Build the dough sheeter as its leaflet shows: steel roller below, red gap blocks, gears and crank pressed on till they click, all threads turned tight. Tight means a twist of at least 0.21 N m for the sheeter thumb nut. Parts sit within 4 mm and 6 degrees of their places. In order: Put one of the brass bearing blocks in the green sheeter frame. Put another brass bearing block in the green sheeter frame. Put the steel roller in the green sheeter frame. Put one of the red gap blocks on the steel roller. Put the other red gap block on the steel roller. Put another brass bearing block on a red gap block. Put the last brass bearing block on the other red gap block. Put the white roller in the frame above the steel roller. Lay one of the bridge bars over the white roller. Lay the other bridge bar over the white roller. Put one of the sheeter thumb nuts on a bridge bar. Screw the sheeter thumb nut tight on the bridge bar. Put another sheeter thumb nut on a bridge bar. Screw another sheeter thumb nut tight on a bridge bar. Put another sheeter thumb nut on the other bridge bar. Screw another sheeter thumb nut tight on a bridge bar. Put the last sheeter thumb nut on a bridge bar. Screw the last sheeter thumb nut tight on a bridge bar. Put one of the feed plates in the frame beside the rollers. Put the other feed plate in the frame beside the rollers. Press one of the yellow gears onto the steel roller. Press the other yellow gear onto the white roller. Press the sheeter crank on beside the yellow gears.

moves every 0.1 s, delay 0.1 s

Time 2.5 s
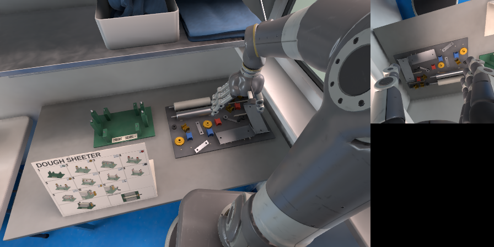C555 R552636362500600500400500507153t500408676i530590678m500590678r470590678e546521275

hold
Ri500503499r500503499
Ri500513494r500513494
Ri500520490r500520490
Ri500528483r500528483
Ri500522485r500522485
Ri500512491r500512491
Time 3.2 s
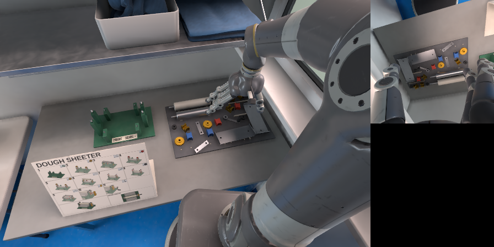C555 R552636362500600500400500507153t500407676i530619662m500590678r470619662e546521275

Ri500506495r500506495
Ri500503497r500503497
Rt500501500m500499500
R502500498500505500500t500509500m500491500
R506500494500512500500t500512500m500488500
R510500490500519500500t500511499m500489499
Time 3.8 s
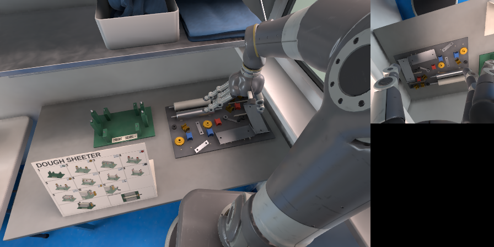C555 R553636361500600500401500513149t500412677i530621660m500584679r470621660e545520274

R512500487500525500500t500509499m500490499
R513500486500528500500t500507500m500489500
R513500486500528500500t500507500m500488500
R514500486500528500500t500507500m500488500
R514499486500528500500t500507500m500488500
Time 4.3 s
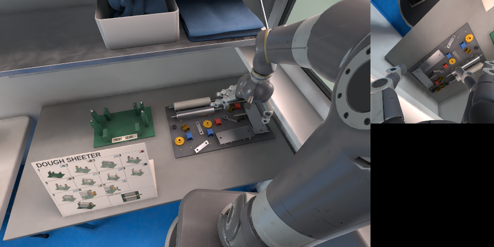C555 R559636355500600500416500554120t500425676i530621660m500568678r470621660e544520269

R514500486499528500500t500508500m500488500
R513500486499528500500t500508499m500488500
R513500486500528500500t500509500m500488500
R514500485500528500500t500509500m500488500
R514500485500528500500t500510500m500488500
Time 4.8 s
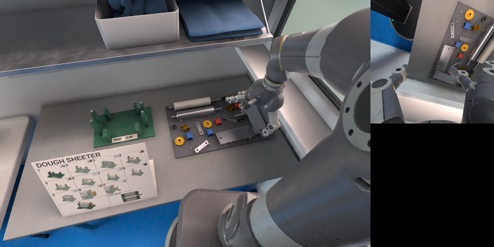C555 R567636346500600500462500592089t500436676i530621660m500548678r470621660e542519263

R513500487500528500500t500510500m500488500
R511500489499524500500t500510500m500488500
R509500490499519500500t500509500m500490500
R506500494500511499500t500511500m500495500
R502500498500504499500t500512500m500497500
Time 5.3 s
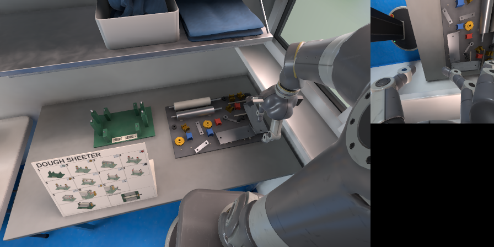C555 R573636340500600500506500600059t500450676i530621660m500531678r470621660e541519259

Rt500512500
Rt500512500
Rt500501499m500497499
Rt500508498i500501499m500486496r500501499 B500500501
Rt500506500i500504497m500499500r500504497 B500500505
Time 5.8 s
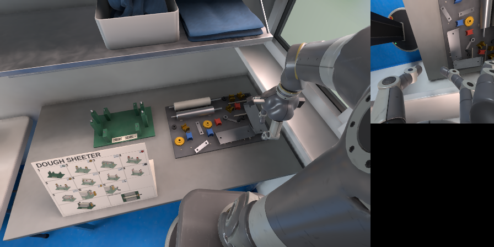C555 R574636340500600500508500600043t500463676i530621660m500528678r470621660e541519259

Rt500509499i500502498m500491498r500502498 B500500512
Rt500503501i500503497m500507502r500503497 B500500520
Ri500502498r500502498 B500500527
B500500534
B500500540
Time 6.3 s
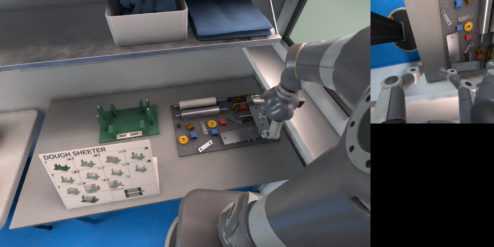C555 R574636340500600500507500600033t500469676i530623658m500526677r470623658e541519259

R499499500 B500500547
B500500553
B500500559
B500500563
B500500568
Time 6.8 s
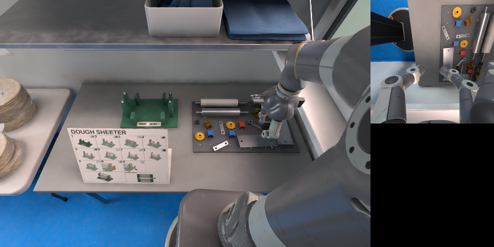C555 R573636340500600500507500600037t500469676i530624657m500528678r470624657e541519259

B500500572
B500500575
B500500578
B500500580
R499500500 B500500582
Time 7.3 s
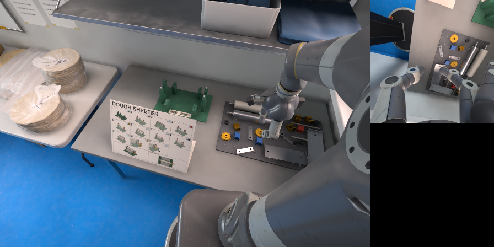C555 R573636340500600500507500600037t500469676i530624657m500529678r470624657e541519259

B500500583
R500500500 B500500583
B500500582
B500500581
B500500578
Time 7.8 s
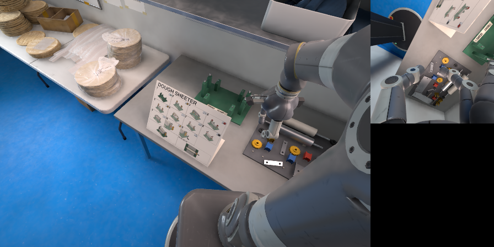C555 R573636340500600500507500600037t500469676i530624657m500529678r470624657e540519259

B500500576
B500500573
B500500569
B500500565
B500500560
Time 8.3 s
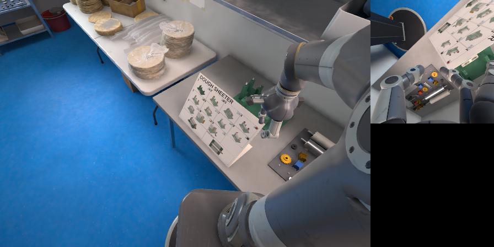C555 R573636340500600500507500600037t500469676i530624657m500529678r470624657e540519259

B500500554
B500500548
R501500500 B500500542
B500500535
B500500529
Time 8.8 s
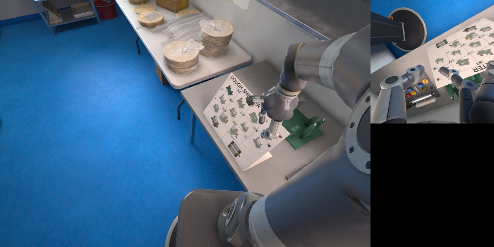C555 R573636340500600500507500600037t500469676i530624657m500529678r470624657e541519259

B500500522
B500500514
R501500499 B500500506
B505500502
B517500500
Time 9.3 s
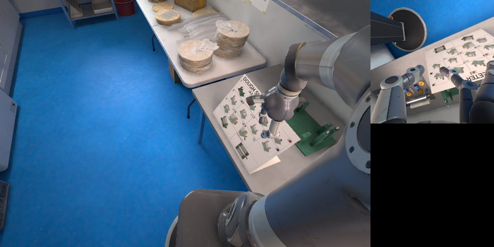C555 R574636340500600500507500600037t500469676i530624657m500529678r470624657e541519259

B531500499
B544500499
B553500500
B557500500
B557500500
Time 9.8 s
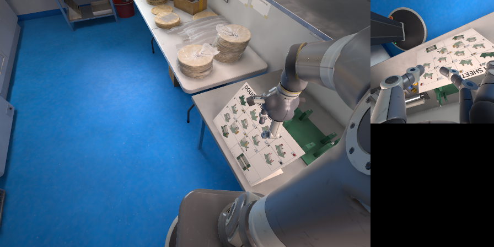C555 R574636340500600500507500600037t500469676i530624657m500529678r470624657e541519259

B553500500
B545500500
B533500500
B519500500
B506500498
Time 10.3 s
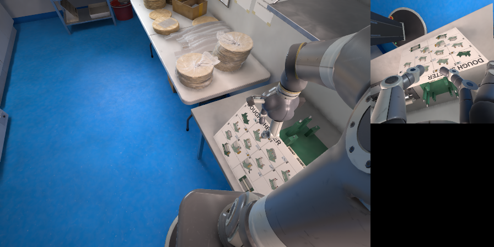C556 R574636339500600500507500600037t500469676i530624657m500529678r470624657e541519259

B500500493
B499500484
B500500475
B500500466
R501500500 B500500458
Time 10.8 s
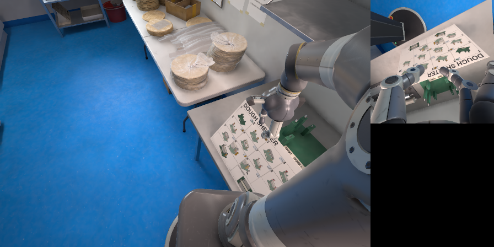C555 R574636339500600500507500600037t500469676i530624657m500529678r470624657e541519259

B500500451
B500500444
B500500438
B500500432
R501500499 B500500428
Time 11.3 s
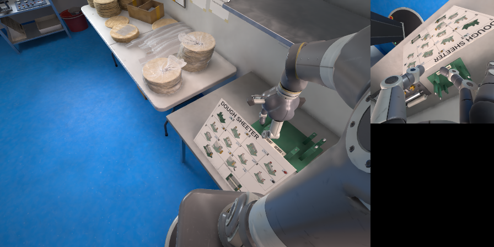C555 R574636340500600500507500600037t500469676i530624657m500529678r470624657e541519259

B500500424
B500500421
B500500420
B500500420
B500500419
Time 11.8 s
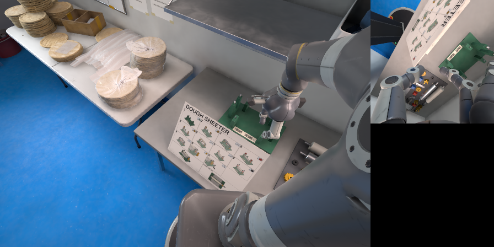C555 R574636339500600500507500600037t500469676i530624657m500529678r470624657e541519259

B500500420
B500500423
B500500427
B500500430
B500500435
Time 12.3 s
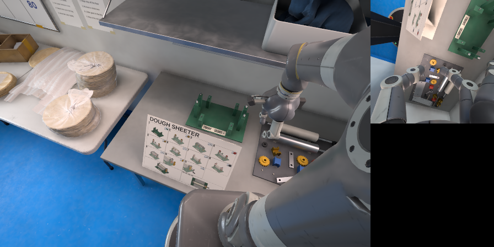C555 R574636339500600500507500600037t500469676i530624657m500529678r470624657e541519259

B500500441
B500500449
R499500500 B500500456
B500500463
B500500472
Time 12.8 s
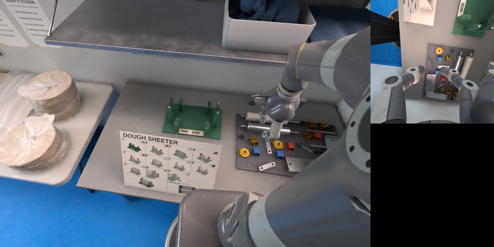C555 R574636339500600500507500600037t500469676i530624657m500529678r470624657e541519259

B500500480
B500500489
R499500501
hold
hold
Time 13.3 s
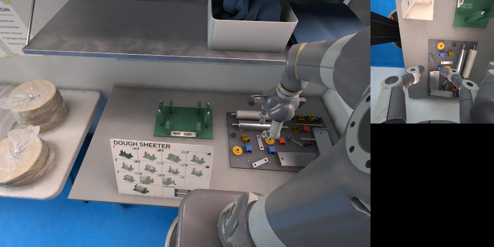C555 R574636340500600500507500600037t500469676i530624657m500529678r470624657e541519259

hold
R500501500
R500504500e500505500
R500510500e500510500
R500515500e500516499
R500519500e500520500
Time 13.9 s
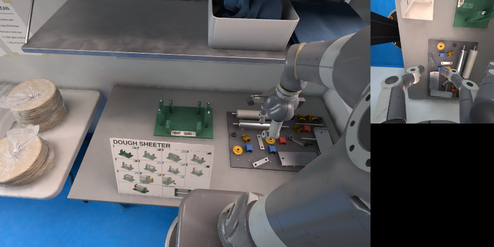C555 R574636340500600500507500600037t500469676i530624657m500529678r470624657e541519260

R500524500e500521501
R501526500e501521503
R501523500e501521501
R500522500e500521500
R500521500e500521500
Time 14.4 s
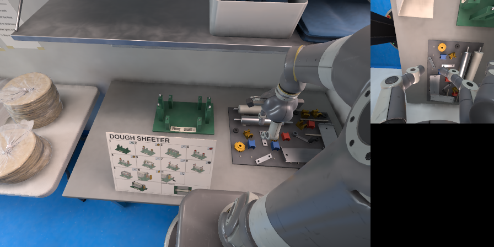C555 R574638340500600500507500600037t500469676i530624657m500529678r470624657e541519260

R500520500e500521499
R500519500e499521499
R500520500e500521499
R500521500e500521500
R500521500e500520500
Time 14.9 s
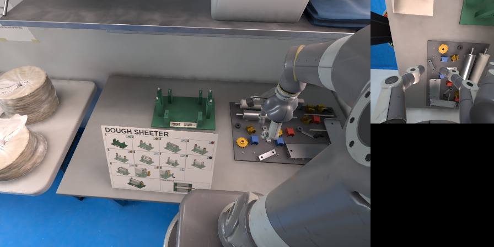C555 R574638340500600500508500600037t500469676i530624657m500529678r470624657e542519260

R500519499e500520499
R500519500e500520499
R500521500e500520500
R500520500e499520500
R500520500e499520500
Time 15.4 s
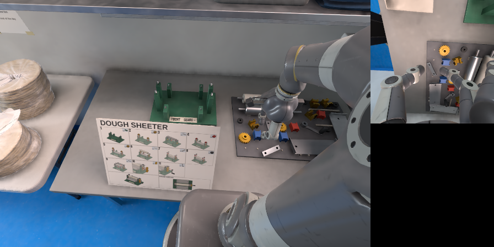C555 R574638340500600500507500600037t500469676i530624657m500529678r470624657e542519260

R500520500e500520500
R500519500e500520499
R500517500e499520498
R500513500e498520497
R500509500e499514498
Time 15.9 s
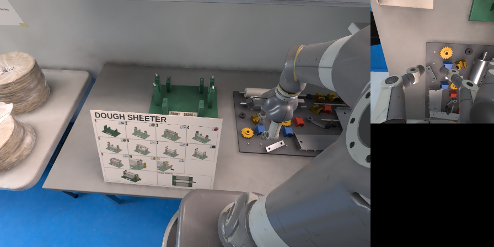C555 R574637340500600500507500600037t500469676i530624657m500529678r470624657e541520260

hold
hold
hold
hold
hold
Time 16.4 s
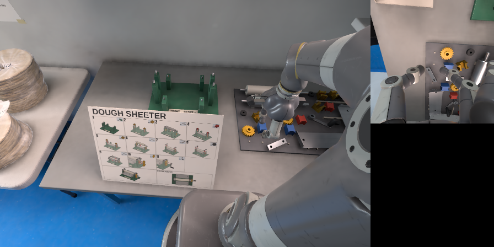C555 R574636340500600500507500600037t500469676i530624657m500529678r470624657e541519259

R502501506501502500500
R504501513502505501500
R506504516504510501500
R506507516507514502500
R507509518509520503500
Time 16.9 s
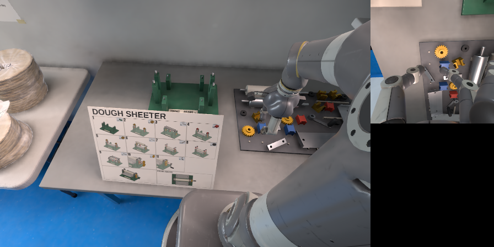C555 R576637345499600504518496598037t500469676i530624657m500529678r470624657e543519262

R508511521511525505500
R509514523512527507500
R509514523513528508500
R509515524513529509500
R509515524512528511500
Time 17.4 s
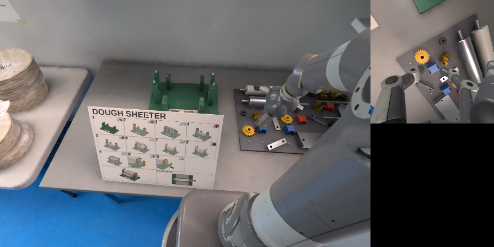C555 R580644358495597526563483576037t500469676i530624657m500529678r470624657e547520268

R509515522512526512500
R509514520511524511500
R507514517508518509500
R505513515506512507500
R503509509504506504500
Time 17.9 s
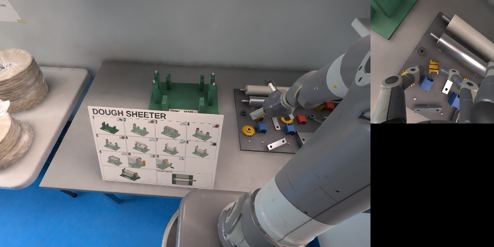C555 R584652370492589544591489540037t500469676i530624657m500529678r470624657e553521277

R501505503502502501500
hold
hold
hold
R501500500
R502502501
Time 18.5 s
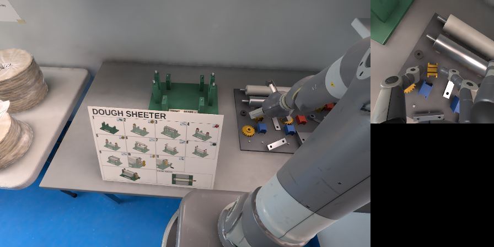C555 R585654371491588547593490536037t500469676i530624657m500529678r470624657e556522279

R503503502501501499500
R503504502
R501504500
R501505500
R500505500
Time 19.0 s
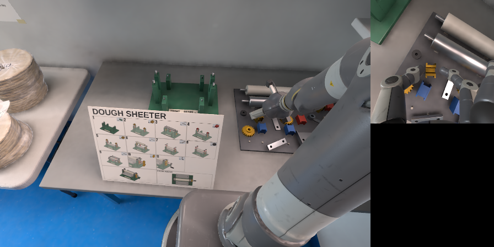C555 R586656372492588548593489536037t500469676i530624657m500529678r470624657e557523281

R499505500
R499505500
R500505500
R500505500
R500505500
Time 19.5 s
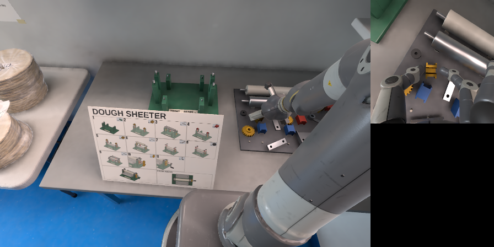C555 R586659372492588548593489536037t500469676i530624657m500529678r470624657e559523282

R500505500
R500506500
R500505500
R500505500
R500505500
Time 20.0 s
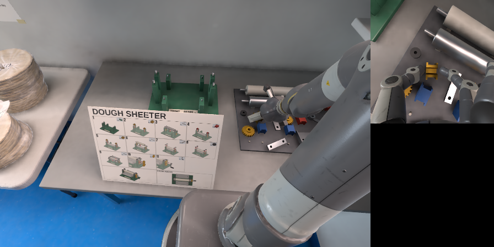C555 R586661372492588548593489536037t500469676i530624657m500529678r470624657e561524284

R500504500
hold
hold
Rt500504500m500497500
Rt500506500m500495500
hold
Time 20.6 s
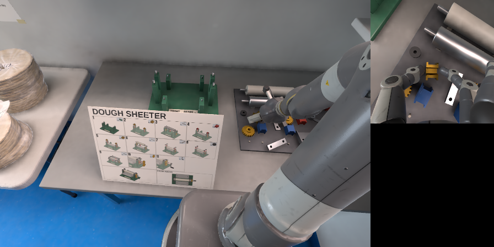C555 R586663372492588548593489536036t500470676i530624657m500528678r470624657e562525285

Rt500506500m500495500
Rt500506500m500496500
Rt500500499m500496500
Rt500503499m500497499
Rt500507497i500495504m500490496r500496504
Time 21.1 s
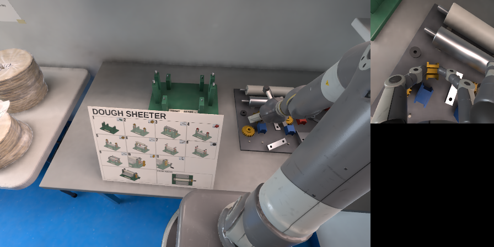C555 R586663372492588548593489536025t500475676i530624657m500523678r470624657e562525285

Rt500512496i500493506m500484494r500493506
Rt500512496i500492506m500483494r500493506
Ri500492506r500492506
R500498500t500509497i500492506m500487496r500492506
R499489500t500506498i500492505m500493498r500492506
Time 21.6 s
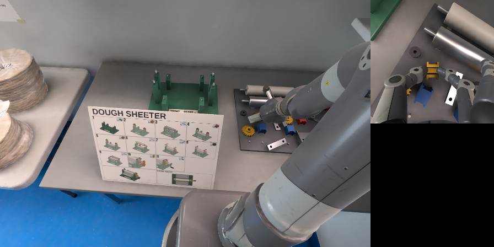C555 R586663372492588548593489536020t500477675i530615665m500520677r470616665e562525285

R498477501t500505499i500492505m500494499r500492505
R492464504500503500500t500506498i500492505m500492497r500492505
R485455508499505500500t500507498i500492505m500490496
R477455512499507500500t500508497i500492505m500488495r500494504
R473461515499509500500t500509497i500492504m500486495r500495503
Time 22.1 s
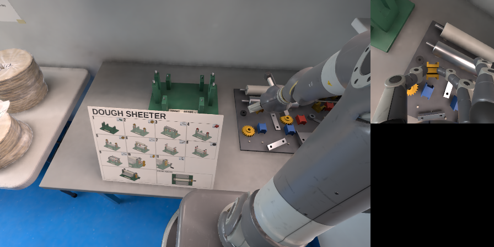C555 R581646374495588548595489531021t500477676i530603673m500521677r470605672e552521276

R469466518499509500500t500511496m500485494r500497502
R466469520500509500500
R463471520500509500500i500498501m500485494
R461474522500509500500r500501499
R459478523500509500500
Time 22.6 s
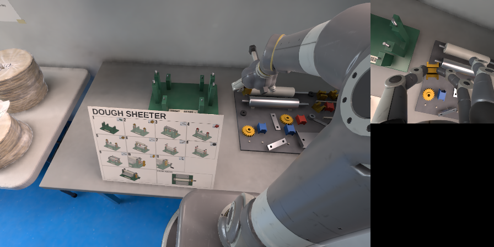C555 R561627386504588547599489512020t500477676i530595676m500520677r470601674e544520268

R455483525500510501500
R453486526501510501500r500498501
R455494525501509500500
R460502522501508500500
R471512516501505500500
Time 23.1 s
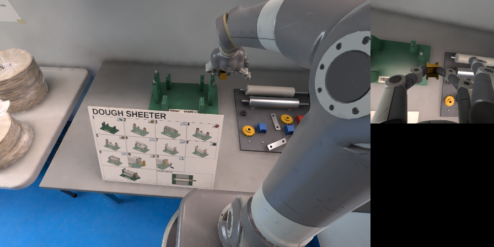C555 R537622400512588546599489495020t500477676i530595676m500520677r470600674e542521279

R483518510501502500500
R492516504
R498508500
R500502499
hold
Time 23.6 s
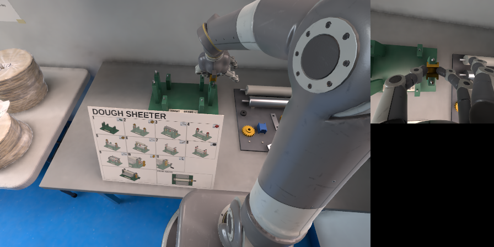C555 R532629402513588546599489493020t500477676i530595676m500520677r470600675e542523285

hold
hold
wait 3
R501500499
R502502499501501501500
R502503499
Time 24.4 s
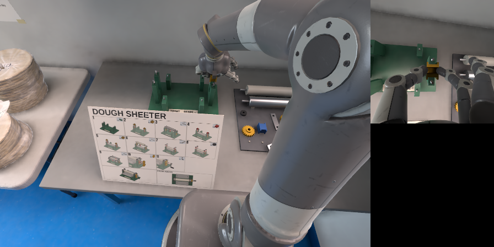C555 R533629402513588547599490492020t500477676i530595676m500520677r470600675e542523285

R502503499501501501500
R502504499501501501500
R502504499
R501504499
R500504500
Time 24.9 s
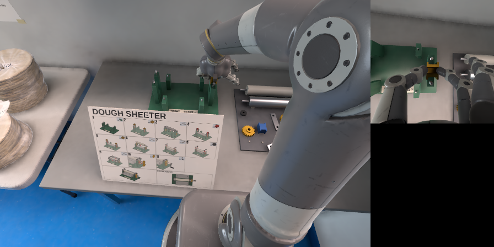C555 R533632402512587548599491491020t500477676i530595676m500520677r470600675e542523285

R499504500
R500504500
R500504499
hold
hold
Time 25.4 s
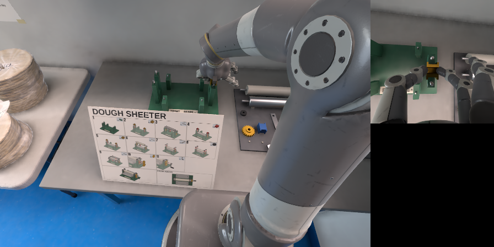C555 R533634402512587548599491491020t500477676i530595676m500520677r470600675e542523286

hold
R500507500
R500515500
R500520500
R501520500
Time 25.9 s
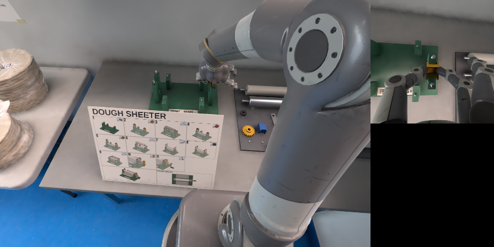C555 R533640402512587547599491491020t500477676i530595676m500520677r470600675e542524289

R500521500
R500521499e502504513
R501521499e502505513
R501518500e498505511
R500512500
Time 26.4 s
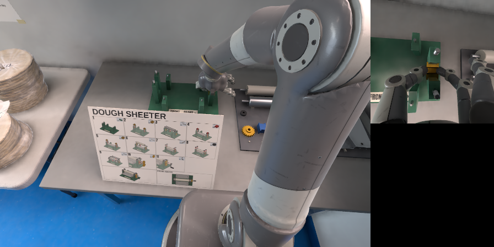C555 R533651402512587547599491491020t500477676i530595676m500520677r470600675e542527296

R500505500
R500501499
hold
hold
hold
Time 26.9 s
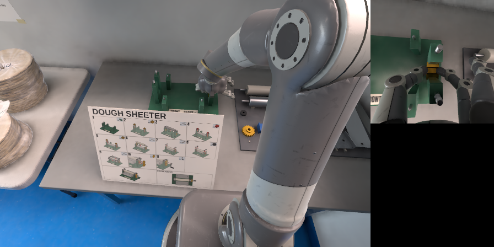C555 R533653402512587548599491491020t500477676i530595676m500520677r470600675e541527297

R500500500t500506498m500493498
Rt500501500m500499500
Rt500498500m500501500
Rt500497500m500502500
Rt500496500m500503500
Rt500493500i500508496m500506500r500507496
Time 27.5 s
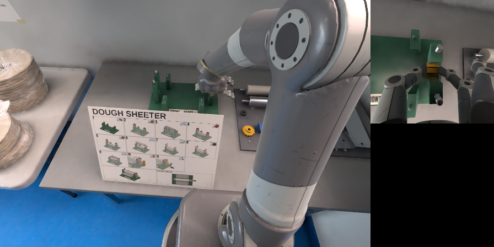C555 R533653402512587548599491491025t500475676i530595676m500523678r470600675e541527297

Ri500517491m500506500r500515491
R500498500t500496500i500520488r500515490
R500489500i500519487r500512491
R500476500r500506495
R501460499i500509493r500507494
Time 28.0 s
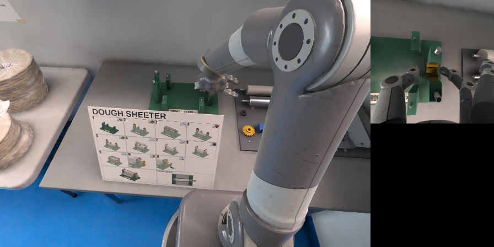C555 R533648402512587548599491491037t500469676i530619662m500529678r470613667e542526294

R502450499i500505496
R510451497i500503497
R520459496
R536477491i500502498
R550494487
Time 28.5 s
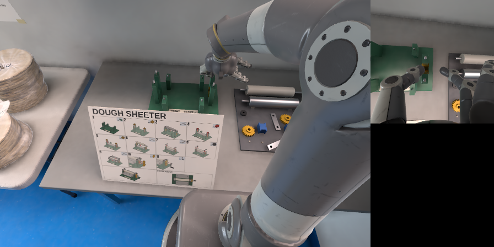C555 R539626400512587548599491491037t500469676i530621660m500529678r470614666e543522281

R557506486
R559512487
R559514487498499499500
R559513488495498498500
R559514490489496496500
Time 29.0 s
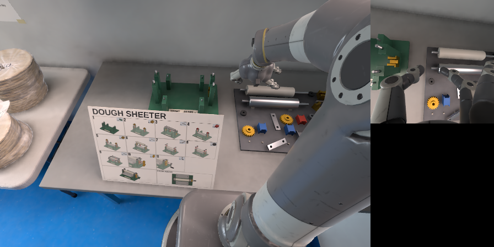C555 R571631392512588546599490493037t500469676i530623659m500529678r470614666e547521276

R560514492484494493500
R560513495481493492500
R560512496479492493500e528515537
R560513497479492493500e530520540
R560514498479492493500
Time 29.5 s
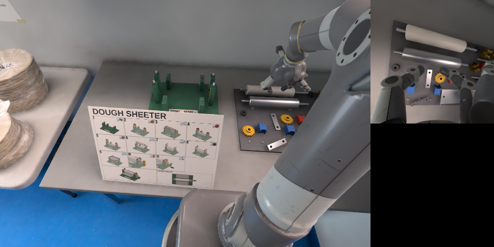C555 R604638388518597518597480511037t500469676i530623659m500529678r470614666e559526291

R559513500479491494500
R559513503479491495500
R560514504478492496500
R557514504479492496500
R553515505481493497500
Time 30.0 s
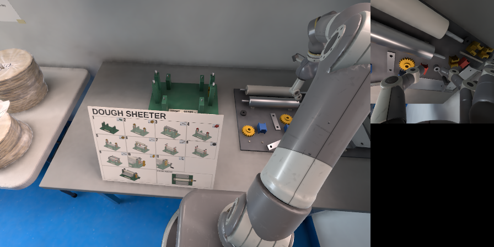C555 R640646387526594479592483537037t500469676i530623659m500529678r470614666e577549319

R550515504484494497500
R543517504488495498500
R533518503492497498500
R521514502496498498500
R509508501
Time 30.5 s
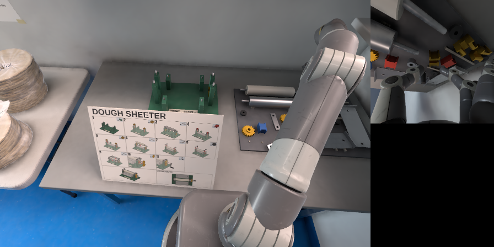C555 R660654388529588463588490546037t500469676i530623659m500529678r470614666e586570332

R502503500
hold
hold
hold
hold
R500501500
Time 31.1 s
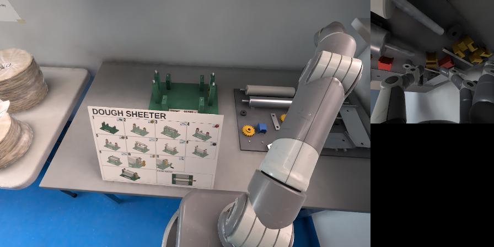C555 R661656388530588463588489546037t500469676i530623659m500529678r470614666e587573334

R501503499
R501504499
R500505499
R500505500
R500505500
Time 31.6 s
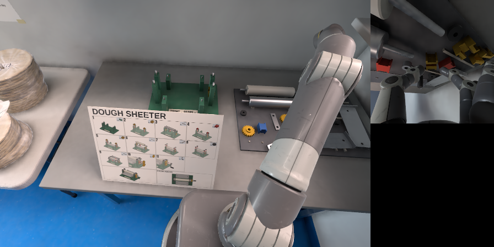C555 R661658388530588463588489546037t500469676i530623659m500529678r470614666e588573334

R500506500
R500506500
R500505500
R500505500
R500506499
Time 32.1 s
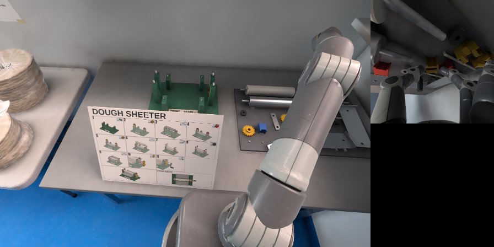C555 R662661388530588463588489546037t500469676i530623659m500529678r470614666e588575334

R500506499
R500504500
Ri500502498
hold
Ri500502498
Rt500501500r500511491
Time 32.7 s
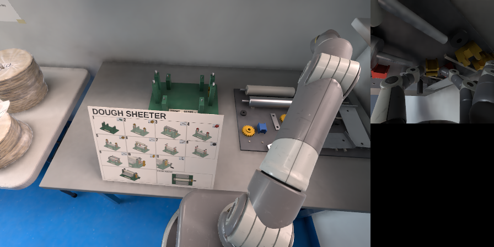C555 R662663388531588463588489546037t500469676i530623659m500529678r470614666e588575334

Rt500505500i500502498m500496501
hold
Rt500505500m500496500
Rt500505500m500494500
Rt500505500m500494500
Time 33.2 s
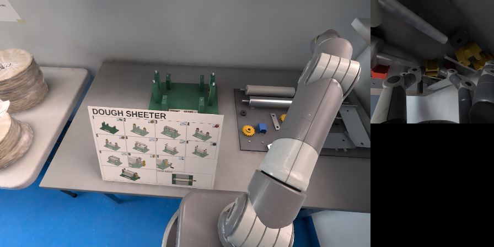C555 R662663388531588463588489546027t500474676i530623659m500524678r470625657e588575334

Rt500501500m500495500
Rt500501499m500498499
Rt500505498i500500499m500492497r500498501
Rt500510497i500497503m500486495r500495505
Rt500513496i500493506m500482493r500493506
Ri500490508r500492506
Rr500492506
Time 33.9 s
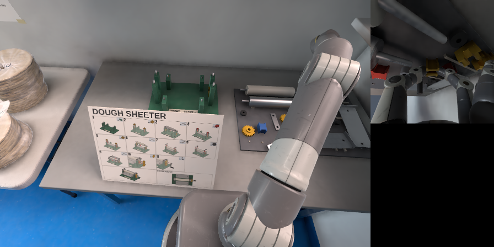C555 R662663388531588464588488546020t500477676i530622660m500520678r470620661e588575334

Ri500490508r500492506
Ri500491507r500492505
R500494499i500491507r500492505
R500482499t500510497m500486495r500492505
R494471497499500502500t500509497i500495503m500488496r500492505e499487493
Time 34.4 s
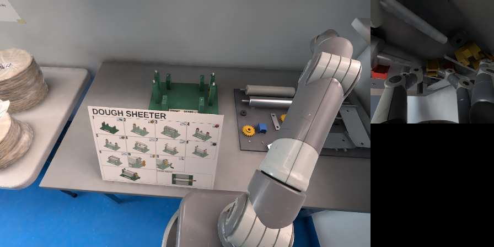C555 R661661388531588464588489547020t500477676i530611668m500520678r470607670e587573334

R486464494499498502500t500510497m500486495r500492504
R474467489500494503500t500509497i500498501m500487495r500495502
R460477485500491505500t500510497i500495503m500485495r500497501
R451485481500487507500t500511496i500494503m500483494r500496501
R447489479501482510500
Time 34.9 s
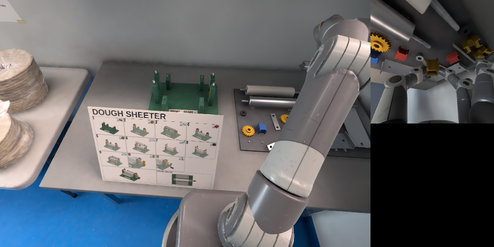C555 R647646383529590467583494556020t500477676i530605672m500520678r470598675e579552322

R444489477501479511500i500496502
R443489476501477511500i500496502
R441490478502476511500
R441490480503475510500
R441490482503474509500i500497501
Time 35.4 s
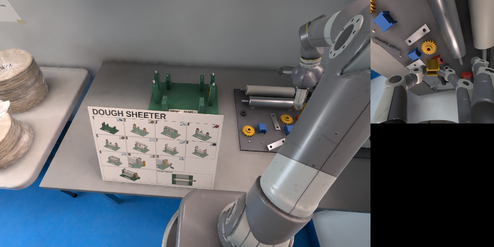C555 R616641371523596482551504586020t500477676i530598675m500520678r470594676e565531299

R440490485503475508500
R440490488503475507500
R439490490503474507500i500498501
R439490493504474506500
R439489497505474505500
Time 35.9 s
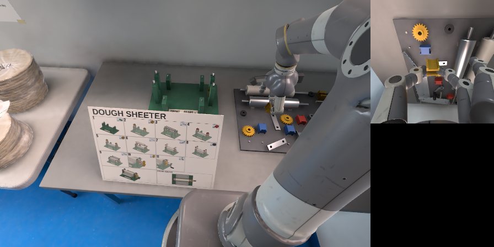C555 R586637364517598497508502600020t500477676i530596676m500520678r470594676e553523282

R439489501505474504500
R439489504505473503500
R439490507506473502500
R439489510507474501500
R439489514507474500500
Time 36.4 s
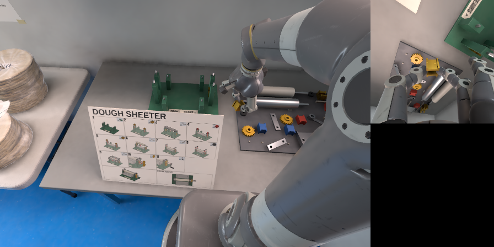C555 R552632365510599514458491590020t500477676i530594677m500520678r470594676e542520267

R440489517507474500500
R441490520507474499500
R443490523508474498500
R444490525509474497500
R444489528510474496500
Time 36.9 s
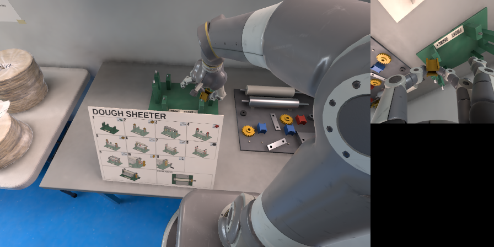C555 R517626376501595531417484554020t500477676i530594677m500520678r470594676e540520269

R444490530510476496500
R446491532509478495500
R448491534508482496500e504509539
R447492535507486497500
R450496534505490498500
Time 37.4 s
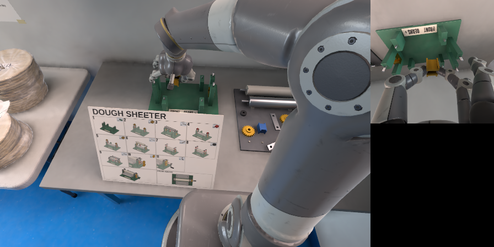C555 R488621394495589544402488514020t500477676i530594677m500520678r470594676e541524288

R453504531503495499500
R465513525502498500500
R481522515
R493521506
R499513502
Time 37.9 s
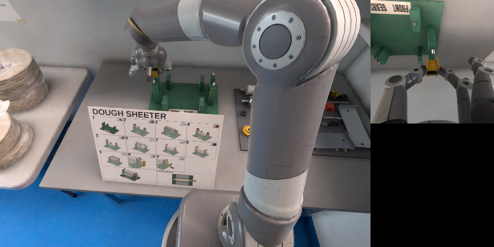C555 R470627405494588547401490506020t500477676i530594677m500520678r470594676e536531304

R501505501
hold
hold
hold
R500499500
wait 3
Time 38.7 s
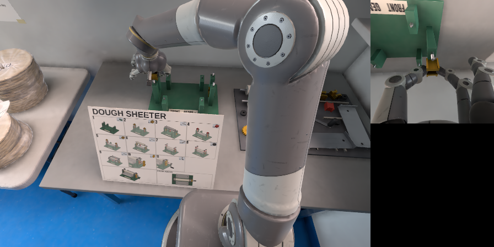C555 R469630406493588547401489506020t500477676i530594677m500520678r470594676e535531306

R500500500
R500501500500499500500
R500502500
R500503500500499499500
R500503500
R500504500500500500500
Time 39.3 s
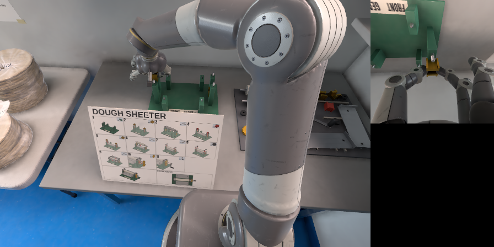C555 R469632406493588547401490505020t500477676i530594677m500520678r470594676e535532307

R500504500
R500504500
R500503499
hold
hold
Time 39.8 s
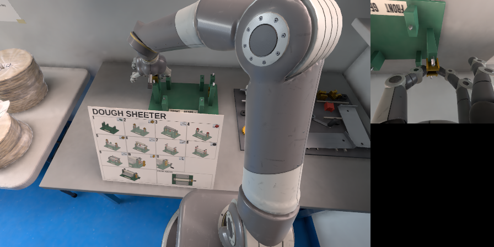C555 R469634406493588547401490505020t500477676i530594677m500520678r470594676e535532307

hold
R500507500
R500515500
R500520500
R501521500
R501521500
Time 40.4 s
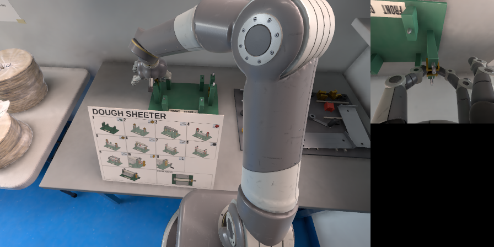C555 R469641406493588547401490505020t500477676i530594677m500520678r470594676e533534310

R500520500
R500520499
R501519499
R500512500
R500505500
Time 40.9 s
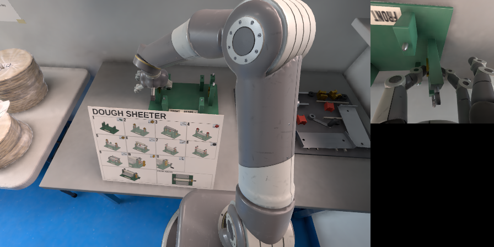C555 R469651406493588547401490505020t500477676i530594677m500520678r470594676e531537314

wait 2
R500499500
hold
R500500500t500509497m500488496
Rt500503499m500496499
Rt500499500m500501500
Rt500498500m500502500
Rt500497500m500503500
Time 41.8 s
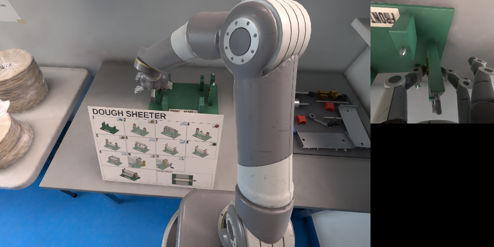C555 R469653406493588547401490505024t500475676i530594677m500522678r470594676e531537314

Rt500496500m500504500
Rt500493500i500515492m500507500r500514493
Rt500495500i500520488r500517491
R500498500i500521487m500503500r500521488
R500488500i500516489r500515490
R501477500i500511492r500512491
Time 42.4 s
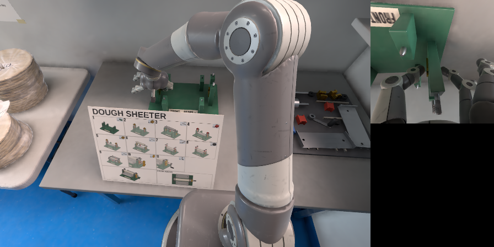C555 R469653406493588547401490505037t500469676i530612667m500529678r470611668e531537314

R501467499i500507494r500508493
R499463499
R500467500r500503497
R500475500i500502499
R500488500
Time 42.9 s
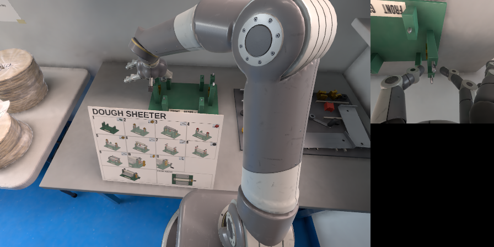C555 R469635406493588547401490505037t500469676i530624658m500529678r470624657e534532307

hold
hold
R500500500i500502498
R500499500t500499500i500502498m500501500
Rt500491503i500498502m500509502r500496504
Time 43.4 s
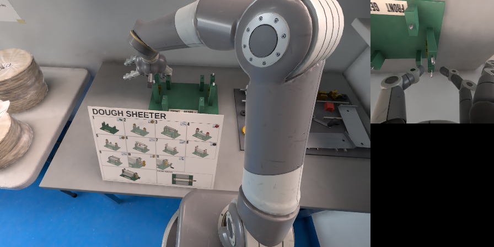C555 R469633406493588547401490505037t500469676i530623659m500529678r470624657e534532307

Rt500471507i500487510m500527505r500485512
Rt500451504i500475516m500548503r500475517
Rt500448497i500477514m500549498r500471517
Rt500465494i500487507m500532495
Rt500480494m500517495
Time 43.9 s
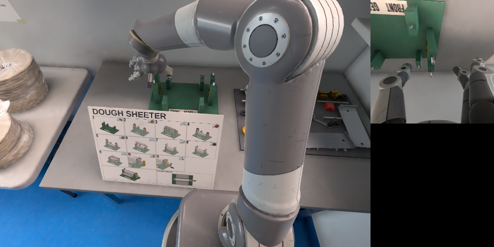C555 R469633406493588547401490505135t500421681i530594678m500579682r470598675e534532307

Rt500489496i500503497r500496502
hold
R501499500t500502499i500497498m500497500r500495501
R503492499t500512500i500489498m500488500r500487500
R507485498500501500500
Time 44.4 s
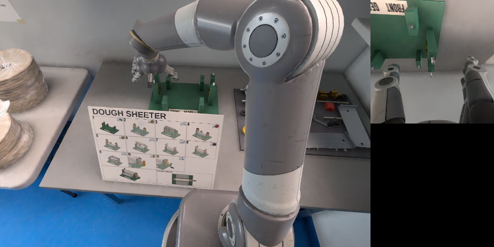C555 R469633406493588547401490505153t500408676i530589681m500589678r470590678e534532307

R517482496499502501500t500510499i500495497m500490499r500490499
R527483494499504502500t500508499i500493498m500490499r500489499
R538486492498507504500t500507499i500490499m500489500r500488500
R545490489497511505500t500507500i500489500m500488500r500488500
R548495489496513505500t500507500i500488500m500488500r500487500
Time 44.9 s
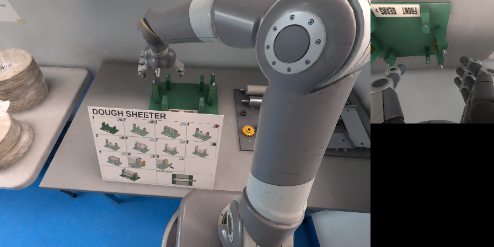C555 R480624403493588547402486511123t500424676i530572678m500570678r470570678e540527297

R548498489496515506500t500508500i500488500m500488500r500488500
R549500489496516507500t500508500i500488500m500488500r500488500
R550501490496516506500t500509500i500488500m500488500r500488500
R549502491496516506500t500510500i500488500m500488500r500488500
R549503492496517506500t500510500i500488500m500488500r500488500
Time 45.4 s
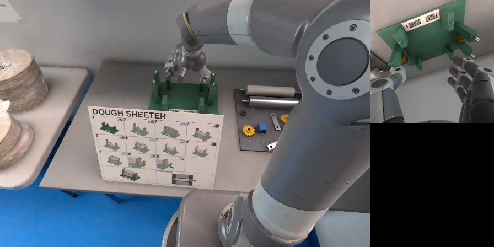C555 R510623397495591542413476542092t500435676i530553678m500550678r470550678e544522281

R549504492496517506500t500511500i500489500m500495500r500495500
R549505493496516505500t500511500i500495500m500495500r500495500
R549507494496516505500t500510500i500496500
R549508495496517505500t500511500
R549508496497517505500t500501500
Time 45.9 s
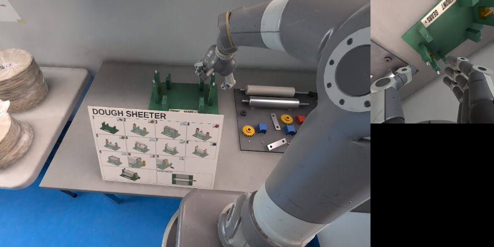C555 R537626392497593537434470569068t500450676i530541678m500541678r470540678e547521277

R548509497497516505500t500504500i500496500m500496500r500497500
R549511498497517505500t500505500i500499500m500499500r500499500
R549512499497517505500e517503510
R548512499497517504500t500501500i500500499e519504511
R549513500497517504500t500502500i500501500m500501500r500501500
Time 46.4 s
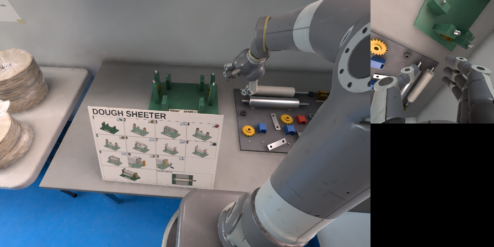C555 R564632391499595532462469587059t500456676i530539678m500539678r470539678e554523281

R547514502497517504500
R547515502498517504500
R547516502498516503500
R546516502498515503500
R543518503498512502500
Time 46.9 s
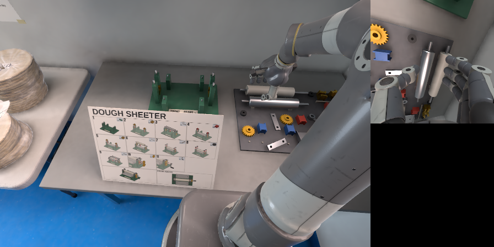C555 R590640391501596528494473596059t500457676i530540678m500539678r470539678e565527290

R540519502499509501500
R530518501500506500500
R521515501500503500500
R510510500
R504505500
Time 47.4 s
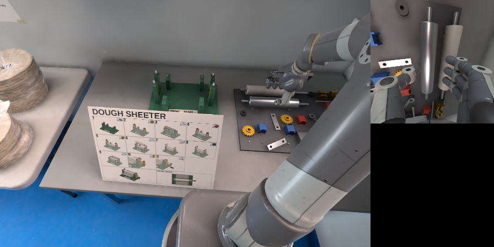C555 R607650392502597525507475596059t500457676i530540678m500539678r470539678e574532296

R500502500
hold
hold
hold
hold
R499502499
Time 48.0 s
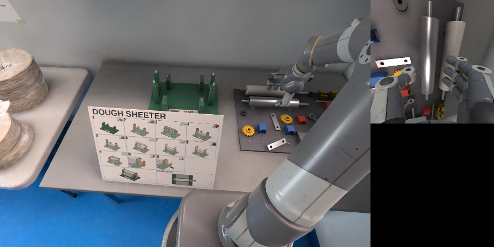C555 R608651392502597526507474596059t500457676i530540678m500539678r470539678e574532297

R497504499500501500500
R498505499
R499505500
R500505500
R500505500
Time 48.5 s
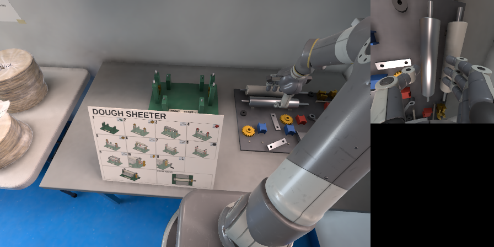C555 R607653392502597526508474596059t500457676i530540678m500539678r470539678e574533297

R500505500
R500506500
R500506500
R500505500
R500505500
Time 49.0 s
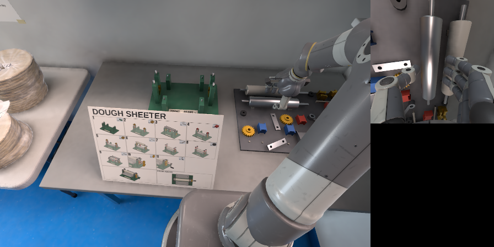C555 R607656392502597526508474596059t500457676i530540678m500539678r470539678e575534299

R499505500
R499505500
R500505500
R500505500
R500505500
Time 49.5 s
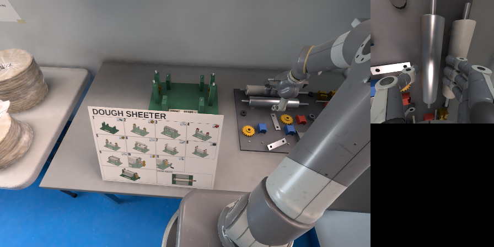C555 R607659392502597526508474596059t500457676i530540678m500539678r470539678e576535300

R500505500
R500505500
R500506500
R500505500
R500503500
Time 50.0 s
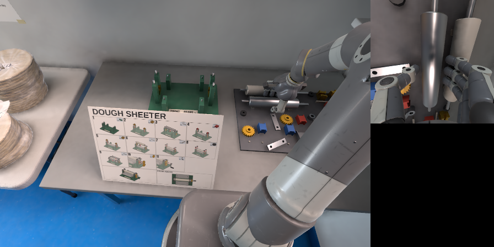C555 R607662392502597526508474596059t500457676i530540678m500539678r470539678e576535301

hold
hold
Rt500506500i500495500m500495500r500495500
hold
Ri500495500m500495500r500495500
Rt500506500i500495500m500495500r500495500
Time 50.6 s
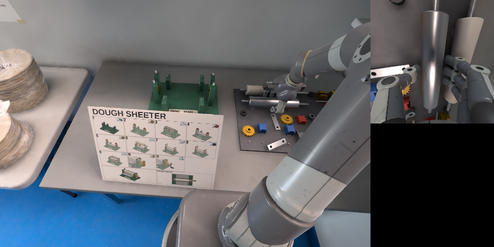C555 R607662392502597526508474596051t500462676i530536678m500535678r470535678e577536301

Rt500501500i500495500m500495500r500495500
Ri500495500m500499500r500499500
Rt500507498i500498499m500498499r500498499
Rt500518495i500494498m500493498r500493498
Rt500527491i500489497m500487497r500488497
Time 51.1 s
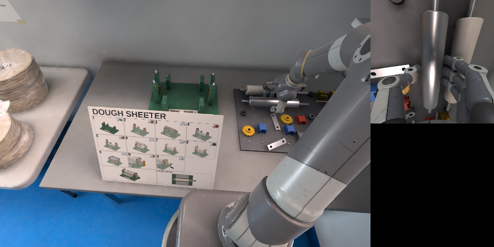C555 R607662392502597526508474596047t500463676i530533678m500533678r470533678e577536301

Rt500529490i500486496m500486496r500486496
Rm500485496r500485496
R500497500t500527491
R500487500r500486497
R500474500
R499458500
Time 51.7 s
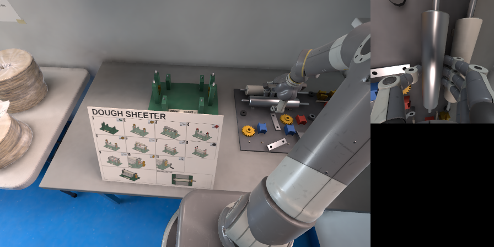C556 R607659392502597525508474596044t500465676i530532678m500532678r470532678e575534299

R498445498501500500500
R494442497502500500500
R488446495504500499500
R479452494506500499500
R470458491508499500500
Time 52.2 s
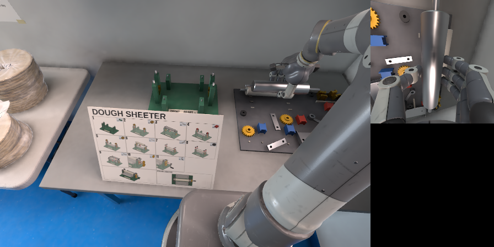C555 R603634391503595530508470595044t500465676i530532678m500532678r470532678e567527289

R461467488509499500500
R456476486509500499500
R452485487509500499500
R451490488509500499500
R450493491509499500500
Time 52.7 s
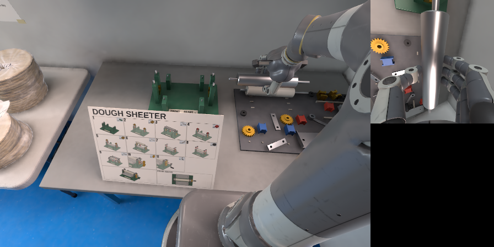C555 R580622385504589546506454588044t500465676i530532678m500532678r470532678e548520270

R450493495509499500500
R449494499507500500500
R449494502504500500500
R450495505e487501496
R450496508e490501503
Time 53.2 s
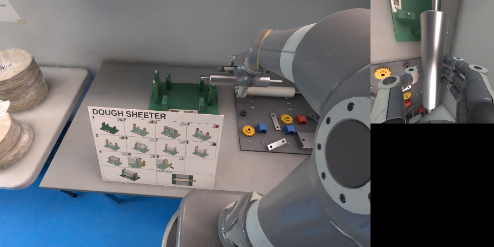C555 R552620385504582557506443582044t500465676i530532678m500532678r470532678e535520258

R451496511e496501508
R451497513e502501513
R458497513
R464498512
R467498511
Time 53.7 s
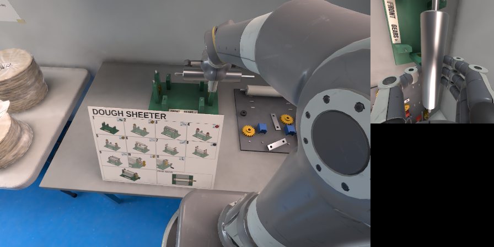C555 R525620392505582556506443582044t500465676i530532678m500532678r470532678e537520266

R468498512
R469498513
R469500514
R468506515
R467514515
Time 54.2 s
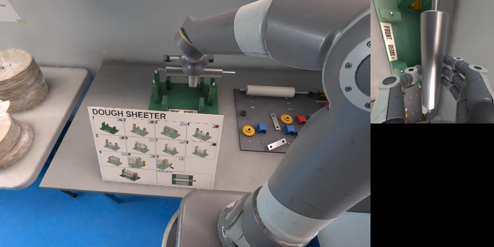C555 R509621399504583556506443582044t500465676i530532677m500532678r470532678e548522279

R477528511
R489538504
R498539499
R500530498
R501517497
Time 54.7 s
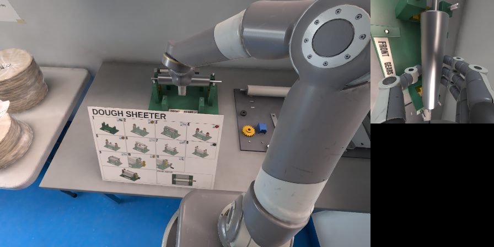C556 R501641404504582556506443582044t500465676i530532677m500532678r470532678e550529301

R502505498
hold
hold
hold
hold
R500496498501500500500
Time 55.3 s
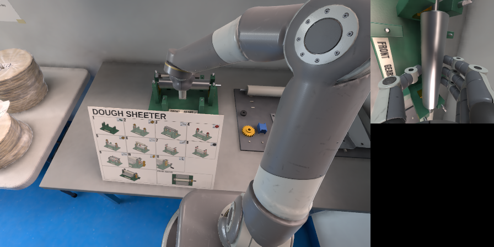C555 R501644404504582557506443582044t500465676i530532677m500532678r470532678e550530302

hold
hold
R500497499
hold
hold
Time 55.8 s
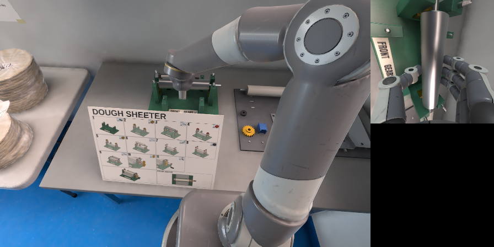C555 R501644404504582557506443582044t500465676i530532677m500532678r470532678e549529302

hold
hold
R501496498
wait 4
R499497499500500499500
R499498499
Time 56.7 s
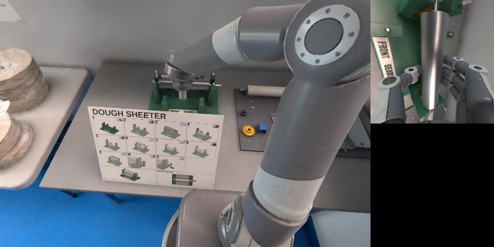C555 R501644403504582557506443582044t500465676i530532677m500532678r470532678e549529302

R499499498
R501500498
R501501498
R500502499
R500501499
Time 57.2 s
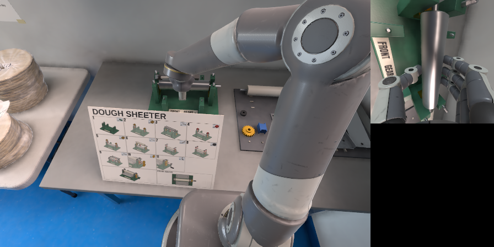C555 R501645403505582557505443582044t500465676i530532677m500532678r470532678e549530303

R500500499
R500500498
R499500498
R500499499
R500499499
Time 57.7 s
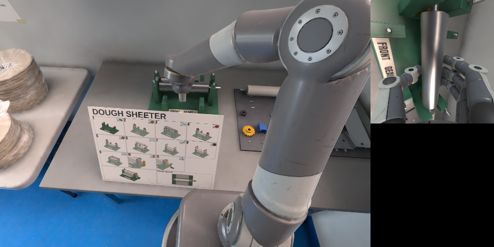C555 R501647403505582557505443582044t500465676i530532677m500532678r470532678e549531304

R500500499
R500500498
R501500498
R501499499
R500500499
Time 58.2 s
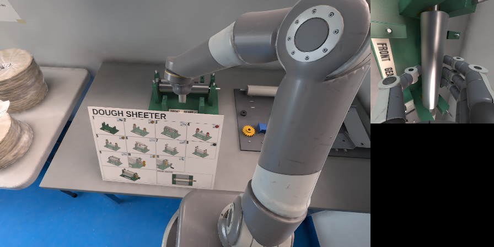C555 R501649403505582557505443582044t500465676i530532677m500532678r470532678e549531306

R499501499
R500502498
R500501498
R500501498m500487497r500486496
R500501498
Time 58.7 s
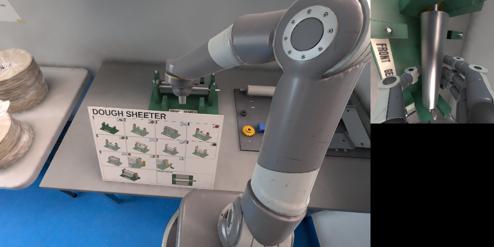C555 R501652404505582557505443582044t500465676i530532677m500532678r470532678e548532307

R501502498
R501502498
R500500498
hold
hold
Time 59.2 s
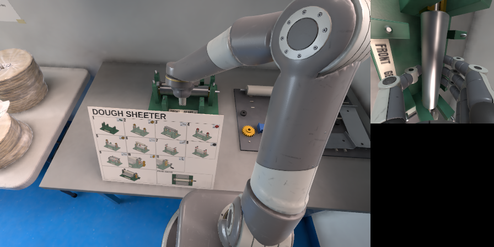C555 R501654404505582557505443582044t500465676i530532678m500532678r470532678e548533308

R500499499t500521494i500491498m500490498r500489497
Rt500507498i500497499m500497499r500496499
Rt500499500i500501500m500501500r500501500
Rt500498500i500502500m500502500r500502500
Rt500497500i500503500m500503500r500503500
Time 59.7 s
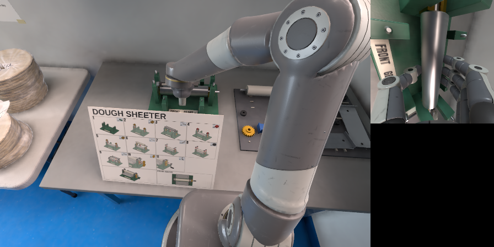C555 R501654404505582557505442582048t500462676i530533678m500533678r470533678e548533309

Rt500497500i500504500m500504500r500504500
Rt500496500i500505500m500506500r500506500
Rt500497500
Rr500503500
R500499499m500501500
R500492499
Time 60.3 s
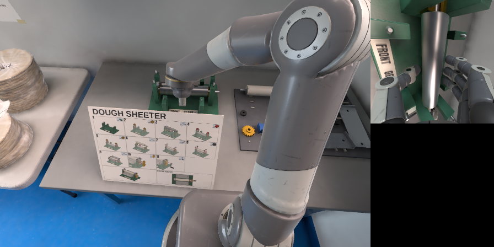C555 R501654404505582557505443582058t500458676i530539678m500539678r470539678e548533308

R500483500
R501474500i500501500e506493486
R500471500
R500475501t500501500
R500482501
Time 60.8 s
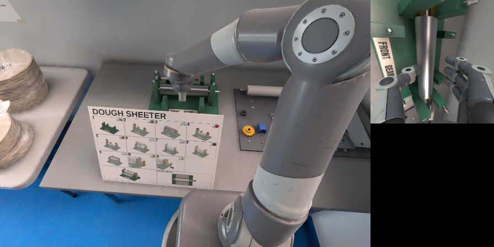C555 R501644403505582557505442582059t500457676i530539678m500539678r470539678e549530302

R500491500
R500497500
hold
R500500500
Rr500501500
Rt500493502i500513503m500507502r500512502
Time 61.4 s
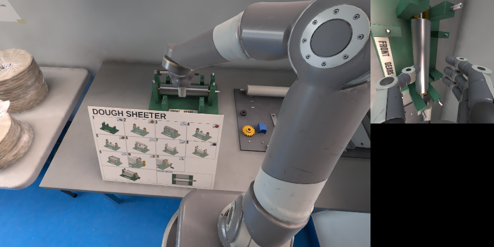C555 R501639404505582557505443582058t500458676i530539678m500539678r470539678e549528300

Rt500476505i500536503m500524504r500536502
Rt500459502i500558495m500538502r500565491
Rt500457498i500567479m500537499r500571477
Rt500472496i500549478m500529496r500548478
Rt500486497r500521487
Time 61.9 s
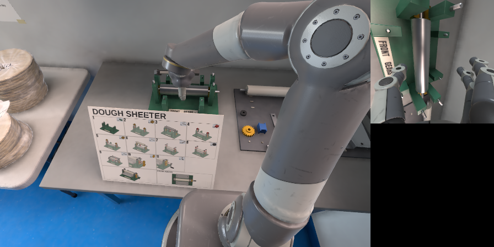C555 R501639404505582557505443582145t500415678i530614666m500583680r470617663e549528300

Rt500491497i500511491r500508494
Rt500495498
R500499500t500502499m500497500
R501494500t500511500m500489500
R502488499t500511500
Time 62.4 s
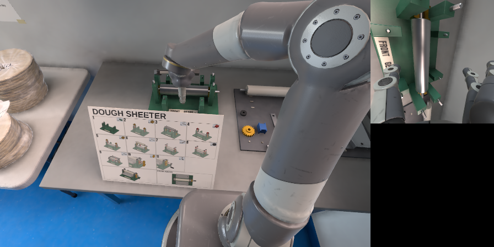C555 R501638403505582557505443582153t500410677i530624657m500588679r470624657e549528299

R506482497t500510499m500490499
R512479496t500508499m500490499
R521480492t500507499m500490499
R529484489t500506500m500489500
R533490486t500506500m500488500
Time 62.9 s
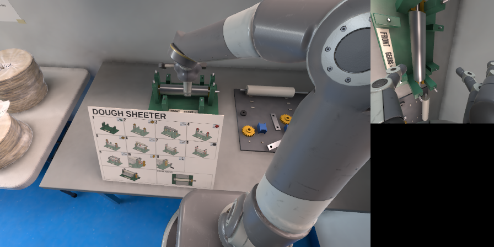C555 R508629401505582557505442582121t500425676i530624657m500569678r470625657e550524289

R535495486t500507500m500487500
R537500486498498499500t500508500m500488500
R537502486496496498500t500508500m500488500
R535504487494494496500t500509500m500488500
R533504488492492495500t500509500m500488500
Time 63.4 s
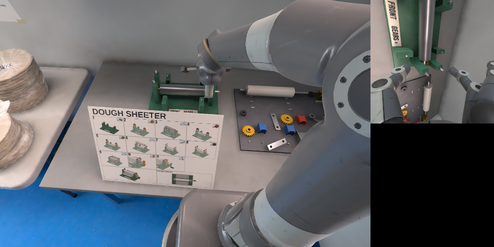C555 R529628392504584554498446584091t500436676i530624657m500549678r470625657e543520271

R533505488490489494500t500510500m500488500
R535504488489487494500t500510500m500488500
R537505488488486494500t500510500m500488500
R538506489488485493500t500509500m500489500e526503509
R538506489487484494500t500511500m500495500e533504511
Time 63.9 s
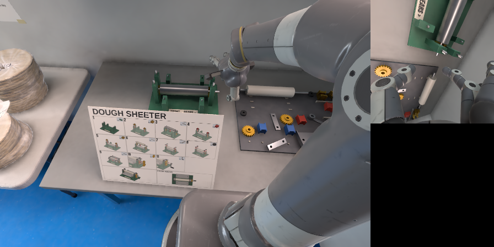C555 R548631385503593537471466589060t500449676i530625657m500532678r470625657e549520272

R539506490487484495500t500512500m500496500
R537507491488484496500t500512499
R537508492488484496500t500513499
R538508492488484497500t500502499m500497499
R538508493487483497500t500507498i500496503m500487496r500496503
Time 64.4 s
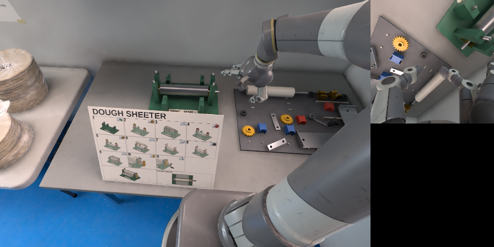C555 R567634380502598517445486582041t500464676i530625657m500528678r470625657e564524278

R538508493487483498500t500504500i500501500m500501500r500501500
R538509494488484499500m500504501r500501499
R538510494488484500500t500503501i500502499m500507502e532519518
R538510495488483500500t500504499i500498502m500493498r500499501e531521519
R538510496488483501500t500500501i500499501m500501500r500501500
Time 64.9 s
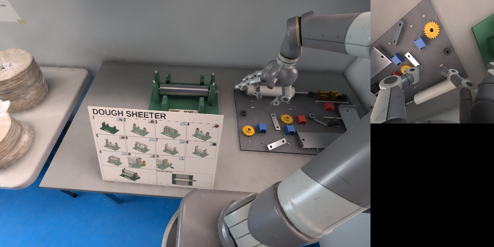C555 R590640375500600493419505559034t500469675i530625657m500526677r470624657e586534288

R537510497488483502500t500501501m500502501
R538510497488484503500t500500501
R538511497488484503500t500501500i500502498
R538512498488484504500
R538512498488484504500
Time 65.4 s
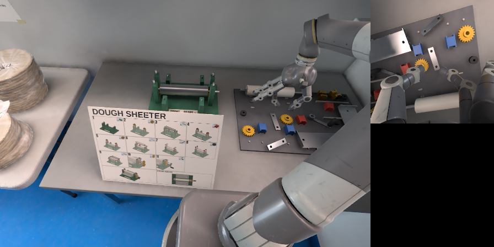C555 R609645373499596473405508532035t500469676i530623658m500528678r470625657e595545298

R537513498489485505500
R536513498490487505500
R534514498492489504500e510526519
R530514498495492502500e510523514
R523514498497495501500
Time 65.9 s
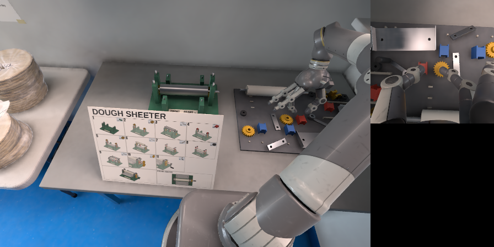C555 R630652370498589455400501506035t500470676i530623659m500528678r470625657e603562311

R516512499498497501500
R509510500
R504506500
R501502500500500499500
R500500500
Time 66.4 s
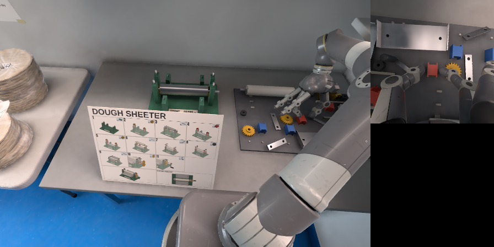C555 R635657370498588453400500503035t500470676i530623659m500528678r470625657e605566314

hold
hold
R500500500
R499502499
R498504499
R499505499
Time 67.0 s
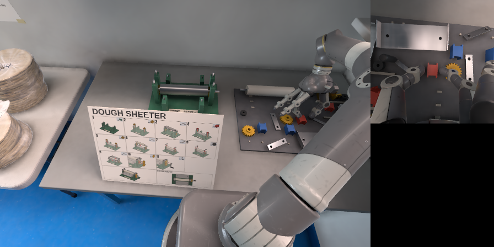C555 R635658370499588453400500503035t500470676i530623659m500528678r470625657e605566314

R499506500
R499506500
R500505500
R500505500
R500505500
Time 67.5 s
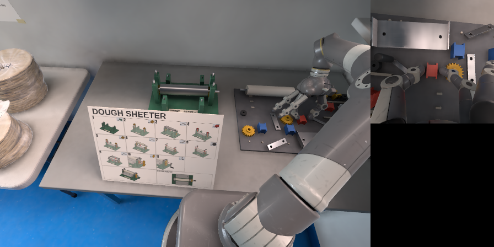C555 R635660370499588453400500503035t500470676i530623659m500528678r470625657e605567314

R500505500
R500505500
R500506500
R500505500
hold
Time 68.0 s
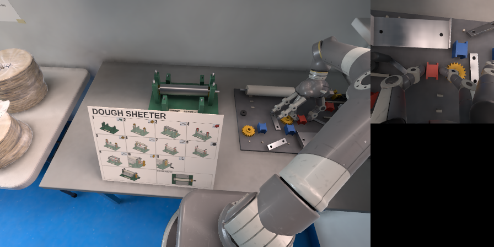C555 R635664370499588453400500503035t500470676i530623659m500528678r470625657e606568314

hold
Rt500502500i500502498m500498500
Rt500505500m500495500
Rt500505500m500495500
Rt500505500m500494500
Rt500502500m500494500
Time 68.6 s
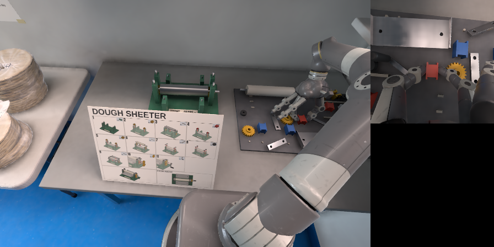C555 R635664370499588453400500503027t500474676i530622659m500524679r470625657e606568314

Rt500504499i500502498m500493498r500498501
Rt500508497i500498501m500487495r500494505
Rt500512495i500494505m500482492r500493506
Rt500512496i500492506m500483493r500492506
R499498500t500513496i500494505m500482493r500492506
R498489500500501499500i500496503r500492506
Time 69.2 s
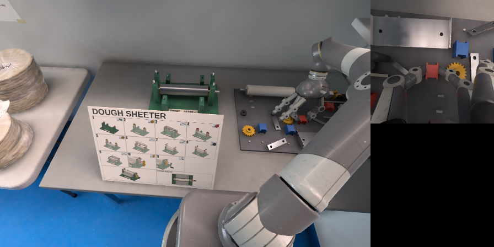C555 R635663370498588453400500503024t500475675i530611668m500522678r470616664e606568314

R496480500i500498501r500492505
R491477501501505497500t500512496r500492505
R485480501503509495500i500499501r500492505
R481482501504514493500i500496502r500492505e496481486
R478483502506519492500r500492505
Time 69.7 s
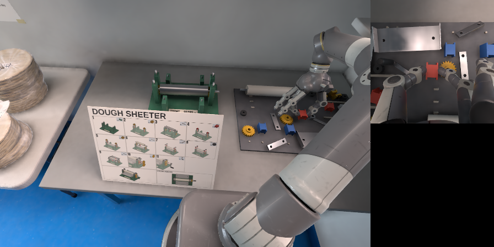C555 R630654370499590456401506513024t500475676i530609670m500522678r470605671e603562312

R476484502508524490500r500493504
R473485502509529489500i500495502
R473485502510531489500i500495503
R474487502511532490500i500494503
R473487502511532492500e486477477
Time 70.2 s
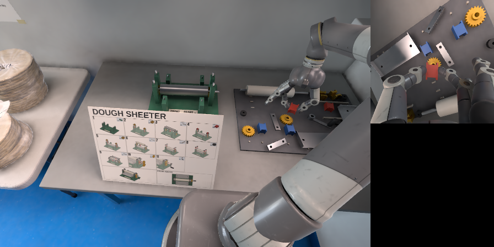C555 R615646372501597474428519567024t500475676i530600674m500522678r470597676e596546299

R472487502510532494500
R473488503510533495500i500497501r500499500
R473489504511533495500
R473489504511533497500
R473488504511533499500i500499500r500498500
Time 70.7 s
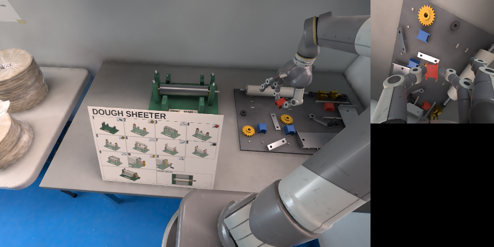C555 R601640375501600491477509597024t500475676i530595676m500522678r470596676e587536291

R473489504511533500500
R473489505511533501500e474484483
R473490506511533502500e474486484
R473490506511533503500
R473490507511533505500
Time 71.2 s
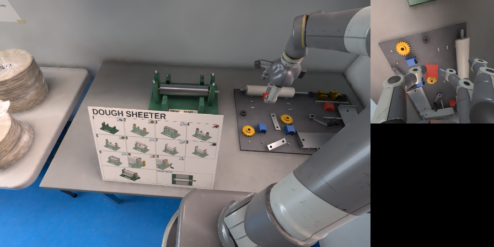C555 R584634378502599513546487588024t500475676i530594676m500522678r470594676e568525280

R473490507511533506500
R474491508511532507500
R473491509511531508500
R473492509511531510500
R474492509511531511500
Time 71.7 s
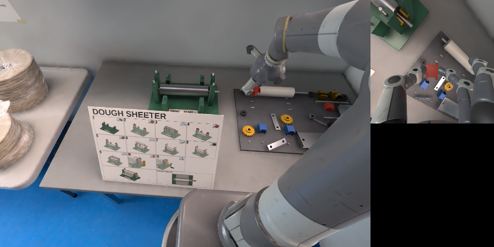C555 R571629383503595530587483547024t500475676i530594676m500522678r470594676e555521275

R476493509510527511500
R477493510509523510500
R476493511507519509500
R472492513506515507500
R463492519504510505500
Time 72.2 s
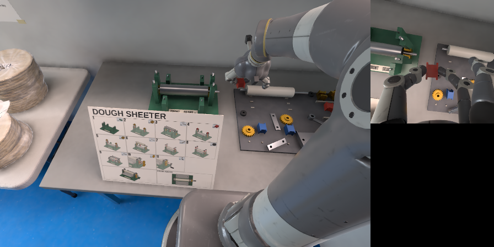C555 R557625389503590544600496501024t500475676i530594676m500522678r470594676e545520270

R456492523502505503500
R455498525
R459506522
R473517515e515507526
R488523507e512506519
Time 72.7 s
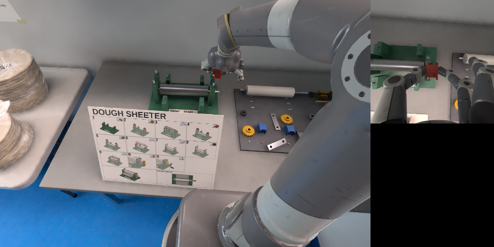C555 R535626401503589546600499494024t500475676i530594676m500522678r470594676e552523282

R497517501
R500508500
R501502499501500500500
hold
R500500500
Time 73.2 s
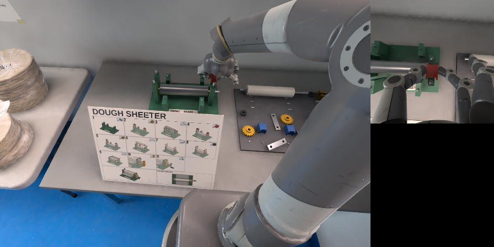C555 R534631402503588547600500494024t500475676i530594676m500522678r470594676e554523285

hold
R500500500
hold
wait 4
R500501500499501500500
R500503501
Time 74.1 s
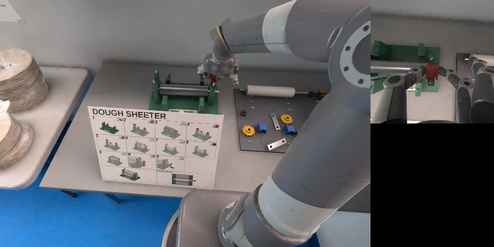C555 R534631402503588547600500494024t500475676i530594676m500522678r470594676e554523285

R499504501499501500500
R500505500
R500505500
R500505500
R500505500
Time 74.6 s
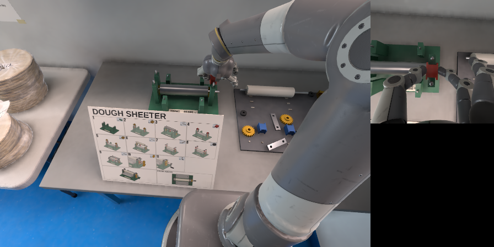C555 R533633402504589546600500493024t500475676i530594676m500522678r470594676e554524287

R500504500
R500502500
hold
hold
R500507499
R500514500
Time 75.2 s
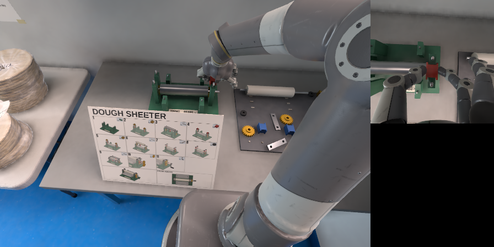C555 R533635402504589546600500493024t500475676i530594676m500522678r470594676e555524288

R500518500
R500517500
R500511500
R500506500
hold
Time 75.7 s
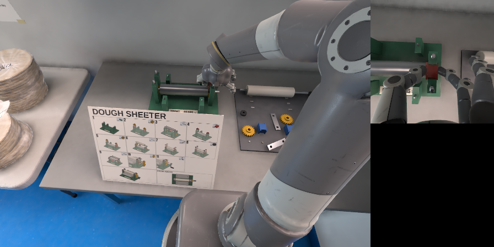C555 R533643402504589546600500493024t500475676i530594676m500522678r470594676e555526293

hold
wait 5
Rt500506498m500491497
Rt500499500m500499500
Rt500498500m500501500
Rt500497500m500502500
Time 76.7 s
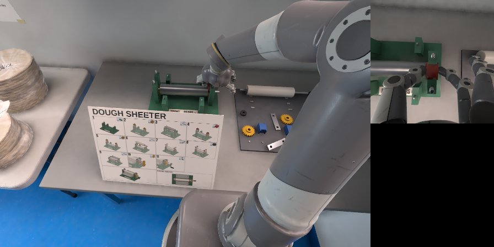C555 R533644402504589546600500493027t500473676i530594676m500523678r470594676e555526293

Rt500497500m500503500
R500498500t500495500i500509496m500506500r500509496
R500489500t500497500i500519490r500519490
R501478500t500498500i500520489r500518490
R510468499i500516489r500516489
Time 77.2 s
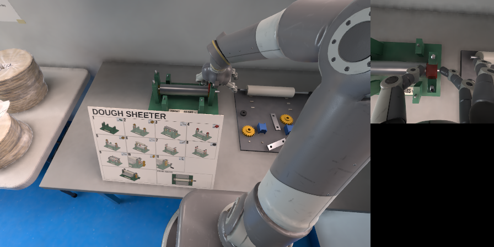C555 R534639402504589546600500492037t500469676i530611668m500529678r470609668e555525290

R520465498i500511491r500513491e501493477
R537473497499498499500i500505496r500510493e506495479
R553486495498496497500i500510491r500507495
R560497495496492494500i500509492
R560503496494489492500i500505496
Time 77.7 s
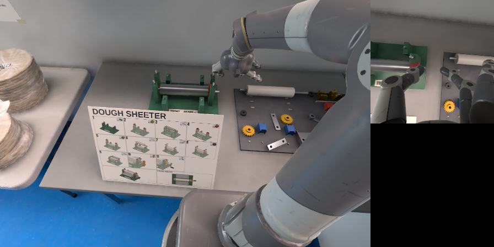C555 R552627400505590544600496497038t500469676i530620661m500530678r470623658e556523281

R560507496492486490500i500505496r500502498
R560509495490484489500i500503497e530509509
R560510494490483489500i500501499e532511510
R560511495490484489500i500501499e529512511
R559511495490484489500i500503497e528513512
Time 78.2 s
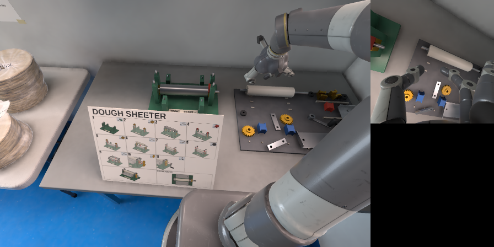C555 R585632397511594532594480528038t500469676i530623659m500530678r470623659e570527284

R558512496490483490500i500503497
R559513495489483491500
R559513495489483491500
R558513496489483492500
R558514496489483492500e526522514
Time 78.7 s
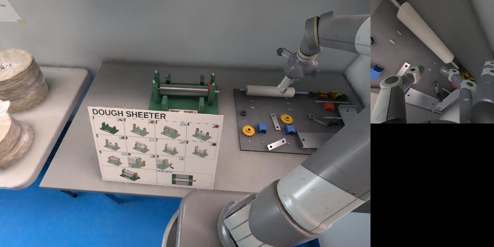C555 R621639394520597516572475564038t500469676i530623659m500530678r470623659e588537293

R558515495488483493500
R558516495488483493500
R557516496488483494500
R557517496488483494500
R557517496489485495500e521530516
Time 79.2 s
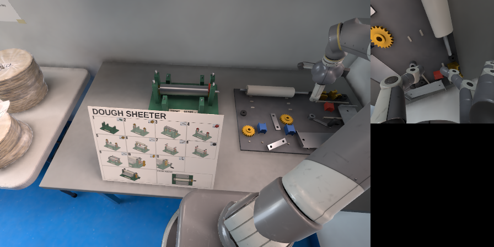C555 R651647391526597502548485587038t500469676i530623659m500530678r470623659e599548300

R553517496491488496500
R544516496494492497500
R531513498497495498500
R517507499
R507503500
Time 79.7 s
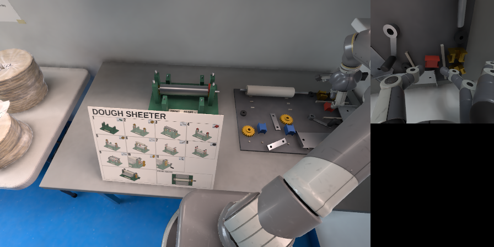C555 R674656388530595495531495595038t500469676i530623659m500530678r470623659e608564307

R501501500
hold
R500500500
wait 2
R499502500
R499504499
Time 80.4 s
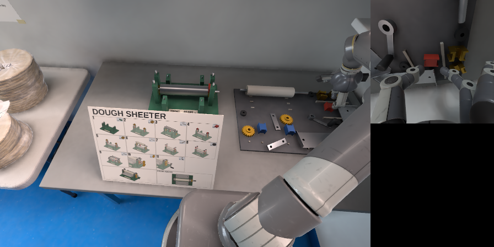C555 R675656388531595495531495595038t500469676i530623659m500530678r470623659e609565308

R499505499
R500504500
R500504500
R500505500500499500500
R500505500
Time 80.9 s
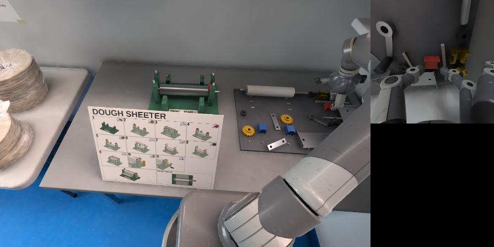C555 R675659388531595495531495595038t500469676i530623659m500530678r470623659e609565308

R500505500
R500504500
R500504500
R500504500
R499505500
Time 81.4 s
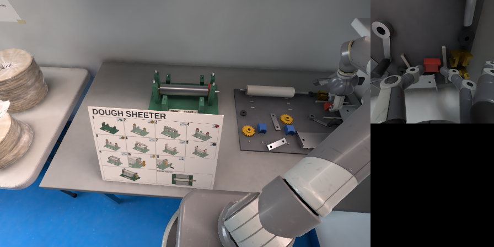C555 R675662388531595495531495595038t500469676i530623659m500530678r470623659e610566308

R500505500
R500504500
R500502500
hold
hold
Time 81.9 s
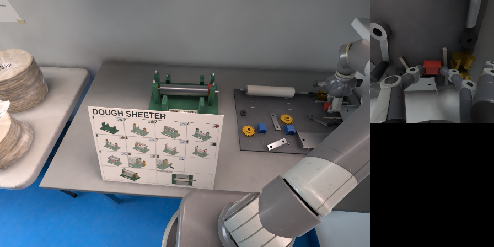C555 R675663388531595496531494595037t500469676i530623659m500529678r470623659e610567308

hold
Rt500504500i500502498m500496500r500502498
Rt500505500m500495500
Rt500505500m500495500
Rt500505500m500495500
Rt500501500m500499500
Rt500503499i500502498m500494498r500502498
Rt500507498i500499501m500488496r500498501
Rt500510496i500495504m500484494r500494505
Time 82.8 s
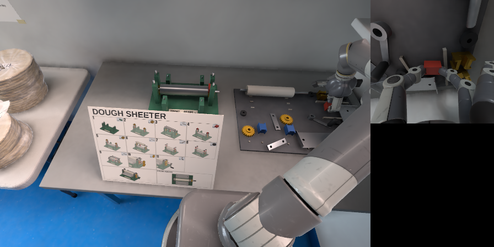C555 R675663388531595496531495595028t500473676i530621660m500524678r470621660e610567308

Rt500506498i500492506m500491497r500492506
Rt500504498i500492506m500494498r500494504
R500498500t500504499i500492506r500497502
R500496500i500492505
R500494500i500496503r500503498
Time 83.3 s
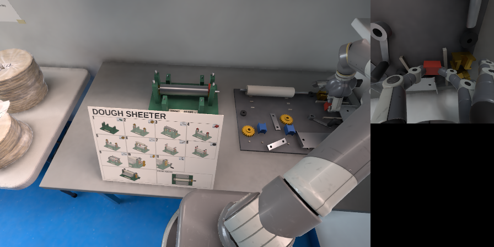C555 R675663388531595495531495595027t500474675i530611668m500524678r470607671e610566308

R500492500
R500490500i500498501
R500489500i500501499
R500489500
R500488500i500499500
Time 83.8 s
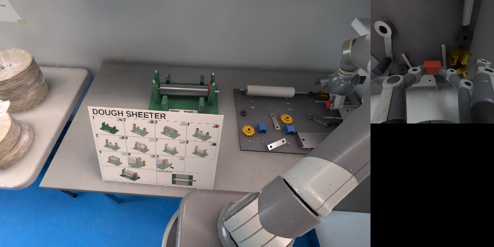C555 R675659388531595496530495595027t500474676i530606671m500524678r470607671e609565308

R500486500e499497498
R498485500i500496502e499497498
R493483500i500495503e495492497
R484481501500499500500e491486496
R465482502499495500500e487478491
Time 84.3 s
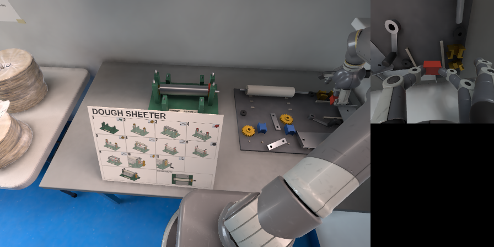C555 R674651388531595496531494595027t500474676i530604672m500524678r470607671e607562306

R449485503499490501500
R441489503500487501500i500499500m500492498r500502499
R437494503500485502500t500507498i500498501m500491497r500501499
R436497502500484502500t500508498i500498501m500489497
R436499503500483502500t500509497i500497501m500487496e483480487
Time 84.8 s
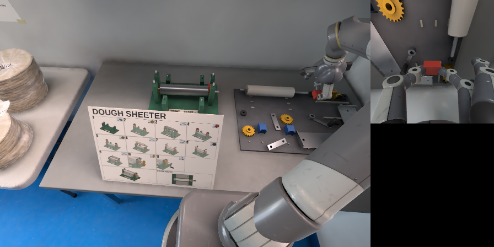C555 R643644390530595502508495600027t500474676i530600674m500524678r470608670e595545298

R436501503500483501500t500510497m500485495r500496502e484484490
R436502503500483501500t500511496i500497501m500484494r500495503e483486493
R435502503500483500500i500497501r500495503e483487495
R436502503500484500500m500483494r500495503
R437503503500484500500
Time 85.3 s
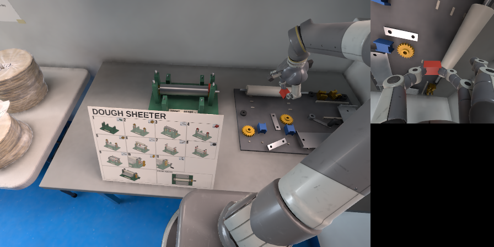C555 R611645392528595511479495598026t500475675i530596676m500523678r470604672e587538294

R437505503500485500500
R439511503500490500500t500510497m500485495r500499500e487498508
R444519503500494500500t500509498m500486496e491503515
R461526502t500507498m500488497r500499500e496507518
R478527501t500506498m500490497r500497501
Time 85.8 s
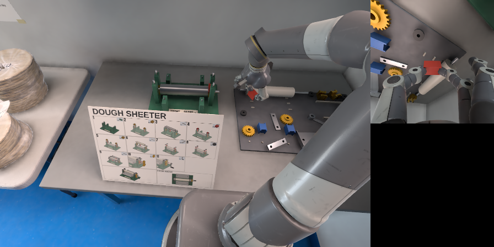C555 R578650394526595518457495590026t500475675i530595676m500523678r470600674e578535298

R491519500t500508497m500488496
R497508500t500509497m500486495r500496501
R500502500t500508498m500488496r500497501
Rt500504499m500492498
Ri500501500r500501500
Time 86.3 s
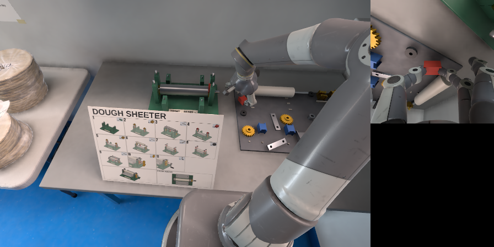C555 R571658394526595518457495590026t500475675i530595676m500524678r470595676e578538304

Ri500502499
Ri500502499r500502499
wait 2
R500501500
R500503500
R500505500
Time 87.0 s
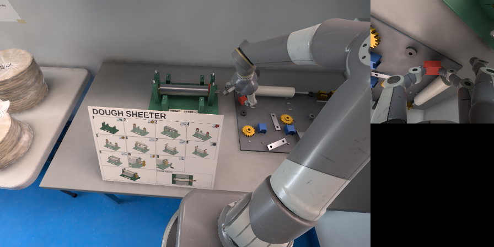C555 R572659394526595518457495590027t500474676i530597675m500524678r470597675e579538304

R500506499
R500506499
R500505500
R500505500
R500504500
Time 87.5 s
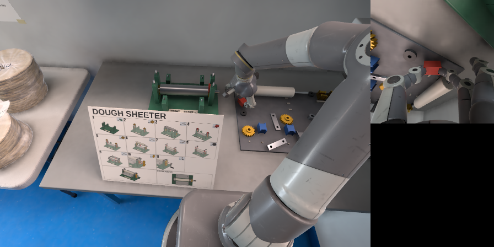C555 R572662394526595518457495590027t500474676i530597675m500524678r470597675e579539305

R500504500
R500504500
R500503500
hold
Rt500506498m500490497
R500500500500500501500t500505499m500492498
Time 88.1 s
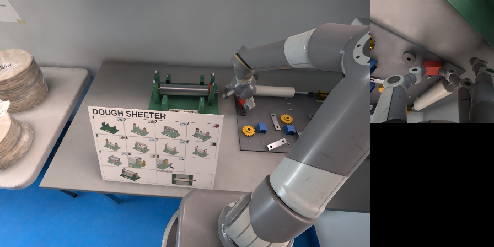C555 R572664394526595518457495590027t500474676i530597675m500524678r470597675e579540306

Rt500506498m500490497r500499501
Rt500505499i500499501m500492498
R500501500t500503499i500499500m500496499r500499500
Rt500501500i500500499m500499500r500500499
Rt500498500i500501500m500502500r500501499
Rt500497500i500501500m500503500
Rt500496500m500503500
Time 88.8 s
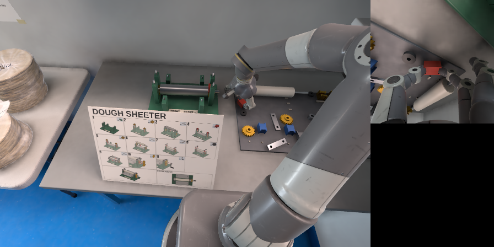C555 R572664394525595518457494590028t500474676i530596675m500525678r470596675e580540306

hold
R500493500i500510495r500510495
R500482499i500517490r500515492
R499468494i500516490r500516490
R498456488i500516489r500515490e489480470
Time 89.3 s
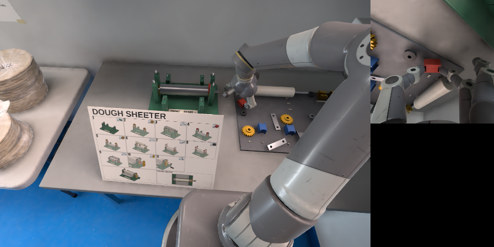C555 R572660394525595518457494590035t500470676i530605671m500528678r470605671e579538304

R495455478i500512491r500512491e484476462
R493464467i500509493r500509493e476475458
R493478465498498499500i500505496r500506495e476480464
R494491472495494499500
R496498479491489499500i500501499
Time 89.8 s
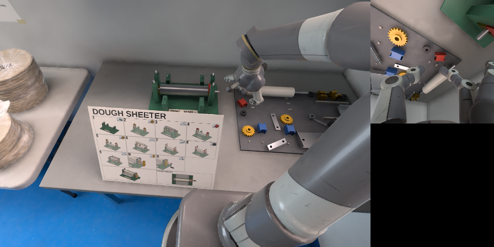C555 R569640380525595518454495589035t500470676i530624657m500528678r470623658e567525283

R496501480487484499500
R495502479484479499500
R496503478482475500500i500503497
R496506479481474501500
R496508482483476502500
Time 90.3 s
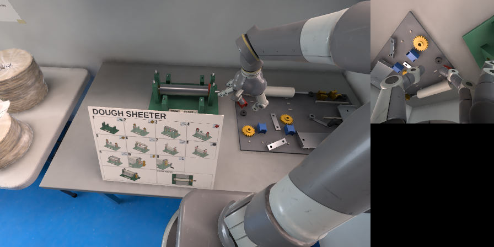C555 R566641369523597504428515568035t500470676i530622660m500528678r470624657e568526282

R498511493484478503500e524515522
R502512507484478503500e529523534
R504514518483476505500e528529544
R504513523482473507500e522533548
R505511526481472508500e515535548
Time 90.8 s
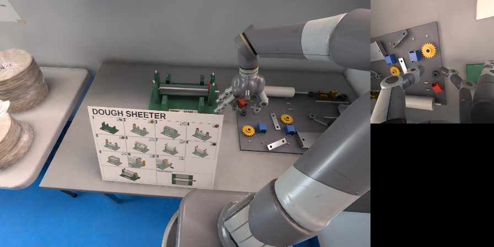C555 R566647369519596480404523517035t500470676i530622659m500528678r470624657e583539301

R506510527481471509500e507536547
R505509526483473510500
R505508525485477510500
R505507525489482508500
R506508527493488505500
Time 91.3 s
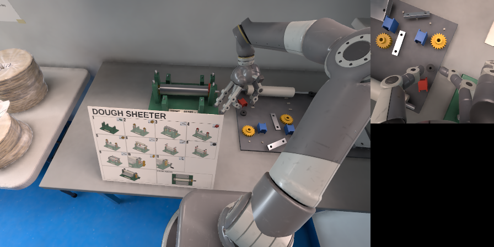C555 R569651381516590460405503468035t500470676i530622659m500528678r470624657e584554321

R506509527496494503500
R506511528
R505510522
R502507510
hold
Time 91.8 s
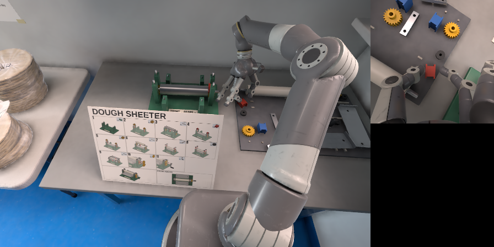C555 R572656395515588455410494457035t500470676i530622659m500528678r470624657e579566334

hold
R500500500
hold
hold
R500501500
R500503499500500499500
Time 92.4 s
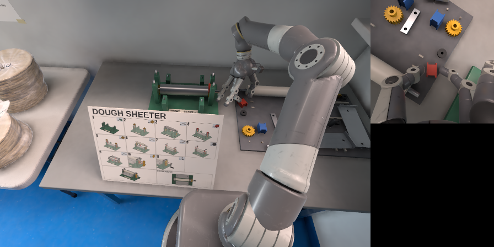C555 R572657396516588456410495457035t500470676i530622659m500528678r470624657e579567334

R500504499
R499505500
R500505500e505504500
R500505500
R500505500
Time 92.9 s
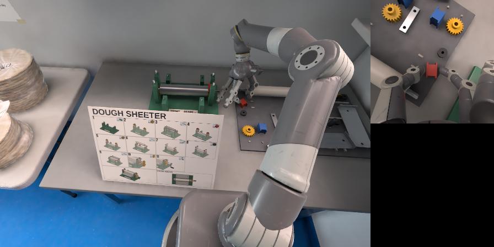C555 R572660396517588455410495457035t500470676i530622659m500528678r470624657e580568335

R499505500
R500506500
R500506499
R500505499
R500504500
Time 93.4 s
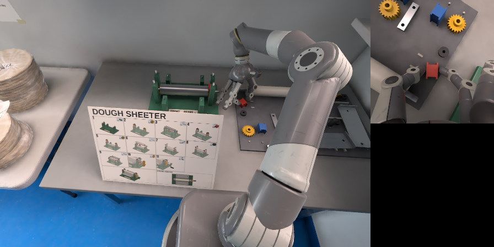C555 R572663396517588455410495457035t500470676i530622659m500528678r470624657e581570335

R500504500
hold
R500500500501500500500
hold
hold
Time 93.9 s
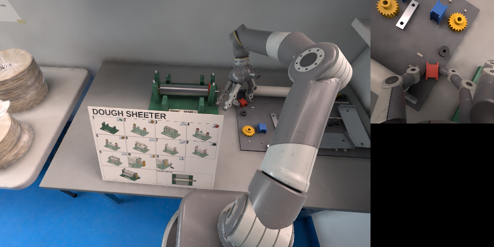C555 R572664396517588456410496457035t500470676i530622659m500528678r470624657e581570335

Rt500505500i500503498m500494500
hold
Rt500505500m500494500
Rt500505500m500494500
Rt500503499m500494498
Rt500507497i500494505m500488495r500494505
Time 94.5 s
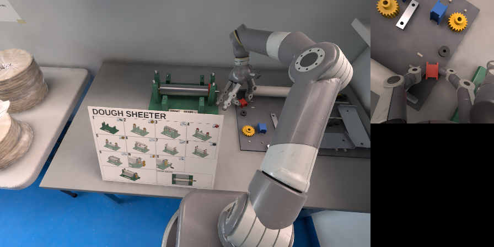C555 R572664396517588456410496457026t500474676i530624657m500523679r470624657e581570335

Rt500511496i500493506m500482493r500493506
Ri500492506m500482493r500492506
Rt500512496i500492506r500492506
R499499499500501500500i500492506r500492506
R496493491504504500500i500492505r500492505
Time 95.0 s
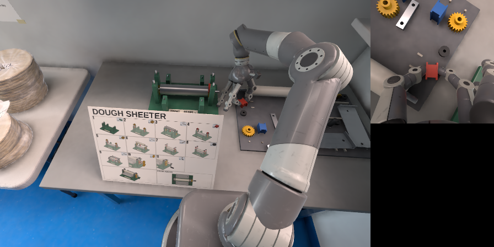C555 R572664396517588456410496457024t500474676i530616664m500521678r470616664e581570335

R492485482509508500500i500492505r500492505
R488475471514513500500i500492505r500492505
R483470465517517501500i500492505r500492505e525456442
R478469465517520502500i500492505r500492505
R474469469515523503500i500492504r500493504
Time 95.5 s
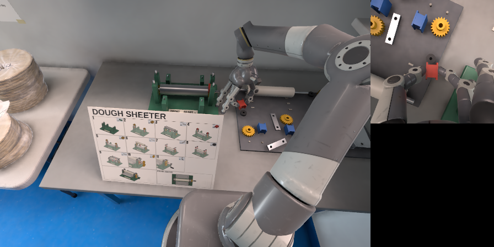C555 R565653383509596475402504479024t500475676i530602673m500521678r470602673e591550311

R467472476513525502500
R463476483511527501500
R462481492510529501500i500498501r500499500
R464486499508530501500e480483485
R465489504507531500500e478487494
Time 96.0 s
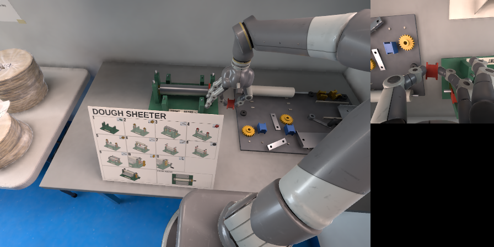C555 R546641374502600496405503530024t500475676i530596676m500521678r470596676e582534293

R466491508507533500500r500498500e475489498
R467493511507534501500e475490500
R469493512507534501500e476492502
R470494514508533502500
R470494514508533503500
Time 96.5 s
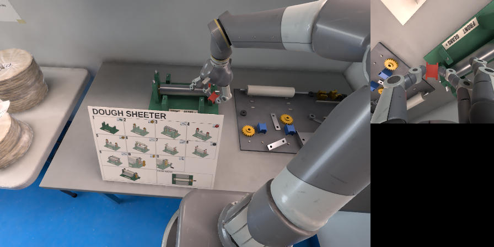C555 R530637379503600507436497577024t500475676i530595676m500521678r470594676e570530293

R470494514508533504500
R470494516508534505500
R470494516508534506500
R471494516508533506500e484500508
R471494515508532507500e485501508
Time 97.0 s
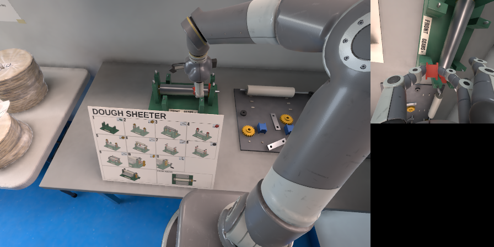C555 R513633387504598519496481598024t500475676i530595676m500521678r470594676e558528297

R470495515509532508500e484501507
R470495515509532509500
R470494515509532510500
R470495515508532511500
R469495516508532511500
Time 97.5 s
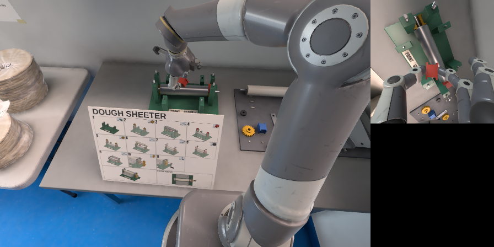C555 R497631396506595531557472577024t500475676i530595676m500521678r470594676e549529302

R469496515508531512500
R468497513508531513500
R468500511508531513500e482507511
R467504509508530513500e481508511
R471506506507525511500e481506508
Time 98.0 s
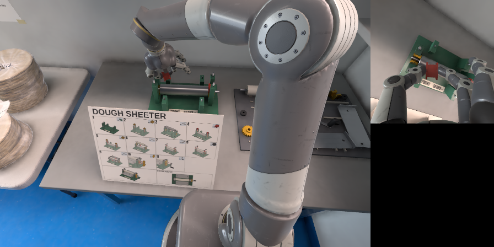C555 R479629404506591540595482526024t500475676i530595676m500521678r470594676e538533308

R476505502506518509500e484504505
R486504500504511506500e491503502
R495502500502506503500e496501501
R498500500
R500499500501500500500
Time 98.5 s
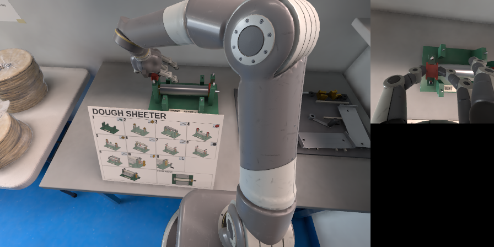C555 R469631406507588546600496493024t500475676i530595676m500521678r470594676e531535311

R500500500
hold
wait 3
R501500500
R501500500500500502500
R501501500500500503500
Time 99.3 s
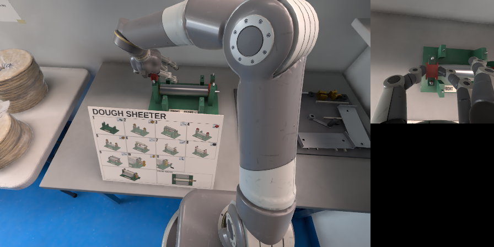C555 R469632406507588547600496494024t500475676i530595676m500521678r470594676e532535311

R501501501500500503500
R501502500
R501504500499500501500
R500505500
R500505500
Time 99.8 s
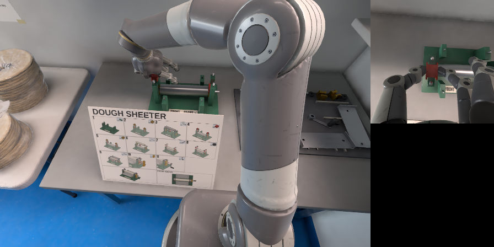C555 R469633407503589546600500494024t500475676i530595676m500521678r470594676e533535312

R500504500
R500504500
R500504500
hold
hold
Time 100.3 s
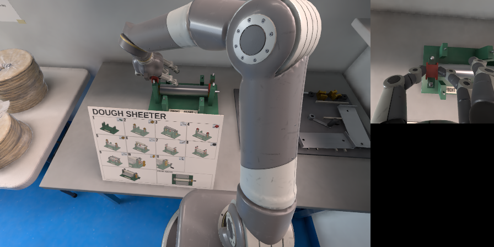C555 R469635407504589546600499494024t500475676i530595676m500521678r470594676e533535312

R500506500
R500513500
R500517500
R500517499
R500512499
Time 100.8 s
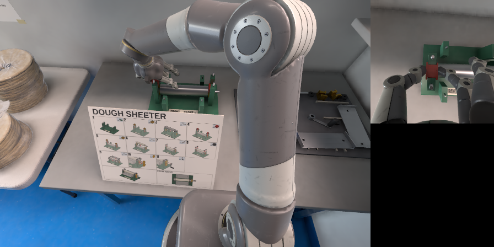C555 R469641407503589546600499494024t500475676i530595676m500521678r470594676e531537314

R500505500
hold
R500500500
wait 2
Rt500509497m500487495
Rt500503499m500495499
Rt500499500m500501500
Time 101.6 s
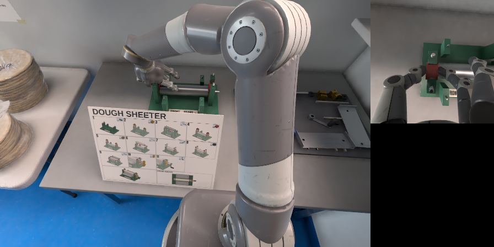C555 R469644406503589546600499494024t500475676i530595676m500522678r470594676e531537315

Rt500498500m500502500
Rt500496500m500503500
Rt500496500m500503500
Rt500495500i500515492m500505500r500514493
R501498500t500497500i500519489r500517491
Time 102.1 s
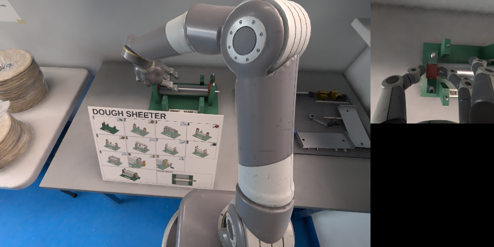C555 R469643406503589546600499494032t500470676i530595676m500526679r470595676e531537315

R500488500i500519489r500521488
R501475499i500516489r500515490
R506461497i500511491r500512491
R515455493r500508493e514484476
R530461484500500500500i500505496e520480465
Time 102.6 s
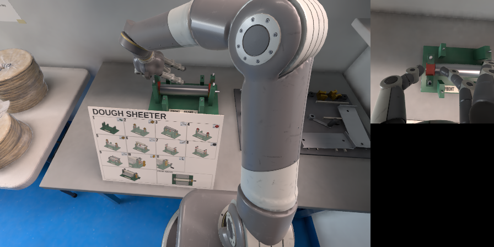C555 R471631406503588547600500494038t500468676i530620661m500529678r470620661e533534310

R545474477i500503497r500503497e521477454
R553488472499502500500e516479451
R555499471498505501500i500505496
R556506472496509501500i500505496
R558507473495512502500
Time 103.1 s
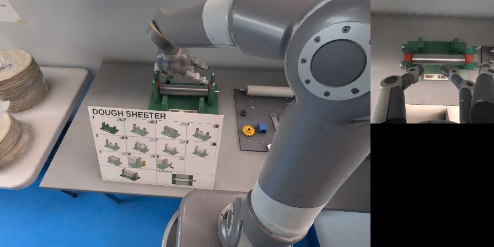C555 R496622392504589546599501489038t500468676i530620661m500529678r470624657e542523286

R558507475494515502500i500504496
R559507477493517502500i500502498
R560508480493518501500
R561509483494519501500
R561509486494519500500
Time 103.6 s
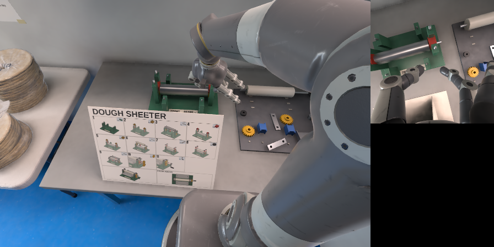C555 R532626378513594533590503456038t500468676i530625657m500529678r470624657e540520268

R562509488494519500500
R562509492495519499500
R562509495496520498500
R563510499497520498500
R563510501497519498500
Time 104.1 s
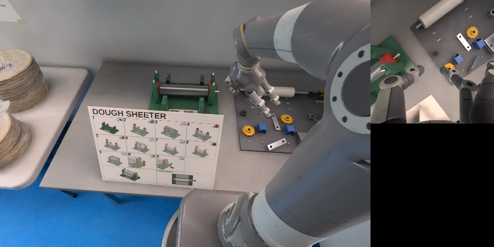C555 R563631373522596519571498429038t500468676i530625657m500529678r470624657e544520271

R563510504497519497500
R562510507497519496500
R562511511498519495500e530512532
R561511514499519495500
R561511517499519495500
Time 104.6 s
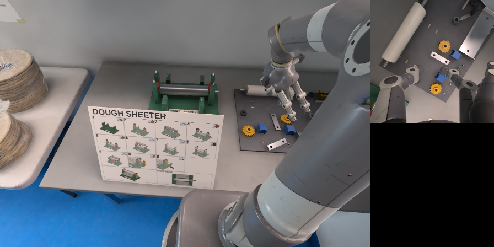C555 R601637377532595503537491407038t500468676i530625657m500529678r470624657e560526289

R559511520499519494500
R558511523500518493500
R558511525500518492500
R557512527500518492500e524534541
R557513528501517492500
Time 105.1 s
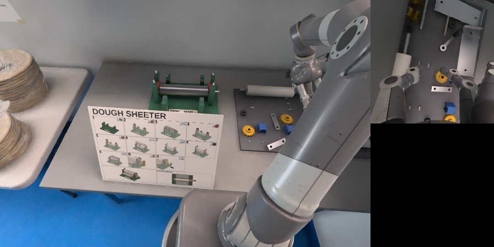C555 R633643388540591488501487401038t500468676i530625657m500529678r470624657e575541311

R557513527501514492500
R555512527501512493500
R552513526502508495500
R549515524502504496500
R542515520501502497500
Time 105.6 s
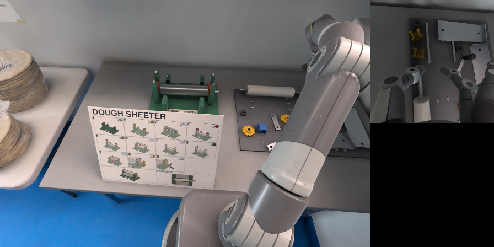C555 R663650401545587480479489403038t500468676i530625657m500529678r470624657e586567331

R532515516
R520512511
R509506505
R502502502
hold
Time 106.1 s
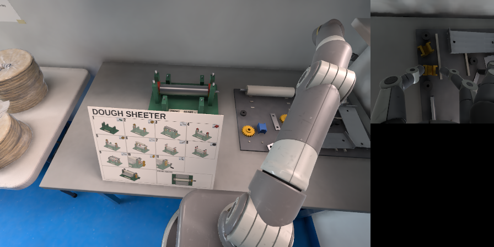C555 R673656406546586480478489403038t500468676i530625657m500529678r470624657e591581336

hold
hold
hold
R500501501500500499500
R500503502
R500505501
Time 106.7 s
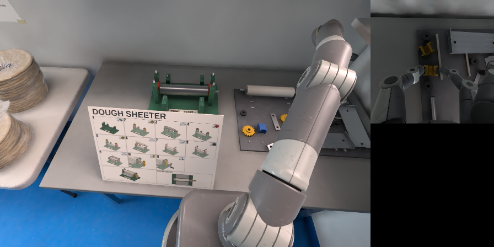C555 R673656406547586480479490403038t500468676i530625657m500529678r470624657e591581336

R500505500
R500505500
R500505500
R500505500
R500504500
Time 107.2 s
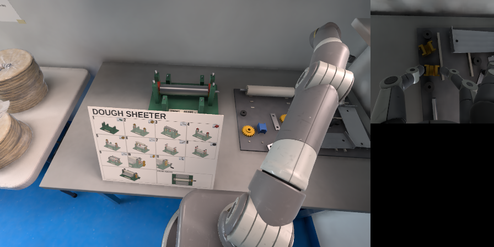C555 R673659406547586480479490403038t500468676i530625657m500529678r470624657e591583336

R500504500
R500505500
R500505500
R500505500
R500504500
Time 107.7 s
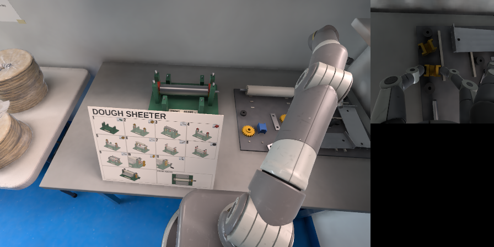C555 R673661407547586480479490403038t500468676i530625657m500529678r470624657e591584337

R500504500
R500503500
hold
hold
Rt500501500m500497500
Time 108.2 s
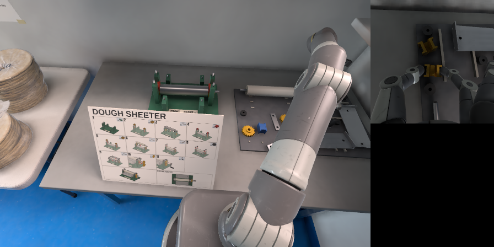C555 R673663407547586480479490403038t500468676i530625657m500529678r470624657e591584337

Rt500505500m500494500
hold
Rt500505500m500494499
Rt500505500m500499499
Rt500501500m500497499
Rt500504498i500497502m500491497r500498502
Rt500508497i500493506m500483495r500496504
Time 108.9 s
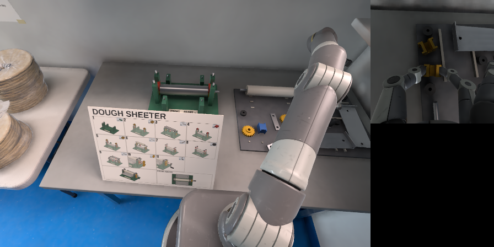C555 R673663407547586480479490403029t500473676i530625657m500525678r470624657e591584337

Rt500511496i500493506m500480493r500493506
R499498500i500492506m500482494r500492506
R498489498500499500500t500507498i500492506m500488496r500492506e502490494
R496479496500497500500t500505499i500492506m500493498r500492506
R491474490500493502500t500506498i500492505m500491497r500492505
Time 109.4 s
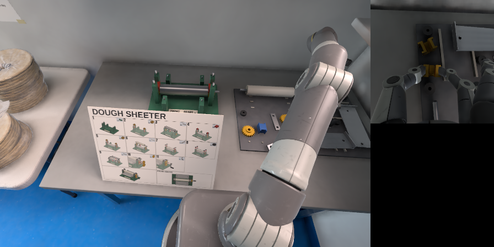C555 R673660406547586481480490403026t500473675i530613666m500522678r470615665e591579334

R485474485500488504500t500506498i500492505m500492497r500492505
R482477479500483504500t500507498i500492505m500490497r500492505
R479482477501480505500t500509497i500492505m500487495r500492505
R476486475501478505500t500510497i500493504m500485495r500492505
R473488472500476504500t500511496i500496502m500483494r500492504
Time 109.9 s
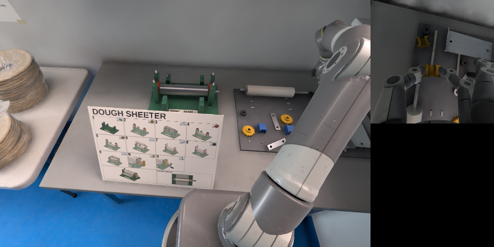C555 R665649398546589493506490401026t500473676i530603673m500523678r470604672e589557320

R471490469500474502500i500498501r500494503
R469492467501473501500i500498501m500483494
R467497466502472500500r500498501e486467449
R467504466502472499500
R471511470502474498500
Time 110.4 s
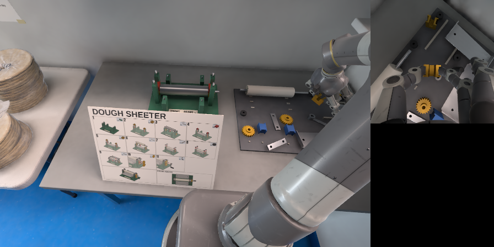C555 R646645380541589520558492419026t500474675i530598676m500522678r470595676e579531289

R475516476502477497500
R480521482501483498500
R485525486501489499500
R491521492500494499500
R496512497500497500500
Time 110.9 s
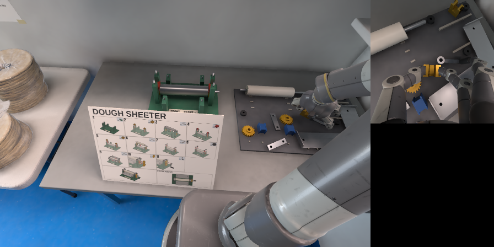C555 R635656369536586536581490443026t500474675i530597676m500522678r470595676e574528283

R499504499
R501501499
hold
hold
hold
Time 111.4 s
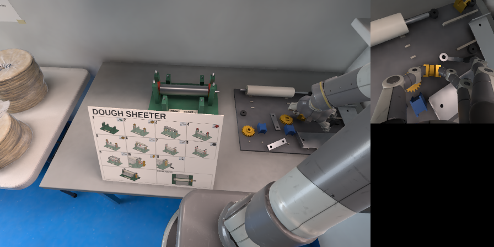C555 R635658369535586537582490444026t500474675i530597676m500522678r470595676e575528284

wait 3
R500501500
R500503500
R500504500
R500505499499501499500
R500505499
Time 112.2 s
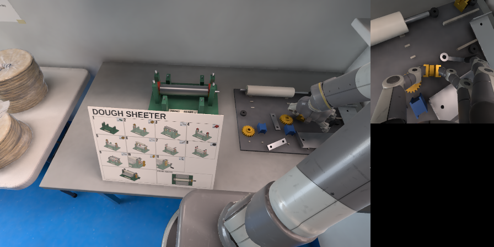C555 R635660369535586536582490444026t500474675i530597676m500522678r470595676e575529286

R500505500
R501504499
R499503500
R499503500
R500504500
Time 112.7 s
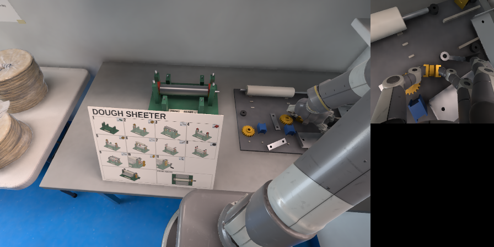C555 R635662369536586535582489443026t500474675i530598676m500522678r470595676e574529288

R501504500500500501500
R500501500
hold
hold
Rt500505498m500491497
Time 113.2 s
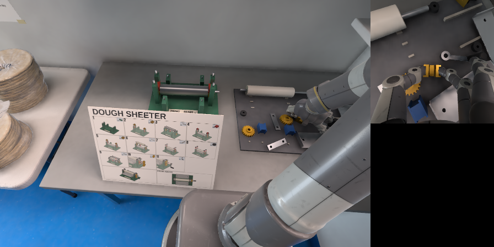C555 R635663369536586535582490443027t500473675i530597676m500523678r470595676e575530289

R500501500t500499500m500499500
Rt500498500m500501500
Rt500497500m500503500
Rt500497500m500503500
hold
Rt500499500
R500498500i500509495m500503500r500510495
R500488500i500516491r500517491
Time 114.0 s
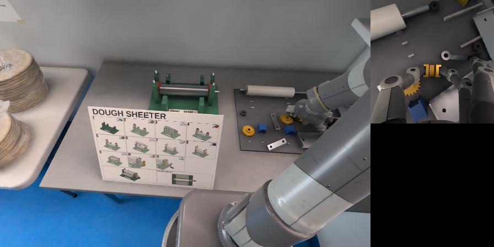C555 R635663369536586535582490443034t500470675i530597676m500527678r470595676e575530289

R500479500499500499500m500502500r500517490
R500479499496497498500i500514490r500514490
R499484501493492497500t500499501i500511491r500511491
R500489501486485495500i500510492r500510492e508502494
R500491501480479493500i500507494r500507494e511505500
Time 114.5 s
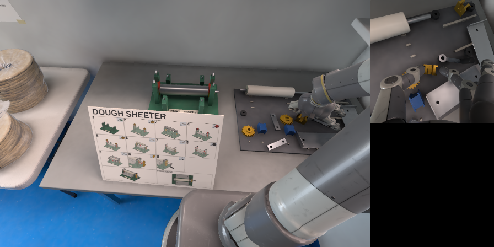C555 R635654369537588529587479456037t500469676i530620661m500529678r470620661e575528282

R500492502476475493500r500505496
R500492503475473493500i500501499
R500492502474473494500i500504496
R500492502474473496500
R500495503476475498500i500504496
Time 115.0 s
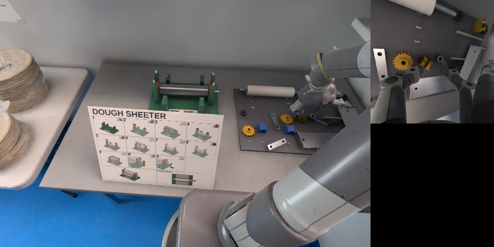C555 R635649369538592505591462518037t500469676i530622660m500529678r470625657e580532288

R500498503477476499500i500504496
R500502503476475500500
R499506503475474502500e514518524
R499509503476475503500
R500509502478478504500
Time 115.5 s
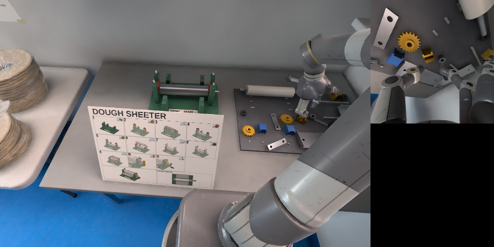C555 R634650370538591485572481566037t500469676i530622660m500529678r470625657e585537296

R500510502484484503500
R500512501490490502500
R500510499
R500505500499499500500
hold
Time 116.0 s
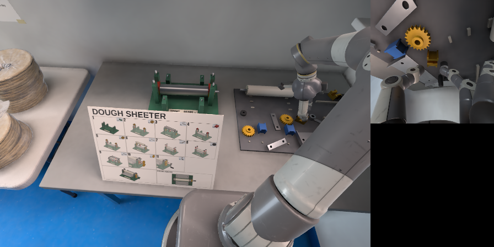C555 R634655370539588473556500583037t500469676i530622660m500529678r470625657e588545306

hold
R500500500
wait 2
R500502500
R500504500
R500505500
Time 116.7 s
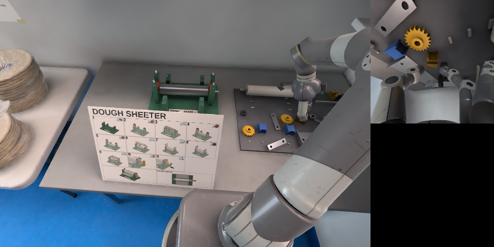C555 R634657371539588474556500583037t500469676i530622660m500529678r470625657e589545306

R500504500
R500504500
R500505500
R500505500
R500504500
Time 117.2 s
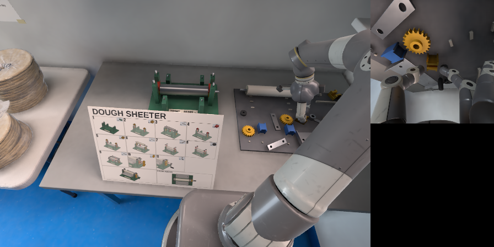C555 R634659371539588473556500583037t500469676i530622660m500529678r470625657e589546307

R500504500
R500505500
R500505500
R500505500
R500505500
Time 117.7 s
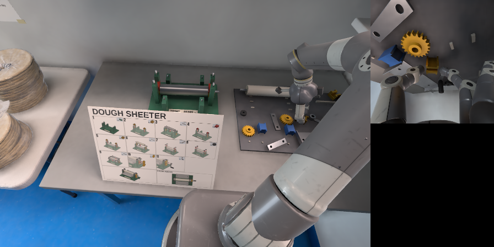C555 R635662371539588474556500583037t500469676i530622660m500529678r470625657e590547308

R500504500
R500502500
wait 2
Rt500506500i500503497m500495500
hold
Rt500506500m500495500
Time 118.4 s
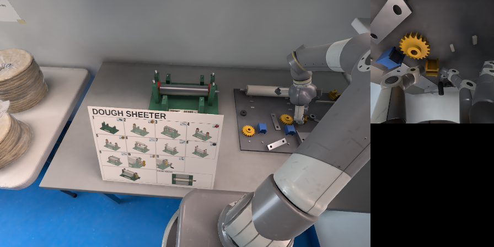C555 R635663371539588474556500583036t500470676i530622660m500528678r470625657e590548308

Rt500506500m500495500
Rt500506500m500495500
Rt500500499m500495500
Rt500503499m500496499
Rt500507497i500501499m500489496r500495504
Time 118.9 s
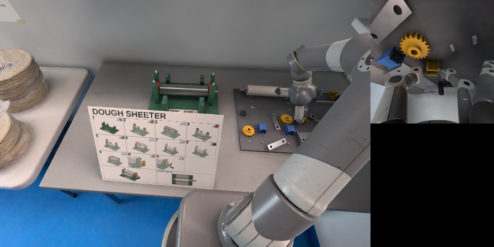C555 R635663371539588474556500583023t500476676i530621660m500522679r470625657e590548308

Rt500512496i500497503m500484493r500493506
Rt500513496i500493505m500483493r500493506
Rt500508497i500492506m500489496r500492506
R499498500t500505498i500492506m500494498r500492506
R499487500500499500500i500492505r500492506
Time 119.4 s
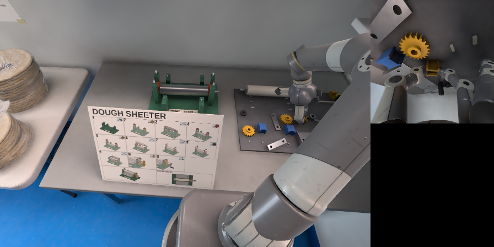C555 R635663371539588474556500583020t500477676i530613666m500521678r470615664e590547308

R497474501500498501500i500495504r500492505e495489490
R491463502500494503500t500506498m500491497r500492505e492484484
R484460504500488505500i500496502r500492505
R473467508500483507500i500498501m500490496r500492505
R464477510499478508500t500508498m500488496
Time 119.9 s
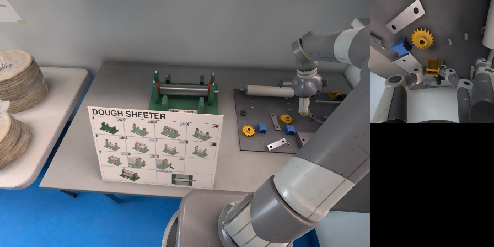C555 R629647372537591479544502590021t500477676i530605672m500521678r470604672e584539300

R457483513500473509500t500509497i500497502m500486495
R452482514501470509500t500510497m500485495e489486481
R449481514501468508500t500511496i500497501m500483493
R449483515502467508500m500483494
R448484516503466506500i500499500
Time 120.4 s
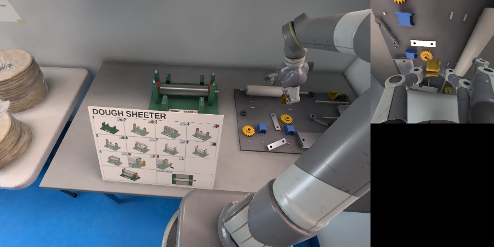C555 R606638379530595496496505600020t500478676i530602674m500521678r470599675e578532292

R448485515504466504500i500496502
R447485515505466503500e491492485
R447486515505467502500
R448487515506467500500
R447488516507466498500i500498501
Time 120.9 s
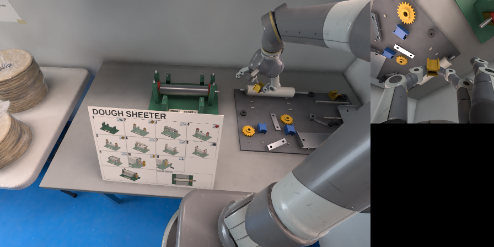C555 R577630388519596519436497577020t500478676i530598675m500521678r470599675e572527284

R447488515508467497500
R449489515508469496500e499499495
R451490515508472495500
R453492515508476495500
R457496513506482496500
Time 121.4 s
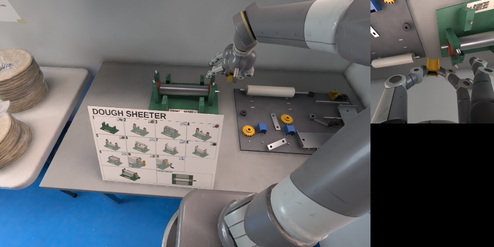C555 R546624398507591542402498522020t500478676i530596676m500521678r470599675e567525281

R464503510504488498500
R479513507
R493520502501499500500
R499515500
R501507500
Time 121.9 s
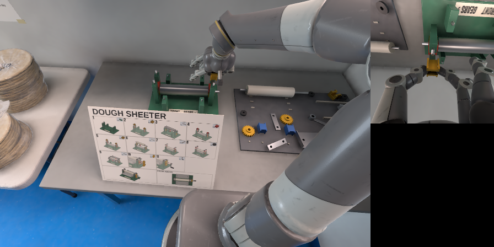C555 R533629402504588547400501507020t500478676i530596676m500521678r470599675e567527288

hold
hold
hold
hold
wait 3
R500500499500499501500
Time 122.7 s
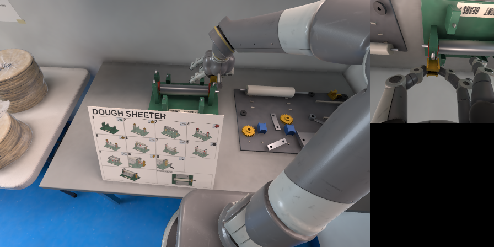C555 R533630402504588547400500507020t500478676i530596676m500521678r470599675e567527288

R500501499500498501500
R501501499500498501500
R500501499499498501500
R500502499
R501503500500499501500
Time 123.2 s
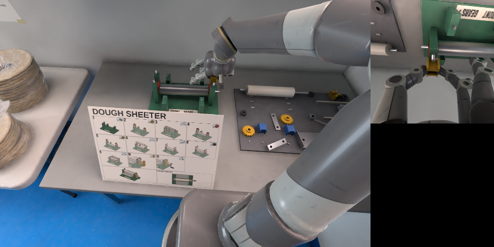C555 R534631402501589546400499504020t500478676i530596676m500521678r470599675e569528288

R500504500
R500504500
R500505500
R500505500
R500504500
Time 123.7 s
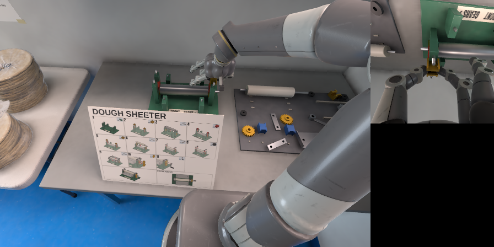C555 R534634402500589546400498503020t500478676i530596676m500521678r470599675e570528289

R500504500
R500504500
R500504500
R500505499
R500505500
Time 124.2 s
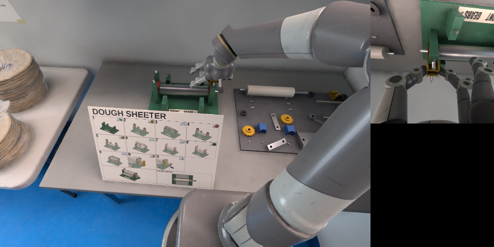C555 R534637402500589546400498504020t500478676i530596676m500521678r470599675e570529291

R500505500
R500504500
R500504500
R500504500
R500503500
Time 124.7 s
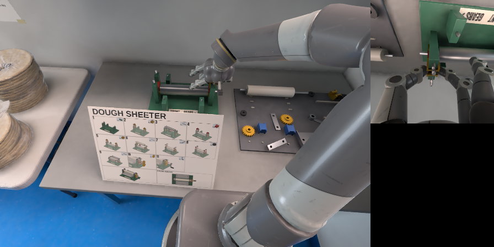C555 R534639402500589546400498503020t500478675i530596676m500521678r470599675e570529292

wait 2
R500501500t500505498m500491497
Rt500499500m500499500
Rt500498500m500501500
Rt500497500m500503500
Rt500497500m500504500
Rt500493500i500508496m500507500r500507496
Ri500516490m500506500r500515491
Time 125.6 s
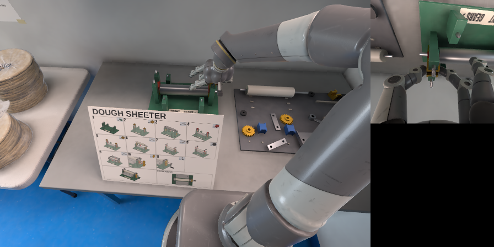C555 R534640402500589546400498504026t500475676i530596676m500524678r470599675e570529292

R500498500i500521487r500519487
R500488500i500518487r500517488
R502477500i500513490e502496489
R508469500500501500500r500507494e503496485
R516467500499502500500i500503497e504496483
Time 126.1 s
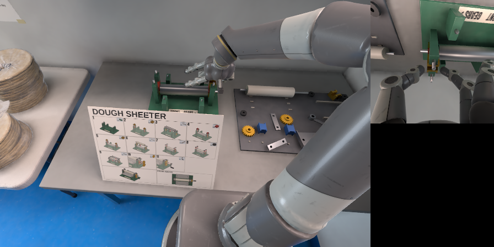C555 R534635402500588547400498503038t500469676i530618663m500530678r470620661e570528290

R531474501498505500500i500505496r500503497
R546485502498508501500
R556497503497512501500
R560504503496515500500i500505496
R560508503497516500500
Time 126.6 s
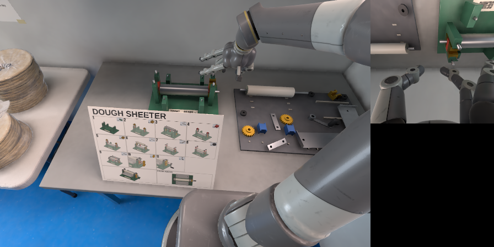C555 R557624403506590543402497519038t500469676i530622659m500530678r470625657e575528283

R561510502497517500500i500502498e513507506
R562511501497518499500e514508508
R561511503498518499500
R560510503499517498500
R560510502499517498500
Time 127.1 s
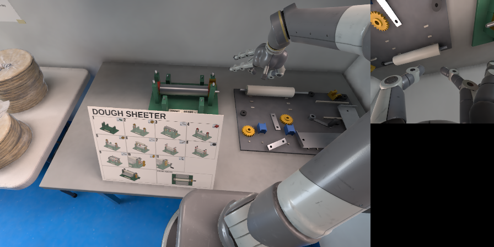C555 R591630403518592534413499550038t500469676i530625657m500530678r470625657e583533288

R561510502500518498500
R560511503500518498500e515514513
R560510503501517497500e517515514
R561511503501517497500
R560510503502517496500
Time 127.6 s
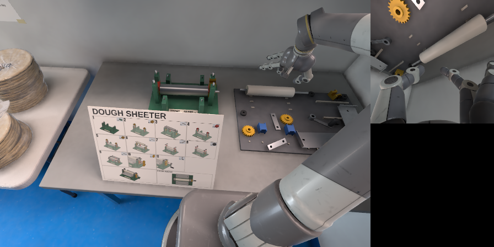C555 R621635404529592526432501573038t500469676i530625657m500530678r470625657e589539294

R560511503502517496500
R560511503502517496500
R561512503503517496500e516524518
R560513503503515495500e518526516
R560514502503512495500e518529516
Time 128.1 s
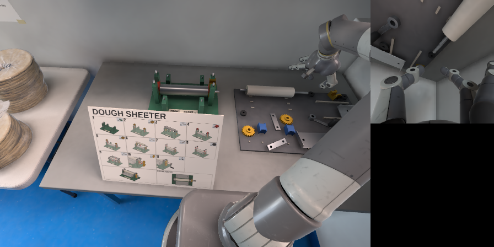C555 R659642405543589516462501592038t500469676i530625657m500530678r470625657e600553305

R558517502502508497500
R554520503502505498500
R543521503
R528521502
R514514501
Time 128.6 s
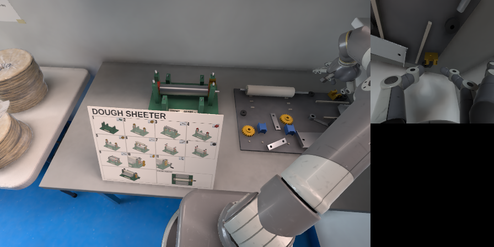C555 R686653405547587513473500596038t500469676i530625657m500530678r470625657e609570312

R504506501
R500501501
hold
hold
hold
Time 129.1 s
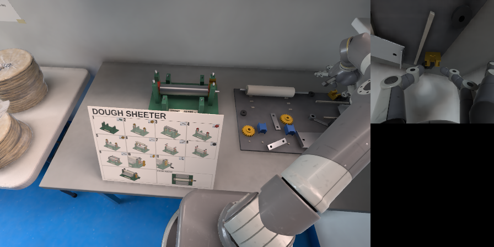C555 R689655406548587514473500596038t500469676i530625657m500530678r470625657e610571313

R500500500
R500502501
R501504501500500499500
R501505501
R500504500
R499504500
R499504500
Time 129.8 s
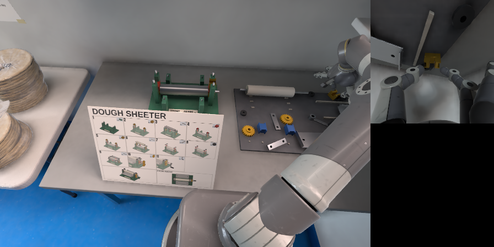C555 R689658406548586514473500596038t500469676i530625657m500530678r470625657e610572313

R500505500
R500505500
R500505500
R500505500
R500505500
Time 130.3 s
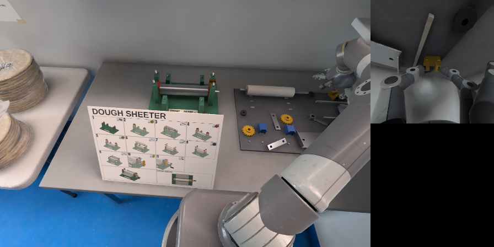C555 R689660406549586514473500596038t500469676i530625657m500530678r470625657e610573314

R500504500
R499504500
R500504500
R500503500
hold
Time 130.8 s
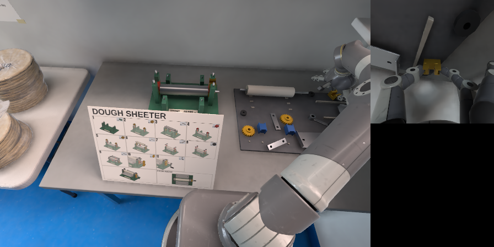C555 R689663406548586514473500596038t500469676i530625657m500530678r470625657e610574314

hold
hold
Rt500504500m500495500
hold
Rt500504500m500495500
Rt500501500m500495500
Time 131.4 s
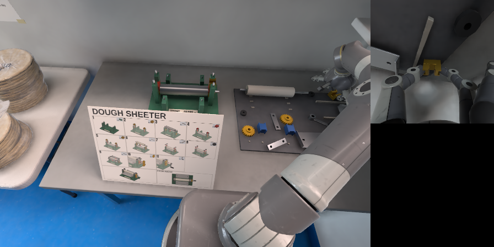C555 R689663406549586514473500596033t500471676i530625657m500527678r470625657e610574314

Rt500499500m500495500
Rt500501500m500499500
Rt500506499i500497502m500493498r500497503
Rt500510497i500493506m500487495r500493506
Rt500512496i500493506m500483493r500493506
R499498500i500492506r500492506
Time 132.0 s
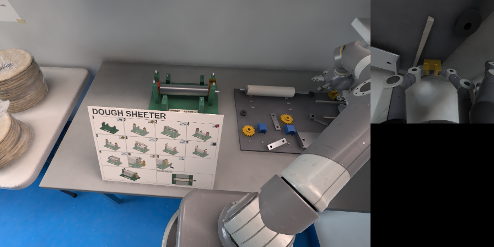C555 R689663406548586514473500596026t500473675i530619661m500522678r470619661e610574314

R496489499t500512497i500492506m500483494r500492506
R491479499i500492506r500492506
R476472497i500492505r500492505e491475490
R460471496i500492505r500492505e485466487
R450474495500499500500i500492505r500492505e479463487
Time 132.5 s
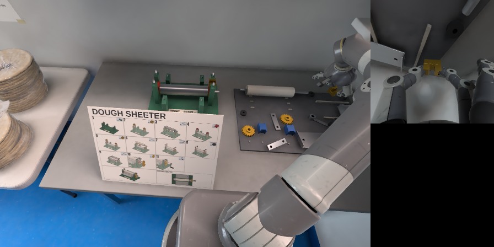C555 R681654405549586514473500596026t500474676i530608669m500523678r470609669e608567311

R443480494499498501500i500492505r500492505e476464487
R441487493499497501500i500493504r500492504e476467488
R440490494500497500500e475471489
R439493494500497500500e475475490
R439494493499497501500i500498500r500497501
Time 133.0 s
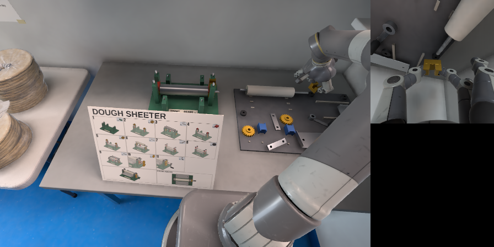C555 R650646402548586517468500595026t500474676i530599675m500523678r470597675e595548304

R440495493499497501500
R439496494499497501500i500498501r500498501
R438496493499497501500
R439497493500497500500e478486494
R440498493500497500500
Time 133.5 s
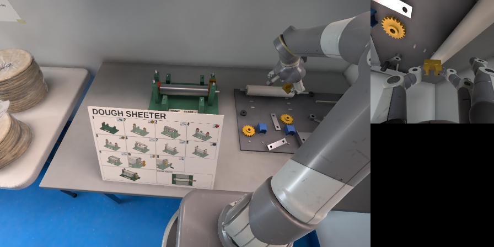C555 R617643399547586519462500593026t500474676i530596676m500523678r470595676e580537300

R441500493499497501500
R440504494499497501500
R441508494500497500500
R444515494e488501510
R450521495
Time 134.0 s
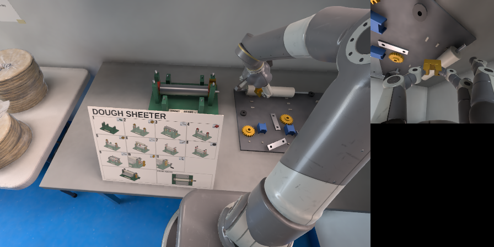C555 R581647395546586522457500590026t500474676i530596676m500523678r470595676e568532300

R466526497
R481526498
R493518499
R498508499
R499501499500499501500
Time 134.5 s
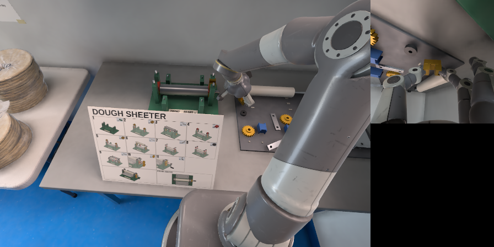C555 R571658394546586522457500590026t500474676i530596676m500523678r470595676e566536308

hold
hold
hold
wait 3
R500501500
R500503500
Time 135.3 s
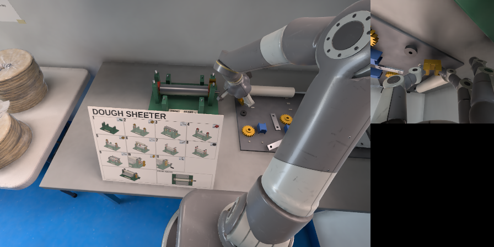C555 R571658394545586522456500590026t500474676i530596676m500523678r470595676e567536308

R500504500
R500505500
R500505500500499500500
R500505500
R501504499
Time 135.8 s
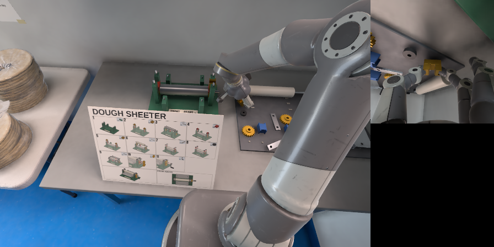C555 R571661394545586522456500590026t500474676i530596676m500523678r470595676e567537309

R500503499
R500503500
R500503500
R500502500
hold
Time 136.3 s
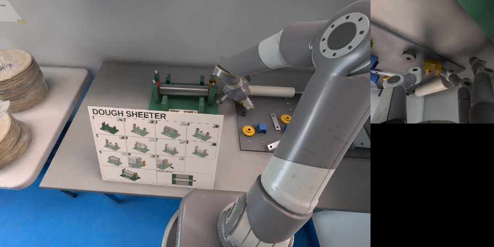C555 R571663394545586523456500590026t500474676i530596676m500523678r470595676e567538310

hold
R500501500t500505498m500491497
Rt500499500m500499500
Rt500498500m500501500
Rt500497500m500503500
Rt500497500m500504500
Rt500497500
Rt500498500i500508496m500503500r500509496
R500498500i500517490r500517491
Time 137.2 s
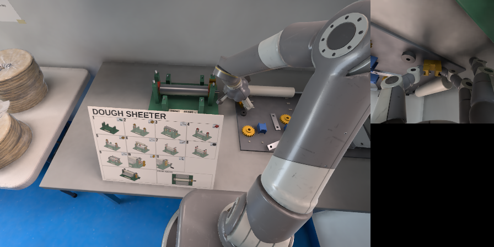C555 R571663394545586523456500590035t500470676i530597676m500528678r470597676e567538310

R500488500i500517490r500520488
R500476500i500516489r500519487
R500461498i500514490
R500453496i500510492r500508493e492482470
R497459484i500507494r500504496e489481466
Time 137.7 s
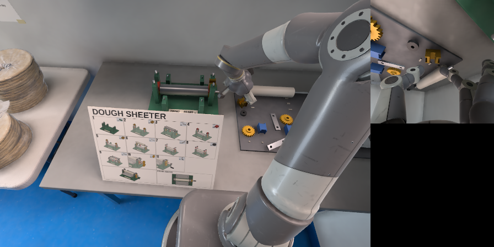C555 R571651394545586523455499589037t500469676i530620661m500529678r470621660e565533304

R494472472r500503497e483481463
R492488463r500505496e479483463
R492500460499500500500e479486468
R494504469497498500500e486491479
R496503480493494500500
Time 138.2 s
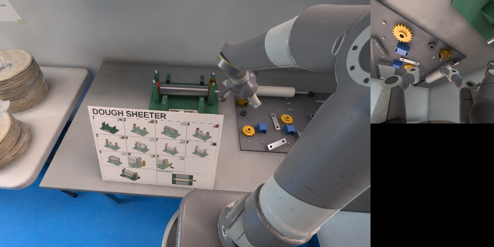C555 R567641376545586523454500589037t500469676i530625657m500529678r470624657e554523283

R498504487486488500500
R498503490480482500500
R498503491477478501500
R499504491475476502500
R499504491474475504500
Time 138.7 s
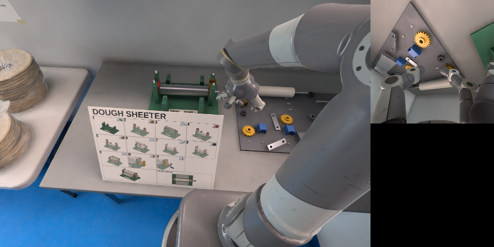C555 R566643370539592508430525566037t500469676i530625657m500529678r470625657e557524284

R499506492475474506500
R500508496476474507500e526516525
R500509500476474508500e528521531
R502509507477474510500e526524535
R503508511478474511500e522526536
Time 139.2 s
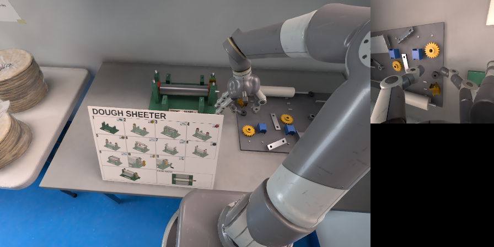C555 R565647367528594479405530503037t500469676i530625657m500529678r470625657e572533300

R503506512479475512500e518527535
R503505513480476513500
R503504513484481511500
R503505513489486508500
R504505519494492505500
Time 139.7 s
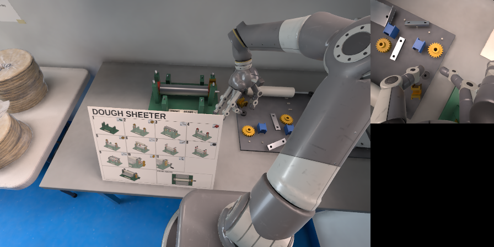C555 R567649373521589460408504461037t500469676i530625657m500529678r470625657e578545314

R506506527
R508508538
R509508543
R508508536e494526525
R506508524e497520517
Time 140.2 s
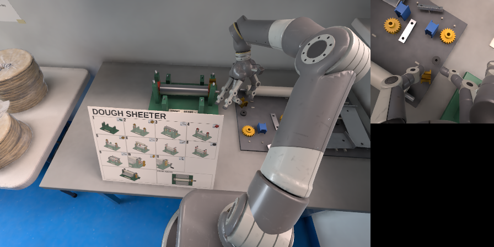C555 R571653391520588457410499457037t500469676i530625657m500529678r470625657e576557328

R503506512
R501504504
R500502500
hold
hold
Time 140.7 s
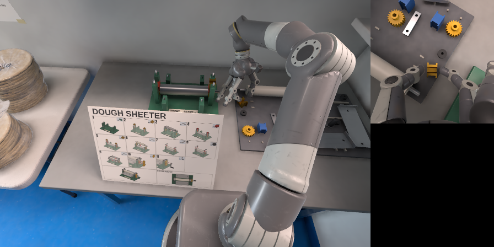C555 R572656396520588458410500457037t500469676i530625657m500529678r470625657e576563333

R500500500
R500502500
R500504499
R500505499
R500505500
R500505500
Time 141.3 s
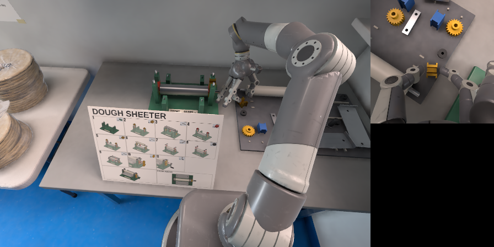C555 R572657396520588458410500457037t500469676i530625657m500529678r470625657e576563333

R500506500
R501506500
R500506500
R500505499
R500505499
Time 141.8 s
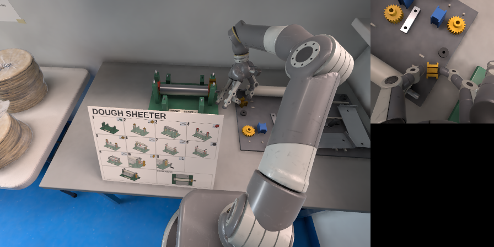C555 R572660396520588458410500457037t500469676i530625657m500529678r470625657e576565334

R500506500
R500505501
R500503500
hold
hold
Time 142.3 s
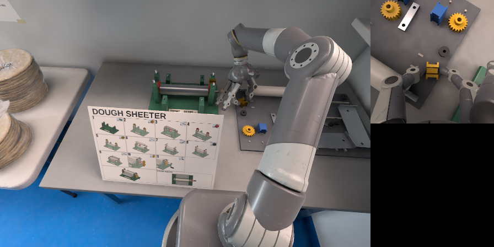C555 R572663396520588458410500457037t500469676i530625657m500529678r470625657e577566335

hold
Rt500505500m500495500
hold
Rm500495500
Rt500505500m500495500
Rt500505500m500495500
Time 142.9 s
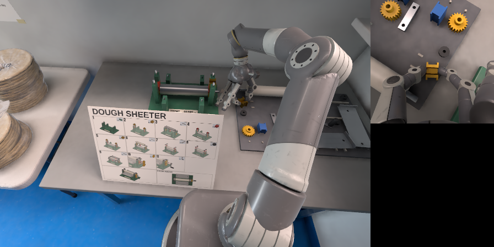C555 R572663396520588458410500457027t500474676i530625657m500524678r470625657e577566335

Rt500505500m500495500
Rt500502499m500496498r500499501
R500500500t500505498i500495504m500490496r500496503
Rt500509497i500493506m500485494r500493506
Rt500510496i500493506m500485494r500493506
Rt500511497i500492506m500485495r500492506
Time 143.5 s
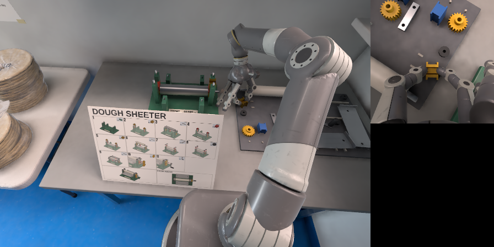C555 R572663396520588458410500457021t500476676i530619662m500520677r470619662e577566335

R500498499t500509497i500492506m500488496r500492506
R496492491504504500500t500505498i500492506m500493498r500492506
R491485481510508500500i500492505r500492505
R486474470515513501500t500505498i500492505m500491497r500492505e521458452
R480467463518518503500t500507498i500492505m500489497r500493504
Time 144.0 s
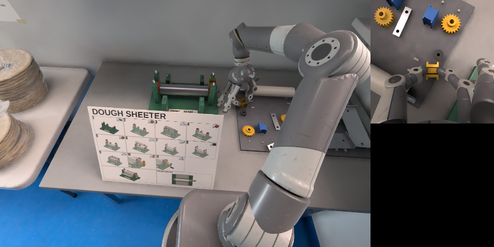C555 R568657388516593468405505468021t500476675i530607670m500521678r470607670e582554322

R476467464517521504500t500508498i500492505m500487496r500493504
R471469470515523504500t500509497i500494503m500486495r500494503
R466473479513525503500t500511496i500497501m500484494r500495502
R463478486511527502500i500498500r500496502
R461482494509529501500i500497501m500484494r500496502
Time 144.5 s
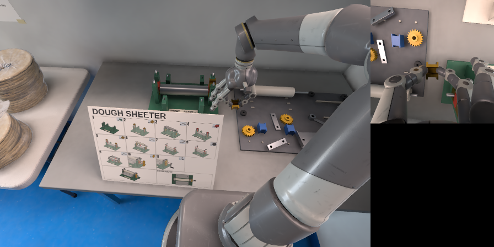C555 R551642375504600492401505515020t500477675i530598675m500520678r470598675e577533295

R461485501508532501500i500496502r500496502e475485486
R462489505508533501500e477489492
R465491508508534501500e478492496
R467492510508534502500
R468493512507534502500
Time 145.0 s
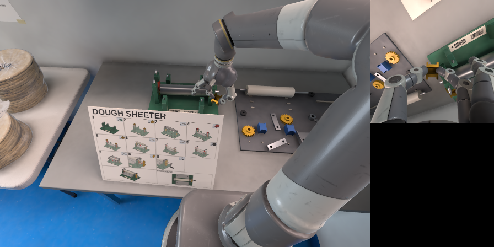C555 R531637378503600506429498571020t500477675i530595676m500520678r470595677e563527290

R469494513507533503500
R469494514508533504500
R470493514508533505500
R471494515508533505500
R471495516508533506500
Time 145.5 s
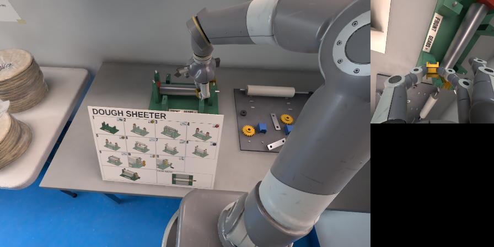C555 R516634385504599516480485597020t500477675i530595677m500520678r470595677e556526293

R471494516508533507500
R471494515508533508500e489502508
R470494515508532509500e490503509
R471495515508532510500
R471494515508532511500
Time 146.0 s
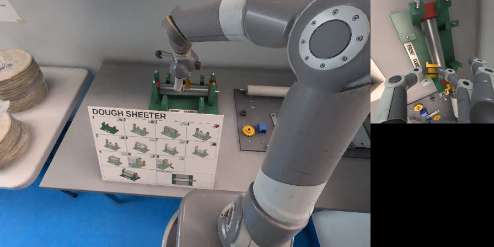C555 R500631394504596528544473586020t500477675i530595677m500520678r470595677e548528298

R470495515508532512500
R470495515508532512500
R469497514507531513500
R469497512507531514500
R469500510507530514500
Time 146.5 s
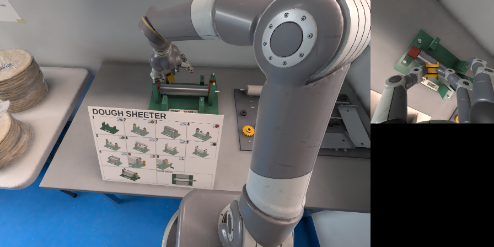C555 R482629403503592539592482534020t500477675i530595677m500520678r470595677e538530304

R468502507507529513500
R473503504506524511500
R480502502504518509500e490504505
R489501501503510506500
R496500500502504503500
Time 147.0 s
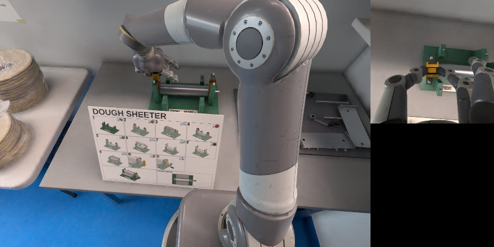C555 R469630406503589546600499495020t500477675i530595677m500520678r470595677e530533307

hold
hold
hold
hold
hold
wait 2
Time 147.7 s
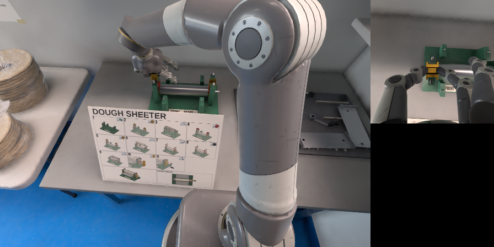C555 R469631406503588547600500494020t500477675i530595677m500520678r470595677e530533307

R500500500500501499500
R499500500499502498500
R499500500499502497500
R499500501499502497500
R499501500499502498500
R500503500
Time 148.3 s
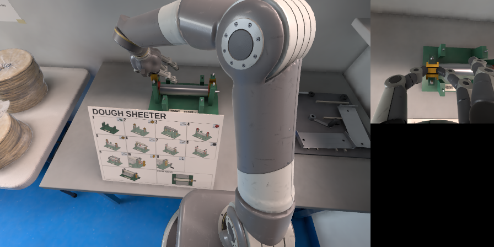C555 R468631406507589545600496491020t500477675i530595677m500520678r470595677e528534309

R500504500
R500504500
R500504500
R500504499
R501505499
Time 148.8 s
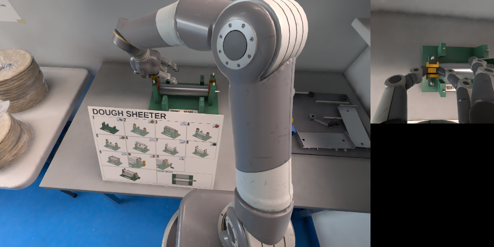C555 R468633406509589545599495490020t500477675i530595677m500520678r470595677e527535310

R501505499
R500504500
R500504500
R500504500
R500504500
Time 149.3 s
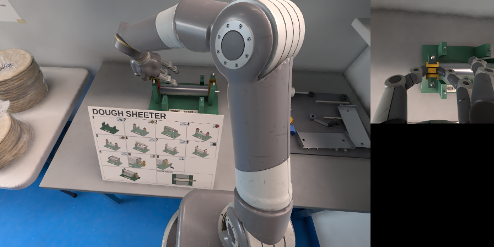C555 R468637406509589545599495490020t500477675i530595677m500520678r470595677e526536311

R500504500
R500504499
R500504499
R500504500
R500503500
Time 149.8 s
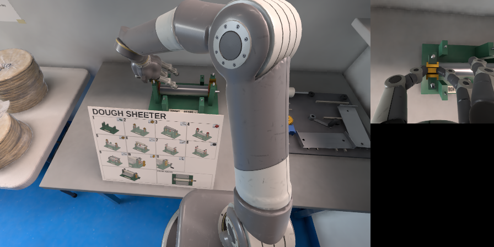C555 R468639406509589545599495490020t500477675i530595677m500520678r470595677e526536312

hold
hold
R500501500t500505498m500492497
Rt500501500m500499500
Rt500498500m500501500
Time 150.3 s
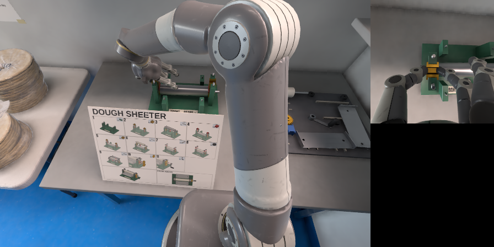C555 R468640406508589545599496490020t500477675i530595677m500521678r470595677e526537312

Rt500497500m500502500
Rt500496500m500503500
Rt500493500i500509496m500507500r500509496
Ri500517491r500517491
R501498500i500521487r500517490
R501489500i500518487r500514490
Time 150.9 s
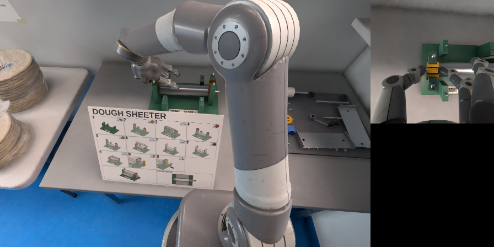C555 R468640406509589545599495490035t500470675i530606671m500528678r470606671e526536312

R500480500i500512491r500512491
R500476500i500509493r500512491
R500479500
R500489500i500503497r500505496
R500496500i500501499
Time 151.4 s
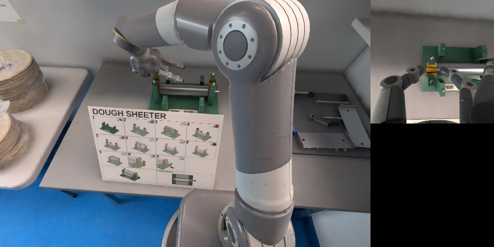C555 R468630406508589545599496490037t500469675i530624658m500529678r470623658e527534309

Ri500501499
Ri500503497
Rt500500501i500503497
Rt500491504i500498502m500509503r500496504
Rt500472507i500491507m500527505r500488510
R500500500t500452503i500480513m500548502r500476516
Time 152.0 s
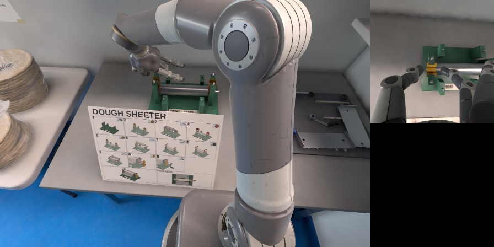C555 R468630406509589545599495490056t500460679i530619662m500539682r470620661e527534309

Rt500448497i500473515m500549497r500471517
Rt500464494m500531495
Rt500481495m500518495r500488505
Rt500490496i500497501m500508498
hold
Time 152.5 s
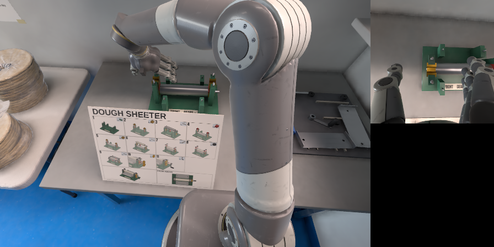C555 R468630406509589545599495490153t500411677i530592677m500589678r470591678e527534309

R501499500t500501499i500494501m500495500r500496500
R503492499t500511499i500487500m500488500r500488500
R508485496t500512500m500489500r500488500
R519482491t500510499i500490499m500490499r500489499
R531483487t500507500i500489500m500489500r500489500
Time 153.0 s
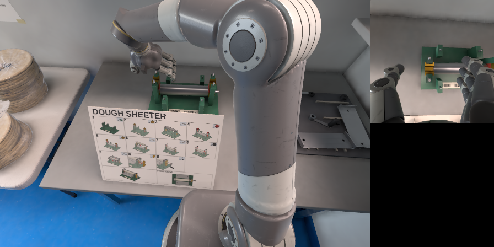C555 R473625404509589545599495490134t500420676i530577678m500577678r470577678e530531304

R541488483t500506500i500488500m500489500r500488500
R545493481t500506500i500488500m500488500r500488500
R547498480499497498500t500507500i500489500m500489500r500488500
R547500481498493496500t500508500i500488500m500489500r500488500
R548502482496489495500t500509500i500488500m500488500r500488500
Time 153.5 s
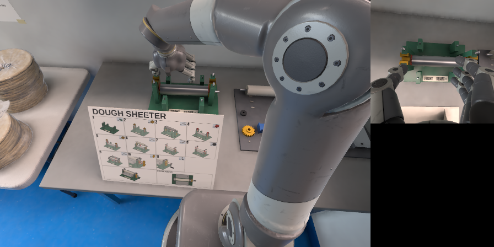C555 R497621394508589545600493496107t500429676i530560678m500560678r470559678e538523285

R549503484495486494500t500509500i500488500m500488500r500488500
R550505488495484493500t500510500i500488500m500488500r500488500
R550506491495482492500t500510499i500488500m500488500r500488500
R551508495494481492500t500511499i500495500m500495500r500495500
R551508497494481492500t500511500i500495500m500495500r500495500
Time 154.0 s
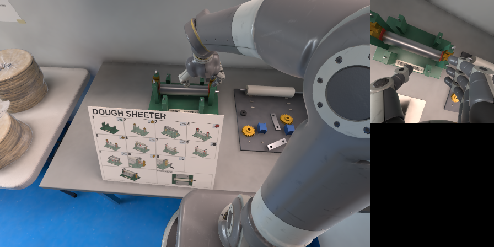C555 R521624388507591540595482524080t500441676i530543678m500544678r470543678e541520274

R551510500495481493500t500511500i500497500m500496500
R550510503496481493500t500512500
R550511505495481493500t500502500m500498500r500498500
R550512508495480494500t500504499i500496499m500496499r500496499
R549513510496480494500t500501500i500499500m500499500r500499500e521505520
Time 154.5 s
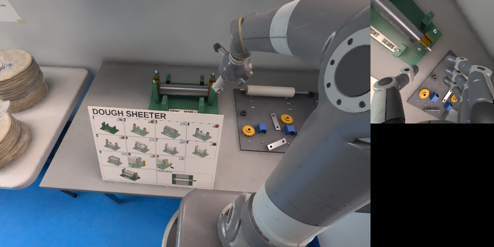C555 R549630389505594533577475559063t500454676i530540678m500540678r470539678e545521276

R549513512496481494500t500506500i500498500m500498500r500498500
R549513513496481494500t500503500i500501500m500502500r500502500
R547514515496480494500t500503500i500499500m500499500r500499500
R546515517496480495500i500501500m500501500r500502500
R546515518497481495500m500501500
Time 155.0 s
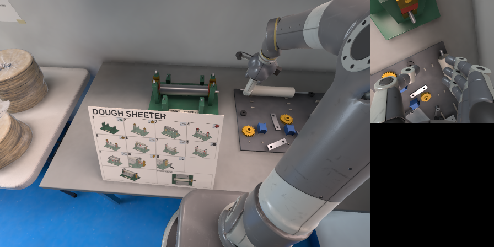C555 R576637396503596527546475585058t500457676i530538678m500538678r470538678e558525289

R546516519497481495500
R544515520497481496500
R542515521497484497500
R539515519498488497500
R531515515499492498500
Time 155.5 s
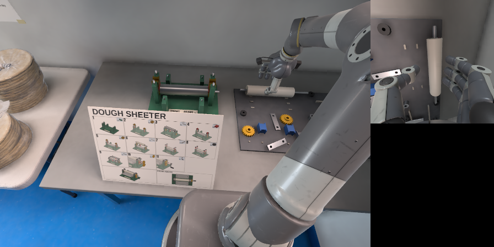C555 R600646406501598521514479597058t500458676i530539678m500539678r470539678e575536303

R522512511500496499500
R512508506501498499500
R504504503
hold
R499500500
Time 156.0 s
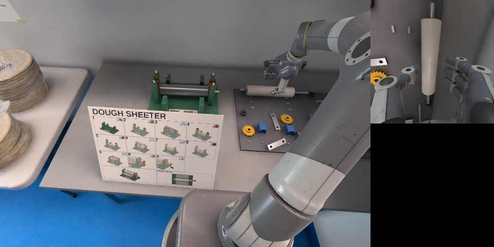C555 R608651410501598521507479598058t500458676i530539678m500539678r470539678e583543309

hold
hold
R500500500
R500502500
R499504501500501500500
R499505501e503503501
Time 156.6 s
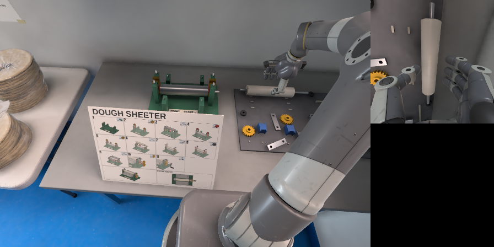C555 R608652410501598521507479598058t500458676i530539678m500539678r470539678e582544310

R499505500e503503501
R500505500e502502501
R500505500
R500506500
R501506499
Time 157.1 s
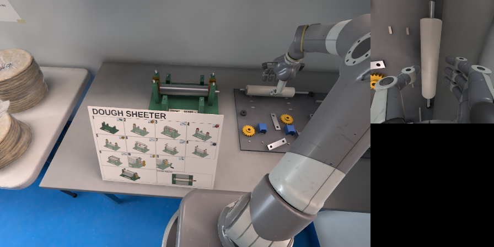C555 R608654411502598521508479597058t500458676i530539678m500539678r470539678e584545310

R500505500
R500505500
R500505500
R500505500
R500505500
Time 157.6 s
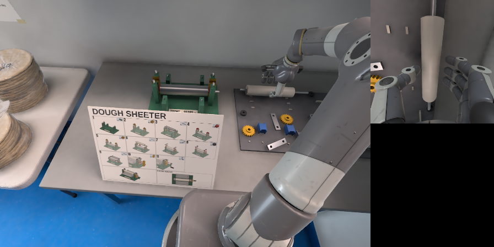C555 R608657411502598521508479597058t500458676i530539678m500539678r470539678e584546311

R500506500
R500506500
R500505500
R500505500
R499505500
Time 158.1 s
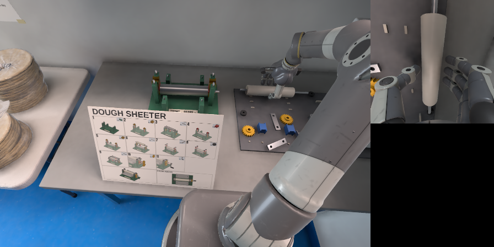C555 R608660411502598521508479597058t500458676i530539678m500539678r470539678e585547312

R499506499
R500505499
hold
R500500501
hold
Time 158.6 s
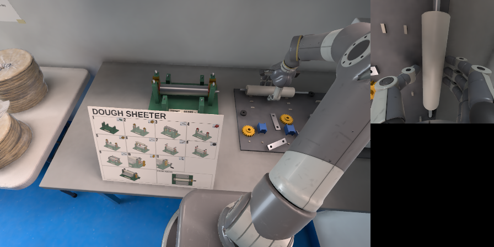C555 R608663410501598521508479597058t500458676i530539678m500539678r470539678e585547312

R500500500
Rt500504500i500496500m500496500r500496500
Rt500505500i500495500m500495500r500495500
Ri500495500m500495500
Rt500505500i500495500m500495500r500495500
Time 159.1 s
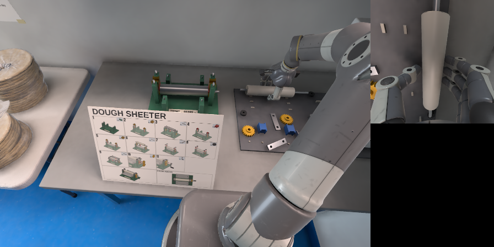C555 R608663411502598521508479597052t500461676i530536678m500536678r470536678e585547312

Rt500505500i500495500m500495500r500495500
Rt500500501i500495500m500495500
Rt500505499i500498500m500498500r500498500
Rt500516495i500493498m500493498r500493498
Rt500526492i500488497m500488497r500488497
Rt500527491i500486496m500486496r500487496
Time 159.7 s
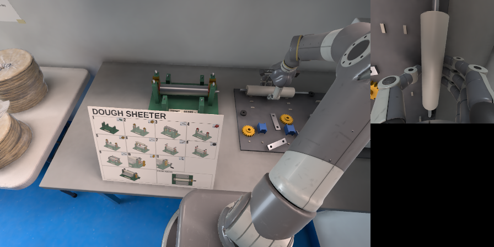C555 R608663411502598521508479597045t500465676i530532678m500533678r470533678e585547312

Rt500527491i500485496m500485496r500485496
hold
R500498500
R499488500
R498475499
R493459497502500499500
R488449493504500499500
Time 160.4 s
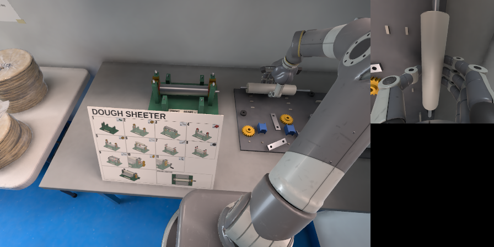C555 R607654410502598522508478597044t500465675i530532678m500532678r470532678e582543309

R480449490506500500500
R473455487508500500500
R466463484509499499500
R461468482509499499500
R458474481508500500500
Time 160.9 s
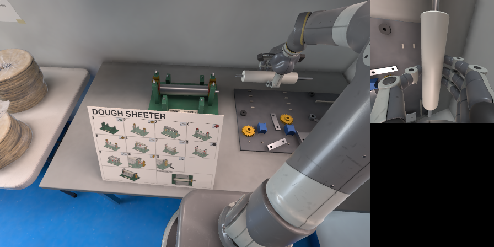C555 R593633404503594535507465593044t500465675i530532678m500532678r470532678e571531294

R456479481508500500500
R454482482509500500500
R453483483508499500500
R452484486507499500500
R451486490505500500500
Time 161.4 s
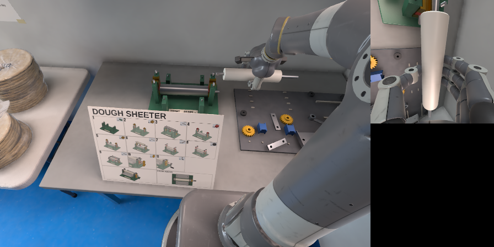C555 R568623395503587550506450586044t500465675i530532678m500532678r470532678e551521275

R450487493502500500500
R450488496
R450490500
R449492503
R449494507
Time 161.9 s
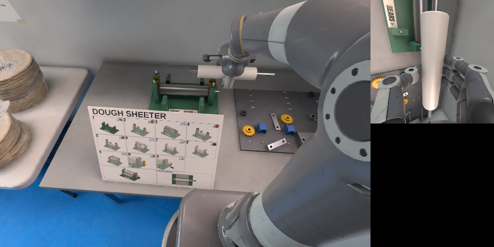C555 R537618394504585553506447585044t500465675i530532678m500532678r470532678e540520267

R449496510
R450499513
R451502514501499501500e516505533
R453509514e514508539
R458516513e507511541
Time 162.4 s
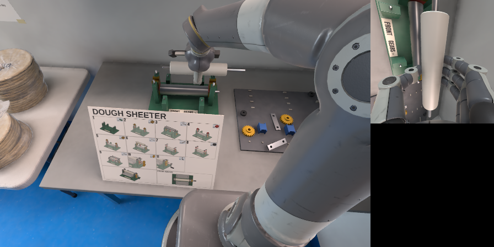C555 R510620401503585553506447585044t500465675i530532678m500532678r470532678e547522283

R468523508e500511534
R482524504
R494516500
R500506499
hold
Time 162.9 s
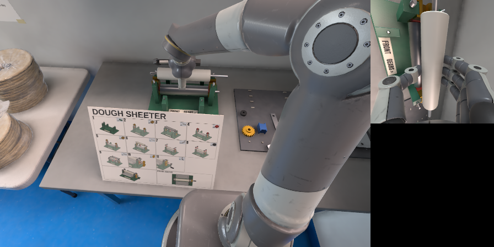C555 R501631404503585553506447584044t500465675i530532678m500532678r470532678e547526294

R501498499500500500500
hold
hold
hold
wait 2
R500498499500501499500
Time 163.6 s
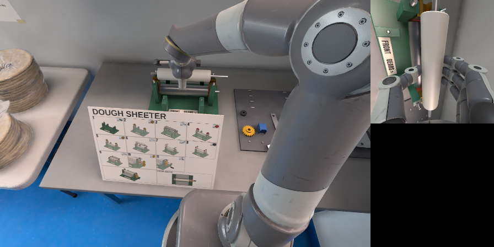C555 R501631404503585553506447585044t500465675i530532678m500532678r470532678e547526294

R500499499
R499500500500501499500
R500501499
R500502499500500499500
R501502499
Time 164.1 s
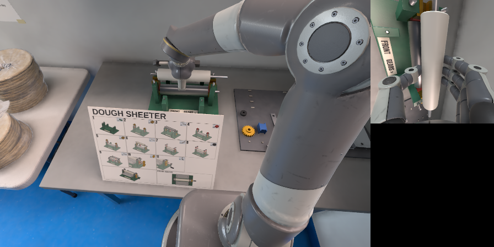C555 R501632404505585553506447585044t500465675i530532678m500532678r470532678e547527296

R500502499
R500502499
R500502499
R500501499
R500501499
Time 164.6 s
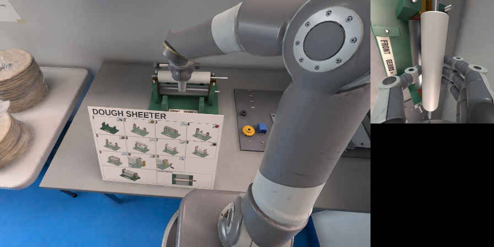C555 R501634404505585553506447585044t500465675i530532678m500532678r470532678e546527297

R500502499
R500502499
R500502500
R500497500
R501496500500500501500
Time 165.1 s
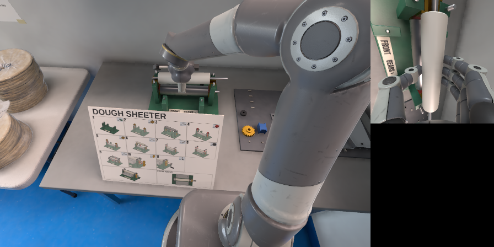C555 R501636404506585553505447585044t500465675i530532678m500532678r470532677e546527298

hold
hold
hold
hold
R500496500
R500493500
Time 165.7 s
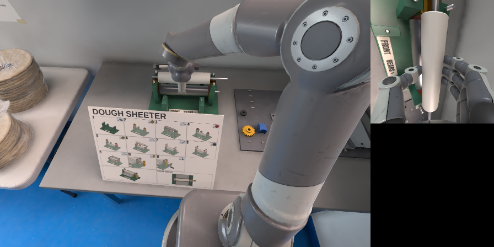C555 R501635404506585553506447585044t500465676i530532678m500532678r470532677e546527298

R500492500
R500492499
R500492499500500501500
R500492499
R500494499
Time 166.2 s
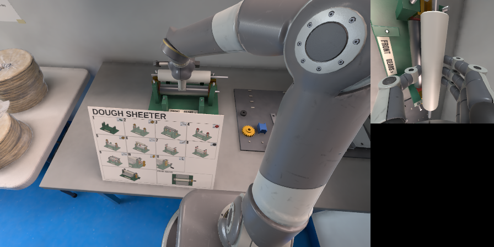C555 R501632404505585553507447585044t500465676i530532678m500532678r470532678e546527296

R500496499
hold
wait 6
R500497499500499500500
R500497499500499501500
R500498499500499502500
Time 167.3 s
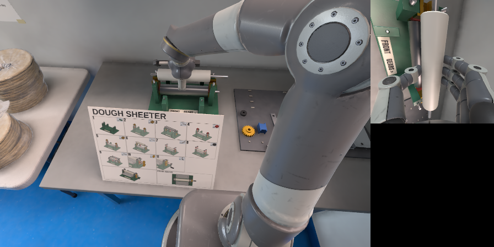C555 R501631404504585553506447585044t500465676i530532678m500532678r470532678e547526295

R500500499
R500501499
R500502499
R500502499
R501502499
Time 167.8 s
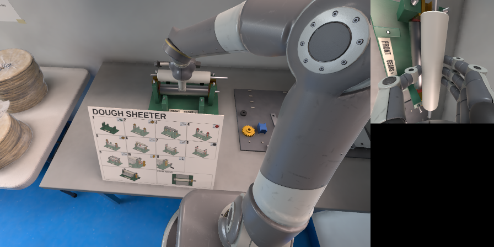C555 R501633404503585553506447585044t500465676i530532678m500532678r470532678e547527296

R500501500
R500501500
R500501499
R500501498
R500500499
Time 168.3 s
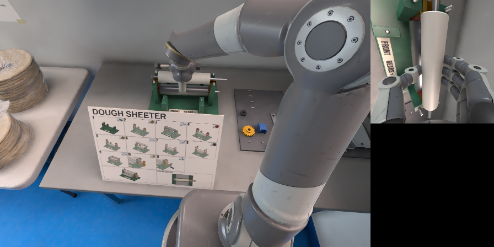C555 R501635404503585553506447585044t500465676i530532678m500532678r470532678e547527297

R500500499
R500501499
R500501498
R500501499
R501501499
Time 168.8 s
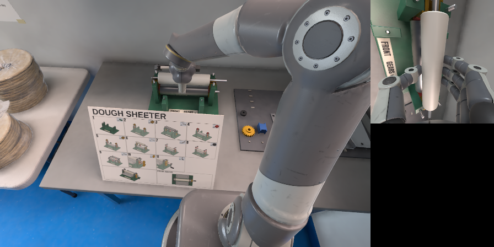C555 R501637404503585553506447585044t500465676i530532678m500532678r470532678e547528298

R501502499
R500502499
R500502499
R500502499
R500502499
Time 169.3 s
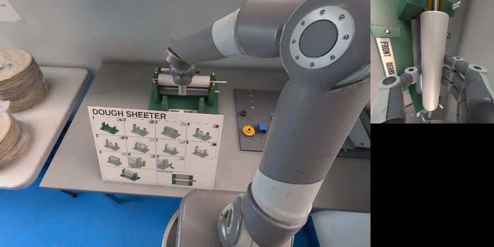C555 R501640404503585553506447585044t500465676i530532678m500532678r470532678e547528299

R500502499
R500501499
hold
R500497499
hold
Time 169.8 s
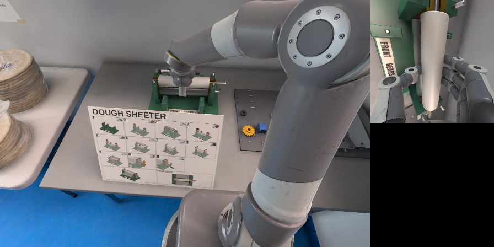C555 R501641404503585553506447585044t500465676i530532678m500532678r470532678e546528300

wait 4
R500500500t500524494i500489498m500487497r500490498
Rt500507501i500508503m500501502r500511504
Rt500481508i500544504m500526506r500540505
Rt500453504i500577489m500546503r500571492
Rt500449499i500572482m500552497r500576477
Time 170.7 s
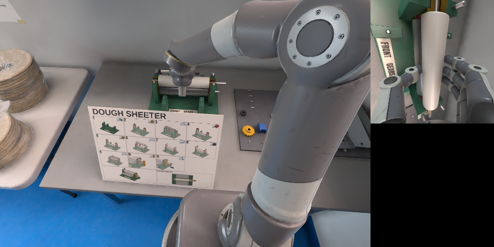C555 R500641405503585553506447585052t500463678i530544682m500538681r470545682e546528300

R501501499t500461494i500544481r500546482
Rt500478493m500517495r500521488
Rt500488496i500514489r500511492
Ri500510492
R502496499t500503499m500494500r500507493
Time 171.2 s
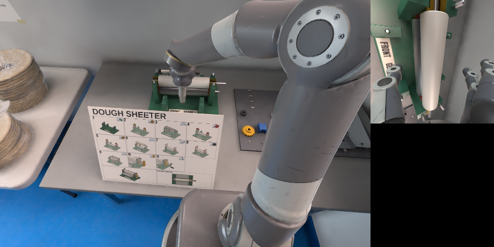C555 R501641405503585553506447585153t500411677i530617663m500590678r470617663e546528300

R506485497t500511500m500488500
R516477492500499499500m500488500
R532477484499498498500t500510499m500490499
R544482479498495497500t500508499m500489499e499486456
R545488480496491495500t500507500m500489500e496489461
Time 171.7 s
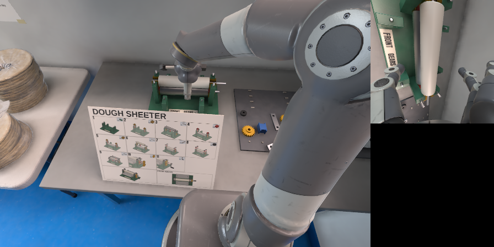C555 R508633401503585552504447585133t500420677i530624657m500576678r470619662e548524290

R541494481495488493500t500506500m500488500
R540498483494487492500t500507499m500487500
R540498484494486492500t500508499m500488500
R539498485494485492500t500508499m500488500
R540500485493485492500t500509500m500488498
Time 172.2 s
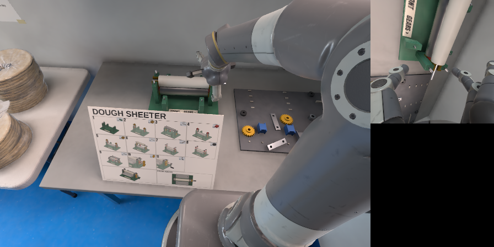C555 R533629389503589545475457587101t500432676i530624657m500556678r470619662e544520272

R542501485493484492500t500509500m500488493
R545501486493483492500t500510500m500488488
R549501486493481492500t500510500m500487485
R556502487492479491500t500510500m500488489
R561504488491477491500t500510498m500489494
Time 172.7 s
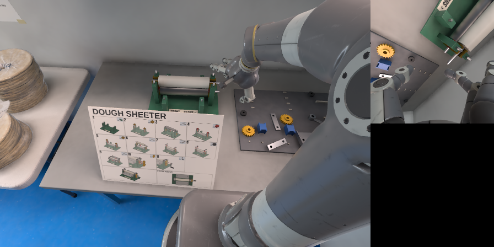C555 R558630381503594535442473577068t500444676i530624657m500535664r470619662e545520270

R563506490490475492500t500512491m500498498
R565507491490475492500t500512487m500496500
R565509493491476493500t500512485m500498500e540508515
R560510495493479494500t500511489e541510514
R549510496495487496500t500509494
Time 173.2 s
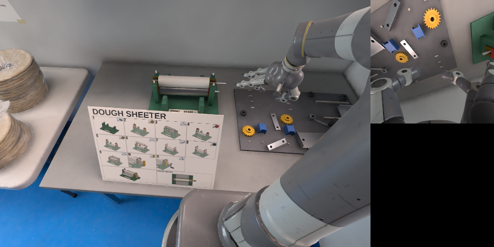C555 R590633376503598521412493548043t500461664i530624657m500528660r470619662e560522276

R534508497497493497500t500507498
R518505499499497498500t500496504i500499501m500495498r500505496
R506503500t500495504i500501500m500499500r500508493
Rt500502500r500505496
R499500500m500502501r500503497
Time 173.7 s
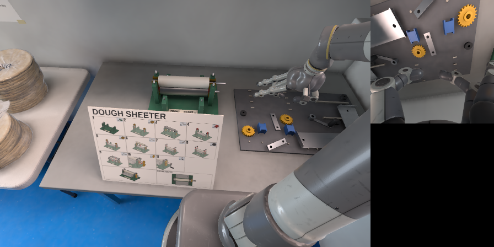C555 R606637374504598517406498535036t500466660i530625657m500525660r470624658e570526280

hold
hold
B498500500
B491500500
B482500500
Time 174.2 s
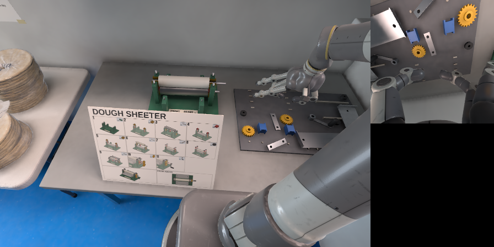C556 R606637374505598517406498535032t500471658i530624658m500526660r470625657e570526279

B480500499
hold
hold
R500502503
hold
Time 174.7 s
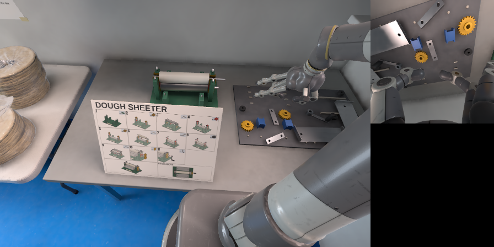C556 R606638374505598517406498535032t500471658i530624658m500526660r470625657e570526279

hold
hold
hold
R500504500e500504500
R500511500e500511500
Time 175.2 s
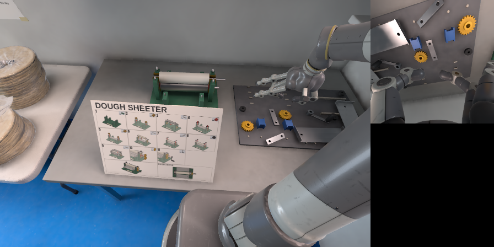C555 R606637374505598517406498535032t500471658i530624658m500526660r470625657e570526280

R500519500e500518500
R500524500e501521501
R500525500e502521501
R500521500e501520500
R500520499e500520500
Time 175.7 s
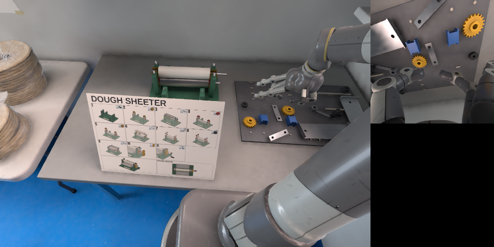C555 R606639374505598517406498535032t500471658i530624658m500526660r470625657e571527280

R500519500e499520500
R500520500e500520500
R500519500e500520499
R500519500e499520499
R500516500e498520499
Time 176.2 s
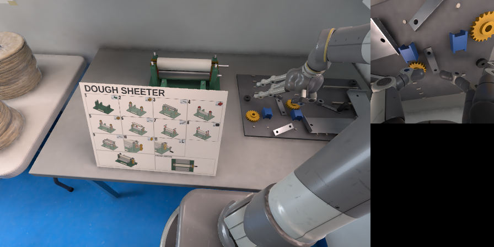C555 R606639374505598517406498535032t500471658i530624658m500526660r470625657e571526280

R500509500e497514498
hold
hold
hold
hold
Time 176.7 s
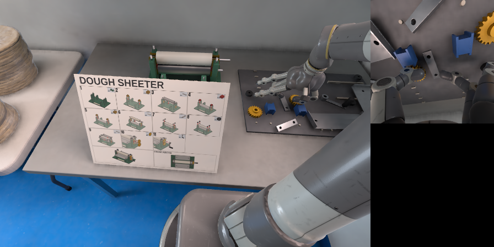C555 R606637374505598517406498535032t500471658i530624658m500526660r470625657e570526280

hold
R499501500
R499503501
R499505501
R499506500
R500505499
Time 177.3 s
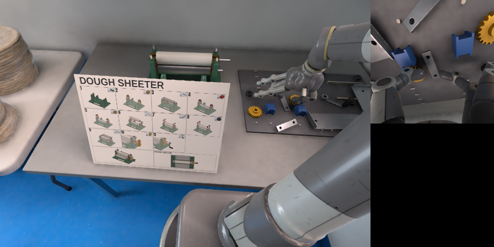C555 R606638374505598517406498535032t500471658i530624658m500526660r470625657e571526280

R500505500
R500506500
R500506500
R500506500
R500506500
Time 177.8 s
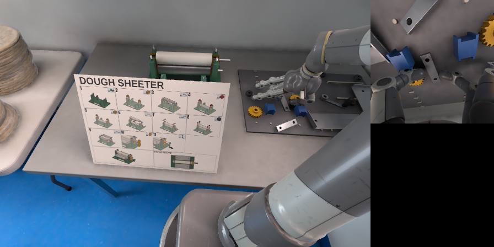C555 R606641374505598517406498535032t500471658i530624658m500526660r470625657e572526281

R500504500
hold
hold
Rt500504500m500495500
hold
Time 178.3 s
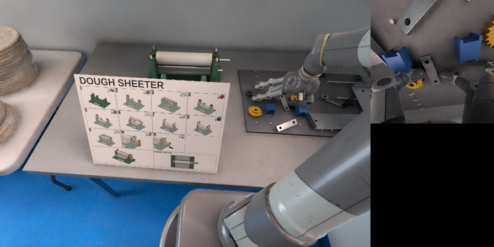C555 R606643374505598517406499535031t500471658i530624658m500525660r470625657e572527282

Rt500504500m500495500
Rt500504500m500495500
Rm500495500
Rt500504500m500495500
Rt500500499m500497499
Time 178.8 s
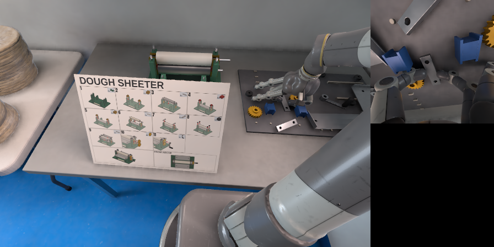C555 R606643374505598517406498535021t500476659i530624658m500519661r470625657e573527282

Rt500504497i500498502m500492496r500495504
Rt500507495i500494505m500488492r500493506
Ri500490508m500487493r500493506
Rt500509496i500491507m500488494r500492506
Ri500492506r500492506
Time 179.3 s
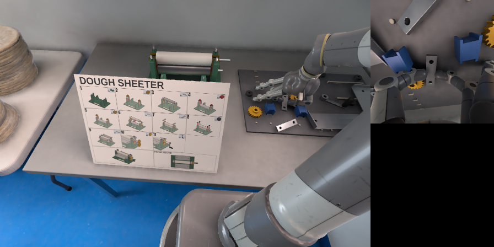C555 R606643375504598517406498535015t500477657i530619662m500515659r470617663e573527282

Rt500510496i500492506m500487494r500492506
Rr500492505
R501499500i500492506r500492505
R501497500m500486493r500492505
R501494499i500492506r500492505
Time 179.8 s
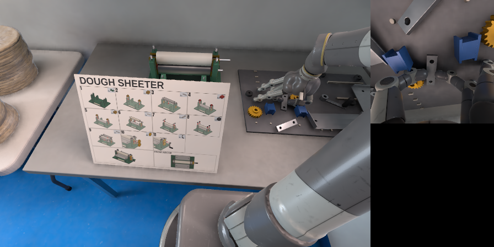C555 R606642375504598517406498535014t500478658i530614666m500516660r470605671e573527281

R499491500i500492505r500493504
R494484503500499500500
R487478506501498501500
R477472509503498502500i500495503m500486492
R468469512504498503500i500494503r500499500
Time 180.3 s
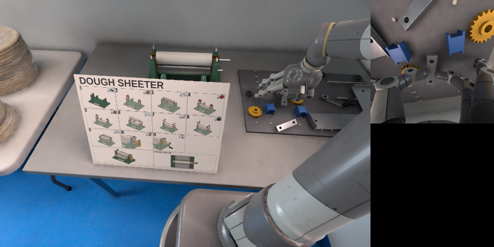C555 R602634376503598519406497534014t500478658i530606671m500516660r470598675e569525280

R458468515504499503500
R450469517505499504500
R446471517505499504500i500496502r500497501
R445472517505499503500
R444473518505499503500
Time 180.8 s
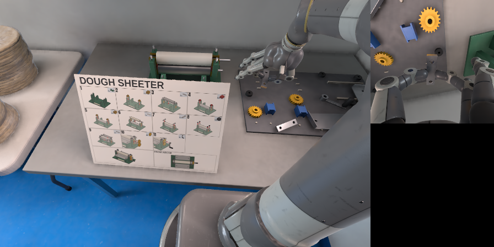C555 R576617385497596527406488531014t500478658i530599675m500516660r470596676e557522275

R444475518504498502500
R443478516504497501500
R440481514504496501500
R438484512503495500500
R438490510502495499500
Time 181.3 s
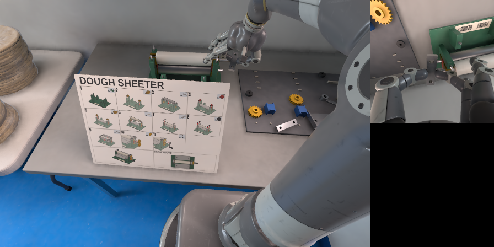C555 R544605394494594534404484525014t500478658i530597676m500516660r470594676e549520274

R437495510501494498500e506503515
R436498509500494498500
R437500510499494498500
R436501511499494498500
R439500513498495498500
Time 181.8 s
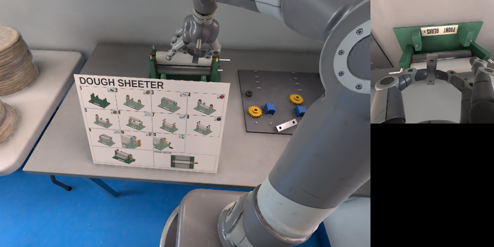C555 R505603401494594533402489514014t500478658i530597676m500516660r470594676e551525290

R443499514496496498500
R446499517495496498500
R449500519494496498500
R454502519494497498500
R462505518495498497500
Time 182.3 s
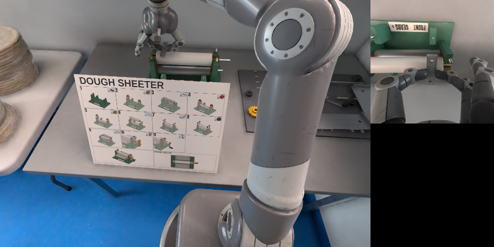C555 R476603410497598522400495508014t500478658i530597676m500516660r470594676e539538317

R473505514496498497500
R486503507
R496501502500500500500
R500499500500500500500
hold
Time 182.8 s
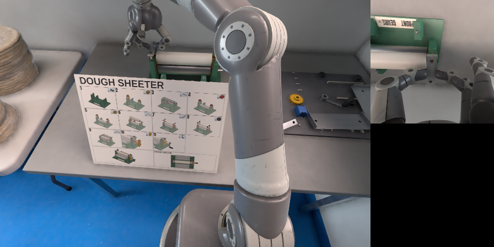C555 R469605414500598517400498507014t500478658i530597676m500516660r470594676e530546325

hold
hold
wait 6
R501500500
hold
hold
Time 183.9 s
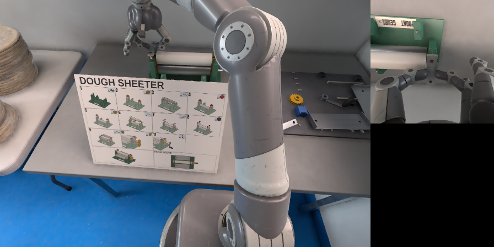C555 R469605414500598517400498506014t500478658i530597676m500516660r470594676e530546325

R500499500
hold
R499500499501500501500
R499500498
R500501498
R500503499
R500505500
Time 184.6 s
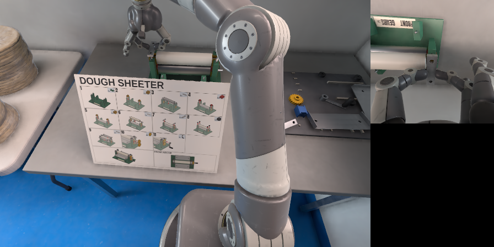C555 R469606413499598518400498506014t500478658i530597676m500516660r470594676e531545324

R500505500
R500505500
R500504500
R501503500
hold
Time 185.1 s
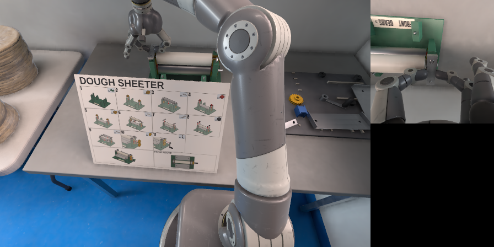C555 R468608413499598518400497506014t500478658i530597676m500516660r470594676e532545324

hold
hold
Rt500505498i500499500m500492496
Rt500501500i500499500m500499500
Rt500499500i500501500m500501500
Rt500497500i500501500m500503500
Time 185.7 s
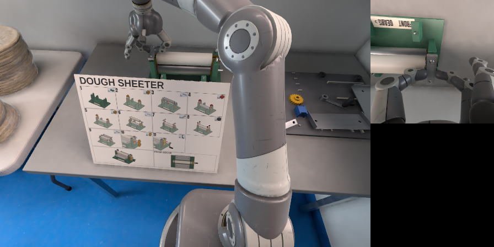C555 R469609413499598518400497506014t500478658i530596676m500516661r470594676e532545324

Rt500495500i500504498m500507500r500504498
Rt500493500i500515491m500510500r500516492
Ri500517490r500517491
Ri500516490r500516490
Rt500499500i500514490r500514490
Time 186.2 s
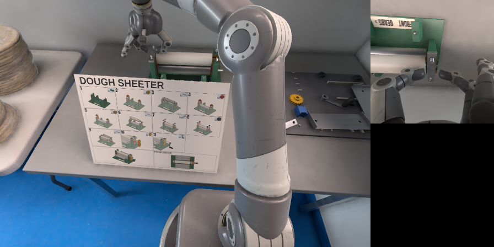C555 R469609413499598518400497506031t500471658i530614666m500526660r470611668e532545324

Ri500510492r500513490
hold
Ri500504496r500504496
Rr500502498
Ri500502498
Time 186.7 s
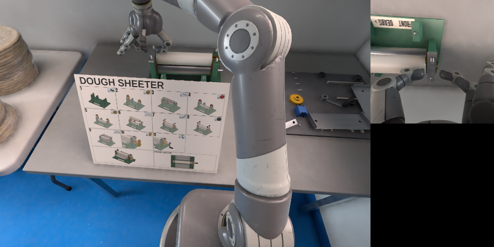C555 R469609413499598518400497506032t500471658i530622659m500526660r470623658e532545324

Ri500504496
hold
R501499499
R507491496i500503497
R517484491
R533485483501501501500e528478477
R548491476500503502500
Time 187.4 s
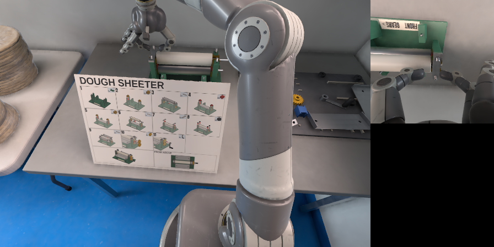C555 R474605411499598519400497506032t500471658i530621660m500526660r470624657e535542321

R555496472499507503500i500503497
R554501472499510504500
R553505472498513506500
R554506472497515507500i500503497
R555507472497516507500
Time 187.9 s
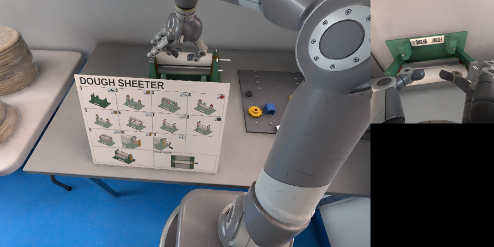C555 R503605395494598519404489524032t500471658i530620661m500526660r470624657e551527297

R556508471497516506500i500503497
R559508470497517507500i500503497
R559509470497517507500i500503497
R559509471496517507500i500503497
R558509471496517507500
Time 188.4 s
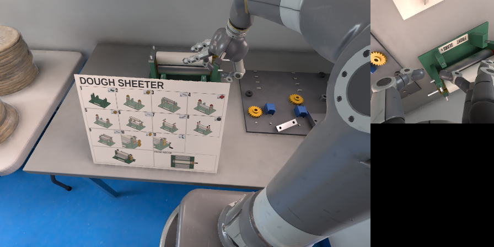C555 R537610378485597518420477556032t500471658i530616664m500526660r470624657e543520269

R559509470496516507500i500505496
R558509470495516506500
R558511471495516506500
R559513471495515506500i500505496
R558516470496512505500i500504496
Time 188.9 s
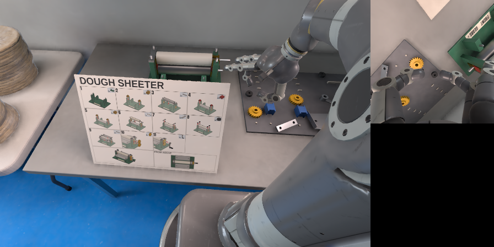C555 R566615363478596518442473577032t500471658i530621661m500526660r470624657e540519265

R556519471497508503500
R553524473498504501500i500504496
R550531475
R538534480
R523533488
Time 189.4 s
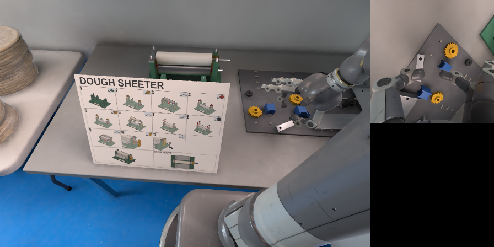C555 R596630346475595517452472583032t500471658i530621660m500526660r470624657e554521269

R510525495
R503514499
hold
hold
R500500500
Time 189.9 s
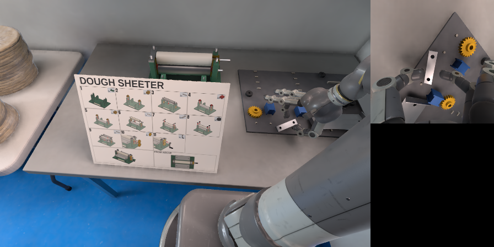C555 R599637345476596517452473583032t500471658i530621660m500526660r470624657e558521271

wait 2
R499502500
R498504501
R498505501
R499505500
R500505499e505501498
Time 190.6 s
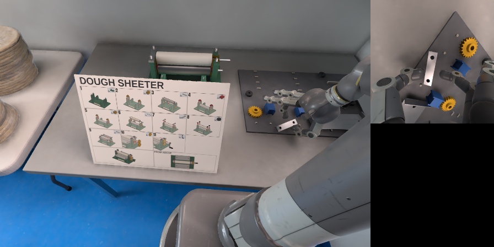C555 R599639345476596517452473583032t500471658i530621660m500526660r470624657e559521271

R500505500
R501505500
R500504501
R500504500
R500504499
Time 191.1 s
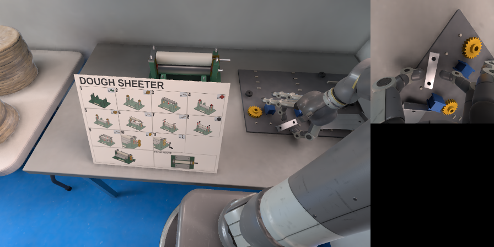C555 R599641345476596517452473583032t500471658i530621660m500526660r470624657e561522271

R500503500
hold
hold
Rt500504501i500503497m500495500
hold
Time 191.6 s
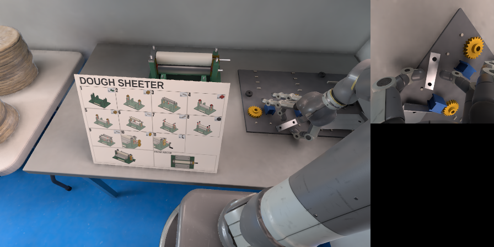C555 R599642345476596516452474584030t500472657i530621660m500525660r470624657e562522271

Rm500495500
Rt500503500i500504496m500494499
Rt500503500m500495500
Rt500503500m500495500
Rt500503500m500495500
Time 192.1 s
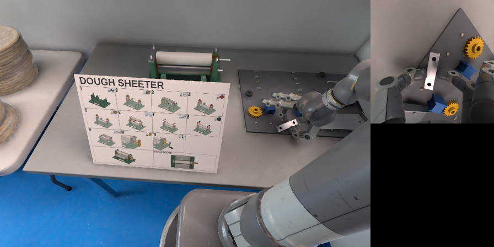C555 R599642345476596517452474583017t500477658i530620661m500517661r470624657e562522271

Rt500500499i500504496m500497498
Rt500501499i500502498m500495497r500496503
Rt500503499i500501499m500494497r500494505
Ri500501499r500493506
Ri500501499r500494505
hold
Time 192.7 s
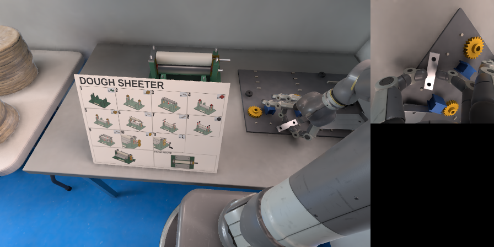C555 R599642345476596517452473583017t500477658i530617663m500517660r470618662e562522271

hold
R500499500500500500500
R500497500
R500494500i500503498r500498501
R499491501500501500500t500505498i500502498m500494498r500497502
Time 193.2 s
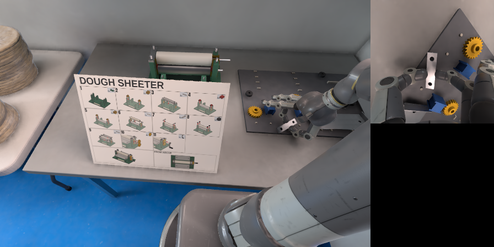C555 R599641345476596517452474583015t500478658i530616665m500515660r470615665e561522271

R493489506499507500500i500499500m500494497r500494504
R485487514497514501500i500495503r500492505
R475482522495522502500t500506497i500492505m500492496r500492505
R468478528494529503500t500507497i500492505m500491496r500492505
R465476531495531503500t500508496i500492505m500490495r500492505
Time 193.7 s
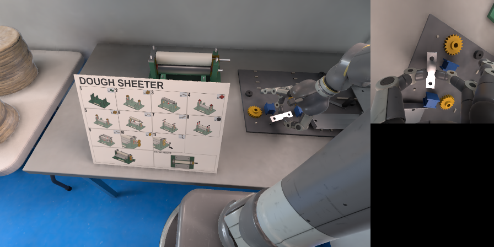C555 R589633354479596517482479596014t500478659i530609668m500515660r470605671e554520270

R466477531495531503500i500492505m500489495r500493504
R467479530495530503500t500509496i500492505m500488494r500496502
R467480530496530503500t500509495i500493504m500487493r500499500
R468480529497530504500t500510495m500486493r500499500
R468480529497529504500t500510494i500497501m500485492
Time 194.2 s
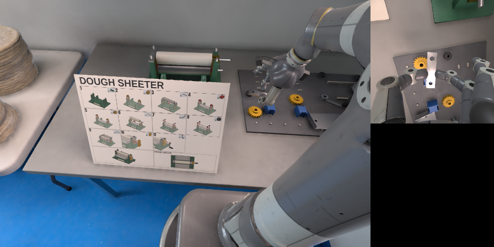C555 R571621371485597519540488591014t500479659i530599674m500516661r470598675e549520271

R467480529497529503500i500497501r500498501
R467480529497530503500
R467480529498530504500
R467481530498530504500i500498501r500498501
R467481531499530504500
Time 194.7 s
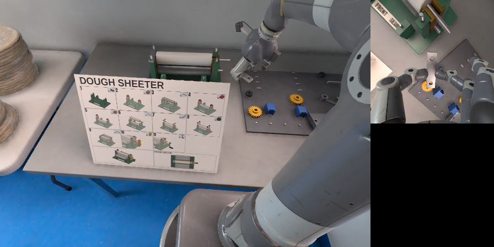C555 R555611386490597520580496560014t500479659i530596675m500516661r470596676e550521276

R466482532499530504500
R467486534498530503500
R470492534497529503500e508512537
R476499531497525502500
R484502525498518501500
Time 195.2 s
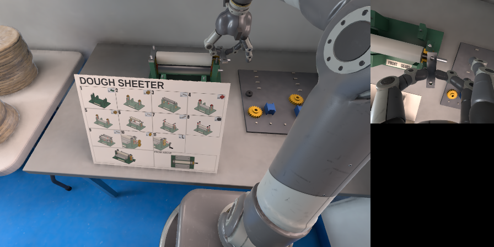C555 R538604404496598519600503508014t500479659i530595676m500516661r470595676e554525291

R491503515499510501500
R497501505500504500500
R500500500
hold
hold
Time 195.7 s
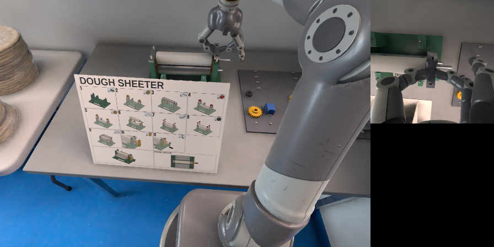C555 R534605410498598518600503494014t500479659i530595676m500516661r470595676e554529301

hold
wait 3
R500499500
R500499500498501500500
R500499500496501500500
R501499500496500500500
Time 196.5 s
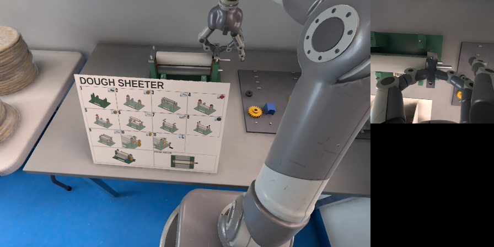C555 R534605410498599516600503493014t500479659i530595676m500516661r470595676e554530301

R501499499497500500500
R501501500498500500500
R500504500
R500505500
R500504500
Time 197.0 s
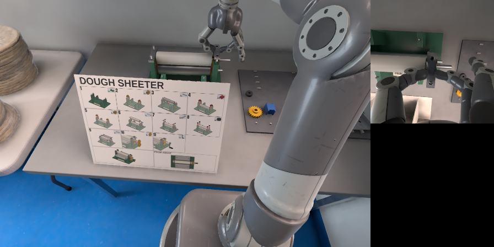C555 R534606409498599512600503493014t500479659i530595676m500516661r470595676e554531304

R500505500
R500505500
R500505500
R500504500
hold
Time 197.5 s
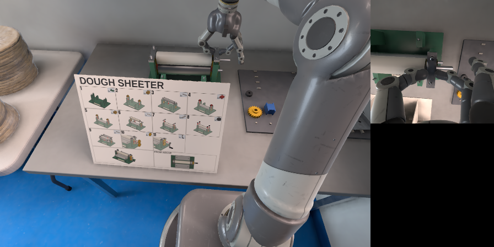C555 R534609409498599512600503493014t500479659i530595676m500516661r470595676e554531305

hold
Rm500486493
R500500500t500504498m500494497
Rt500499500m500501500
Rt500498500m500502500
Rt500496500m500503500
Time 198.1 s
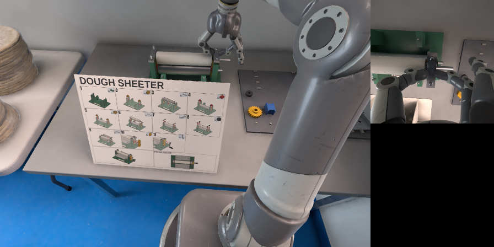C555 R534609409498599512600503493014t500479659i530595676m500516661r470595676e555531305

Rt500493500i500507497m500508500r500507497
Rt500493499i500517491m500510499r500517491
Rt500496499i500520488m500508499r500522486
Ri500519487r500519487
Ri500514489m500501500r500512491
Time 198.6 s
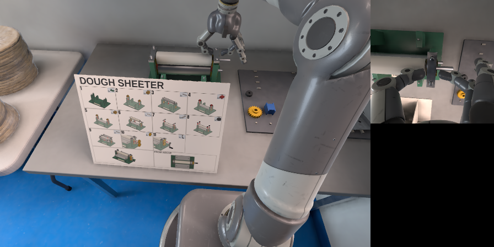C555 R534609409498599512600503493031t500472658i530612667m500526660r470613666e555531305

Ri500509492r500508494
Ri500505496
Ri500503498r500502498
Ri500502499r500503497
hold
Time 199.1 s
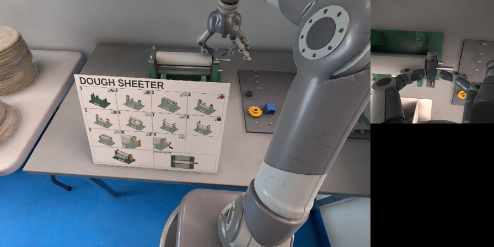C555 R534609409498599512600503493032t500471658i530624657m500526660r470622659e555531305

R502500500
R504500499r500504496
R505500499
R504501500
hold
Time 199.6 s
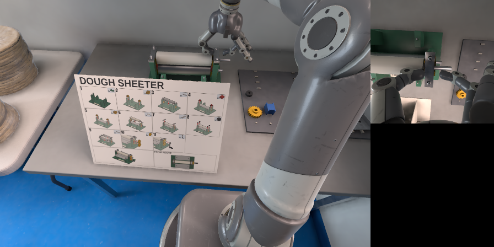C555 R536609409498599512600503493032t500471658i530625657m500526660r470622659e555531304

R501501500
R501500499
R501500499
R501500499
hold
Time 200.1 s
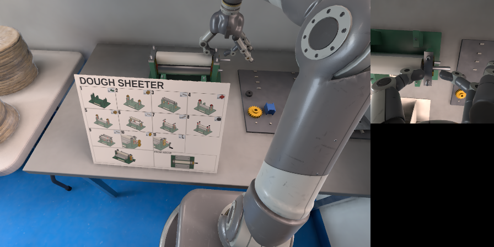C555 R536610409498599512600503493032t500471658i530625657m500526660r470622659e555531304

hold
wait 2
R500495499505500499500
R500490499510500499500
R500487497511500499500
R501488498511500499500
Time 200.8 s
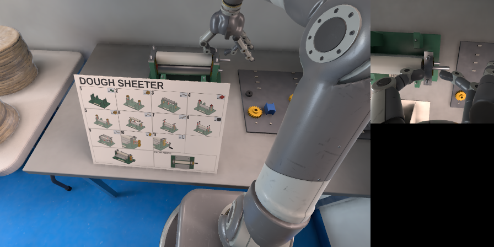C555 R537608409499598519600503494032t500471658i530625657m500526660r470622659e554529299

R500489499510500499500
R500490498509500500500
R500495499506500500500
R500498500
hold
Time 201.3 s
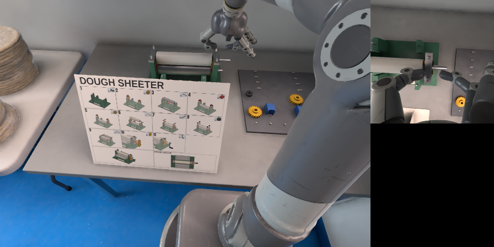C555 R537602409500594535600502494032t500471658i530625657m500526660r470622659e550524288

hold
hold
Rt500493508m500508507
Rt500476518m500527517
Rt500455520m500549518
Rt500446511m500553510
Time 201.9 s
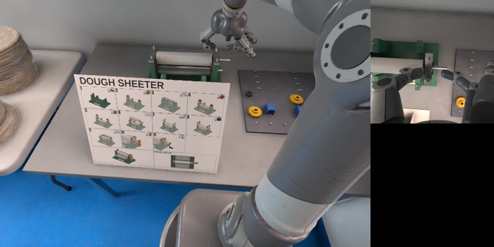C555 R537602409500594535600502494063t500458670i530625657m500544673r470622659e550524287

Rt500463503
Rt500480498m500518498
Rt500490497
hold
Rt500500499m500496500r500503497
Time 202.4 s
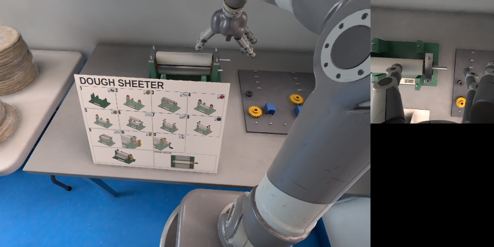C555 R537602409500594535600502494153t500411677i530625657m500591678r470622659e550524287

R501498498t500510499m500488500
R503496495500499499500t500511499
R504496491499497498500t500510499m500490499r500503497
R505499488499495497500t500507499m500490499
R506501488499494496500t500507500m500489500
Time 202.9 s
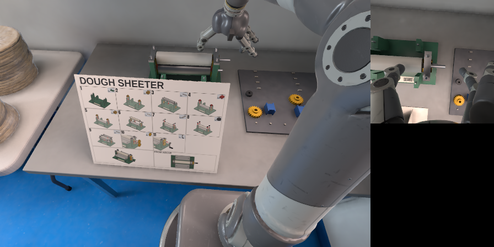C555 R538601406501594535600500497132t500422676i530625657m500576678r470621660e549523284

R506501488498493496500t500506500m500488500
R506502489497491495500t500507500m500488500
R506502488497489494500t500507500m500488500
R506503487497488493500t500508500m500488500
R507504486497487493500t500508500m500488500
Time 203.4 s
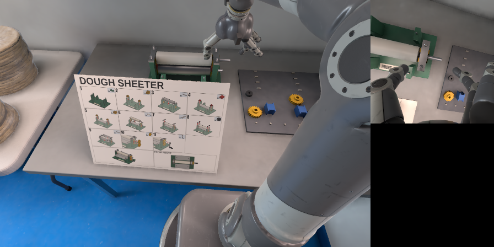C555 R541602400504595532599492512107t500430676i530625657m500560678r470621661e548522280

R507504486496485492500t500509500m500488500
R507505486496485492500t500509500m500488500
R508505486495485492500t500509500m500488500
R509506486495485492500t500509500m500488500
R509506487495484492500t500509500m500488500
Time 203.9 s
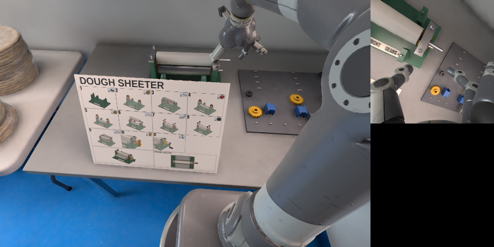C555 R545605392509596527589480540078t500441676i530625657m500542678r470621661e546521276

R509507487495484492500t500510500m500495500
R509507488495485493500t500511500m500495500
R510508489494485493500t500512500m500497500
R511509490494485493500t500512500
R511510492494485493500t500513500
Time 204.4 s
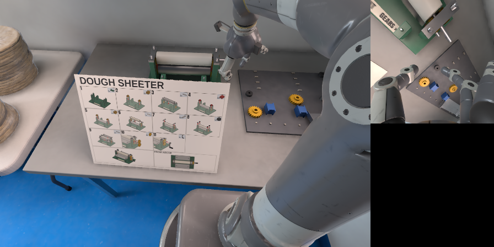C555 R550608385516596522569473567053t500455676i530625657m500531678r470621661e545520274

R512510493494484493500t500502499m500495499
R512511495494484494500t500506498i500497503m500489497r500501499
R512511497493485494500t500503499i500499500m500498499r500504496
R512512498493485494500t500509498i500498502m500494498r500502498
R512513501493485494500t500503501i500502498m500507502r500505496
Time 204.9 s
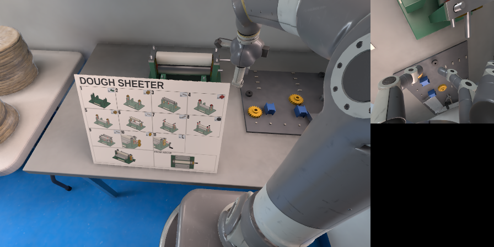C555 R557614381522596516543476587034t500466675i530623659m500523676r470620662e546521275

R512512502493485494500t500501501m500506502r500503497
R512512504493484494500r500505496e512504513
R511512504493485495500i500503497r500505496
R511512504493486495500
R509511505494486495500r500503497
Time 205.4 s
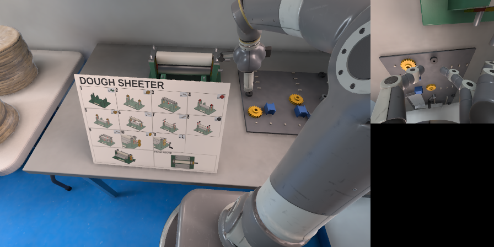C555 R564621382528596510513486598038t500468676i530622660m500529678r470622660e551522282

R508511505494488496500
R507511504495490497500
R507512503496491498500
R507513502496493498500
R506513502497495498500
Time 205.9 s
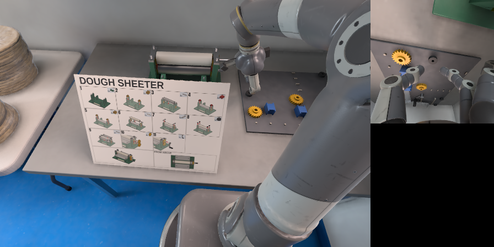C555 R569628385532594507488497599038t500468676i530622659m500529678r470624657e556525290

R504512502498497499500
R502508501
R501505501500499500500
R500503500
hold
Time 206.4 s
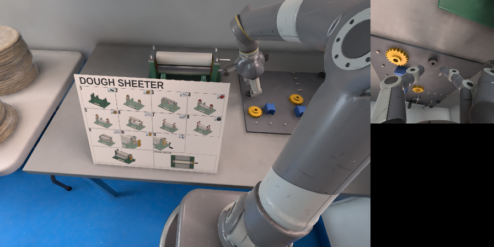C555 R570633386533594505484500599038t500468676i530622659m500529678r470625657e558527293

hold
hold
R500501500
R500503501500501499500
R500504502
R500504501
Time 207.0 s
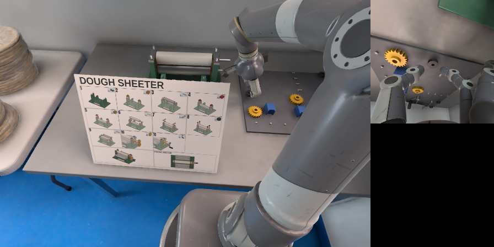C555 R570634386534594505485500599038t500468676i530622659m500529678r470625657e558527293

R500505500
R500505500
R500505500
R500505500
R500505500
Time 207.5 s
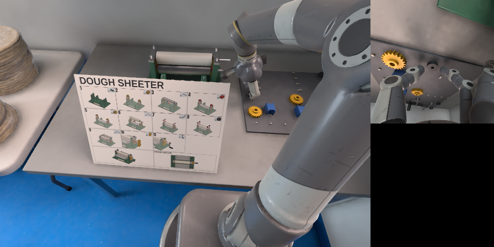C555 R570637386534594505485500599038t500468676i530622659m500529678r470625657e558528295

R500505500
R500504499
hold
hold
Rt500504500i500502498m500496500
Rt500505500m500495500
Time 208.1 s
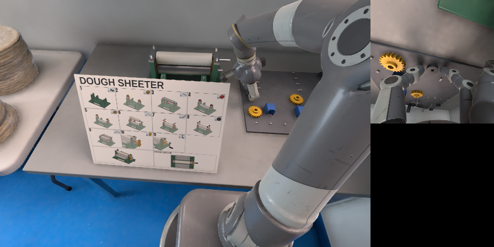C555 R570639386534594505484500599038t500468676i530622659m500529678r470625657e559528296

Rt500505500m500495500
Rt500505500i500503497m500495500
Rt500505500m500495500
Rt500505500m500495500
Rt500501499m500497499
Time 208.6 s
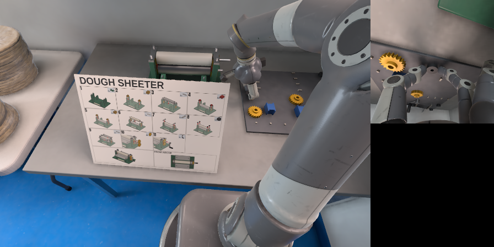C555 R570639386534594505484500599025t500475676i530621660m500523679r470625657e559528296

Rt500504498i500502498m500492497r500497503
Rt500507497i500497502m500487495r500493506
Rt500506498i500494505m500491497
Rt500503499i500494504m500495498r500492506
R500498500i500498501r500492506
R500488500r500492506
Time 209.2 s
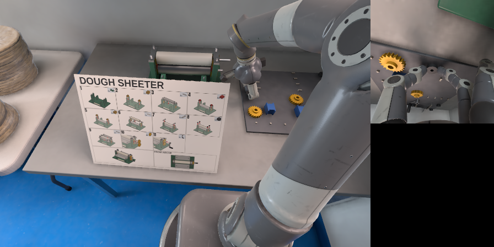C555 R570639386534594505484500599024t500475676i530614666m500522678r470617663e559528296

R500474501i500496503r500492505
R499458501i500494504r500495503
R496447503
R486446512t500504499i500498501r500497502
R474452523t500505499i500498501m500493498r500495503
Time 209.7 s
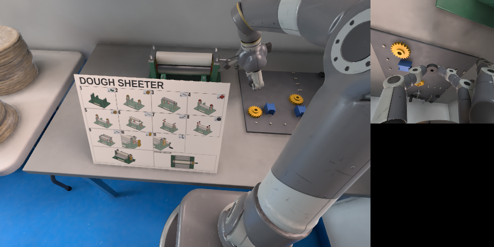C555 R569618387534594506484500599024t500475676i530607670m500522678r470607670e554525290

R463463532t500506498i500496502m500491497r500494503
R458473535t500507498i500494503m500490497r500494503e500515538
R461482533i500494503m500489497r500494503
R469489527500499500500t500508498i500493503m500487496r500494503
R479495517500495500500i500494503
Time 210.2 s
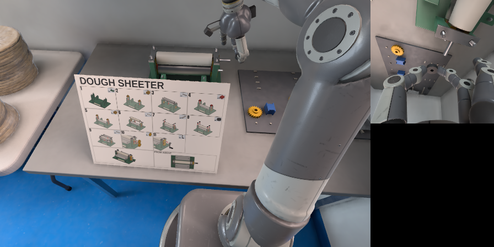C555 R550602403534594505484500599023t500475675i530601673m500522678r470599674e552532306

R489498509500489500500i500495502
R493498506501481501500t500507498m500490497r500498501
R493498506501474501500t500506498i500498501m500491497
R492498505500472500500t500507498m500489497
R493498505500475500500t500508497m500488496
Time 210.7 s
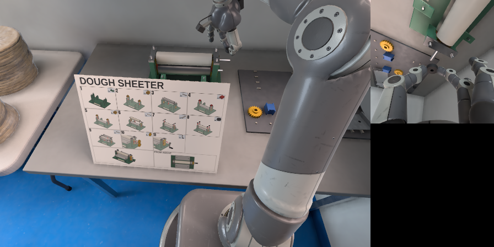C555 R544601409531594514458500591023t500475676i530595676m500522678r470595676e553531305

R491498507501483500500
R488499509501491500500m500487495
R483501515501496500500t500507498m500489496
R480502518t500504499m500493498
R486503512t500503499i500504498m500495498r500504498
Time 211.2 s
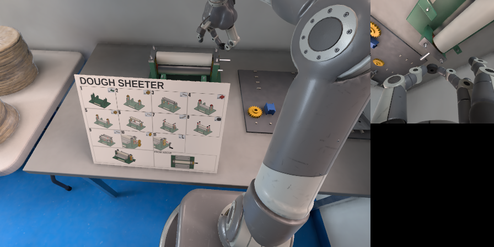C555 R536600415526594523434500575023t500476675i530595676m500522678r470595676e552533308

R494503505i500507497r500506497
Ri500507497r500507496
Ri500506497r500506497
hold
Ri500503498r500503499
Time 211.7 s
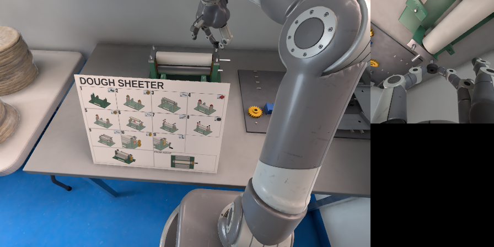C555 R534601417526594523434500575024t500475676i530602673m500522678r470602672e552534309

hold
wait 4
R500501499
R500502499
R500502499
R500504499e503502502
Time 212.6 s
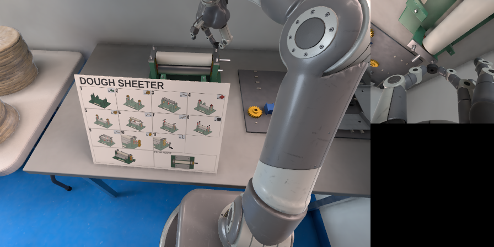C555 R534601417526594523434500575024t500475676i530605671m500522678r470605672e552533309

R500505500
R500505500
R499504500
R500504500
R500505500
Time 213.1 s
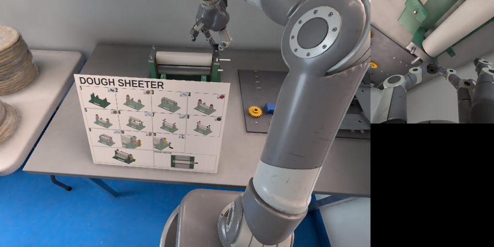C555 R534604417526594523434500575024t500475676i530605671m500522678r470605672e553534309

R500505500
R500503500
Rt500504499i500499501m500493498
R500502500t500505499i500496502m500491498r500498501
Rt500506498i500494503m500490497r500497502
Rt500507498i500494503m500489497r500496502
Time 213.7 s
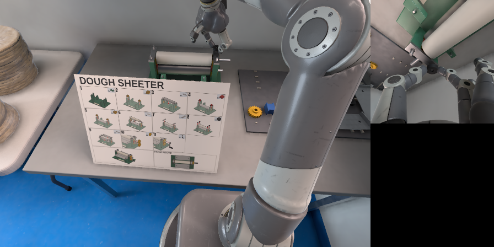C555 R534605417526594523434499575024t500475675i530602673m500522678r470604672e553534310

R500500500i500495503m500488497r500496502
Ri500496502
Ri500497501r500497501
Rm500489496r500497501
R500500500i500499500r500497501
Rr500497501
hold
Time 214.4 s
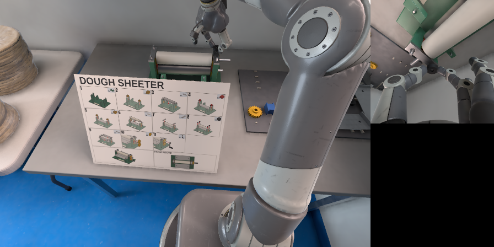C555 R534605417526594523434500575023t500475675i530595676m500522678r470595676e553534310

hold
R500501500t500505498m500492497
R501502499t500502499m500498499
Rt500499500m500501500r500501500
R500502500499500501500t500497500m500502500
R501501501495500505500t500496500m500503500
R502499502491500509500t500496500m500503500
R503498502490500511500i500504498m500503500r500503498
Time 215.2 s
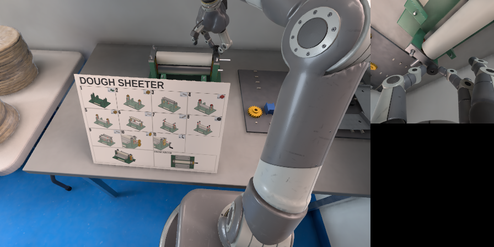C555 R534605417523595520434500575028t500473675i530595676m500524678r470596676e554535311

R502498502490500512500i500517491r500516491
R502498502490500512500i500520489m500502500r500517490
R503499502490500511500i500516490m500501500r500516490
Ri500514490r500514490
R500500500498500502500i500511492r500511491
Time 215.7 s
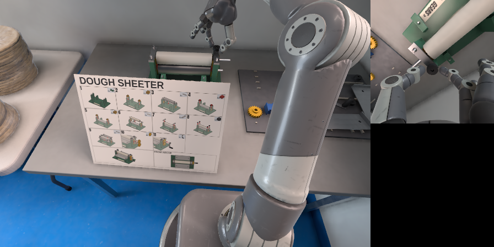C555 R534605417500600501434500575034t500471675i530614665m500528678r470614665e558544321

Rt500499501r500508493
Ri500503497
Rr500503498
Ri500503497
Ri500503497
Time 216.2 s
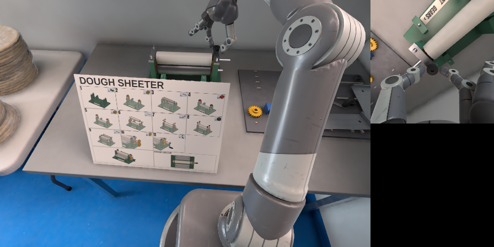C555 R534605417500600500434500575035t500469676i530621660m500528678r470625656e558544322

R500500500500498500500
R500499500500487500500
R501498500500470500500i500503497
R501498500500458500500
R500498500500453500500i500503497
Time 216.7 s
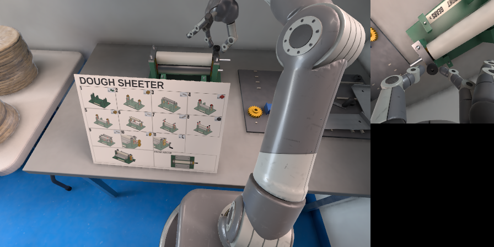C555 R535604417499600500414500551035t500469676i530620661m500528678r470625657e559544322

R500499500500452499500e506504502
R500500500501452500500i500503497
R500502500500452500500i500503497
R500502500500452500500i500503497
R499503501500463500500i500503497
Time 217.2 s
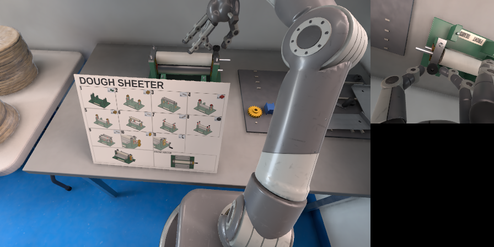C555 R534604417500600500405500470035t500469676i530618663m500528678r470625657e562546323

R501501500500482500500
Ri500505496
hold
Ri500505496
R499500500500502500500t500506500i500506494m500495500
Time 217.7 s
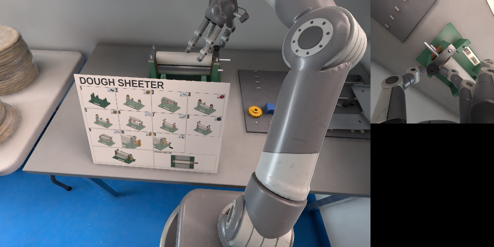C555 R535605417500600500420500439035t500469676i530619662m500528678r470625657e562546323

R499500500500503500500
R500500500500503500500t500506500m500495500
R501500500500503500500t500506500i500504496m500495500
R500500500500514500500t500502500m500499500
R500500500500532500500t500504498i500504496m500494498r500499501e499499500
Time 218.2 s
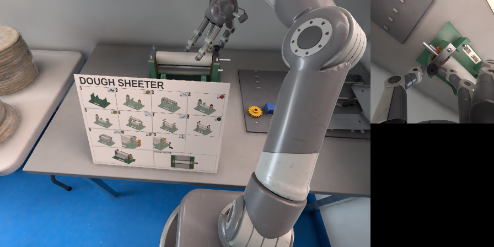C555 R534605417500600500418500443026t500475677i530620661m500524678r470625657e562546323

R500500500500544500500t500508497i500501500m500488496r500495504
R500500500500548500500t500511496i500496503m500485494r500491507
R500499499500548500500i500493505r500492506
R500500499500547500500i500492506m500485495r500492506
R500499500500548500500i500492505r500492506e497499499
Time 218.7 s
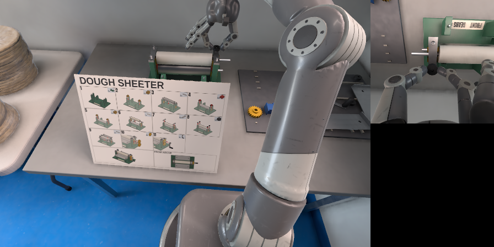C555 R534605417500600500404500527023t500476676i530615665m500522678r470616664e559544322

R500499500500548500500i500492505r500492505
R500499500500549500500i500492505r500492505
R500499500500550500500i500492505r500492505
R500499500500550500500i500492504r500492505
R500499500500550500500m500485495r500492505e497498498
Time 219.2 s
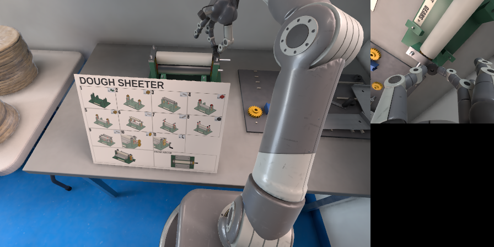C555 R534605417500600500457500590023t500476676i530604672m500522678r470606671e557543322

R500499500500549500500
R501499500500549500500i500496502r500497501
R500499499501550500500
R500499499501550500500
R500499500500550500500r500497501
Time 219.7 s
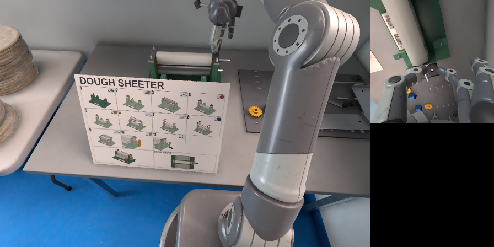C555 R534605417500600500557500582023t500476676i530596676m500522678r470597675e553542320

R500499500500550500500e496500500
R501499499500550500500
R501499499500550500500
R500499500500550500500
R500499500500550500500
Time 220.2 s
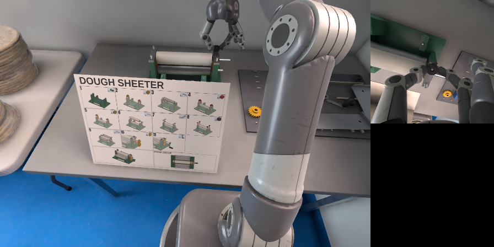C555 R534605417500600500600500500023t500476676i530595676m500522678r470595676e550541320

R500499499500550500500
R500499499500549500500
R500499499500549500500e496498498
R500499499500550500500
R500499499500550500500
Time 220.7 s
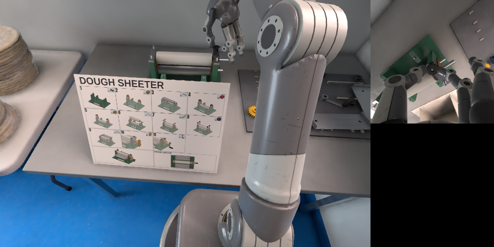C555 R534605417500600500565500424023t500476676i530595676m500522678r470595676e547540320

R500499500500547500500
R500499500500531500500
hold
hold
R500499499500500499500
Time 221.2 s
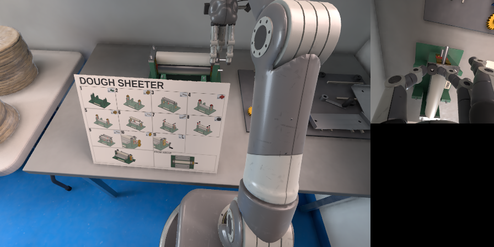C555 R534605417499600500505500400023t500476676i530595676m500522678r470595676e544540319

hold
R500499500500500500500
hold
Rt500508497m500488496
R500499499500498500500t500503499m500495499
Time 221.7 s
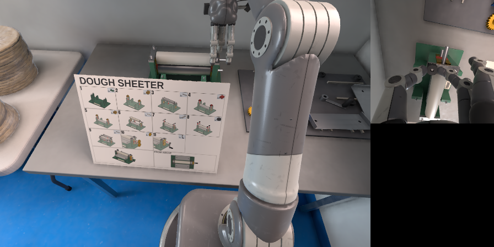C555 R534605417500600500505500400023t500476676i530595676m500522678r470595676e544540319

R500499499500495500500t500499500m500501500
R500499500500479500500t500498500m500502500
R500499500500461500500t500497500m500503500
R500499500500452500500t500496500m500504500e510501501
R500499500500451500500t500496500i500513493m500504500r500514493
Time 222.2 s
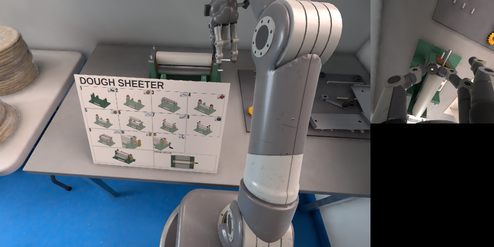C555 R534605417500600500545500411029t500473676i530595676m500525678r470595676e546540320

R501499500500451500500i500518490r500520489
R500499499500450500500i500519489r500523486
R500499499500450500500i500516489r500515489
R500499500500450501500i500511491r500510492
R500500500500450500500r500505496
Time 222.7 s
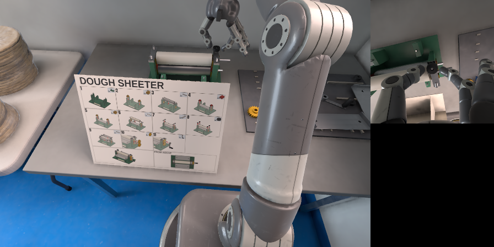C555 R534604417500600500597500477036t500470676i530616664m500528678r470619662e549541320

R500500500500451500500i500505496r500503497e509504503
R500500500500451500500i500503497r500504496
R501500500500450500500r500503497
R499499500500450500500i500505496
R500500500500451500500i500505496
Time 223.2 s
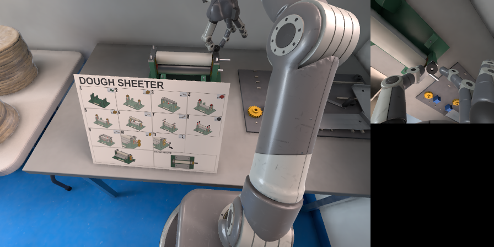C555 R534604417500600500568500574036t500469676i530618663m500528678r470624658e553542321

R501501500499451500500
R500500500500450500500i500505496
R500500500500450500500e508503502
R501499499500451500500i500502498
R500500500500451500500
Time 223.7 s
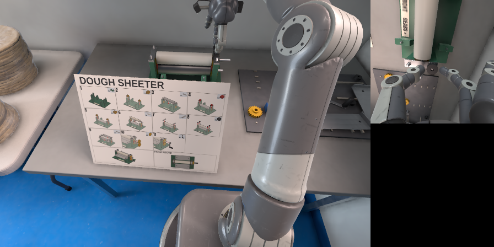C555 R534604417500600500479500598036t500469676i530623658m500528678r470624657e557543321

R499500500500450500500i500502498
R500500500500450500500
R501501500500451499500i500503497e507504503
R500501500500451499500
R500501500500450500500
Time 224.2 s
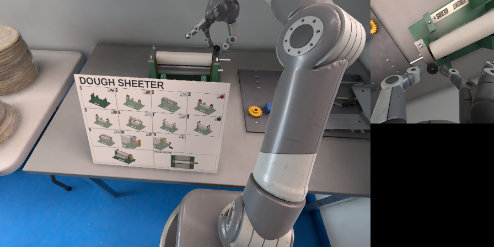C555 R534604417500600500408500539036t500469676i530623659m500528678r470624657e560545322

R500501500500450500500
R500501500500451500500
R500501500500451500500
R500500500500460500500e506504503
R500500500500480500500
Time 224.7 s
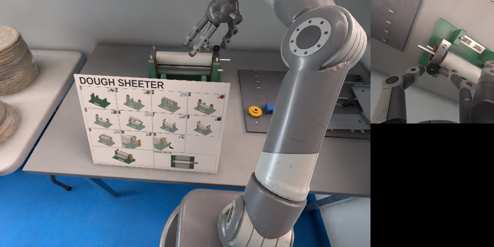C555 R534605417500600500411500455036t500469676i530622659m500528678r470624657e562546323

hold
hold
R500500500
Rt500506500i500502498m500494500
R500500500500502500500
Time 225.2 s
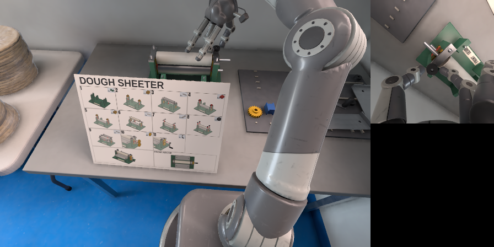C555 R534605417500600500420500440036t500470676i530622659m500528678r470624657e563546323

R500500500500503500500t500506500
R500500500500504500500t500506500i500503497m500499500
R500500500500512500500t500504499i500503497m500494498r500499501
R500500500500530500500t500507497i500499500m500488496r500494505
R499500499500543500500t500509496i500496504m500483494r500493506
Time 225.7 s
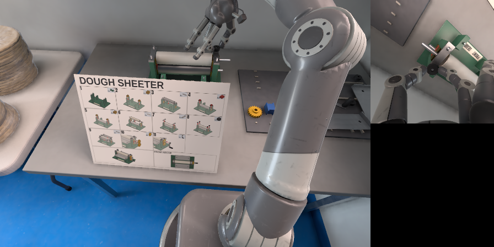C555 R534605418500600500407500462026t500475676i530620661m500524678r470623658e562546323

R500500499500548500500i500493505r500492506
R500499500500548500500t500510497i500494505r500492506
R500499500500548500500i500492505m500484495r500492506e497499500
R500499500500548500500t500510497i500492505r500492505
R501500500500548500500i500493504r500492505
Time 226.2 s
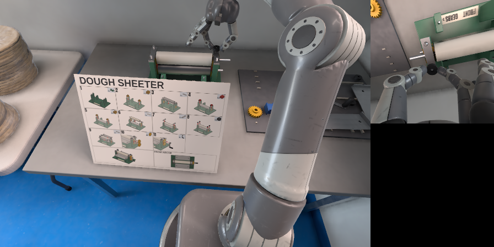C555 R534605417500600500414500551025t500475676i530608670m500523678r470611668e559545322

R500499500500549500500i500492504r500492505
R500499500500549500500i500493504r500492505
R501500500500550500500i500493504r500492505
R500499499500550500500i500494503r500493504e498498498
R501499499501549500500
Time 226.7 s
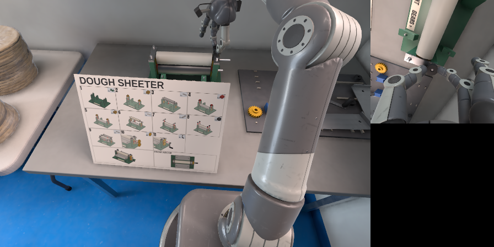C555 R534605417500600500492500600025t500475676i530598675m500523678r470599675e556543322

R501500500500549500500
R500499500500550500500
R500500500500550500500
R500499499501550500500
R500499499500550500500
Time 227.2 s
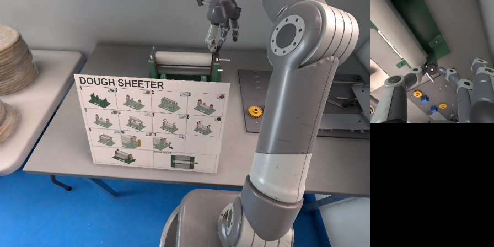C555 R534605417500600500570500571025t500475676i530596676m500523678r470597676e553542321

R500500499500550500500e496499499
R500500500500550500500
R500499499500550500500
R500499500500550500500
R500499499500549500500
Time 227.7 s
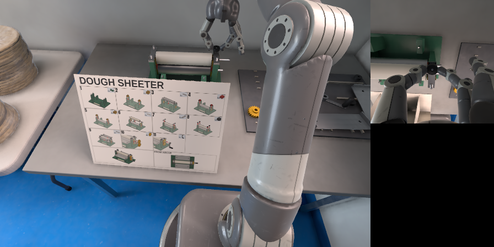C555 R534605417500600500596500473025t500475676i530596676m500523678r470597676e549541320

R500500499500549500500
R500500499500550500500e496498498
R500499499500550500500
R500499500500550500500
R500499500500548499500
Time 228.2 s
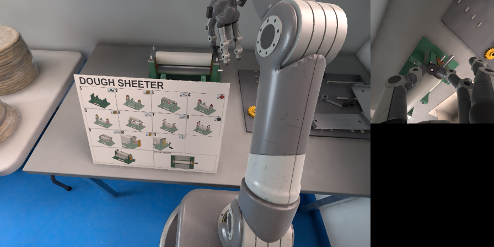C555 R534605417500600500534500406025t500475676i530596676m500523678r470597676e546540319

R500499500500533500500
R500499500500513500500
hold
hold
hold
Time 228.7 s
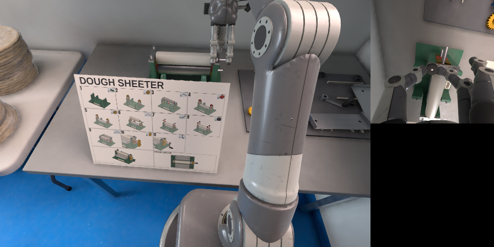C555 R534605417500600500505500400025t500475676i530596676m500523678r470597676e544540319

hold
hold
R499499499
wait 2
R500499500500498500500t500506498i500499500m500490497
R500499500500494500500t500501500i500499500m500498500
R500498500500477500500t500499500i500501500m500501500
R500498500500460500500t500497500i500501500m500502500
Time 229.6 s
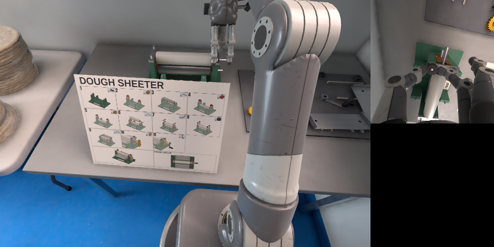C555 R534605417500600500509500400026t500474676i530595676m500523679r470597676e544540319

R500499500500452500500t500496499m500503499e510501501
R500499500500450500500t500496500i500505497m500505500r500505497
R501499499500450500500t500497500i500516491m500504500r500515491
R500499499500450500500i500518489m500502500r500520487
R500499500500450500500i500518488
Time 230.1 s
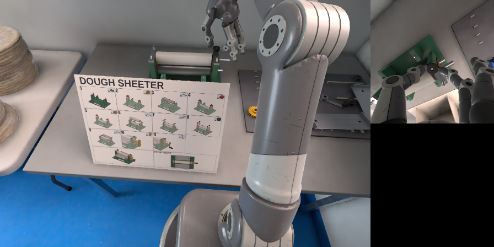C555 R534604417500600500588500452035t500470676i530606671m500528679r470606671e549540320

R500500500500451500500i500514489r500514490
R500500500500451500500i500510492r500509493
R500500500499451500500i500506495r500506495e509504503
R500500500499450500500i500503497
R500500500500450501500r500504496
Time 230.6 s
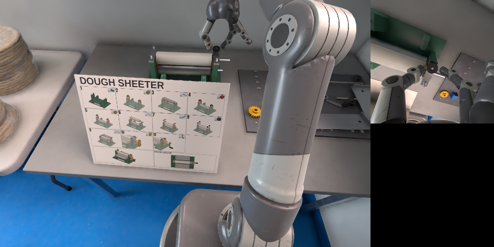C555 R534604417500600500590500544036t500470676i530623658m500528679r470622660e552542321

R500499500500450500500i500501499r500504496
R501500500500451500500
R500501500500451500500i500501500r500504496
R500500500500450500500e508504502
R500499500500450500500
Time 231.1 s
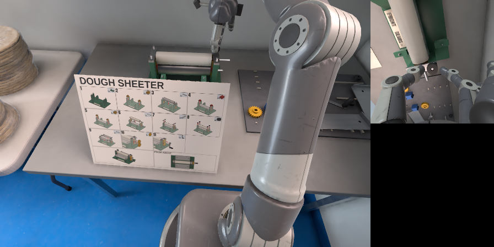C555 R534604417500600500525500597036t500470676i530625656m500528679r470622660e554542321

R501500500500451500500
R500500499500451500500
R499500500500450500500
R500500500500450500500
R500501500500451499500e507504503
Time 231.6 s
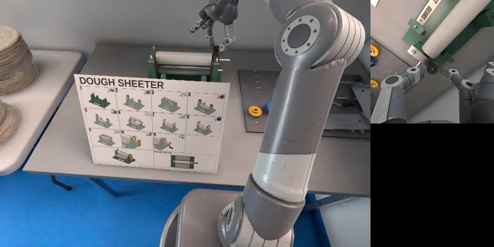C555 R534604417500600500428499569036t500470676i530625657m500528679r470622660e558544322

R500501500500451499500
R500501500500450500500
R500501500500450500500
R500501500500451500500
R500501500500452500500
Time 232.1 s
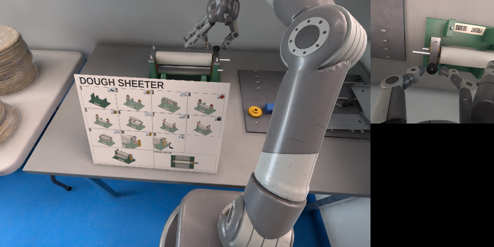C555 R534604417500600500402500480036t500470676i530625657m500528679r470622660e561545323

R500500500500462500500e505504503
R500500500500481499500
hold
hold
hold
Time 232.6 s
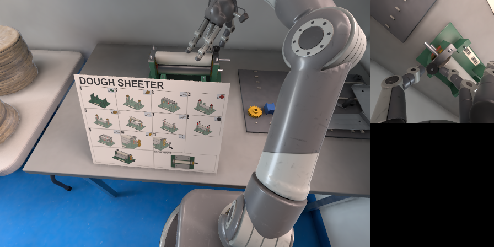C555 R534605417500600500420500439036t500470676i530625657m500528679r470622660e563546323

R501500500500502500500t500506500m500494500r500503497
R500500500500503500500
R500500500500504500500m500494500
R500500500500507501500t500506500m500494500
R500500500500523501500t500501499m500498499
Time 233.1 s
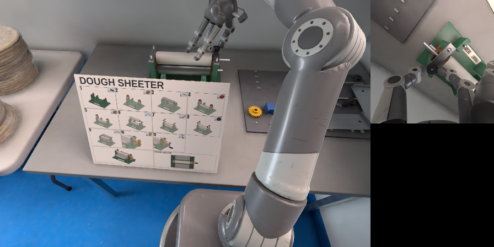C555 R534605417500600500417500444026t500474676i530625657m500523679r470621660e563546323

R500500500500539500500t500505498i500499501m500493497r500503498
R500500500500546500500t500508497i500495504m500487495r500499501
R500500499500548500500t500510496i500491508m500485494r500494505e497498499
R500500499500548500500t500510497r500492506
R500500500500548500500i500492506m500485495r500491507
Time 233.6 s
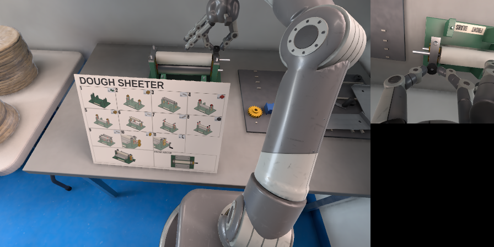C555 R534605417500600500402500518022t500476675i530619662m500521678r470618663e560545322

R500499499500548500500i500492506r500493505
R500499499500549501500i500492506r500492505
R500499499500549501500i500492505
R500500500500549500500i500496503r500494503e497499499
R500500500500550500500r500494504
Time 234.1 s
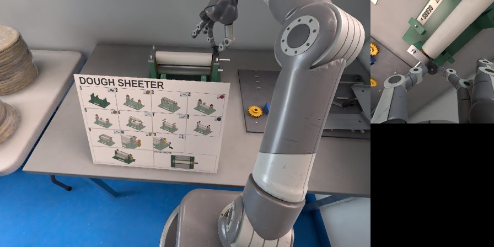C555 R534605417500600500456500590022t500477676i530607671m500522678r470606671e557543322

R500500499500550500500i500498501r500493504
R500499499500550500500i500500499
R500499500500550500500r500498501
R500500500500549500500r500499500
R500500499500549500500e497498498
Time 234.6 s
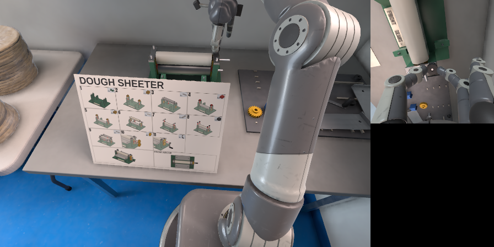C555 R534605417500600500541500591022t500477676i530602674m500522678r470599675e554542321

R500500499500550500500
R500500500500550500500r500497501
R499499500500550500500
R500499499501550500500
R500500499501550500500
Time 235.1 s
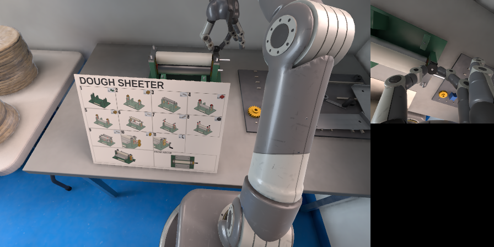C555 R534605417500600499598500519022t500477676i530602674m500522678r470596676e551542321

R500500500500549500500e497499499
R500500500500549500500
R500500500500550500500
R500499500500550500500
R500500500500550500500
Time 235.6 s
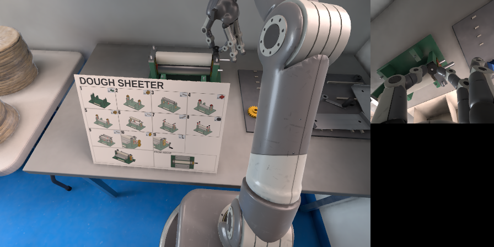C555 R534605417500600500565500424022t500477676i530602674m500522678r470596676e547540320

R500500500500550500500
R500499500500540500500
R500499500500520500500
hold
hold
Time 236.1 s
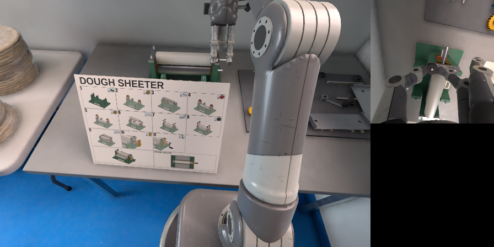C555 R534605417500600500504500400022t500476676i530602674m500521678r470596676e544540319

R500500500500498500500t500507498i500506497m500488496r500499500
R500500500500493500500t500503499i500502499m500495498
R500499500500476500500t500499500i500499500m500501500r500501500e506501501
R500499500500459500500t500498500m500502500r500501500
R500499499500452500500t500497500i500498501m500503500
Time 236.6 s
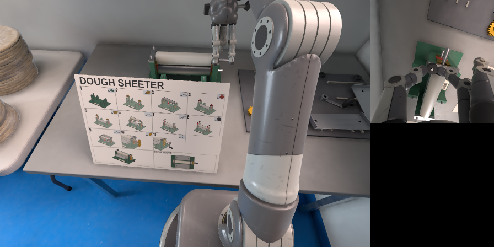C555 R534605417500600500530500405025t500475676i530602674m500523678r470596676e546540319

R500499499500451500500t500496500m500504500
R500499500500452500500t500495500i500511493m500504500r500513493
R500499500500452500500i500515490r500518489e509503502
R500499500500452500500t500498500i500517488r500519489
R500499500500452500500r500515489
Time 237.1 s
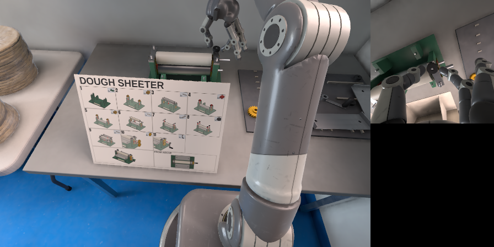C555 R534604417500600500591500459035t500470676i530610669m500528678r470606671e549541320

R499500500500451500500i500507494r500511491
R500500500500452500500i500505495r500507494
R501500500500452500500i500504496r500505496
R500499500500452500500i500505496
R500499500500452500500i500503497e509503502
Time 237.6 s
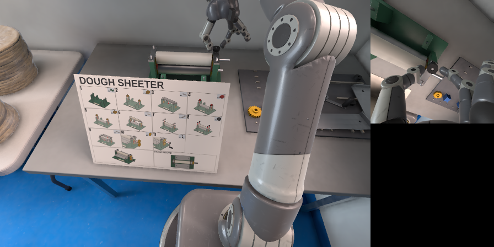C555 R534604417500600500582500557036t500470676i530620661m500528678r470624657e552542320

R500500500500452500500i500505496
R501501500500452500500
R500500499499452500500
R500500499499452500500
R500500500500451500500
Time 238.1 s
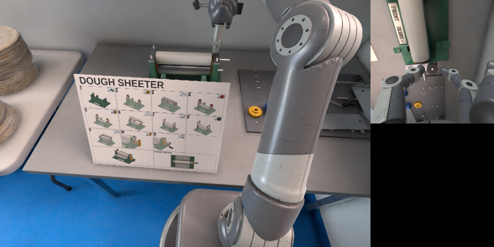C555 R534604417500600500503500600036t500470676i530625657m500528678r470625657e556543321

R500500500500451500500
R500500500500452500500e508503503
R500500500500452500500
R501500500500452500500
R500500500500452500500
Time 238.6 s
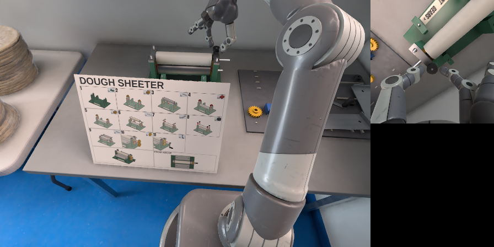C555 R534604417500600500421500562036t500470676i530625657m500528678r470625657e559544322

R500500500500452500500
R500501500500452500500
R500501500500452499500e507505503
R500501500500452500500
R500501500500452500500
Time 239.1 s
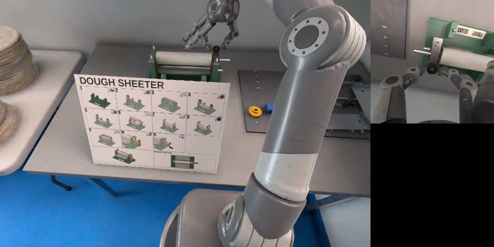C555 R534604417500600500404500474036t500470676i530625657m500528678r470625657e562546323

R500501500500452500500
R500501500500459500500
R500500500500479500500
R500500500500495500500
hold
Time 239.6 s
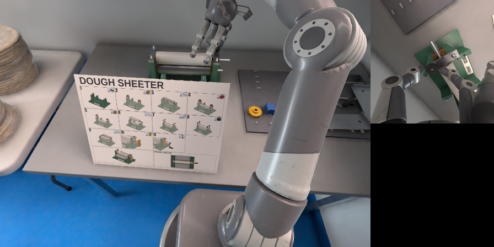C555 R534605417500600500440500420036t500470676i530625657m500528678r470625657e563547323

hold
hold
R500500500500501500500t500503500m500497500
R500500500500503500500t500506500m500494500
R500500500500504500500
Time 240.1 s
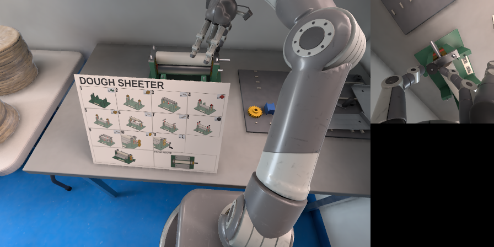C555 R534605417500600500438500422031t500472676i530625657m500526678r470625657e563547324

R500499500500506500500t500505500m500494500
R500499500500522500500t500505500m500494500
R500500500500540500500t500503499i500499501m500495498e498499499
R499500499500547500500t500506498i500496504m500490496r500495504
R500500500500548500500t500509496i500493506m500485494r500493506
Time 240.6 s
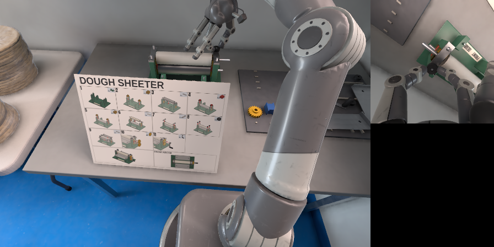C555 R534605417500600500407500463024t500475676i530624658m500522678r470624658e562546323

R500500500500548500500t500510496i500492507m500485494r500493506
R500500500500547500500t500510496i500490508m500484494r500492506
R500499500500548500500t500510497i500493505r500492506e498498499
R500499500500549500500i500494504r500492506
R500500499500549500500i500496503m500485495r500492505
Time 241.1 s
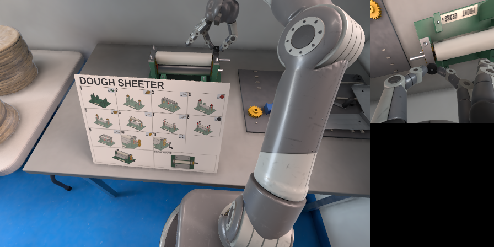C555 R534605417500600500410500544022t500476676i530611668m500521678r470613666e560545323

R500499499500549500500i500495503r500492505
R500499500500550500500r500493504
R500500500500550500500i500498501r500492504
R500500499501550500500i500497502e498498498
R500499499501550500500i500496502r500494503
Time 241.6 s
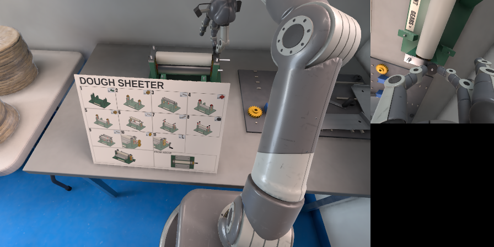C555 R534605417500600500485500599022t500476676i530606671m500522678r470601673e556543322

R500499499500550501500i500497502r500495502
R500500500500550501500
R500499500500549500500i500498501m500484494r500497501
R500499499500549500500i500500499
R500500499500550500500
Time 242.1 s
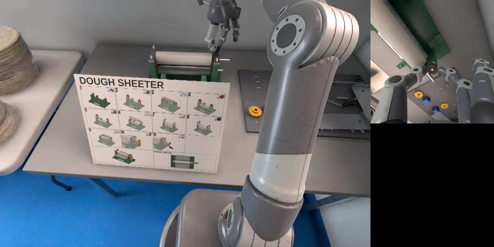C555 R534605417500600500572500569022t500477676i530601674m500522678r470595676e553542321

R500499499500550500500i500498500e496498499
R500499500500550500500i500495502
R500500499500550500500i500493503
R500500499500550500500
R500500499500550500500
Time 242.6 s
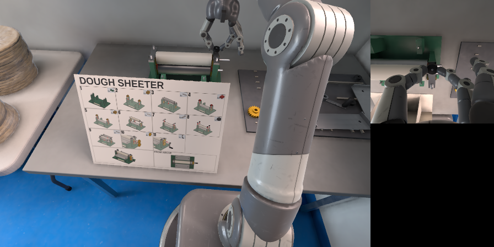C555 R534605417500600500598500480022t500476676i530596675m500522678r470595676e550541320

R499500500500550500500
R499500500500550500500e495500500
R500500499500550500500
R500501500500541500500t500508497m500486495
R500502501500521500500t500503499i500504499m500494499r500504498
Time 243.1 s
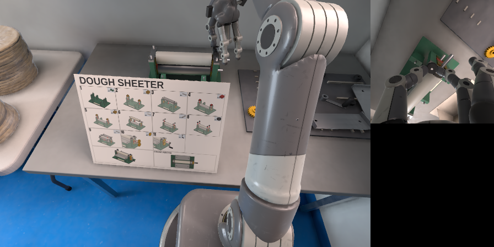C555 R534604417500600500542501409018t500478675i530595676m500519677r470595676e546540319

Rt500503499i500508496m500496499r500509496
Ri500510495r500511495
Ri500509495m500495499r500510495
R500500500500500500500i500507496r500507496
Ri500505497
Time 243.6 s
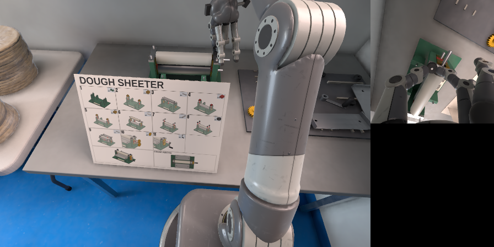C555 R534604417499600501531501405017t500479675i530607670m500519677r470607670e545540319

Rr500503498
Rm500495499
R500500500500500500500
hold
Rm500494498
Rt500503499
Ri500501499
R500503501500498500500t500499500i500505497m500499499r500504497
R500504501500493500500t500493501i500511492m500506501r500510492
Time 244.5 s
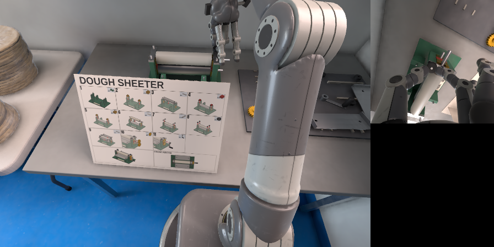C555 R534604417500600501532501405014t500480674i530610668m500517677r470610668e545540319

R500503501499480499500t500489501i500513490m500511501r500514489
R500501501500467499500t500489502i500510492m500512502
R500499501500459500500t500492501i500506495m500509501
R501498499500457500500t500497501m500503501
R500500500500457500500t500499500
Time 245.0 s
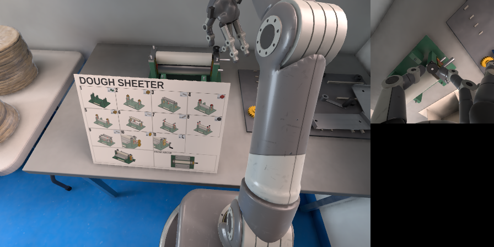C555 R534604417500600500570500429035t500470676i530624657m500528678r470624657e547540320

R500501500500457500500
R500502500500457500500
R500504500500460501500e509502502
R500505500500475500500e508502502
R500505500500492500500
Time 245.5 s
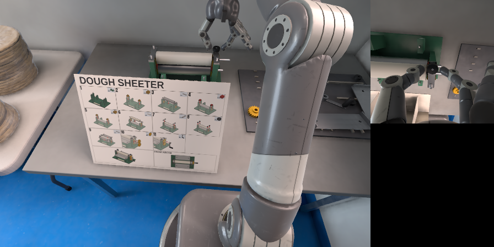C555 R534605417500600500600500507037t500469676i530625657m500529679r470624657e551541320

hold
hold
hold
R500500500500501500500t500505500m500494500
R501500500500502500500
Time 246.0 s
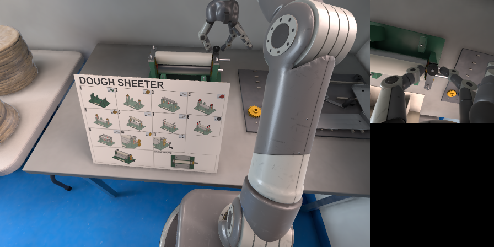C555 R534606417500600500600500510037t500469676i530625657m500529679r470624657e551541320

R501500500500503500500t500505500m500494500
Rt500505500m500498499
R499499500500502500500t500504498i500499501m500492497
R499500500500503500500t500514495i500495504m500477491r500495505
R500500500t500523491i500493506m500463483r500493506
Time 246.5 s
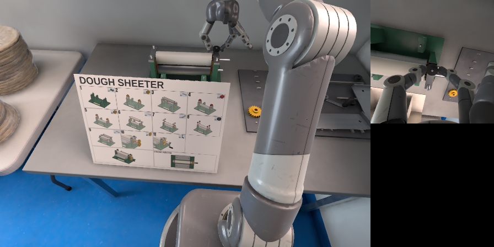C555 R534606417500600500600500505026t500474676i530624657m500524678r470624657e551541320

R500499500500503500500t500525489i500493506m500460480r500493506
R499499500500511500500t500525489i500492506r500490508
R499499500500520500500i500492506r500494505
R500499500500525500500i500492506r500495503
R500499500500528500500i500492505
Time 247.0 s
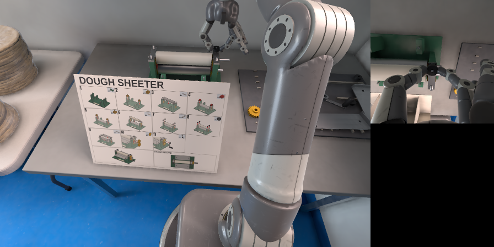C555 R534606417500600500599500488022t500476675i530614666m500522678r470612668e550541320

R500499499500530500500i500492505r500497502
R499499500500530500500r500494504
R500499500500530500500i500494503
R500499500500528501500i500495503r500497502
R500499500500518501500
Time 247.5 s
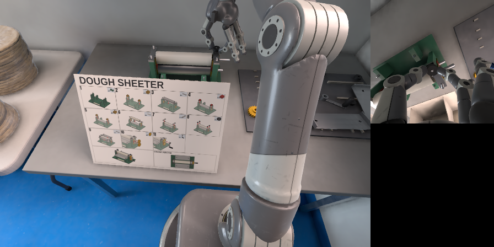C555 R534606417500600500575500434022t500476675i530602673m500521678r470604673e547540320

R499499499500507500500i500496502
R500500500500498500500i500498501r500501499
hold
Ri500499500
Rr500498501
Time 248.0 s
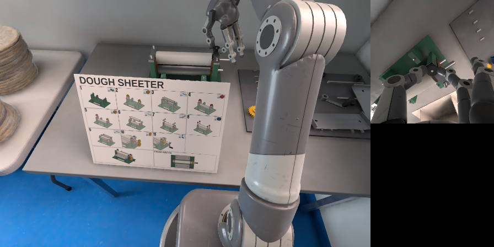C555 R534606418500600500572500430022t500476675i530598675m500521678r470605672e546541320

hold
Rt500515495m500476490
R500500500500499500500t500503499m500495499r500501499
R500500500500497500500t500499500i500501500m500501500r500502499
R500500500500497501500t500498500m500502500
R500500500500497501500t500497500m500503500
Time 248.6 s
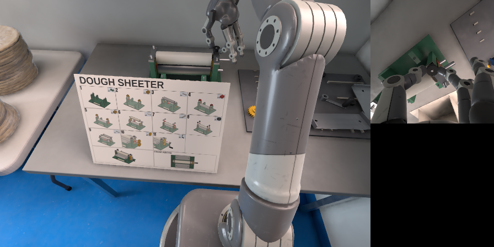C555 R534606418500600500574500433026t500474675i530598675m500524678r470605672e547541320

R501500500500497500500t500494500i500504498m500506500r500503498
R503501502500496500500t500493500i500515491r500511492
R511502508501491499500t500496501i500516490r500512491
R521504513502484498500i500515490r500513490
R532505514502478497500i500513490r500510492
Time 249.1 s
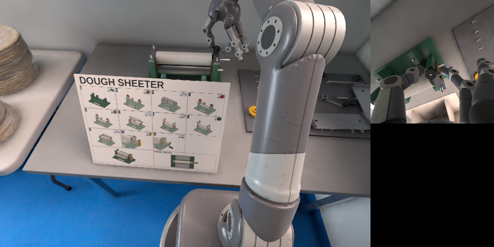C555 R539607421502600501584499446038t500468676i530614666m500529678r470616663e549542322

R541507511502473496500i500510492r500508494
R549509506502468496500
R552510502502466495500i500503497
R554510498501465494500
R554511496500465493500i500501499e524496489
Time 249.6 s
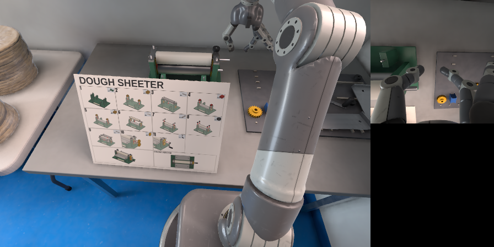C555 R563612424507600506600493497038t500468676i530623658m500529678r470625657e556543321

R554512495500466493500e525497488
R554511494500466493500
R553511494499466492500
R554511494498466491500
R554511494498466491500
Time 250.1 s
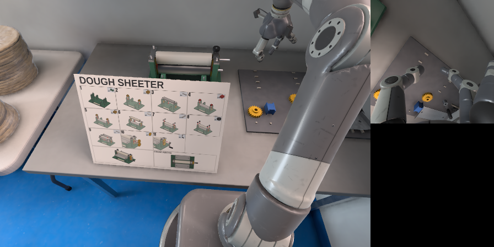C555 R596619421516598513573480565038t500468676i530625657m500530678r470624657e571542315

R554511494497466491500
R553511494496466491500
R553512494496466490500e525507493
R554512494496467489500
R554511494495467489500
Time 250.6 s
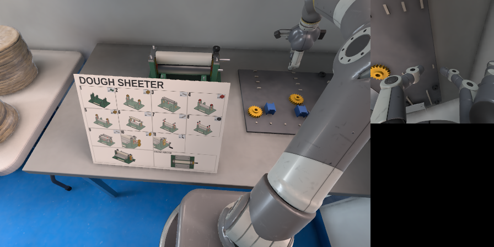C555 R626625417523596518514478597038t500468676i530625657m500530678r470624657e584545311

R553511494495467489500
R553511494495467489500
R553511494494468488500
R549510495494471488500
R539508495495476491500
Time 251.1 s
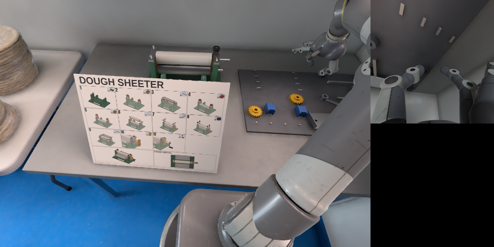C555 R652631414529593523457491590038t500468676i530625657m500530678r470624657e594550308

R527505497496483493500
R514503499498492496500
R505501500500497498500
hold
hold
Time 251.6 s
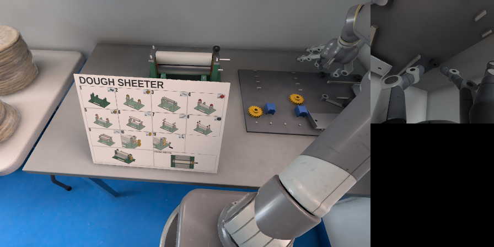C555 R663633413532591525438500578038t500468676i530625657m500530678r470624657e599554307

hold
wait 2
R500501501e503502500
R500501503e503504502
R500502505500499500500e502505504
R498503505e501504505
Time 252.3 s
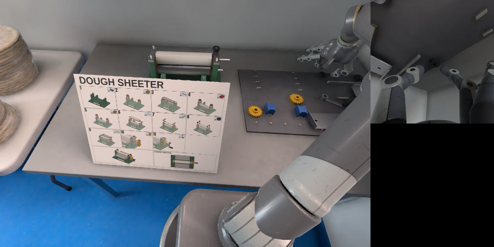C555 R663633414532591526437500578038t500468676i530625657m500530678r470624657e600555308

R499504503e501502503
R500504501e501501502
R500505500e501501501
R500505500e501502501
R500505500e501501501
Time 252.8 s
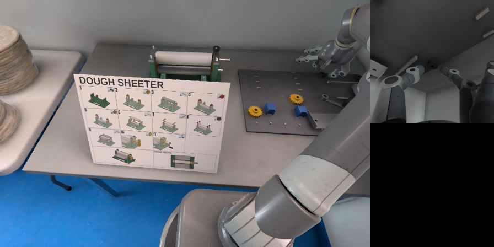C555 R662636415532591526437500578038t500468676i530625657m500530678r470624657e600556309

R500505500e501501501
R499505500e501501501
R500505500e501501500
R500503500e501501500
Re501501500
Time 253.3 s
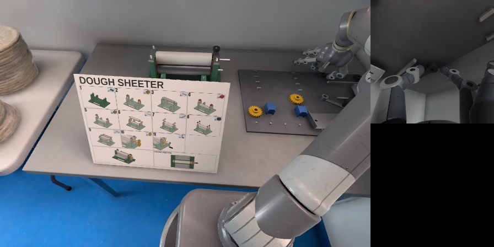C555 R663638415532591526437500578038t500468676i530625657m500530678r470624657e601557309

hold
R500501500
Rt500503500m500497500
Rt500506500m500494500
hold
Rt500506500m500494500
Rt500506500m500494500
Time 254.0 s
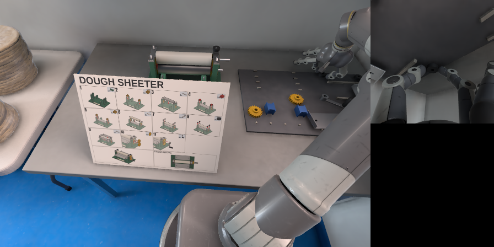C555 R663638415532591526437500578029t500472676i530625657m500524678r470624657e601557309

Rt500506500m500494500
Rt500503499m500496498
Rt500505497i500496503m500491496r500497502
Rt500508496i500493506m500486494r500493506
Rt500509497i500493506r500493506
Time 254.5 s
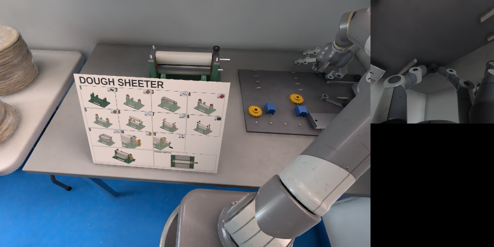C555 R663638415532591526437500578024t500475676i530622659m500522678r470622659e601557309

Rt500508498i500492506m500489497r500492506
Rt500505499i500492506m500493498r500492506
R500500500t500504499i500492506m500494498r500492506
R499491500t500505499i500492505m500492498r500492505
R498478499t500504499i500494504m500494498r500495503
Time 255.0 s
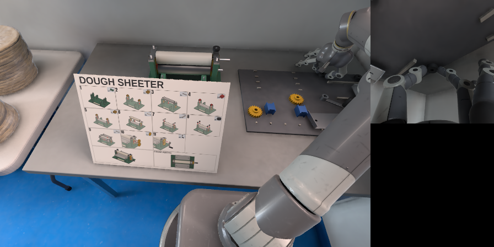C555 R662638415532591525437500578024t500475676i530611668m500522678r470611668e601557309

R494461498499498500500i500497502r500499500
R488450495498495500500i500497501r500499500
R477448491498491501500t500505499i500499501m500493498r500497501
R466452487497486502500t500506498i500497501m500491497r500495503
R456464483496482502500t500507498i500495503m500490497r500493504
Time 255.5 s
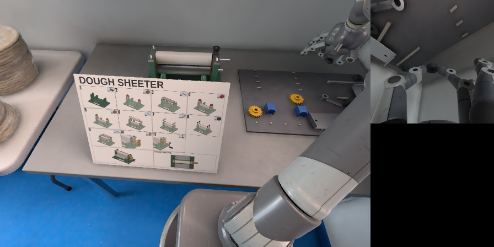C555 R654615412528592527429501571024t500475676i530606671m500522678r470605671e596549305

R448475480496480503500i500496502m500488496r500493504e486473470
R443485479497479503500t500508497i500495503m500487495r500494503e485475467
R442492479498479503500i500496502r500496502e482477469
R440496481498479502500r500497501e481480472
R439496483498479502500i500498501
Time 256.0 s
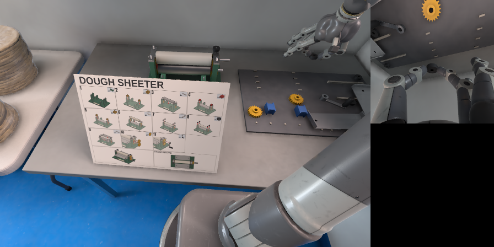C555 R621605401513594531406501535023t500475676i530598675m500521678r470596676e584532285

R438496486499478502500i500498501r500498501
R438496488500478502500
R437497491501478502500
R437497494501479502500
R437496497502479502500e488495491
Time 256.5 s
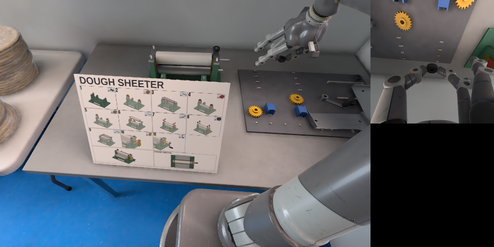C555 R590603396500594534400500499023t500475675i530597676m500521678r470595676e573526277

R437496499502478502500
R438496502503479502500
R437496505504481502500
R437496507503485501500
R440495509502490501500
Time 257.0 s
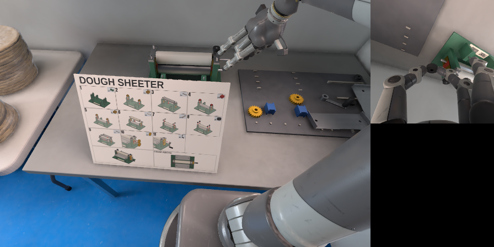C555 R552600397484592536408500460023t500475675i530596676m500521678r470595677e567524275

R449498509502495501500t500507498i500499500m500489497
R461501507t500508498m500488496
R477503504i500499500m500487496
R491503502i500499500
R499502500t500507498m500489496
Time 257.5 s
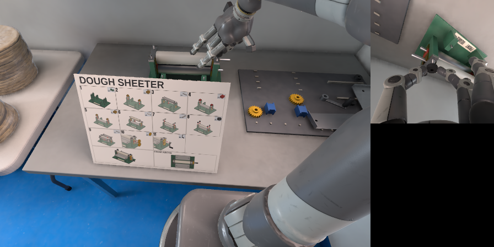C555 R534600401482591537410500456023t500475676i530595676m500521678r470595677e564524279

Rt500505499m500493498
Rt500504499i500504498m500495498r500504498
Ri500507497r500506497
Ri500508497r500507496
Rt500504499i500506497r500506497
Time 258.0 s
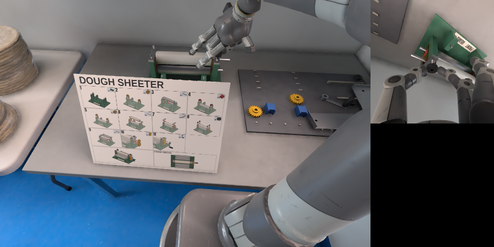C555 R534601401482591537410500456024t500475676i530599674m500522678r470598675e564524279

hold
Ri500502499r500503498
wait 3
R499501500
R499503500
R499504500
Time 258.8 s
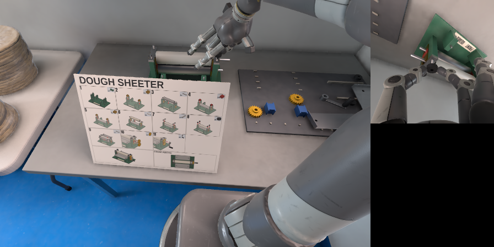C555 R534601401482591537410500456024t500475676i530605672m500522678r470604671e564524279

R500504500
R500505500
R500505500
R500505500
R500504500
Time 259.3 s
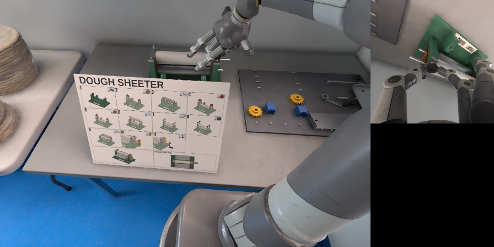C555 R534604401482591537410500456024t500475676i530605672m500522678r470604671e565524280

R500504500
R500504500
hold
Rt500505498m500492498
Ri500498501m500491497r500498502
Rt500506498i500497501m500490497r500495503
R500500500i500496502m500489497r500493504
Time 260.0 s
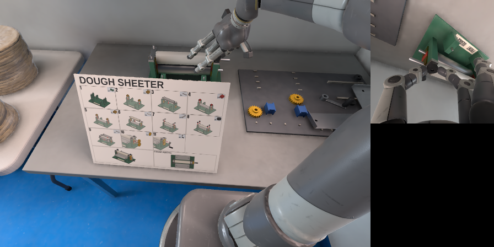C555 R534605401482591537410500456024t500476675i530604672m500522678r470604672e565524280

Ri500495502r500494503
Ri500494503r500495502
hold
R500500500
hold
hold
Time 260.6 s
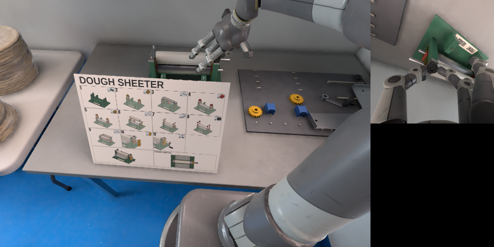C555 R534605401482591537410500456024t500475676i530595676m500522678r470595676e565524280

hold
R500501500t500505499i500499500m500491498
R500502500t500502499m500497499
Rt500499500i500501500m500501500
R500502500499500499500t500498500i500501500m500502500
R500501500494500497500t500497500m500503500
R499499501490500495500t500496500m500503500
R499499503488500494500
R499499503488500494500i500511494m500502500r500511495
R499499502487500494500i500517490m500502500r500520489
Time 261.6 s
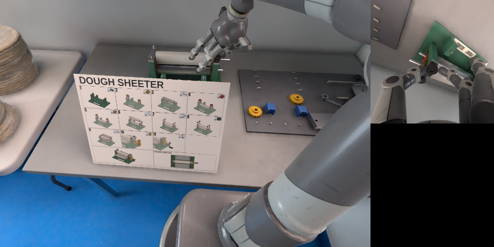C555 R534605401488597523410500456032t500471676i530596676m500526678r470595676e567528292

R499498502487500493500i500520487r500520488
R499499502488500493500i500516489r500516489
R499500502489498494500i500512491r500511491
R500500501493489495500i500508494r500508494
R500500501497482498500i500505496r500505496
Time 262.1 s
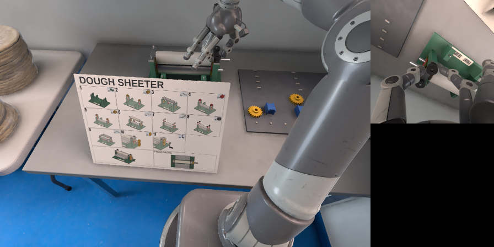C555 R533604401498600503411500454035t500470676i530620661m500528678r470620661e565534306

R500500500499487499500
R500500500500495500500
hold
hold
R500500500500502500500t500504500m500496500
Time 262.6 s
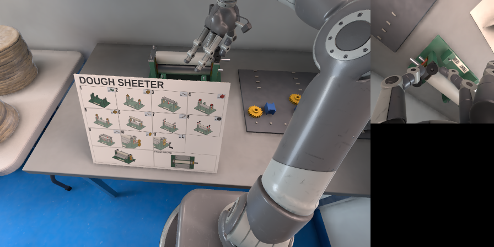C555 R533604402500600500421500439035t500470676i530625657m500528678r470625657e565536308

R500501500500503500500m500495500
R500500499500503500500t500504500m500495500
R500500499500507500500t500504500m500495500
R500500500500524500500t500504500m500495500
R500500500500541500500t500501500m500498499
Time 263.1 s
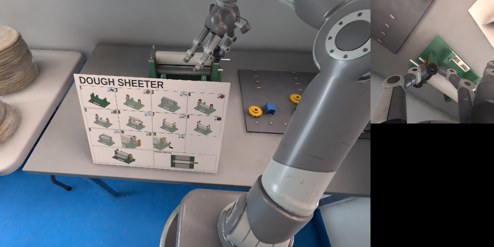C555 R533604401500600500417500445026t500474676i530625657m500523678r470625657e565535308

R500500500500549500500t500504499i500498502m500492497r500498502
R500500500500550500500t500508497i500494505m500487495r500494505e494498499
R500500500500550500500t500509497i500491508m500485495r500491508
R501500500500550500500t500510497i500492507r500492507
R500499500500549500500i500492506m500485495r500492506
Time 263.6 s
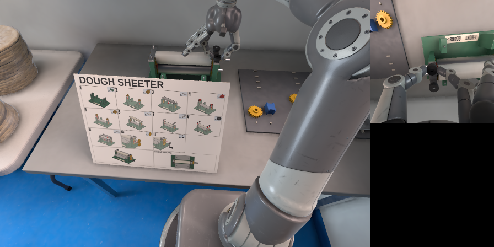C555 R533605402500600500408500539023t500475676i530618663m500521678r470618663e560533306

R500499500500550500500i500492506r500492506
R500499500500550500500
R500500500500549500500e496498498
R500500499500550500500
R500499499500550500500
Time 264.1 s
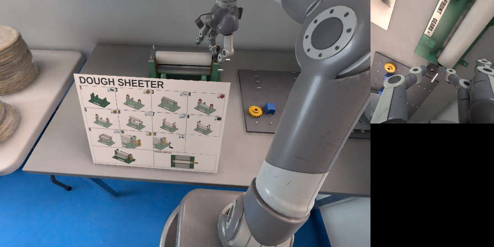C555 R533605402500600500469500595023t500476676i530609670m500521678r470609670e556532306

R500499500501550500500i500499501r500499500
R500500500501550500500
R500500499500550500500
R500499500500550500500r500495503
R500499500500549500500r500493504
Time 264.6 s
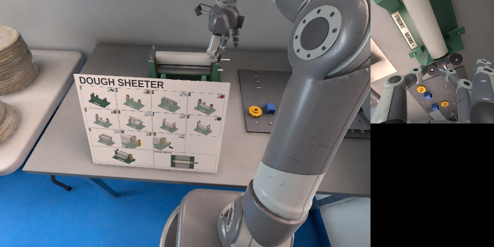C555 R533605402500600500561500579023t500476676i530608671m500522678r470607670e552531305

R500499500500549500500e497499499
R500500500500550500500
R500500499500550500500r500497501
R500499500500550500500
R500499500500550500500r500497501
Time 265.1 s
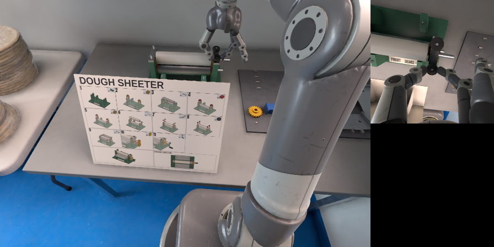C555 R533605401500600500599500486023t500476676i530608671m500522678r470599675e548531304

R500500500501550500500r500496502
R500500500501550500500
R500499500500550500500
R500499500499549500500e497501501
R500499500500549500500
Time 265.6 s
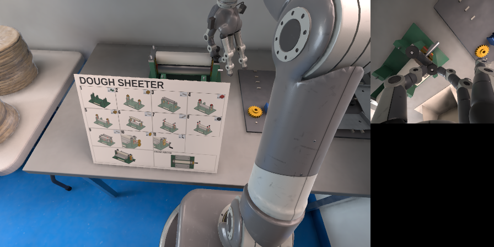C555 R533605402500600500553500415023t500476676i530608671m500522678r470595676e545530304

R500499500500534500500
R499499500500514499500
hold
R500499500
Rt500508497m500487495
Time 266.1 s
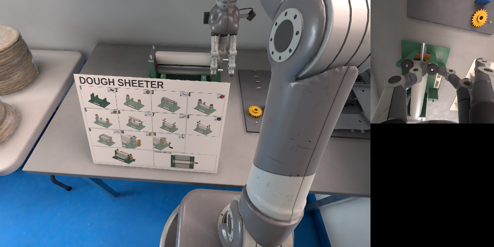C555 R533605402500600500506500400023t500476676i530608671m500522678r470595677e544530304

R500499500500499500500t500504499m500494498
R500499500500497500500t500499500m500501500
R500499500500482500500t500498500m500502500
R500499500500464500500t500497500m500502500
R500499500500453500500t500496500m500503500
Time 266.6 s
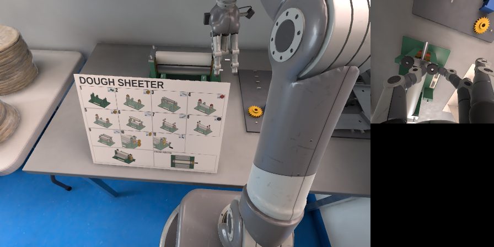C555 R533604402500600500526500403027t500474676i530608671m500524678r470595677e544530304

R501499500500450500500t500495500i500506496m500504500r500511494
R501499500500450500500t500497500i500509494r500517491
R500499500500451501500i500512491r500521487e509502501
R499499500500450501500i500510492r500516489
R501500500500450500500i500509492r500511491
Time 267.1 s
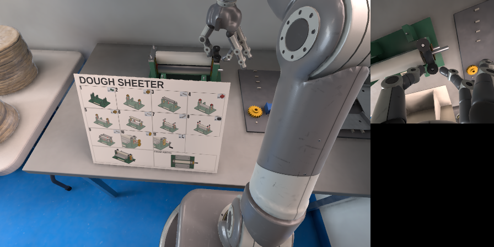C555 R533604402500600500597500474035t500470676i530619662m500528678r470615665e548530304

R500500499500450500500i500505495r500508493
R500500499500451500500i500504496r500506495
R500500500500451500500i500505496
R500500500500450500500i500505496
R500500500500450500500i500505496e509502503
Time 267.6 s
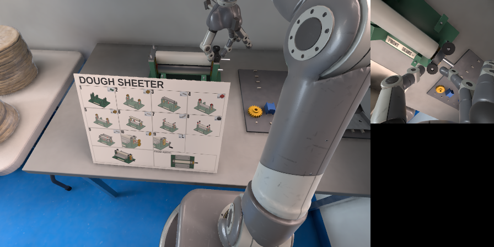C555 R533604402500600500577500564036t500470676i530623658m500528679r470625657e551531304

R500500500500451500500i500501499
R501500500500451500500
R500500500500450500500
R500500500500450500500
R501500500500450499500
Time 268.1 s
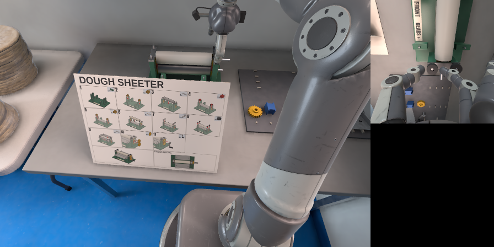C555 R533604402500600500501500600036t500470676i530624657m500528679r470625657e555532305

R500500500500451499500e509502503
R500500500500451500500
R500500500500450500500
R499500499500450500500
R500501500500451500500
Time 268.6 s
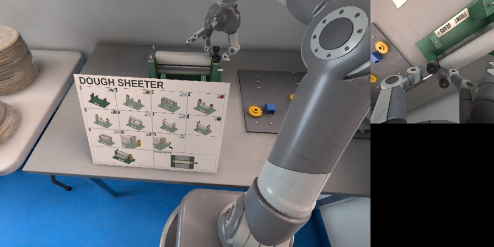C555 R533604401500600500413500549036t500470676i530624657m500528679r470625657e560533306

R501501500500451500500
R500501500500451500500e510505504
R500500500500450499500
R501501500500450499500
R499501500500457500500
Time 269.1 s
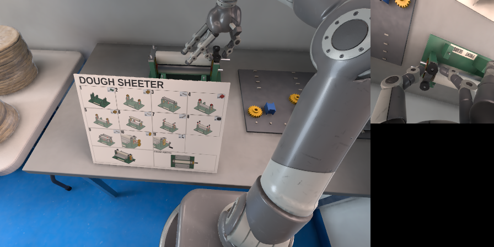C555 R533604401500600500410500457036t500470676i530624657m500528679r470625657e564535307

R500501500500476500500
hold
hold
R499499500500502500500t500502500m500497500
R500499500500503500500t500505500m500494500
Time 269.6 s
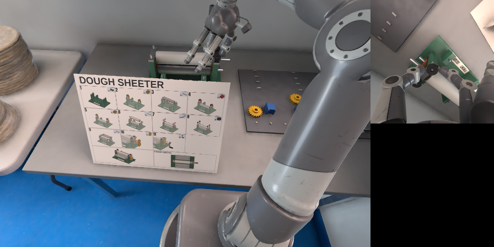C555 R533605402500600500420500439035t500470676i530624657m500528678r470625657e565535308

R500500500500504500500t500505500
R500500500500507500500t500505500m500494500
R500500500500524500500t500505500m500499500
R500500500500542500500t500503499m500495498r500499501e496498499
R500500500500549500500t500506498i500496503m500489496r500496504
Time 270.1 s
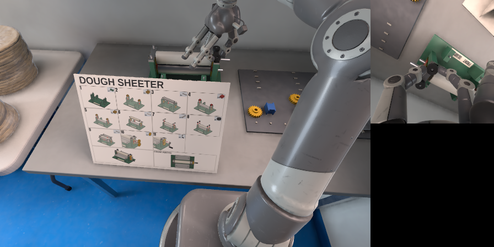C555 R533604402500600500407500464027t500474676i530624657m500524679r470625657e564535307

R500501500500550500500t500509496i500493506m500484494r500493506
R500500500500550500500i500493506m500484494r500491507
R500500500500549501500t500510497i500492506m500484495r500490507
R500499500500549500500i500492506r500494505
R500499500500550500500i500492506r500498502
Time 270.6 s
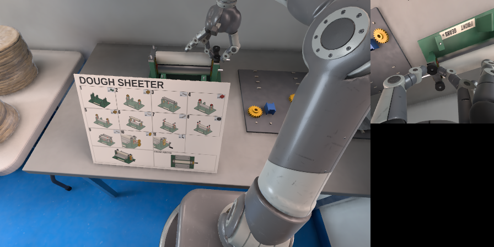C555 R533605402500600500417500555024t500475676i530615665m500522678r470609669e560533306

R500500500500550500500i500492505e495498498
R500500499500550500500i500492505r500499500
R500500500500550500500
R500500500501550500500i500494503
R500500500501549500500
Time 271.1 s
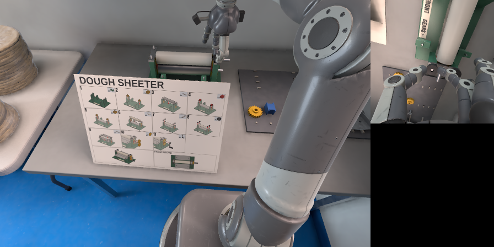C555 R533605402500600500498500600024t500475676i530605672m500522678r470603673e555532306

R500500500500549500500i500495502r500505497
R500500500500550500500i500495502
R500500500500550500500i500495502e497499498
R500500500500550500500
R500500500500550500500
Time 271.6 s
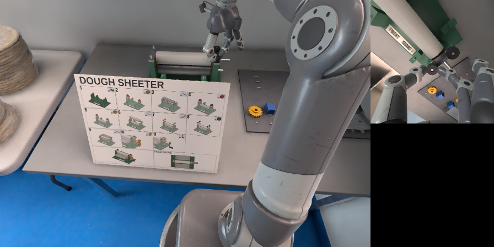C555 R533605402500600499586500551024t500475676i530596676m500522678r470607671e551531305

R500499500501549500500
R500500500501549500500
R500500500500550500500
R500500500500550500500
R500500500500550500500
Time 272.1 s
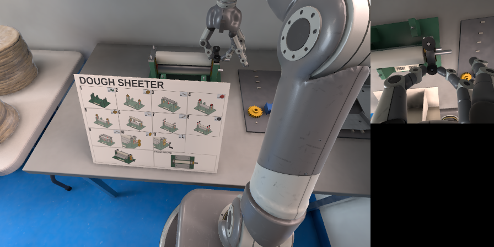C555 R533605402500600500591500459024t500475676i530595676m500522678r470608671e547530304

R500499500500550500500
R500500500500550500500e497500499
R500500500500550500500
R500499500500549500500
R500499500500534499500
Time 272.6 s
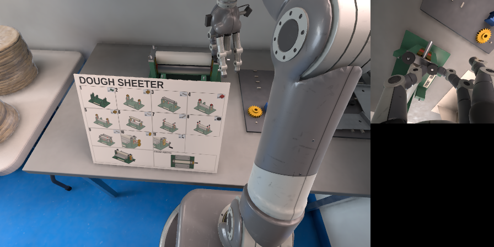C555 R533605402500600500518500402024t500475676i530595676m500522678r470608671e544530304

R500500500500514500500
hold
hold
hold
hold
R500499500500498500500t500506498m500490497
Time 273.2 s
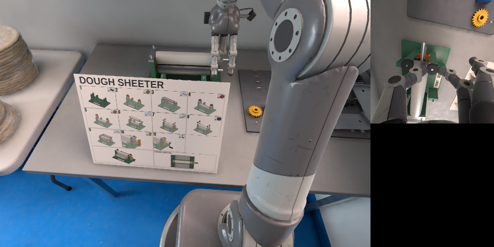C555 R533605402500600500506500400024t500475676i530595676m500522678r470608671e544530303

R500499500500494500500t500501499m500497499
R500499500500477500500t500499500m500501500
R500499500500460500500t500498500m500502500
R500499500500452500500t500496500m500504500
R500499500500450500500t500495500i500504498m500505500r500502499
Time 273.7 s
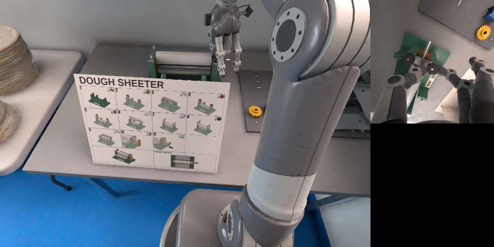C555 R533604402500600500547500412027t500474676i530595676m500524679r470608671e545530304

R500499500500450500500i500515492r500508494e509501501
R500499500500450500500t500498500i500520488m500502499r500507495
R501499500500450500500i500519488r500513490
R500500499500450500500i500515489
R500500500500451500500r500506495
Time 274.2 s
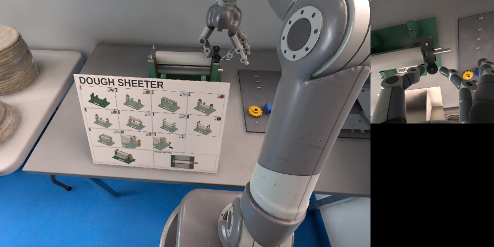C555 R533604402500600500599500489035t500470676i530616664m500528678r470616664e549530304

R500500500500451500500i500506495r500505495
R500500500500450500500r500504496
R500500500500450500500i500502498
R500500500499451500500r500503498e510503502
R500500500499451500500
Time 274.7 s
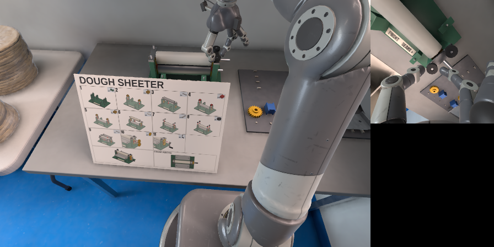C555 R533604402500600500572499569036t500470676i530624657m500528678r470623658e551531304

R501500500500450500500
R500500500500450500500
R500500499500451500500
R500500500500451500500
R500499500500450500500
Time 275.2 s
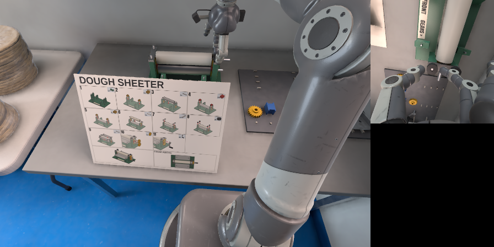C555 R533604401500600500476500597036t500470676i530624657m500528678r470625657e556532305

R500500500500450500500e510504504
R500500500500451500500
R501501500500451500500
R500501500499451500500
R500501500499450499500
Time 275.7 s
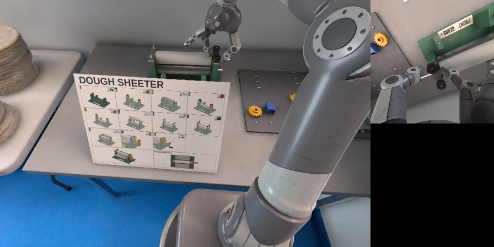C555 R533604402500600500407500536036t500470676i530624657m500528678r470625657e561534307

R500501500500450500500
R500501500500450500500e511504503
R501501500500451500500
R500501500500462500500
R499500500500483500500
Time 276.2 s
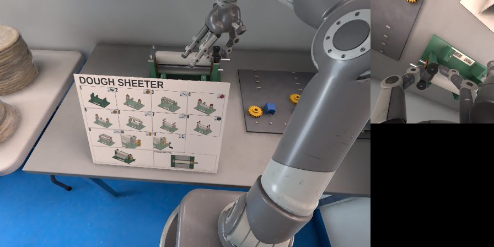C555 R533605401500600500416500446036t500470676i530624657m500528678r470625657e565536308

R500500500500496500500
hold
hold
R500499500500502500500t500505500m500496500
R500499500500504500500
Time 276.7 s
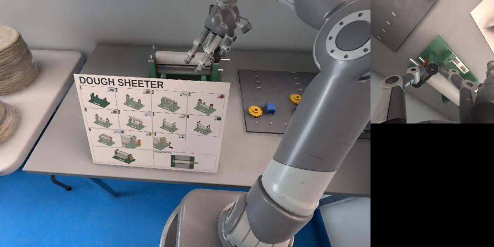C555 R533605402500600500421500439036t500470676i530624657m500528678r470625657e565536308

R500500500500504500500t500505500m500496500
R500500500500507500500t500505500m500496500
R500500500500523500500t500501500m500496500
R499500500500541500500t500503499i500499501m500496499r500499501
R499500500500549500500t500506498i500496504m500491497r500496504
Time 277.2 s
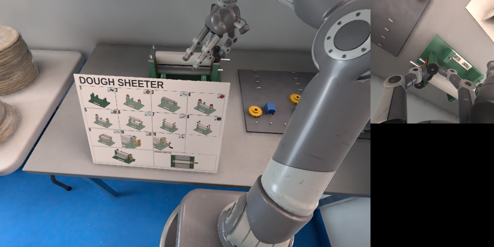C555 R533605402500600500411500455026t500475676i530624657m500524678r470625657e564535308

R500500500500550500500t500510496i500493506m500487495r500492507e494497498
R500500499500550500500i500492506r500492507
R500500499500550500500t500510497i500492506m500487496r500492507
R500499499500550500500i500492506r500491507
R500499500500550500500i500492505
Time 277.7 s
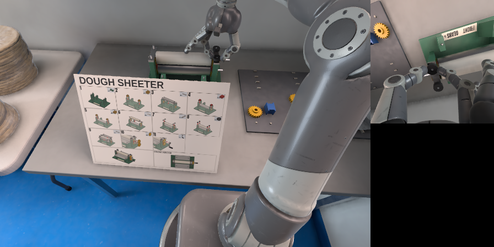C555 R533605402500600500417500556023t500476675i530615664m500522677r470615666e559533306

R500500500500549500500i500492505r500496503
R499500500500549500500i500492505r500498501e495498498
R500500500500550500500i500492505
R500500500501550500500i500492505
R500499500501549500500i500491504r500497502
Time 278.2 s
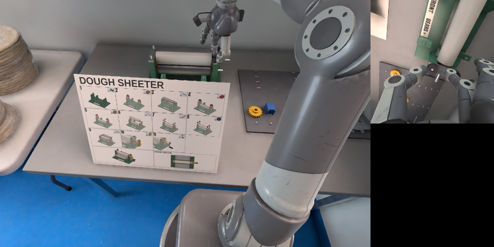C555 R533605402500600499498501600023t500476676i530603672m500522678r470608670e554532305

R500500500500549500500r500495503
R500500500500550500500
R500500500500550500500
R500500500500550500500e497500499
R500500500500550500500i500499501r500498501
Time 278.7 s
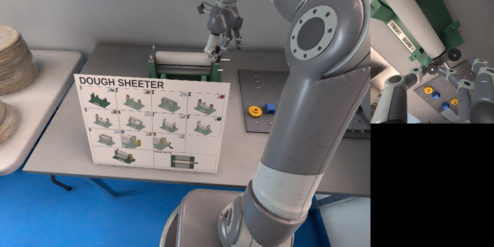C555 R533605401500600500575500567023t500477676i530595676m500522678r470603673e551531305

R500500500501550500500
R500500500501550500500
R500500500500550500500
R500500500500550500500r500498501
R500500500500549500500
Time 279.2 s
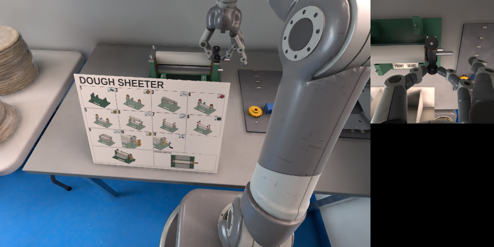C555 R533605401500600500597500476023t500477676i530594676m500522678r470602674e548530304

R500499500500549500500
R500500500500550500500
R500500500500550500500e497500500
R500499500500549500500
R501500500500535500500
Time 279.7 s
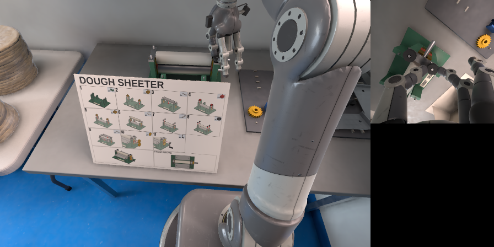C555 R533605402500600500528500404023t500477676i530594677m500522678r470600674e544530304

hold
R500499500500502500500
hold
Rt500508498m500488496r500499500
R500500500500499500500t500504499m500494498
R500500500500497500500t500499500m500501500r500501500
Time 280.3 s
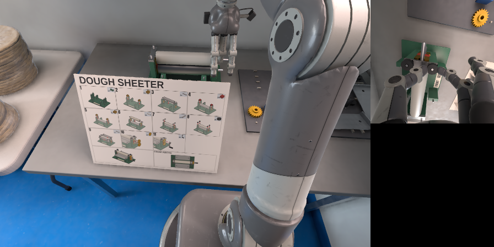C555 R533605402500600500506500400023t500476676i530594677m500522678r470599675e544530303

R500499500500482500500t500498500m500502500r500501500
R500499499500463500500t500497500m500503500
R501499499500453500500t500496500m500503500
R500499500500452500500m500503500
R500499500500452500500t500497500
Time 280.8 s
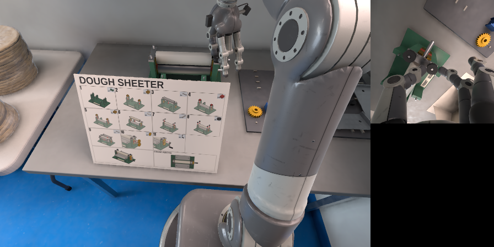C555 R533604401500600500559500420031t500472676i530594677m500526678r470600675e546530304

R500499500500451500500i500513494r500510494
R500499500500451500500i500519489r500516489e509501501
R500500500500452500500i500523486r500517488
R501500500500452500500r500513491
R500500500500452500500i500512491r500510492
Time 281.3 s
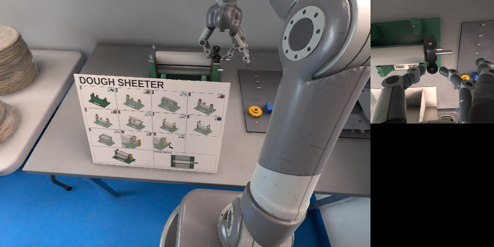C555 R533604402500600500600500491034t500470676i530612667m500528678r470614666e549530304

R499500500500452500500i500506495
R500500500500451500500i500504496r500504496
R501500500500451500500
R501500500500450500500i500502498e509502502
R500500499500449500500i500505496
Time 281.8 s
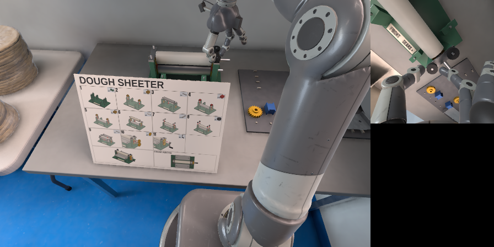C555 R533604402500600500566500575034t500470676i530621660m500528678r470624658e552531305

R500500499500450500500
R499499500500450500500i500503497
R500500501500450500500
R501500500499450500500
R501500500500449500500e510504503
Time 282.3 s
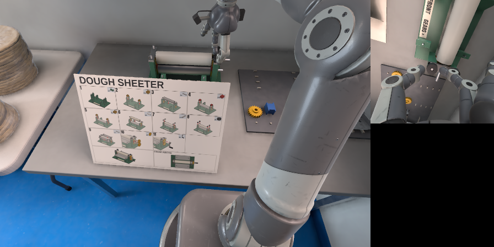C555 R533604402500600500466500594034t500470676i530625657m500528678r470624657e556532306

R500500500500449500500
R500500500500450499500
R499500500500450500500
R500501500500450500500
R501501500500450500500e510504503
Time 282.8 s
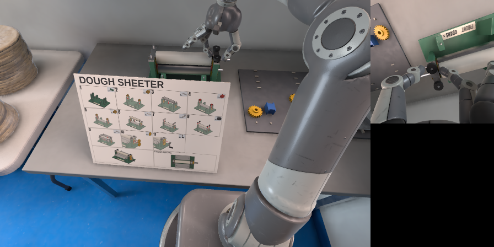C555 R533604402500600500403500524034t500470676i530625657m500528678r470624657e561534307

R500501500500450500500
R500501500500450500500
R500501500500449499500
R500501500500451499500e510505504
R500501500500467500500
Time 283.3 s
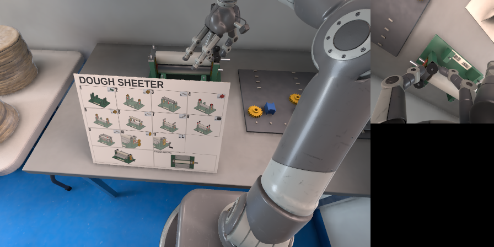C555 R533604402500600500426500433034t500470676i530625657m500528678r470624657e566536308

hold
hold
hold
R500500500500500500500
hold
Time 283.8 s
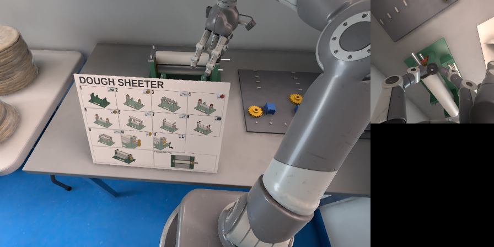C555 R533605402500600500441500420034t500470676i530625657m500528678r470624657e567536309

Rt500506500m500495500
R500500500500502500500
R500500500500504500500m500495500
R500499500500504500500t500506500m500495500
R500499500500511500500t500502499m500498499
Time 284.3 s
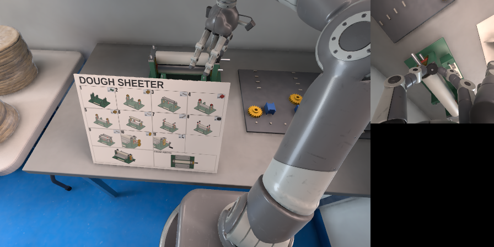C555 R533605402500600500438500422026t500475676i530625657m500524678r470624657e567536308

R500500500500529500500t500505498i500497503m500493497r500498502
R500500499500544500500t500508496i500493506m500487495r500495505
R500500499500550500500t500510497i500493506m500485495r500492506
R500499500500550500500i500492506r500492506
R500499500500550500500i500492506r500492506
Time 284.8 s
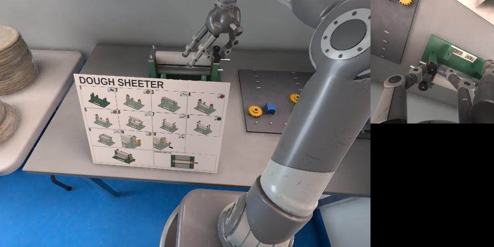C555 R533605402500600500401500489023t500476676i530618663m500522678r470617663e562534307

R500500500500550500500t500509497i500492506r500492505e495497498
R500500500500550500500i500492505r500492505
R500500500500549501500i500492505r500492505
R500499499501550500500i500492505r500492505
R500499500500550500500i500492505r500492504
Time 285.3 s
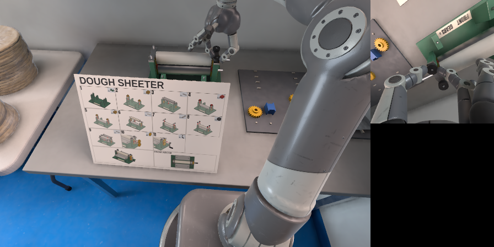C555 R533605402500600500427500568022t500476676i530607670m500522678r470607670e559533307

R500500500500549500500i500492504r500492504
R500500500500549500500i500495502r500493504
R500499500501550500500i500497501e496499498
R500499500501550500500i500496502r500496502
R500499500500550500500
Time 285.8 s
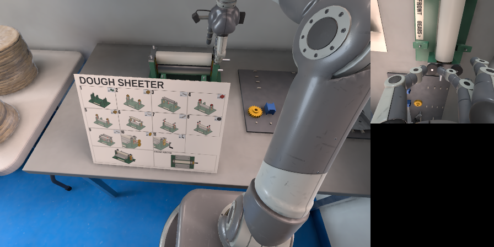C555 R533605402500600500524500597022t500476676i530597675m500522678r470596676e554532305

R500500500500550500500
R500500500500550500500
R500499500501550500500
R500499500501550500500
R500499500500550500500
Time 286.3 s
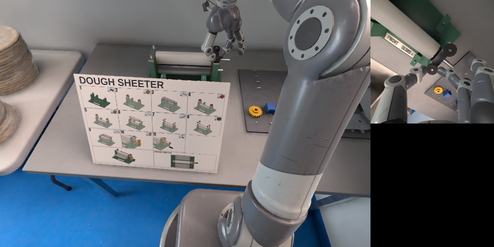C555 R533605401500600500589500545022t500476676i530594677m500522678r470594676e551531305

R500500500500549500500
R500500500500549500500e497499499
R500499500500550500500
R500500500500550500500
R500499500500550500500
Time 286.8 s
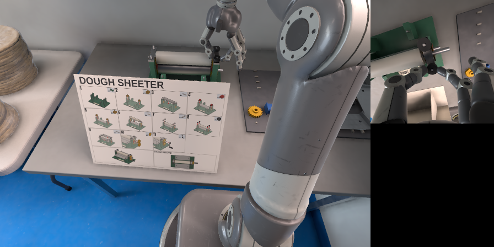C555 R533605401500600500583500445023t500476676i530594677m500522678r470594676e547530304

R500499500500550500500
R500500500500547500500
R499500499500530499500
hold
hold
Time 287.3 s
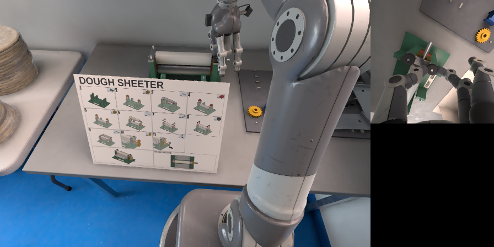C555 R534604402500600500533500406022t500477675i530594677m500522678r470594676e544530304

Rt500504499i500502499m500492498r500503499
Rt500502499i500504498m500495498r500504498
R499502499500498501500t500501500i500501499m500498500r500501500
R499501500500494501500t500499500i500499501m500501500r500498501
R499500500500478500500t500498500m500502500
R498500500500461500500t500497500m500503500
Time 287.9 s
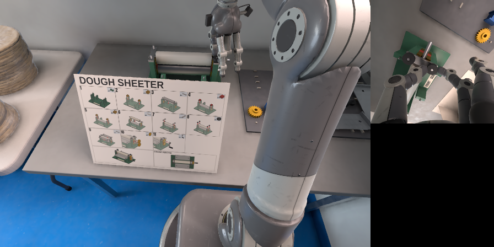C555 R534604402500600500541500409025t500476676i530596676m500523678r470596676e545530304

R499499499500453500500t500496500m500504500e509502502
R501499500500450500500t500495500i500513492m500504500r500514492
R501499500500450500500i500516491r500517491
R500500500500450500500i500517490r500517490
R500500500500450500500i500516489r500515490
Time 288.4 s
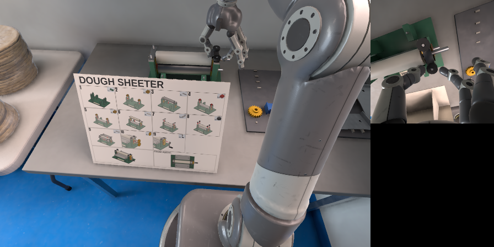C555 R533604402500600500597500477035t500470676i530608670m500528678r470608669e549530304

R500500500500451500500i500513490r500513490
R500502500500451500500i500510492r500510492
R500505500500454500500i500506495
R500506500500472500500
R500504499500491500500r500502499
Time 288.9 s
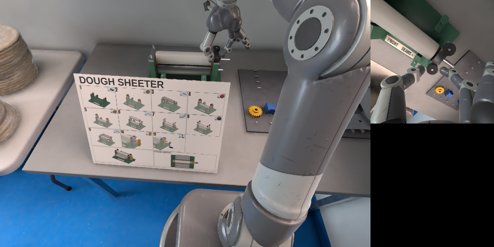C555 R533605402500600500582500557036t500470676i530624658m500529678r470623658e551531304

hold
hold
hold
R500500500500501500500t500504500m500496500
R500500500500502500500t500505500m500495500
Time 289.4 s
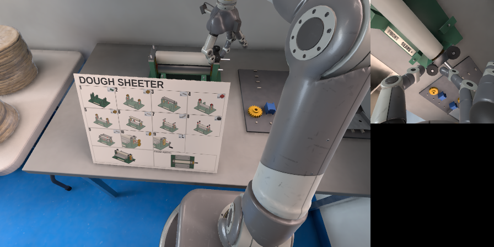C555 R533606401500600500577500563036t500470676i530625657m500529678r470623658e551531304

R500500500500502500500t500505500m500495500
R500500500500502500500t500505500m500495500
R500500500500503500500t500502500m500499500
Rt500509497i500498501m500486495r500499500
R500500500500502500500t500518493i500495504m500471488r500496503
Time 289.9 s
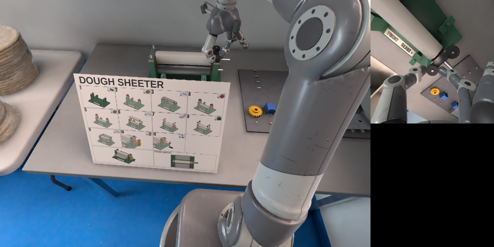C555 R533606401500600500580500560027t500474676i530625657m500525678r470623658e551531304

R500500500500504500500t500526488i500493506m500461480r500493506
R500500500500511500500t500525489i500492506r500494505
R500499500500519500500t500526489i500492506m500462481r500495504
R500499500500526500500i500492506r500495503e500500501
R500499500500529500500i500492505r500495503
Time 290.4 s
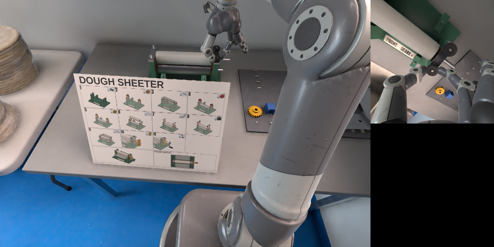C555 R533606401500600500589500546023t500476675i530614665m500522677r470613667e550531304

R500499502500530500500i500492505r500497502
R500500502500530500500i500492505r500494504
R500500500500530500500i500492505r500494504
R500499500500528500500i500492504r500497502
R500499500500517500500
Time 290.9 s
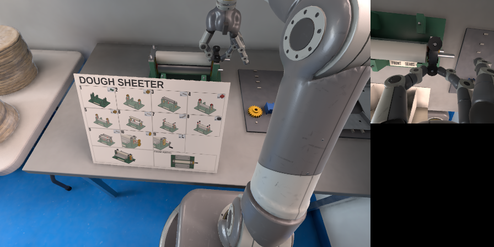C555 R533606402500600500600500492021t500477675i530603673m500521677r470605672e549531304

hold
R500500500500500500500i500496501
hold
hold
hold
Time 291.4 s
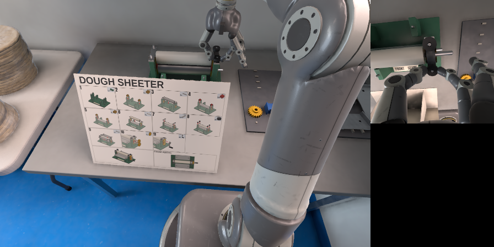C555 R533606402501600500598499480021t500477675i530594676m500521677r470605672e548530304

hold
R500500500500499500500t500521491m500468485
R500500500500497500500t500509497m500486495
R500500500500497500500t500499500m500500501
R500500500500497500500t500498500m500502500
R500500500500497500500t500497500m500502500
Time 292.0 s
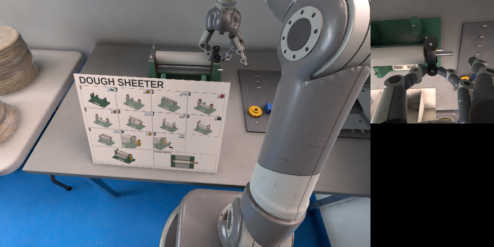C555 R533606402501600500599499484023t500476675i530594676m500522678r470605672e548530304

R501500498500497500500t500496500m500503500
R503501491501495499500t500494500i500513494m500505500r500508494
R506502483502491498500i500517491r500514490
R512503479502487497500i500520488r500515489
R519504481502484496500i500518488r500512491
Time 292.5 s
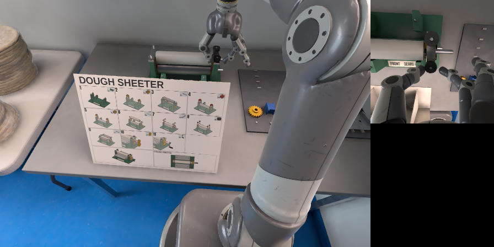C555 R535607398502600502600498494035t500470676i530604672m500528678r470611668e548528299

R528505486502482495500i500514490m500501500r500507494
R537506491503480494500i500508493r500504496
R543507496503480493500i500503497r500503497
R544506499502481493500i500504497r500504496
R543506502501483492500i500503497
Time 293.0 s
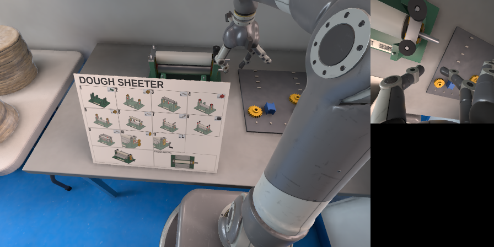C555 R552610391510599509595487529038t500468675i530620661m500529678r470621661e549524288

R543507503501483492500i500504497
R544507504501483492500
R544506505501484492500
R543506505501484492500
R544507505501484492500
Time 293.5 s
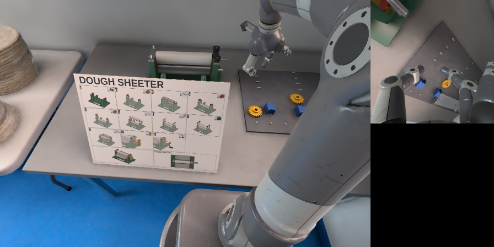C555 R578614393521596517575473561038t500468675i530624658m500529678r470621660e553524287

R544506505501485492500
R544506506500485492500
R543506506500485491500
R544506505500486491500
R544506505499486490500e515504503
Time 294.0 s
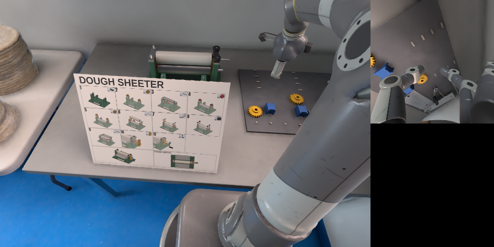C555 R600617396529593523551465578038t500468675i530624658m500529678r470621660e557525288

R544507505499485490500
R544507505499485490500
R543506505499486490500
R543507505498486490500
R543507506498486490500
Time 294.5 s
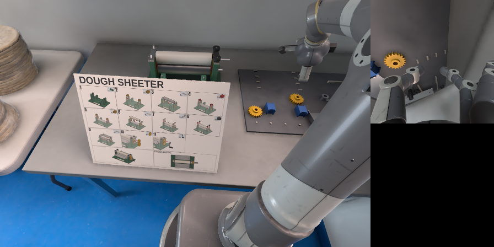C555 R627621399538587530518461590038t500468675i530624658m500529678r470621660e568528292

R544506506498487490500
R544506505498487489500
R544507505498487489500
R543507505497487489500
R543507505497487488500
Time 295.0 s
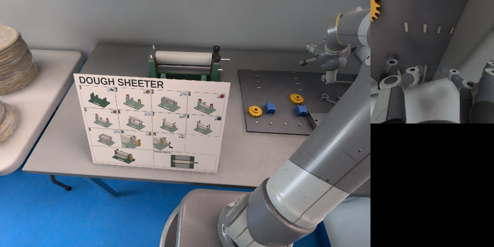C555 R649624402545582536489465593038t500468675i530624658m500529678r470621660e576533295

R543507504497487488500
R544506505496487488500
R544507505496488488500
R543507505496488488500
R543507505496489488500
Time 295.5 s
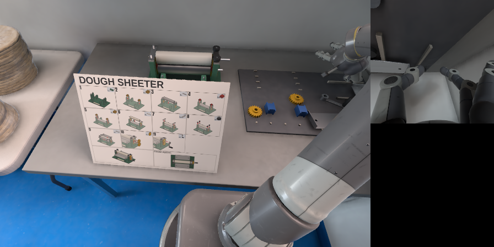C555 R674628405552574542460479589038t500468675i530624658m500529678r470621660e587540299

R543507505496489487500e524519504
R542507505496489488500e524520503
R537506503496491489500e519518504
R528505503497493491500e514515504
R516502503499496495500
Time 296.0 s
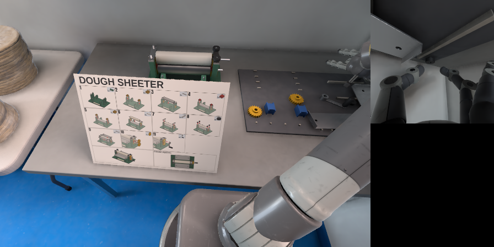C555 R698632407559566547438499579038t500468675i530624658m500529678r470621660e602553302

R507500501500498497500
hold
R500500500
R500500501
hold
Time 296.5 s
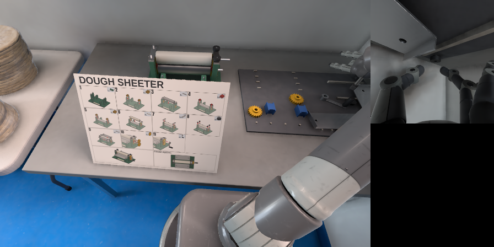C555 R702633408560564548436502577038t500468675i530624658m500529678r470621660e603553302

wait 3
R499500500
hold
hold
R500500500
hold
R500501501
R500502503
R500502504
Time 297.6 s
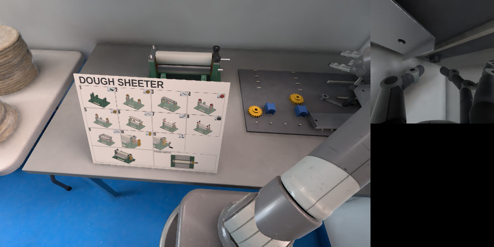C555 R701633408560564548436502577038t500468675i530624658m500529678r470621660e603554303

R499502504500499501500
R499502503
R501503501
R500504500
R500505499
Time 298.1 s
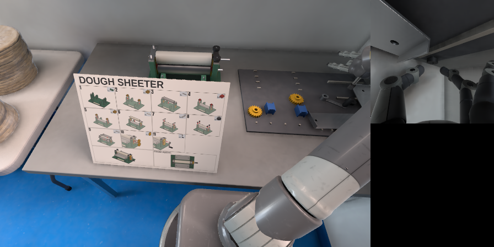C555 R701635410559564549435501576038t500468675i530624658m500529678r470621660e604555303

R500505500
R500505501
R500504500
R500504500
R500505500
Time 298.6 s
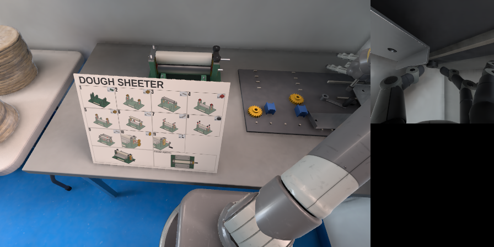C555 R701637410559564549435501576038t500468675i530624658m500529678r470621660e604556304

R500505499
R500504499
hold
hold
hold
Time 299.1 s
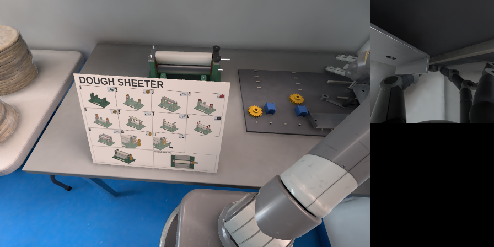C555 R701639410559564549436501576038t500468675i530624658m500529678r470621660e604556305

Rt500504500m500495500r500504496
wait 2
Rt500504500m500495500r500504496
Rt500504500m500495500
Rt500504500m500495500
Rt500501500m500498499
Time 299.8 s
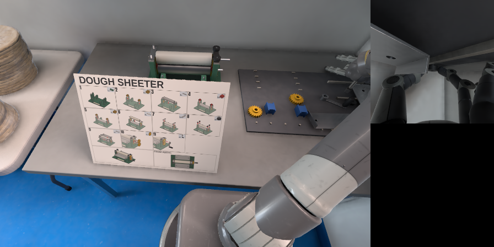C555 R701639410559564549435501576027t500473676i530624658m500523678r470620661e604556305

Rt500503499i500499501m500494498r500503497
Rt500506498i500495504m500489496r500499501
Ri500491508m500488496r500495504
Rt500507498i500492507m500488496r500493505
R499498500t500508498i500492506m500488496r500493505
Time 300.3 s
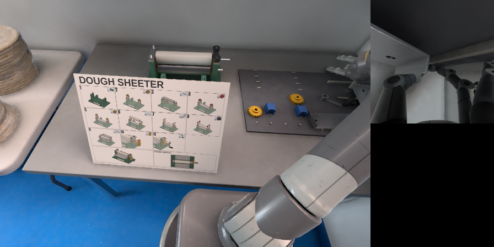C555 R701639410559564549435501576024t500474675i530620661m500522678r470618663e604556305

R497489499i500492506m500487496r500493505
R492478499i500493505r500492505
R477468499t500507498m500489496
R463462499499499500500t500504499m500493498
R451463499t500503499i500503498r500498501
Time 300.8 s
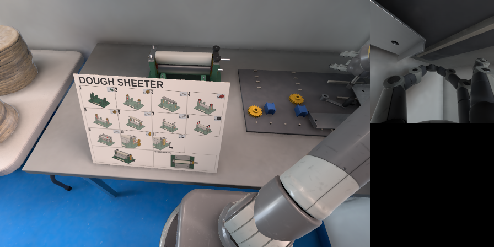C555 R694629410559564549435501576024t500475675i530606671m500522678r470605672e596547301

R446469499499498501500t500504499i500504497m500492497r500498501
R442473499498496501500t500505499i500503498m500490497r500497501
R441476498498495501500t500506498m500489496r500496502
R439478498498494502500t500507498i500502499m500488496r500496502
R439480499498493502500t500508497m500487495r500495502
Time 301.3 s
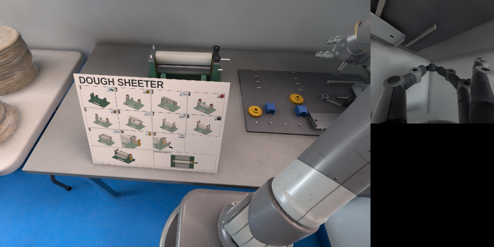C555 R664613409555566552430502572024t500474676i530607671m500521678r470601674e578532292

R439481499498493502500
R439483499498493502500m500486495r500496501
R438484498498492502500t500508498r500498501
R438485498499492502500
R438485498499493501500
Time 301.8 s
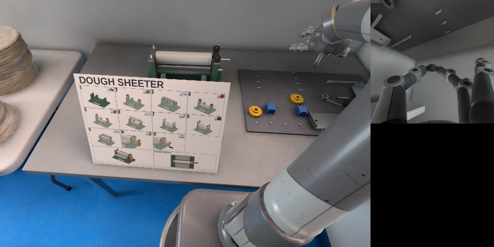C555 R634604408547568556422502562023t500475675i530608670m500521678r470595676e565525283

R437486499499493501500
R437487499499492501500
R438488498499492501500
R437489498499492501500
R436490499499492501500
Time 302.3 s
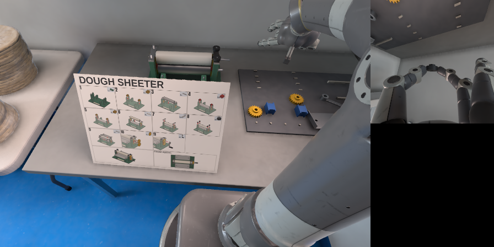C555 R596595407537569562413502549024t500475675i530608670m500521678r470595676e547520271

R437491498500493501500
R438492498500493501500
R437493498500492501500t500507498i500499500m500488496
R437494499500492501500t500508498m500487496e484500490
R438495498500492501500i500498501m500486495
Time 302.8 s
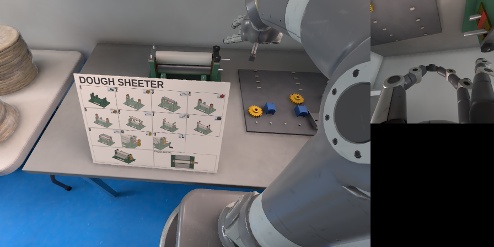C555 R561591406527569567407501537024t500475675i530607671m500521678r470595676e537519263

R439496498501493500500t500507498i500495503m500488496
R437497498501492500500t500506498i500494503m500489496
R437498498501492500500t500503499i500496502m500493498r500501500
R437499498501493500500i500499500r500505498
R438500499501493500500r500507497
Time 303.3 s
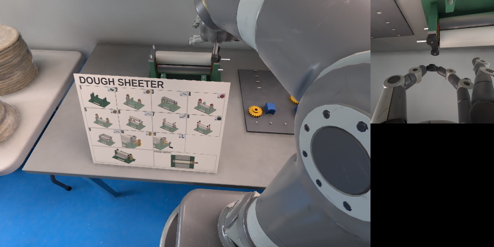C555 R530589405519568571403501525024t500475675i530601674m500522678r470595676e534520261

R437501499502492500500i500502499m500493498r500506496
R438503498502492500500i500502499r500505497
R440505497501494500500
R443507498501495500500
R446510499502495500500i500501499r500502499
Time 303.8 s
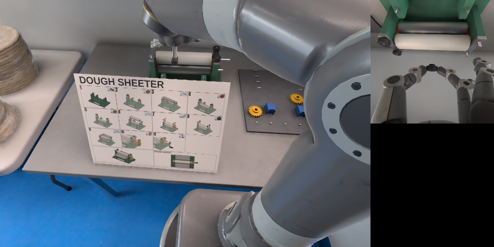C555 R495590404510566574401502512025t500474676i530603672m500522678r470603672e541520273

R449513499502496500500r500501500
R457518499501497500500t500505499m500492497r500499500e498512540
R469522499i500498501m500490497r500496502
R482521499i500495503m500492497r500495502
R492513499m500491497r500496502
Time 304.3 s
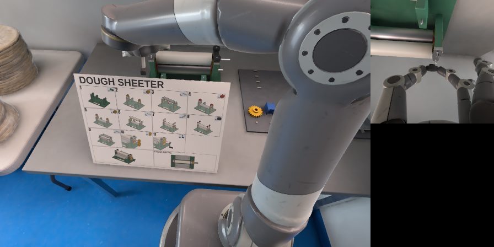C555 R470599404507565576400502507024t500474676i530604672m500522678r470603672e542526295

R499505500t500504499i500497501m500494498r500498501
Ri500501499r500502499
R500500500i500504498r500504498
Rm500493498
hold
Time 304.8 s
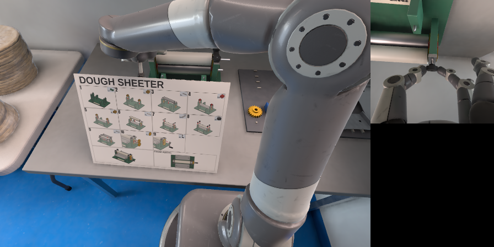C555 R468602404506564576400502506025t500474676i530602673m500522678r470602673e541527297

Ri500502499r500502499
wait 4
R500499500
hold
hold
R500502500
R500504500
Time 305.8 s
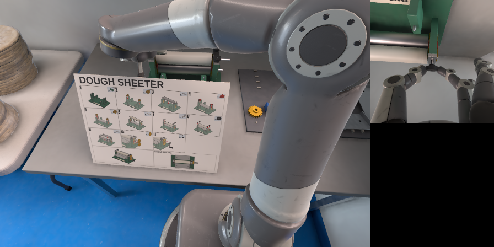C555 R468602404506564576400502506025t500474676i530604672m500522678r470604672e541527297

R500505500
R501505500
R501505500
R500504500
R500505500
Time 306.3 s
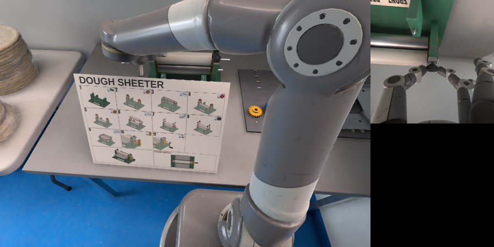C555 R468605404506564576400502506025t500474676i530604672m500522678r470604672e541528298

R500504500
hold
Rt500505499i500498501m500491497r500499501
Rt500506498i500496502m500490496r500496502
Rt500507498i500495503m500488496r500494503
R500500500i500494503r500494503
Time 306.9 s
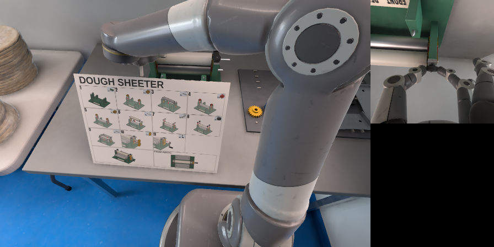C555 R468606404506564576400502506024t500474676i530602673m500521678r470602673e541528299

Ri500495502r500495502
Rr500496502
Ri500497501
R500500500
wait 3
R500501499t500505498m500491497
Rt500502499m500497499
R500502499t500499500m500501500
R500501499499500500500t500498500m500502500
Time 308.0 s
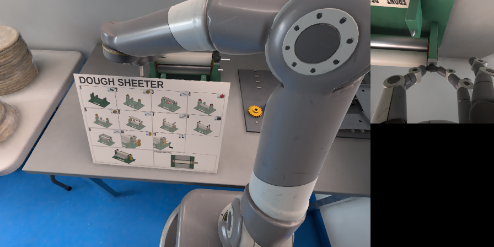C555 R468606404506564576400502506025t500474676i530595676m500522678r470595676e541528299

R501500500493500500500t500497500m500503500
R501498502487500501500t500496500m500504500
R501497503484500502500
R500497502484500502500t500499500i500509496m500503500r500508496
R500497503484500501500i500519490r500517491
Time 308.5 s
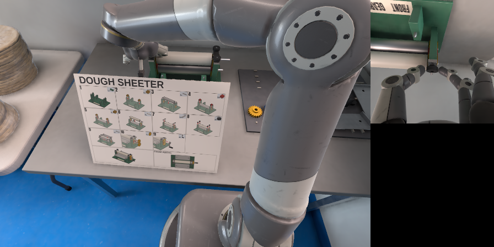C555 R468605404505576565400501506033t500470676i530595676m500526678r470595676e543530303

R500498503483500501500i500520488r500517490
R500499503483501501500i500516489r500516489
R501499503484501501500i500512490r500514490
R500498503484500501500i500509493r500511492
R501498503484500501500
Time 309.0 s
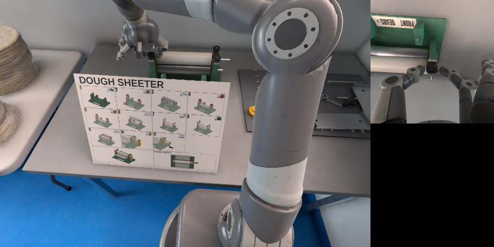C555 R468605405503593536400501506035t500470676i530620661m500528678r470620661e541539317

R501499503484501501500i500503498r500502498
R500500503484501501500r500501499
R500500503483500501500r500503497
R501500503485497501500
R500499501491481500500i500501499
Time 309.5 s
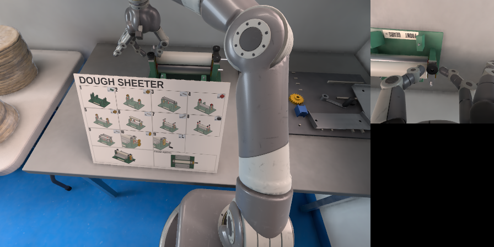C555 R469604406500600505400500505035t500470676i530624658m500528678r470622659e532550329

R500498500497463499500e495509507
R500498499500454499500
R501500501500452499500i500502498
R500501500500452500500
R500502500500454500500
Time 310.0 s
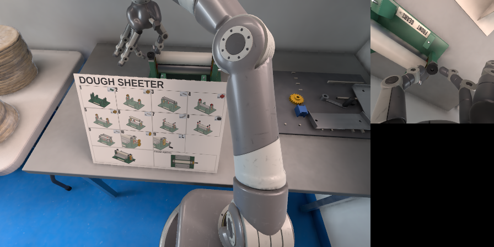C555 R468603406500600500423500436035t500470676i530623659m500528678r470622659e531553332

R501502500501470500500
R500501500500489500500e503502502
hold
hold
Rt500499500
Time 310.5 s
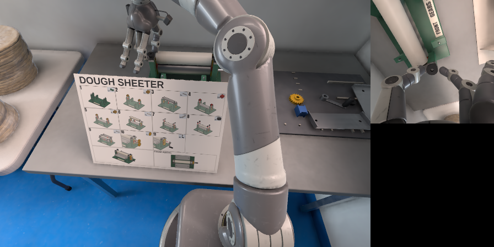C555 R469604406500600500452500412034t500470676i530623659m500528678r470622659e532553332

R500501500500501500500t500504500i500502498m500495500r500503498
R500501500500503500500
R500500500500504500500t500504500m500495500
R500500500500503500500t500504501m500495500
R500500500500513500500t500504501m500499500
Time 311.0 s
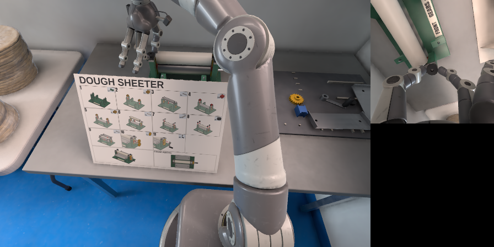C555 R469604406500600500448500414027t500474676i530622659m500524678r470624657e532553332

R500500500500532500500t500502499i500502498m500494498r500499501e495495495
R500501500500545500500t500505498i500499501m500489496r500494505e491492491
R500500499500548500500t500507497i500494505m500484494r500493506
R501500500500548500500t500508497i500492507r500492506
R501499500500548500500t500510497i500491507m500485495r500492506
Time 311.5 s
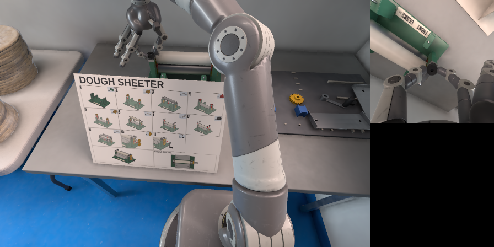C555 R468604406500600500405500468023t500475676i530619662m500521678r470619661e528550329

R501499500500548500500i500492505r500492506
R501499500500547500500t500509497i500495503r500492505
R500499500500547500500i500498501r500492505
R500499500500548500500i500502499r500492505
R500499499501548500500r500492505
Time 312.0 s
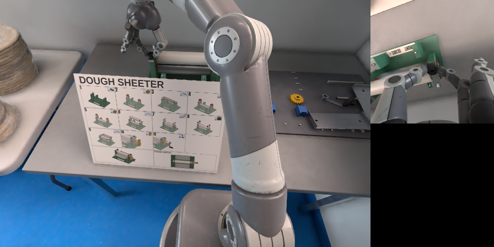C555 R469604406500600499417501556023t500476676i530604673m500522678r470607670e526549327

R500499499501547500500r500492505
R500499500500548501500r500493504e500498499
R500500500500548501500
R500500500500548500500
R500499500500549500500
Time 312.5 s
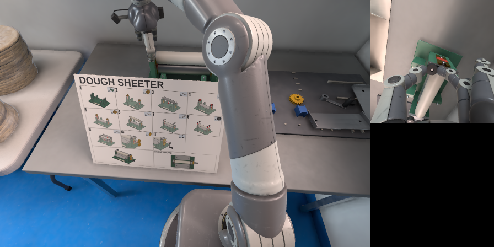C555 R468605406500600500485500599023t500476676i530608671m500521678r470598675e525548326

R500499500500549500500
R500499499500550500500
R500499500500550500500e498499498
R500499500500549500500
R500500500500550500500
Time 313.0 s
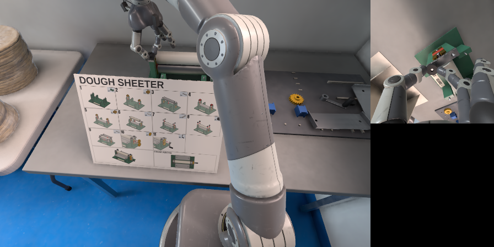C555 R469605406500600499578500562023t500476676i530608671m500521678r470597676e522547324

R500499500501550500500
R500499500500550500500
R500499500500549500500
R500499500500550500500e497499498
R500499500500550500500
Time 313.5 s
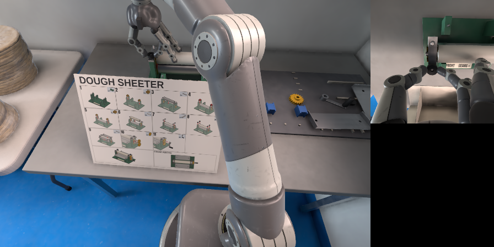C555 R469605406500600500598500481023t500476676i530608671m500521678r470597676e520546322

R500499500500549500500
R500499500501549499500
R500499500500537499500
R500499500500516500500
hold
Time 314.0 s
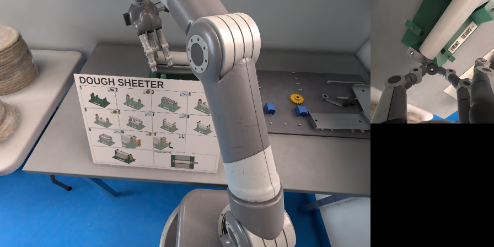C555 R469605406500600500547500412023t500476676i530608671m500521678r470597676e517546321

R500499500500500500500
R500499500500500500500
Rm500486495r500499500
R500499500500499500500t500504499m500493498
R500499500500497500500t500499500i500501500m500501500r500501500
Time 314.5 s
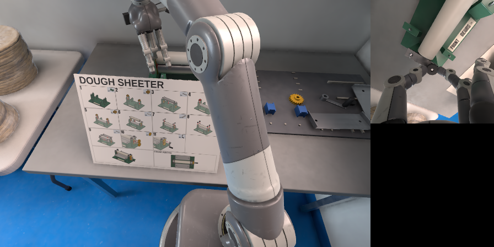C555 R469605406500600500545500411023t500476675i530608671m500522678r470596676e517545321

R500499500500484500500t500498500m500502500r500501500
R500499500500466500500t500497500m500502500
R501499500500454500500t500496500i500500501m500503500
R501499500500451500500t500496500i500500501m500503500e508502504
R500499500500450500500t500498500i500501500m500503500r500502499
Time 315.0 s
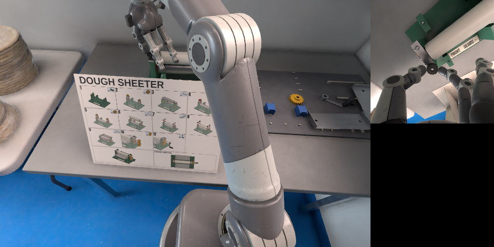C555 R469604406500600500585500448031t500472676i530608670m500526679r470597676e519546322

R500499500500450500500t500499500i500508494r500514492
R500499499500450500500i500512491r500520487
R501500500500451500500i500511492m500500499r500519487
R500500500499451500500t500499500i500509492r500513490
R500500500499450500500i500506494r500509493
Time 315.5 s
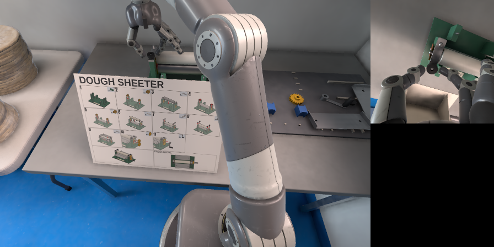C555 R469604406500600500592499540034t500471676i530619662m500528678r470617664e521547324

R500500500500450500500i500505496r500506495e507502505
R501500500500451500500
R500500500500451500500
R500500500500450500500r500501499
R500499500500451500500
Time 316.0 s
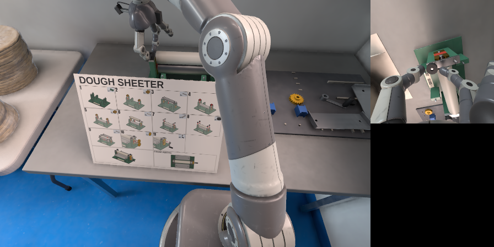C555 R468604406500600500520500598035t500470676i530625657m500528678r470624658e524548325

R500499500499452500500
R501500500499452500500
R500501500500452500500
R500500500500453500500e506503503
R500500499500453500500
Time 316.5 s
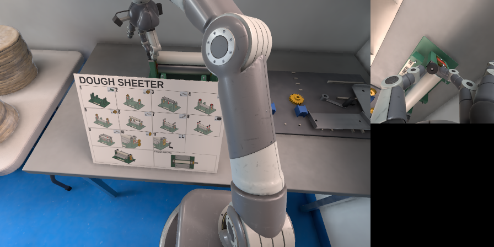C555 R469604406500600500440500580035t500470676i530625657m500528678r470625657e525548326

R501500500500453500500
R500499500500452500500
R500500500500452500500
R500501500500453500500
R500501500500453500500
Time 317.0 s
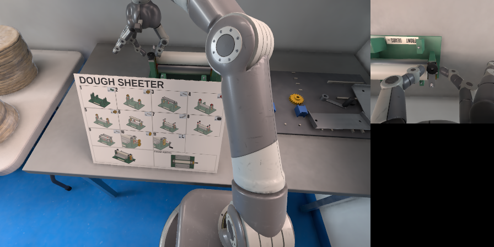C555 R469604406500600500400500492035t500470676i530625657m500528678r470625657e528549328

R500501500500453500500e504504504
R500501500500452500500
R501501500500452500500e505505506
R500501500500464500500
R500501501500483500500
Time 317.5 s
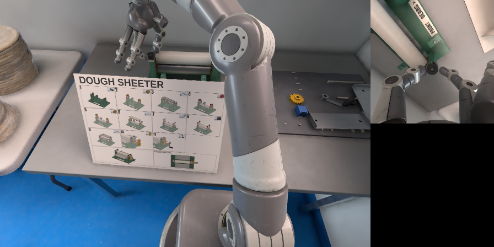C555 R469604406500600500445500417035t500470676i530625657m500528678r470625657e530551330

hold
hold
hold
R500501500500502500500t500504500m500496500
R500501500500503500500
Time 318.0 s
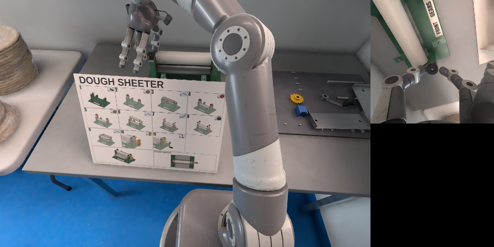C555 R468604406500600500451500413034t500470676i530625657m500528678r470625657e530551330

R500501500500504500500t500504500m500496500
R500500500500507500500t500504500m500496500
R500500500500522500500t500504500m500501500
R500500500500539500500t500501500m500497499r500499501
R500500500500547500500t500504498i500497503m500491497r500495505
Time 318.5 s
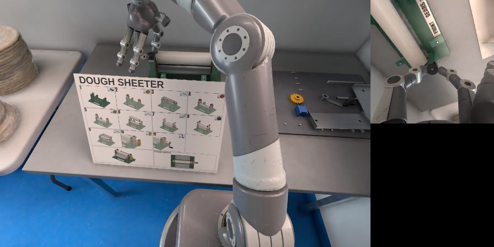C555 R469604406500600500430500429027t500475676i530625657m500525678r470625657e529551330

R500500499500548500500t500507497i500493506m500485495r500493506
R500500500500548500500t500508497i500492506r500493506
R501500500500548500500t500509498i500492506r500492506
R501499500500547501500i500492506m500487496r500492506
R501499500500547501500i500492505r500492506
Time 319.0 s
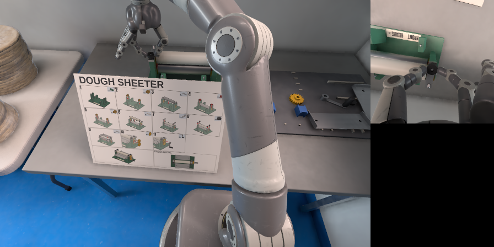C555 R469604406500600500401500513024t500475675i530615664m500522677r470615665e527549328

R500500500500548500500t500508497i500492505r500492505
R500500500500548500500i500492505r500493505
R500500500500547500500i500492505
R500500500500548500500i500492505r500496502
R500500500500548500500i500493504r500501499
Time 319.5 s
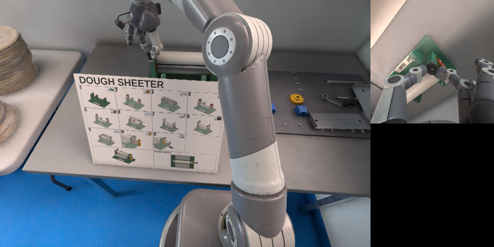C555 R469604406500600500450500587024t500476675i530603672m500522677r470606672e524548326

R500500500500548500500
R500500500500548500500r500498501
R500499500501549500500
R500499500501550500500e500497497
R500500500500550500500
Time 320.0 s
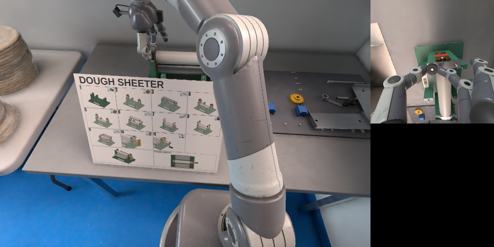C555 R469604406500600500541500591024t500475675i530598675m500522678r470603673e522547324

R500500500500550501500i500499500r500498501
R500499500500550500500
R500499500500549500500
R500500500500549500500t500509497i500498501m500486495r500498501
R500500500501550500500
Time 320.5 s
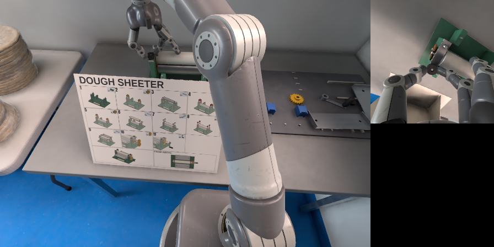C555 R469604406500600500598500519024t500475675i530597676m500522678r470601674e520546322

R500500500500550500500
R500499500500550500500
R500500500500550500500e496500498
R500499500500549499500
R500499500500545500500
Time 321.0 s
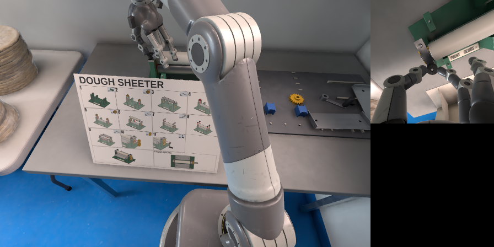C555 R469604406500600500578500437023t500476675i530595677m500522678r470600675e518545321

R500500500500527500500
hold
hold
Rm500487496r500499500
R500500500500498500500t500504499m500494498
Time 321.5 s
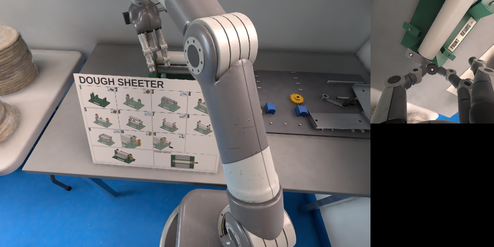C555 R468604406500600500545500411023t500476675i530595677m500522678r470599675e516545320

R500499500500494500500t500499500m500501500r500501500
R500499500500477500500t500498500m500502500r500501500
R500499500500460500500t500497500m500503500
R501499500500452500500t500497500m500503500
R501499500500450500500
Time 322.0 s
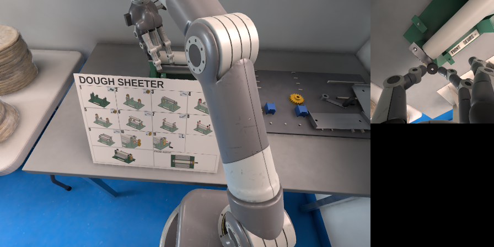C555 R468604406500600500578500438029t500474675i530595677m500525678r470600675e517546321

R500499500500450500500t500498500i500513493m500502500r500511493e508501504
R500499500500450500500t500498500i500517491r500518488
R500499500500450500500i500517490r500518487
R500499499500450500500i500515490r500514490
R500500500500450500500t500499500i500511491r500509493
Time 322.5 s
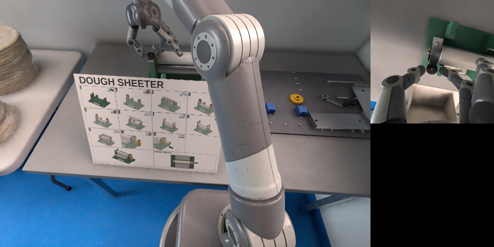C555 R468604406500600500596500529034t500471675i530612667m500527678r470617663e520546323

R501500500500451500500i500510492r500505495
R500500500499451500500i500506494r500502498
R500500500499450500500r500503497
R500500500500450500500i500501499e508502505
R501499500500450500500i500503497
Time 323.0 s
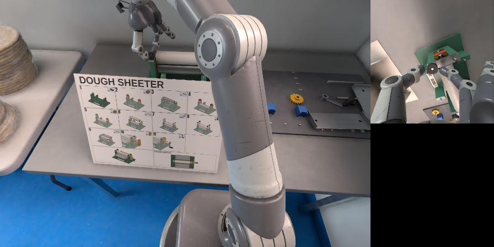C555 R469604406501600500531500595034t500470675i530620661m500528678r470621660e523547325

R501499500500450500500i500503497r500505496
R500501500500451500500i500505496
R500500499500452500500i500503497r500502498
R500500500500452500500
R500500500500452500500i500505496
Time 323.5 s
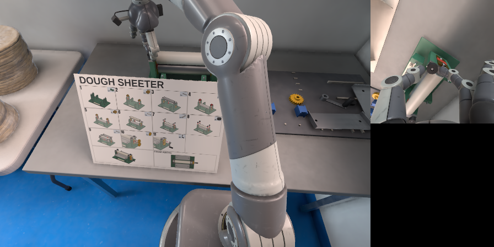C555 R469604406500600500448500586034t500470675i530621660m500528678r470625657e525548326

R500500500500452500500i500505496
R500500500500453500500
R500500500500453500500i500502498e504505505
R500501500500452500500
R501501500500452499500
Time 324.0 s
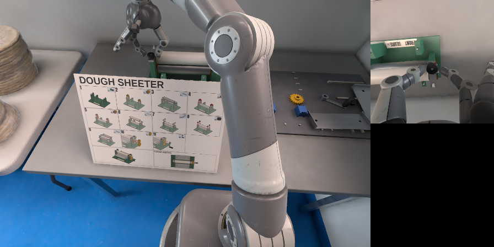C555 R468604406500600500401500510034t500470675i530624657m500528678r470625657e527549327

R500500500500453499500
R499501500500453500500
R501501500500453500500
R501501500500456500500e506504506
R500501500500473500500
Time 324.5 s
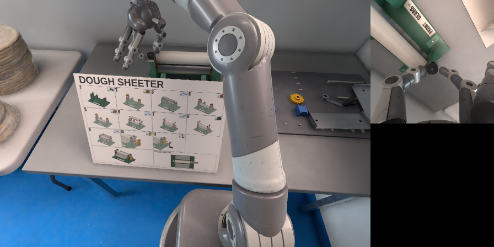C555 R469604406500600500438500422034t500470675i530625657m500528678r470625657e529550329

R500501501500491500500
Rt500499501
hold
Rt500502501m500496500
R500501500500502500500t500504500m500495500
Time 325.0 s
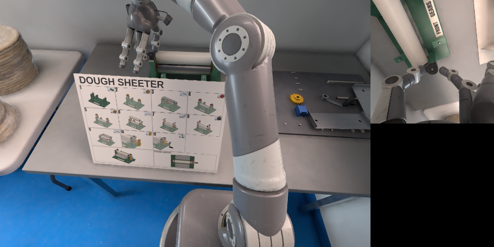C555 R468604406500600500451500413034t500471675i530625657m500527678r470625657e529551330

R500501500500503500500t500504500
R500501500499504500500t500504500m500500501
R500500500499507500500t500499500m500499500
R500500500500523500500t500503499i500498502m500493498r500498502
R500500499500540500500t500506498i500493506m500487496r500493506
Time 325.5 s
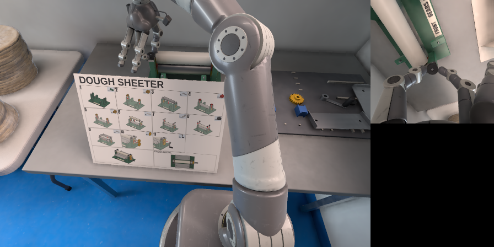C555 R468604406500600500445500416028t500474676i530625657m500525679r470625657e529551330

R501500500500547500500t500509497m500485495
R501500500500548500500i500492506m500488495r500492506e500499499
R501500500500547500500t500509497i500492506m500487495r500492506
R501500500500548500500i500492506r500492506
R500500500500548500500t500508498i500492505r500492505
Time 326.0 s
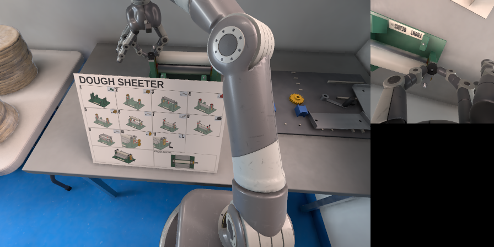C555 R468604406500600500401500486023t500476675i530615665m500522677r470615665e528550329

R500500500500547500500i500492505r500492505
R500500500500547500500i500492505r500492505
R500500500500548500500i500492505r500492505e501498498
R501500500500548500500
R501500500500548500500
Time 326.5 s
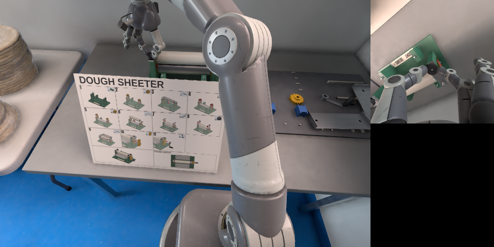C555 R468604406500600500429501570022t500476675i530603673m500522677r470603673e526549327

R500500500501547500500
R500500500501548500500
R500500500500549500500
R500500500500549501500e499499498
R500500500500549501500
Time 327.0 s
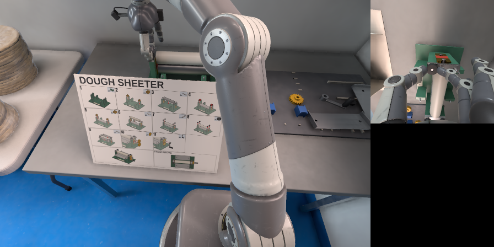C555 R469605406501600500514500599022t500476675i530600675m500522677r470600675e524548326

R500500500500550500500
R500500500500550499500
R500500500501550500500
R500500500501549500500
R500500500500549500500e498499498
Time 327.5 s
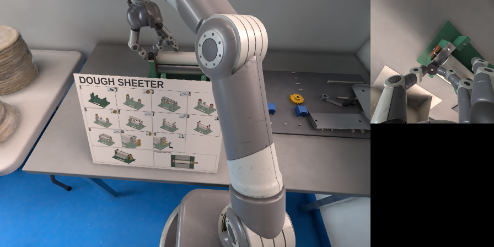C555 R468604406500600500593500537022t500476675i530600675m500522677r470600675e521546323

R500500500500550500500
R500500500500550500500
R500500500500550500500
R500500500500550500500
R500500500500550500500
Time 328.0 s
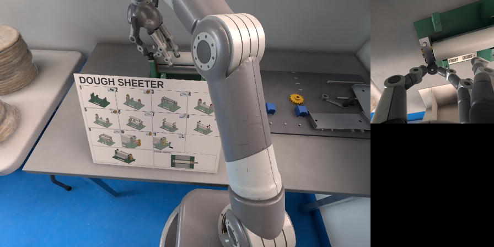C555 R469605406500600500588500453022t500476675i530600675m500522677r470600675e520546322

R500500500500545500500e497500499
R500500500500526499500
R500500500500508499500
hold
hold
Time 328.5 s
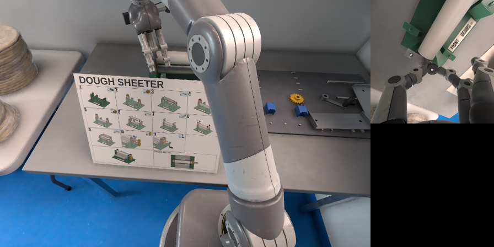C555 R469604406500600500545500410022t500476675i530600675m500522677r470600675e518546321

R500500500500498500500t500506498m500491497
R500499500500494500500t500502499m500497499
R500499500500477500500t500499500m500501500
R500499500500459500500t500498500m500502500
R500499500500452500500t500496500m500503500
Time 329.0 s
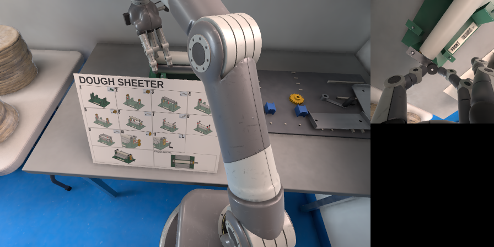C555 R469604406500600500559500419024t500476675i530600675m500523678r470600675e518546321

R500499500500451500500
R501499500499451500500t500497500m500502500
R501499500499451500500i500507496r500507496
R500499499500452501500t500498500i500514491r500514491e508500504
R500499500500452500500i500519487m500501500r500515490
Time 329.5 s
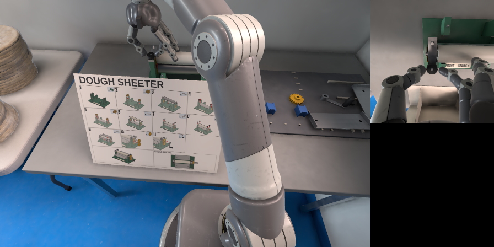C555 R469604406500600500600500509032t500471675i530603673m500527678r470603673e521546323

R501500500500452500500i500516488m500501500r500514490
R499501500500452500500i500511491r500512490
R501500500500452500500i500507494r500509493
R500499500500451500500r500506495
R500500500500451500500
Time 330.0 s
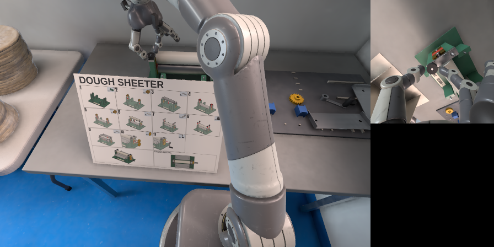C555 R469604406500600500560500580034t500470675i530622659m500528678r470622659e523547324

R500500500500452500500e506503505
R500500500500452500500r500502498
R501500500500452500500
R500500499499452500500
R500500500499452500500
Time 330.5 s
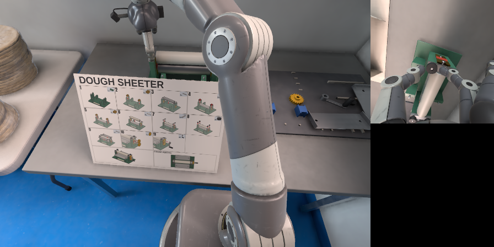C555 R469604406500600500462500593034t500470675i530624657m500528678r470623659e526548327

R500500500500452500500
R500499500501452500500
R500499500501452500500e505503504
R500500500500452500500
R501501500500452499500
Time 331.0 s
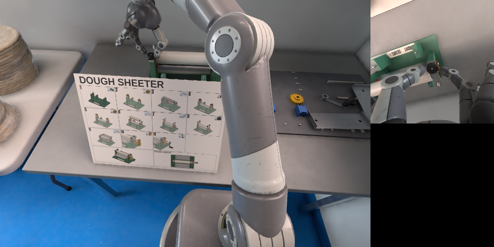C555 R468603406500600500403499525034t500470675i530624657m500528678r470623659e528549328

R500501499500452499500
R500501500500452500500
R500501501500452500500
R500501500500452500500
R500501500500452500500e504503505
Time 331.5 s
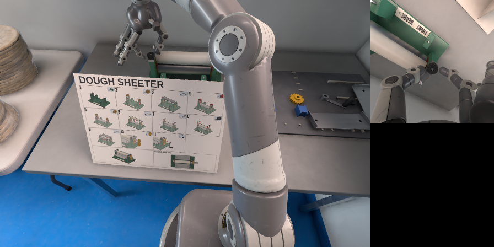C555 R468604406500600500417500445034t500470675i530624657m500528678r470623659e528550329

R501501500500452499500e508508509
R500501500500459500500t500499501e510511512
R500501500500478500500
hold
hold
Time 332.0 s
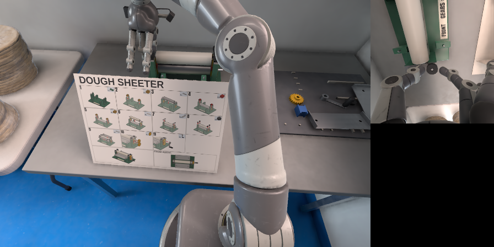C555 R469604406500600500477500403035t500470676i530624657m500528678r470623659e532553332

hold
R500500500500502500500t500506500m500495500r500502498
R500500500500503500500
R500500500500504500500t500506500
R500499500500507500500t500506500m500495500
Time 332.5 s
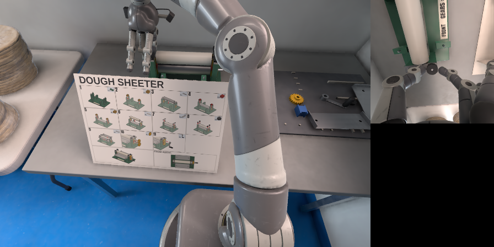C555 R468604406500600500474500403027t500474676i530624657m500524678r470622659e532553332

R500499500500522500500t500501500m500499500
R500500500500539500500t500504498i500498501m500494498r500502498
R501501500500547500500t500508497i500493506m500488496r500498502e490490489
R501500500500549500500t500510496i500492506m500485494r500494505e487487486
R500499499500549500500i500492506r500491507
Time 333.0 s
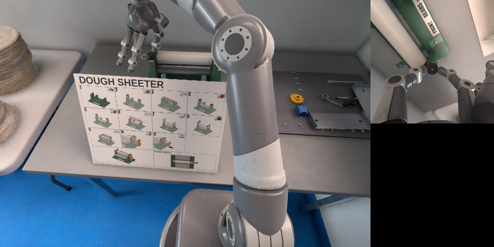C555 R468605406500600500430500428024t500476676i530622659m500523678r470621660e529551330

R501500499500548501500t500510497i500492506m500486495r500492506
R501499499500547500500i500492505r500494504
R501499499500547500500i500492505
R500499500500548500500i500492505m500485495r500499500
R500499499500548500500i500492505
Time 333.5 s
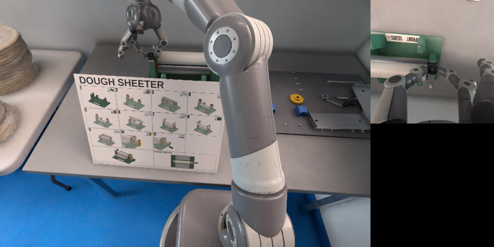C555 R469605406500600500402500522023t500477676i530608669m500522678r470605672e526549327

R500500499500548500500i500492504
R500499499500547501500i500492504
R500500500500547501500i500493504e500499498
R500500500500548500500
R500499500500549500500
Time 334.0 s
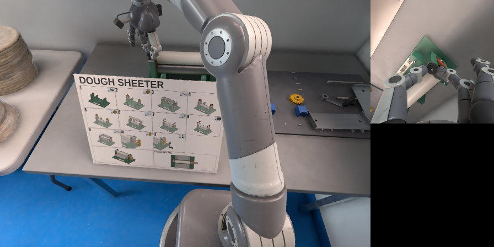C555 R469605406500600500450500587023t500477676i530598675m500522678r470602674e524548325

R499499500500549500500
R500500500500549500500
R500500500500550500500
R500499500501550500500e498498498
R500500500501550500500
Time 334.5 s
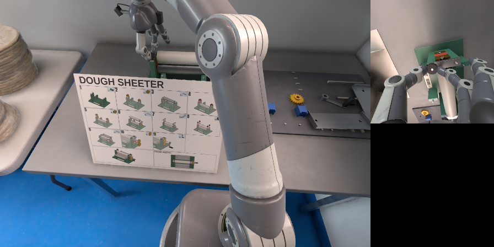C555 R469605406500600500550500587023t500476676i530595676m500522678r470601674e522547323

R500500500500550500500
R500499500500550500500
R500500501500550500500
R500499500500550500500
R500499500500550500500
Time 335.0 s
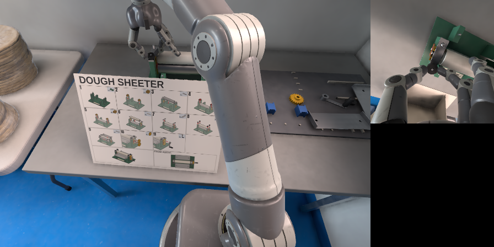C555 R469604406500600500598500518023t500476676i530595676m500522678r470601674e519546322

R500500500500550500500
R500500501500550499500e497500497
R500500501500545499500t500507498i500499500m500490497
R501500501500527500500t500506498m500491497
R502501501500509500500t500506498m500490497
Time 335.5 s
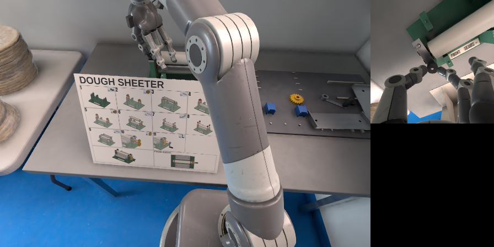C555 R468604406500600500573500432023t500477676i530595676m500522678r470601674e517546321

Rt500507498m500488496
Rt500505498i500502499m500491497r500507496
Rt500504499m500493498r500506497
R501501500500498500500t500501500i500501500m500498500r500501499
R501501500500494500500t500499500i500499501m500501500r500497502
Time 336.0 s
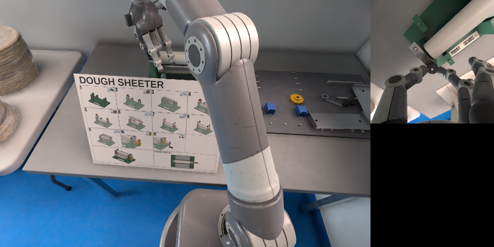C555 R468604406500600500568500427022t500477676i530595676m500522678r470605672e517545320

R501500500500481500500t500498500m500502500r500497502
R501499501500469499500t500497500m500504500
R500499500500463500500t500495500i500501499m500504500r500501500
R499500499500461500500t500494500i500515492m500504500r500511493
R500502500500461500500t500496500i500519490r500516488
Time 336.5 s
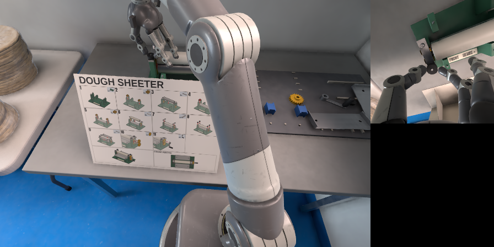C555 R469604406500600500595500468031t500472676i530595676m500526678r470603673e518546321

R500504500500465500500i500520488r500513491
R500505500500479500500i500514490
R500503499i500506495r500512490
Ri500506495r500509492
Rr500508493
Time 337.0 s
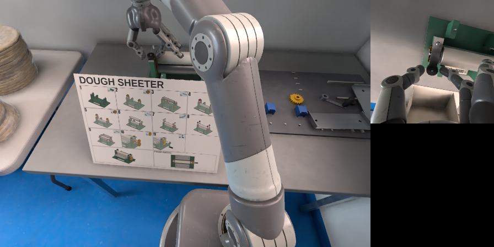C555 R468606406500600500600500509036t500469676i530616664m500528678r470617664e519546322

R501500500500500500500r500505496
Ri500505496r500505496
R500500500t500506500i500506494m500495500
R500500500500501500500
R500500500500502500500t500506500m500495500
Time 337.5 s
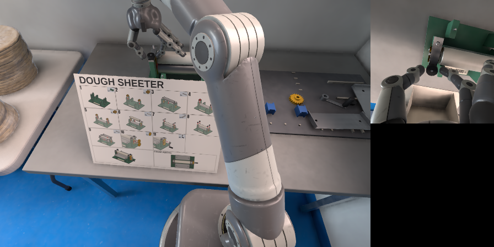C555 R469606406500600500600500508035t500470676i530621660m500528678r470623658e519545321

R500500500500502500500t500506500m500495500
R500500500500502500500t500502499m500498499
R500500500500503500500t500511496i500498502m500483494r500499500
R500500500500503500500t500521491i500495504m500469486r500496503
R500500500500502500500t500527488i500493506m500461480r500493506
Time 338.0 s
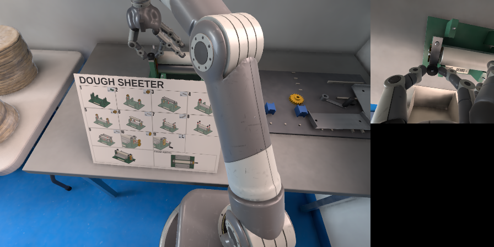C555 R469606406500600500600500504025t500475676i530624657m500523678r470622659e519546321

R500499500500504500500i500492506r500493505
R500499500500512500500i500492506m500462481r500495504
R500499500500519501500i500492506r500495503
R501499500500525501500i500492505r500494504
R500499500500529500500i500492505e500500500
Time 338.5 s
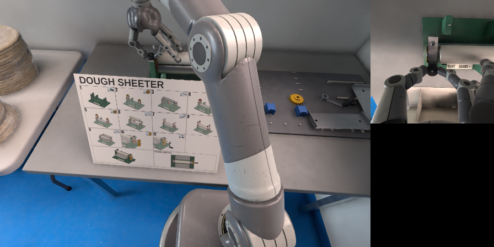C555 R469606406500600500599500486021t500477675i530613666m500521677r470611668e518545321

R500499500500530500500i500492505r500494503
R501499500500530500500i500492504r500496502
R500499499500530500500i500492504r500496502
R500499500500528500500i500493504r500495502
R500499500500517500500
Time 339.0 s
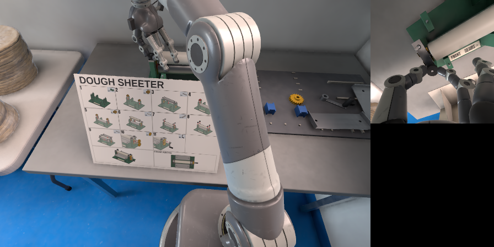C555 R469606406500600500577500436021t500477675i530601673m500521677r470603673e517545320

Ri500496503r500495502
Rr500495502
hold
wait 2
R501499500
hold
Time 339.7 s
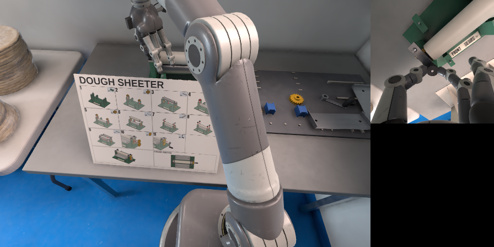C555 R469606406500600500568500427022t500477675i530595677m500522677r470595676e517545320

R501498500
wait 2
R501499500500501500500t500518493m500472488
R501499500500499500500t500505498m500491497
R501498500500499500500t500499500m500501500
R501499500500499500500t500498500m500502500
R501499500500498500500t500497500m500503500
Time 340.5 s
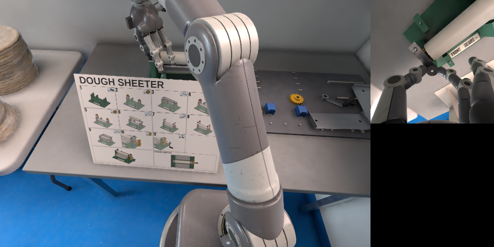C555 R469606406500600500570499429025t500475676i530595677m500523678r470594676e517545320

R500499500500495501500t500496500i500502499m500504500r500502499
R500500500500486501500t500496500i500515491m500504500r500515492
R500500499500475500500i500517491r500520489
R499500499500467500500i500516490r500520488
R500500500500462500500i500515489m500501500r500516489
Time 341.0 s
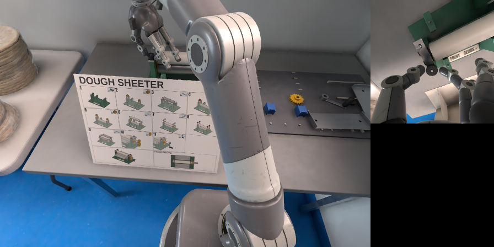C555 R469606406500600500591500459035t500470676i530613667m500528678r470613666e518545321

R501500500500460500500i500507494r500511492
R500500500500463500500i500508494
R499500499500478500500r500503497
R500500500500493500500i500506495
Ri500505496r500503497
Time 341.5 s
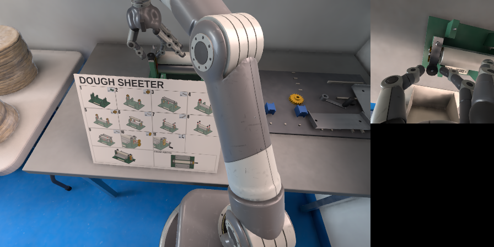C555 R469606406500600500600500509036t500469676i530618663m500528678r470622660e519546322

Ri500505496r500504496
Rt500504500i500505495m500496500r500503497
R500500500500501500500t500505500m500495500
R500500500500502500500t500505500i500503497
R500500500500502500500t500505500m500495500
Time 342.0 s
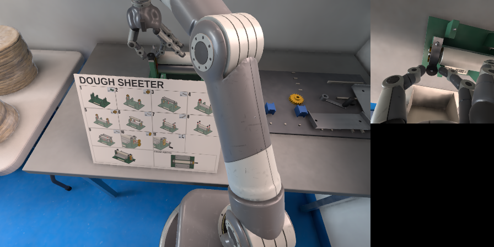C555 R469606406500600500600500507028t500473676i530620661m500524678r470621660e519546322

R500500500500502500500t500501500m500495500
R500500500500503500500t500499500m500499500
Rt500510497i500502498m500486495r500502498
R500500499500502500500t500520493i500499501m500473488r500499501
R500500499500503500500t500527488i500495504m500462480r500495504
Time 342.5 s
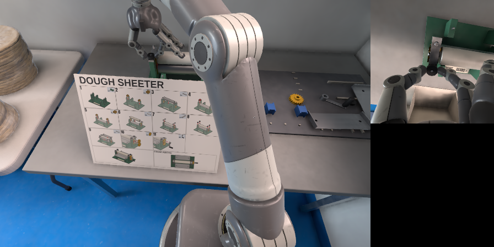C555 R469606406500600500600500503024t500475676i530620661m500522678r470620661e519546322

R500499500500508500500i500493505m500463481r500493505
R500499500500514500500t500526489i500492506m500462481r500492506
R501499500500516500500i500492505r500492506
R501499500500516500500i500492505r500492505e503500500
R500500500500494500500i500493504r500495503
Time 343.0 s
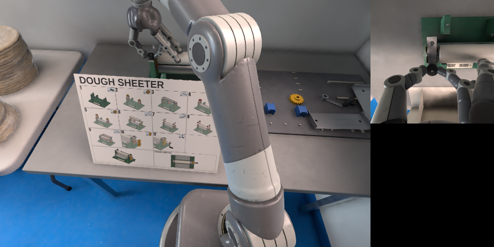C555 R469606406501600500598499481023t500476675i530608670m500522678r470609670e519546321

Ri500493504
Ri500493504r500496502
hold
Ri500495502r500495503
Rt500513495i500498501m500479492r500499500
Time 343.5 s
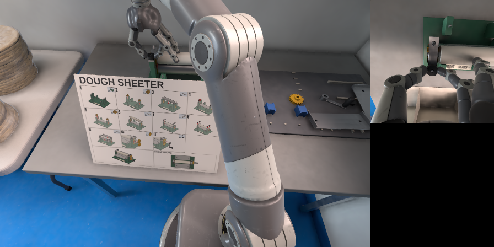C555 R468606406501600500600499493022t500476675i530601674m500521678r470602673e519546322

R500500500500499500500t500501500i500501499m500499500r500503498
R500500500500497501500t500499500m500501500r500504498
R500500500500496501500t500498500m500502500
R501500500500496500500t500496500i500501500m500503500
R500500500500497500500t500494500i500507496m500505500r500505497
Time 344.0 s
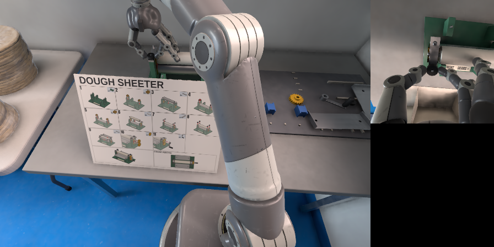C555 R468606406501600500600500498027t500474676i530602673m500524678r470606671e519546322

R500499493t500494500i500514492m500505500r500511492
R500498481t500496500i500516489r500511492
R504496470i500513490r500511492
R513497463500501500500i500505496r500509492
R530499465499504499500i500504497r500507494
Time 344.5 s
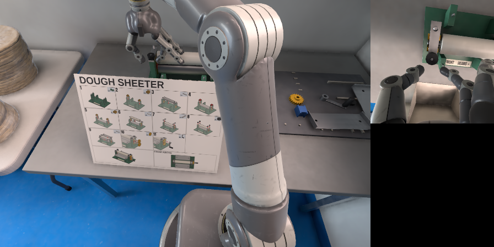C555 R470605396500600500600500500038t500468676i530616664m500529678r470619662e522540315

R549501475499509499500i500505496
R561503484498513498500i500505496
R565503489498517497500i500505495r500501499
R564504491498520496500
R565504491498522496500i500504496
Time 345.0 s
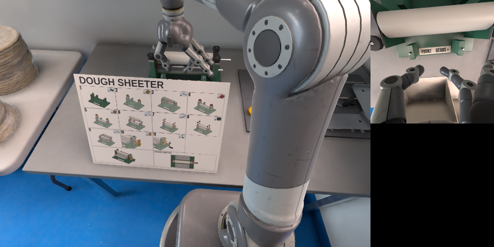C555 R499607385503600499597496477038t500468676i530621660m500529678r470624657e534527297

R565504491498523495500i500503497
R564504491499523495500i500503497
R563505491499523495500
R565505491499523494500i500503497
R565505492500522494500i500503497
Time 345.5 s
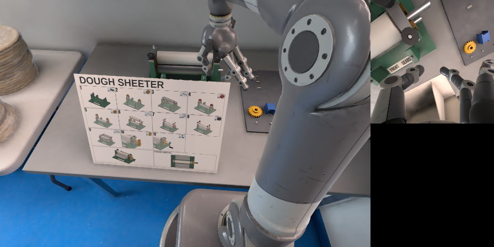C555 R538610379510599493574488434038t500468676i530619662m500529678r470624657e541523287

R564504493501522494500i500503497
R564504492501522494500i500506494
R565505493500522494500i500507494
R565505493501522494500
R564505494502522493500i500504497
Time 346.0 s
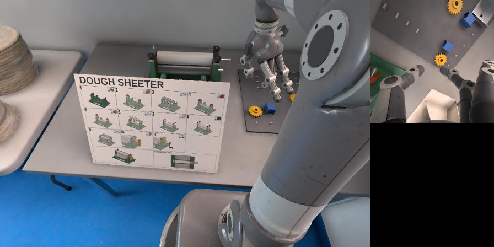C555 R570612375515598489543484411038t500468676i530621661m500529678r470624657e545523286

R564505493502522493500i500503497
R564505494502522493500
R564505495503522493500
R564505495503522493500
R565505496503521492500
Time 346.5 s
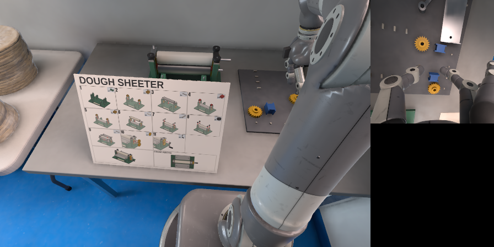C555 R606615371522597486500485401038t500468676i530625657m500529678r470624657e551525292

R565506496503521492500
R564505495504520493500
R564505496504518493500
R564505496503514494500e525516519
R564505496503510495500e529518517
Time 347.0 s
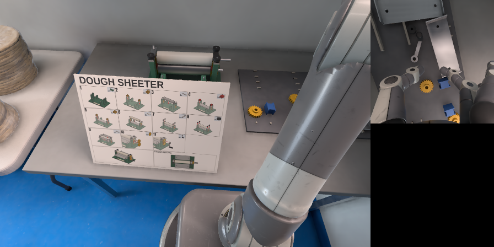C555 R645618368527594481459493409038t500468676i530625657m500529678r470624657e564534306

R563508496502506497500e531521517
R558514497501502498500e532523516
R544522499
R525528500
R510525502
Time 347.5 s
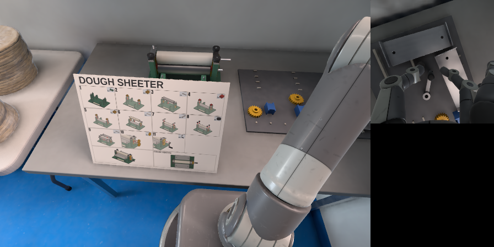C555 R671626366528594480453495412038t500468676i530625657m500529678r470624657e578544314

R502515502
R499505501
hold
hold
hold
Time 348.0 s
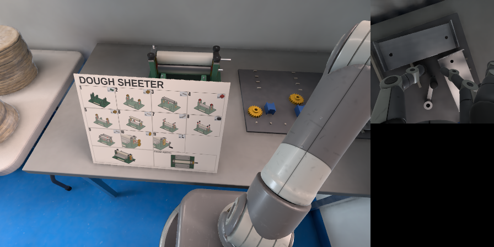C555 R673631366529594481454496411038t500468676i530625657m500529678r470624657e580546315

R500500500
hold
hold
R500501500
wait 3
R500501504
R501503508500499500500
R501505509
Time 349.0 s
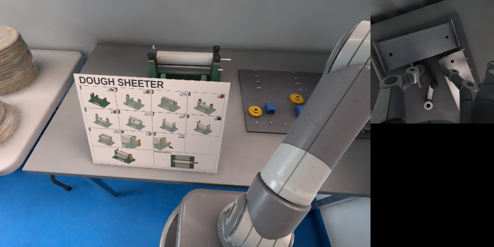C555 R673632367529594481454497411038t500468676i530625657m500529678r470624657e580548316

R501505508501499500500
R501504505
R501505501
R500505500
R499504500
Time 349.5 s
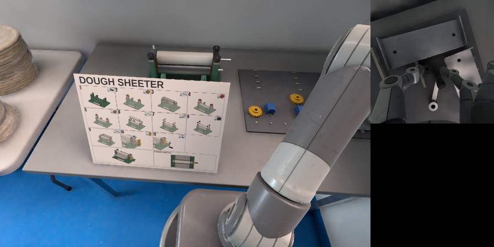C555 R673635370530594482456497410038t500468676i530625657m500529678r470624657e581549318

R499502498
R498500495
R497500494t500501500
R497500495
R498500495
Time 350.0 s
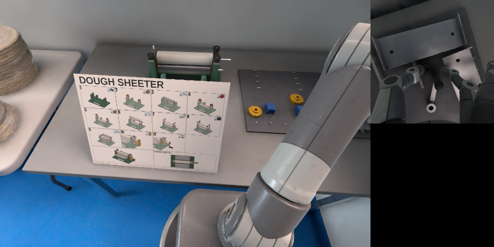C555 R672636368530594482456497410038t500468676i530625657m500529678r470624657e580547316

R498500495
R497500494
R497500495
R498500495
R498500495
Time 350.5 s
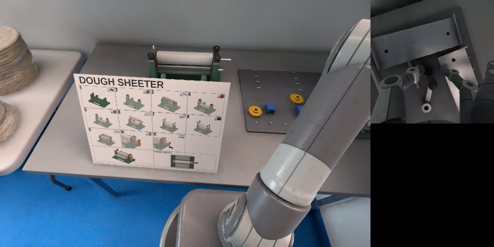C555 R671636366530594482456497410038t500468676i530625657m500529678r470624657e579545315

R497500495
R497500495
hold
hold
R501499502
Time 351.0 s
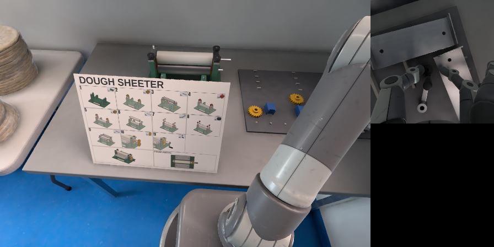C555 R670636363530594482456497410038t500468676i530625657m500529678r470624657e578544313

R502498505
R504498508
R504499509
R504500507
R502499505
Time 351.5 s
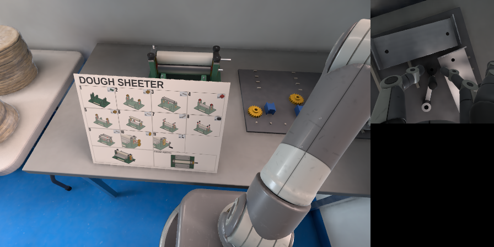C555 R671635367530594482456497410038t500469676i530625657m500529678r470624657e579547316

hold
hold
hold
hold
R500501499
R499502497
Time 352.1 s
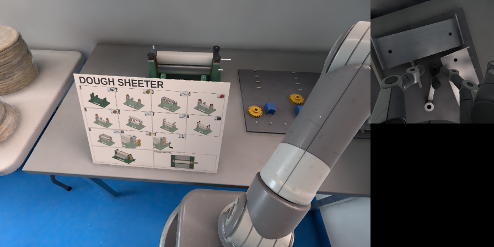C555 R672635368530594482456497410038t500469676i530625657m500529678r470624657e580547316

R498502497499500501500
R498502497
R499504498
R500505499
R500505500
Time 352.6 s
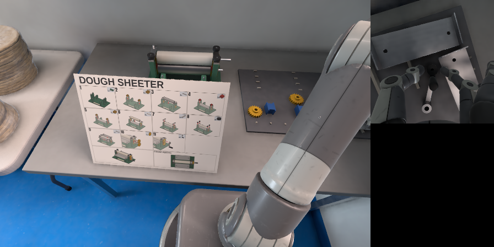C555 R671637366529594482456496410038t500469676i530625657m500529678r470624657e580547316

R500505500
R500503500
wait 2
Rt500505500m500495500
R499501500500500500500
Rm500495500
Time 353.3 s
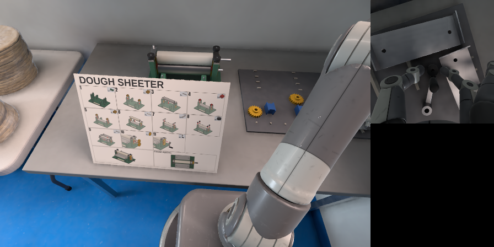C555 R671638367529594482456496410036t500469676i530625657m500529678r470624657e580547316

Rt500505500m500495500
Rt500505500m500495500
Rm500495500
Rt500501500i500499501m500497499
Rt500504498i500496504m500492497r500496503
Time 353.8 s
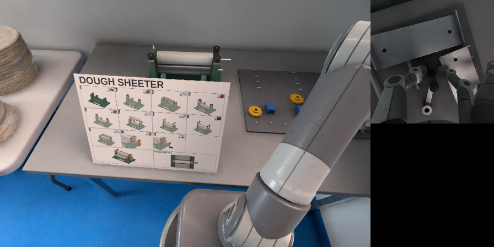C555 R671638367529594482456497410025t500475676i530625657m500523679r470624657e579547316

Rt500507497i500493506m500487495r500493506
Rt500508497i500493506m500487495r500492506
Rt500509497i500492506r500492506
Ri500492506r500492506
R500499500i500492506r500492505
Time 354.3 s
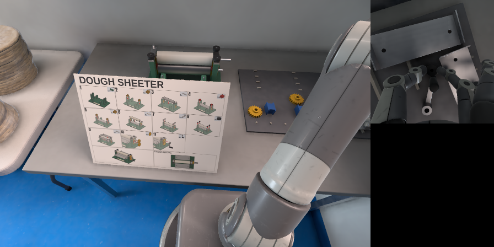C555 R671638367529594482456497410023t500475675i530615665m500521678r470614665e579547316

R501497500t500507498i500492505m500489497r500492505
R502495500t500506499i500492505m500492498r500492505
R503494499i500493504r500492505
Rt500504499i500494503m500495498r500493504
Ri500497501m500494498
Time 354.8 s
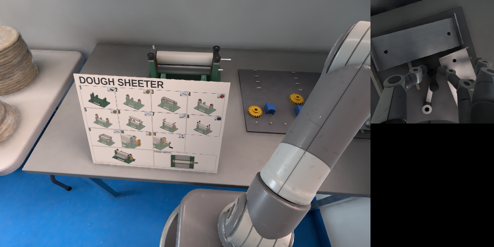C555 R672636366529594482456496410024t500475676i530603672m500522678r470603672e580547316

Rr500499500
Ri500502499r500502499
R500499500
R500494500e502494498
R500486500i500501499r500502499e502485498
R500479500e501479499
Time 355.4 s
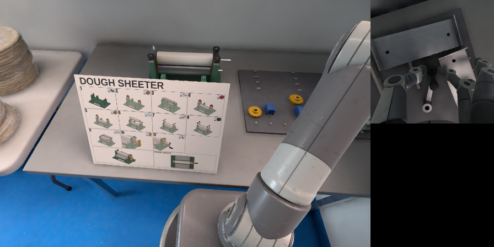C555 R672636366529594482456496410024t500475676i530604672m500522678r470603672e580548315

R500476501e500478500
R500476500e499478500
R500479500e499479500
R500485500e500481500
R500493500
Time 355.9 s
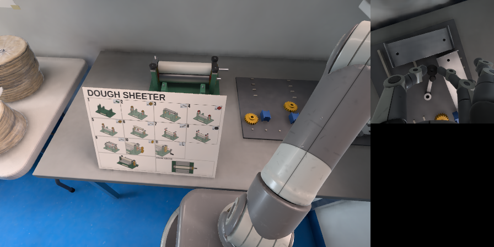C555 R672635367529594482456496410024t500475676i530604671m500522678r470604671e580548315

hold
hold
hold
hold
R487500501500497500500
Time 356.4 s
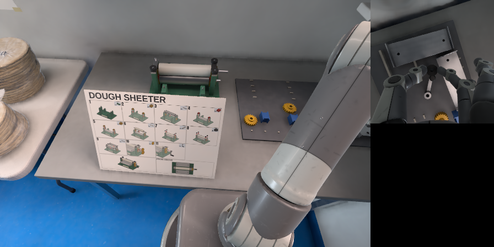C555 R672636366529594482456496410024t500475676i530604671m500522678r470604671e580547315

R473499503501494501500
R457496505501492501500m500493498
R445496505501490502500m500494498
R438494506501488502500m500493498
R436492506501487502500t500505498i500498501m500492497r500498501
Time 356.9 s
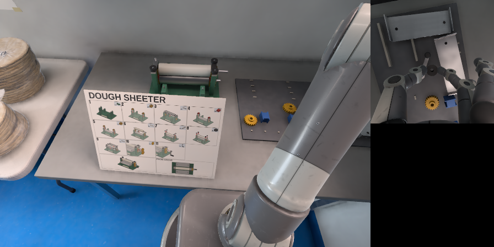C555 R651635369529595488469497405024t500475676i530604671m500522678r470604671e570538309

R436492506500487502500t500506498i500495503m500490497r500495503
R436492507500487502500t500507498i500494503m500489497r500493504e478482474
R436491507501487501500i500494503m500488496r500494503
R437490506501488501500i500495503m500490497r500495502
R436491507500487501500t500506498i500496502m500491497
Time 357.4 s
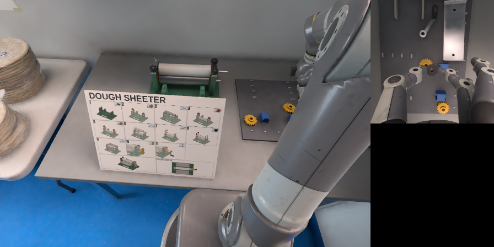C555 R616631373530595498494499400023t500475676i530598674m500522678r470598675e555527295

R436491507500487501500m500490497r500498501
R436491506501487501500m500491497
R436491506501487500500m500490497
R437491507500488500500m500491497
R437491508500488500500t500503499i500502499m500494498r500502499
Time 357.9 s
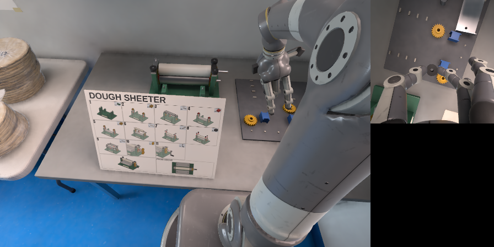C555 R580625377530595507520501402023t500475676i530595676m500522678r470595676e546522283

R436492508501487500500i500505498r500505498
R436491508501487499500i500507497r500506497
R437491509501487499500t500504499i500506497r500506497
R437492511501487499500i500505497r500505497
R438493514501487498500
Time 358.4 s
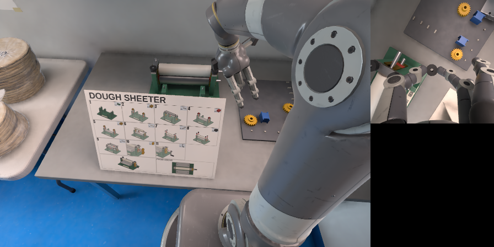C555 R545620382529594516543502410024t500475676i530601673m500522678r470601673e540521279

R439493519501488498500
R440494524501488498500
R442494527502488498500
R443494529501489498500
R443494530501489498500t500505498i500498501m500492497r500499501
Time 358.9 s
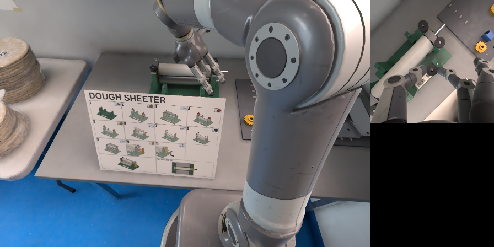C555 R512617395529593524562500422024t500475676i530604671m500522678r470604671e533525290

R444495532500488499500t500506498i500496503m500491497r500496503e480520535
R445496532499488499500t500507498i500494503m500490497r500494503e479524537
R447498533498489500500t500508497i500494503m500489496r500494503
R448501533498490501500t500509497i500495502m500487496r500496502
R457502528498491502500r500497501
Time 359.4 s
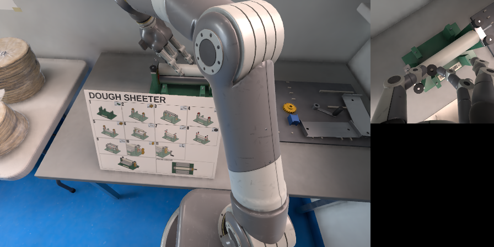C555 R481614412526593527577496437023t500475675i530598675m500521678r470598675e520537311

R468502520498493502500i500498501r500497501
R483501512499495501500
R493500506
Rt500507498m500489496
Rt500504499m500493498
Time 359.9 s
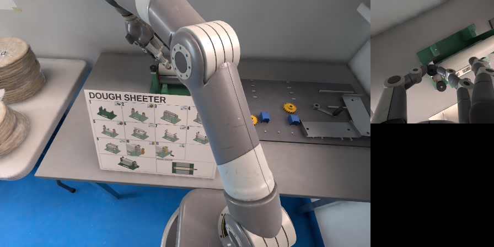C555 R469615420523594526583496444023t500476675i530595676m500521678r470595676e510549322

Rt500503499i500504498m500495498r500504498
Ri500506497r500507497
Ri500507497r500508497
R500500500i500506497r500506497
hold
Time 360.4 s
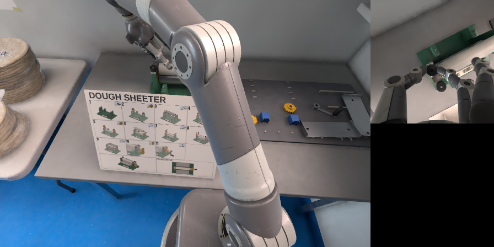C555 R469615420522594526583496444024t500475676i530603672m500522678r470603672e511549322

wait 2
R501500501
R501502502
R501503502
R500504501
R500504500
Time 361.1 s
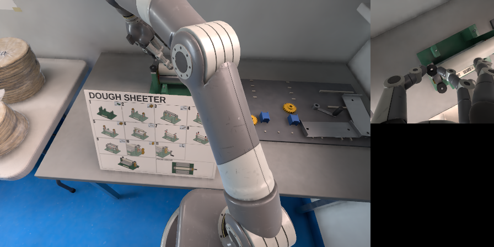C555 R469616421522594526583496444024t500475676i530604672m500522678r470604672e510550322

R500505500
R500504500
R500504500
R501504500
R501505500
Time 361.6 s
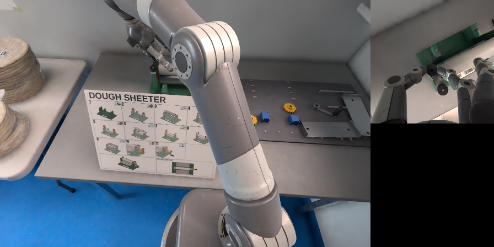C555 R469619421522594526583496444024t500475676i530604672m500522678r470604672e511550322

R500503500
Rt500504499m500494498r500501500
Rt500505499i500499501m500492498r500499501
R500502500t500506498i500496502m500491497r500496502
Rt500507498i500494503m500489497r500495503
Rt500503499i500498501m500495499r500499501
Rt500499500i500503498m500500501r500503498
Rt500498500m500502500
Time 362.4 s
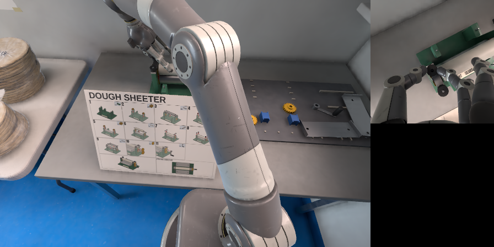C555 R469619421522594526583496444024t500475675i530600674m500522678r470601674e511550322

Rt500497500m500503500
R500501500497500502500t500496500m500504499
R501499501493500507500r500501500
R502498502490500510500i500509495r500509495
R503498503488500510500i500515491m500502500r500513492
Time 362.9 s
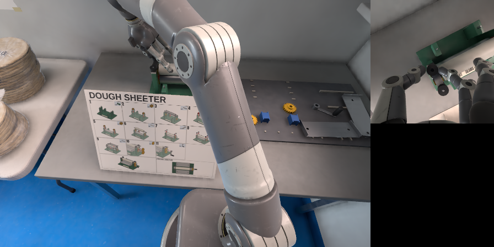C555 R469620421516597520583498444032t500471675i530604671m500526677r470605671e513552326

R502499502488500510500i500516489r500515489
R502500502488500510500i500511491r500511491
R502499502490490507500i500507494r500508493
R501499502495471503500
R500499500499457501500
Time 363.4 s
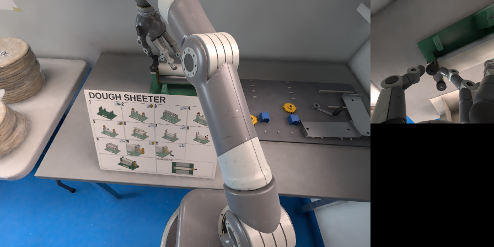C555 R470619422501600501586500450034t500471675i530622659m500528678r470622659e514561334

R500498499500452500500i500501499
R501499500500452500500r500501499
R500500500500452500500
R500499500500451500500e505502503
R500499499500451500500
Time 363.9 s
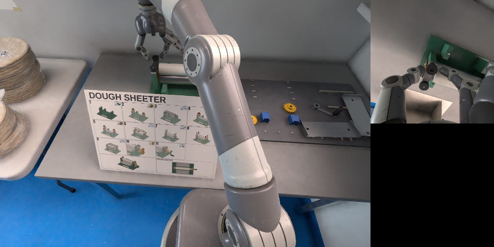C555 R470619422500600500590500544034t500470675i530625657m500528678r470624657e517562336

R501500500500452500500
R500499500500452500500
R499500500500451500500
R500501500500451500500
R501500500500452500500
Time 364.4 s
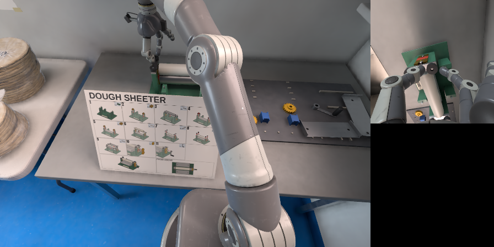C555 R470619422500600500517500598034t500470675i530625657m500528678r470624657e518563337

R501499500500452500500
R500500500500452500500e503503503
R500500500500451500500
R500500500500451499500
R500499500501452500500
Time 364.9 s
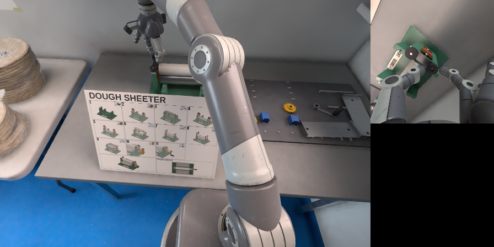C555 R470619422500600500431500572034t500470675i530625657m500528678r470624657e519564338

R500500499500452500500
R501500500500452500500
R500501500500451500500
R500501500500451500500e503503503
R500501500500452500500
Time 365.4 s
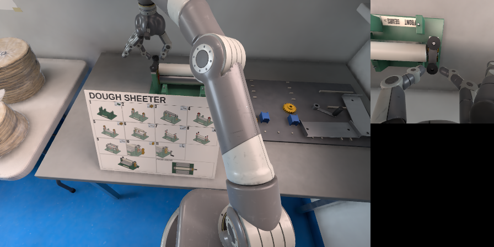C555 R470619422500600500401500487034t500470675i530625657m500528678r470624657e521564338

R500501500500452499500e503505503
R500501500501451499500
R501501500500456500500
R500500500500475500500
R499500500500493500500
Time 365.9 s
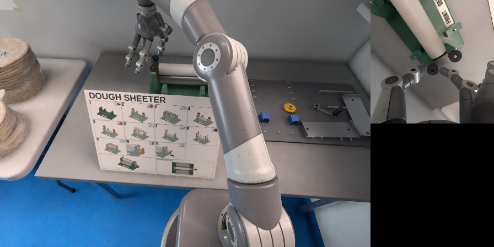C555 R470619422500600500442500419034t500470675i530625657m500528678r470624657e522565339

hold
hold
R500500500500502500500t500504501m500496501
R500500500500503500500
R500500500500503500500t500504500m500496500
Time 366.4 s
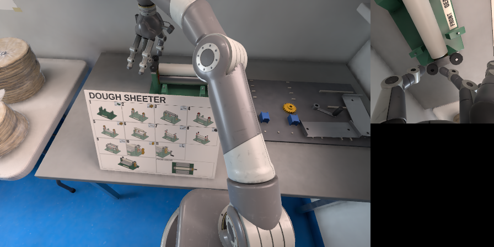C555 R470619422500600500446500416034t500471676i530625657m500527678r470624657e522565339

R501500500500507500500t500505500m500494500
R501500500500523500500t500506500m500494500
R500499500500539500500m500499500
R500500500500547500500t500502499i500499501m500494498r500499501e494496496
R500500500500548500500t500506497i500493506m500488495r500495504
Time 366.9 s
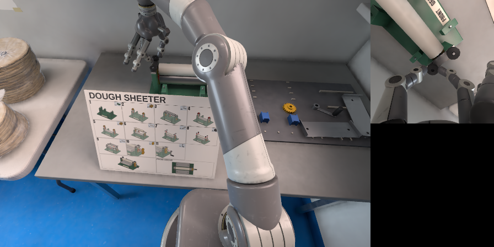C555 R470619422500600500420500439025t500476677i530625657m500524679r470624657e521565339

R500500500500547500500t500509496m500483494r500493506
R500500500500547500500i500492506r500492506
R500499500500548500500t500510497i500492506r500492506
R500499500500548501500i500492506r500492506
R500499500501548500500i500492505r500492505
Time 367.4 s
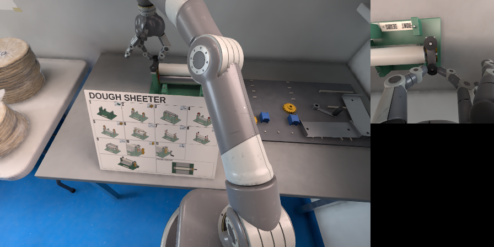C555 R470620422500600500404501527023t500476676i530615664m500522678r470616664e518564338

R501499500500548500500i500492505r500492505
R500499500500548500500i500492505r500492505
R500499500500547500500i500492505r500492505
R500499500501547500500i500492505r500492504
R501499500501548500500i500494503r500492504
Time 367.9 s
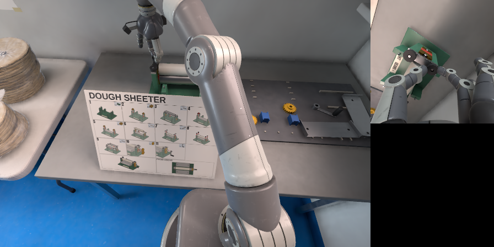C555 R470620422500600500463500593023t500476676i530603672m500522678r470604671e517563336

R501499500500548501500r500493503
R500499500500548501500
R500499500500548500500i500498501
R500499500500549500500
R501499500500550500500
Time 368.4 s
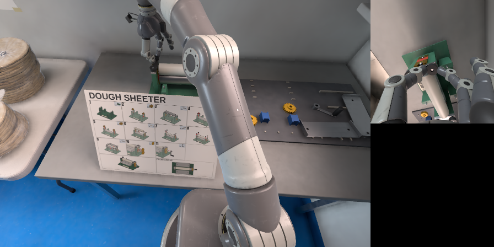C555 R470620422500600500560500580023t500476676i530597676m500522678r470595676e515562335

R501499500500550500500
R500499500500549500500
R500499500500550500500
R500499500500550500500
R500499500500549500500e499499499
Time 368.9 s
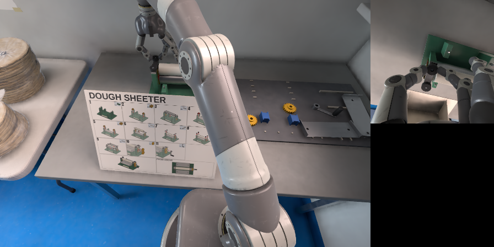C555 R470620422500600500600500497023t500476676i530596676m500522678r470595676e512562334

R501499500500550500500
R501499500500550500500
R500499500500550499500
R500499500500546499500
R500499500500528500500
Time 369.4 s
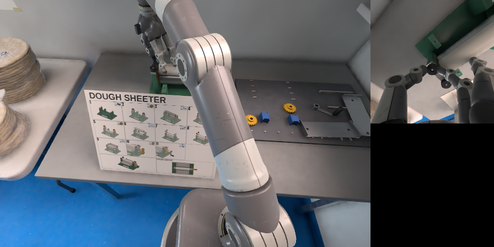C555 R470620422500600500562500422023t500476676i530596676m500522678r470595676e511562333

R501499500500509500500
hold
hold
R501499500501499500500t500505498m500492497
R500499500501494500500t500499500m500499500
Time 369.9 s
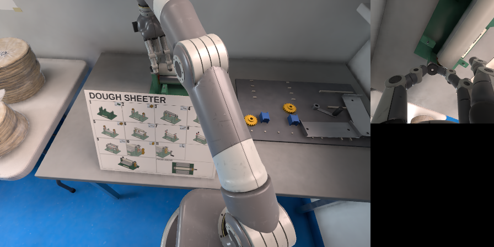C555 R470620422500600500541500409023t500476676i530596676m500522678r470595676e510561332

R500499500500477500500t500498500m500501500
R501499500499460500500t500497500m500502500
R501499500500452500500t500496500m500503500
R500499500500450500500t500495500i500508496m500505500r500509496
R499499499500450500500i500517490m500504499r500516492
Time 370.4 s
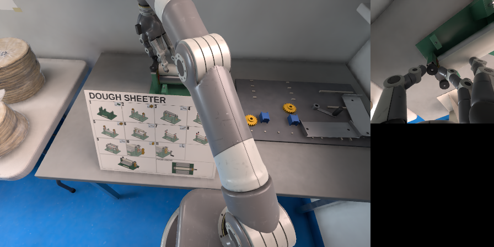C555 R470619422500600500587500450030t500472676i530596676m500526679r470595676e511561333

R500499500500451500500i500517490m500502499r500521488
R501499500500452500500i500516489r500518488
R500499500500452500500i500514490r500514490e507502504
R499500499500451500500i500510492r500509493
R501500500500450500500i500506495
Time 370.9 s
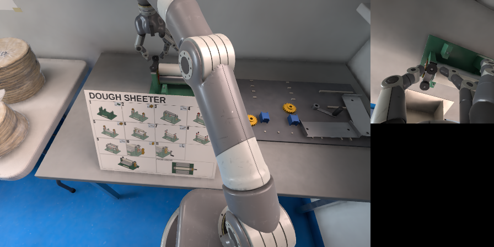C555 R470619422500600500595500532036t500469676i530618663m500528678r470619661e514562334

R500499499500450500500i500503497r500502498
R500500500499451500500
R501500500500452500500
R500500500500452500500r500503497
R500499499500452500500
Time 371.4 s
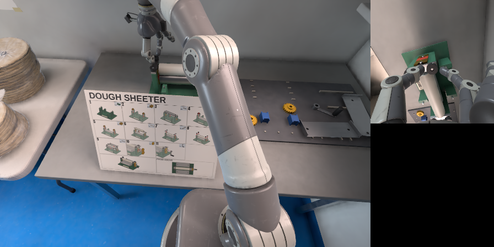C555 R470619422500600500520500598036t500469676i530624657m500528678r470622660e516562335

R500500500500453500500
R501500501500453500500
R501499500500452500500
R500500500500452499500
R500500500500453499500
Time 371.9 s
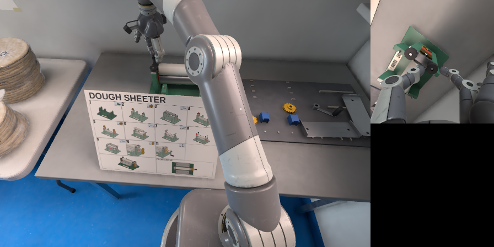C555 R470619422500600500441500581036t500469676i530624657m500528678r470622659e517563336

R499500500500453500500
R500501500500452500500e506502503
R501501499500452500500
R501501500500453500500
R499500500500453500500
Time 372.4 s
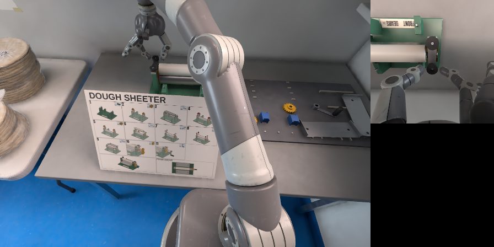C555 R470619422500600500400500493036t500469676i530624657m500528678r470622659e519563337

R500501500500452500500
R501501500500452499500
R501500500500454499500e504505503
R499500499500468500500
R500501500500487500500
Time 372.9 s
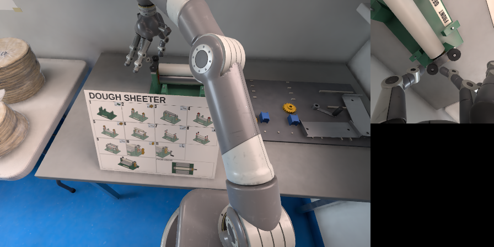C555 R470619422500600500437500422036t500469676i530624657m500528678r470622659e520564338

R500500500
R500500500500500500500
hold
Rt500503499m500499500r500503498
R500500500500501500500t500506499m500495500
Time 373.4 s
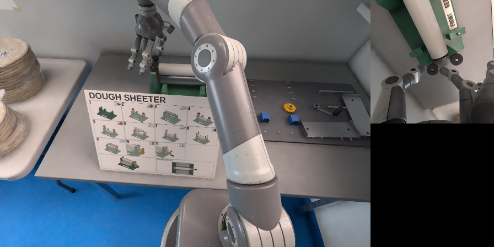C555 R470620422500600500447500415036t500469676i530624657m500528678r470622659e521565339

R500500500500503500500t500506500
R500500500500504500500t500505500m500496500
R500500500500504500500t500504500m500499500
R500500500500517500500t500502499i500499501m500496499r500500501
R500500500500535500500t500505498i500495504m500490497r500494505
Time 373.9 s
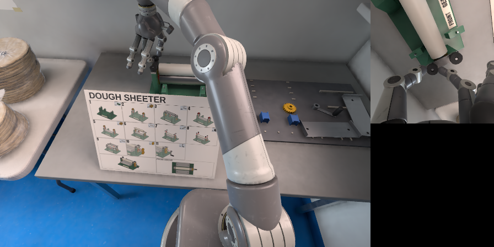C555 R470620422500600500443500418028t500475676i530624657m500525678r470624657e521565339

R500500500500545500500t500508497i500493506m500485495r500493506
R500500500500548500500i500492506m500485495r500490509
R500499500500548500500t500509497i500492506m500485495r500493505
R500499500500548500500i500492506r500495504
R500499500500548501500i500492505r500494504
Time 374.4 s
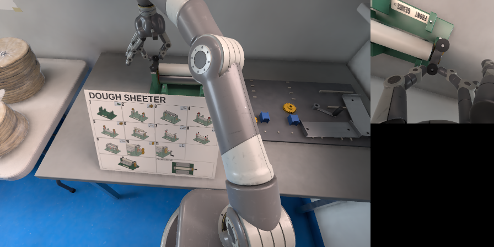C555 R470620422500600500401500485025t500475676i530616664m500523678r470613667e519564338

R500499500501547501500i500492505r500494504
R501499500500547500500i500492505
R500499500500548500500i500492505r500496502
R500500500500548500500i500492504
R501500500500548500500i500491504r500497501
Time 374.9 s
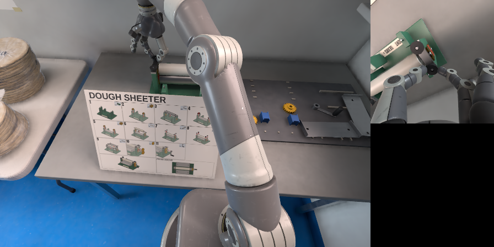C555 R470620422500600500435500576025t500475676i530603672m500523678r470604672e517563336

R500499500500548500500i500493503r500496502
R500499500500548500500r500495502
R501499500501547501500r500495502
R501499500501547500500r500495502
R501499500500548500500
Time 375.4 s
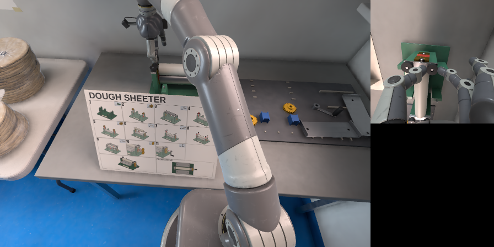C555 R470620422500600500520500598025t500475676i530595676m500523678r470598675e515562335

R500500500500549500500e500500500
R501499500500550500500
R501499500500550500500
R500499500500550500500
R500499500501550500500
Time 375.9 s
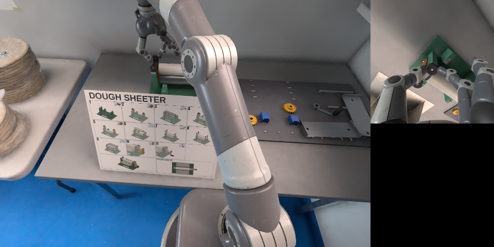C555 R470620422500600500592500540025t500475676i530595676m500523678r470596676e514562335

R500499500501550500500
R500499500500550500500
R500499500500550500500
R500499500500549500500
R501499500500549500500
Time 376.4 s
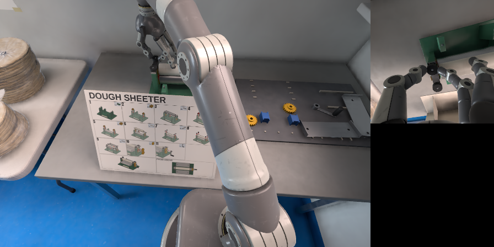C555 R470620422500600500585500447025t500475676i530595676m500523678r470596676e511561333

R500500500500549500500
R500499500500535500500
R501499500500514500500
hold
hold
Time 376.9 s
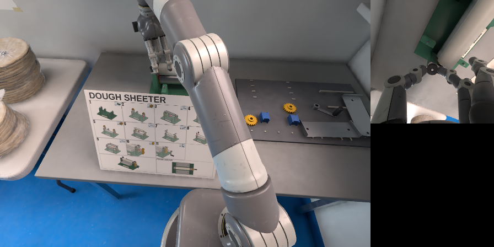C555 R470620422500600500540500409025t500475676i530595676m500523678r470596676e510561332

hold
hold
R500499500500499500500t500506498m500491497r500499500
R500499500500494500500t500501500m500498500r500499500
R500499500500477500500t500499500m500501500r500501500
R500499500500460500500t500497500m500502500r500501500
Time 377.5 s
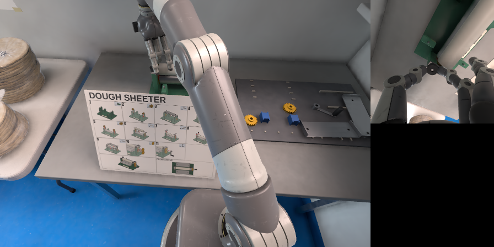C555 R470620422500600500544500410026t500475676i530595676m500524678r470595676e510561332

R500499500500452500500t500496500m500503500e507501503
R501499500500450500500m500503500
R501499500500450500500i500514493r500514492
R500499499500452500500i500520489r500519489
R499499499500452500500t500499500r500520488
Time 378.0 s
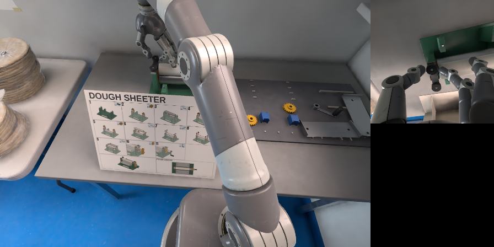C555 R470619422500600500599500486034t500471676i530602673m500527678r470603672e513562334

R500499500500451500500i500515490r500514490
R500499500500451500500i500512491r500510492
R501500500500451500500i500509493
R500499500500450500500
R500499500500451500500i500502498r500505496
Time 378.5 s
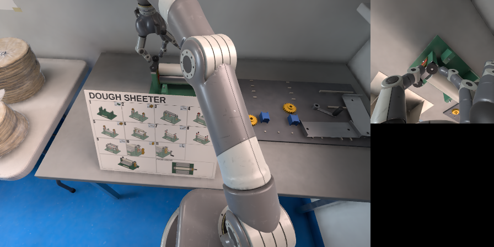C555 R470619422500600500569500572034t500470676i530623658m500528678r470621661e514562335

R500500500500452500500r500504496
R501500500500452500500r500503497
R501500500500453500500i500503497e506503504
R500500499500453500500
R500500500500452500500
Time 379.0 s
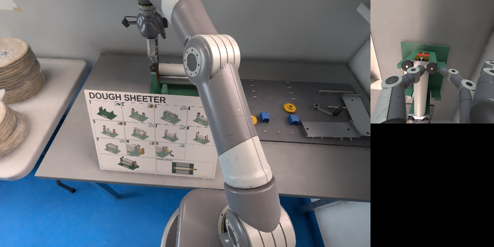C555 R470619422500600500484500599034t500470676i530622660m500528678r470625657e517562336

R500499500500452500500
R500500500500453499500
R500500500500453499500
R500500500500452500500
R500501500500452500500
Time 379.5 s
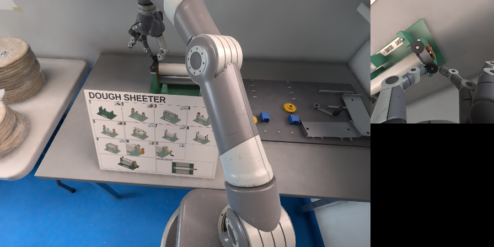C555 R470619422500600500411500546034t500470676i530622659m500528678r470625657e518563337

R501501500500453500500
R500501500500453500500
R500501500500453500500
R500501499500452499500
R500500500500452499500e504503502
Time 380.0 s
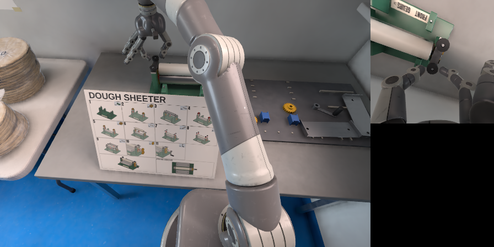C555 R470619422500600500409500458034t500470676i530622659m500528678r470625657e519563337

R500501500500453500500
R501501500500468500500e507504504
R500500500500487500500
hold
hold
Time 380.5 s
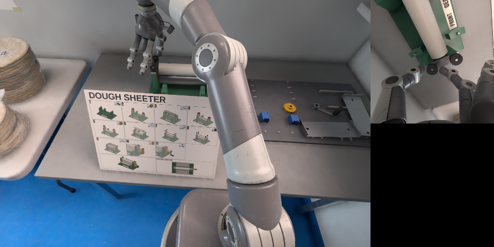C555 R470619422500600500448500415034t500470676i530622659m500528678r470625657e521565339

R500500499500502500500t500502500i500503497m500498500
R500500499500503500500t500505500m500495500
R500499500500504500500t500505500m500495500
R500500500500507500500t500505500i500503497m500495500
R500500500500523500500t500505500m500499500
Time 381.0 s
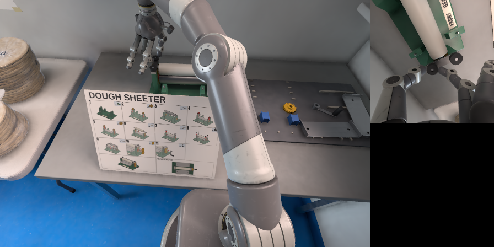C555 R470619422500600500444500417028t500473676i530622660m500524678r470625657e521565339

R501500500500540500500t500501500m500498499
R500500500500546500500t500504498i500502498m500492497r500497503
R500500500500547500500t500507497i500498502m500486495r500493506
R500500500500548500500t500509497i500494505m500484495
R500499500500548500500i500492506r500492506
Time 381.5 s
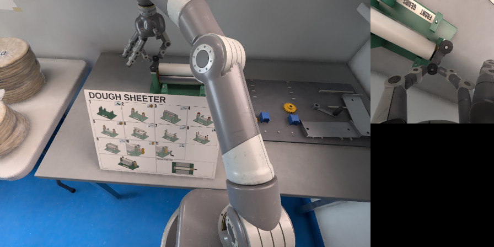C555 R470620422500600500402500481023t500476675i530619662m500522678r470621661e519564338

R500499500500548500500i500492506r500492506
R501499500500548500500i500494504r500492506
R501499500500547501500t500509497i500494504r500492505
R501500500501547501500i500494503r500492505
R501499500500548500500i500494503r500492505
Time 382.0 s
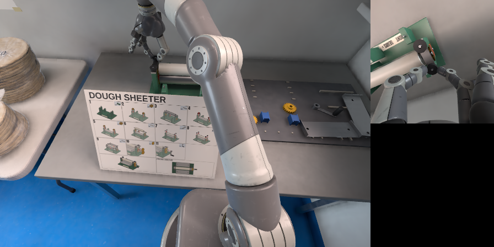C555 R470619422500600500426500567023t500476676i530609670m500522678r470609669e518563337

R500499500500548500500i500495503r500492505
R500500500500548500500i500493504r500492504
R500500500500547500500
R500500500500547500500
R501499500500548500500r500496501
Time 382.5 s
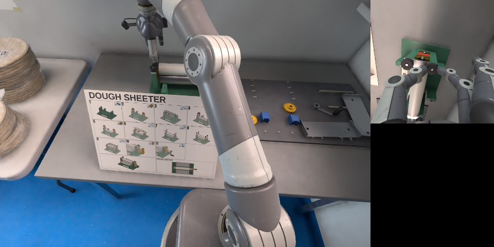C555 R470620422500600500508500600023t500476676i530599675m500522678r470598675e516563336

R501500500500548500500
R500500500501549500500
R500499500501550500500
R500499500500550500500
R500500500500550500500
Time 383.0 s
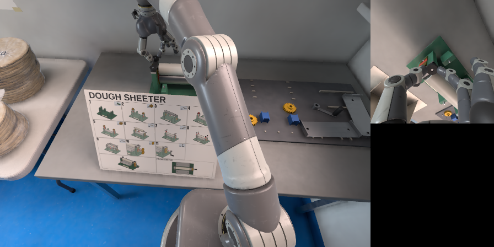C555 R470619422500600500586500552023t500476676i530598675m500522678r470594676e514562334

R500500500500550500500
R501499500500549500500e500498499
R500500500500550500500
R500500500500550500500
R500499500500550500500
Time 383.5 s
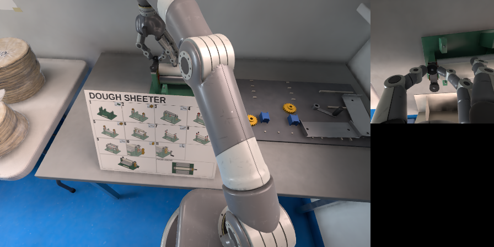C555 R470620422500600500595500468023t500476676i530598675m500522678r470594676e513562334

R500499500500550500500
R500500500500546500500
R500500500500528500500
hold
R501499500500501499500
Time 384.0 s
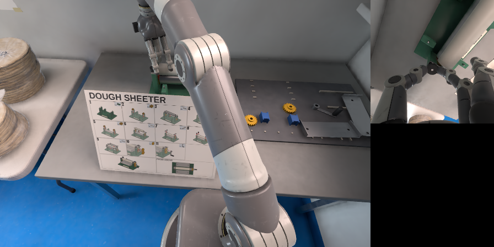C555 R470620422499600500542500409023t500476675i530598675m500522678r470594676e510561333

hold
hold
hold
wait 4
R501499500500499500500t500504499m500493498
R501499500500494500500t500501500m500499500
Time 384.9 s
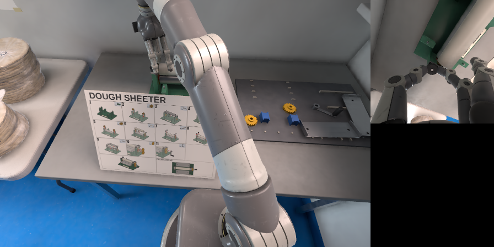C555 R470620422500600500541500409023t500476675i530598675m500522678r470594676e510562333

R501498500500476500500t500498500m500501500
R501498500500459500500t500497500m500503500
R500499500500452501500t500496500m500504500
R499500500500451500500t500495500i500507496m500505500r500509496
R499499499500451500500i500515491r500519490
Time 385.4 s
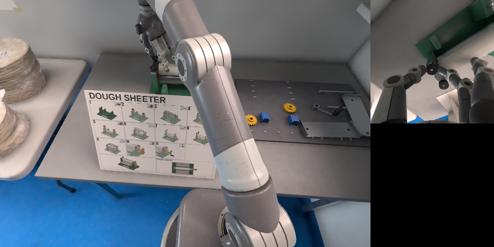C555 R470619422500600500582500442029t500473676i530598675m500525679r470594676e512561333

R500499499500452500500t500498500i500520487
R501499500500452500500r500516489e507502504
R500499500500452500500i500512491r500513490
R500500500500452500500i500507494r500511492
R500499499500452500500
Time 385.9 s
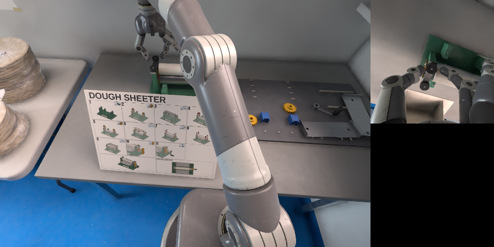C555 R470619422500600500592500540036t500470676i530621661m500529679r470619661e515561334

R500499500499452500500i500503497r500503498
R500500501499451500500
R500501500500451500500i500501499
R501500499500452500500
R501499500500452500500
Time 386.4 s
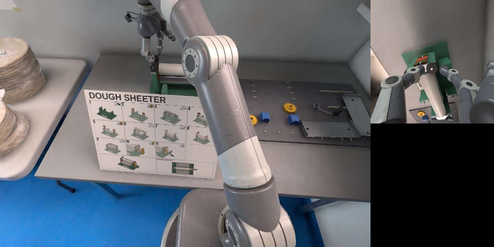C555 R470619422500600500522500598036t500470676i530624657m500529679r470624657e516562336

R500500500500452500500
R500500500500452500500
R500499500500452500500
R500500500500452500500
R500500500500452500500
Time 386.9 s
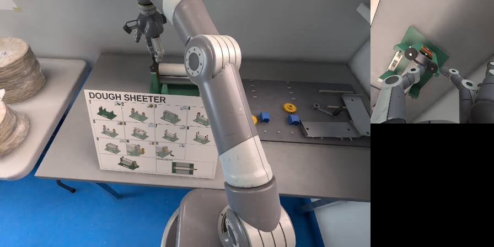C555 R470619422500600500442500581036t500470676i530625657m500529679r470624657e517563336

R500500500500452500500e505502503
R500500500500452500500
R501500500500452500500
R500501499500452499500
R500501500500452499500
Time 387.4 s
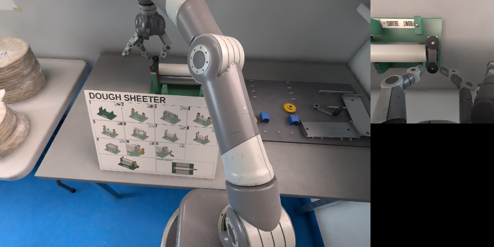C555 R470619422499600500400499502036t500470676i530625657m500529679r470624657e519563337

R500501500500451500500
R501500500500452500500
R501500500500452500500
R499501500500452500500
R500501500500460500500e505504504
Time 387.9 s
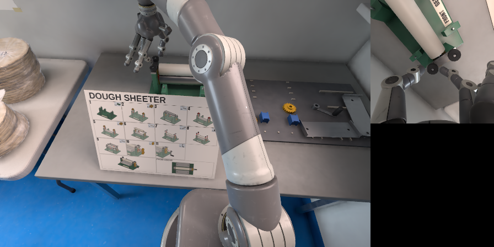C555 R470619422500600500447500415036t500470676i530625657m500529679r470624657e520564338

R500500500500479500500
R500500500500494500500
hold
R500500500
R501500500500501500500t500505500m500494500
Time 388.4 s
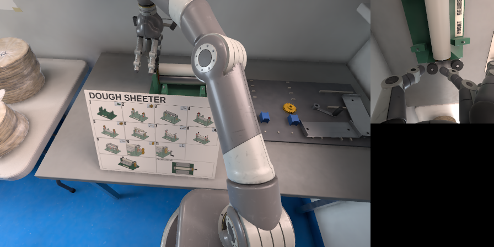C555 R470619422500600500473500404036t500470676i530625657m500529679r470624657e521565339

R501500500500503500500
R500500500500504500500t500505500m500494500
R500500500500503500500t500505500m500494500
R500500500500510500500t500505500m500499499
R501500500500528500500t500501500m500497499
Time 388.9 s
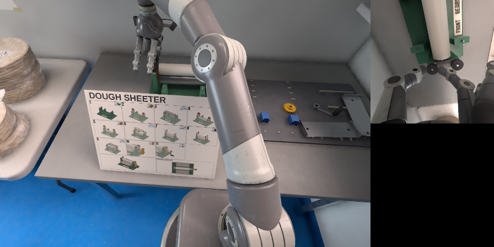C555 R470620422500600500469500405025t500475676i530625657m500523679r470624657e521565339

R500500500500543500500t500503498i500498502m500492497r500499500
R500500500500548500500t500506497i500493506m500485495r500496504
R500500500500548500500t500509497i500493506m500482494r500493506
R500500501500547500500t500509497i500492506r500492506
R501499501500547500500i500492506r500492506
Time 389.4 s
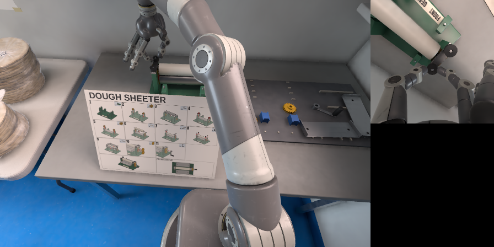C555 R470620422500600500408500460022t500476675i530619662m500522678r470620662e519564338

R501500501500548500500i500492506r500492506
R501500501501548500500i500492505r500492505
R501499501501548500500i500492505r500492505
R501500501500548500500i500492505r500492505
R501500501500548500500i500492505m500485494r500492505
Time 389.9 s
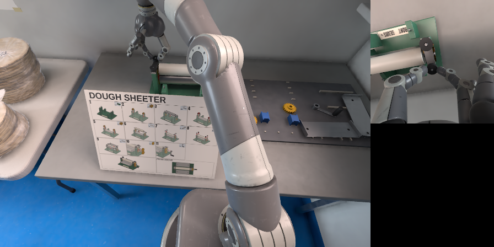C555 R470620422500600500413500549022t500476675i530607670m500521678r470607670e517563337

R502500500500547500500i500492504r500492504
R502500500500547500500
R501500500500548500500
R501499500500548500500i500496501r500496502
R502499500501548500500
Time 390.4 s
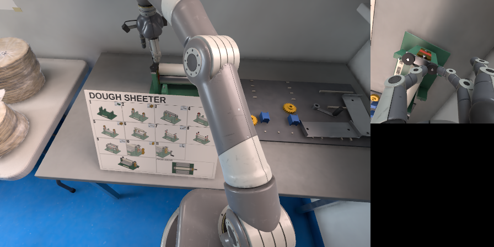C555 R470620422500600500477500597022t500477675i530598675m500522678r470598675e516563336

R502500500501548500500
R501499500500549501500
R501499500500550501500
R501499500500550500500
R501500500500550500500
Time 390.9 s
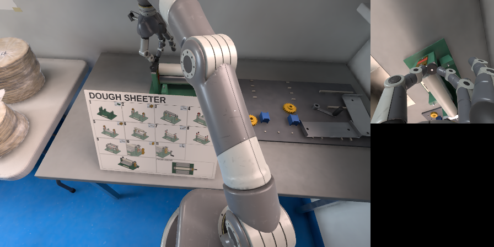C555 R470620422500600500572500570022t500476675i530594676m500521678r470594677e513562334

R501500500500550500500e499499499
R501499499500550500500
R501500500500550500500
R500499500500550500500
R500500500500550500500
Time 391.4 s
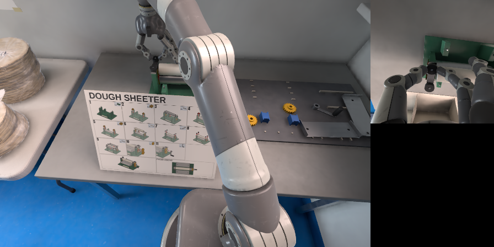C555 R470620422500600500600500490022t500476676i530594676m500521678r470594677e512561333

R500500500500550500500
R499501498499542500500t500508497i500501500m500488496
R498501498499522500500t500503499i500505498m500494498r500505497
R498502499i500509496m500495499r500509495
Ri500511495r500511494
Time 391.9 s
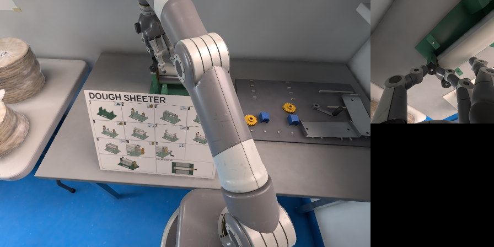C555 R470619422500600500565500424017t500478675i530596675m500519677r470595676e510561332

Ri500509495r500510495
R500500500500500500500i500506496r500507496
Ri500504497
hold
Ri500502499r500502499
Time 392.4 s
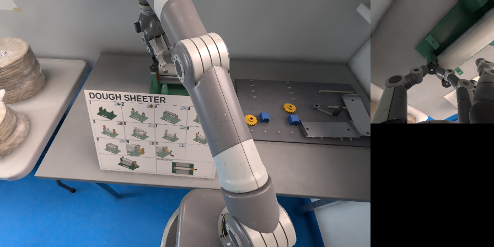C555 R470619422500600500564500423017t500478675i530608669m500518677r470609669e510561332

R500500500500500500500
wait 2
Rt500503499
Rt500502500m500497500
R499502500500498500500t500501500m500499500
R498503499500495500500t500499500m500501500
R498502499500480500500t500497500m500502500
R498501500500462500500t500496500m500503500
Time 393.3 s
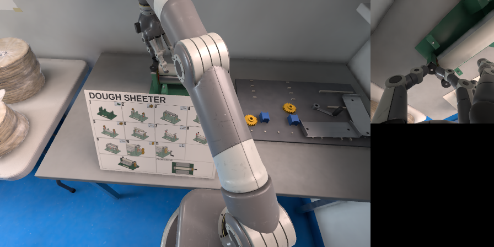C555 R470619422500600501567500425017t500479675i530610668m500519677r470610668e510561332

R499500500500452500500t500495500m500505500
R501500501500449500500t500492500i500507496m500508500r500506495
R501500500500450500500t500494501i500510493m500508501r500510492
R500500500500452500500i500510492m500505501r500511492
R500501500500451500500i500506495r500508494
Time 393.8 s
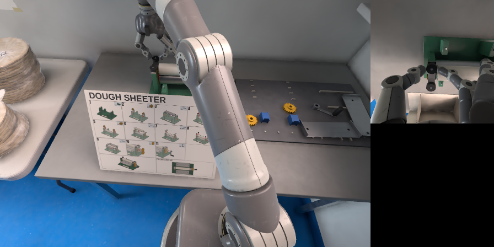C555 R470619422500600500599500511034t500471675i530618663m500528678r470617663e512561333

R500504500500451500500i500509492r500505496
R500505500500467500500i500508493
R500504500500488500500i500504496r500503497
R501503500
hold
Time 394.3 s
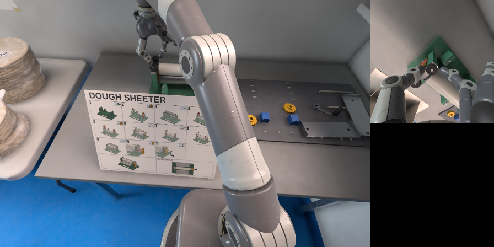C555 R470621422500600500577500564036t500470676i530624658m500529678r470622659e513561334

Ri500504497r500504496
Ri500503497
Ri500503497
Ri500501499
hold
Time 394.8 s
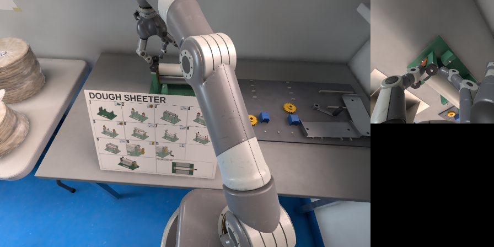C555 R470621422500600500577500563036t500470676i530625657m500529678r470622660e514561334

R499501500
hold
hold
hold
R501499500500501500500t500504500m500495500r500503497
R500499500500502500500
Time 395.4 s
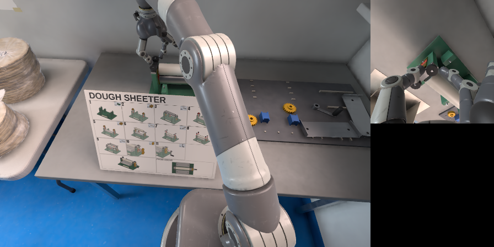C555 R470621422500600500577500563036t500470676i530625657m500529678r470622660e513561334

R500500500500502500500t500504500m500495500
R500500499500502500500t500504500m500495500
R500500500500502500500t500504500m500495500
R500500500500502500500t500501500m500499500
R500500500500502500500t500508497i500497503m500486494r500502498
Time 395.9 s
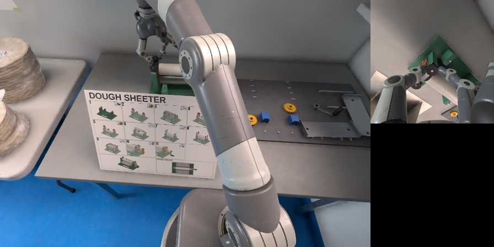C555 R470621422500600500580500560025t500474676i530625657m500523679r470621660e513561334

R501500500500504500500t500518493i500493506m500471487r500498501
R500500500500511500500t500526489i500493506m500461480r500495504
R500499500500519500500t500525489i500492506m500463481r500494505
R500499500500525500500t500525489i500492506m500463481r500495504
R500499500500527500500i500492506r500496503
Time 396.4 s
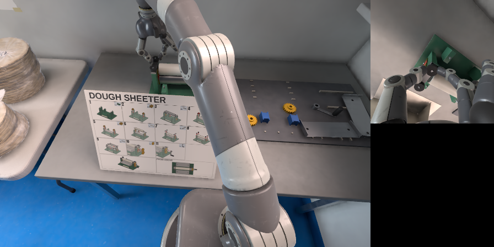C555 R470621422500600500593500537022t500476675i530615665m500521677r470612667e512561333

R500499500500522500500i500492505
R500499500500515500500i500492505r500497502
R500499500500511500500i500492505
R500499500500511500500i500492505
R500500500500498500500
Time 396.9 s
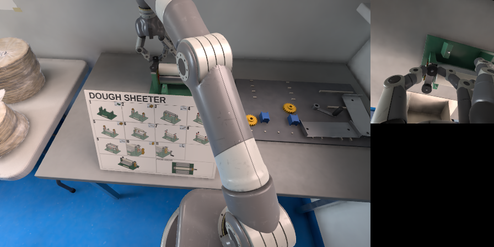C555 R470621422500600500600500509022t500476675i530603673m500521677r470608670e512561333

hold
Rr500499501
hold
hold
R500500500500499500500t500518493m500473488r500501500
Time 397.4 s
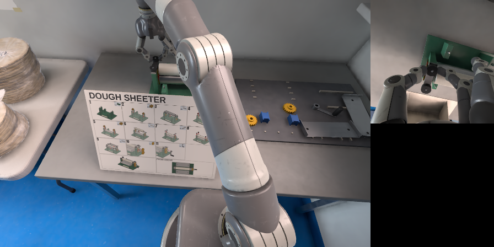C555 R470621422500600500599500515021t500476675i530600675m500521677r470606671e512561333

R500500500500497500500t500505498m500491497
R500500500500497500500t500499500m500501500
R500500500500497500500t500498500m500502500
R500500500500497500500t500497500m500503500r500500501
R501500500501498500500t500496500i500502499m500504500r500501500
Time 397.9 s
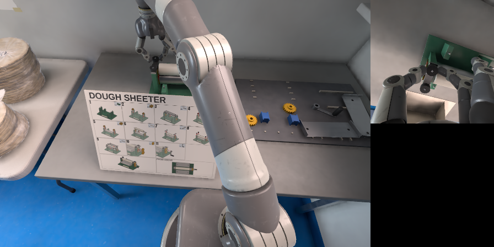C555 R470621422500600500598499522027t500474675i530600675m500524678r470608670e512561333

R501498499505499500500t500494500i500513492m500506500r500508494
R500495498509499500500t500496500i500518488
R500492498511500499500i500518488m500503500r500509493
R500494498512500499500i500512491r500510492
R500495498512500499500i500508493r500508493
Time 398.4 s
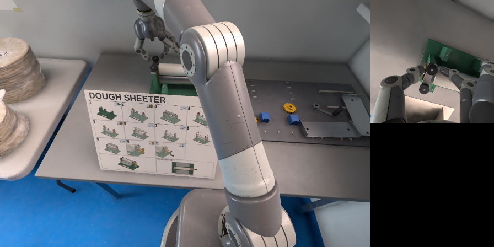C555 R470620422502599516597495523038t500469675i530620661m500530678r470618662e515549323

R500494498512500499500r500506495
R500494499513500499500i500504497
R500494498514500499500i500505496
R500495498509500499500i500503497
R499498499503500500500i500501499
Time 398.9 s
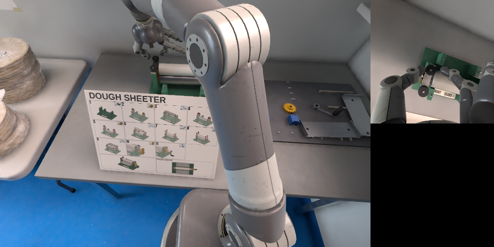C555 R469616422503593537597488521038t500469675i530624657m500530678r470625657e517539312

Ri500501499
Ri500503497
hold
hold
Rt500496502i500501499m500503501r500499501
Rt500482506i500494504m500517504r500491507
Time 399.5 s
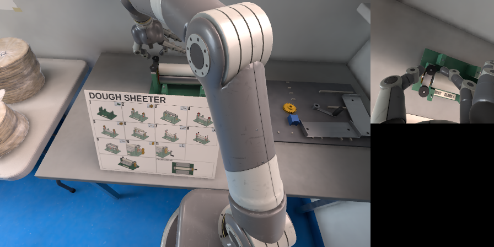C555 R470617422503593537597488521039t500468676i530622659m500530678r470624657e517539311

Rt500460506i500486510m500536505r500483512
Rt500446500i500478514m500552500r500473517
Rt500455495i500483510r500475514
Rm500523496
Rt500487496m500511497
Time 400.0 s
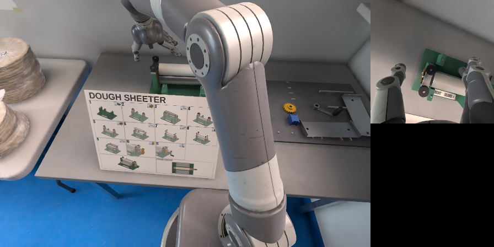C555 R470617422503593537597488521148t500413678i530592679m500584680r470594677e517539311

Rt500494498i500504497m500506498
hold
R503498497t500507499i500492498m500493499r500491500
R506496493t500511500i500489498m500489500r500487500
R511495487t500511500m500489500r500489500
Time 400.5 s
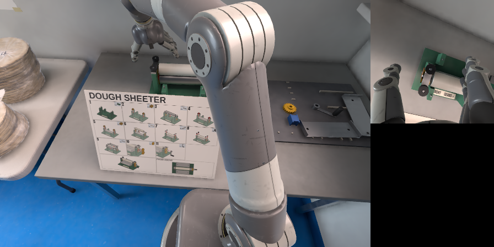C555 R470616421503593537597488521150t500412677i530585681m500585679r470586679e517538311

R517497481t500509499i500495497m500489499r500489499
R522497476t500507500i500491499m500489500r500489500
R525498471t500507500i500490500m500489500r500489500
R527499468t500507500i500489500m500488500r500488500
R529500467t500507499i500489500m500489500r500488500
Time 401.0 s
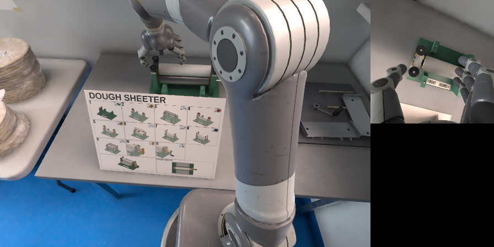C555 R481615408503593538597488521119t500425677i530570678m500567678r470568678e524530299

R529500468t500507499i500489500m500489500r500488500
R529501468t500508499i500489500m500488500r500488500
R529502468t500509500i500489500m500488500r500488500
R529501468498501500500t500510500i500489500m500488500r500488500
R529501468495503500500t500511500i500488500m500488500r500488500
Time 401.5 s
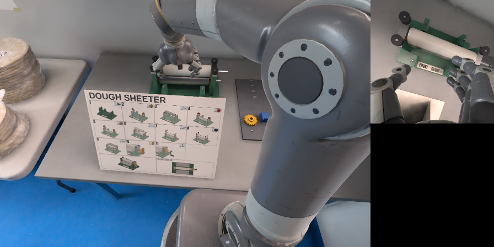C555 R497615390503593538597489521090t500436676i530553678m500549678r470549678e534522280

R529501469493503500500t500511500i500488500m500488500r500488500
R530502471492504501500t500510500i500488500m500488500r500488500
R531502472491504501500t500511500i500488500m500488500r500488500
R532502473490504500500t500512500i500488500m500487500r500488500
R533501474490505500500t500512500i500487500m500487500r500488500
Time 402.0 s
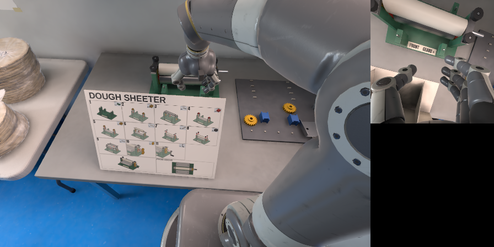C555 R515616371503597524599493515054t500453676i530534678m500529678r470530678e541519265

R535501475490505500500t500512500i500487500m500487500r500488500
R536502477491504500500t500512500i500487500m500494500r500495500
R536502479491504500500t500512500i500494500m500495500r500495500
R537502480490505500500t500513500i500494500r500496500
R538502481490505500500t500513500
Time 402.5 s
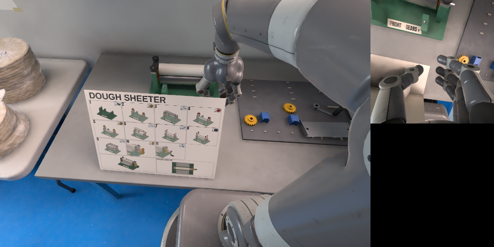C555 R535618358503600508600496508025t500470676i530519679m500518679r470518678e543519259

R540502483491505500500t500506500i500498500r500499500
R541502485491504499500t500506498i500496499m500496499r500496499
R541502487491504499500t500504500i500500499m500500499r500499500
R541503489492504499500t500506498i500497499m500497499r500497499
R542503490494503499500t500512496i500495498m500495498r500495498
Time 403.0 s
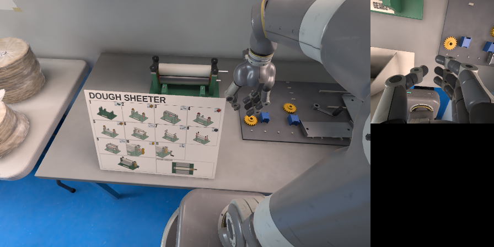C555 R555619350503600493600497501014t500479675i530515678m500515678r470515678e544519260

R542502491496502499500t500502500i500501500m500501500r500501500
R543502493m500503501r500503501
R543502495i500504501
R543503496
R543503497t500499501
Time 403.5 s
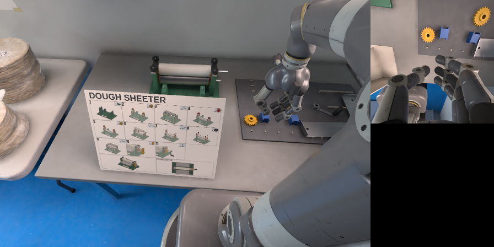C555 R580620345503599489600497498011t500482675i530516678m500516678r470516678e546520266

R543502499
R543502501
R543503503
R543503504
R543502505
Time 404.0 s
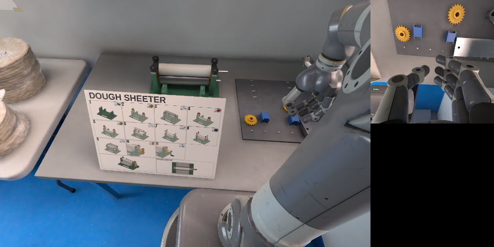C555 R602622345503599488600497498012t500481676i530516678m500516678r470516678e548521274

R541505506
R537510506
R530517506
R520525504
R511531502
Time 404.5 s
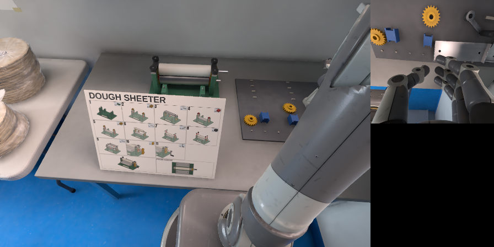C555 R622629349503599488600497498012t500481676i530516678m500516678r470516678e556526291

R504534500
R500531500
R498525500
R499517500
R500509500
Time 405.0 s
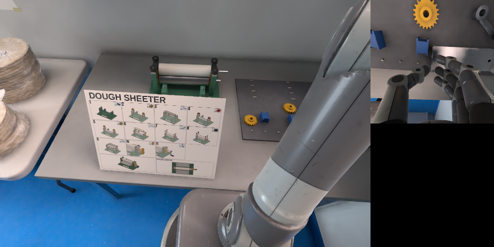C555 R624644349504599488600496498012t500481676i530516678m500516678r470516678e559528297

R500504500
hold
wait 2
R499500501
R499502502
R499504502
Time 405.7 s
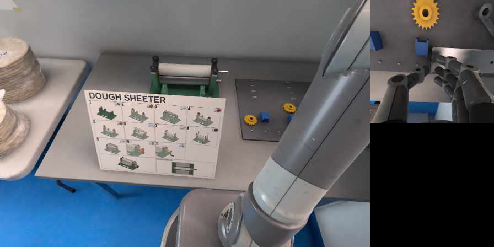C555 R624645349504599489600496498012t500481676i530516678m500516678r470516678e559528297

R499505501
R500505500
R500505500
R500505500
R500504500
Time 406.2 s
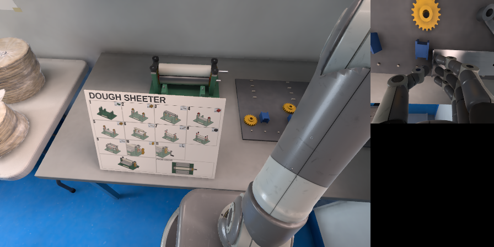C555 R623648350504599489600496498012t500481676i530516678m500516678r470516678e559529299

R500504500
R500505500
R500505500
R500504500
R500503500
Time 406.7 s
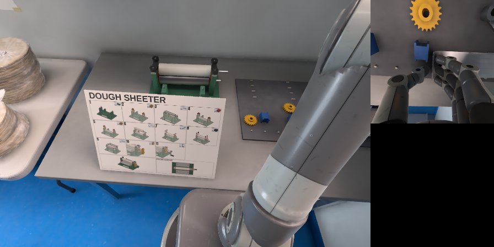C555 R623651350504599488600496498012t500481676i530516678m500516678r470516678e560530300

hold
hold
hold
Rt500505500i500496500m500495500r500495500
hold
Rt500505500i500496500m500495500r500495500
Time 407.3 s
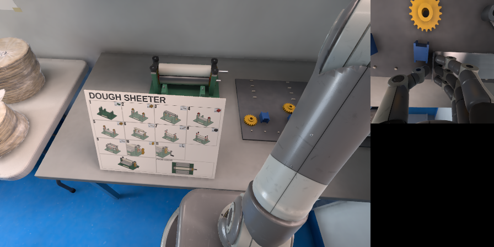C555 R623651350504599489600496498008t500483676i530515678m500515678r470514678e560530300

Rt500505500i500496500m500495500r500495500
Rt500505500i500496500m500495500r500494500
Rt500502500i500496500m500499500r500499500
Ri500500499m500498499r500498499
Rt500511495i500496498m500494497r500494497
Rt500520490i500491496m500488495r500488495
Rt500526485i500487494m500485493r500485493
Rt500525486
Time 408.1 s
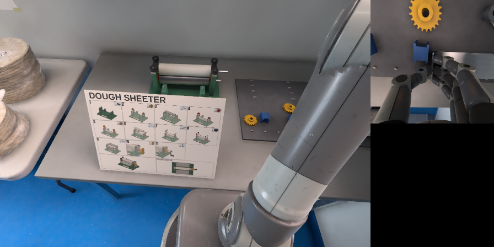C555 R623651350504599489600496498000t500489675i530510677m500509678r470509678e560530300

R500499500500500499500
R499498500500499495500i500488495
R498496500500499491500
R498494500500499490500
R498495500499499489500
R498495500499499489500
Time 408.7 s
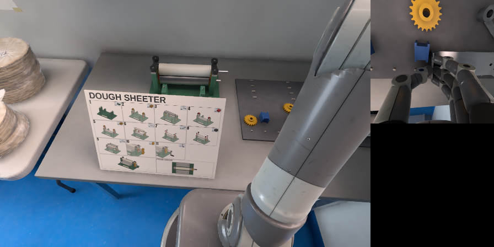C555 R623650350515598489599485500000t500490675i530510677m500510678r470509678e556528298

R498495500500499489500
R498494500500498488500
R498493500500498489500
R498488500500499493500i500486494m500484493r500485493
R500483500
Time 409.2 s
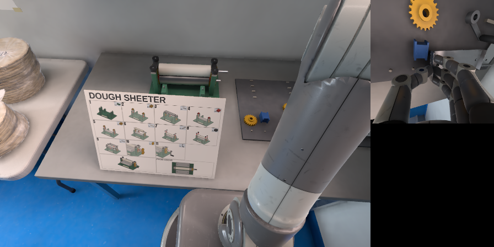C555 R622646349536593489593464503000t500490675i530511678m500511678r470510678e548525292

R500482500
R499484500t500523488i500484493r500484493
R500488500
R501492500
hold
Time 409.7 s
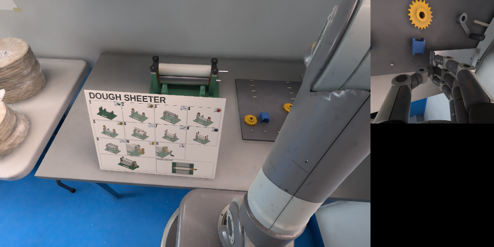C555 R622639349536592489593464503000t500490675i530511678m500511679r470510679e548524288

R500498500
hold
hold
hold
R495495501501501496500
R489489502503501494500
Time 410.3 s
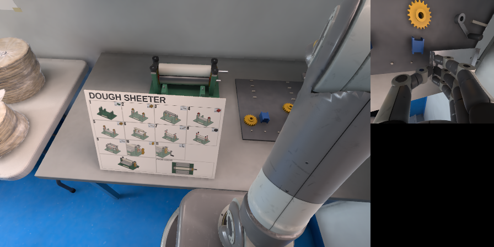C555 R622638349537592489593463502000t500490675i530511678m500511679r470510679e547523287

R484485504506498491500t500522489m500483492r500483492
R482485505507495490500
R479486509506491491500
R477487513505487494500
R478490515503483497500
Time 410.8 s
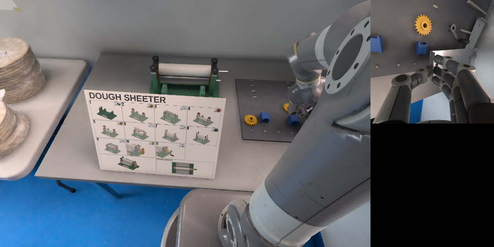C555 R614631353550587501587450504000t500490675i530511678m500511679r470510679e545520274

R482493514501482499500
R484496514500481499500
R486498514500480500500
R486498513500480500500
R487498514500481500500
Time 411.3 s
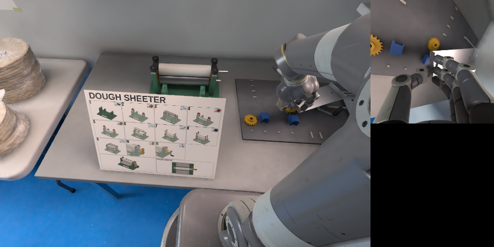C555 R603627362547585522578448535000t500490675i530511678m500511679r470510679e546519264

R487499514500481500500
R487499514500480500500
R487499514501480500500
R487499515501481500500
R487498515501481500500t500521490i500483492m500482492
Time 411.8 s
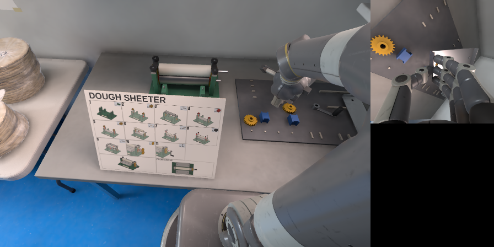C555 R596627370536586537559448562000t500490675i530512678m500511679r470510679e547519262

R487498515501481500500
R488498515501480500500
R489499516500480500500
R489499516500481500500
R489499516501482500500
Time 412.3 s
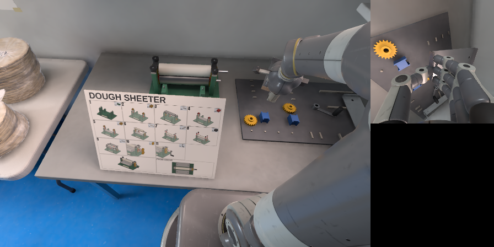C555 R589627378521586547535449578000t500490675i530511678m500511679r470510679e547519264

R490499516501482500500
R491499516501482500500
R491499517500482501500
R490499518501481501500
R489499520501480500500
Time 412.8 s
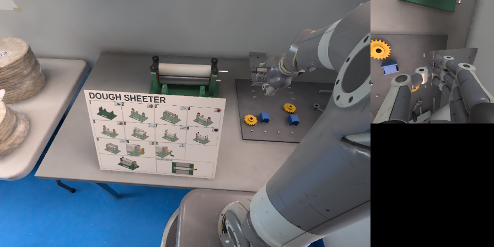C555 R583626389502586551504449586000t500490675i530511678m500511679r470510679e544521276

R490499520501480500500e494506528
R491499520501481501500
R491499520501480501500
R492500520501480500500
R492500521501481500500
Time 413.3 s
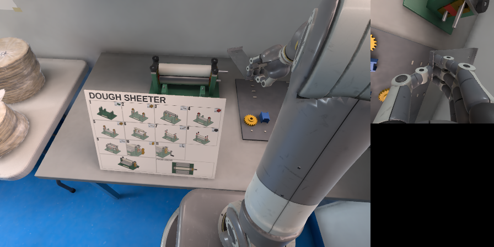C555 R577626400483586548472449581000t500490675i530511678m500511679r470510679e543525292

R492500521500481501500
R492499521500480501500
R493499522501480500500
R493499523501481501500
R493500523501481501500
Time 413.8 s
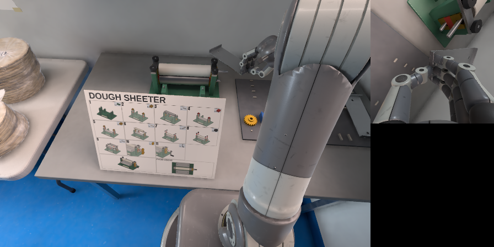C555 R572626412467586538444449565000t500490675i530511678m500511679r470510679e547533309

R493500523501481501500
R492500522501481501500t500520490i500483491m500482491
R491500522500481501500
R489500522500481501500
R487501521501481501500
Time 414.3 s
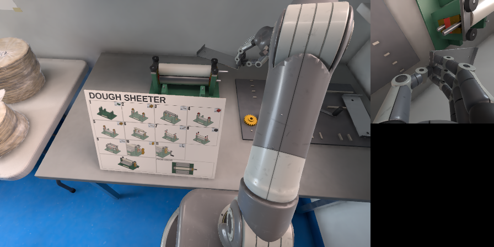C555 R567626424455586523424449541000t500490675i530511678m500511679r470510679e554546325

R485501519501481501500
R482501519501482501500
R479502516500484501500
R477502512500487501500
R472503509501490501500e492516513
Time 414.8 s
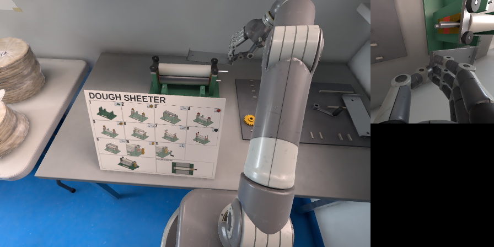C555 R558627434450586506415449513000t500490675i530511678m500511679r470510679e558561338

R465504505501493501500e485506507
R461504500500496500500e482496500
R462504497500499501500e480490495
R466503496
R473503497
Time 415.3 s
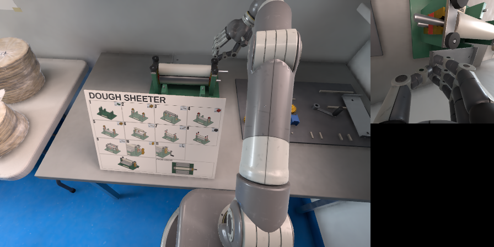C555 R538630435449586502414449505000t500490675i530511678m500511679r470510679e548560338

R483502498
R491500499
hold
Rt500519491r500482491
hold
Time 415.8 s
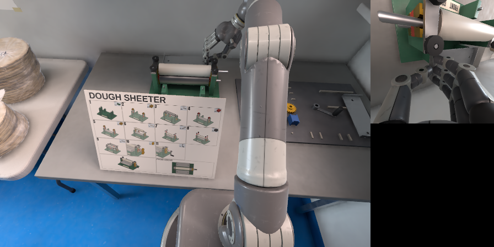C555 R532631434449586502414449505000t500490675i530511678m500511679r470510679e545558337

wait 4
R500499499
R499500497500500501500
R499500496500500502500
R499500495
R500500495
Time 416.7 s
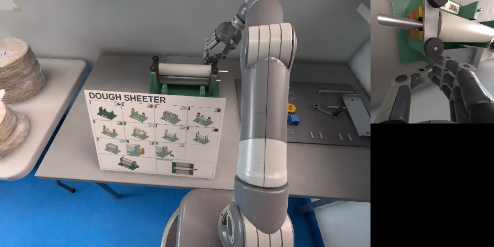C555 R531631433448585502415448505000t500490675i530511678m500510679r470510679e545558336

R499500495
R499500495500500502500
R500500495
R500501496
R499502498
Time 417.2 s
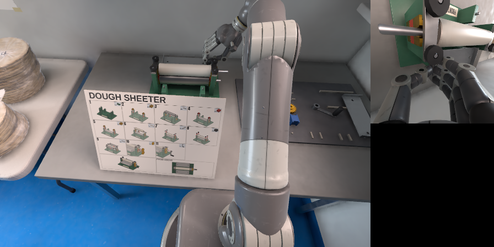C555 R531631430446584502416446505000t500490675i530511678m500510679r470510679e545555334

R499504499
R501504499
R501504500t500519492i500483491m500481490
R500504500
R500505500
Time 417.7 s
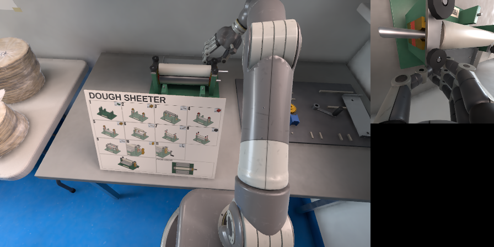C555 R531634430446584502416446505000t500489675i530511678m500510679r470510679e545555334

R500505499
R500504500
hold
hold
Rt500519492i500485493m500483492r500483492
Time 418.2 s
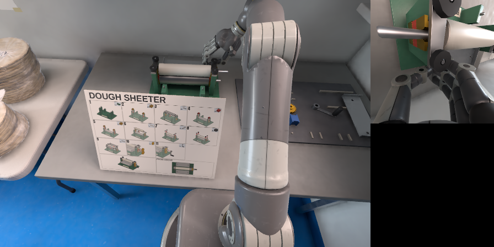C555 R531635430446584502416446505000t500489676i530510677m500510678r470510679e545555335

R500502500t500509496i500493497m500491496r500492496
R501502500t500499500i500501500m500501500r500501500
Rt500498500i500501500m500502500r500502500
Rt500497501i500502500m500502500r500502500
Rt500496500i500502499m500503499r500503499
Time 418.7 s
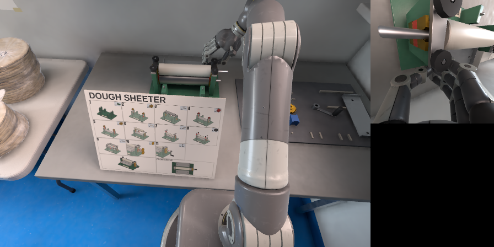C555 R531635430446584502416446505002t500488675i530513678m500513679r470513679e545556335

R500501500t500494500i500505499m500504499r500505499
Rt500493500i500505500m500504499
Rt500496500m500502500r500502500
Ri500500501
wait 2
R501499500i500499500
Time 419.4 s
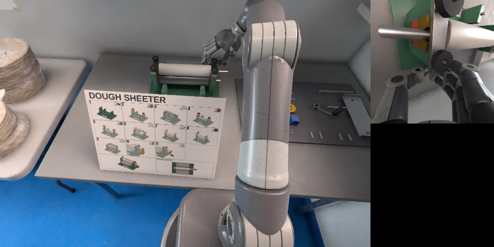C555 R531636430446584502416446505013t500481676i530517678m500517678r470517678e546555335

R501497499503500500500
R501495499508500499500
R500492498511500499500
R499491498511500499500
R500492499511500499500
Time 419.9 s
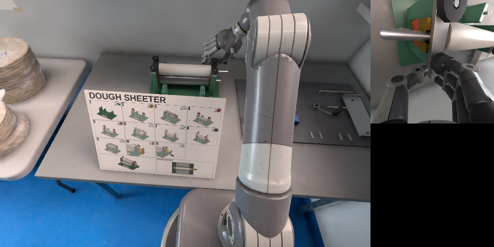C555 R531633430447584514415447498013t500481676i530517678m500517678r470517678e545548328

R500493499510500499500
R501495499507500499500
hold
hold
hold
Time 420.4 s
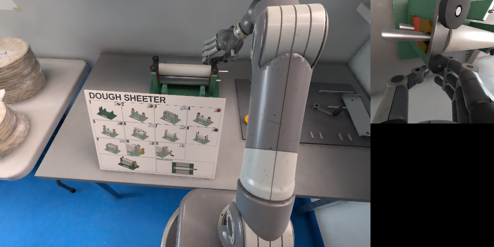C555 R531631430448582523415448492013t500481676i530517678m500517678r470517678e544543323

Rt500495502i500507503m500504501r500507502
Rt500477507i500530506m500523506r500529506
Rt500454507i500563502m500550505r500563502
Rt500438500i500588484m500562499r500588484
Rt500444494i500569480m500551494r500569480
Rt500464492i500538483
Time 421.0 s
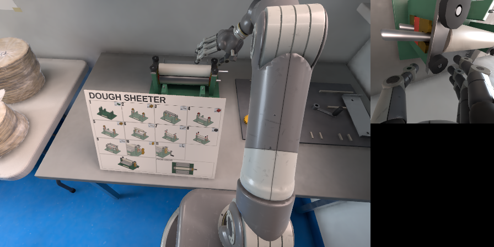C555 R531631430448582523415448492095t500443684i530577682m500561685r470576682e544543323

Rt500483494i500516489r500516489
Ri500513490r500512491
Rt500498499r500511492
R500496499t500507499m500492499
R502491498t500511500i500502498m500489500
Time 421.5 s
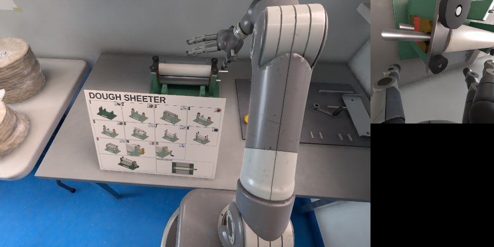C555 R531631430448582523415448492153t500408676i530624658m500589678r470624658e544543323

R508487496t500511499m500489499
R514485492t500509499m500489499
R522485488t500508500m500489500e505492490
R528487484t500507500m500488500e507492489
R532491482t500506500m500487500e510492489
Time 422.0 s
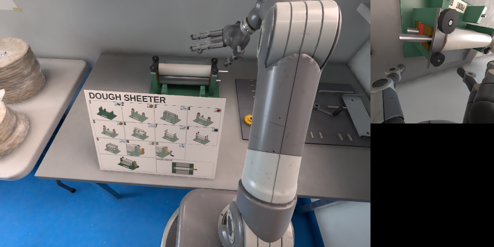C555 R539624425448582523415448492123t500424676i530625657m500570678r470625657e547539318

R534494481t500507500m500488500e511493490
R535496481499501500500t500507499m500488500e510494491
R535497480497503499500t500508499m500487500e508495491
R534498480495505497500t500509499m500488500
R534498481494507496500t500509500m500488500
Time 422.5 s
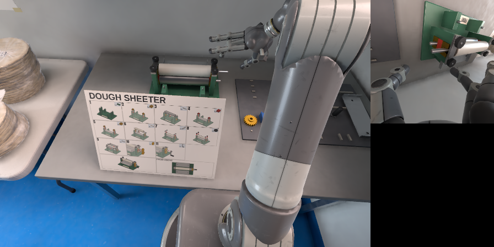C555 R556621415449583523414449495097t500433676i530625657m500553678r470625657e551536313

R534499481494509496500t500510500m500488500
R534500480493511495500t500510500m500488500
R534500480492512494500t500510500m500488500
R533501481492512494500t500511500m500488500
R533501481493513493500t500512500m500488500
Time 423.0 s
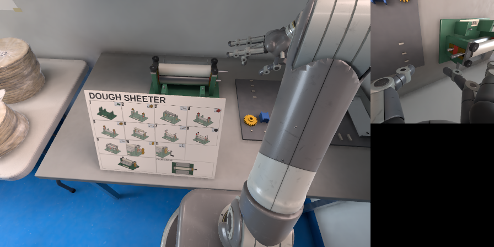C555 R575621404460589521411457517066t500446676i530625657m500535678r470625657e553533308

R534501481494513493500t500512500m500488500
R533501480494513493500t500512500m500488500
R534503481494514493500t500512500m500495500
R534503481494514493500t500512500m500496500e496499498
R533503480495513493500t500512500m500498500
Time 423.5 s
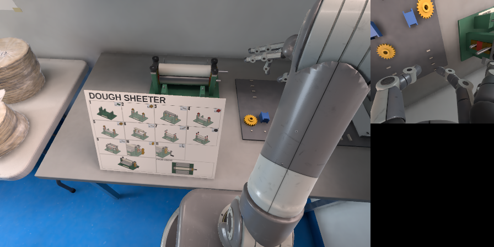C555 R596622392478596518416472546032t500464676i530625657m500519678r470625657e552531304

R533504481496513493500t500512500
R534504480496514493500t500512500
R533504481496514492500t500503499i500499501m500493498r500499501
R533505481497514492500t500509496i500494505m500481492r500496503
R533505481498514492500t500502499i500499500m500497499r500499500
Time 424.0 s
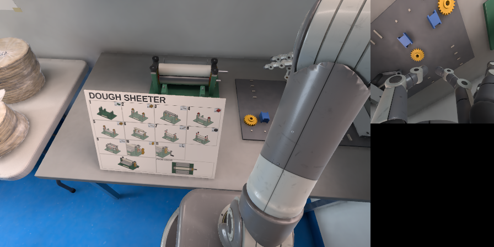C555 R613624382493599514427485567015t500478676i530625657m500516678r470625657e552530303

R533506481498515492500t500510497i500496503m500491496r500498501
R532506481499515493500t500499502i500504497m500512504r500503497e497501503
R533507481499514492500t500499501i500502499m500502501r500501499
R533507481500514492500t500497503i500503498m500510504r500502498
R532507481500514492500t500499501
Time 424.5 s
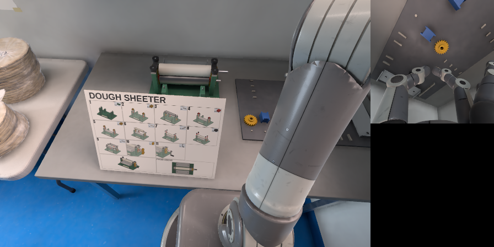C555 R632627372511599511447496585006t500482674i530624657m500511676r470623658e551531304

R533507481501514492500t500500501
R533509481501513491500r500501500
R532509481501513491500
R532509481502514491500
R533509481503514491500e500507512
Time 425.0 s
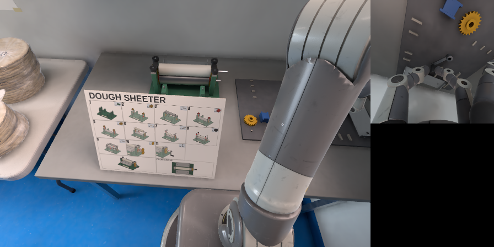C555 R652632360529595507474501597012t500481676i530624658m500516678r470626656e552533308

R533510481503513491500e501508513
R532511481504512491500e503509513
R532511481504512492500e505509513
R532511481504511492500
R532513482504510493500
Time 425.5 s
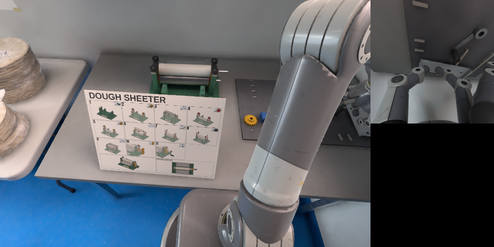C555 R669637350543590504497497600012t500481676i530624658m500516678r470625657e554537314

R530513483503507494500
R527513485502505496500
R521513488501503497500
R516512491501502498500
R509509495
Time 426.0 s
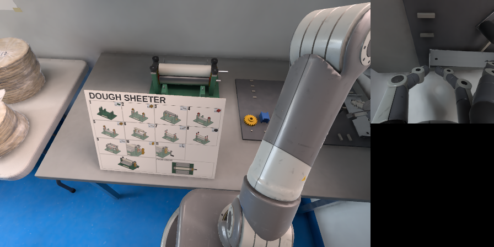C555 R685645341552585502510492599012t500481676i530624658m500516678r470625657e564542318

R504506497
hold
R500501500
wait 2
R499501500
R499502500500499499500
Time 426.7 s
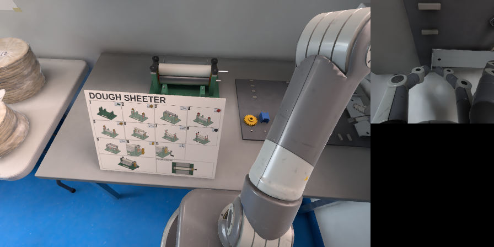C555 R687647340553585502510492599012t500481676i530624658m500516678r470625657e565543318

R499504501
R499504500
R499505500
R500505500
R500505500
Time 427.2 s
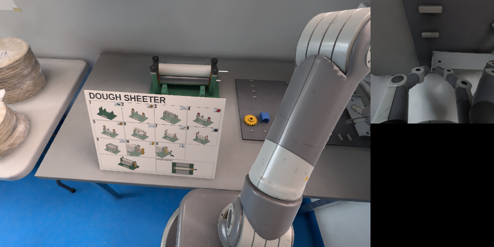C555 R686649340553585502509491599012t500481676i530624658m500516678r470625657e566543319

R500505500
R500505500
R500504500
R500504500
R499504498
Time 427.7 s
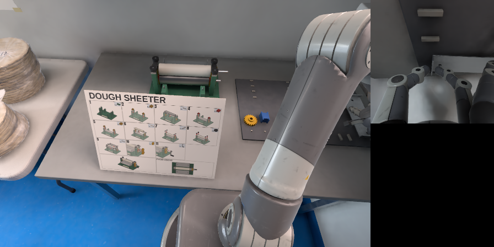C555 R687652340553585502509492599012t500481676i530624658m500516678r470625657e567544319

R499503497
R500501496
R500500495
R499500494
R499500494
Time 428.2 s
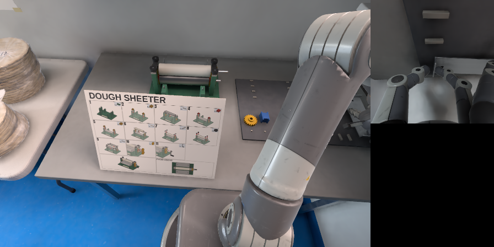C555 R686653338553585502509491599012t500481676i530624658m500517678r470625657e567543318

R500500494
R500500494
R499500494
R499500494501500500500
R500501495504500500500
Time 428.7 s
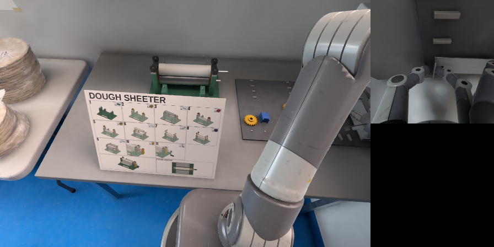C555 R686653335553585502509491599012t500481676i530624658m500517678r470625657e567542316

R500501496506500500500
R499502495507500499500
R499502496508500499500
R499502495508500500500m500499499
R500502495508500500500m500498499
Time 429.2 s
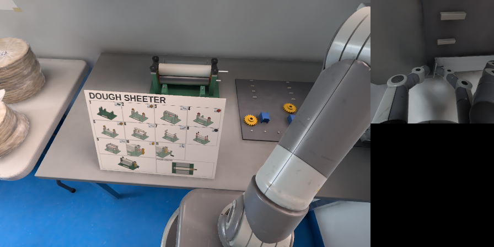C555 R686654333554583513509479597013t500481676i530624658m500518678r470625657e573536304

R500502496508500500500
R500501496507500499500
Rm500498500
hold
hold
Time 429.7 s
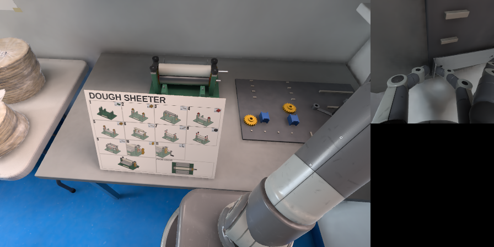C555 R686654331555580521509469595012t500481676i530624658m500516678r470625657e578533293

R500499500
Rm500501500
hold
Rt500505500m500495500
Rm500496500
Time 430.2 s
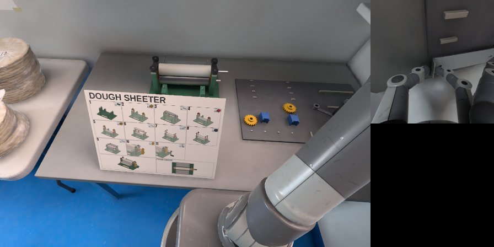C555 R686654331555581521509469595011t500482676i530624658m500516678r470625657e578532293

R500500500501500500500t500505500m500495500
Rt500505500m500501500
Rt500505500m500502500
Rt500501500m500498500
Rt500507496i500499501m500485494r500498502
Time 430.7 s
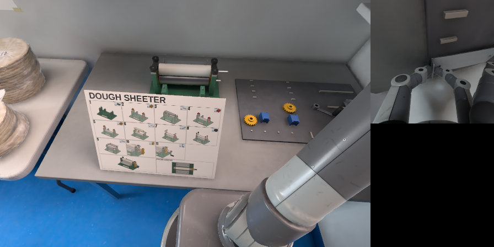C555 R686654331555580522509468594003t500489676i530624658m500514678r470625657e578532292

Rt500515492i500495504m500472487r500495505
Rt500514493i500491508m500476489r500491508
Ri500492507m500479490r500491507
Ri500492506r500492506
Rt500514493i500492505m500478489r500492506
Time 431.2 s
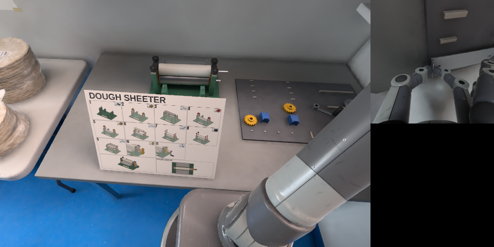C555 R686654331555580522509468594000t500489675i530614666m500510677r470614665e578532292

Rt500515493r500492505
R500496499502500500500i500499500m500477488r500492505
R500492499504500500500t500516492m500476488
R500489499505500500500r500494503
R499487500505499499500t500518491m500472485r500494503
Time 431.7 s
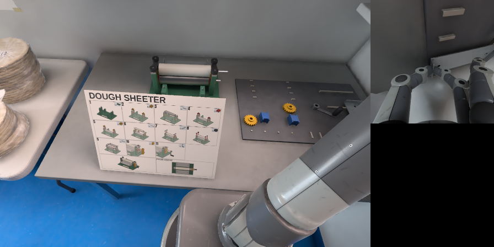C555 R686652331555579526509463593000t500490675i530602674m500510677r470604672e579531286

R500483500t500520490m500468482r500495503
R501480499501500500500t500522488m500464479r500495502
R499481502t500523487i500506496m500463477
R500483501t500522488
R500488499r500497501
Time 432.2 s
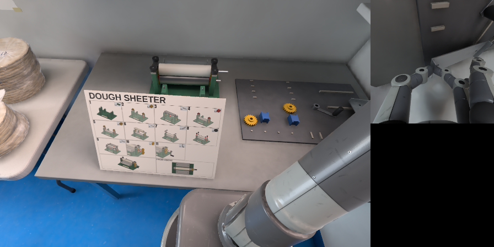C555 R686643331556578528508461592000t500491674i530602674m500511678r470597675e575528284

R500493500
hold
R500499500501500500500
hold
hold
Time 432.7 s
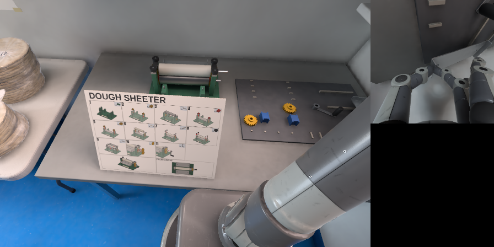C555 R686641331555578528509461592000t500491674i530603673m500511678r470595676e573528284

hold
hold
hold
Re497501505
hold
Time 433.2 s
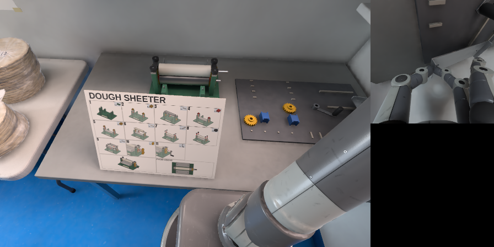C555 R686641331555578528509461592000t500491674i530603673m500511678r470595676e572528285

Re495501509
Re494502511
Re495502511
Re495502511
Re495502511
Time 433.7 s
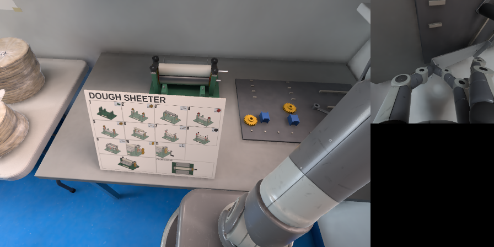C555 R686641331555578528509461592000t500491674i530603673m500511678r470595676e570529291

Re494503512
Rt500521489m500462476e494504513
Re493505515
Re493505517
Re493506518
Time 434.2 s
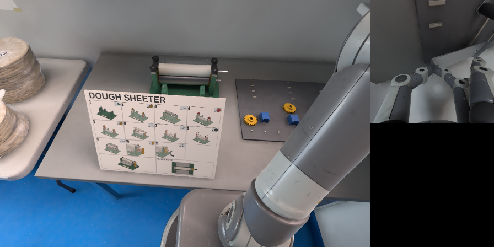C555 R686641331555578528509461592000t500491674i530603673m500511678r470595676e567531298

Re492508519
Re492510521
Re491511523
R499499500501500499500e491512522
R494494501503500498500e489503508
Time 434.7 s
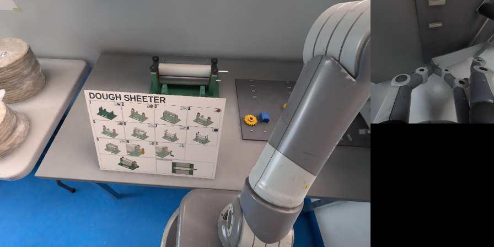C555 R685640331556578528508461592000t500491674i530603673m500511678r470595676e561537312

R488488503505500498500e487490489
R480483505507500497500e483480472
R472482508508500496500e479475461
R465485510506499497500
R461488511503497499500
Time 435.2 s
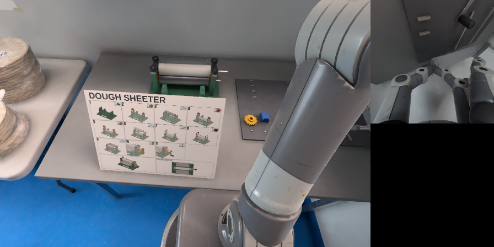C555 R675633334559572536506451587000t500491674i530603673m500511678r470594676e554530302

R459492513501492500500
R457494513500487500500
R458496511500483500500
R461498511500480501500
R463499511501479501500
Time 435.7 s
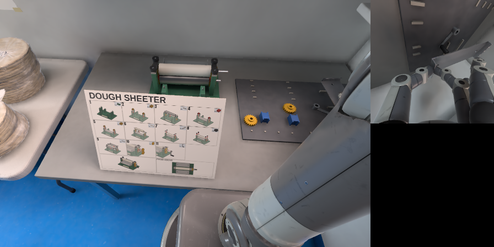C555 R650630342549571550483451586000t500491674i530603673m500511678r470594676e550520266

R463498511501480501500m500461475
R463497510501480500500
R464497510500480500500
R464497511500479501500
R464498511500479501500
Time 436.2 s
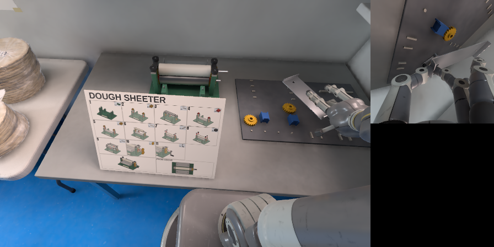C555 R630629348526571565452451573000t500491674i530603673m500511678r470594676e555521248

R464498511501480501500
R464498511501480501500
R464498511500480501500
R464498512500480501500
R464498512500479501500e504500508
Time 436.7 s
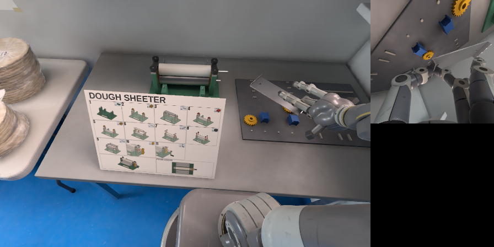C555 R609629355500572570429451550000t500491674i530603673m500511678r470594676e558522244

R464498512500479501500e504499511
R464498513501480501500
R464498512501480501500
R465499512500480500500t500520490
R466500512500481500500e499498524
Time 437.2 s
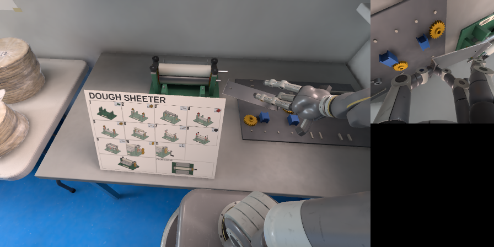C555 R589628362474572565415452520000t500491674i530603673m500511678r470594676e561521251

R464499512500483501500e496498524
R460499513500484501500e502500516
R457499514500487501500e501501510
R454499514500493501500
R453499514501497501500
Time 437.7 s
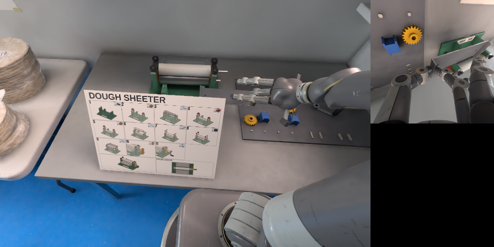C555 R568628369459572556413451498000t500491674i530603673m500511678r470594676e559521259

R453500513501499501500
R454500514
R454501516
R455503516
R460504516m500460474
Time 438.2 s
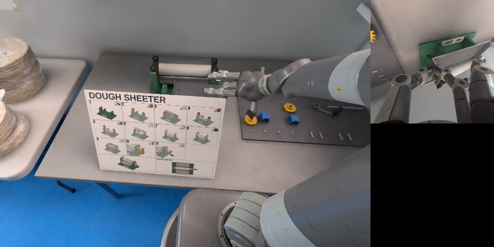C555 R543629377458572555413451496000t500491674i530603673m500511678r470594676e555520261

R468504514
R476503512
R485502509
R492500505
hold
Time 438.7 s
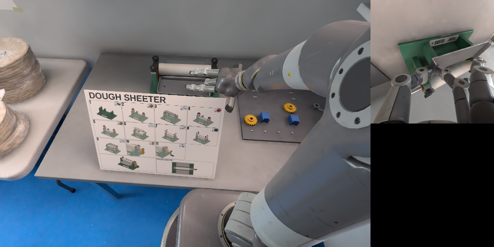C555 R529631384458572555413451497000t500490674i530603673m500511678r470594676e543520270

hold
hold
R500500500500500501500
hold
hold
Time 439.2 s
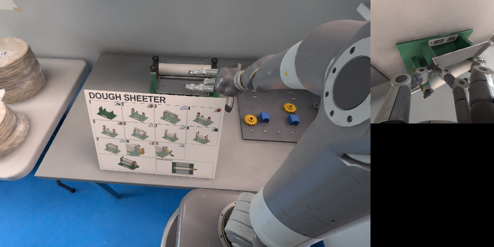C555 R528631384457572555413451497000t500490674i530603673m500511678r470594676e542520270

R500499499500500501500
hold
hold
hold
R500500501
R500500503500500500500
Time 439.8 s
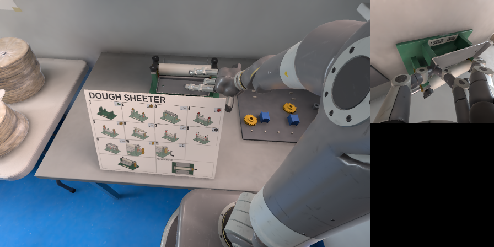C555 R528631384457571555413451497000t500490674i530603673m500511678r470594676e541520271

R500500505500499500500
R500500505500499500500
R500501505
R501500504500500500500
R500500504499499499500
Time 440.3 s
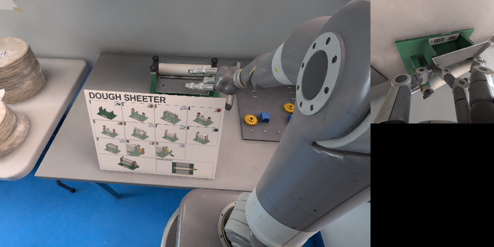C555 R528632386457572555413451496000t500490674i530603673m500511678r470594676e537521274

R500500504
R500502503
R500503502
R500504500
R500504500t500519491m500460473
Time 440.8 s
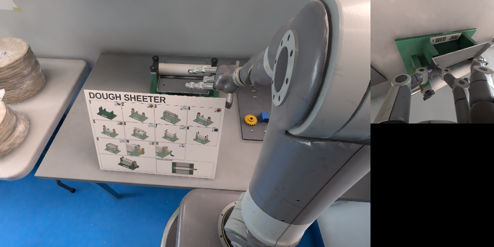C555 R528633388458573554412453496000t500490674i530603673m500511678r470594676e532522278

R500504500
R500505499
R500505499
R501504500
R500503500
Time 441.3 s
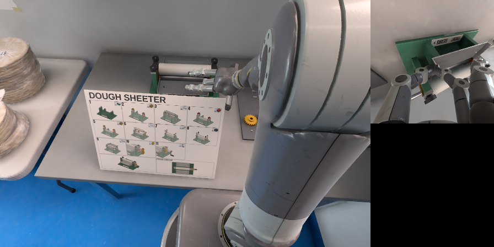C555 R528636388458573554412453496000t500490675i530603673m500511678r470594676e531522280

hold
hold
Rt500519491m500462475
R501500500500500500500t500509496i500502499m500480490
R502500500t500499500i500501500m500500501
R502501499t500498500m500501500
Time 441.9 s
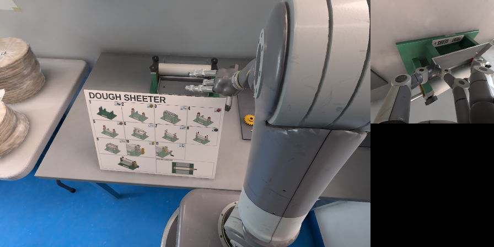C555 R528636388458573554412453496000t500490675i530603673m500511678r470594676e530522281

R503501499t500497500m500502499
Rt500496500i500499501m500502499
R502498500t500490501i500507496m500506499r500510495
R504487499t500482501i500512492m500515499r500517491
R506477496498501499500t500475501i500512492m500526498r500517491
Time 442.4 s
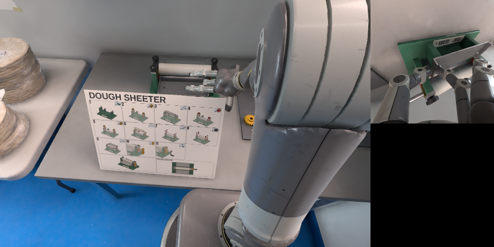C555 R529636388458573554412453496009t500485675i530605672m500518679r470596675e530522281

R511477492495503498500t500478500i500508494m500521499r500516489
R515482490493505497500t500485500i500510491m500511500r500514489
R518486490492506496500i500509493r500511491
R524491486491509495500i500509493e526499479
R529497483489511493500e514500483
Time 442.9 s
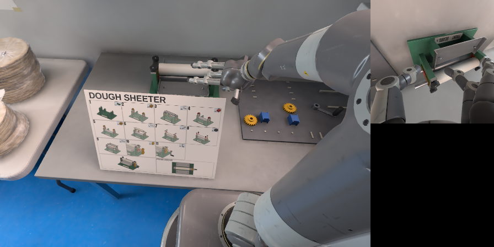C555 R537626383466580549410457508058t500459676i530622660m500541678r470622659e551520264

R532500481488511492500t500499500r500502499
R537508477486514490500
R544519473484518488500i500502498
R545529472483521486500
R542536474484521485500
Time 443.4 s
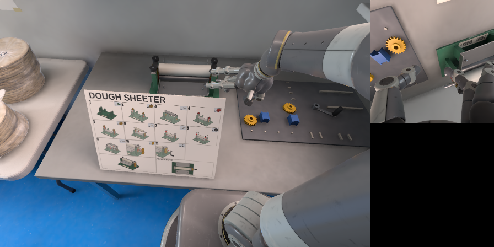C555 R558631370492594533411478541059t500458676i530623659m500540678r470625657e550520262

R533536479489516487500
R522533486493510491500
R512524492
R504513496498501498500
R501504498
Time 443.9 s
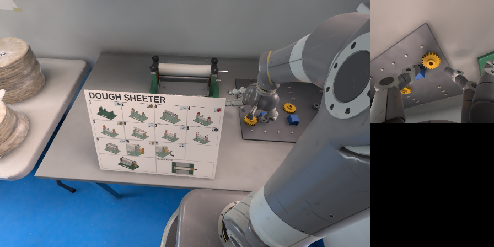C555 R572647361513597518420499560059t500458676i530623659m500540678r470625657e542520272

hold
hold
hold
hold
R500502500500501500500
R501504500
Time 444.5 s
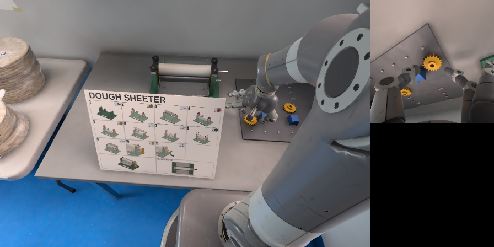C555 R572647361514597518420500561059t500458676i530623659m500540678r470625657e542520273

R501505500
R500505500
R500505500
R500505500
R500505500
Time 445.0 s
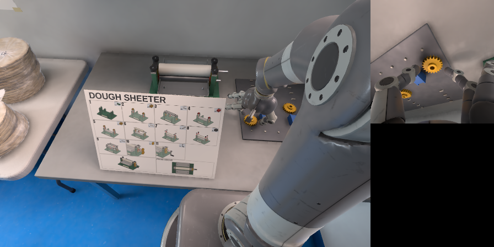C555 R572651361514597518421500561059t500458676i530623659m500540678r470625657e540521276

R500505500
R500505500
R500505500
R500505500
R500504500
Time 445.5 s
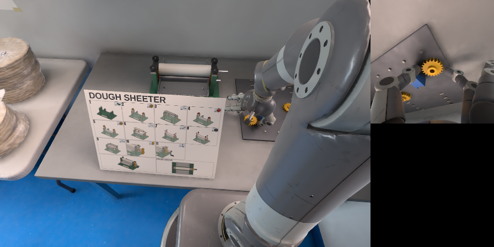C555 R572653361514597518421500561059t500458676i530623659m500540678r470625657e539521278

hold
R500500500
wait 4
Rt500499500
Rt500505500i500502498m500495500
hold
hold
Rt500505500m500496500
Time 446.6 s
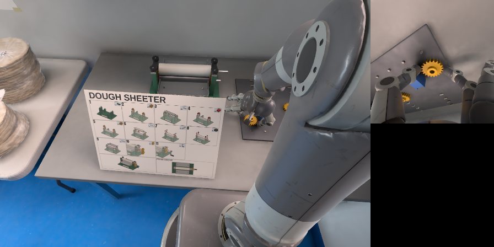C555 R572653361514597518421500561053t500461676i530622659m500537678r470625657e539521278

Rt500505500m500496500
Rt500505500m500496500
Rt500505500m500496500
Rt500501500m500499500
Rt500503499i500502498m500495499r500499501
Rt500506499i500498502m500491498r500495504
Rt500508498i500494505m500488497r500492507
Ri500492507r500492506
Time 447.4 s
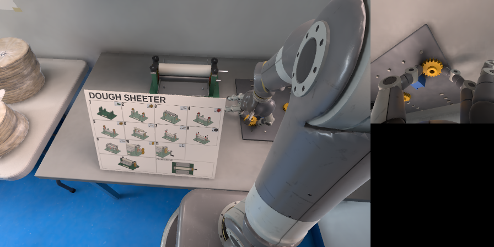C555 R572653361514597518421500561043t500465676i530620661m500532678r470622660e539521278

R500497500t500509498i500492506m500489497r500492506
R500487501500501502500i500493505r500492506
R500479503500502504500i500494504r500492505
R499478506500504507500i500494504r500492505
R499479509499505511500r500492505
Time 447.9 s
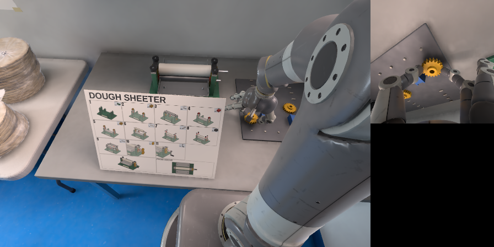C555 R572647362510598518422497563042t500466676i530609670m500531678r470609669e542520274

R498480512499507515500i500496502r500492505
R498481515498510518500
R497482518497511521500
R496483521496511524500i500496502
R496485524495512524500
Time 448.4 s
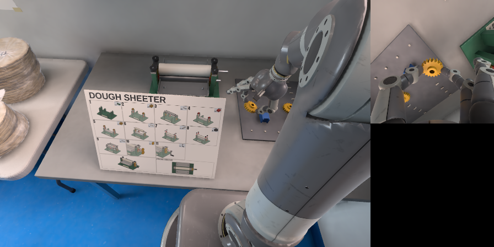C555 R570637369485598515436479574042t500466676i530604672m500531678r470600674e541522282

R496488526494512524500i500495502r500499500
R495492527493511524500
R495497527493510524500i500496502r500499500
R494502528492510524500i500496502r500497501
R494505528490510524500e522533548
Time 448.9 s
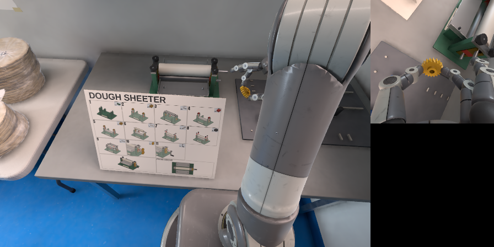C555 R566631384444582511469466589042t500466676i530597675m500531678r470598675e546535312

R494509527489509524500r500497501e525536545
R494513526489508524500e529539541
R494516525488507524500
R494518524487507524500
R494520522487506523500
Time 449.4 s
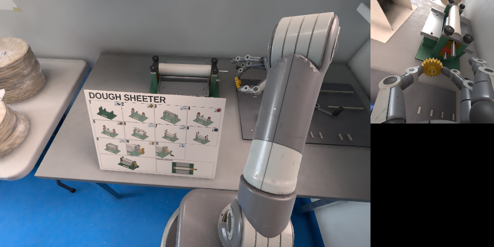C555 R562636399415553507495479598042t500466676i530595676m500531678r470595676e562556333

R492519520488505521500
R488516516490503517500
R484512512493502512500
R480507508495502508500
R480504505497501505500
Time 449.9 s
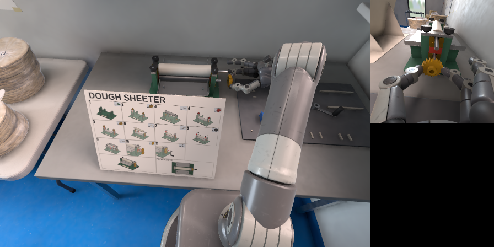C555 R556643408403525505504498600042t500466676i530595676m500531678r470595676e569572341

R486502502
R494501501
Re495500502
R500500500500501500500
hold
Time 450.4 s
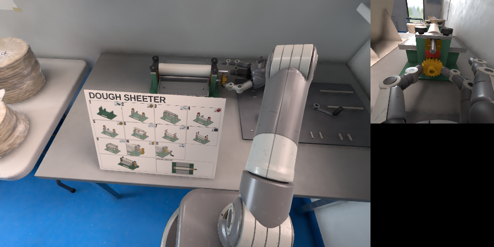C555 R551644409403523505505500600042t500466676i530595676m500531678r470595676e567573342

hold
hold
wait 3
R500499499
hold
R498500499
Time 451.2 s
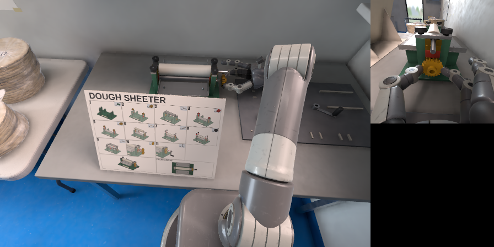C555 R551644409403522505506500600042t500466676i530595676m500531678r470595676e566572342

R496500500
R494500500
R495500500
R495500500
R495500500
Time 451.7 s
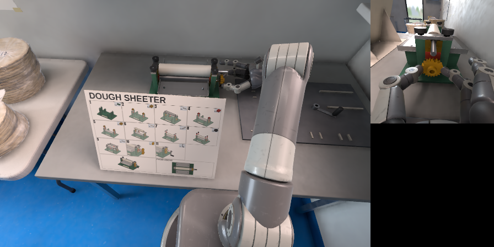C555 R548644409403522506506500600042t500466676i530595676m500531678r470595676e565572342

R495500500
R495500501
R495500501
R495500500
R495500500
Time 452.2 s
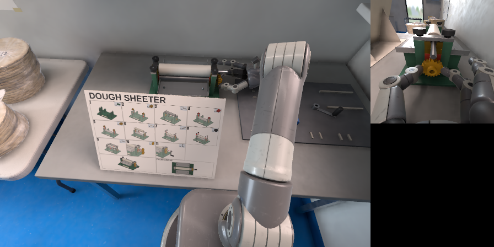C555 R546644409403523505506500600042t500466676i530595676m500531678r470595676e563571343

R495500500
R495500500
R494500500
hold
hold
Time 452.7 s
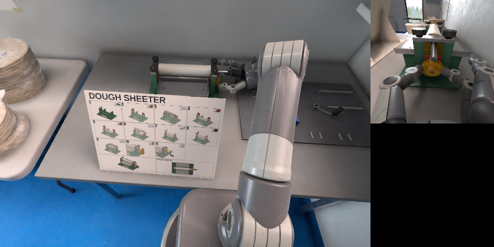C555 R544644409403523506506500600042t500466676i530595676m500531677r470595676e561570343

R499500501
R501500500
R503500500
R504500500
hold
hold
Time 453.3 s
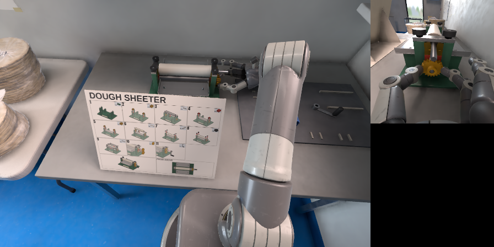C555 R545644409403522505506500600042t500466676i530595676m500531677r470595676e562571343

hold
Rt500504499m500494499
Rt500499500m500501500
Rt500497500m500503500
Rt500495500m500505500
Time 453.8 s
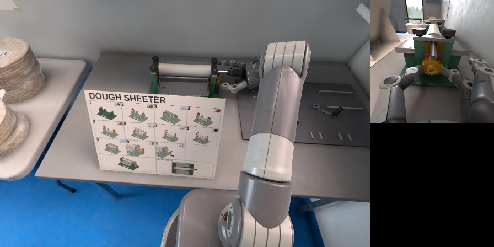C555 R545644409403523505506500600041t500467675i530595676m500531677r470595676e563571343

Rt500495500m500505500
Rt500492500i500510495m500507500r500510495
Ri500517491r500519489
R502499500i500517490r500520488
R512498498i500516489r500518488
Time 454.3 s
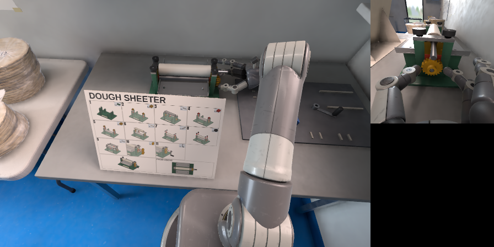C555 R545644409403523505506500600057t500459675i530609669m500539677r470611667e563571343

R525497495498500497500i500513490r500511492
R536493490494501490500i500511491m500501501r500508494e504491493
R540488486489502482500r500505496
R541486483486504476500i500504497
R544486481484506472500
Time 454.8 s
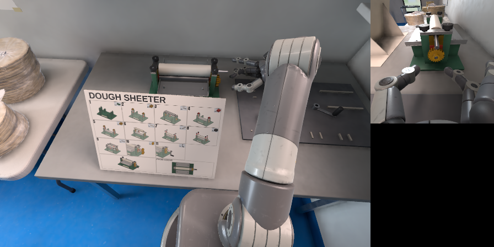C555 R564640403411546504511513598059t500458675i530624658m500540678r470624657e563564338

R545487480484508469500e471478491
R546490479484509467500e466484494
R546495479485511467500e465490497
R546500479487512467500e463496500
R546504479488513466500e458503503
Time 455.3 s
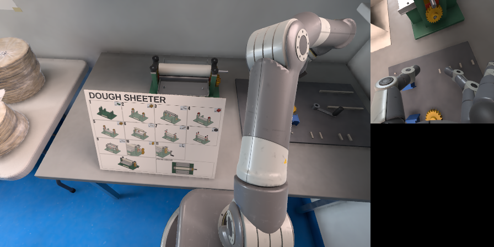C555 R588637392447585499539526588059t500458675i530625657m500540678r470625657e550556335

R545508480490514466500e455511507
R543512481492513467500e454519510
R541515482494512470500e457526512
R536516484497509477500e470526512
R529515487499506484500
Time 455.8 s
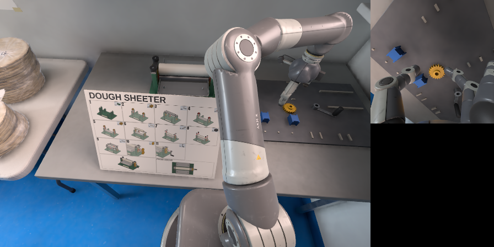C555 R613644381499600491570507571059t500458675i530625657m500540678r470625657e529564340

R518510492
R507506497
R501503499499500498500
hold
hold
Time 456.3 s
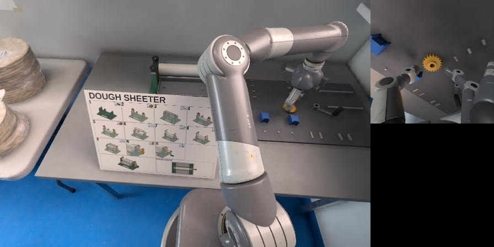C555 R620647378510599490573500568059t500458675i530625657m500540678r470625657e524570343

hold
hold
R500502500
R500504501501500501500
R500505501
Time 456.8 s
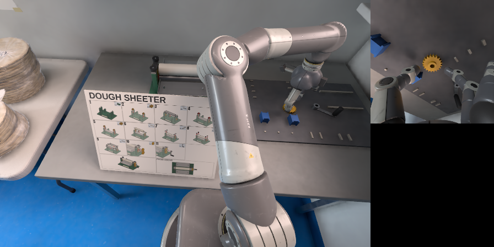C555 R620648378510599490573500568059t500458675i530625657m500540678r470625657e524570343

R500505500500500500500
R499505500
R499505500
R500504500
R500504500
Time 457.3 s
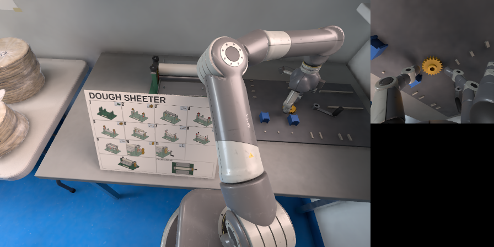C555 R619651378509599490573500568059t500458675i530625657m500540678r470625657e524571343

R500505500
R500505500
R500505500
R500505500
hold
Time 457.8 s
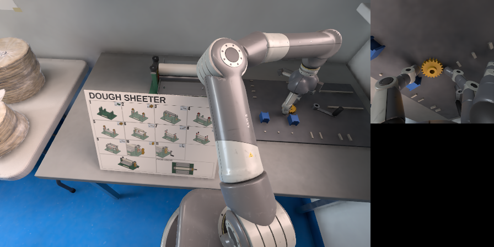C555 R620654378510599490573500568059t500458675i530625657m500540678r470625657e524572344

hold
Rt500504500m500496500
Rm500495500
Rt500504500
Rt500505500m500495500
Rm500495500
Rt500505500m500495500
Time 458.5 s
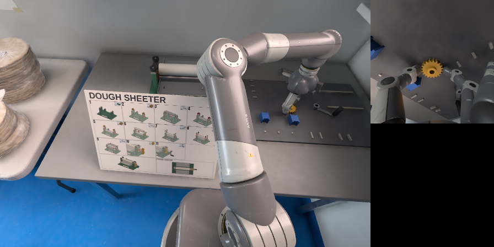C555 R620654378510599490573500568051t500462676i530625657m500536678r470625657e524572344

Rt500504500m500495500
Rt500505500m500495500
Rt500502500m500496499
Rt500504499i500497502m500492498r500497502
Rt500507498i500493506m500487496r500493506
R500500500i500493506m500488497r500492506
R498491501500500501500t500508498i500492506m500488497r500492506e500497498
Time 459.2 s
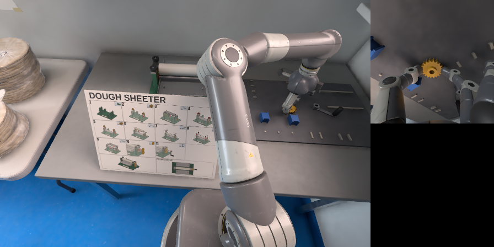C555 R619654378509599490573500568044t500465676i530620661m500532678r470620661e524572344

R495480502501499503500i500492506r500492506e503490495
R490475504501497507500i500492506r500492505
R486477507501495511500i500492505r500492505
R482481510502493516500i500492505r500492505
R479484511503491520500i500493504r500492505
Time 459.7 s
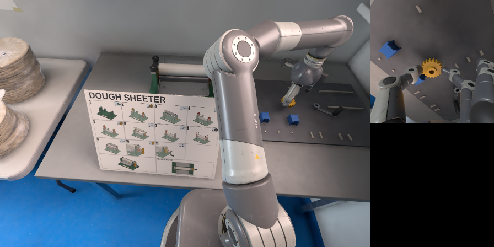C555 R614643381497600492568508572043t500465675i530608670m500531678r470608669e528565341

R477486512504491523500i500492504r500492505
R474488513505490524500r500493504
R472490514506490525500i500494503e537493494
R472491514508491525500i500495502e535498497
R473492515509491525500
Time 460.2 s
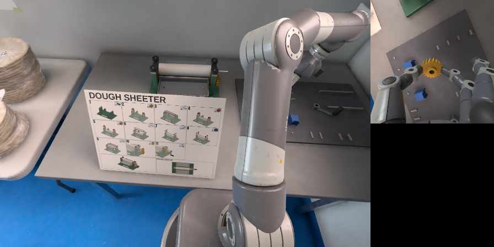C555 R599636388457590497546525585043t500465675i530598675m500531678r470598675e547556336

R472493514509492524500
R471494514510493524500
R470496515511493525500
R471497515512494525500
R471498515512495524500
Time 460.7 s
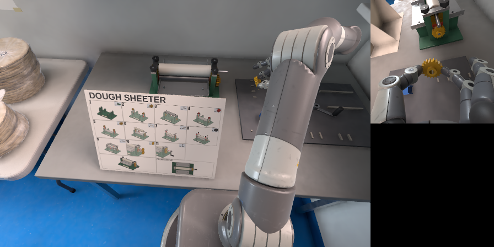C555 R580632397420559502519522596043t500465675i530595676m500531678r470598676e566559334

R469499514512496524500
R470500514513496523500
R473500513512497520500e520514502
R474500512510499517500e518512501
R474500511507500514500e511509501
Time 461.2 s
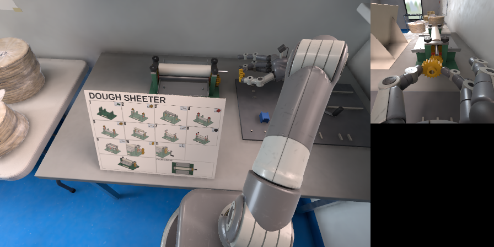C555 R566631404404527505507506600043t500465675i530595676m500531678r470598676e575565335

R474500510505500510500
R482500507503500506500
R491500503
hold
R500500500500501500500
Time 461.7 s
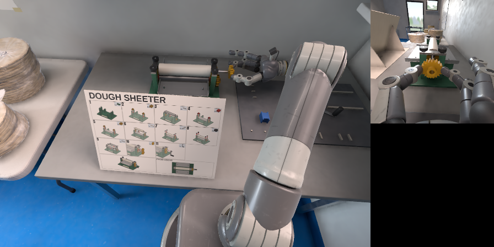C555 R556631408401514506506500600043t500465675i530595676m500531678r470598676e577568336

R500500500
hold
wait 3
R499499500
R498499500500499500500
R496499501
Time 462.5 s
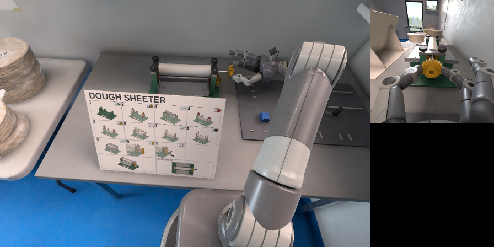C555 R556631408401514506506500600043t500465675i530595676m500531678r470598676e577568336

R495500501
R495500500
R495500500
R495500500
R494500500
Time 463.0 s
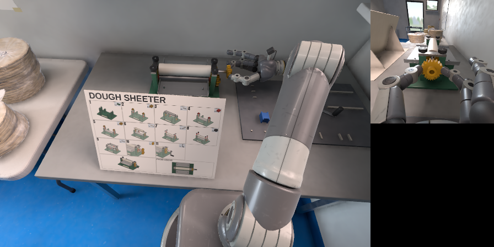C555 R554631409401514506506500600043t500465675i530595676m500531678r470598676e575567336

R495499500
R495499500
R494499500
R493499500
R494499500
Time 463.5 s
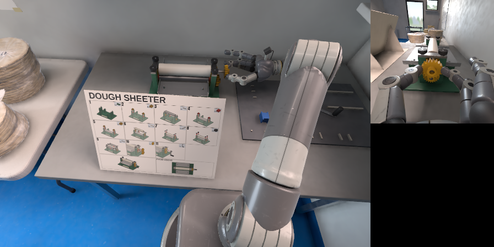C555 R551631409401514506506500600043t500465675i530595676m500531678r470598676e573566337

R495500500
R495500500
R494499500
R494499500
R494499500
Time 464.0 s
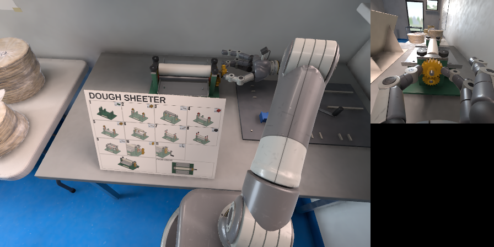C555 R548631409401514506506500600043t500465675i530595676m500531678r470598676e571566337

R495499500
R495499500
R495499500
R494499500
R494499500
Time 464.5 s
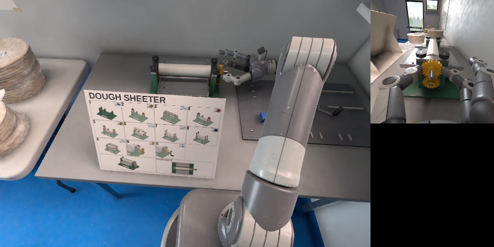C555 R545631409401514506506500600043t500465675i530595676m500531678r470598676e569565337

R494499500
R495499500
hold
hold
hold
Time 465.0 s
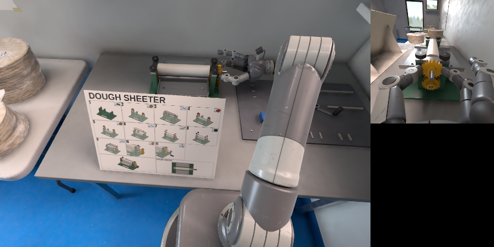C555 R544631409401514506506500600043t500465675i530595676m500532678r470598676e568564337

R498499500
R500499500
R502499500
R503499500
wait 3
Rt500504499m500494499
Rt500499500m500499500
Rm500501500
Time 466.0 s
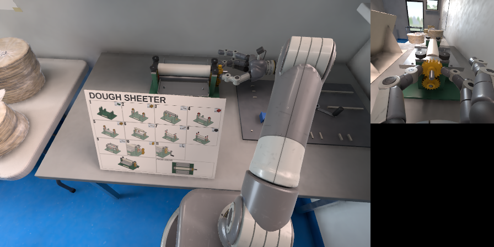C555 R544631409401514506506500600044t500465675i530595676m500532678r470598676e569565337

R503500499t500499500
R512501497500500499500
R524503494499500496500e509502498
R540504490496500490500i500510495m500501500r500509495e509499495
R550505487492501483500i500519489r500516490e508494493
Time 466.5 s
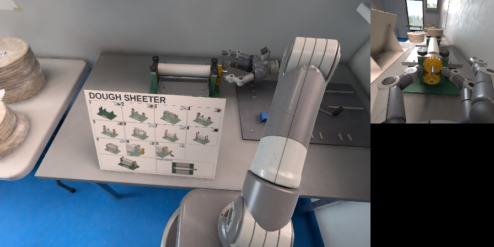C555 R550631408401516506506500600046t500464675i530595676m500533678r470598676e572565336

R557505485490502477500i500520488r500520487e503490492
R559506484489503473500i500518488m500501500r500516489e497488493
R558506484489505472500i500512491r500512491e492488494
R558506484489506472500i500508494r500507494e490490496
R558507484490506471500e487492498
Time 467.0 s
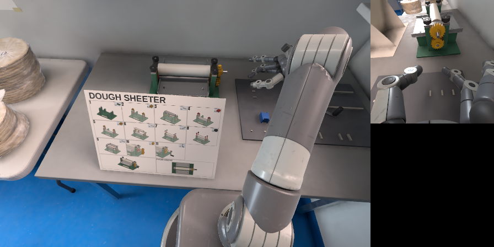C555 R581635399417556504515515598047t500464675i530620661m500534678r470621661e572560332

R557507484491507471500i500502498r500502498e484493500
R557507483492508471500r500503497
R557508483492508470500i500501499r500504496
R557509484493509470500
R557509485495509470500i500505496r500504496e476501507
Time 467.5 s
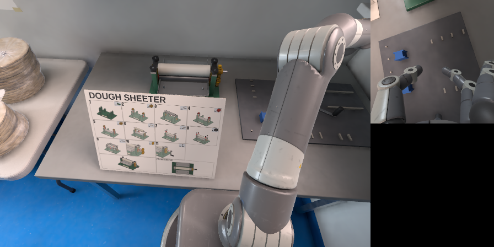C555 R614640390458591500538518591047t500464675i530621660m500534678r470622660e565557332

R557510484496509472500i500503497e478505509
R553511485497508475500r500503497e483508510
R545511487499506482500e493509509
R534509491500503489500
R520507495
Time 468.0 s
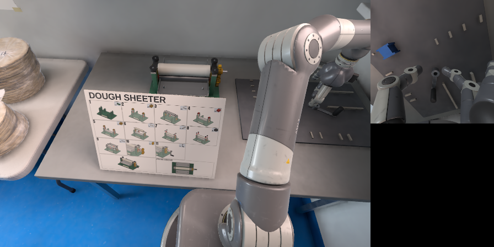C555 R646646381502600497558502582047t500464675i530625657m500534678r470621660e559561337

R508504498r500503497
R501502500
R500501500500500499500
Rr500503497
hold
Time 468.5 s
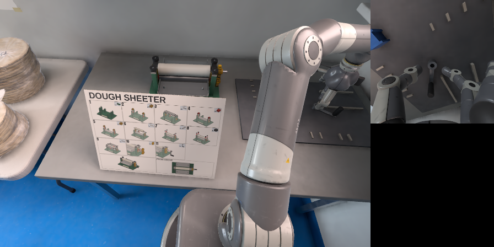C555 R650647380505600496558500581047t500464675i530625656m500534678r470620661e560561337

Rr500503497
R499502501r500503497
R498504502499500499500r500503497
R498505501r500507494
R499505500
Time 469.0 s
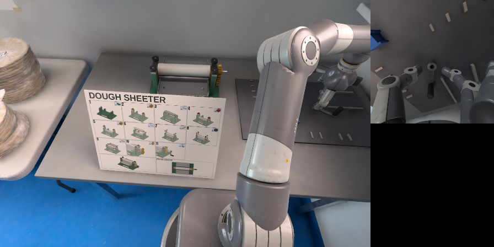C555 R649649380506600496558500581047t500464675i530625656m500534678r470617663e559562338

R501505499r500508493
R501505500r500503497
R500505500
R500504500
R500504500
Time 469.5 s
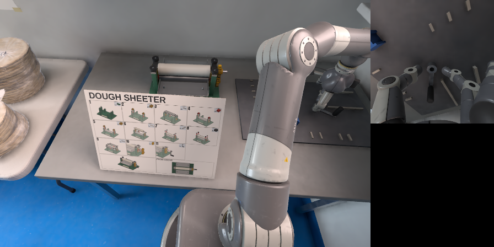C555 R649651380506600495558500581047t500464675i530625656m500534678r470624657e559563339

R500505499
R500505499
R500504500
hold
R500501500
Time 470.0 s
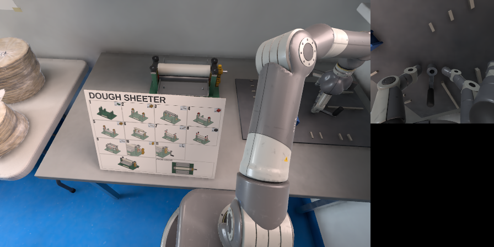C555 R649654380506600496558500581047t500464675i530625656m500534678r470625657e559564339

hold
hold
Rt500504500m500496500
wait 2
Rt500504500m500496500
Rt500504500m500496500
Rm500496500
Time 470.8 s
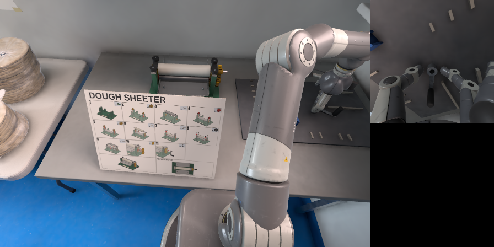C555 R649654380506600495558500581039t500468675i530625656m500529678r470625657e559564339

Rt500504500m500496500
Rm500496501
Rt500504501m500496501
Rt500504500m500496500
Rt500504500m500495500
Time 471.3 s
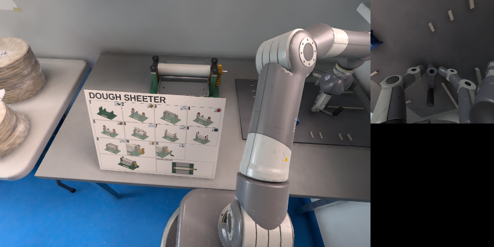C555 R649653380506600496558500581028t500473676i530625656m500523678r470625657e559564339

Rt500505500m500495500
Rm500495500
Rt500503499i500499501m500493498r500499501
Rt500513495i500494505m500478491r500494505
R500500500t500522490i500493506m500466482r500493506
R498489501t500526489i500493506m500463480r500492506
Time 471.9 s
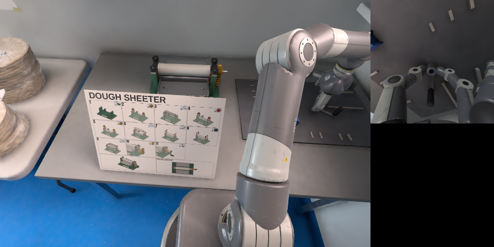C555 R649653380506600495558500581020t500476675i530621660m500519678r470620661e559564339

R494476502500500502500t500526489i500492506m500462480r500492506
R482466505501498507500i500492506r500492506
R471463509501495513500t500522491i500492506m500466483r500492505
R463466512502493519500t500525489i500492505m500462480r500492505e515490489
R461471513503493522500i500492505r500492505
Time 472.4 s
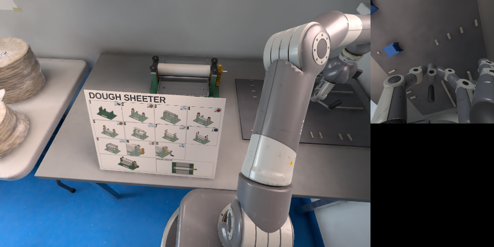C555 R637637384489599498552508585019t500476675i530609669m500519677r470608669e562557334

R459476513504492525500i500492505r500492505
R456477514505491527500i500492504r500492505
R454480515506492527500i500494503r500493504
R453484515506492527500
R451489515507493527500i500496502
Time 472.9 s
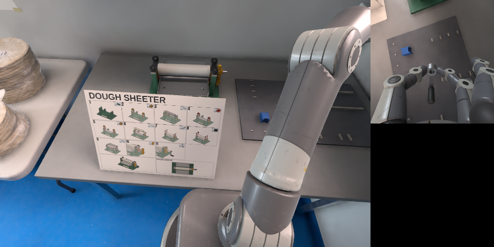C555 R612625392445584502531518593019t500477675i530599674m500519677r470598675e574556329

R450493516508494527500e513508501
R449498516509494527500e509510504
R449503516510494527500
R449509516510495527500
R449512516510497526500e511515506
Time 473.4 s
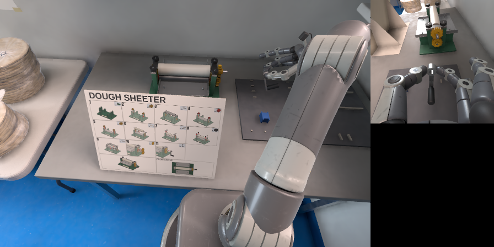C555 R586624400414552505513513598019t500477675i530596676m500519677r470597676e578560330

R449514515510498525500
R450513514510498522500
R455511512507499515500
R463508508504500509500
R478504503
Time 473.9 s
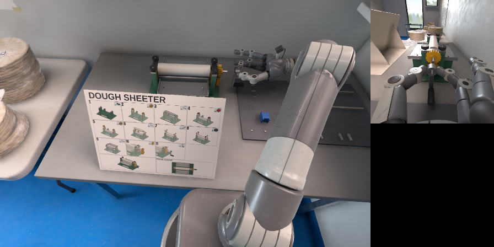C555 R560629407402516506506500600019t500477675i530596676m500519677r470597676e579567334

R490501501
hold
hold
R500500500
hold
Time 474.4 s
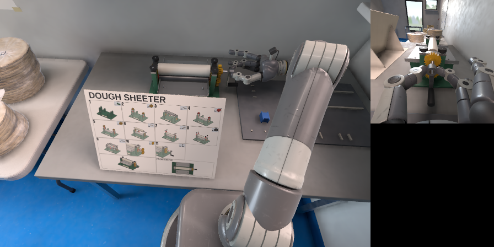C555 R556630408401514507507499600019t500477675i530596676m500519677r470597676e577567335

hold
hold
hold
R499500500499500501500
R498501501497501501500
R497501501497501501500
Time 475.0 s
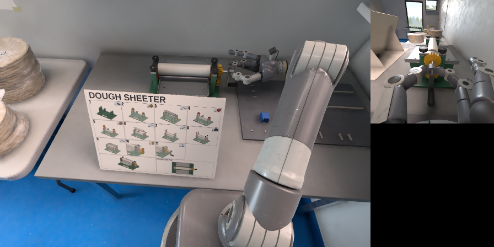C555 R556630408401513507507502600019t500477675i530596676m500519677r470597676e576567336

R496500501
R495500501
R494500500
R494499500
R495499500
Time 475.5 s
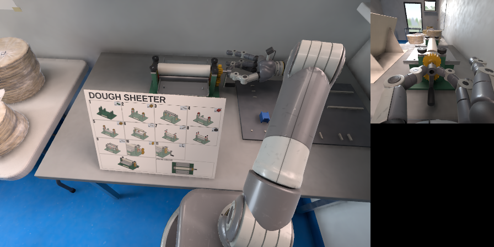C555 R553630409401513507508503600019t500477675i530596676m500519677r470597676e575566336

R495500500
R495500500e493499502
R494500500
R494500500
R495499500
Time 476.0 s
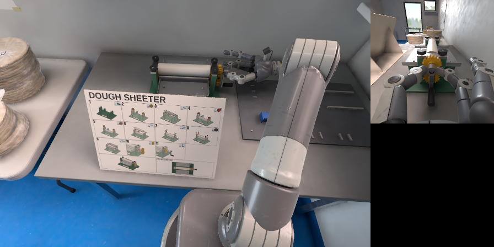C555 R550631409401513507508503600019t500477675i530596676m500519677r470597676e572566337

R494499500
R494499500
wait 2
R498499500
R500499500
R502499500
R504499499
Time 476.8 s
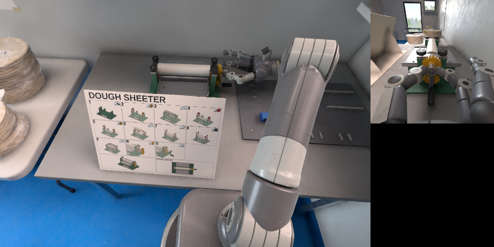C555 R550630409401513507508503600019t500477675i530596676m500519677r470597676e572566337

hold
R503499500
hold
hold
hold
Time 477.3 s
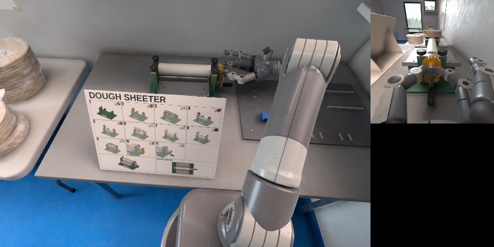C555 R550630409401513507508503600019t500477675i530596676m500519677r470597676e572566336

Rt500513496m500480492
Rt500499500m500499500
Rt500499500m500501500
Rt500498500m500502500
R500500499t500497499m500503499
Rt500492500i500508496m500509500r500508496
Ri500517490m500510500r500516491
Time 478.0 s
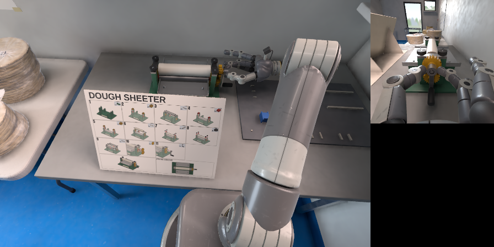C555 R551630409401513507508503600027t500473675i530596676m500523678r470597676e572566336

Rt500496500i500522486m500507500r500520487
Rt500498501m500502500r500516488
R502500500i500513490r500510492
R510500500i500508494r500508493
R519499499r500508493
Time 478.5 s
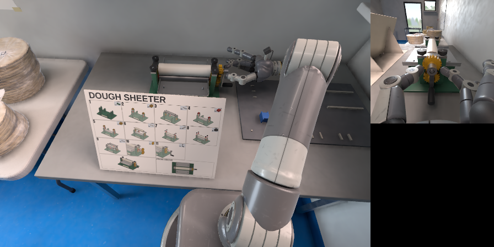C555 R553630409401513507508503600040t500467676i530622659m500530678r470618662e574566336

R526493498i500502498r500505496
R527485498i500501499r500503497
R518474499r500505496
R507465500e507485487
R501461500
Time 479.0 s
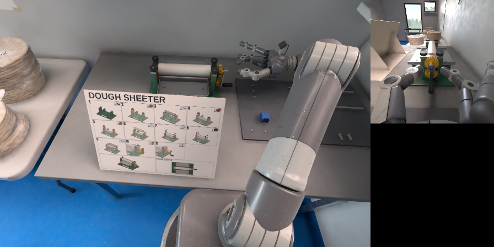C555 R563620408401513507508503600040t500467676i530625657m500530678r470624658e581564331

R501462499
R500470500e503488488
R499479500e504492491
R501489500
hold
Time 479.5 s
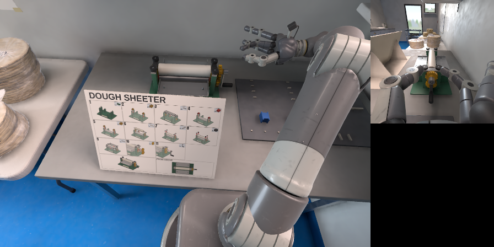C555 R563606408401513507508503600040t500467676i530625657m500530678r470624657e582558326

hold
hold
hold
hold
hold
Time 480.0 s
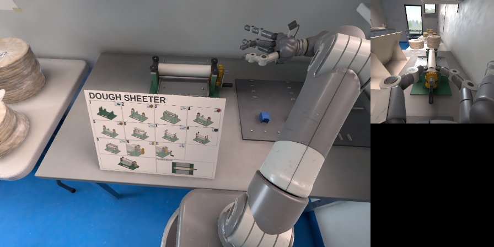C555 R563606408401513507508503600040t500467676i530625657m500530678r470624657e582559326

hold
hold
hold
hold
hold
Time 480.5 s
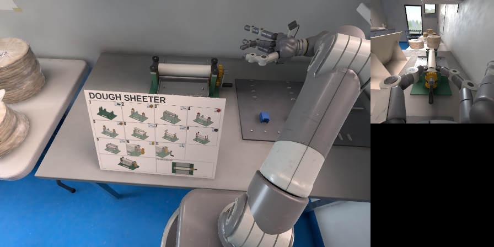C555 R563606408401513507508503600040t500467676i530625657m500530678r470624657e582559326

done
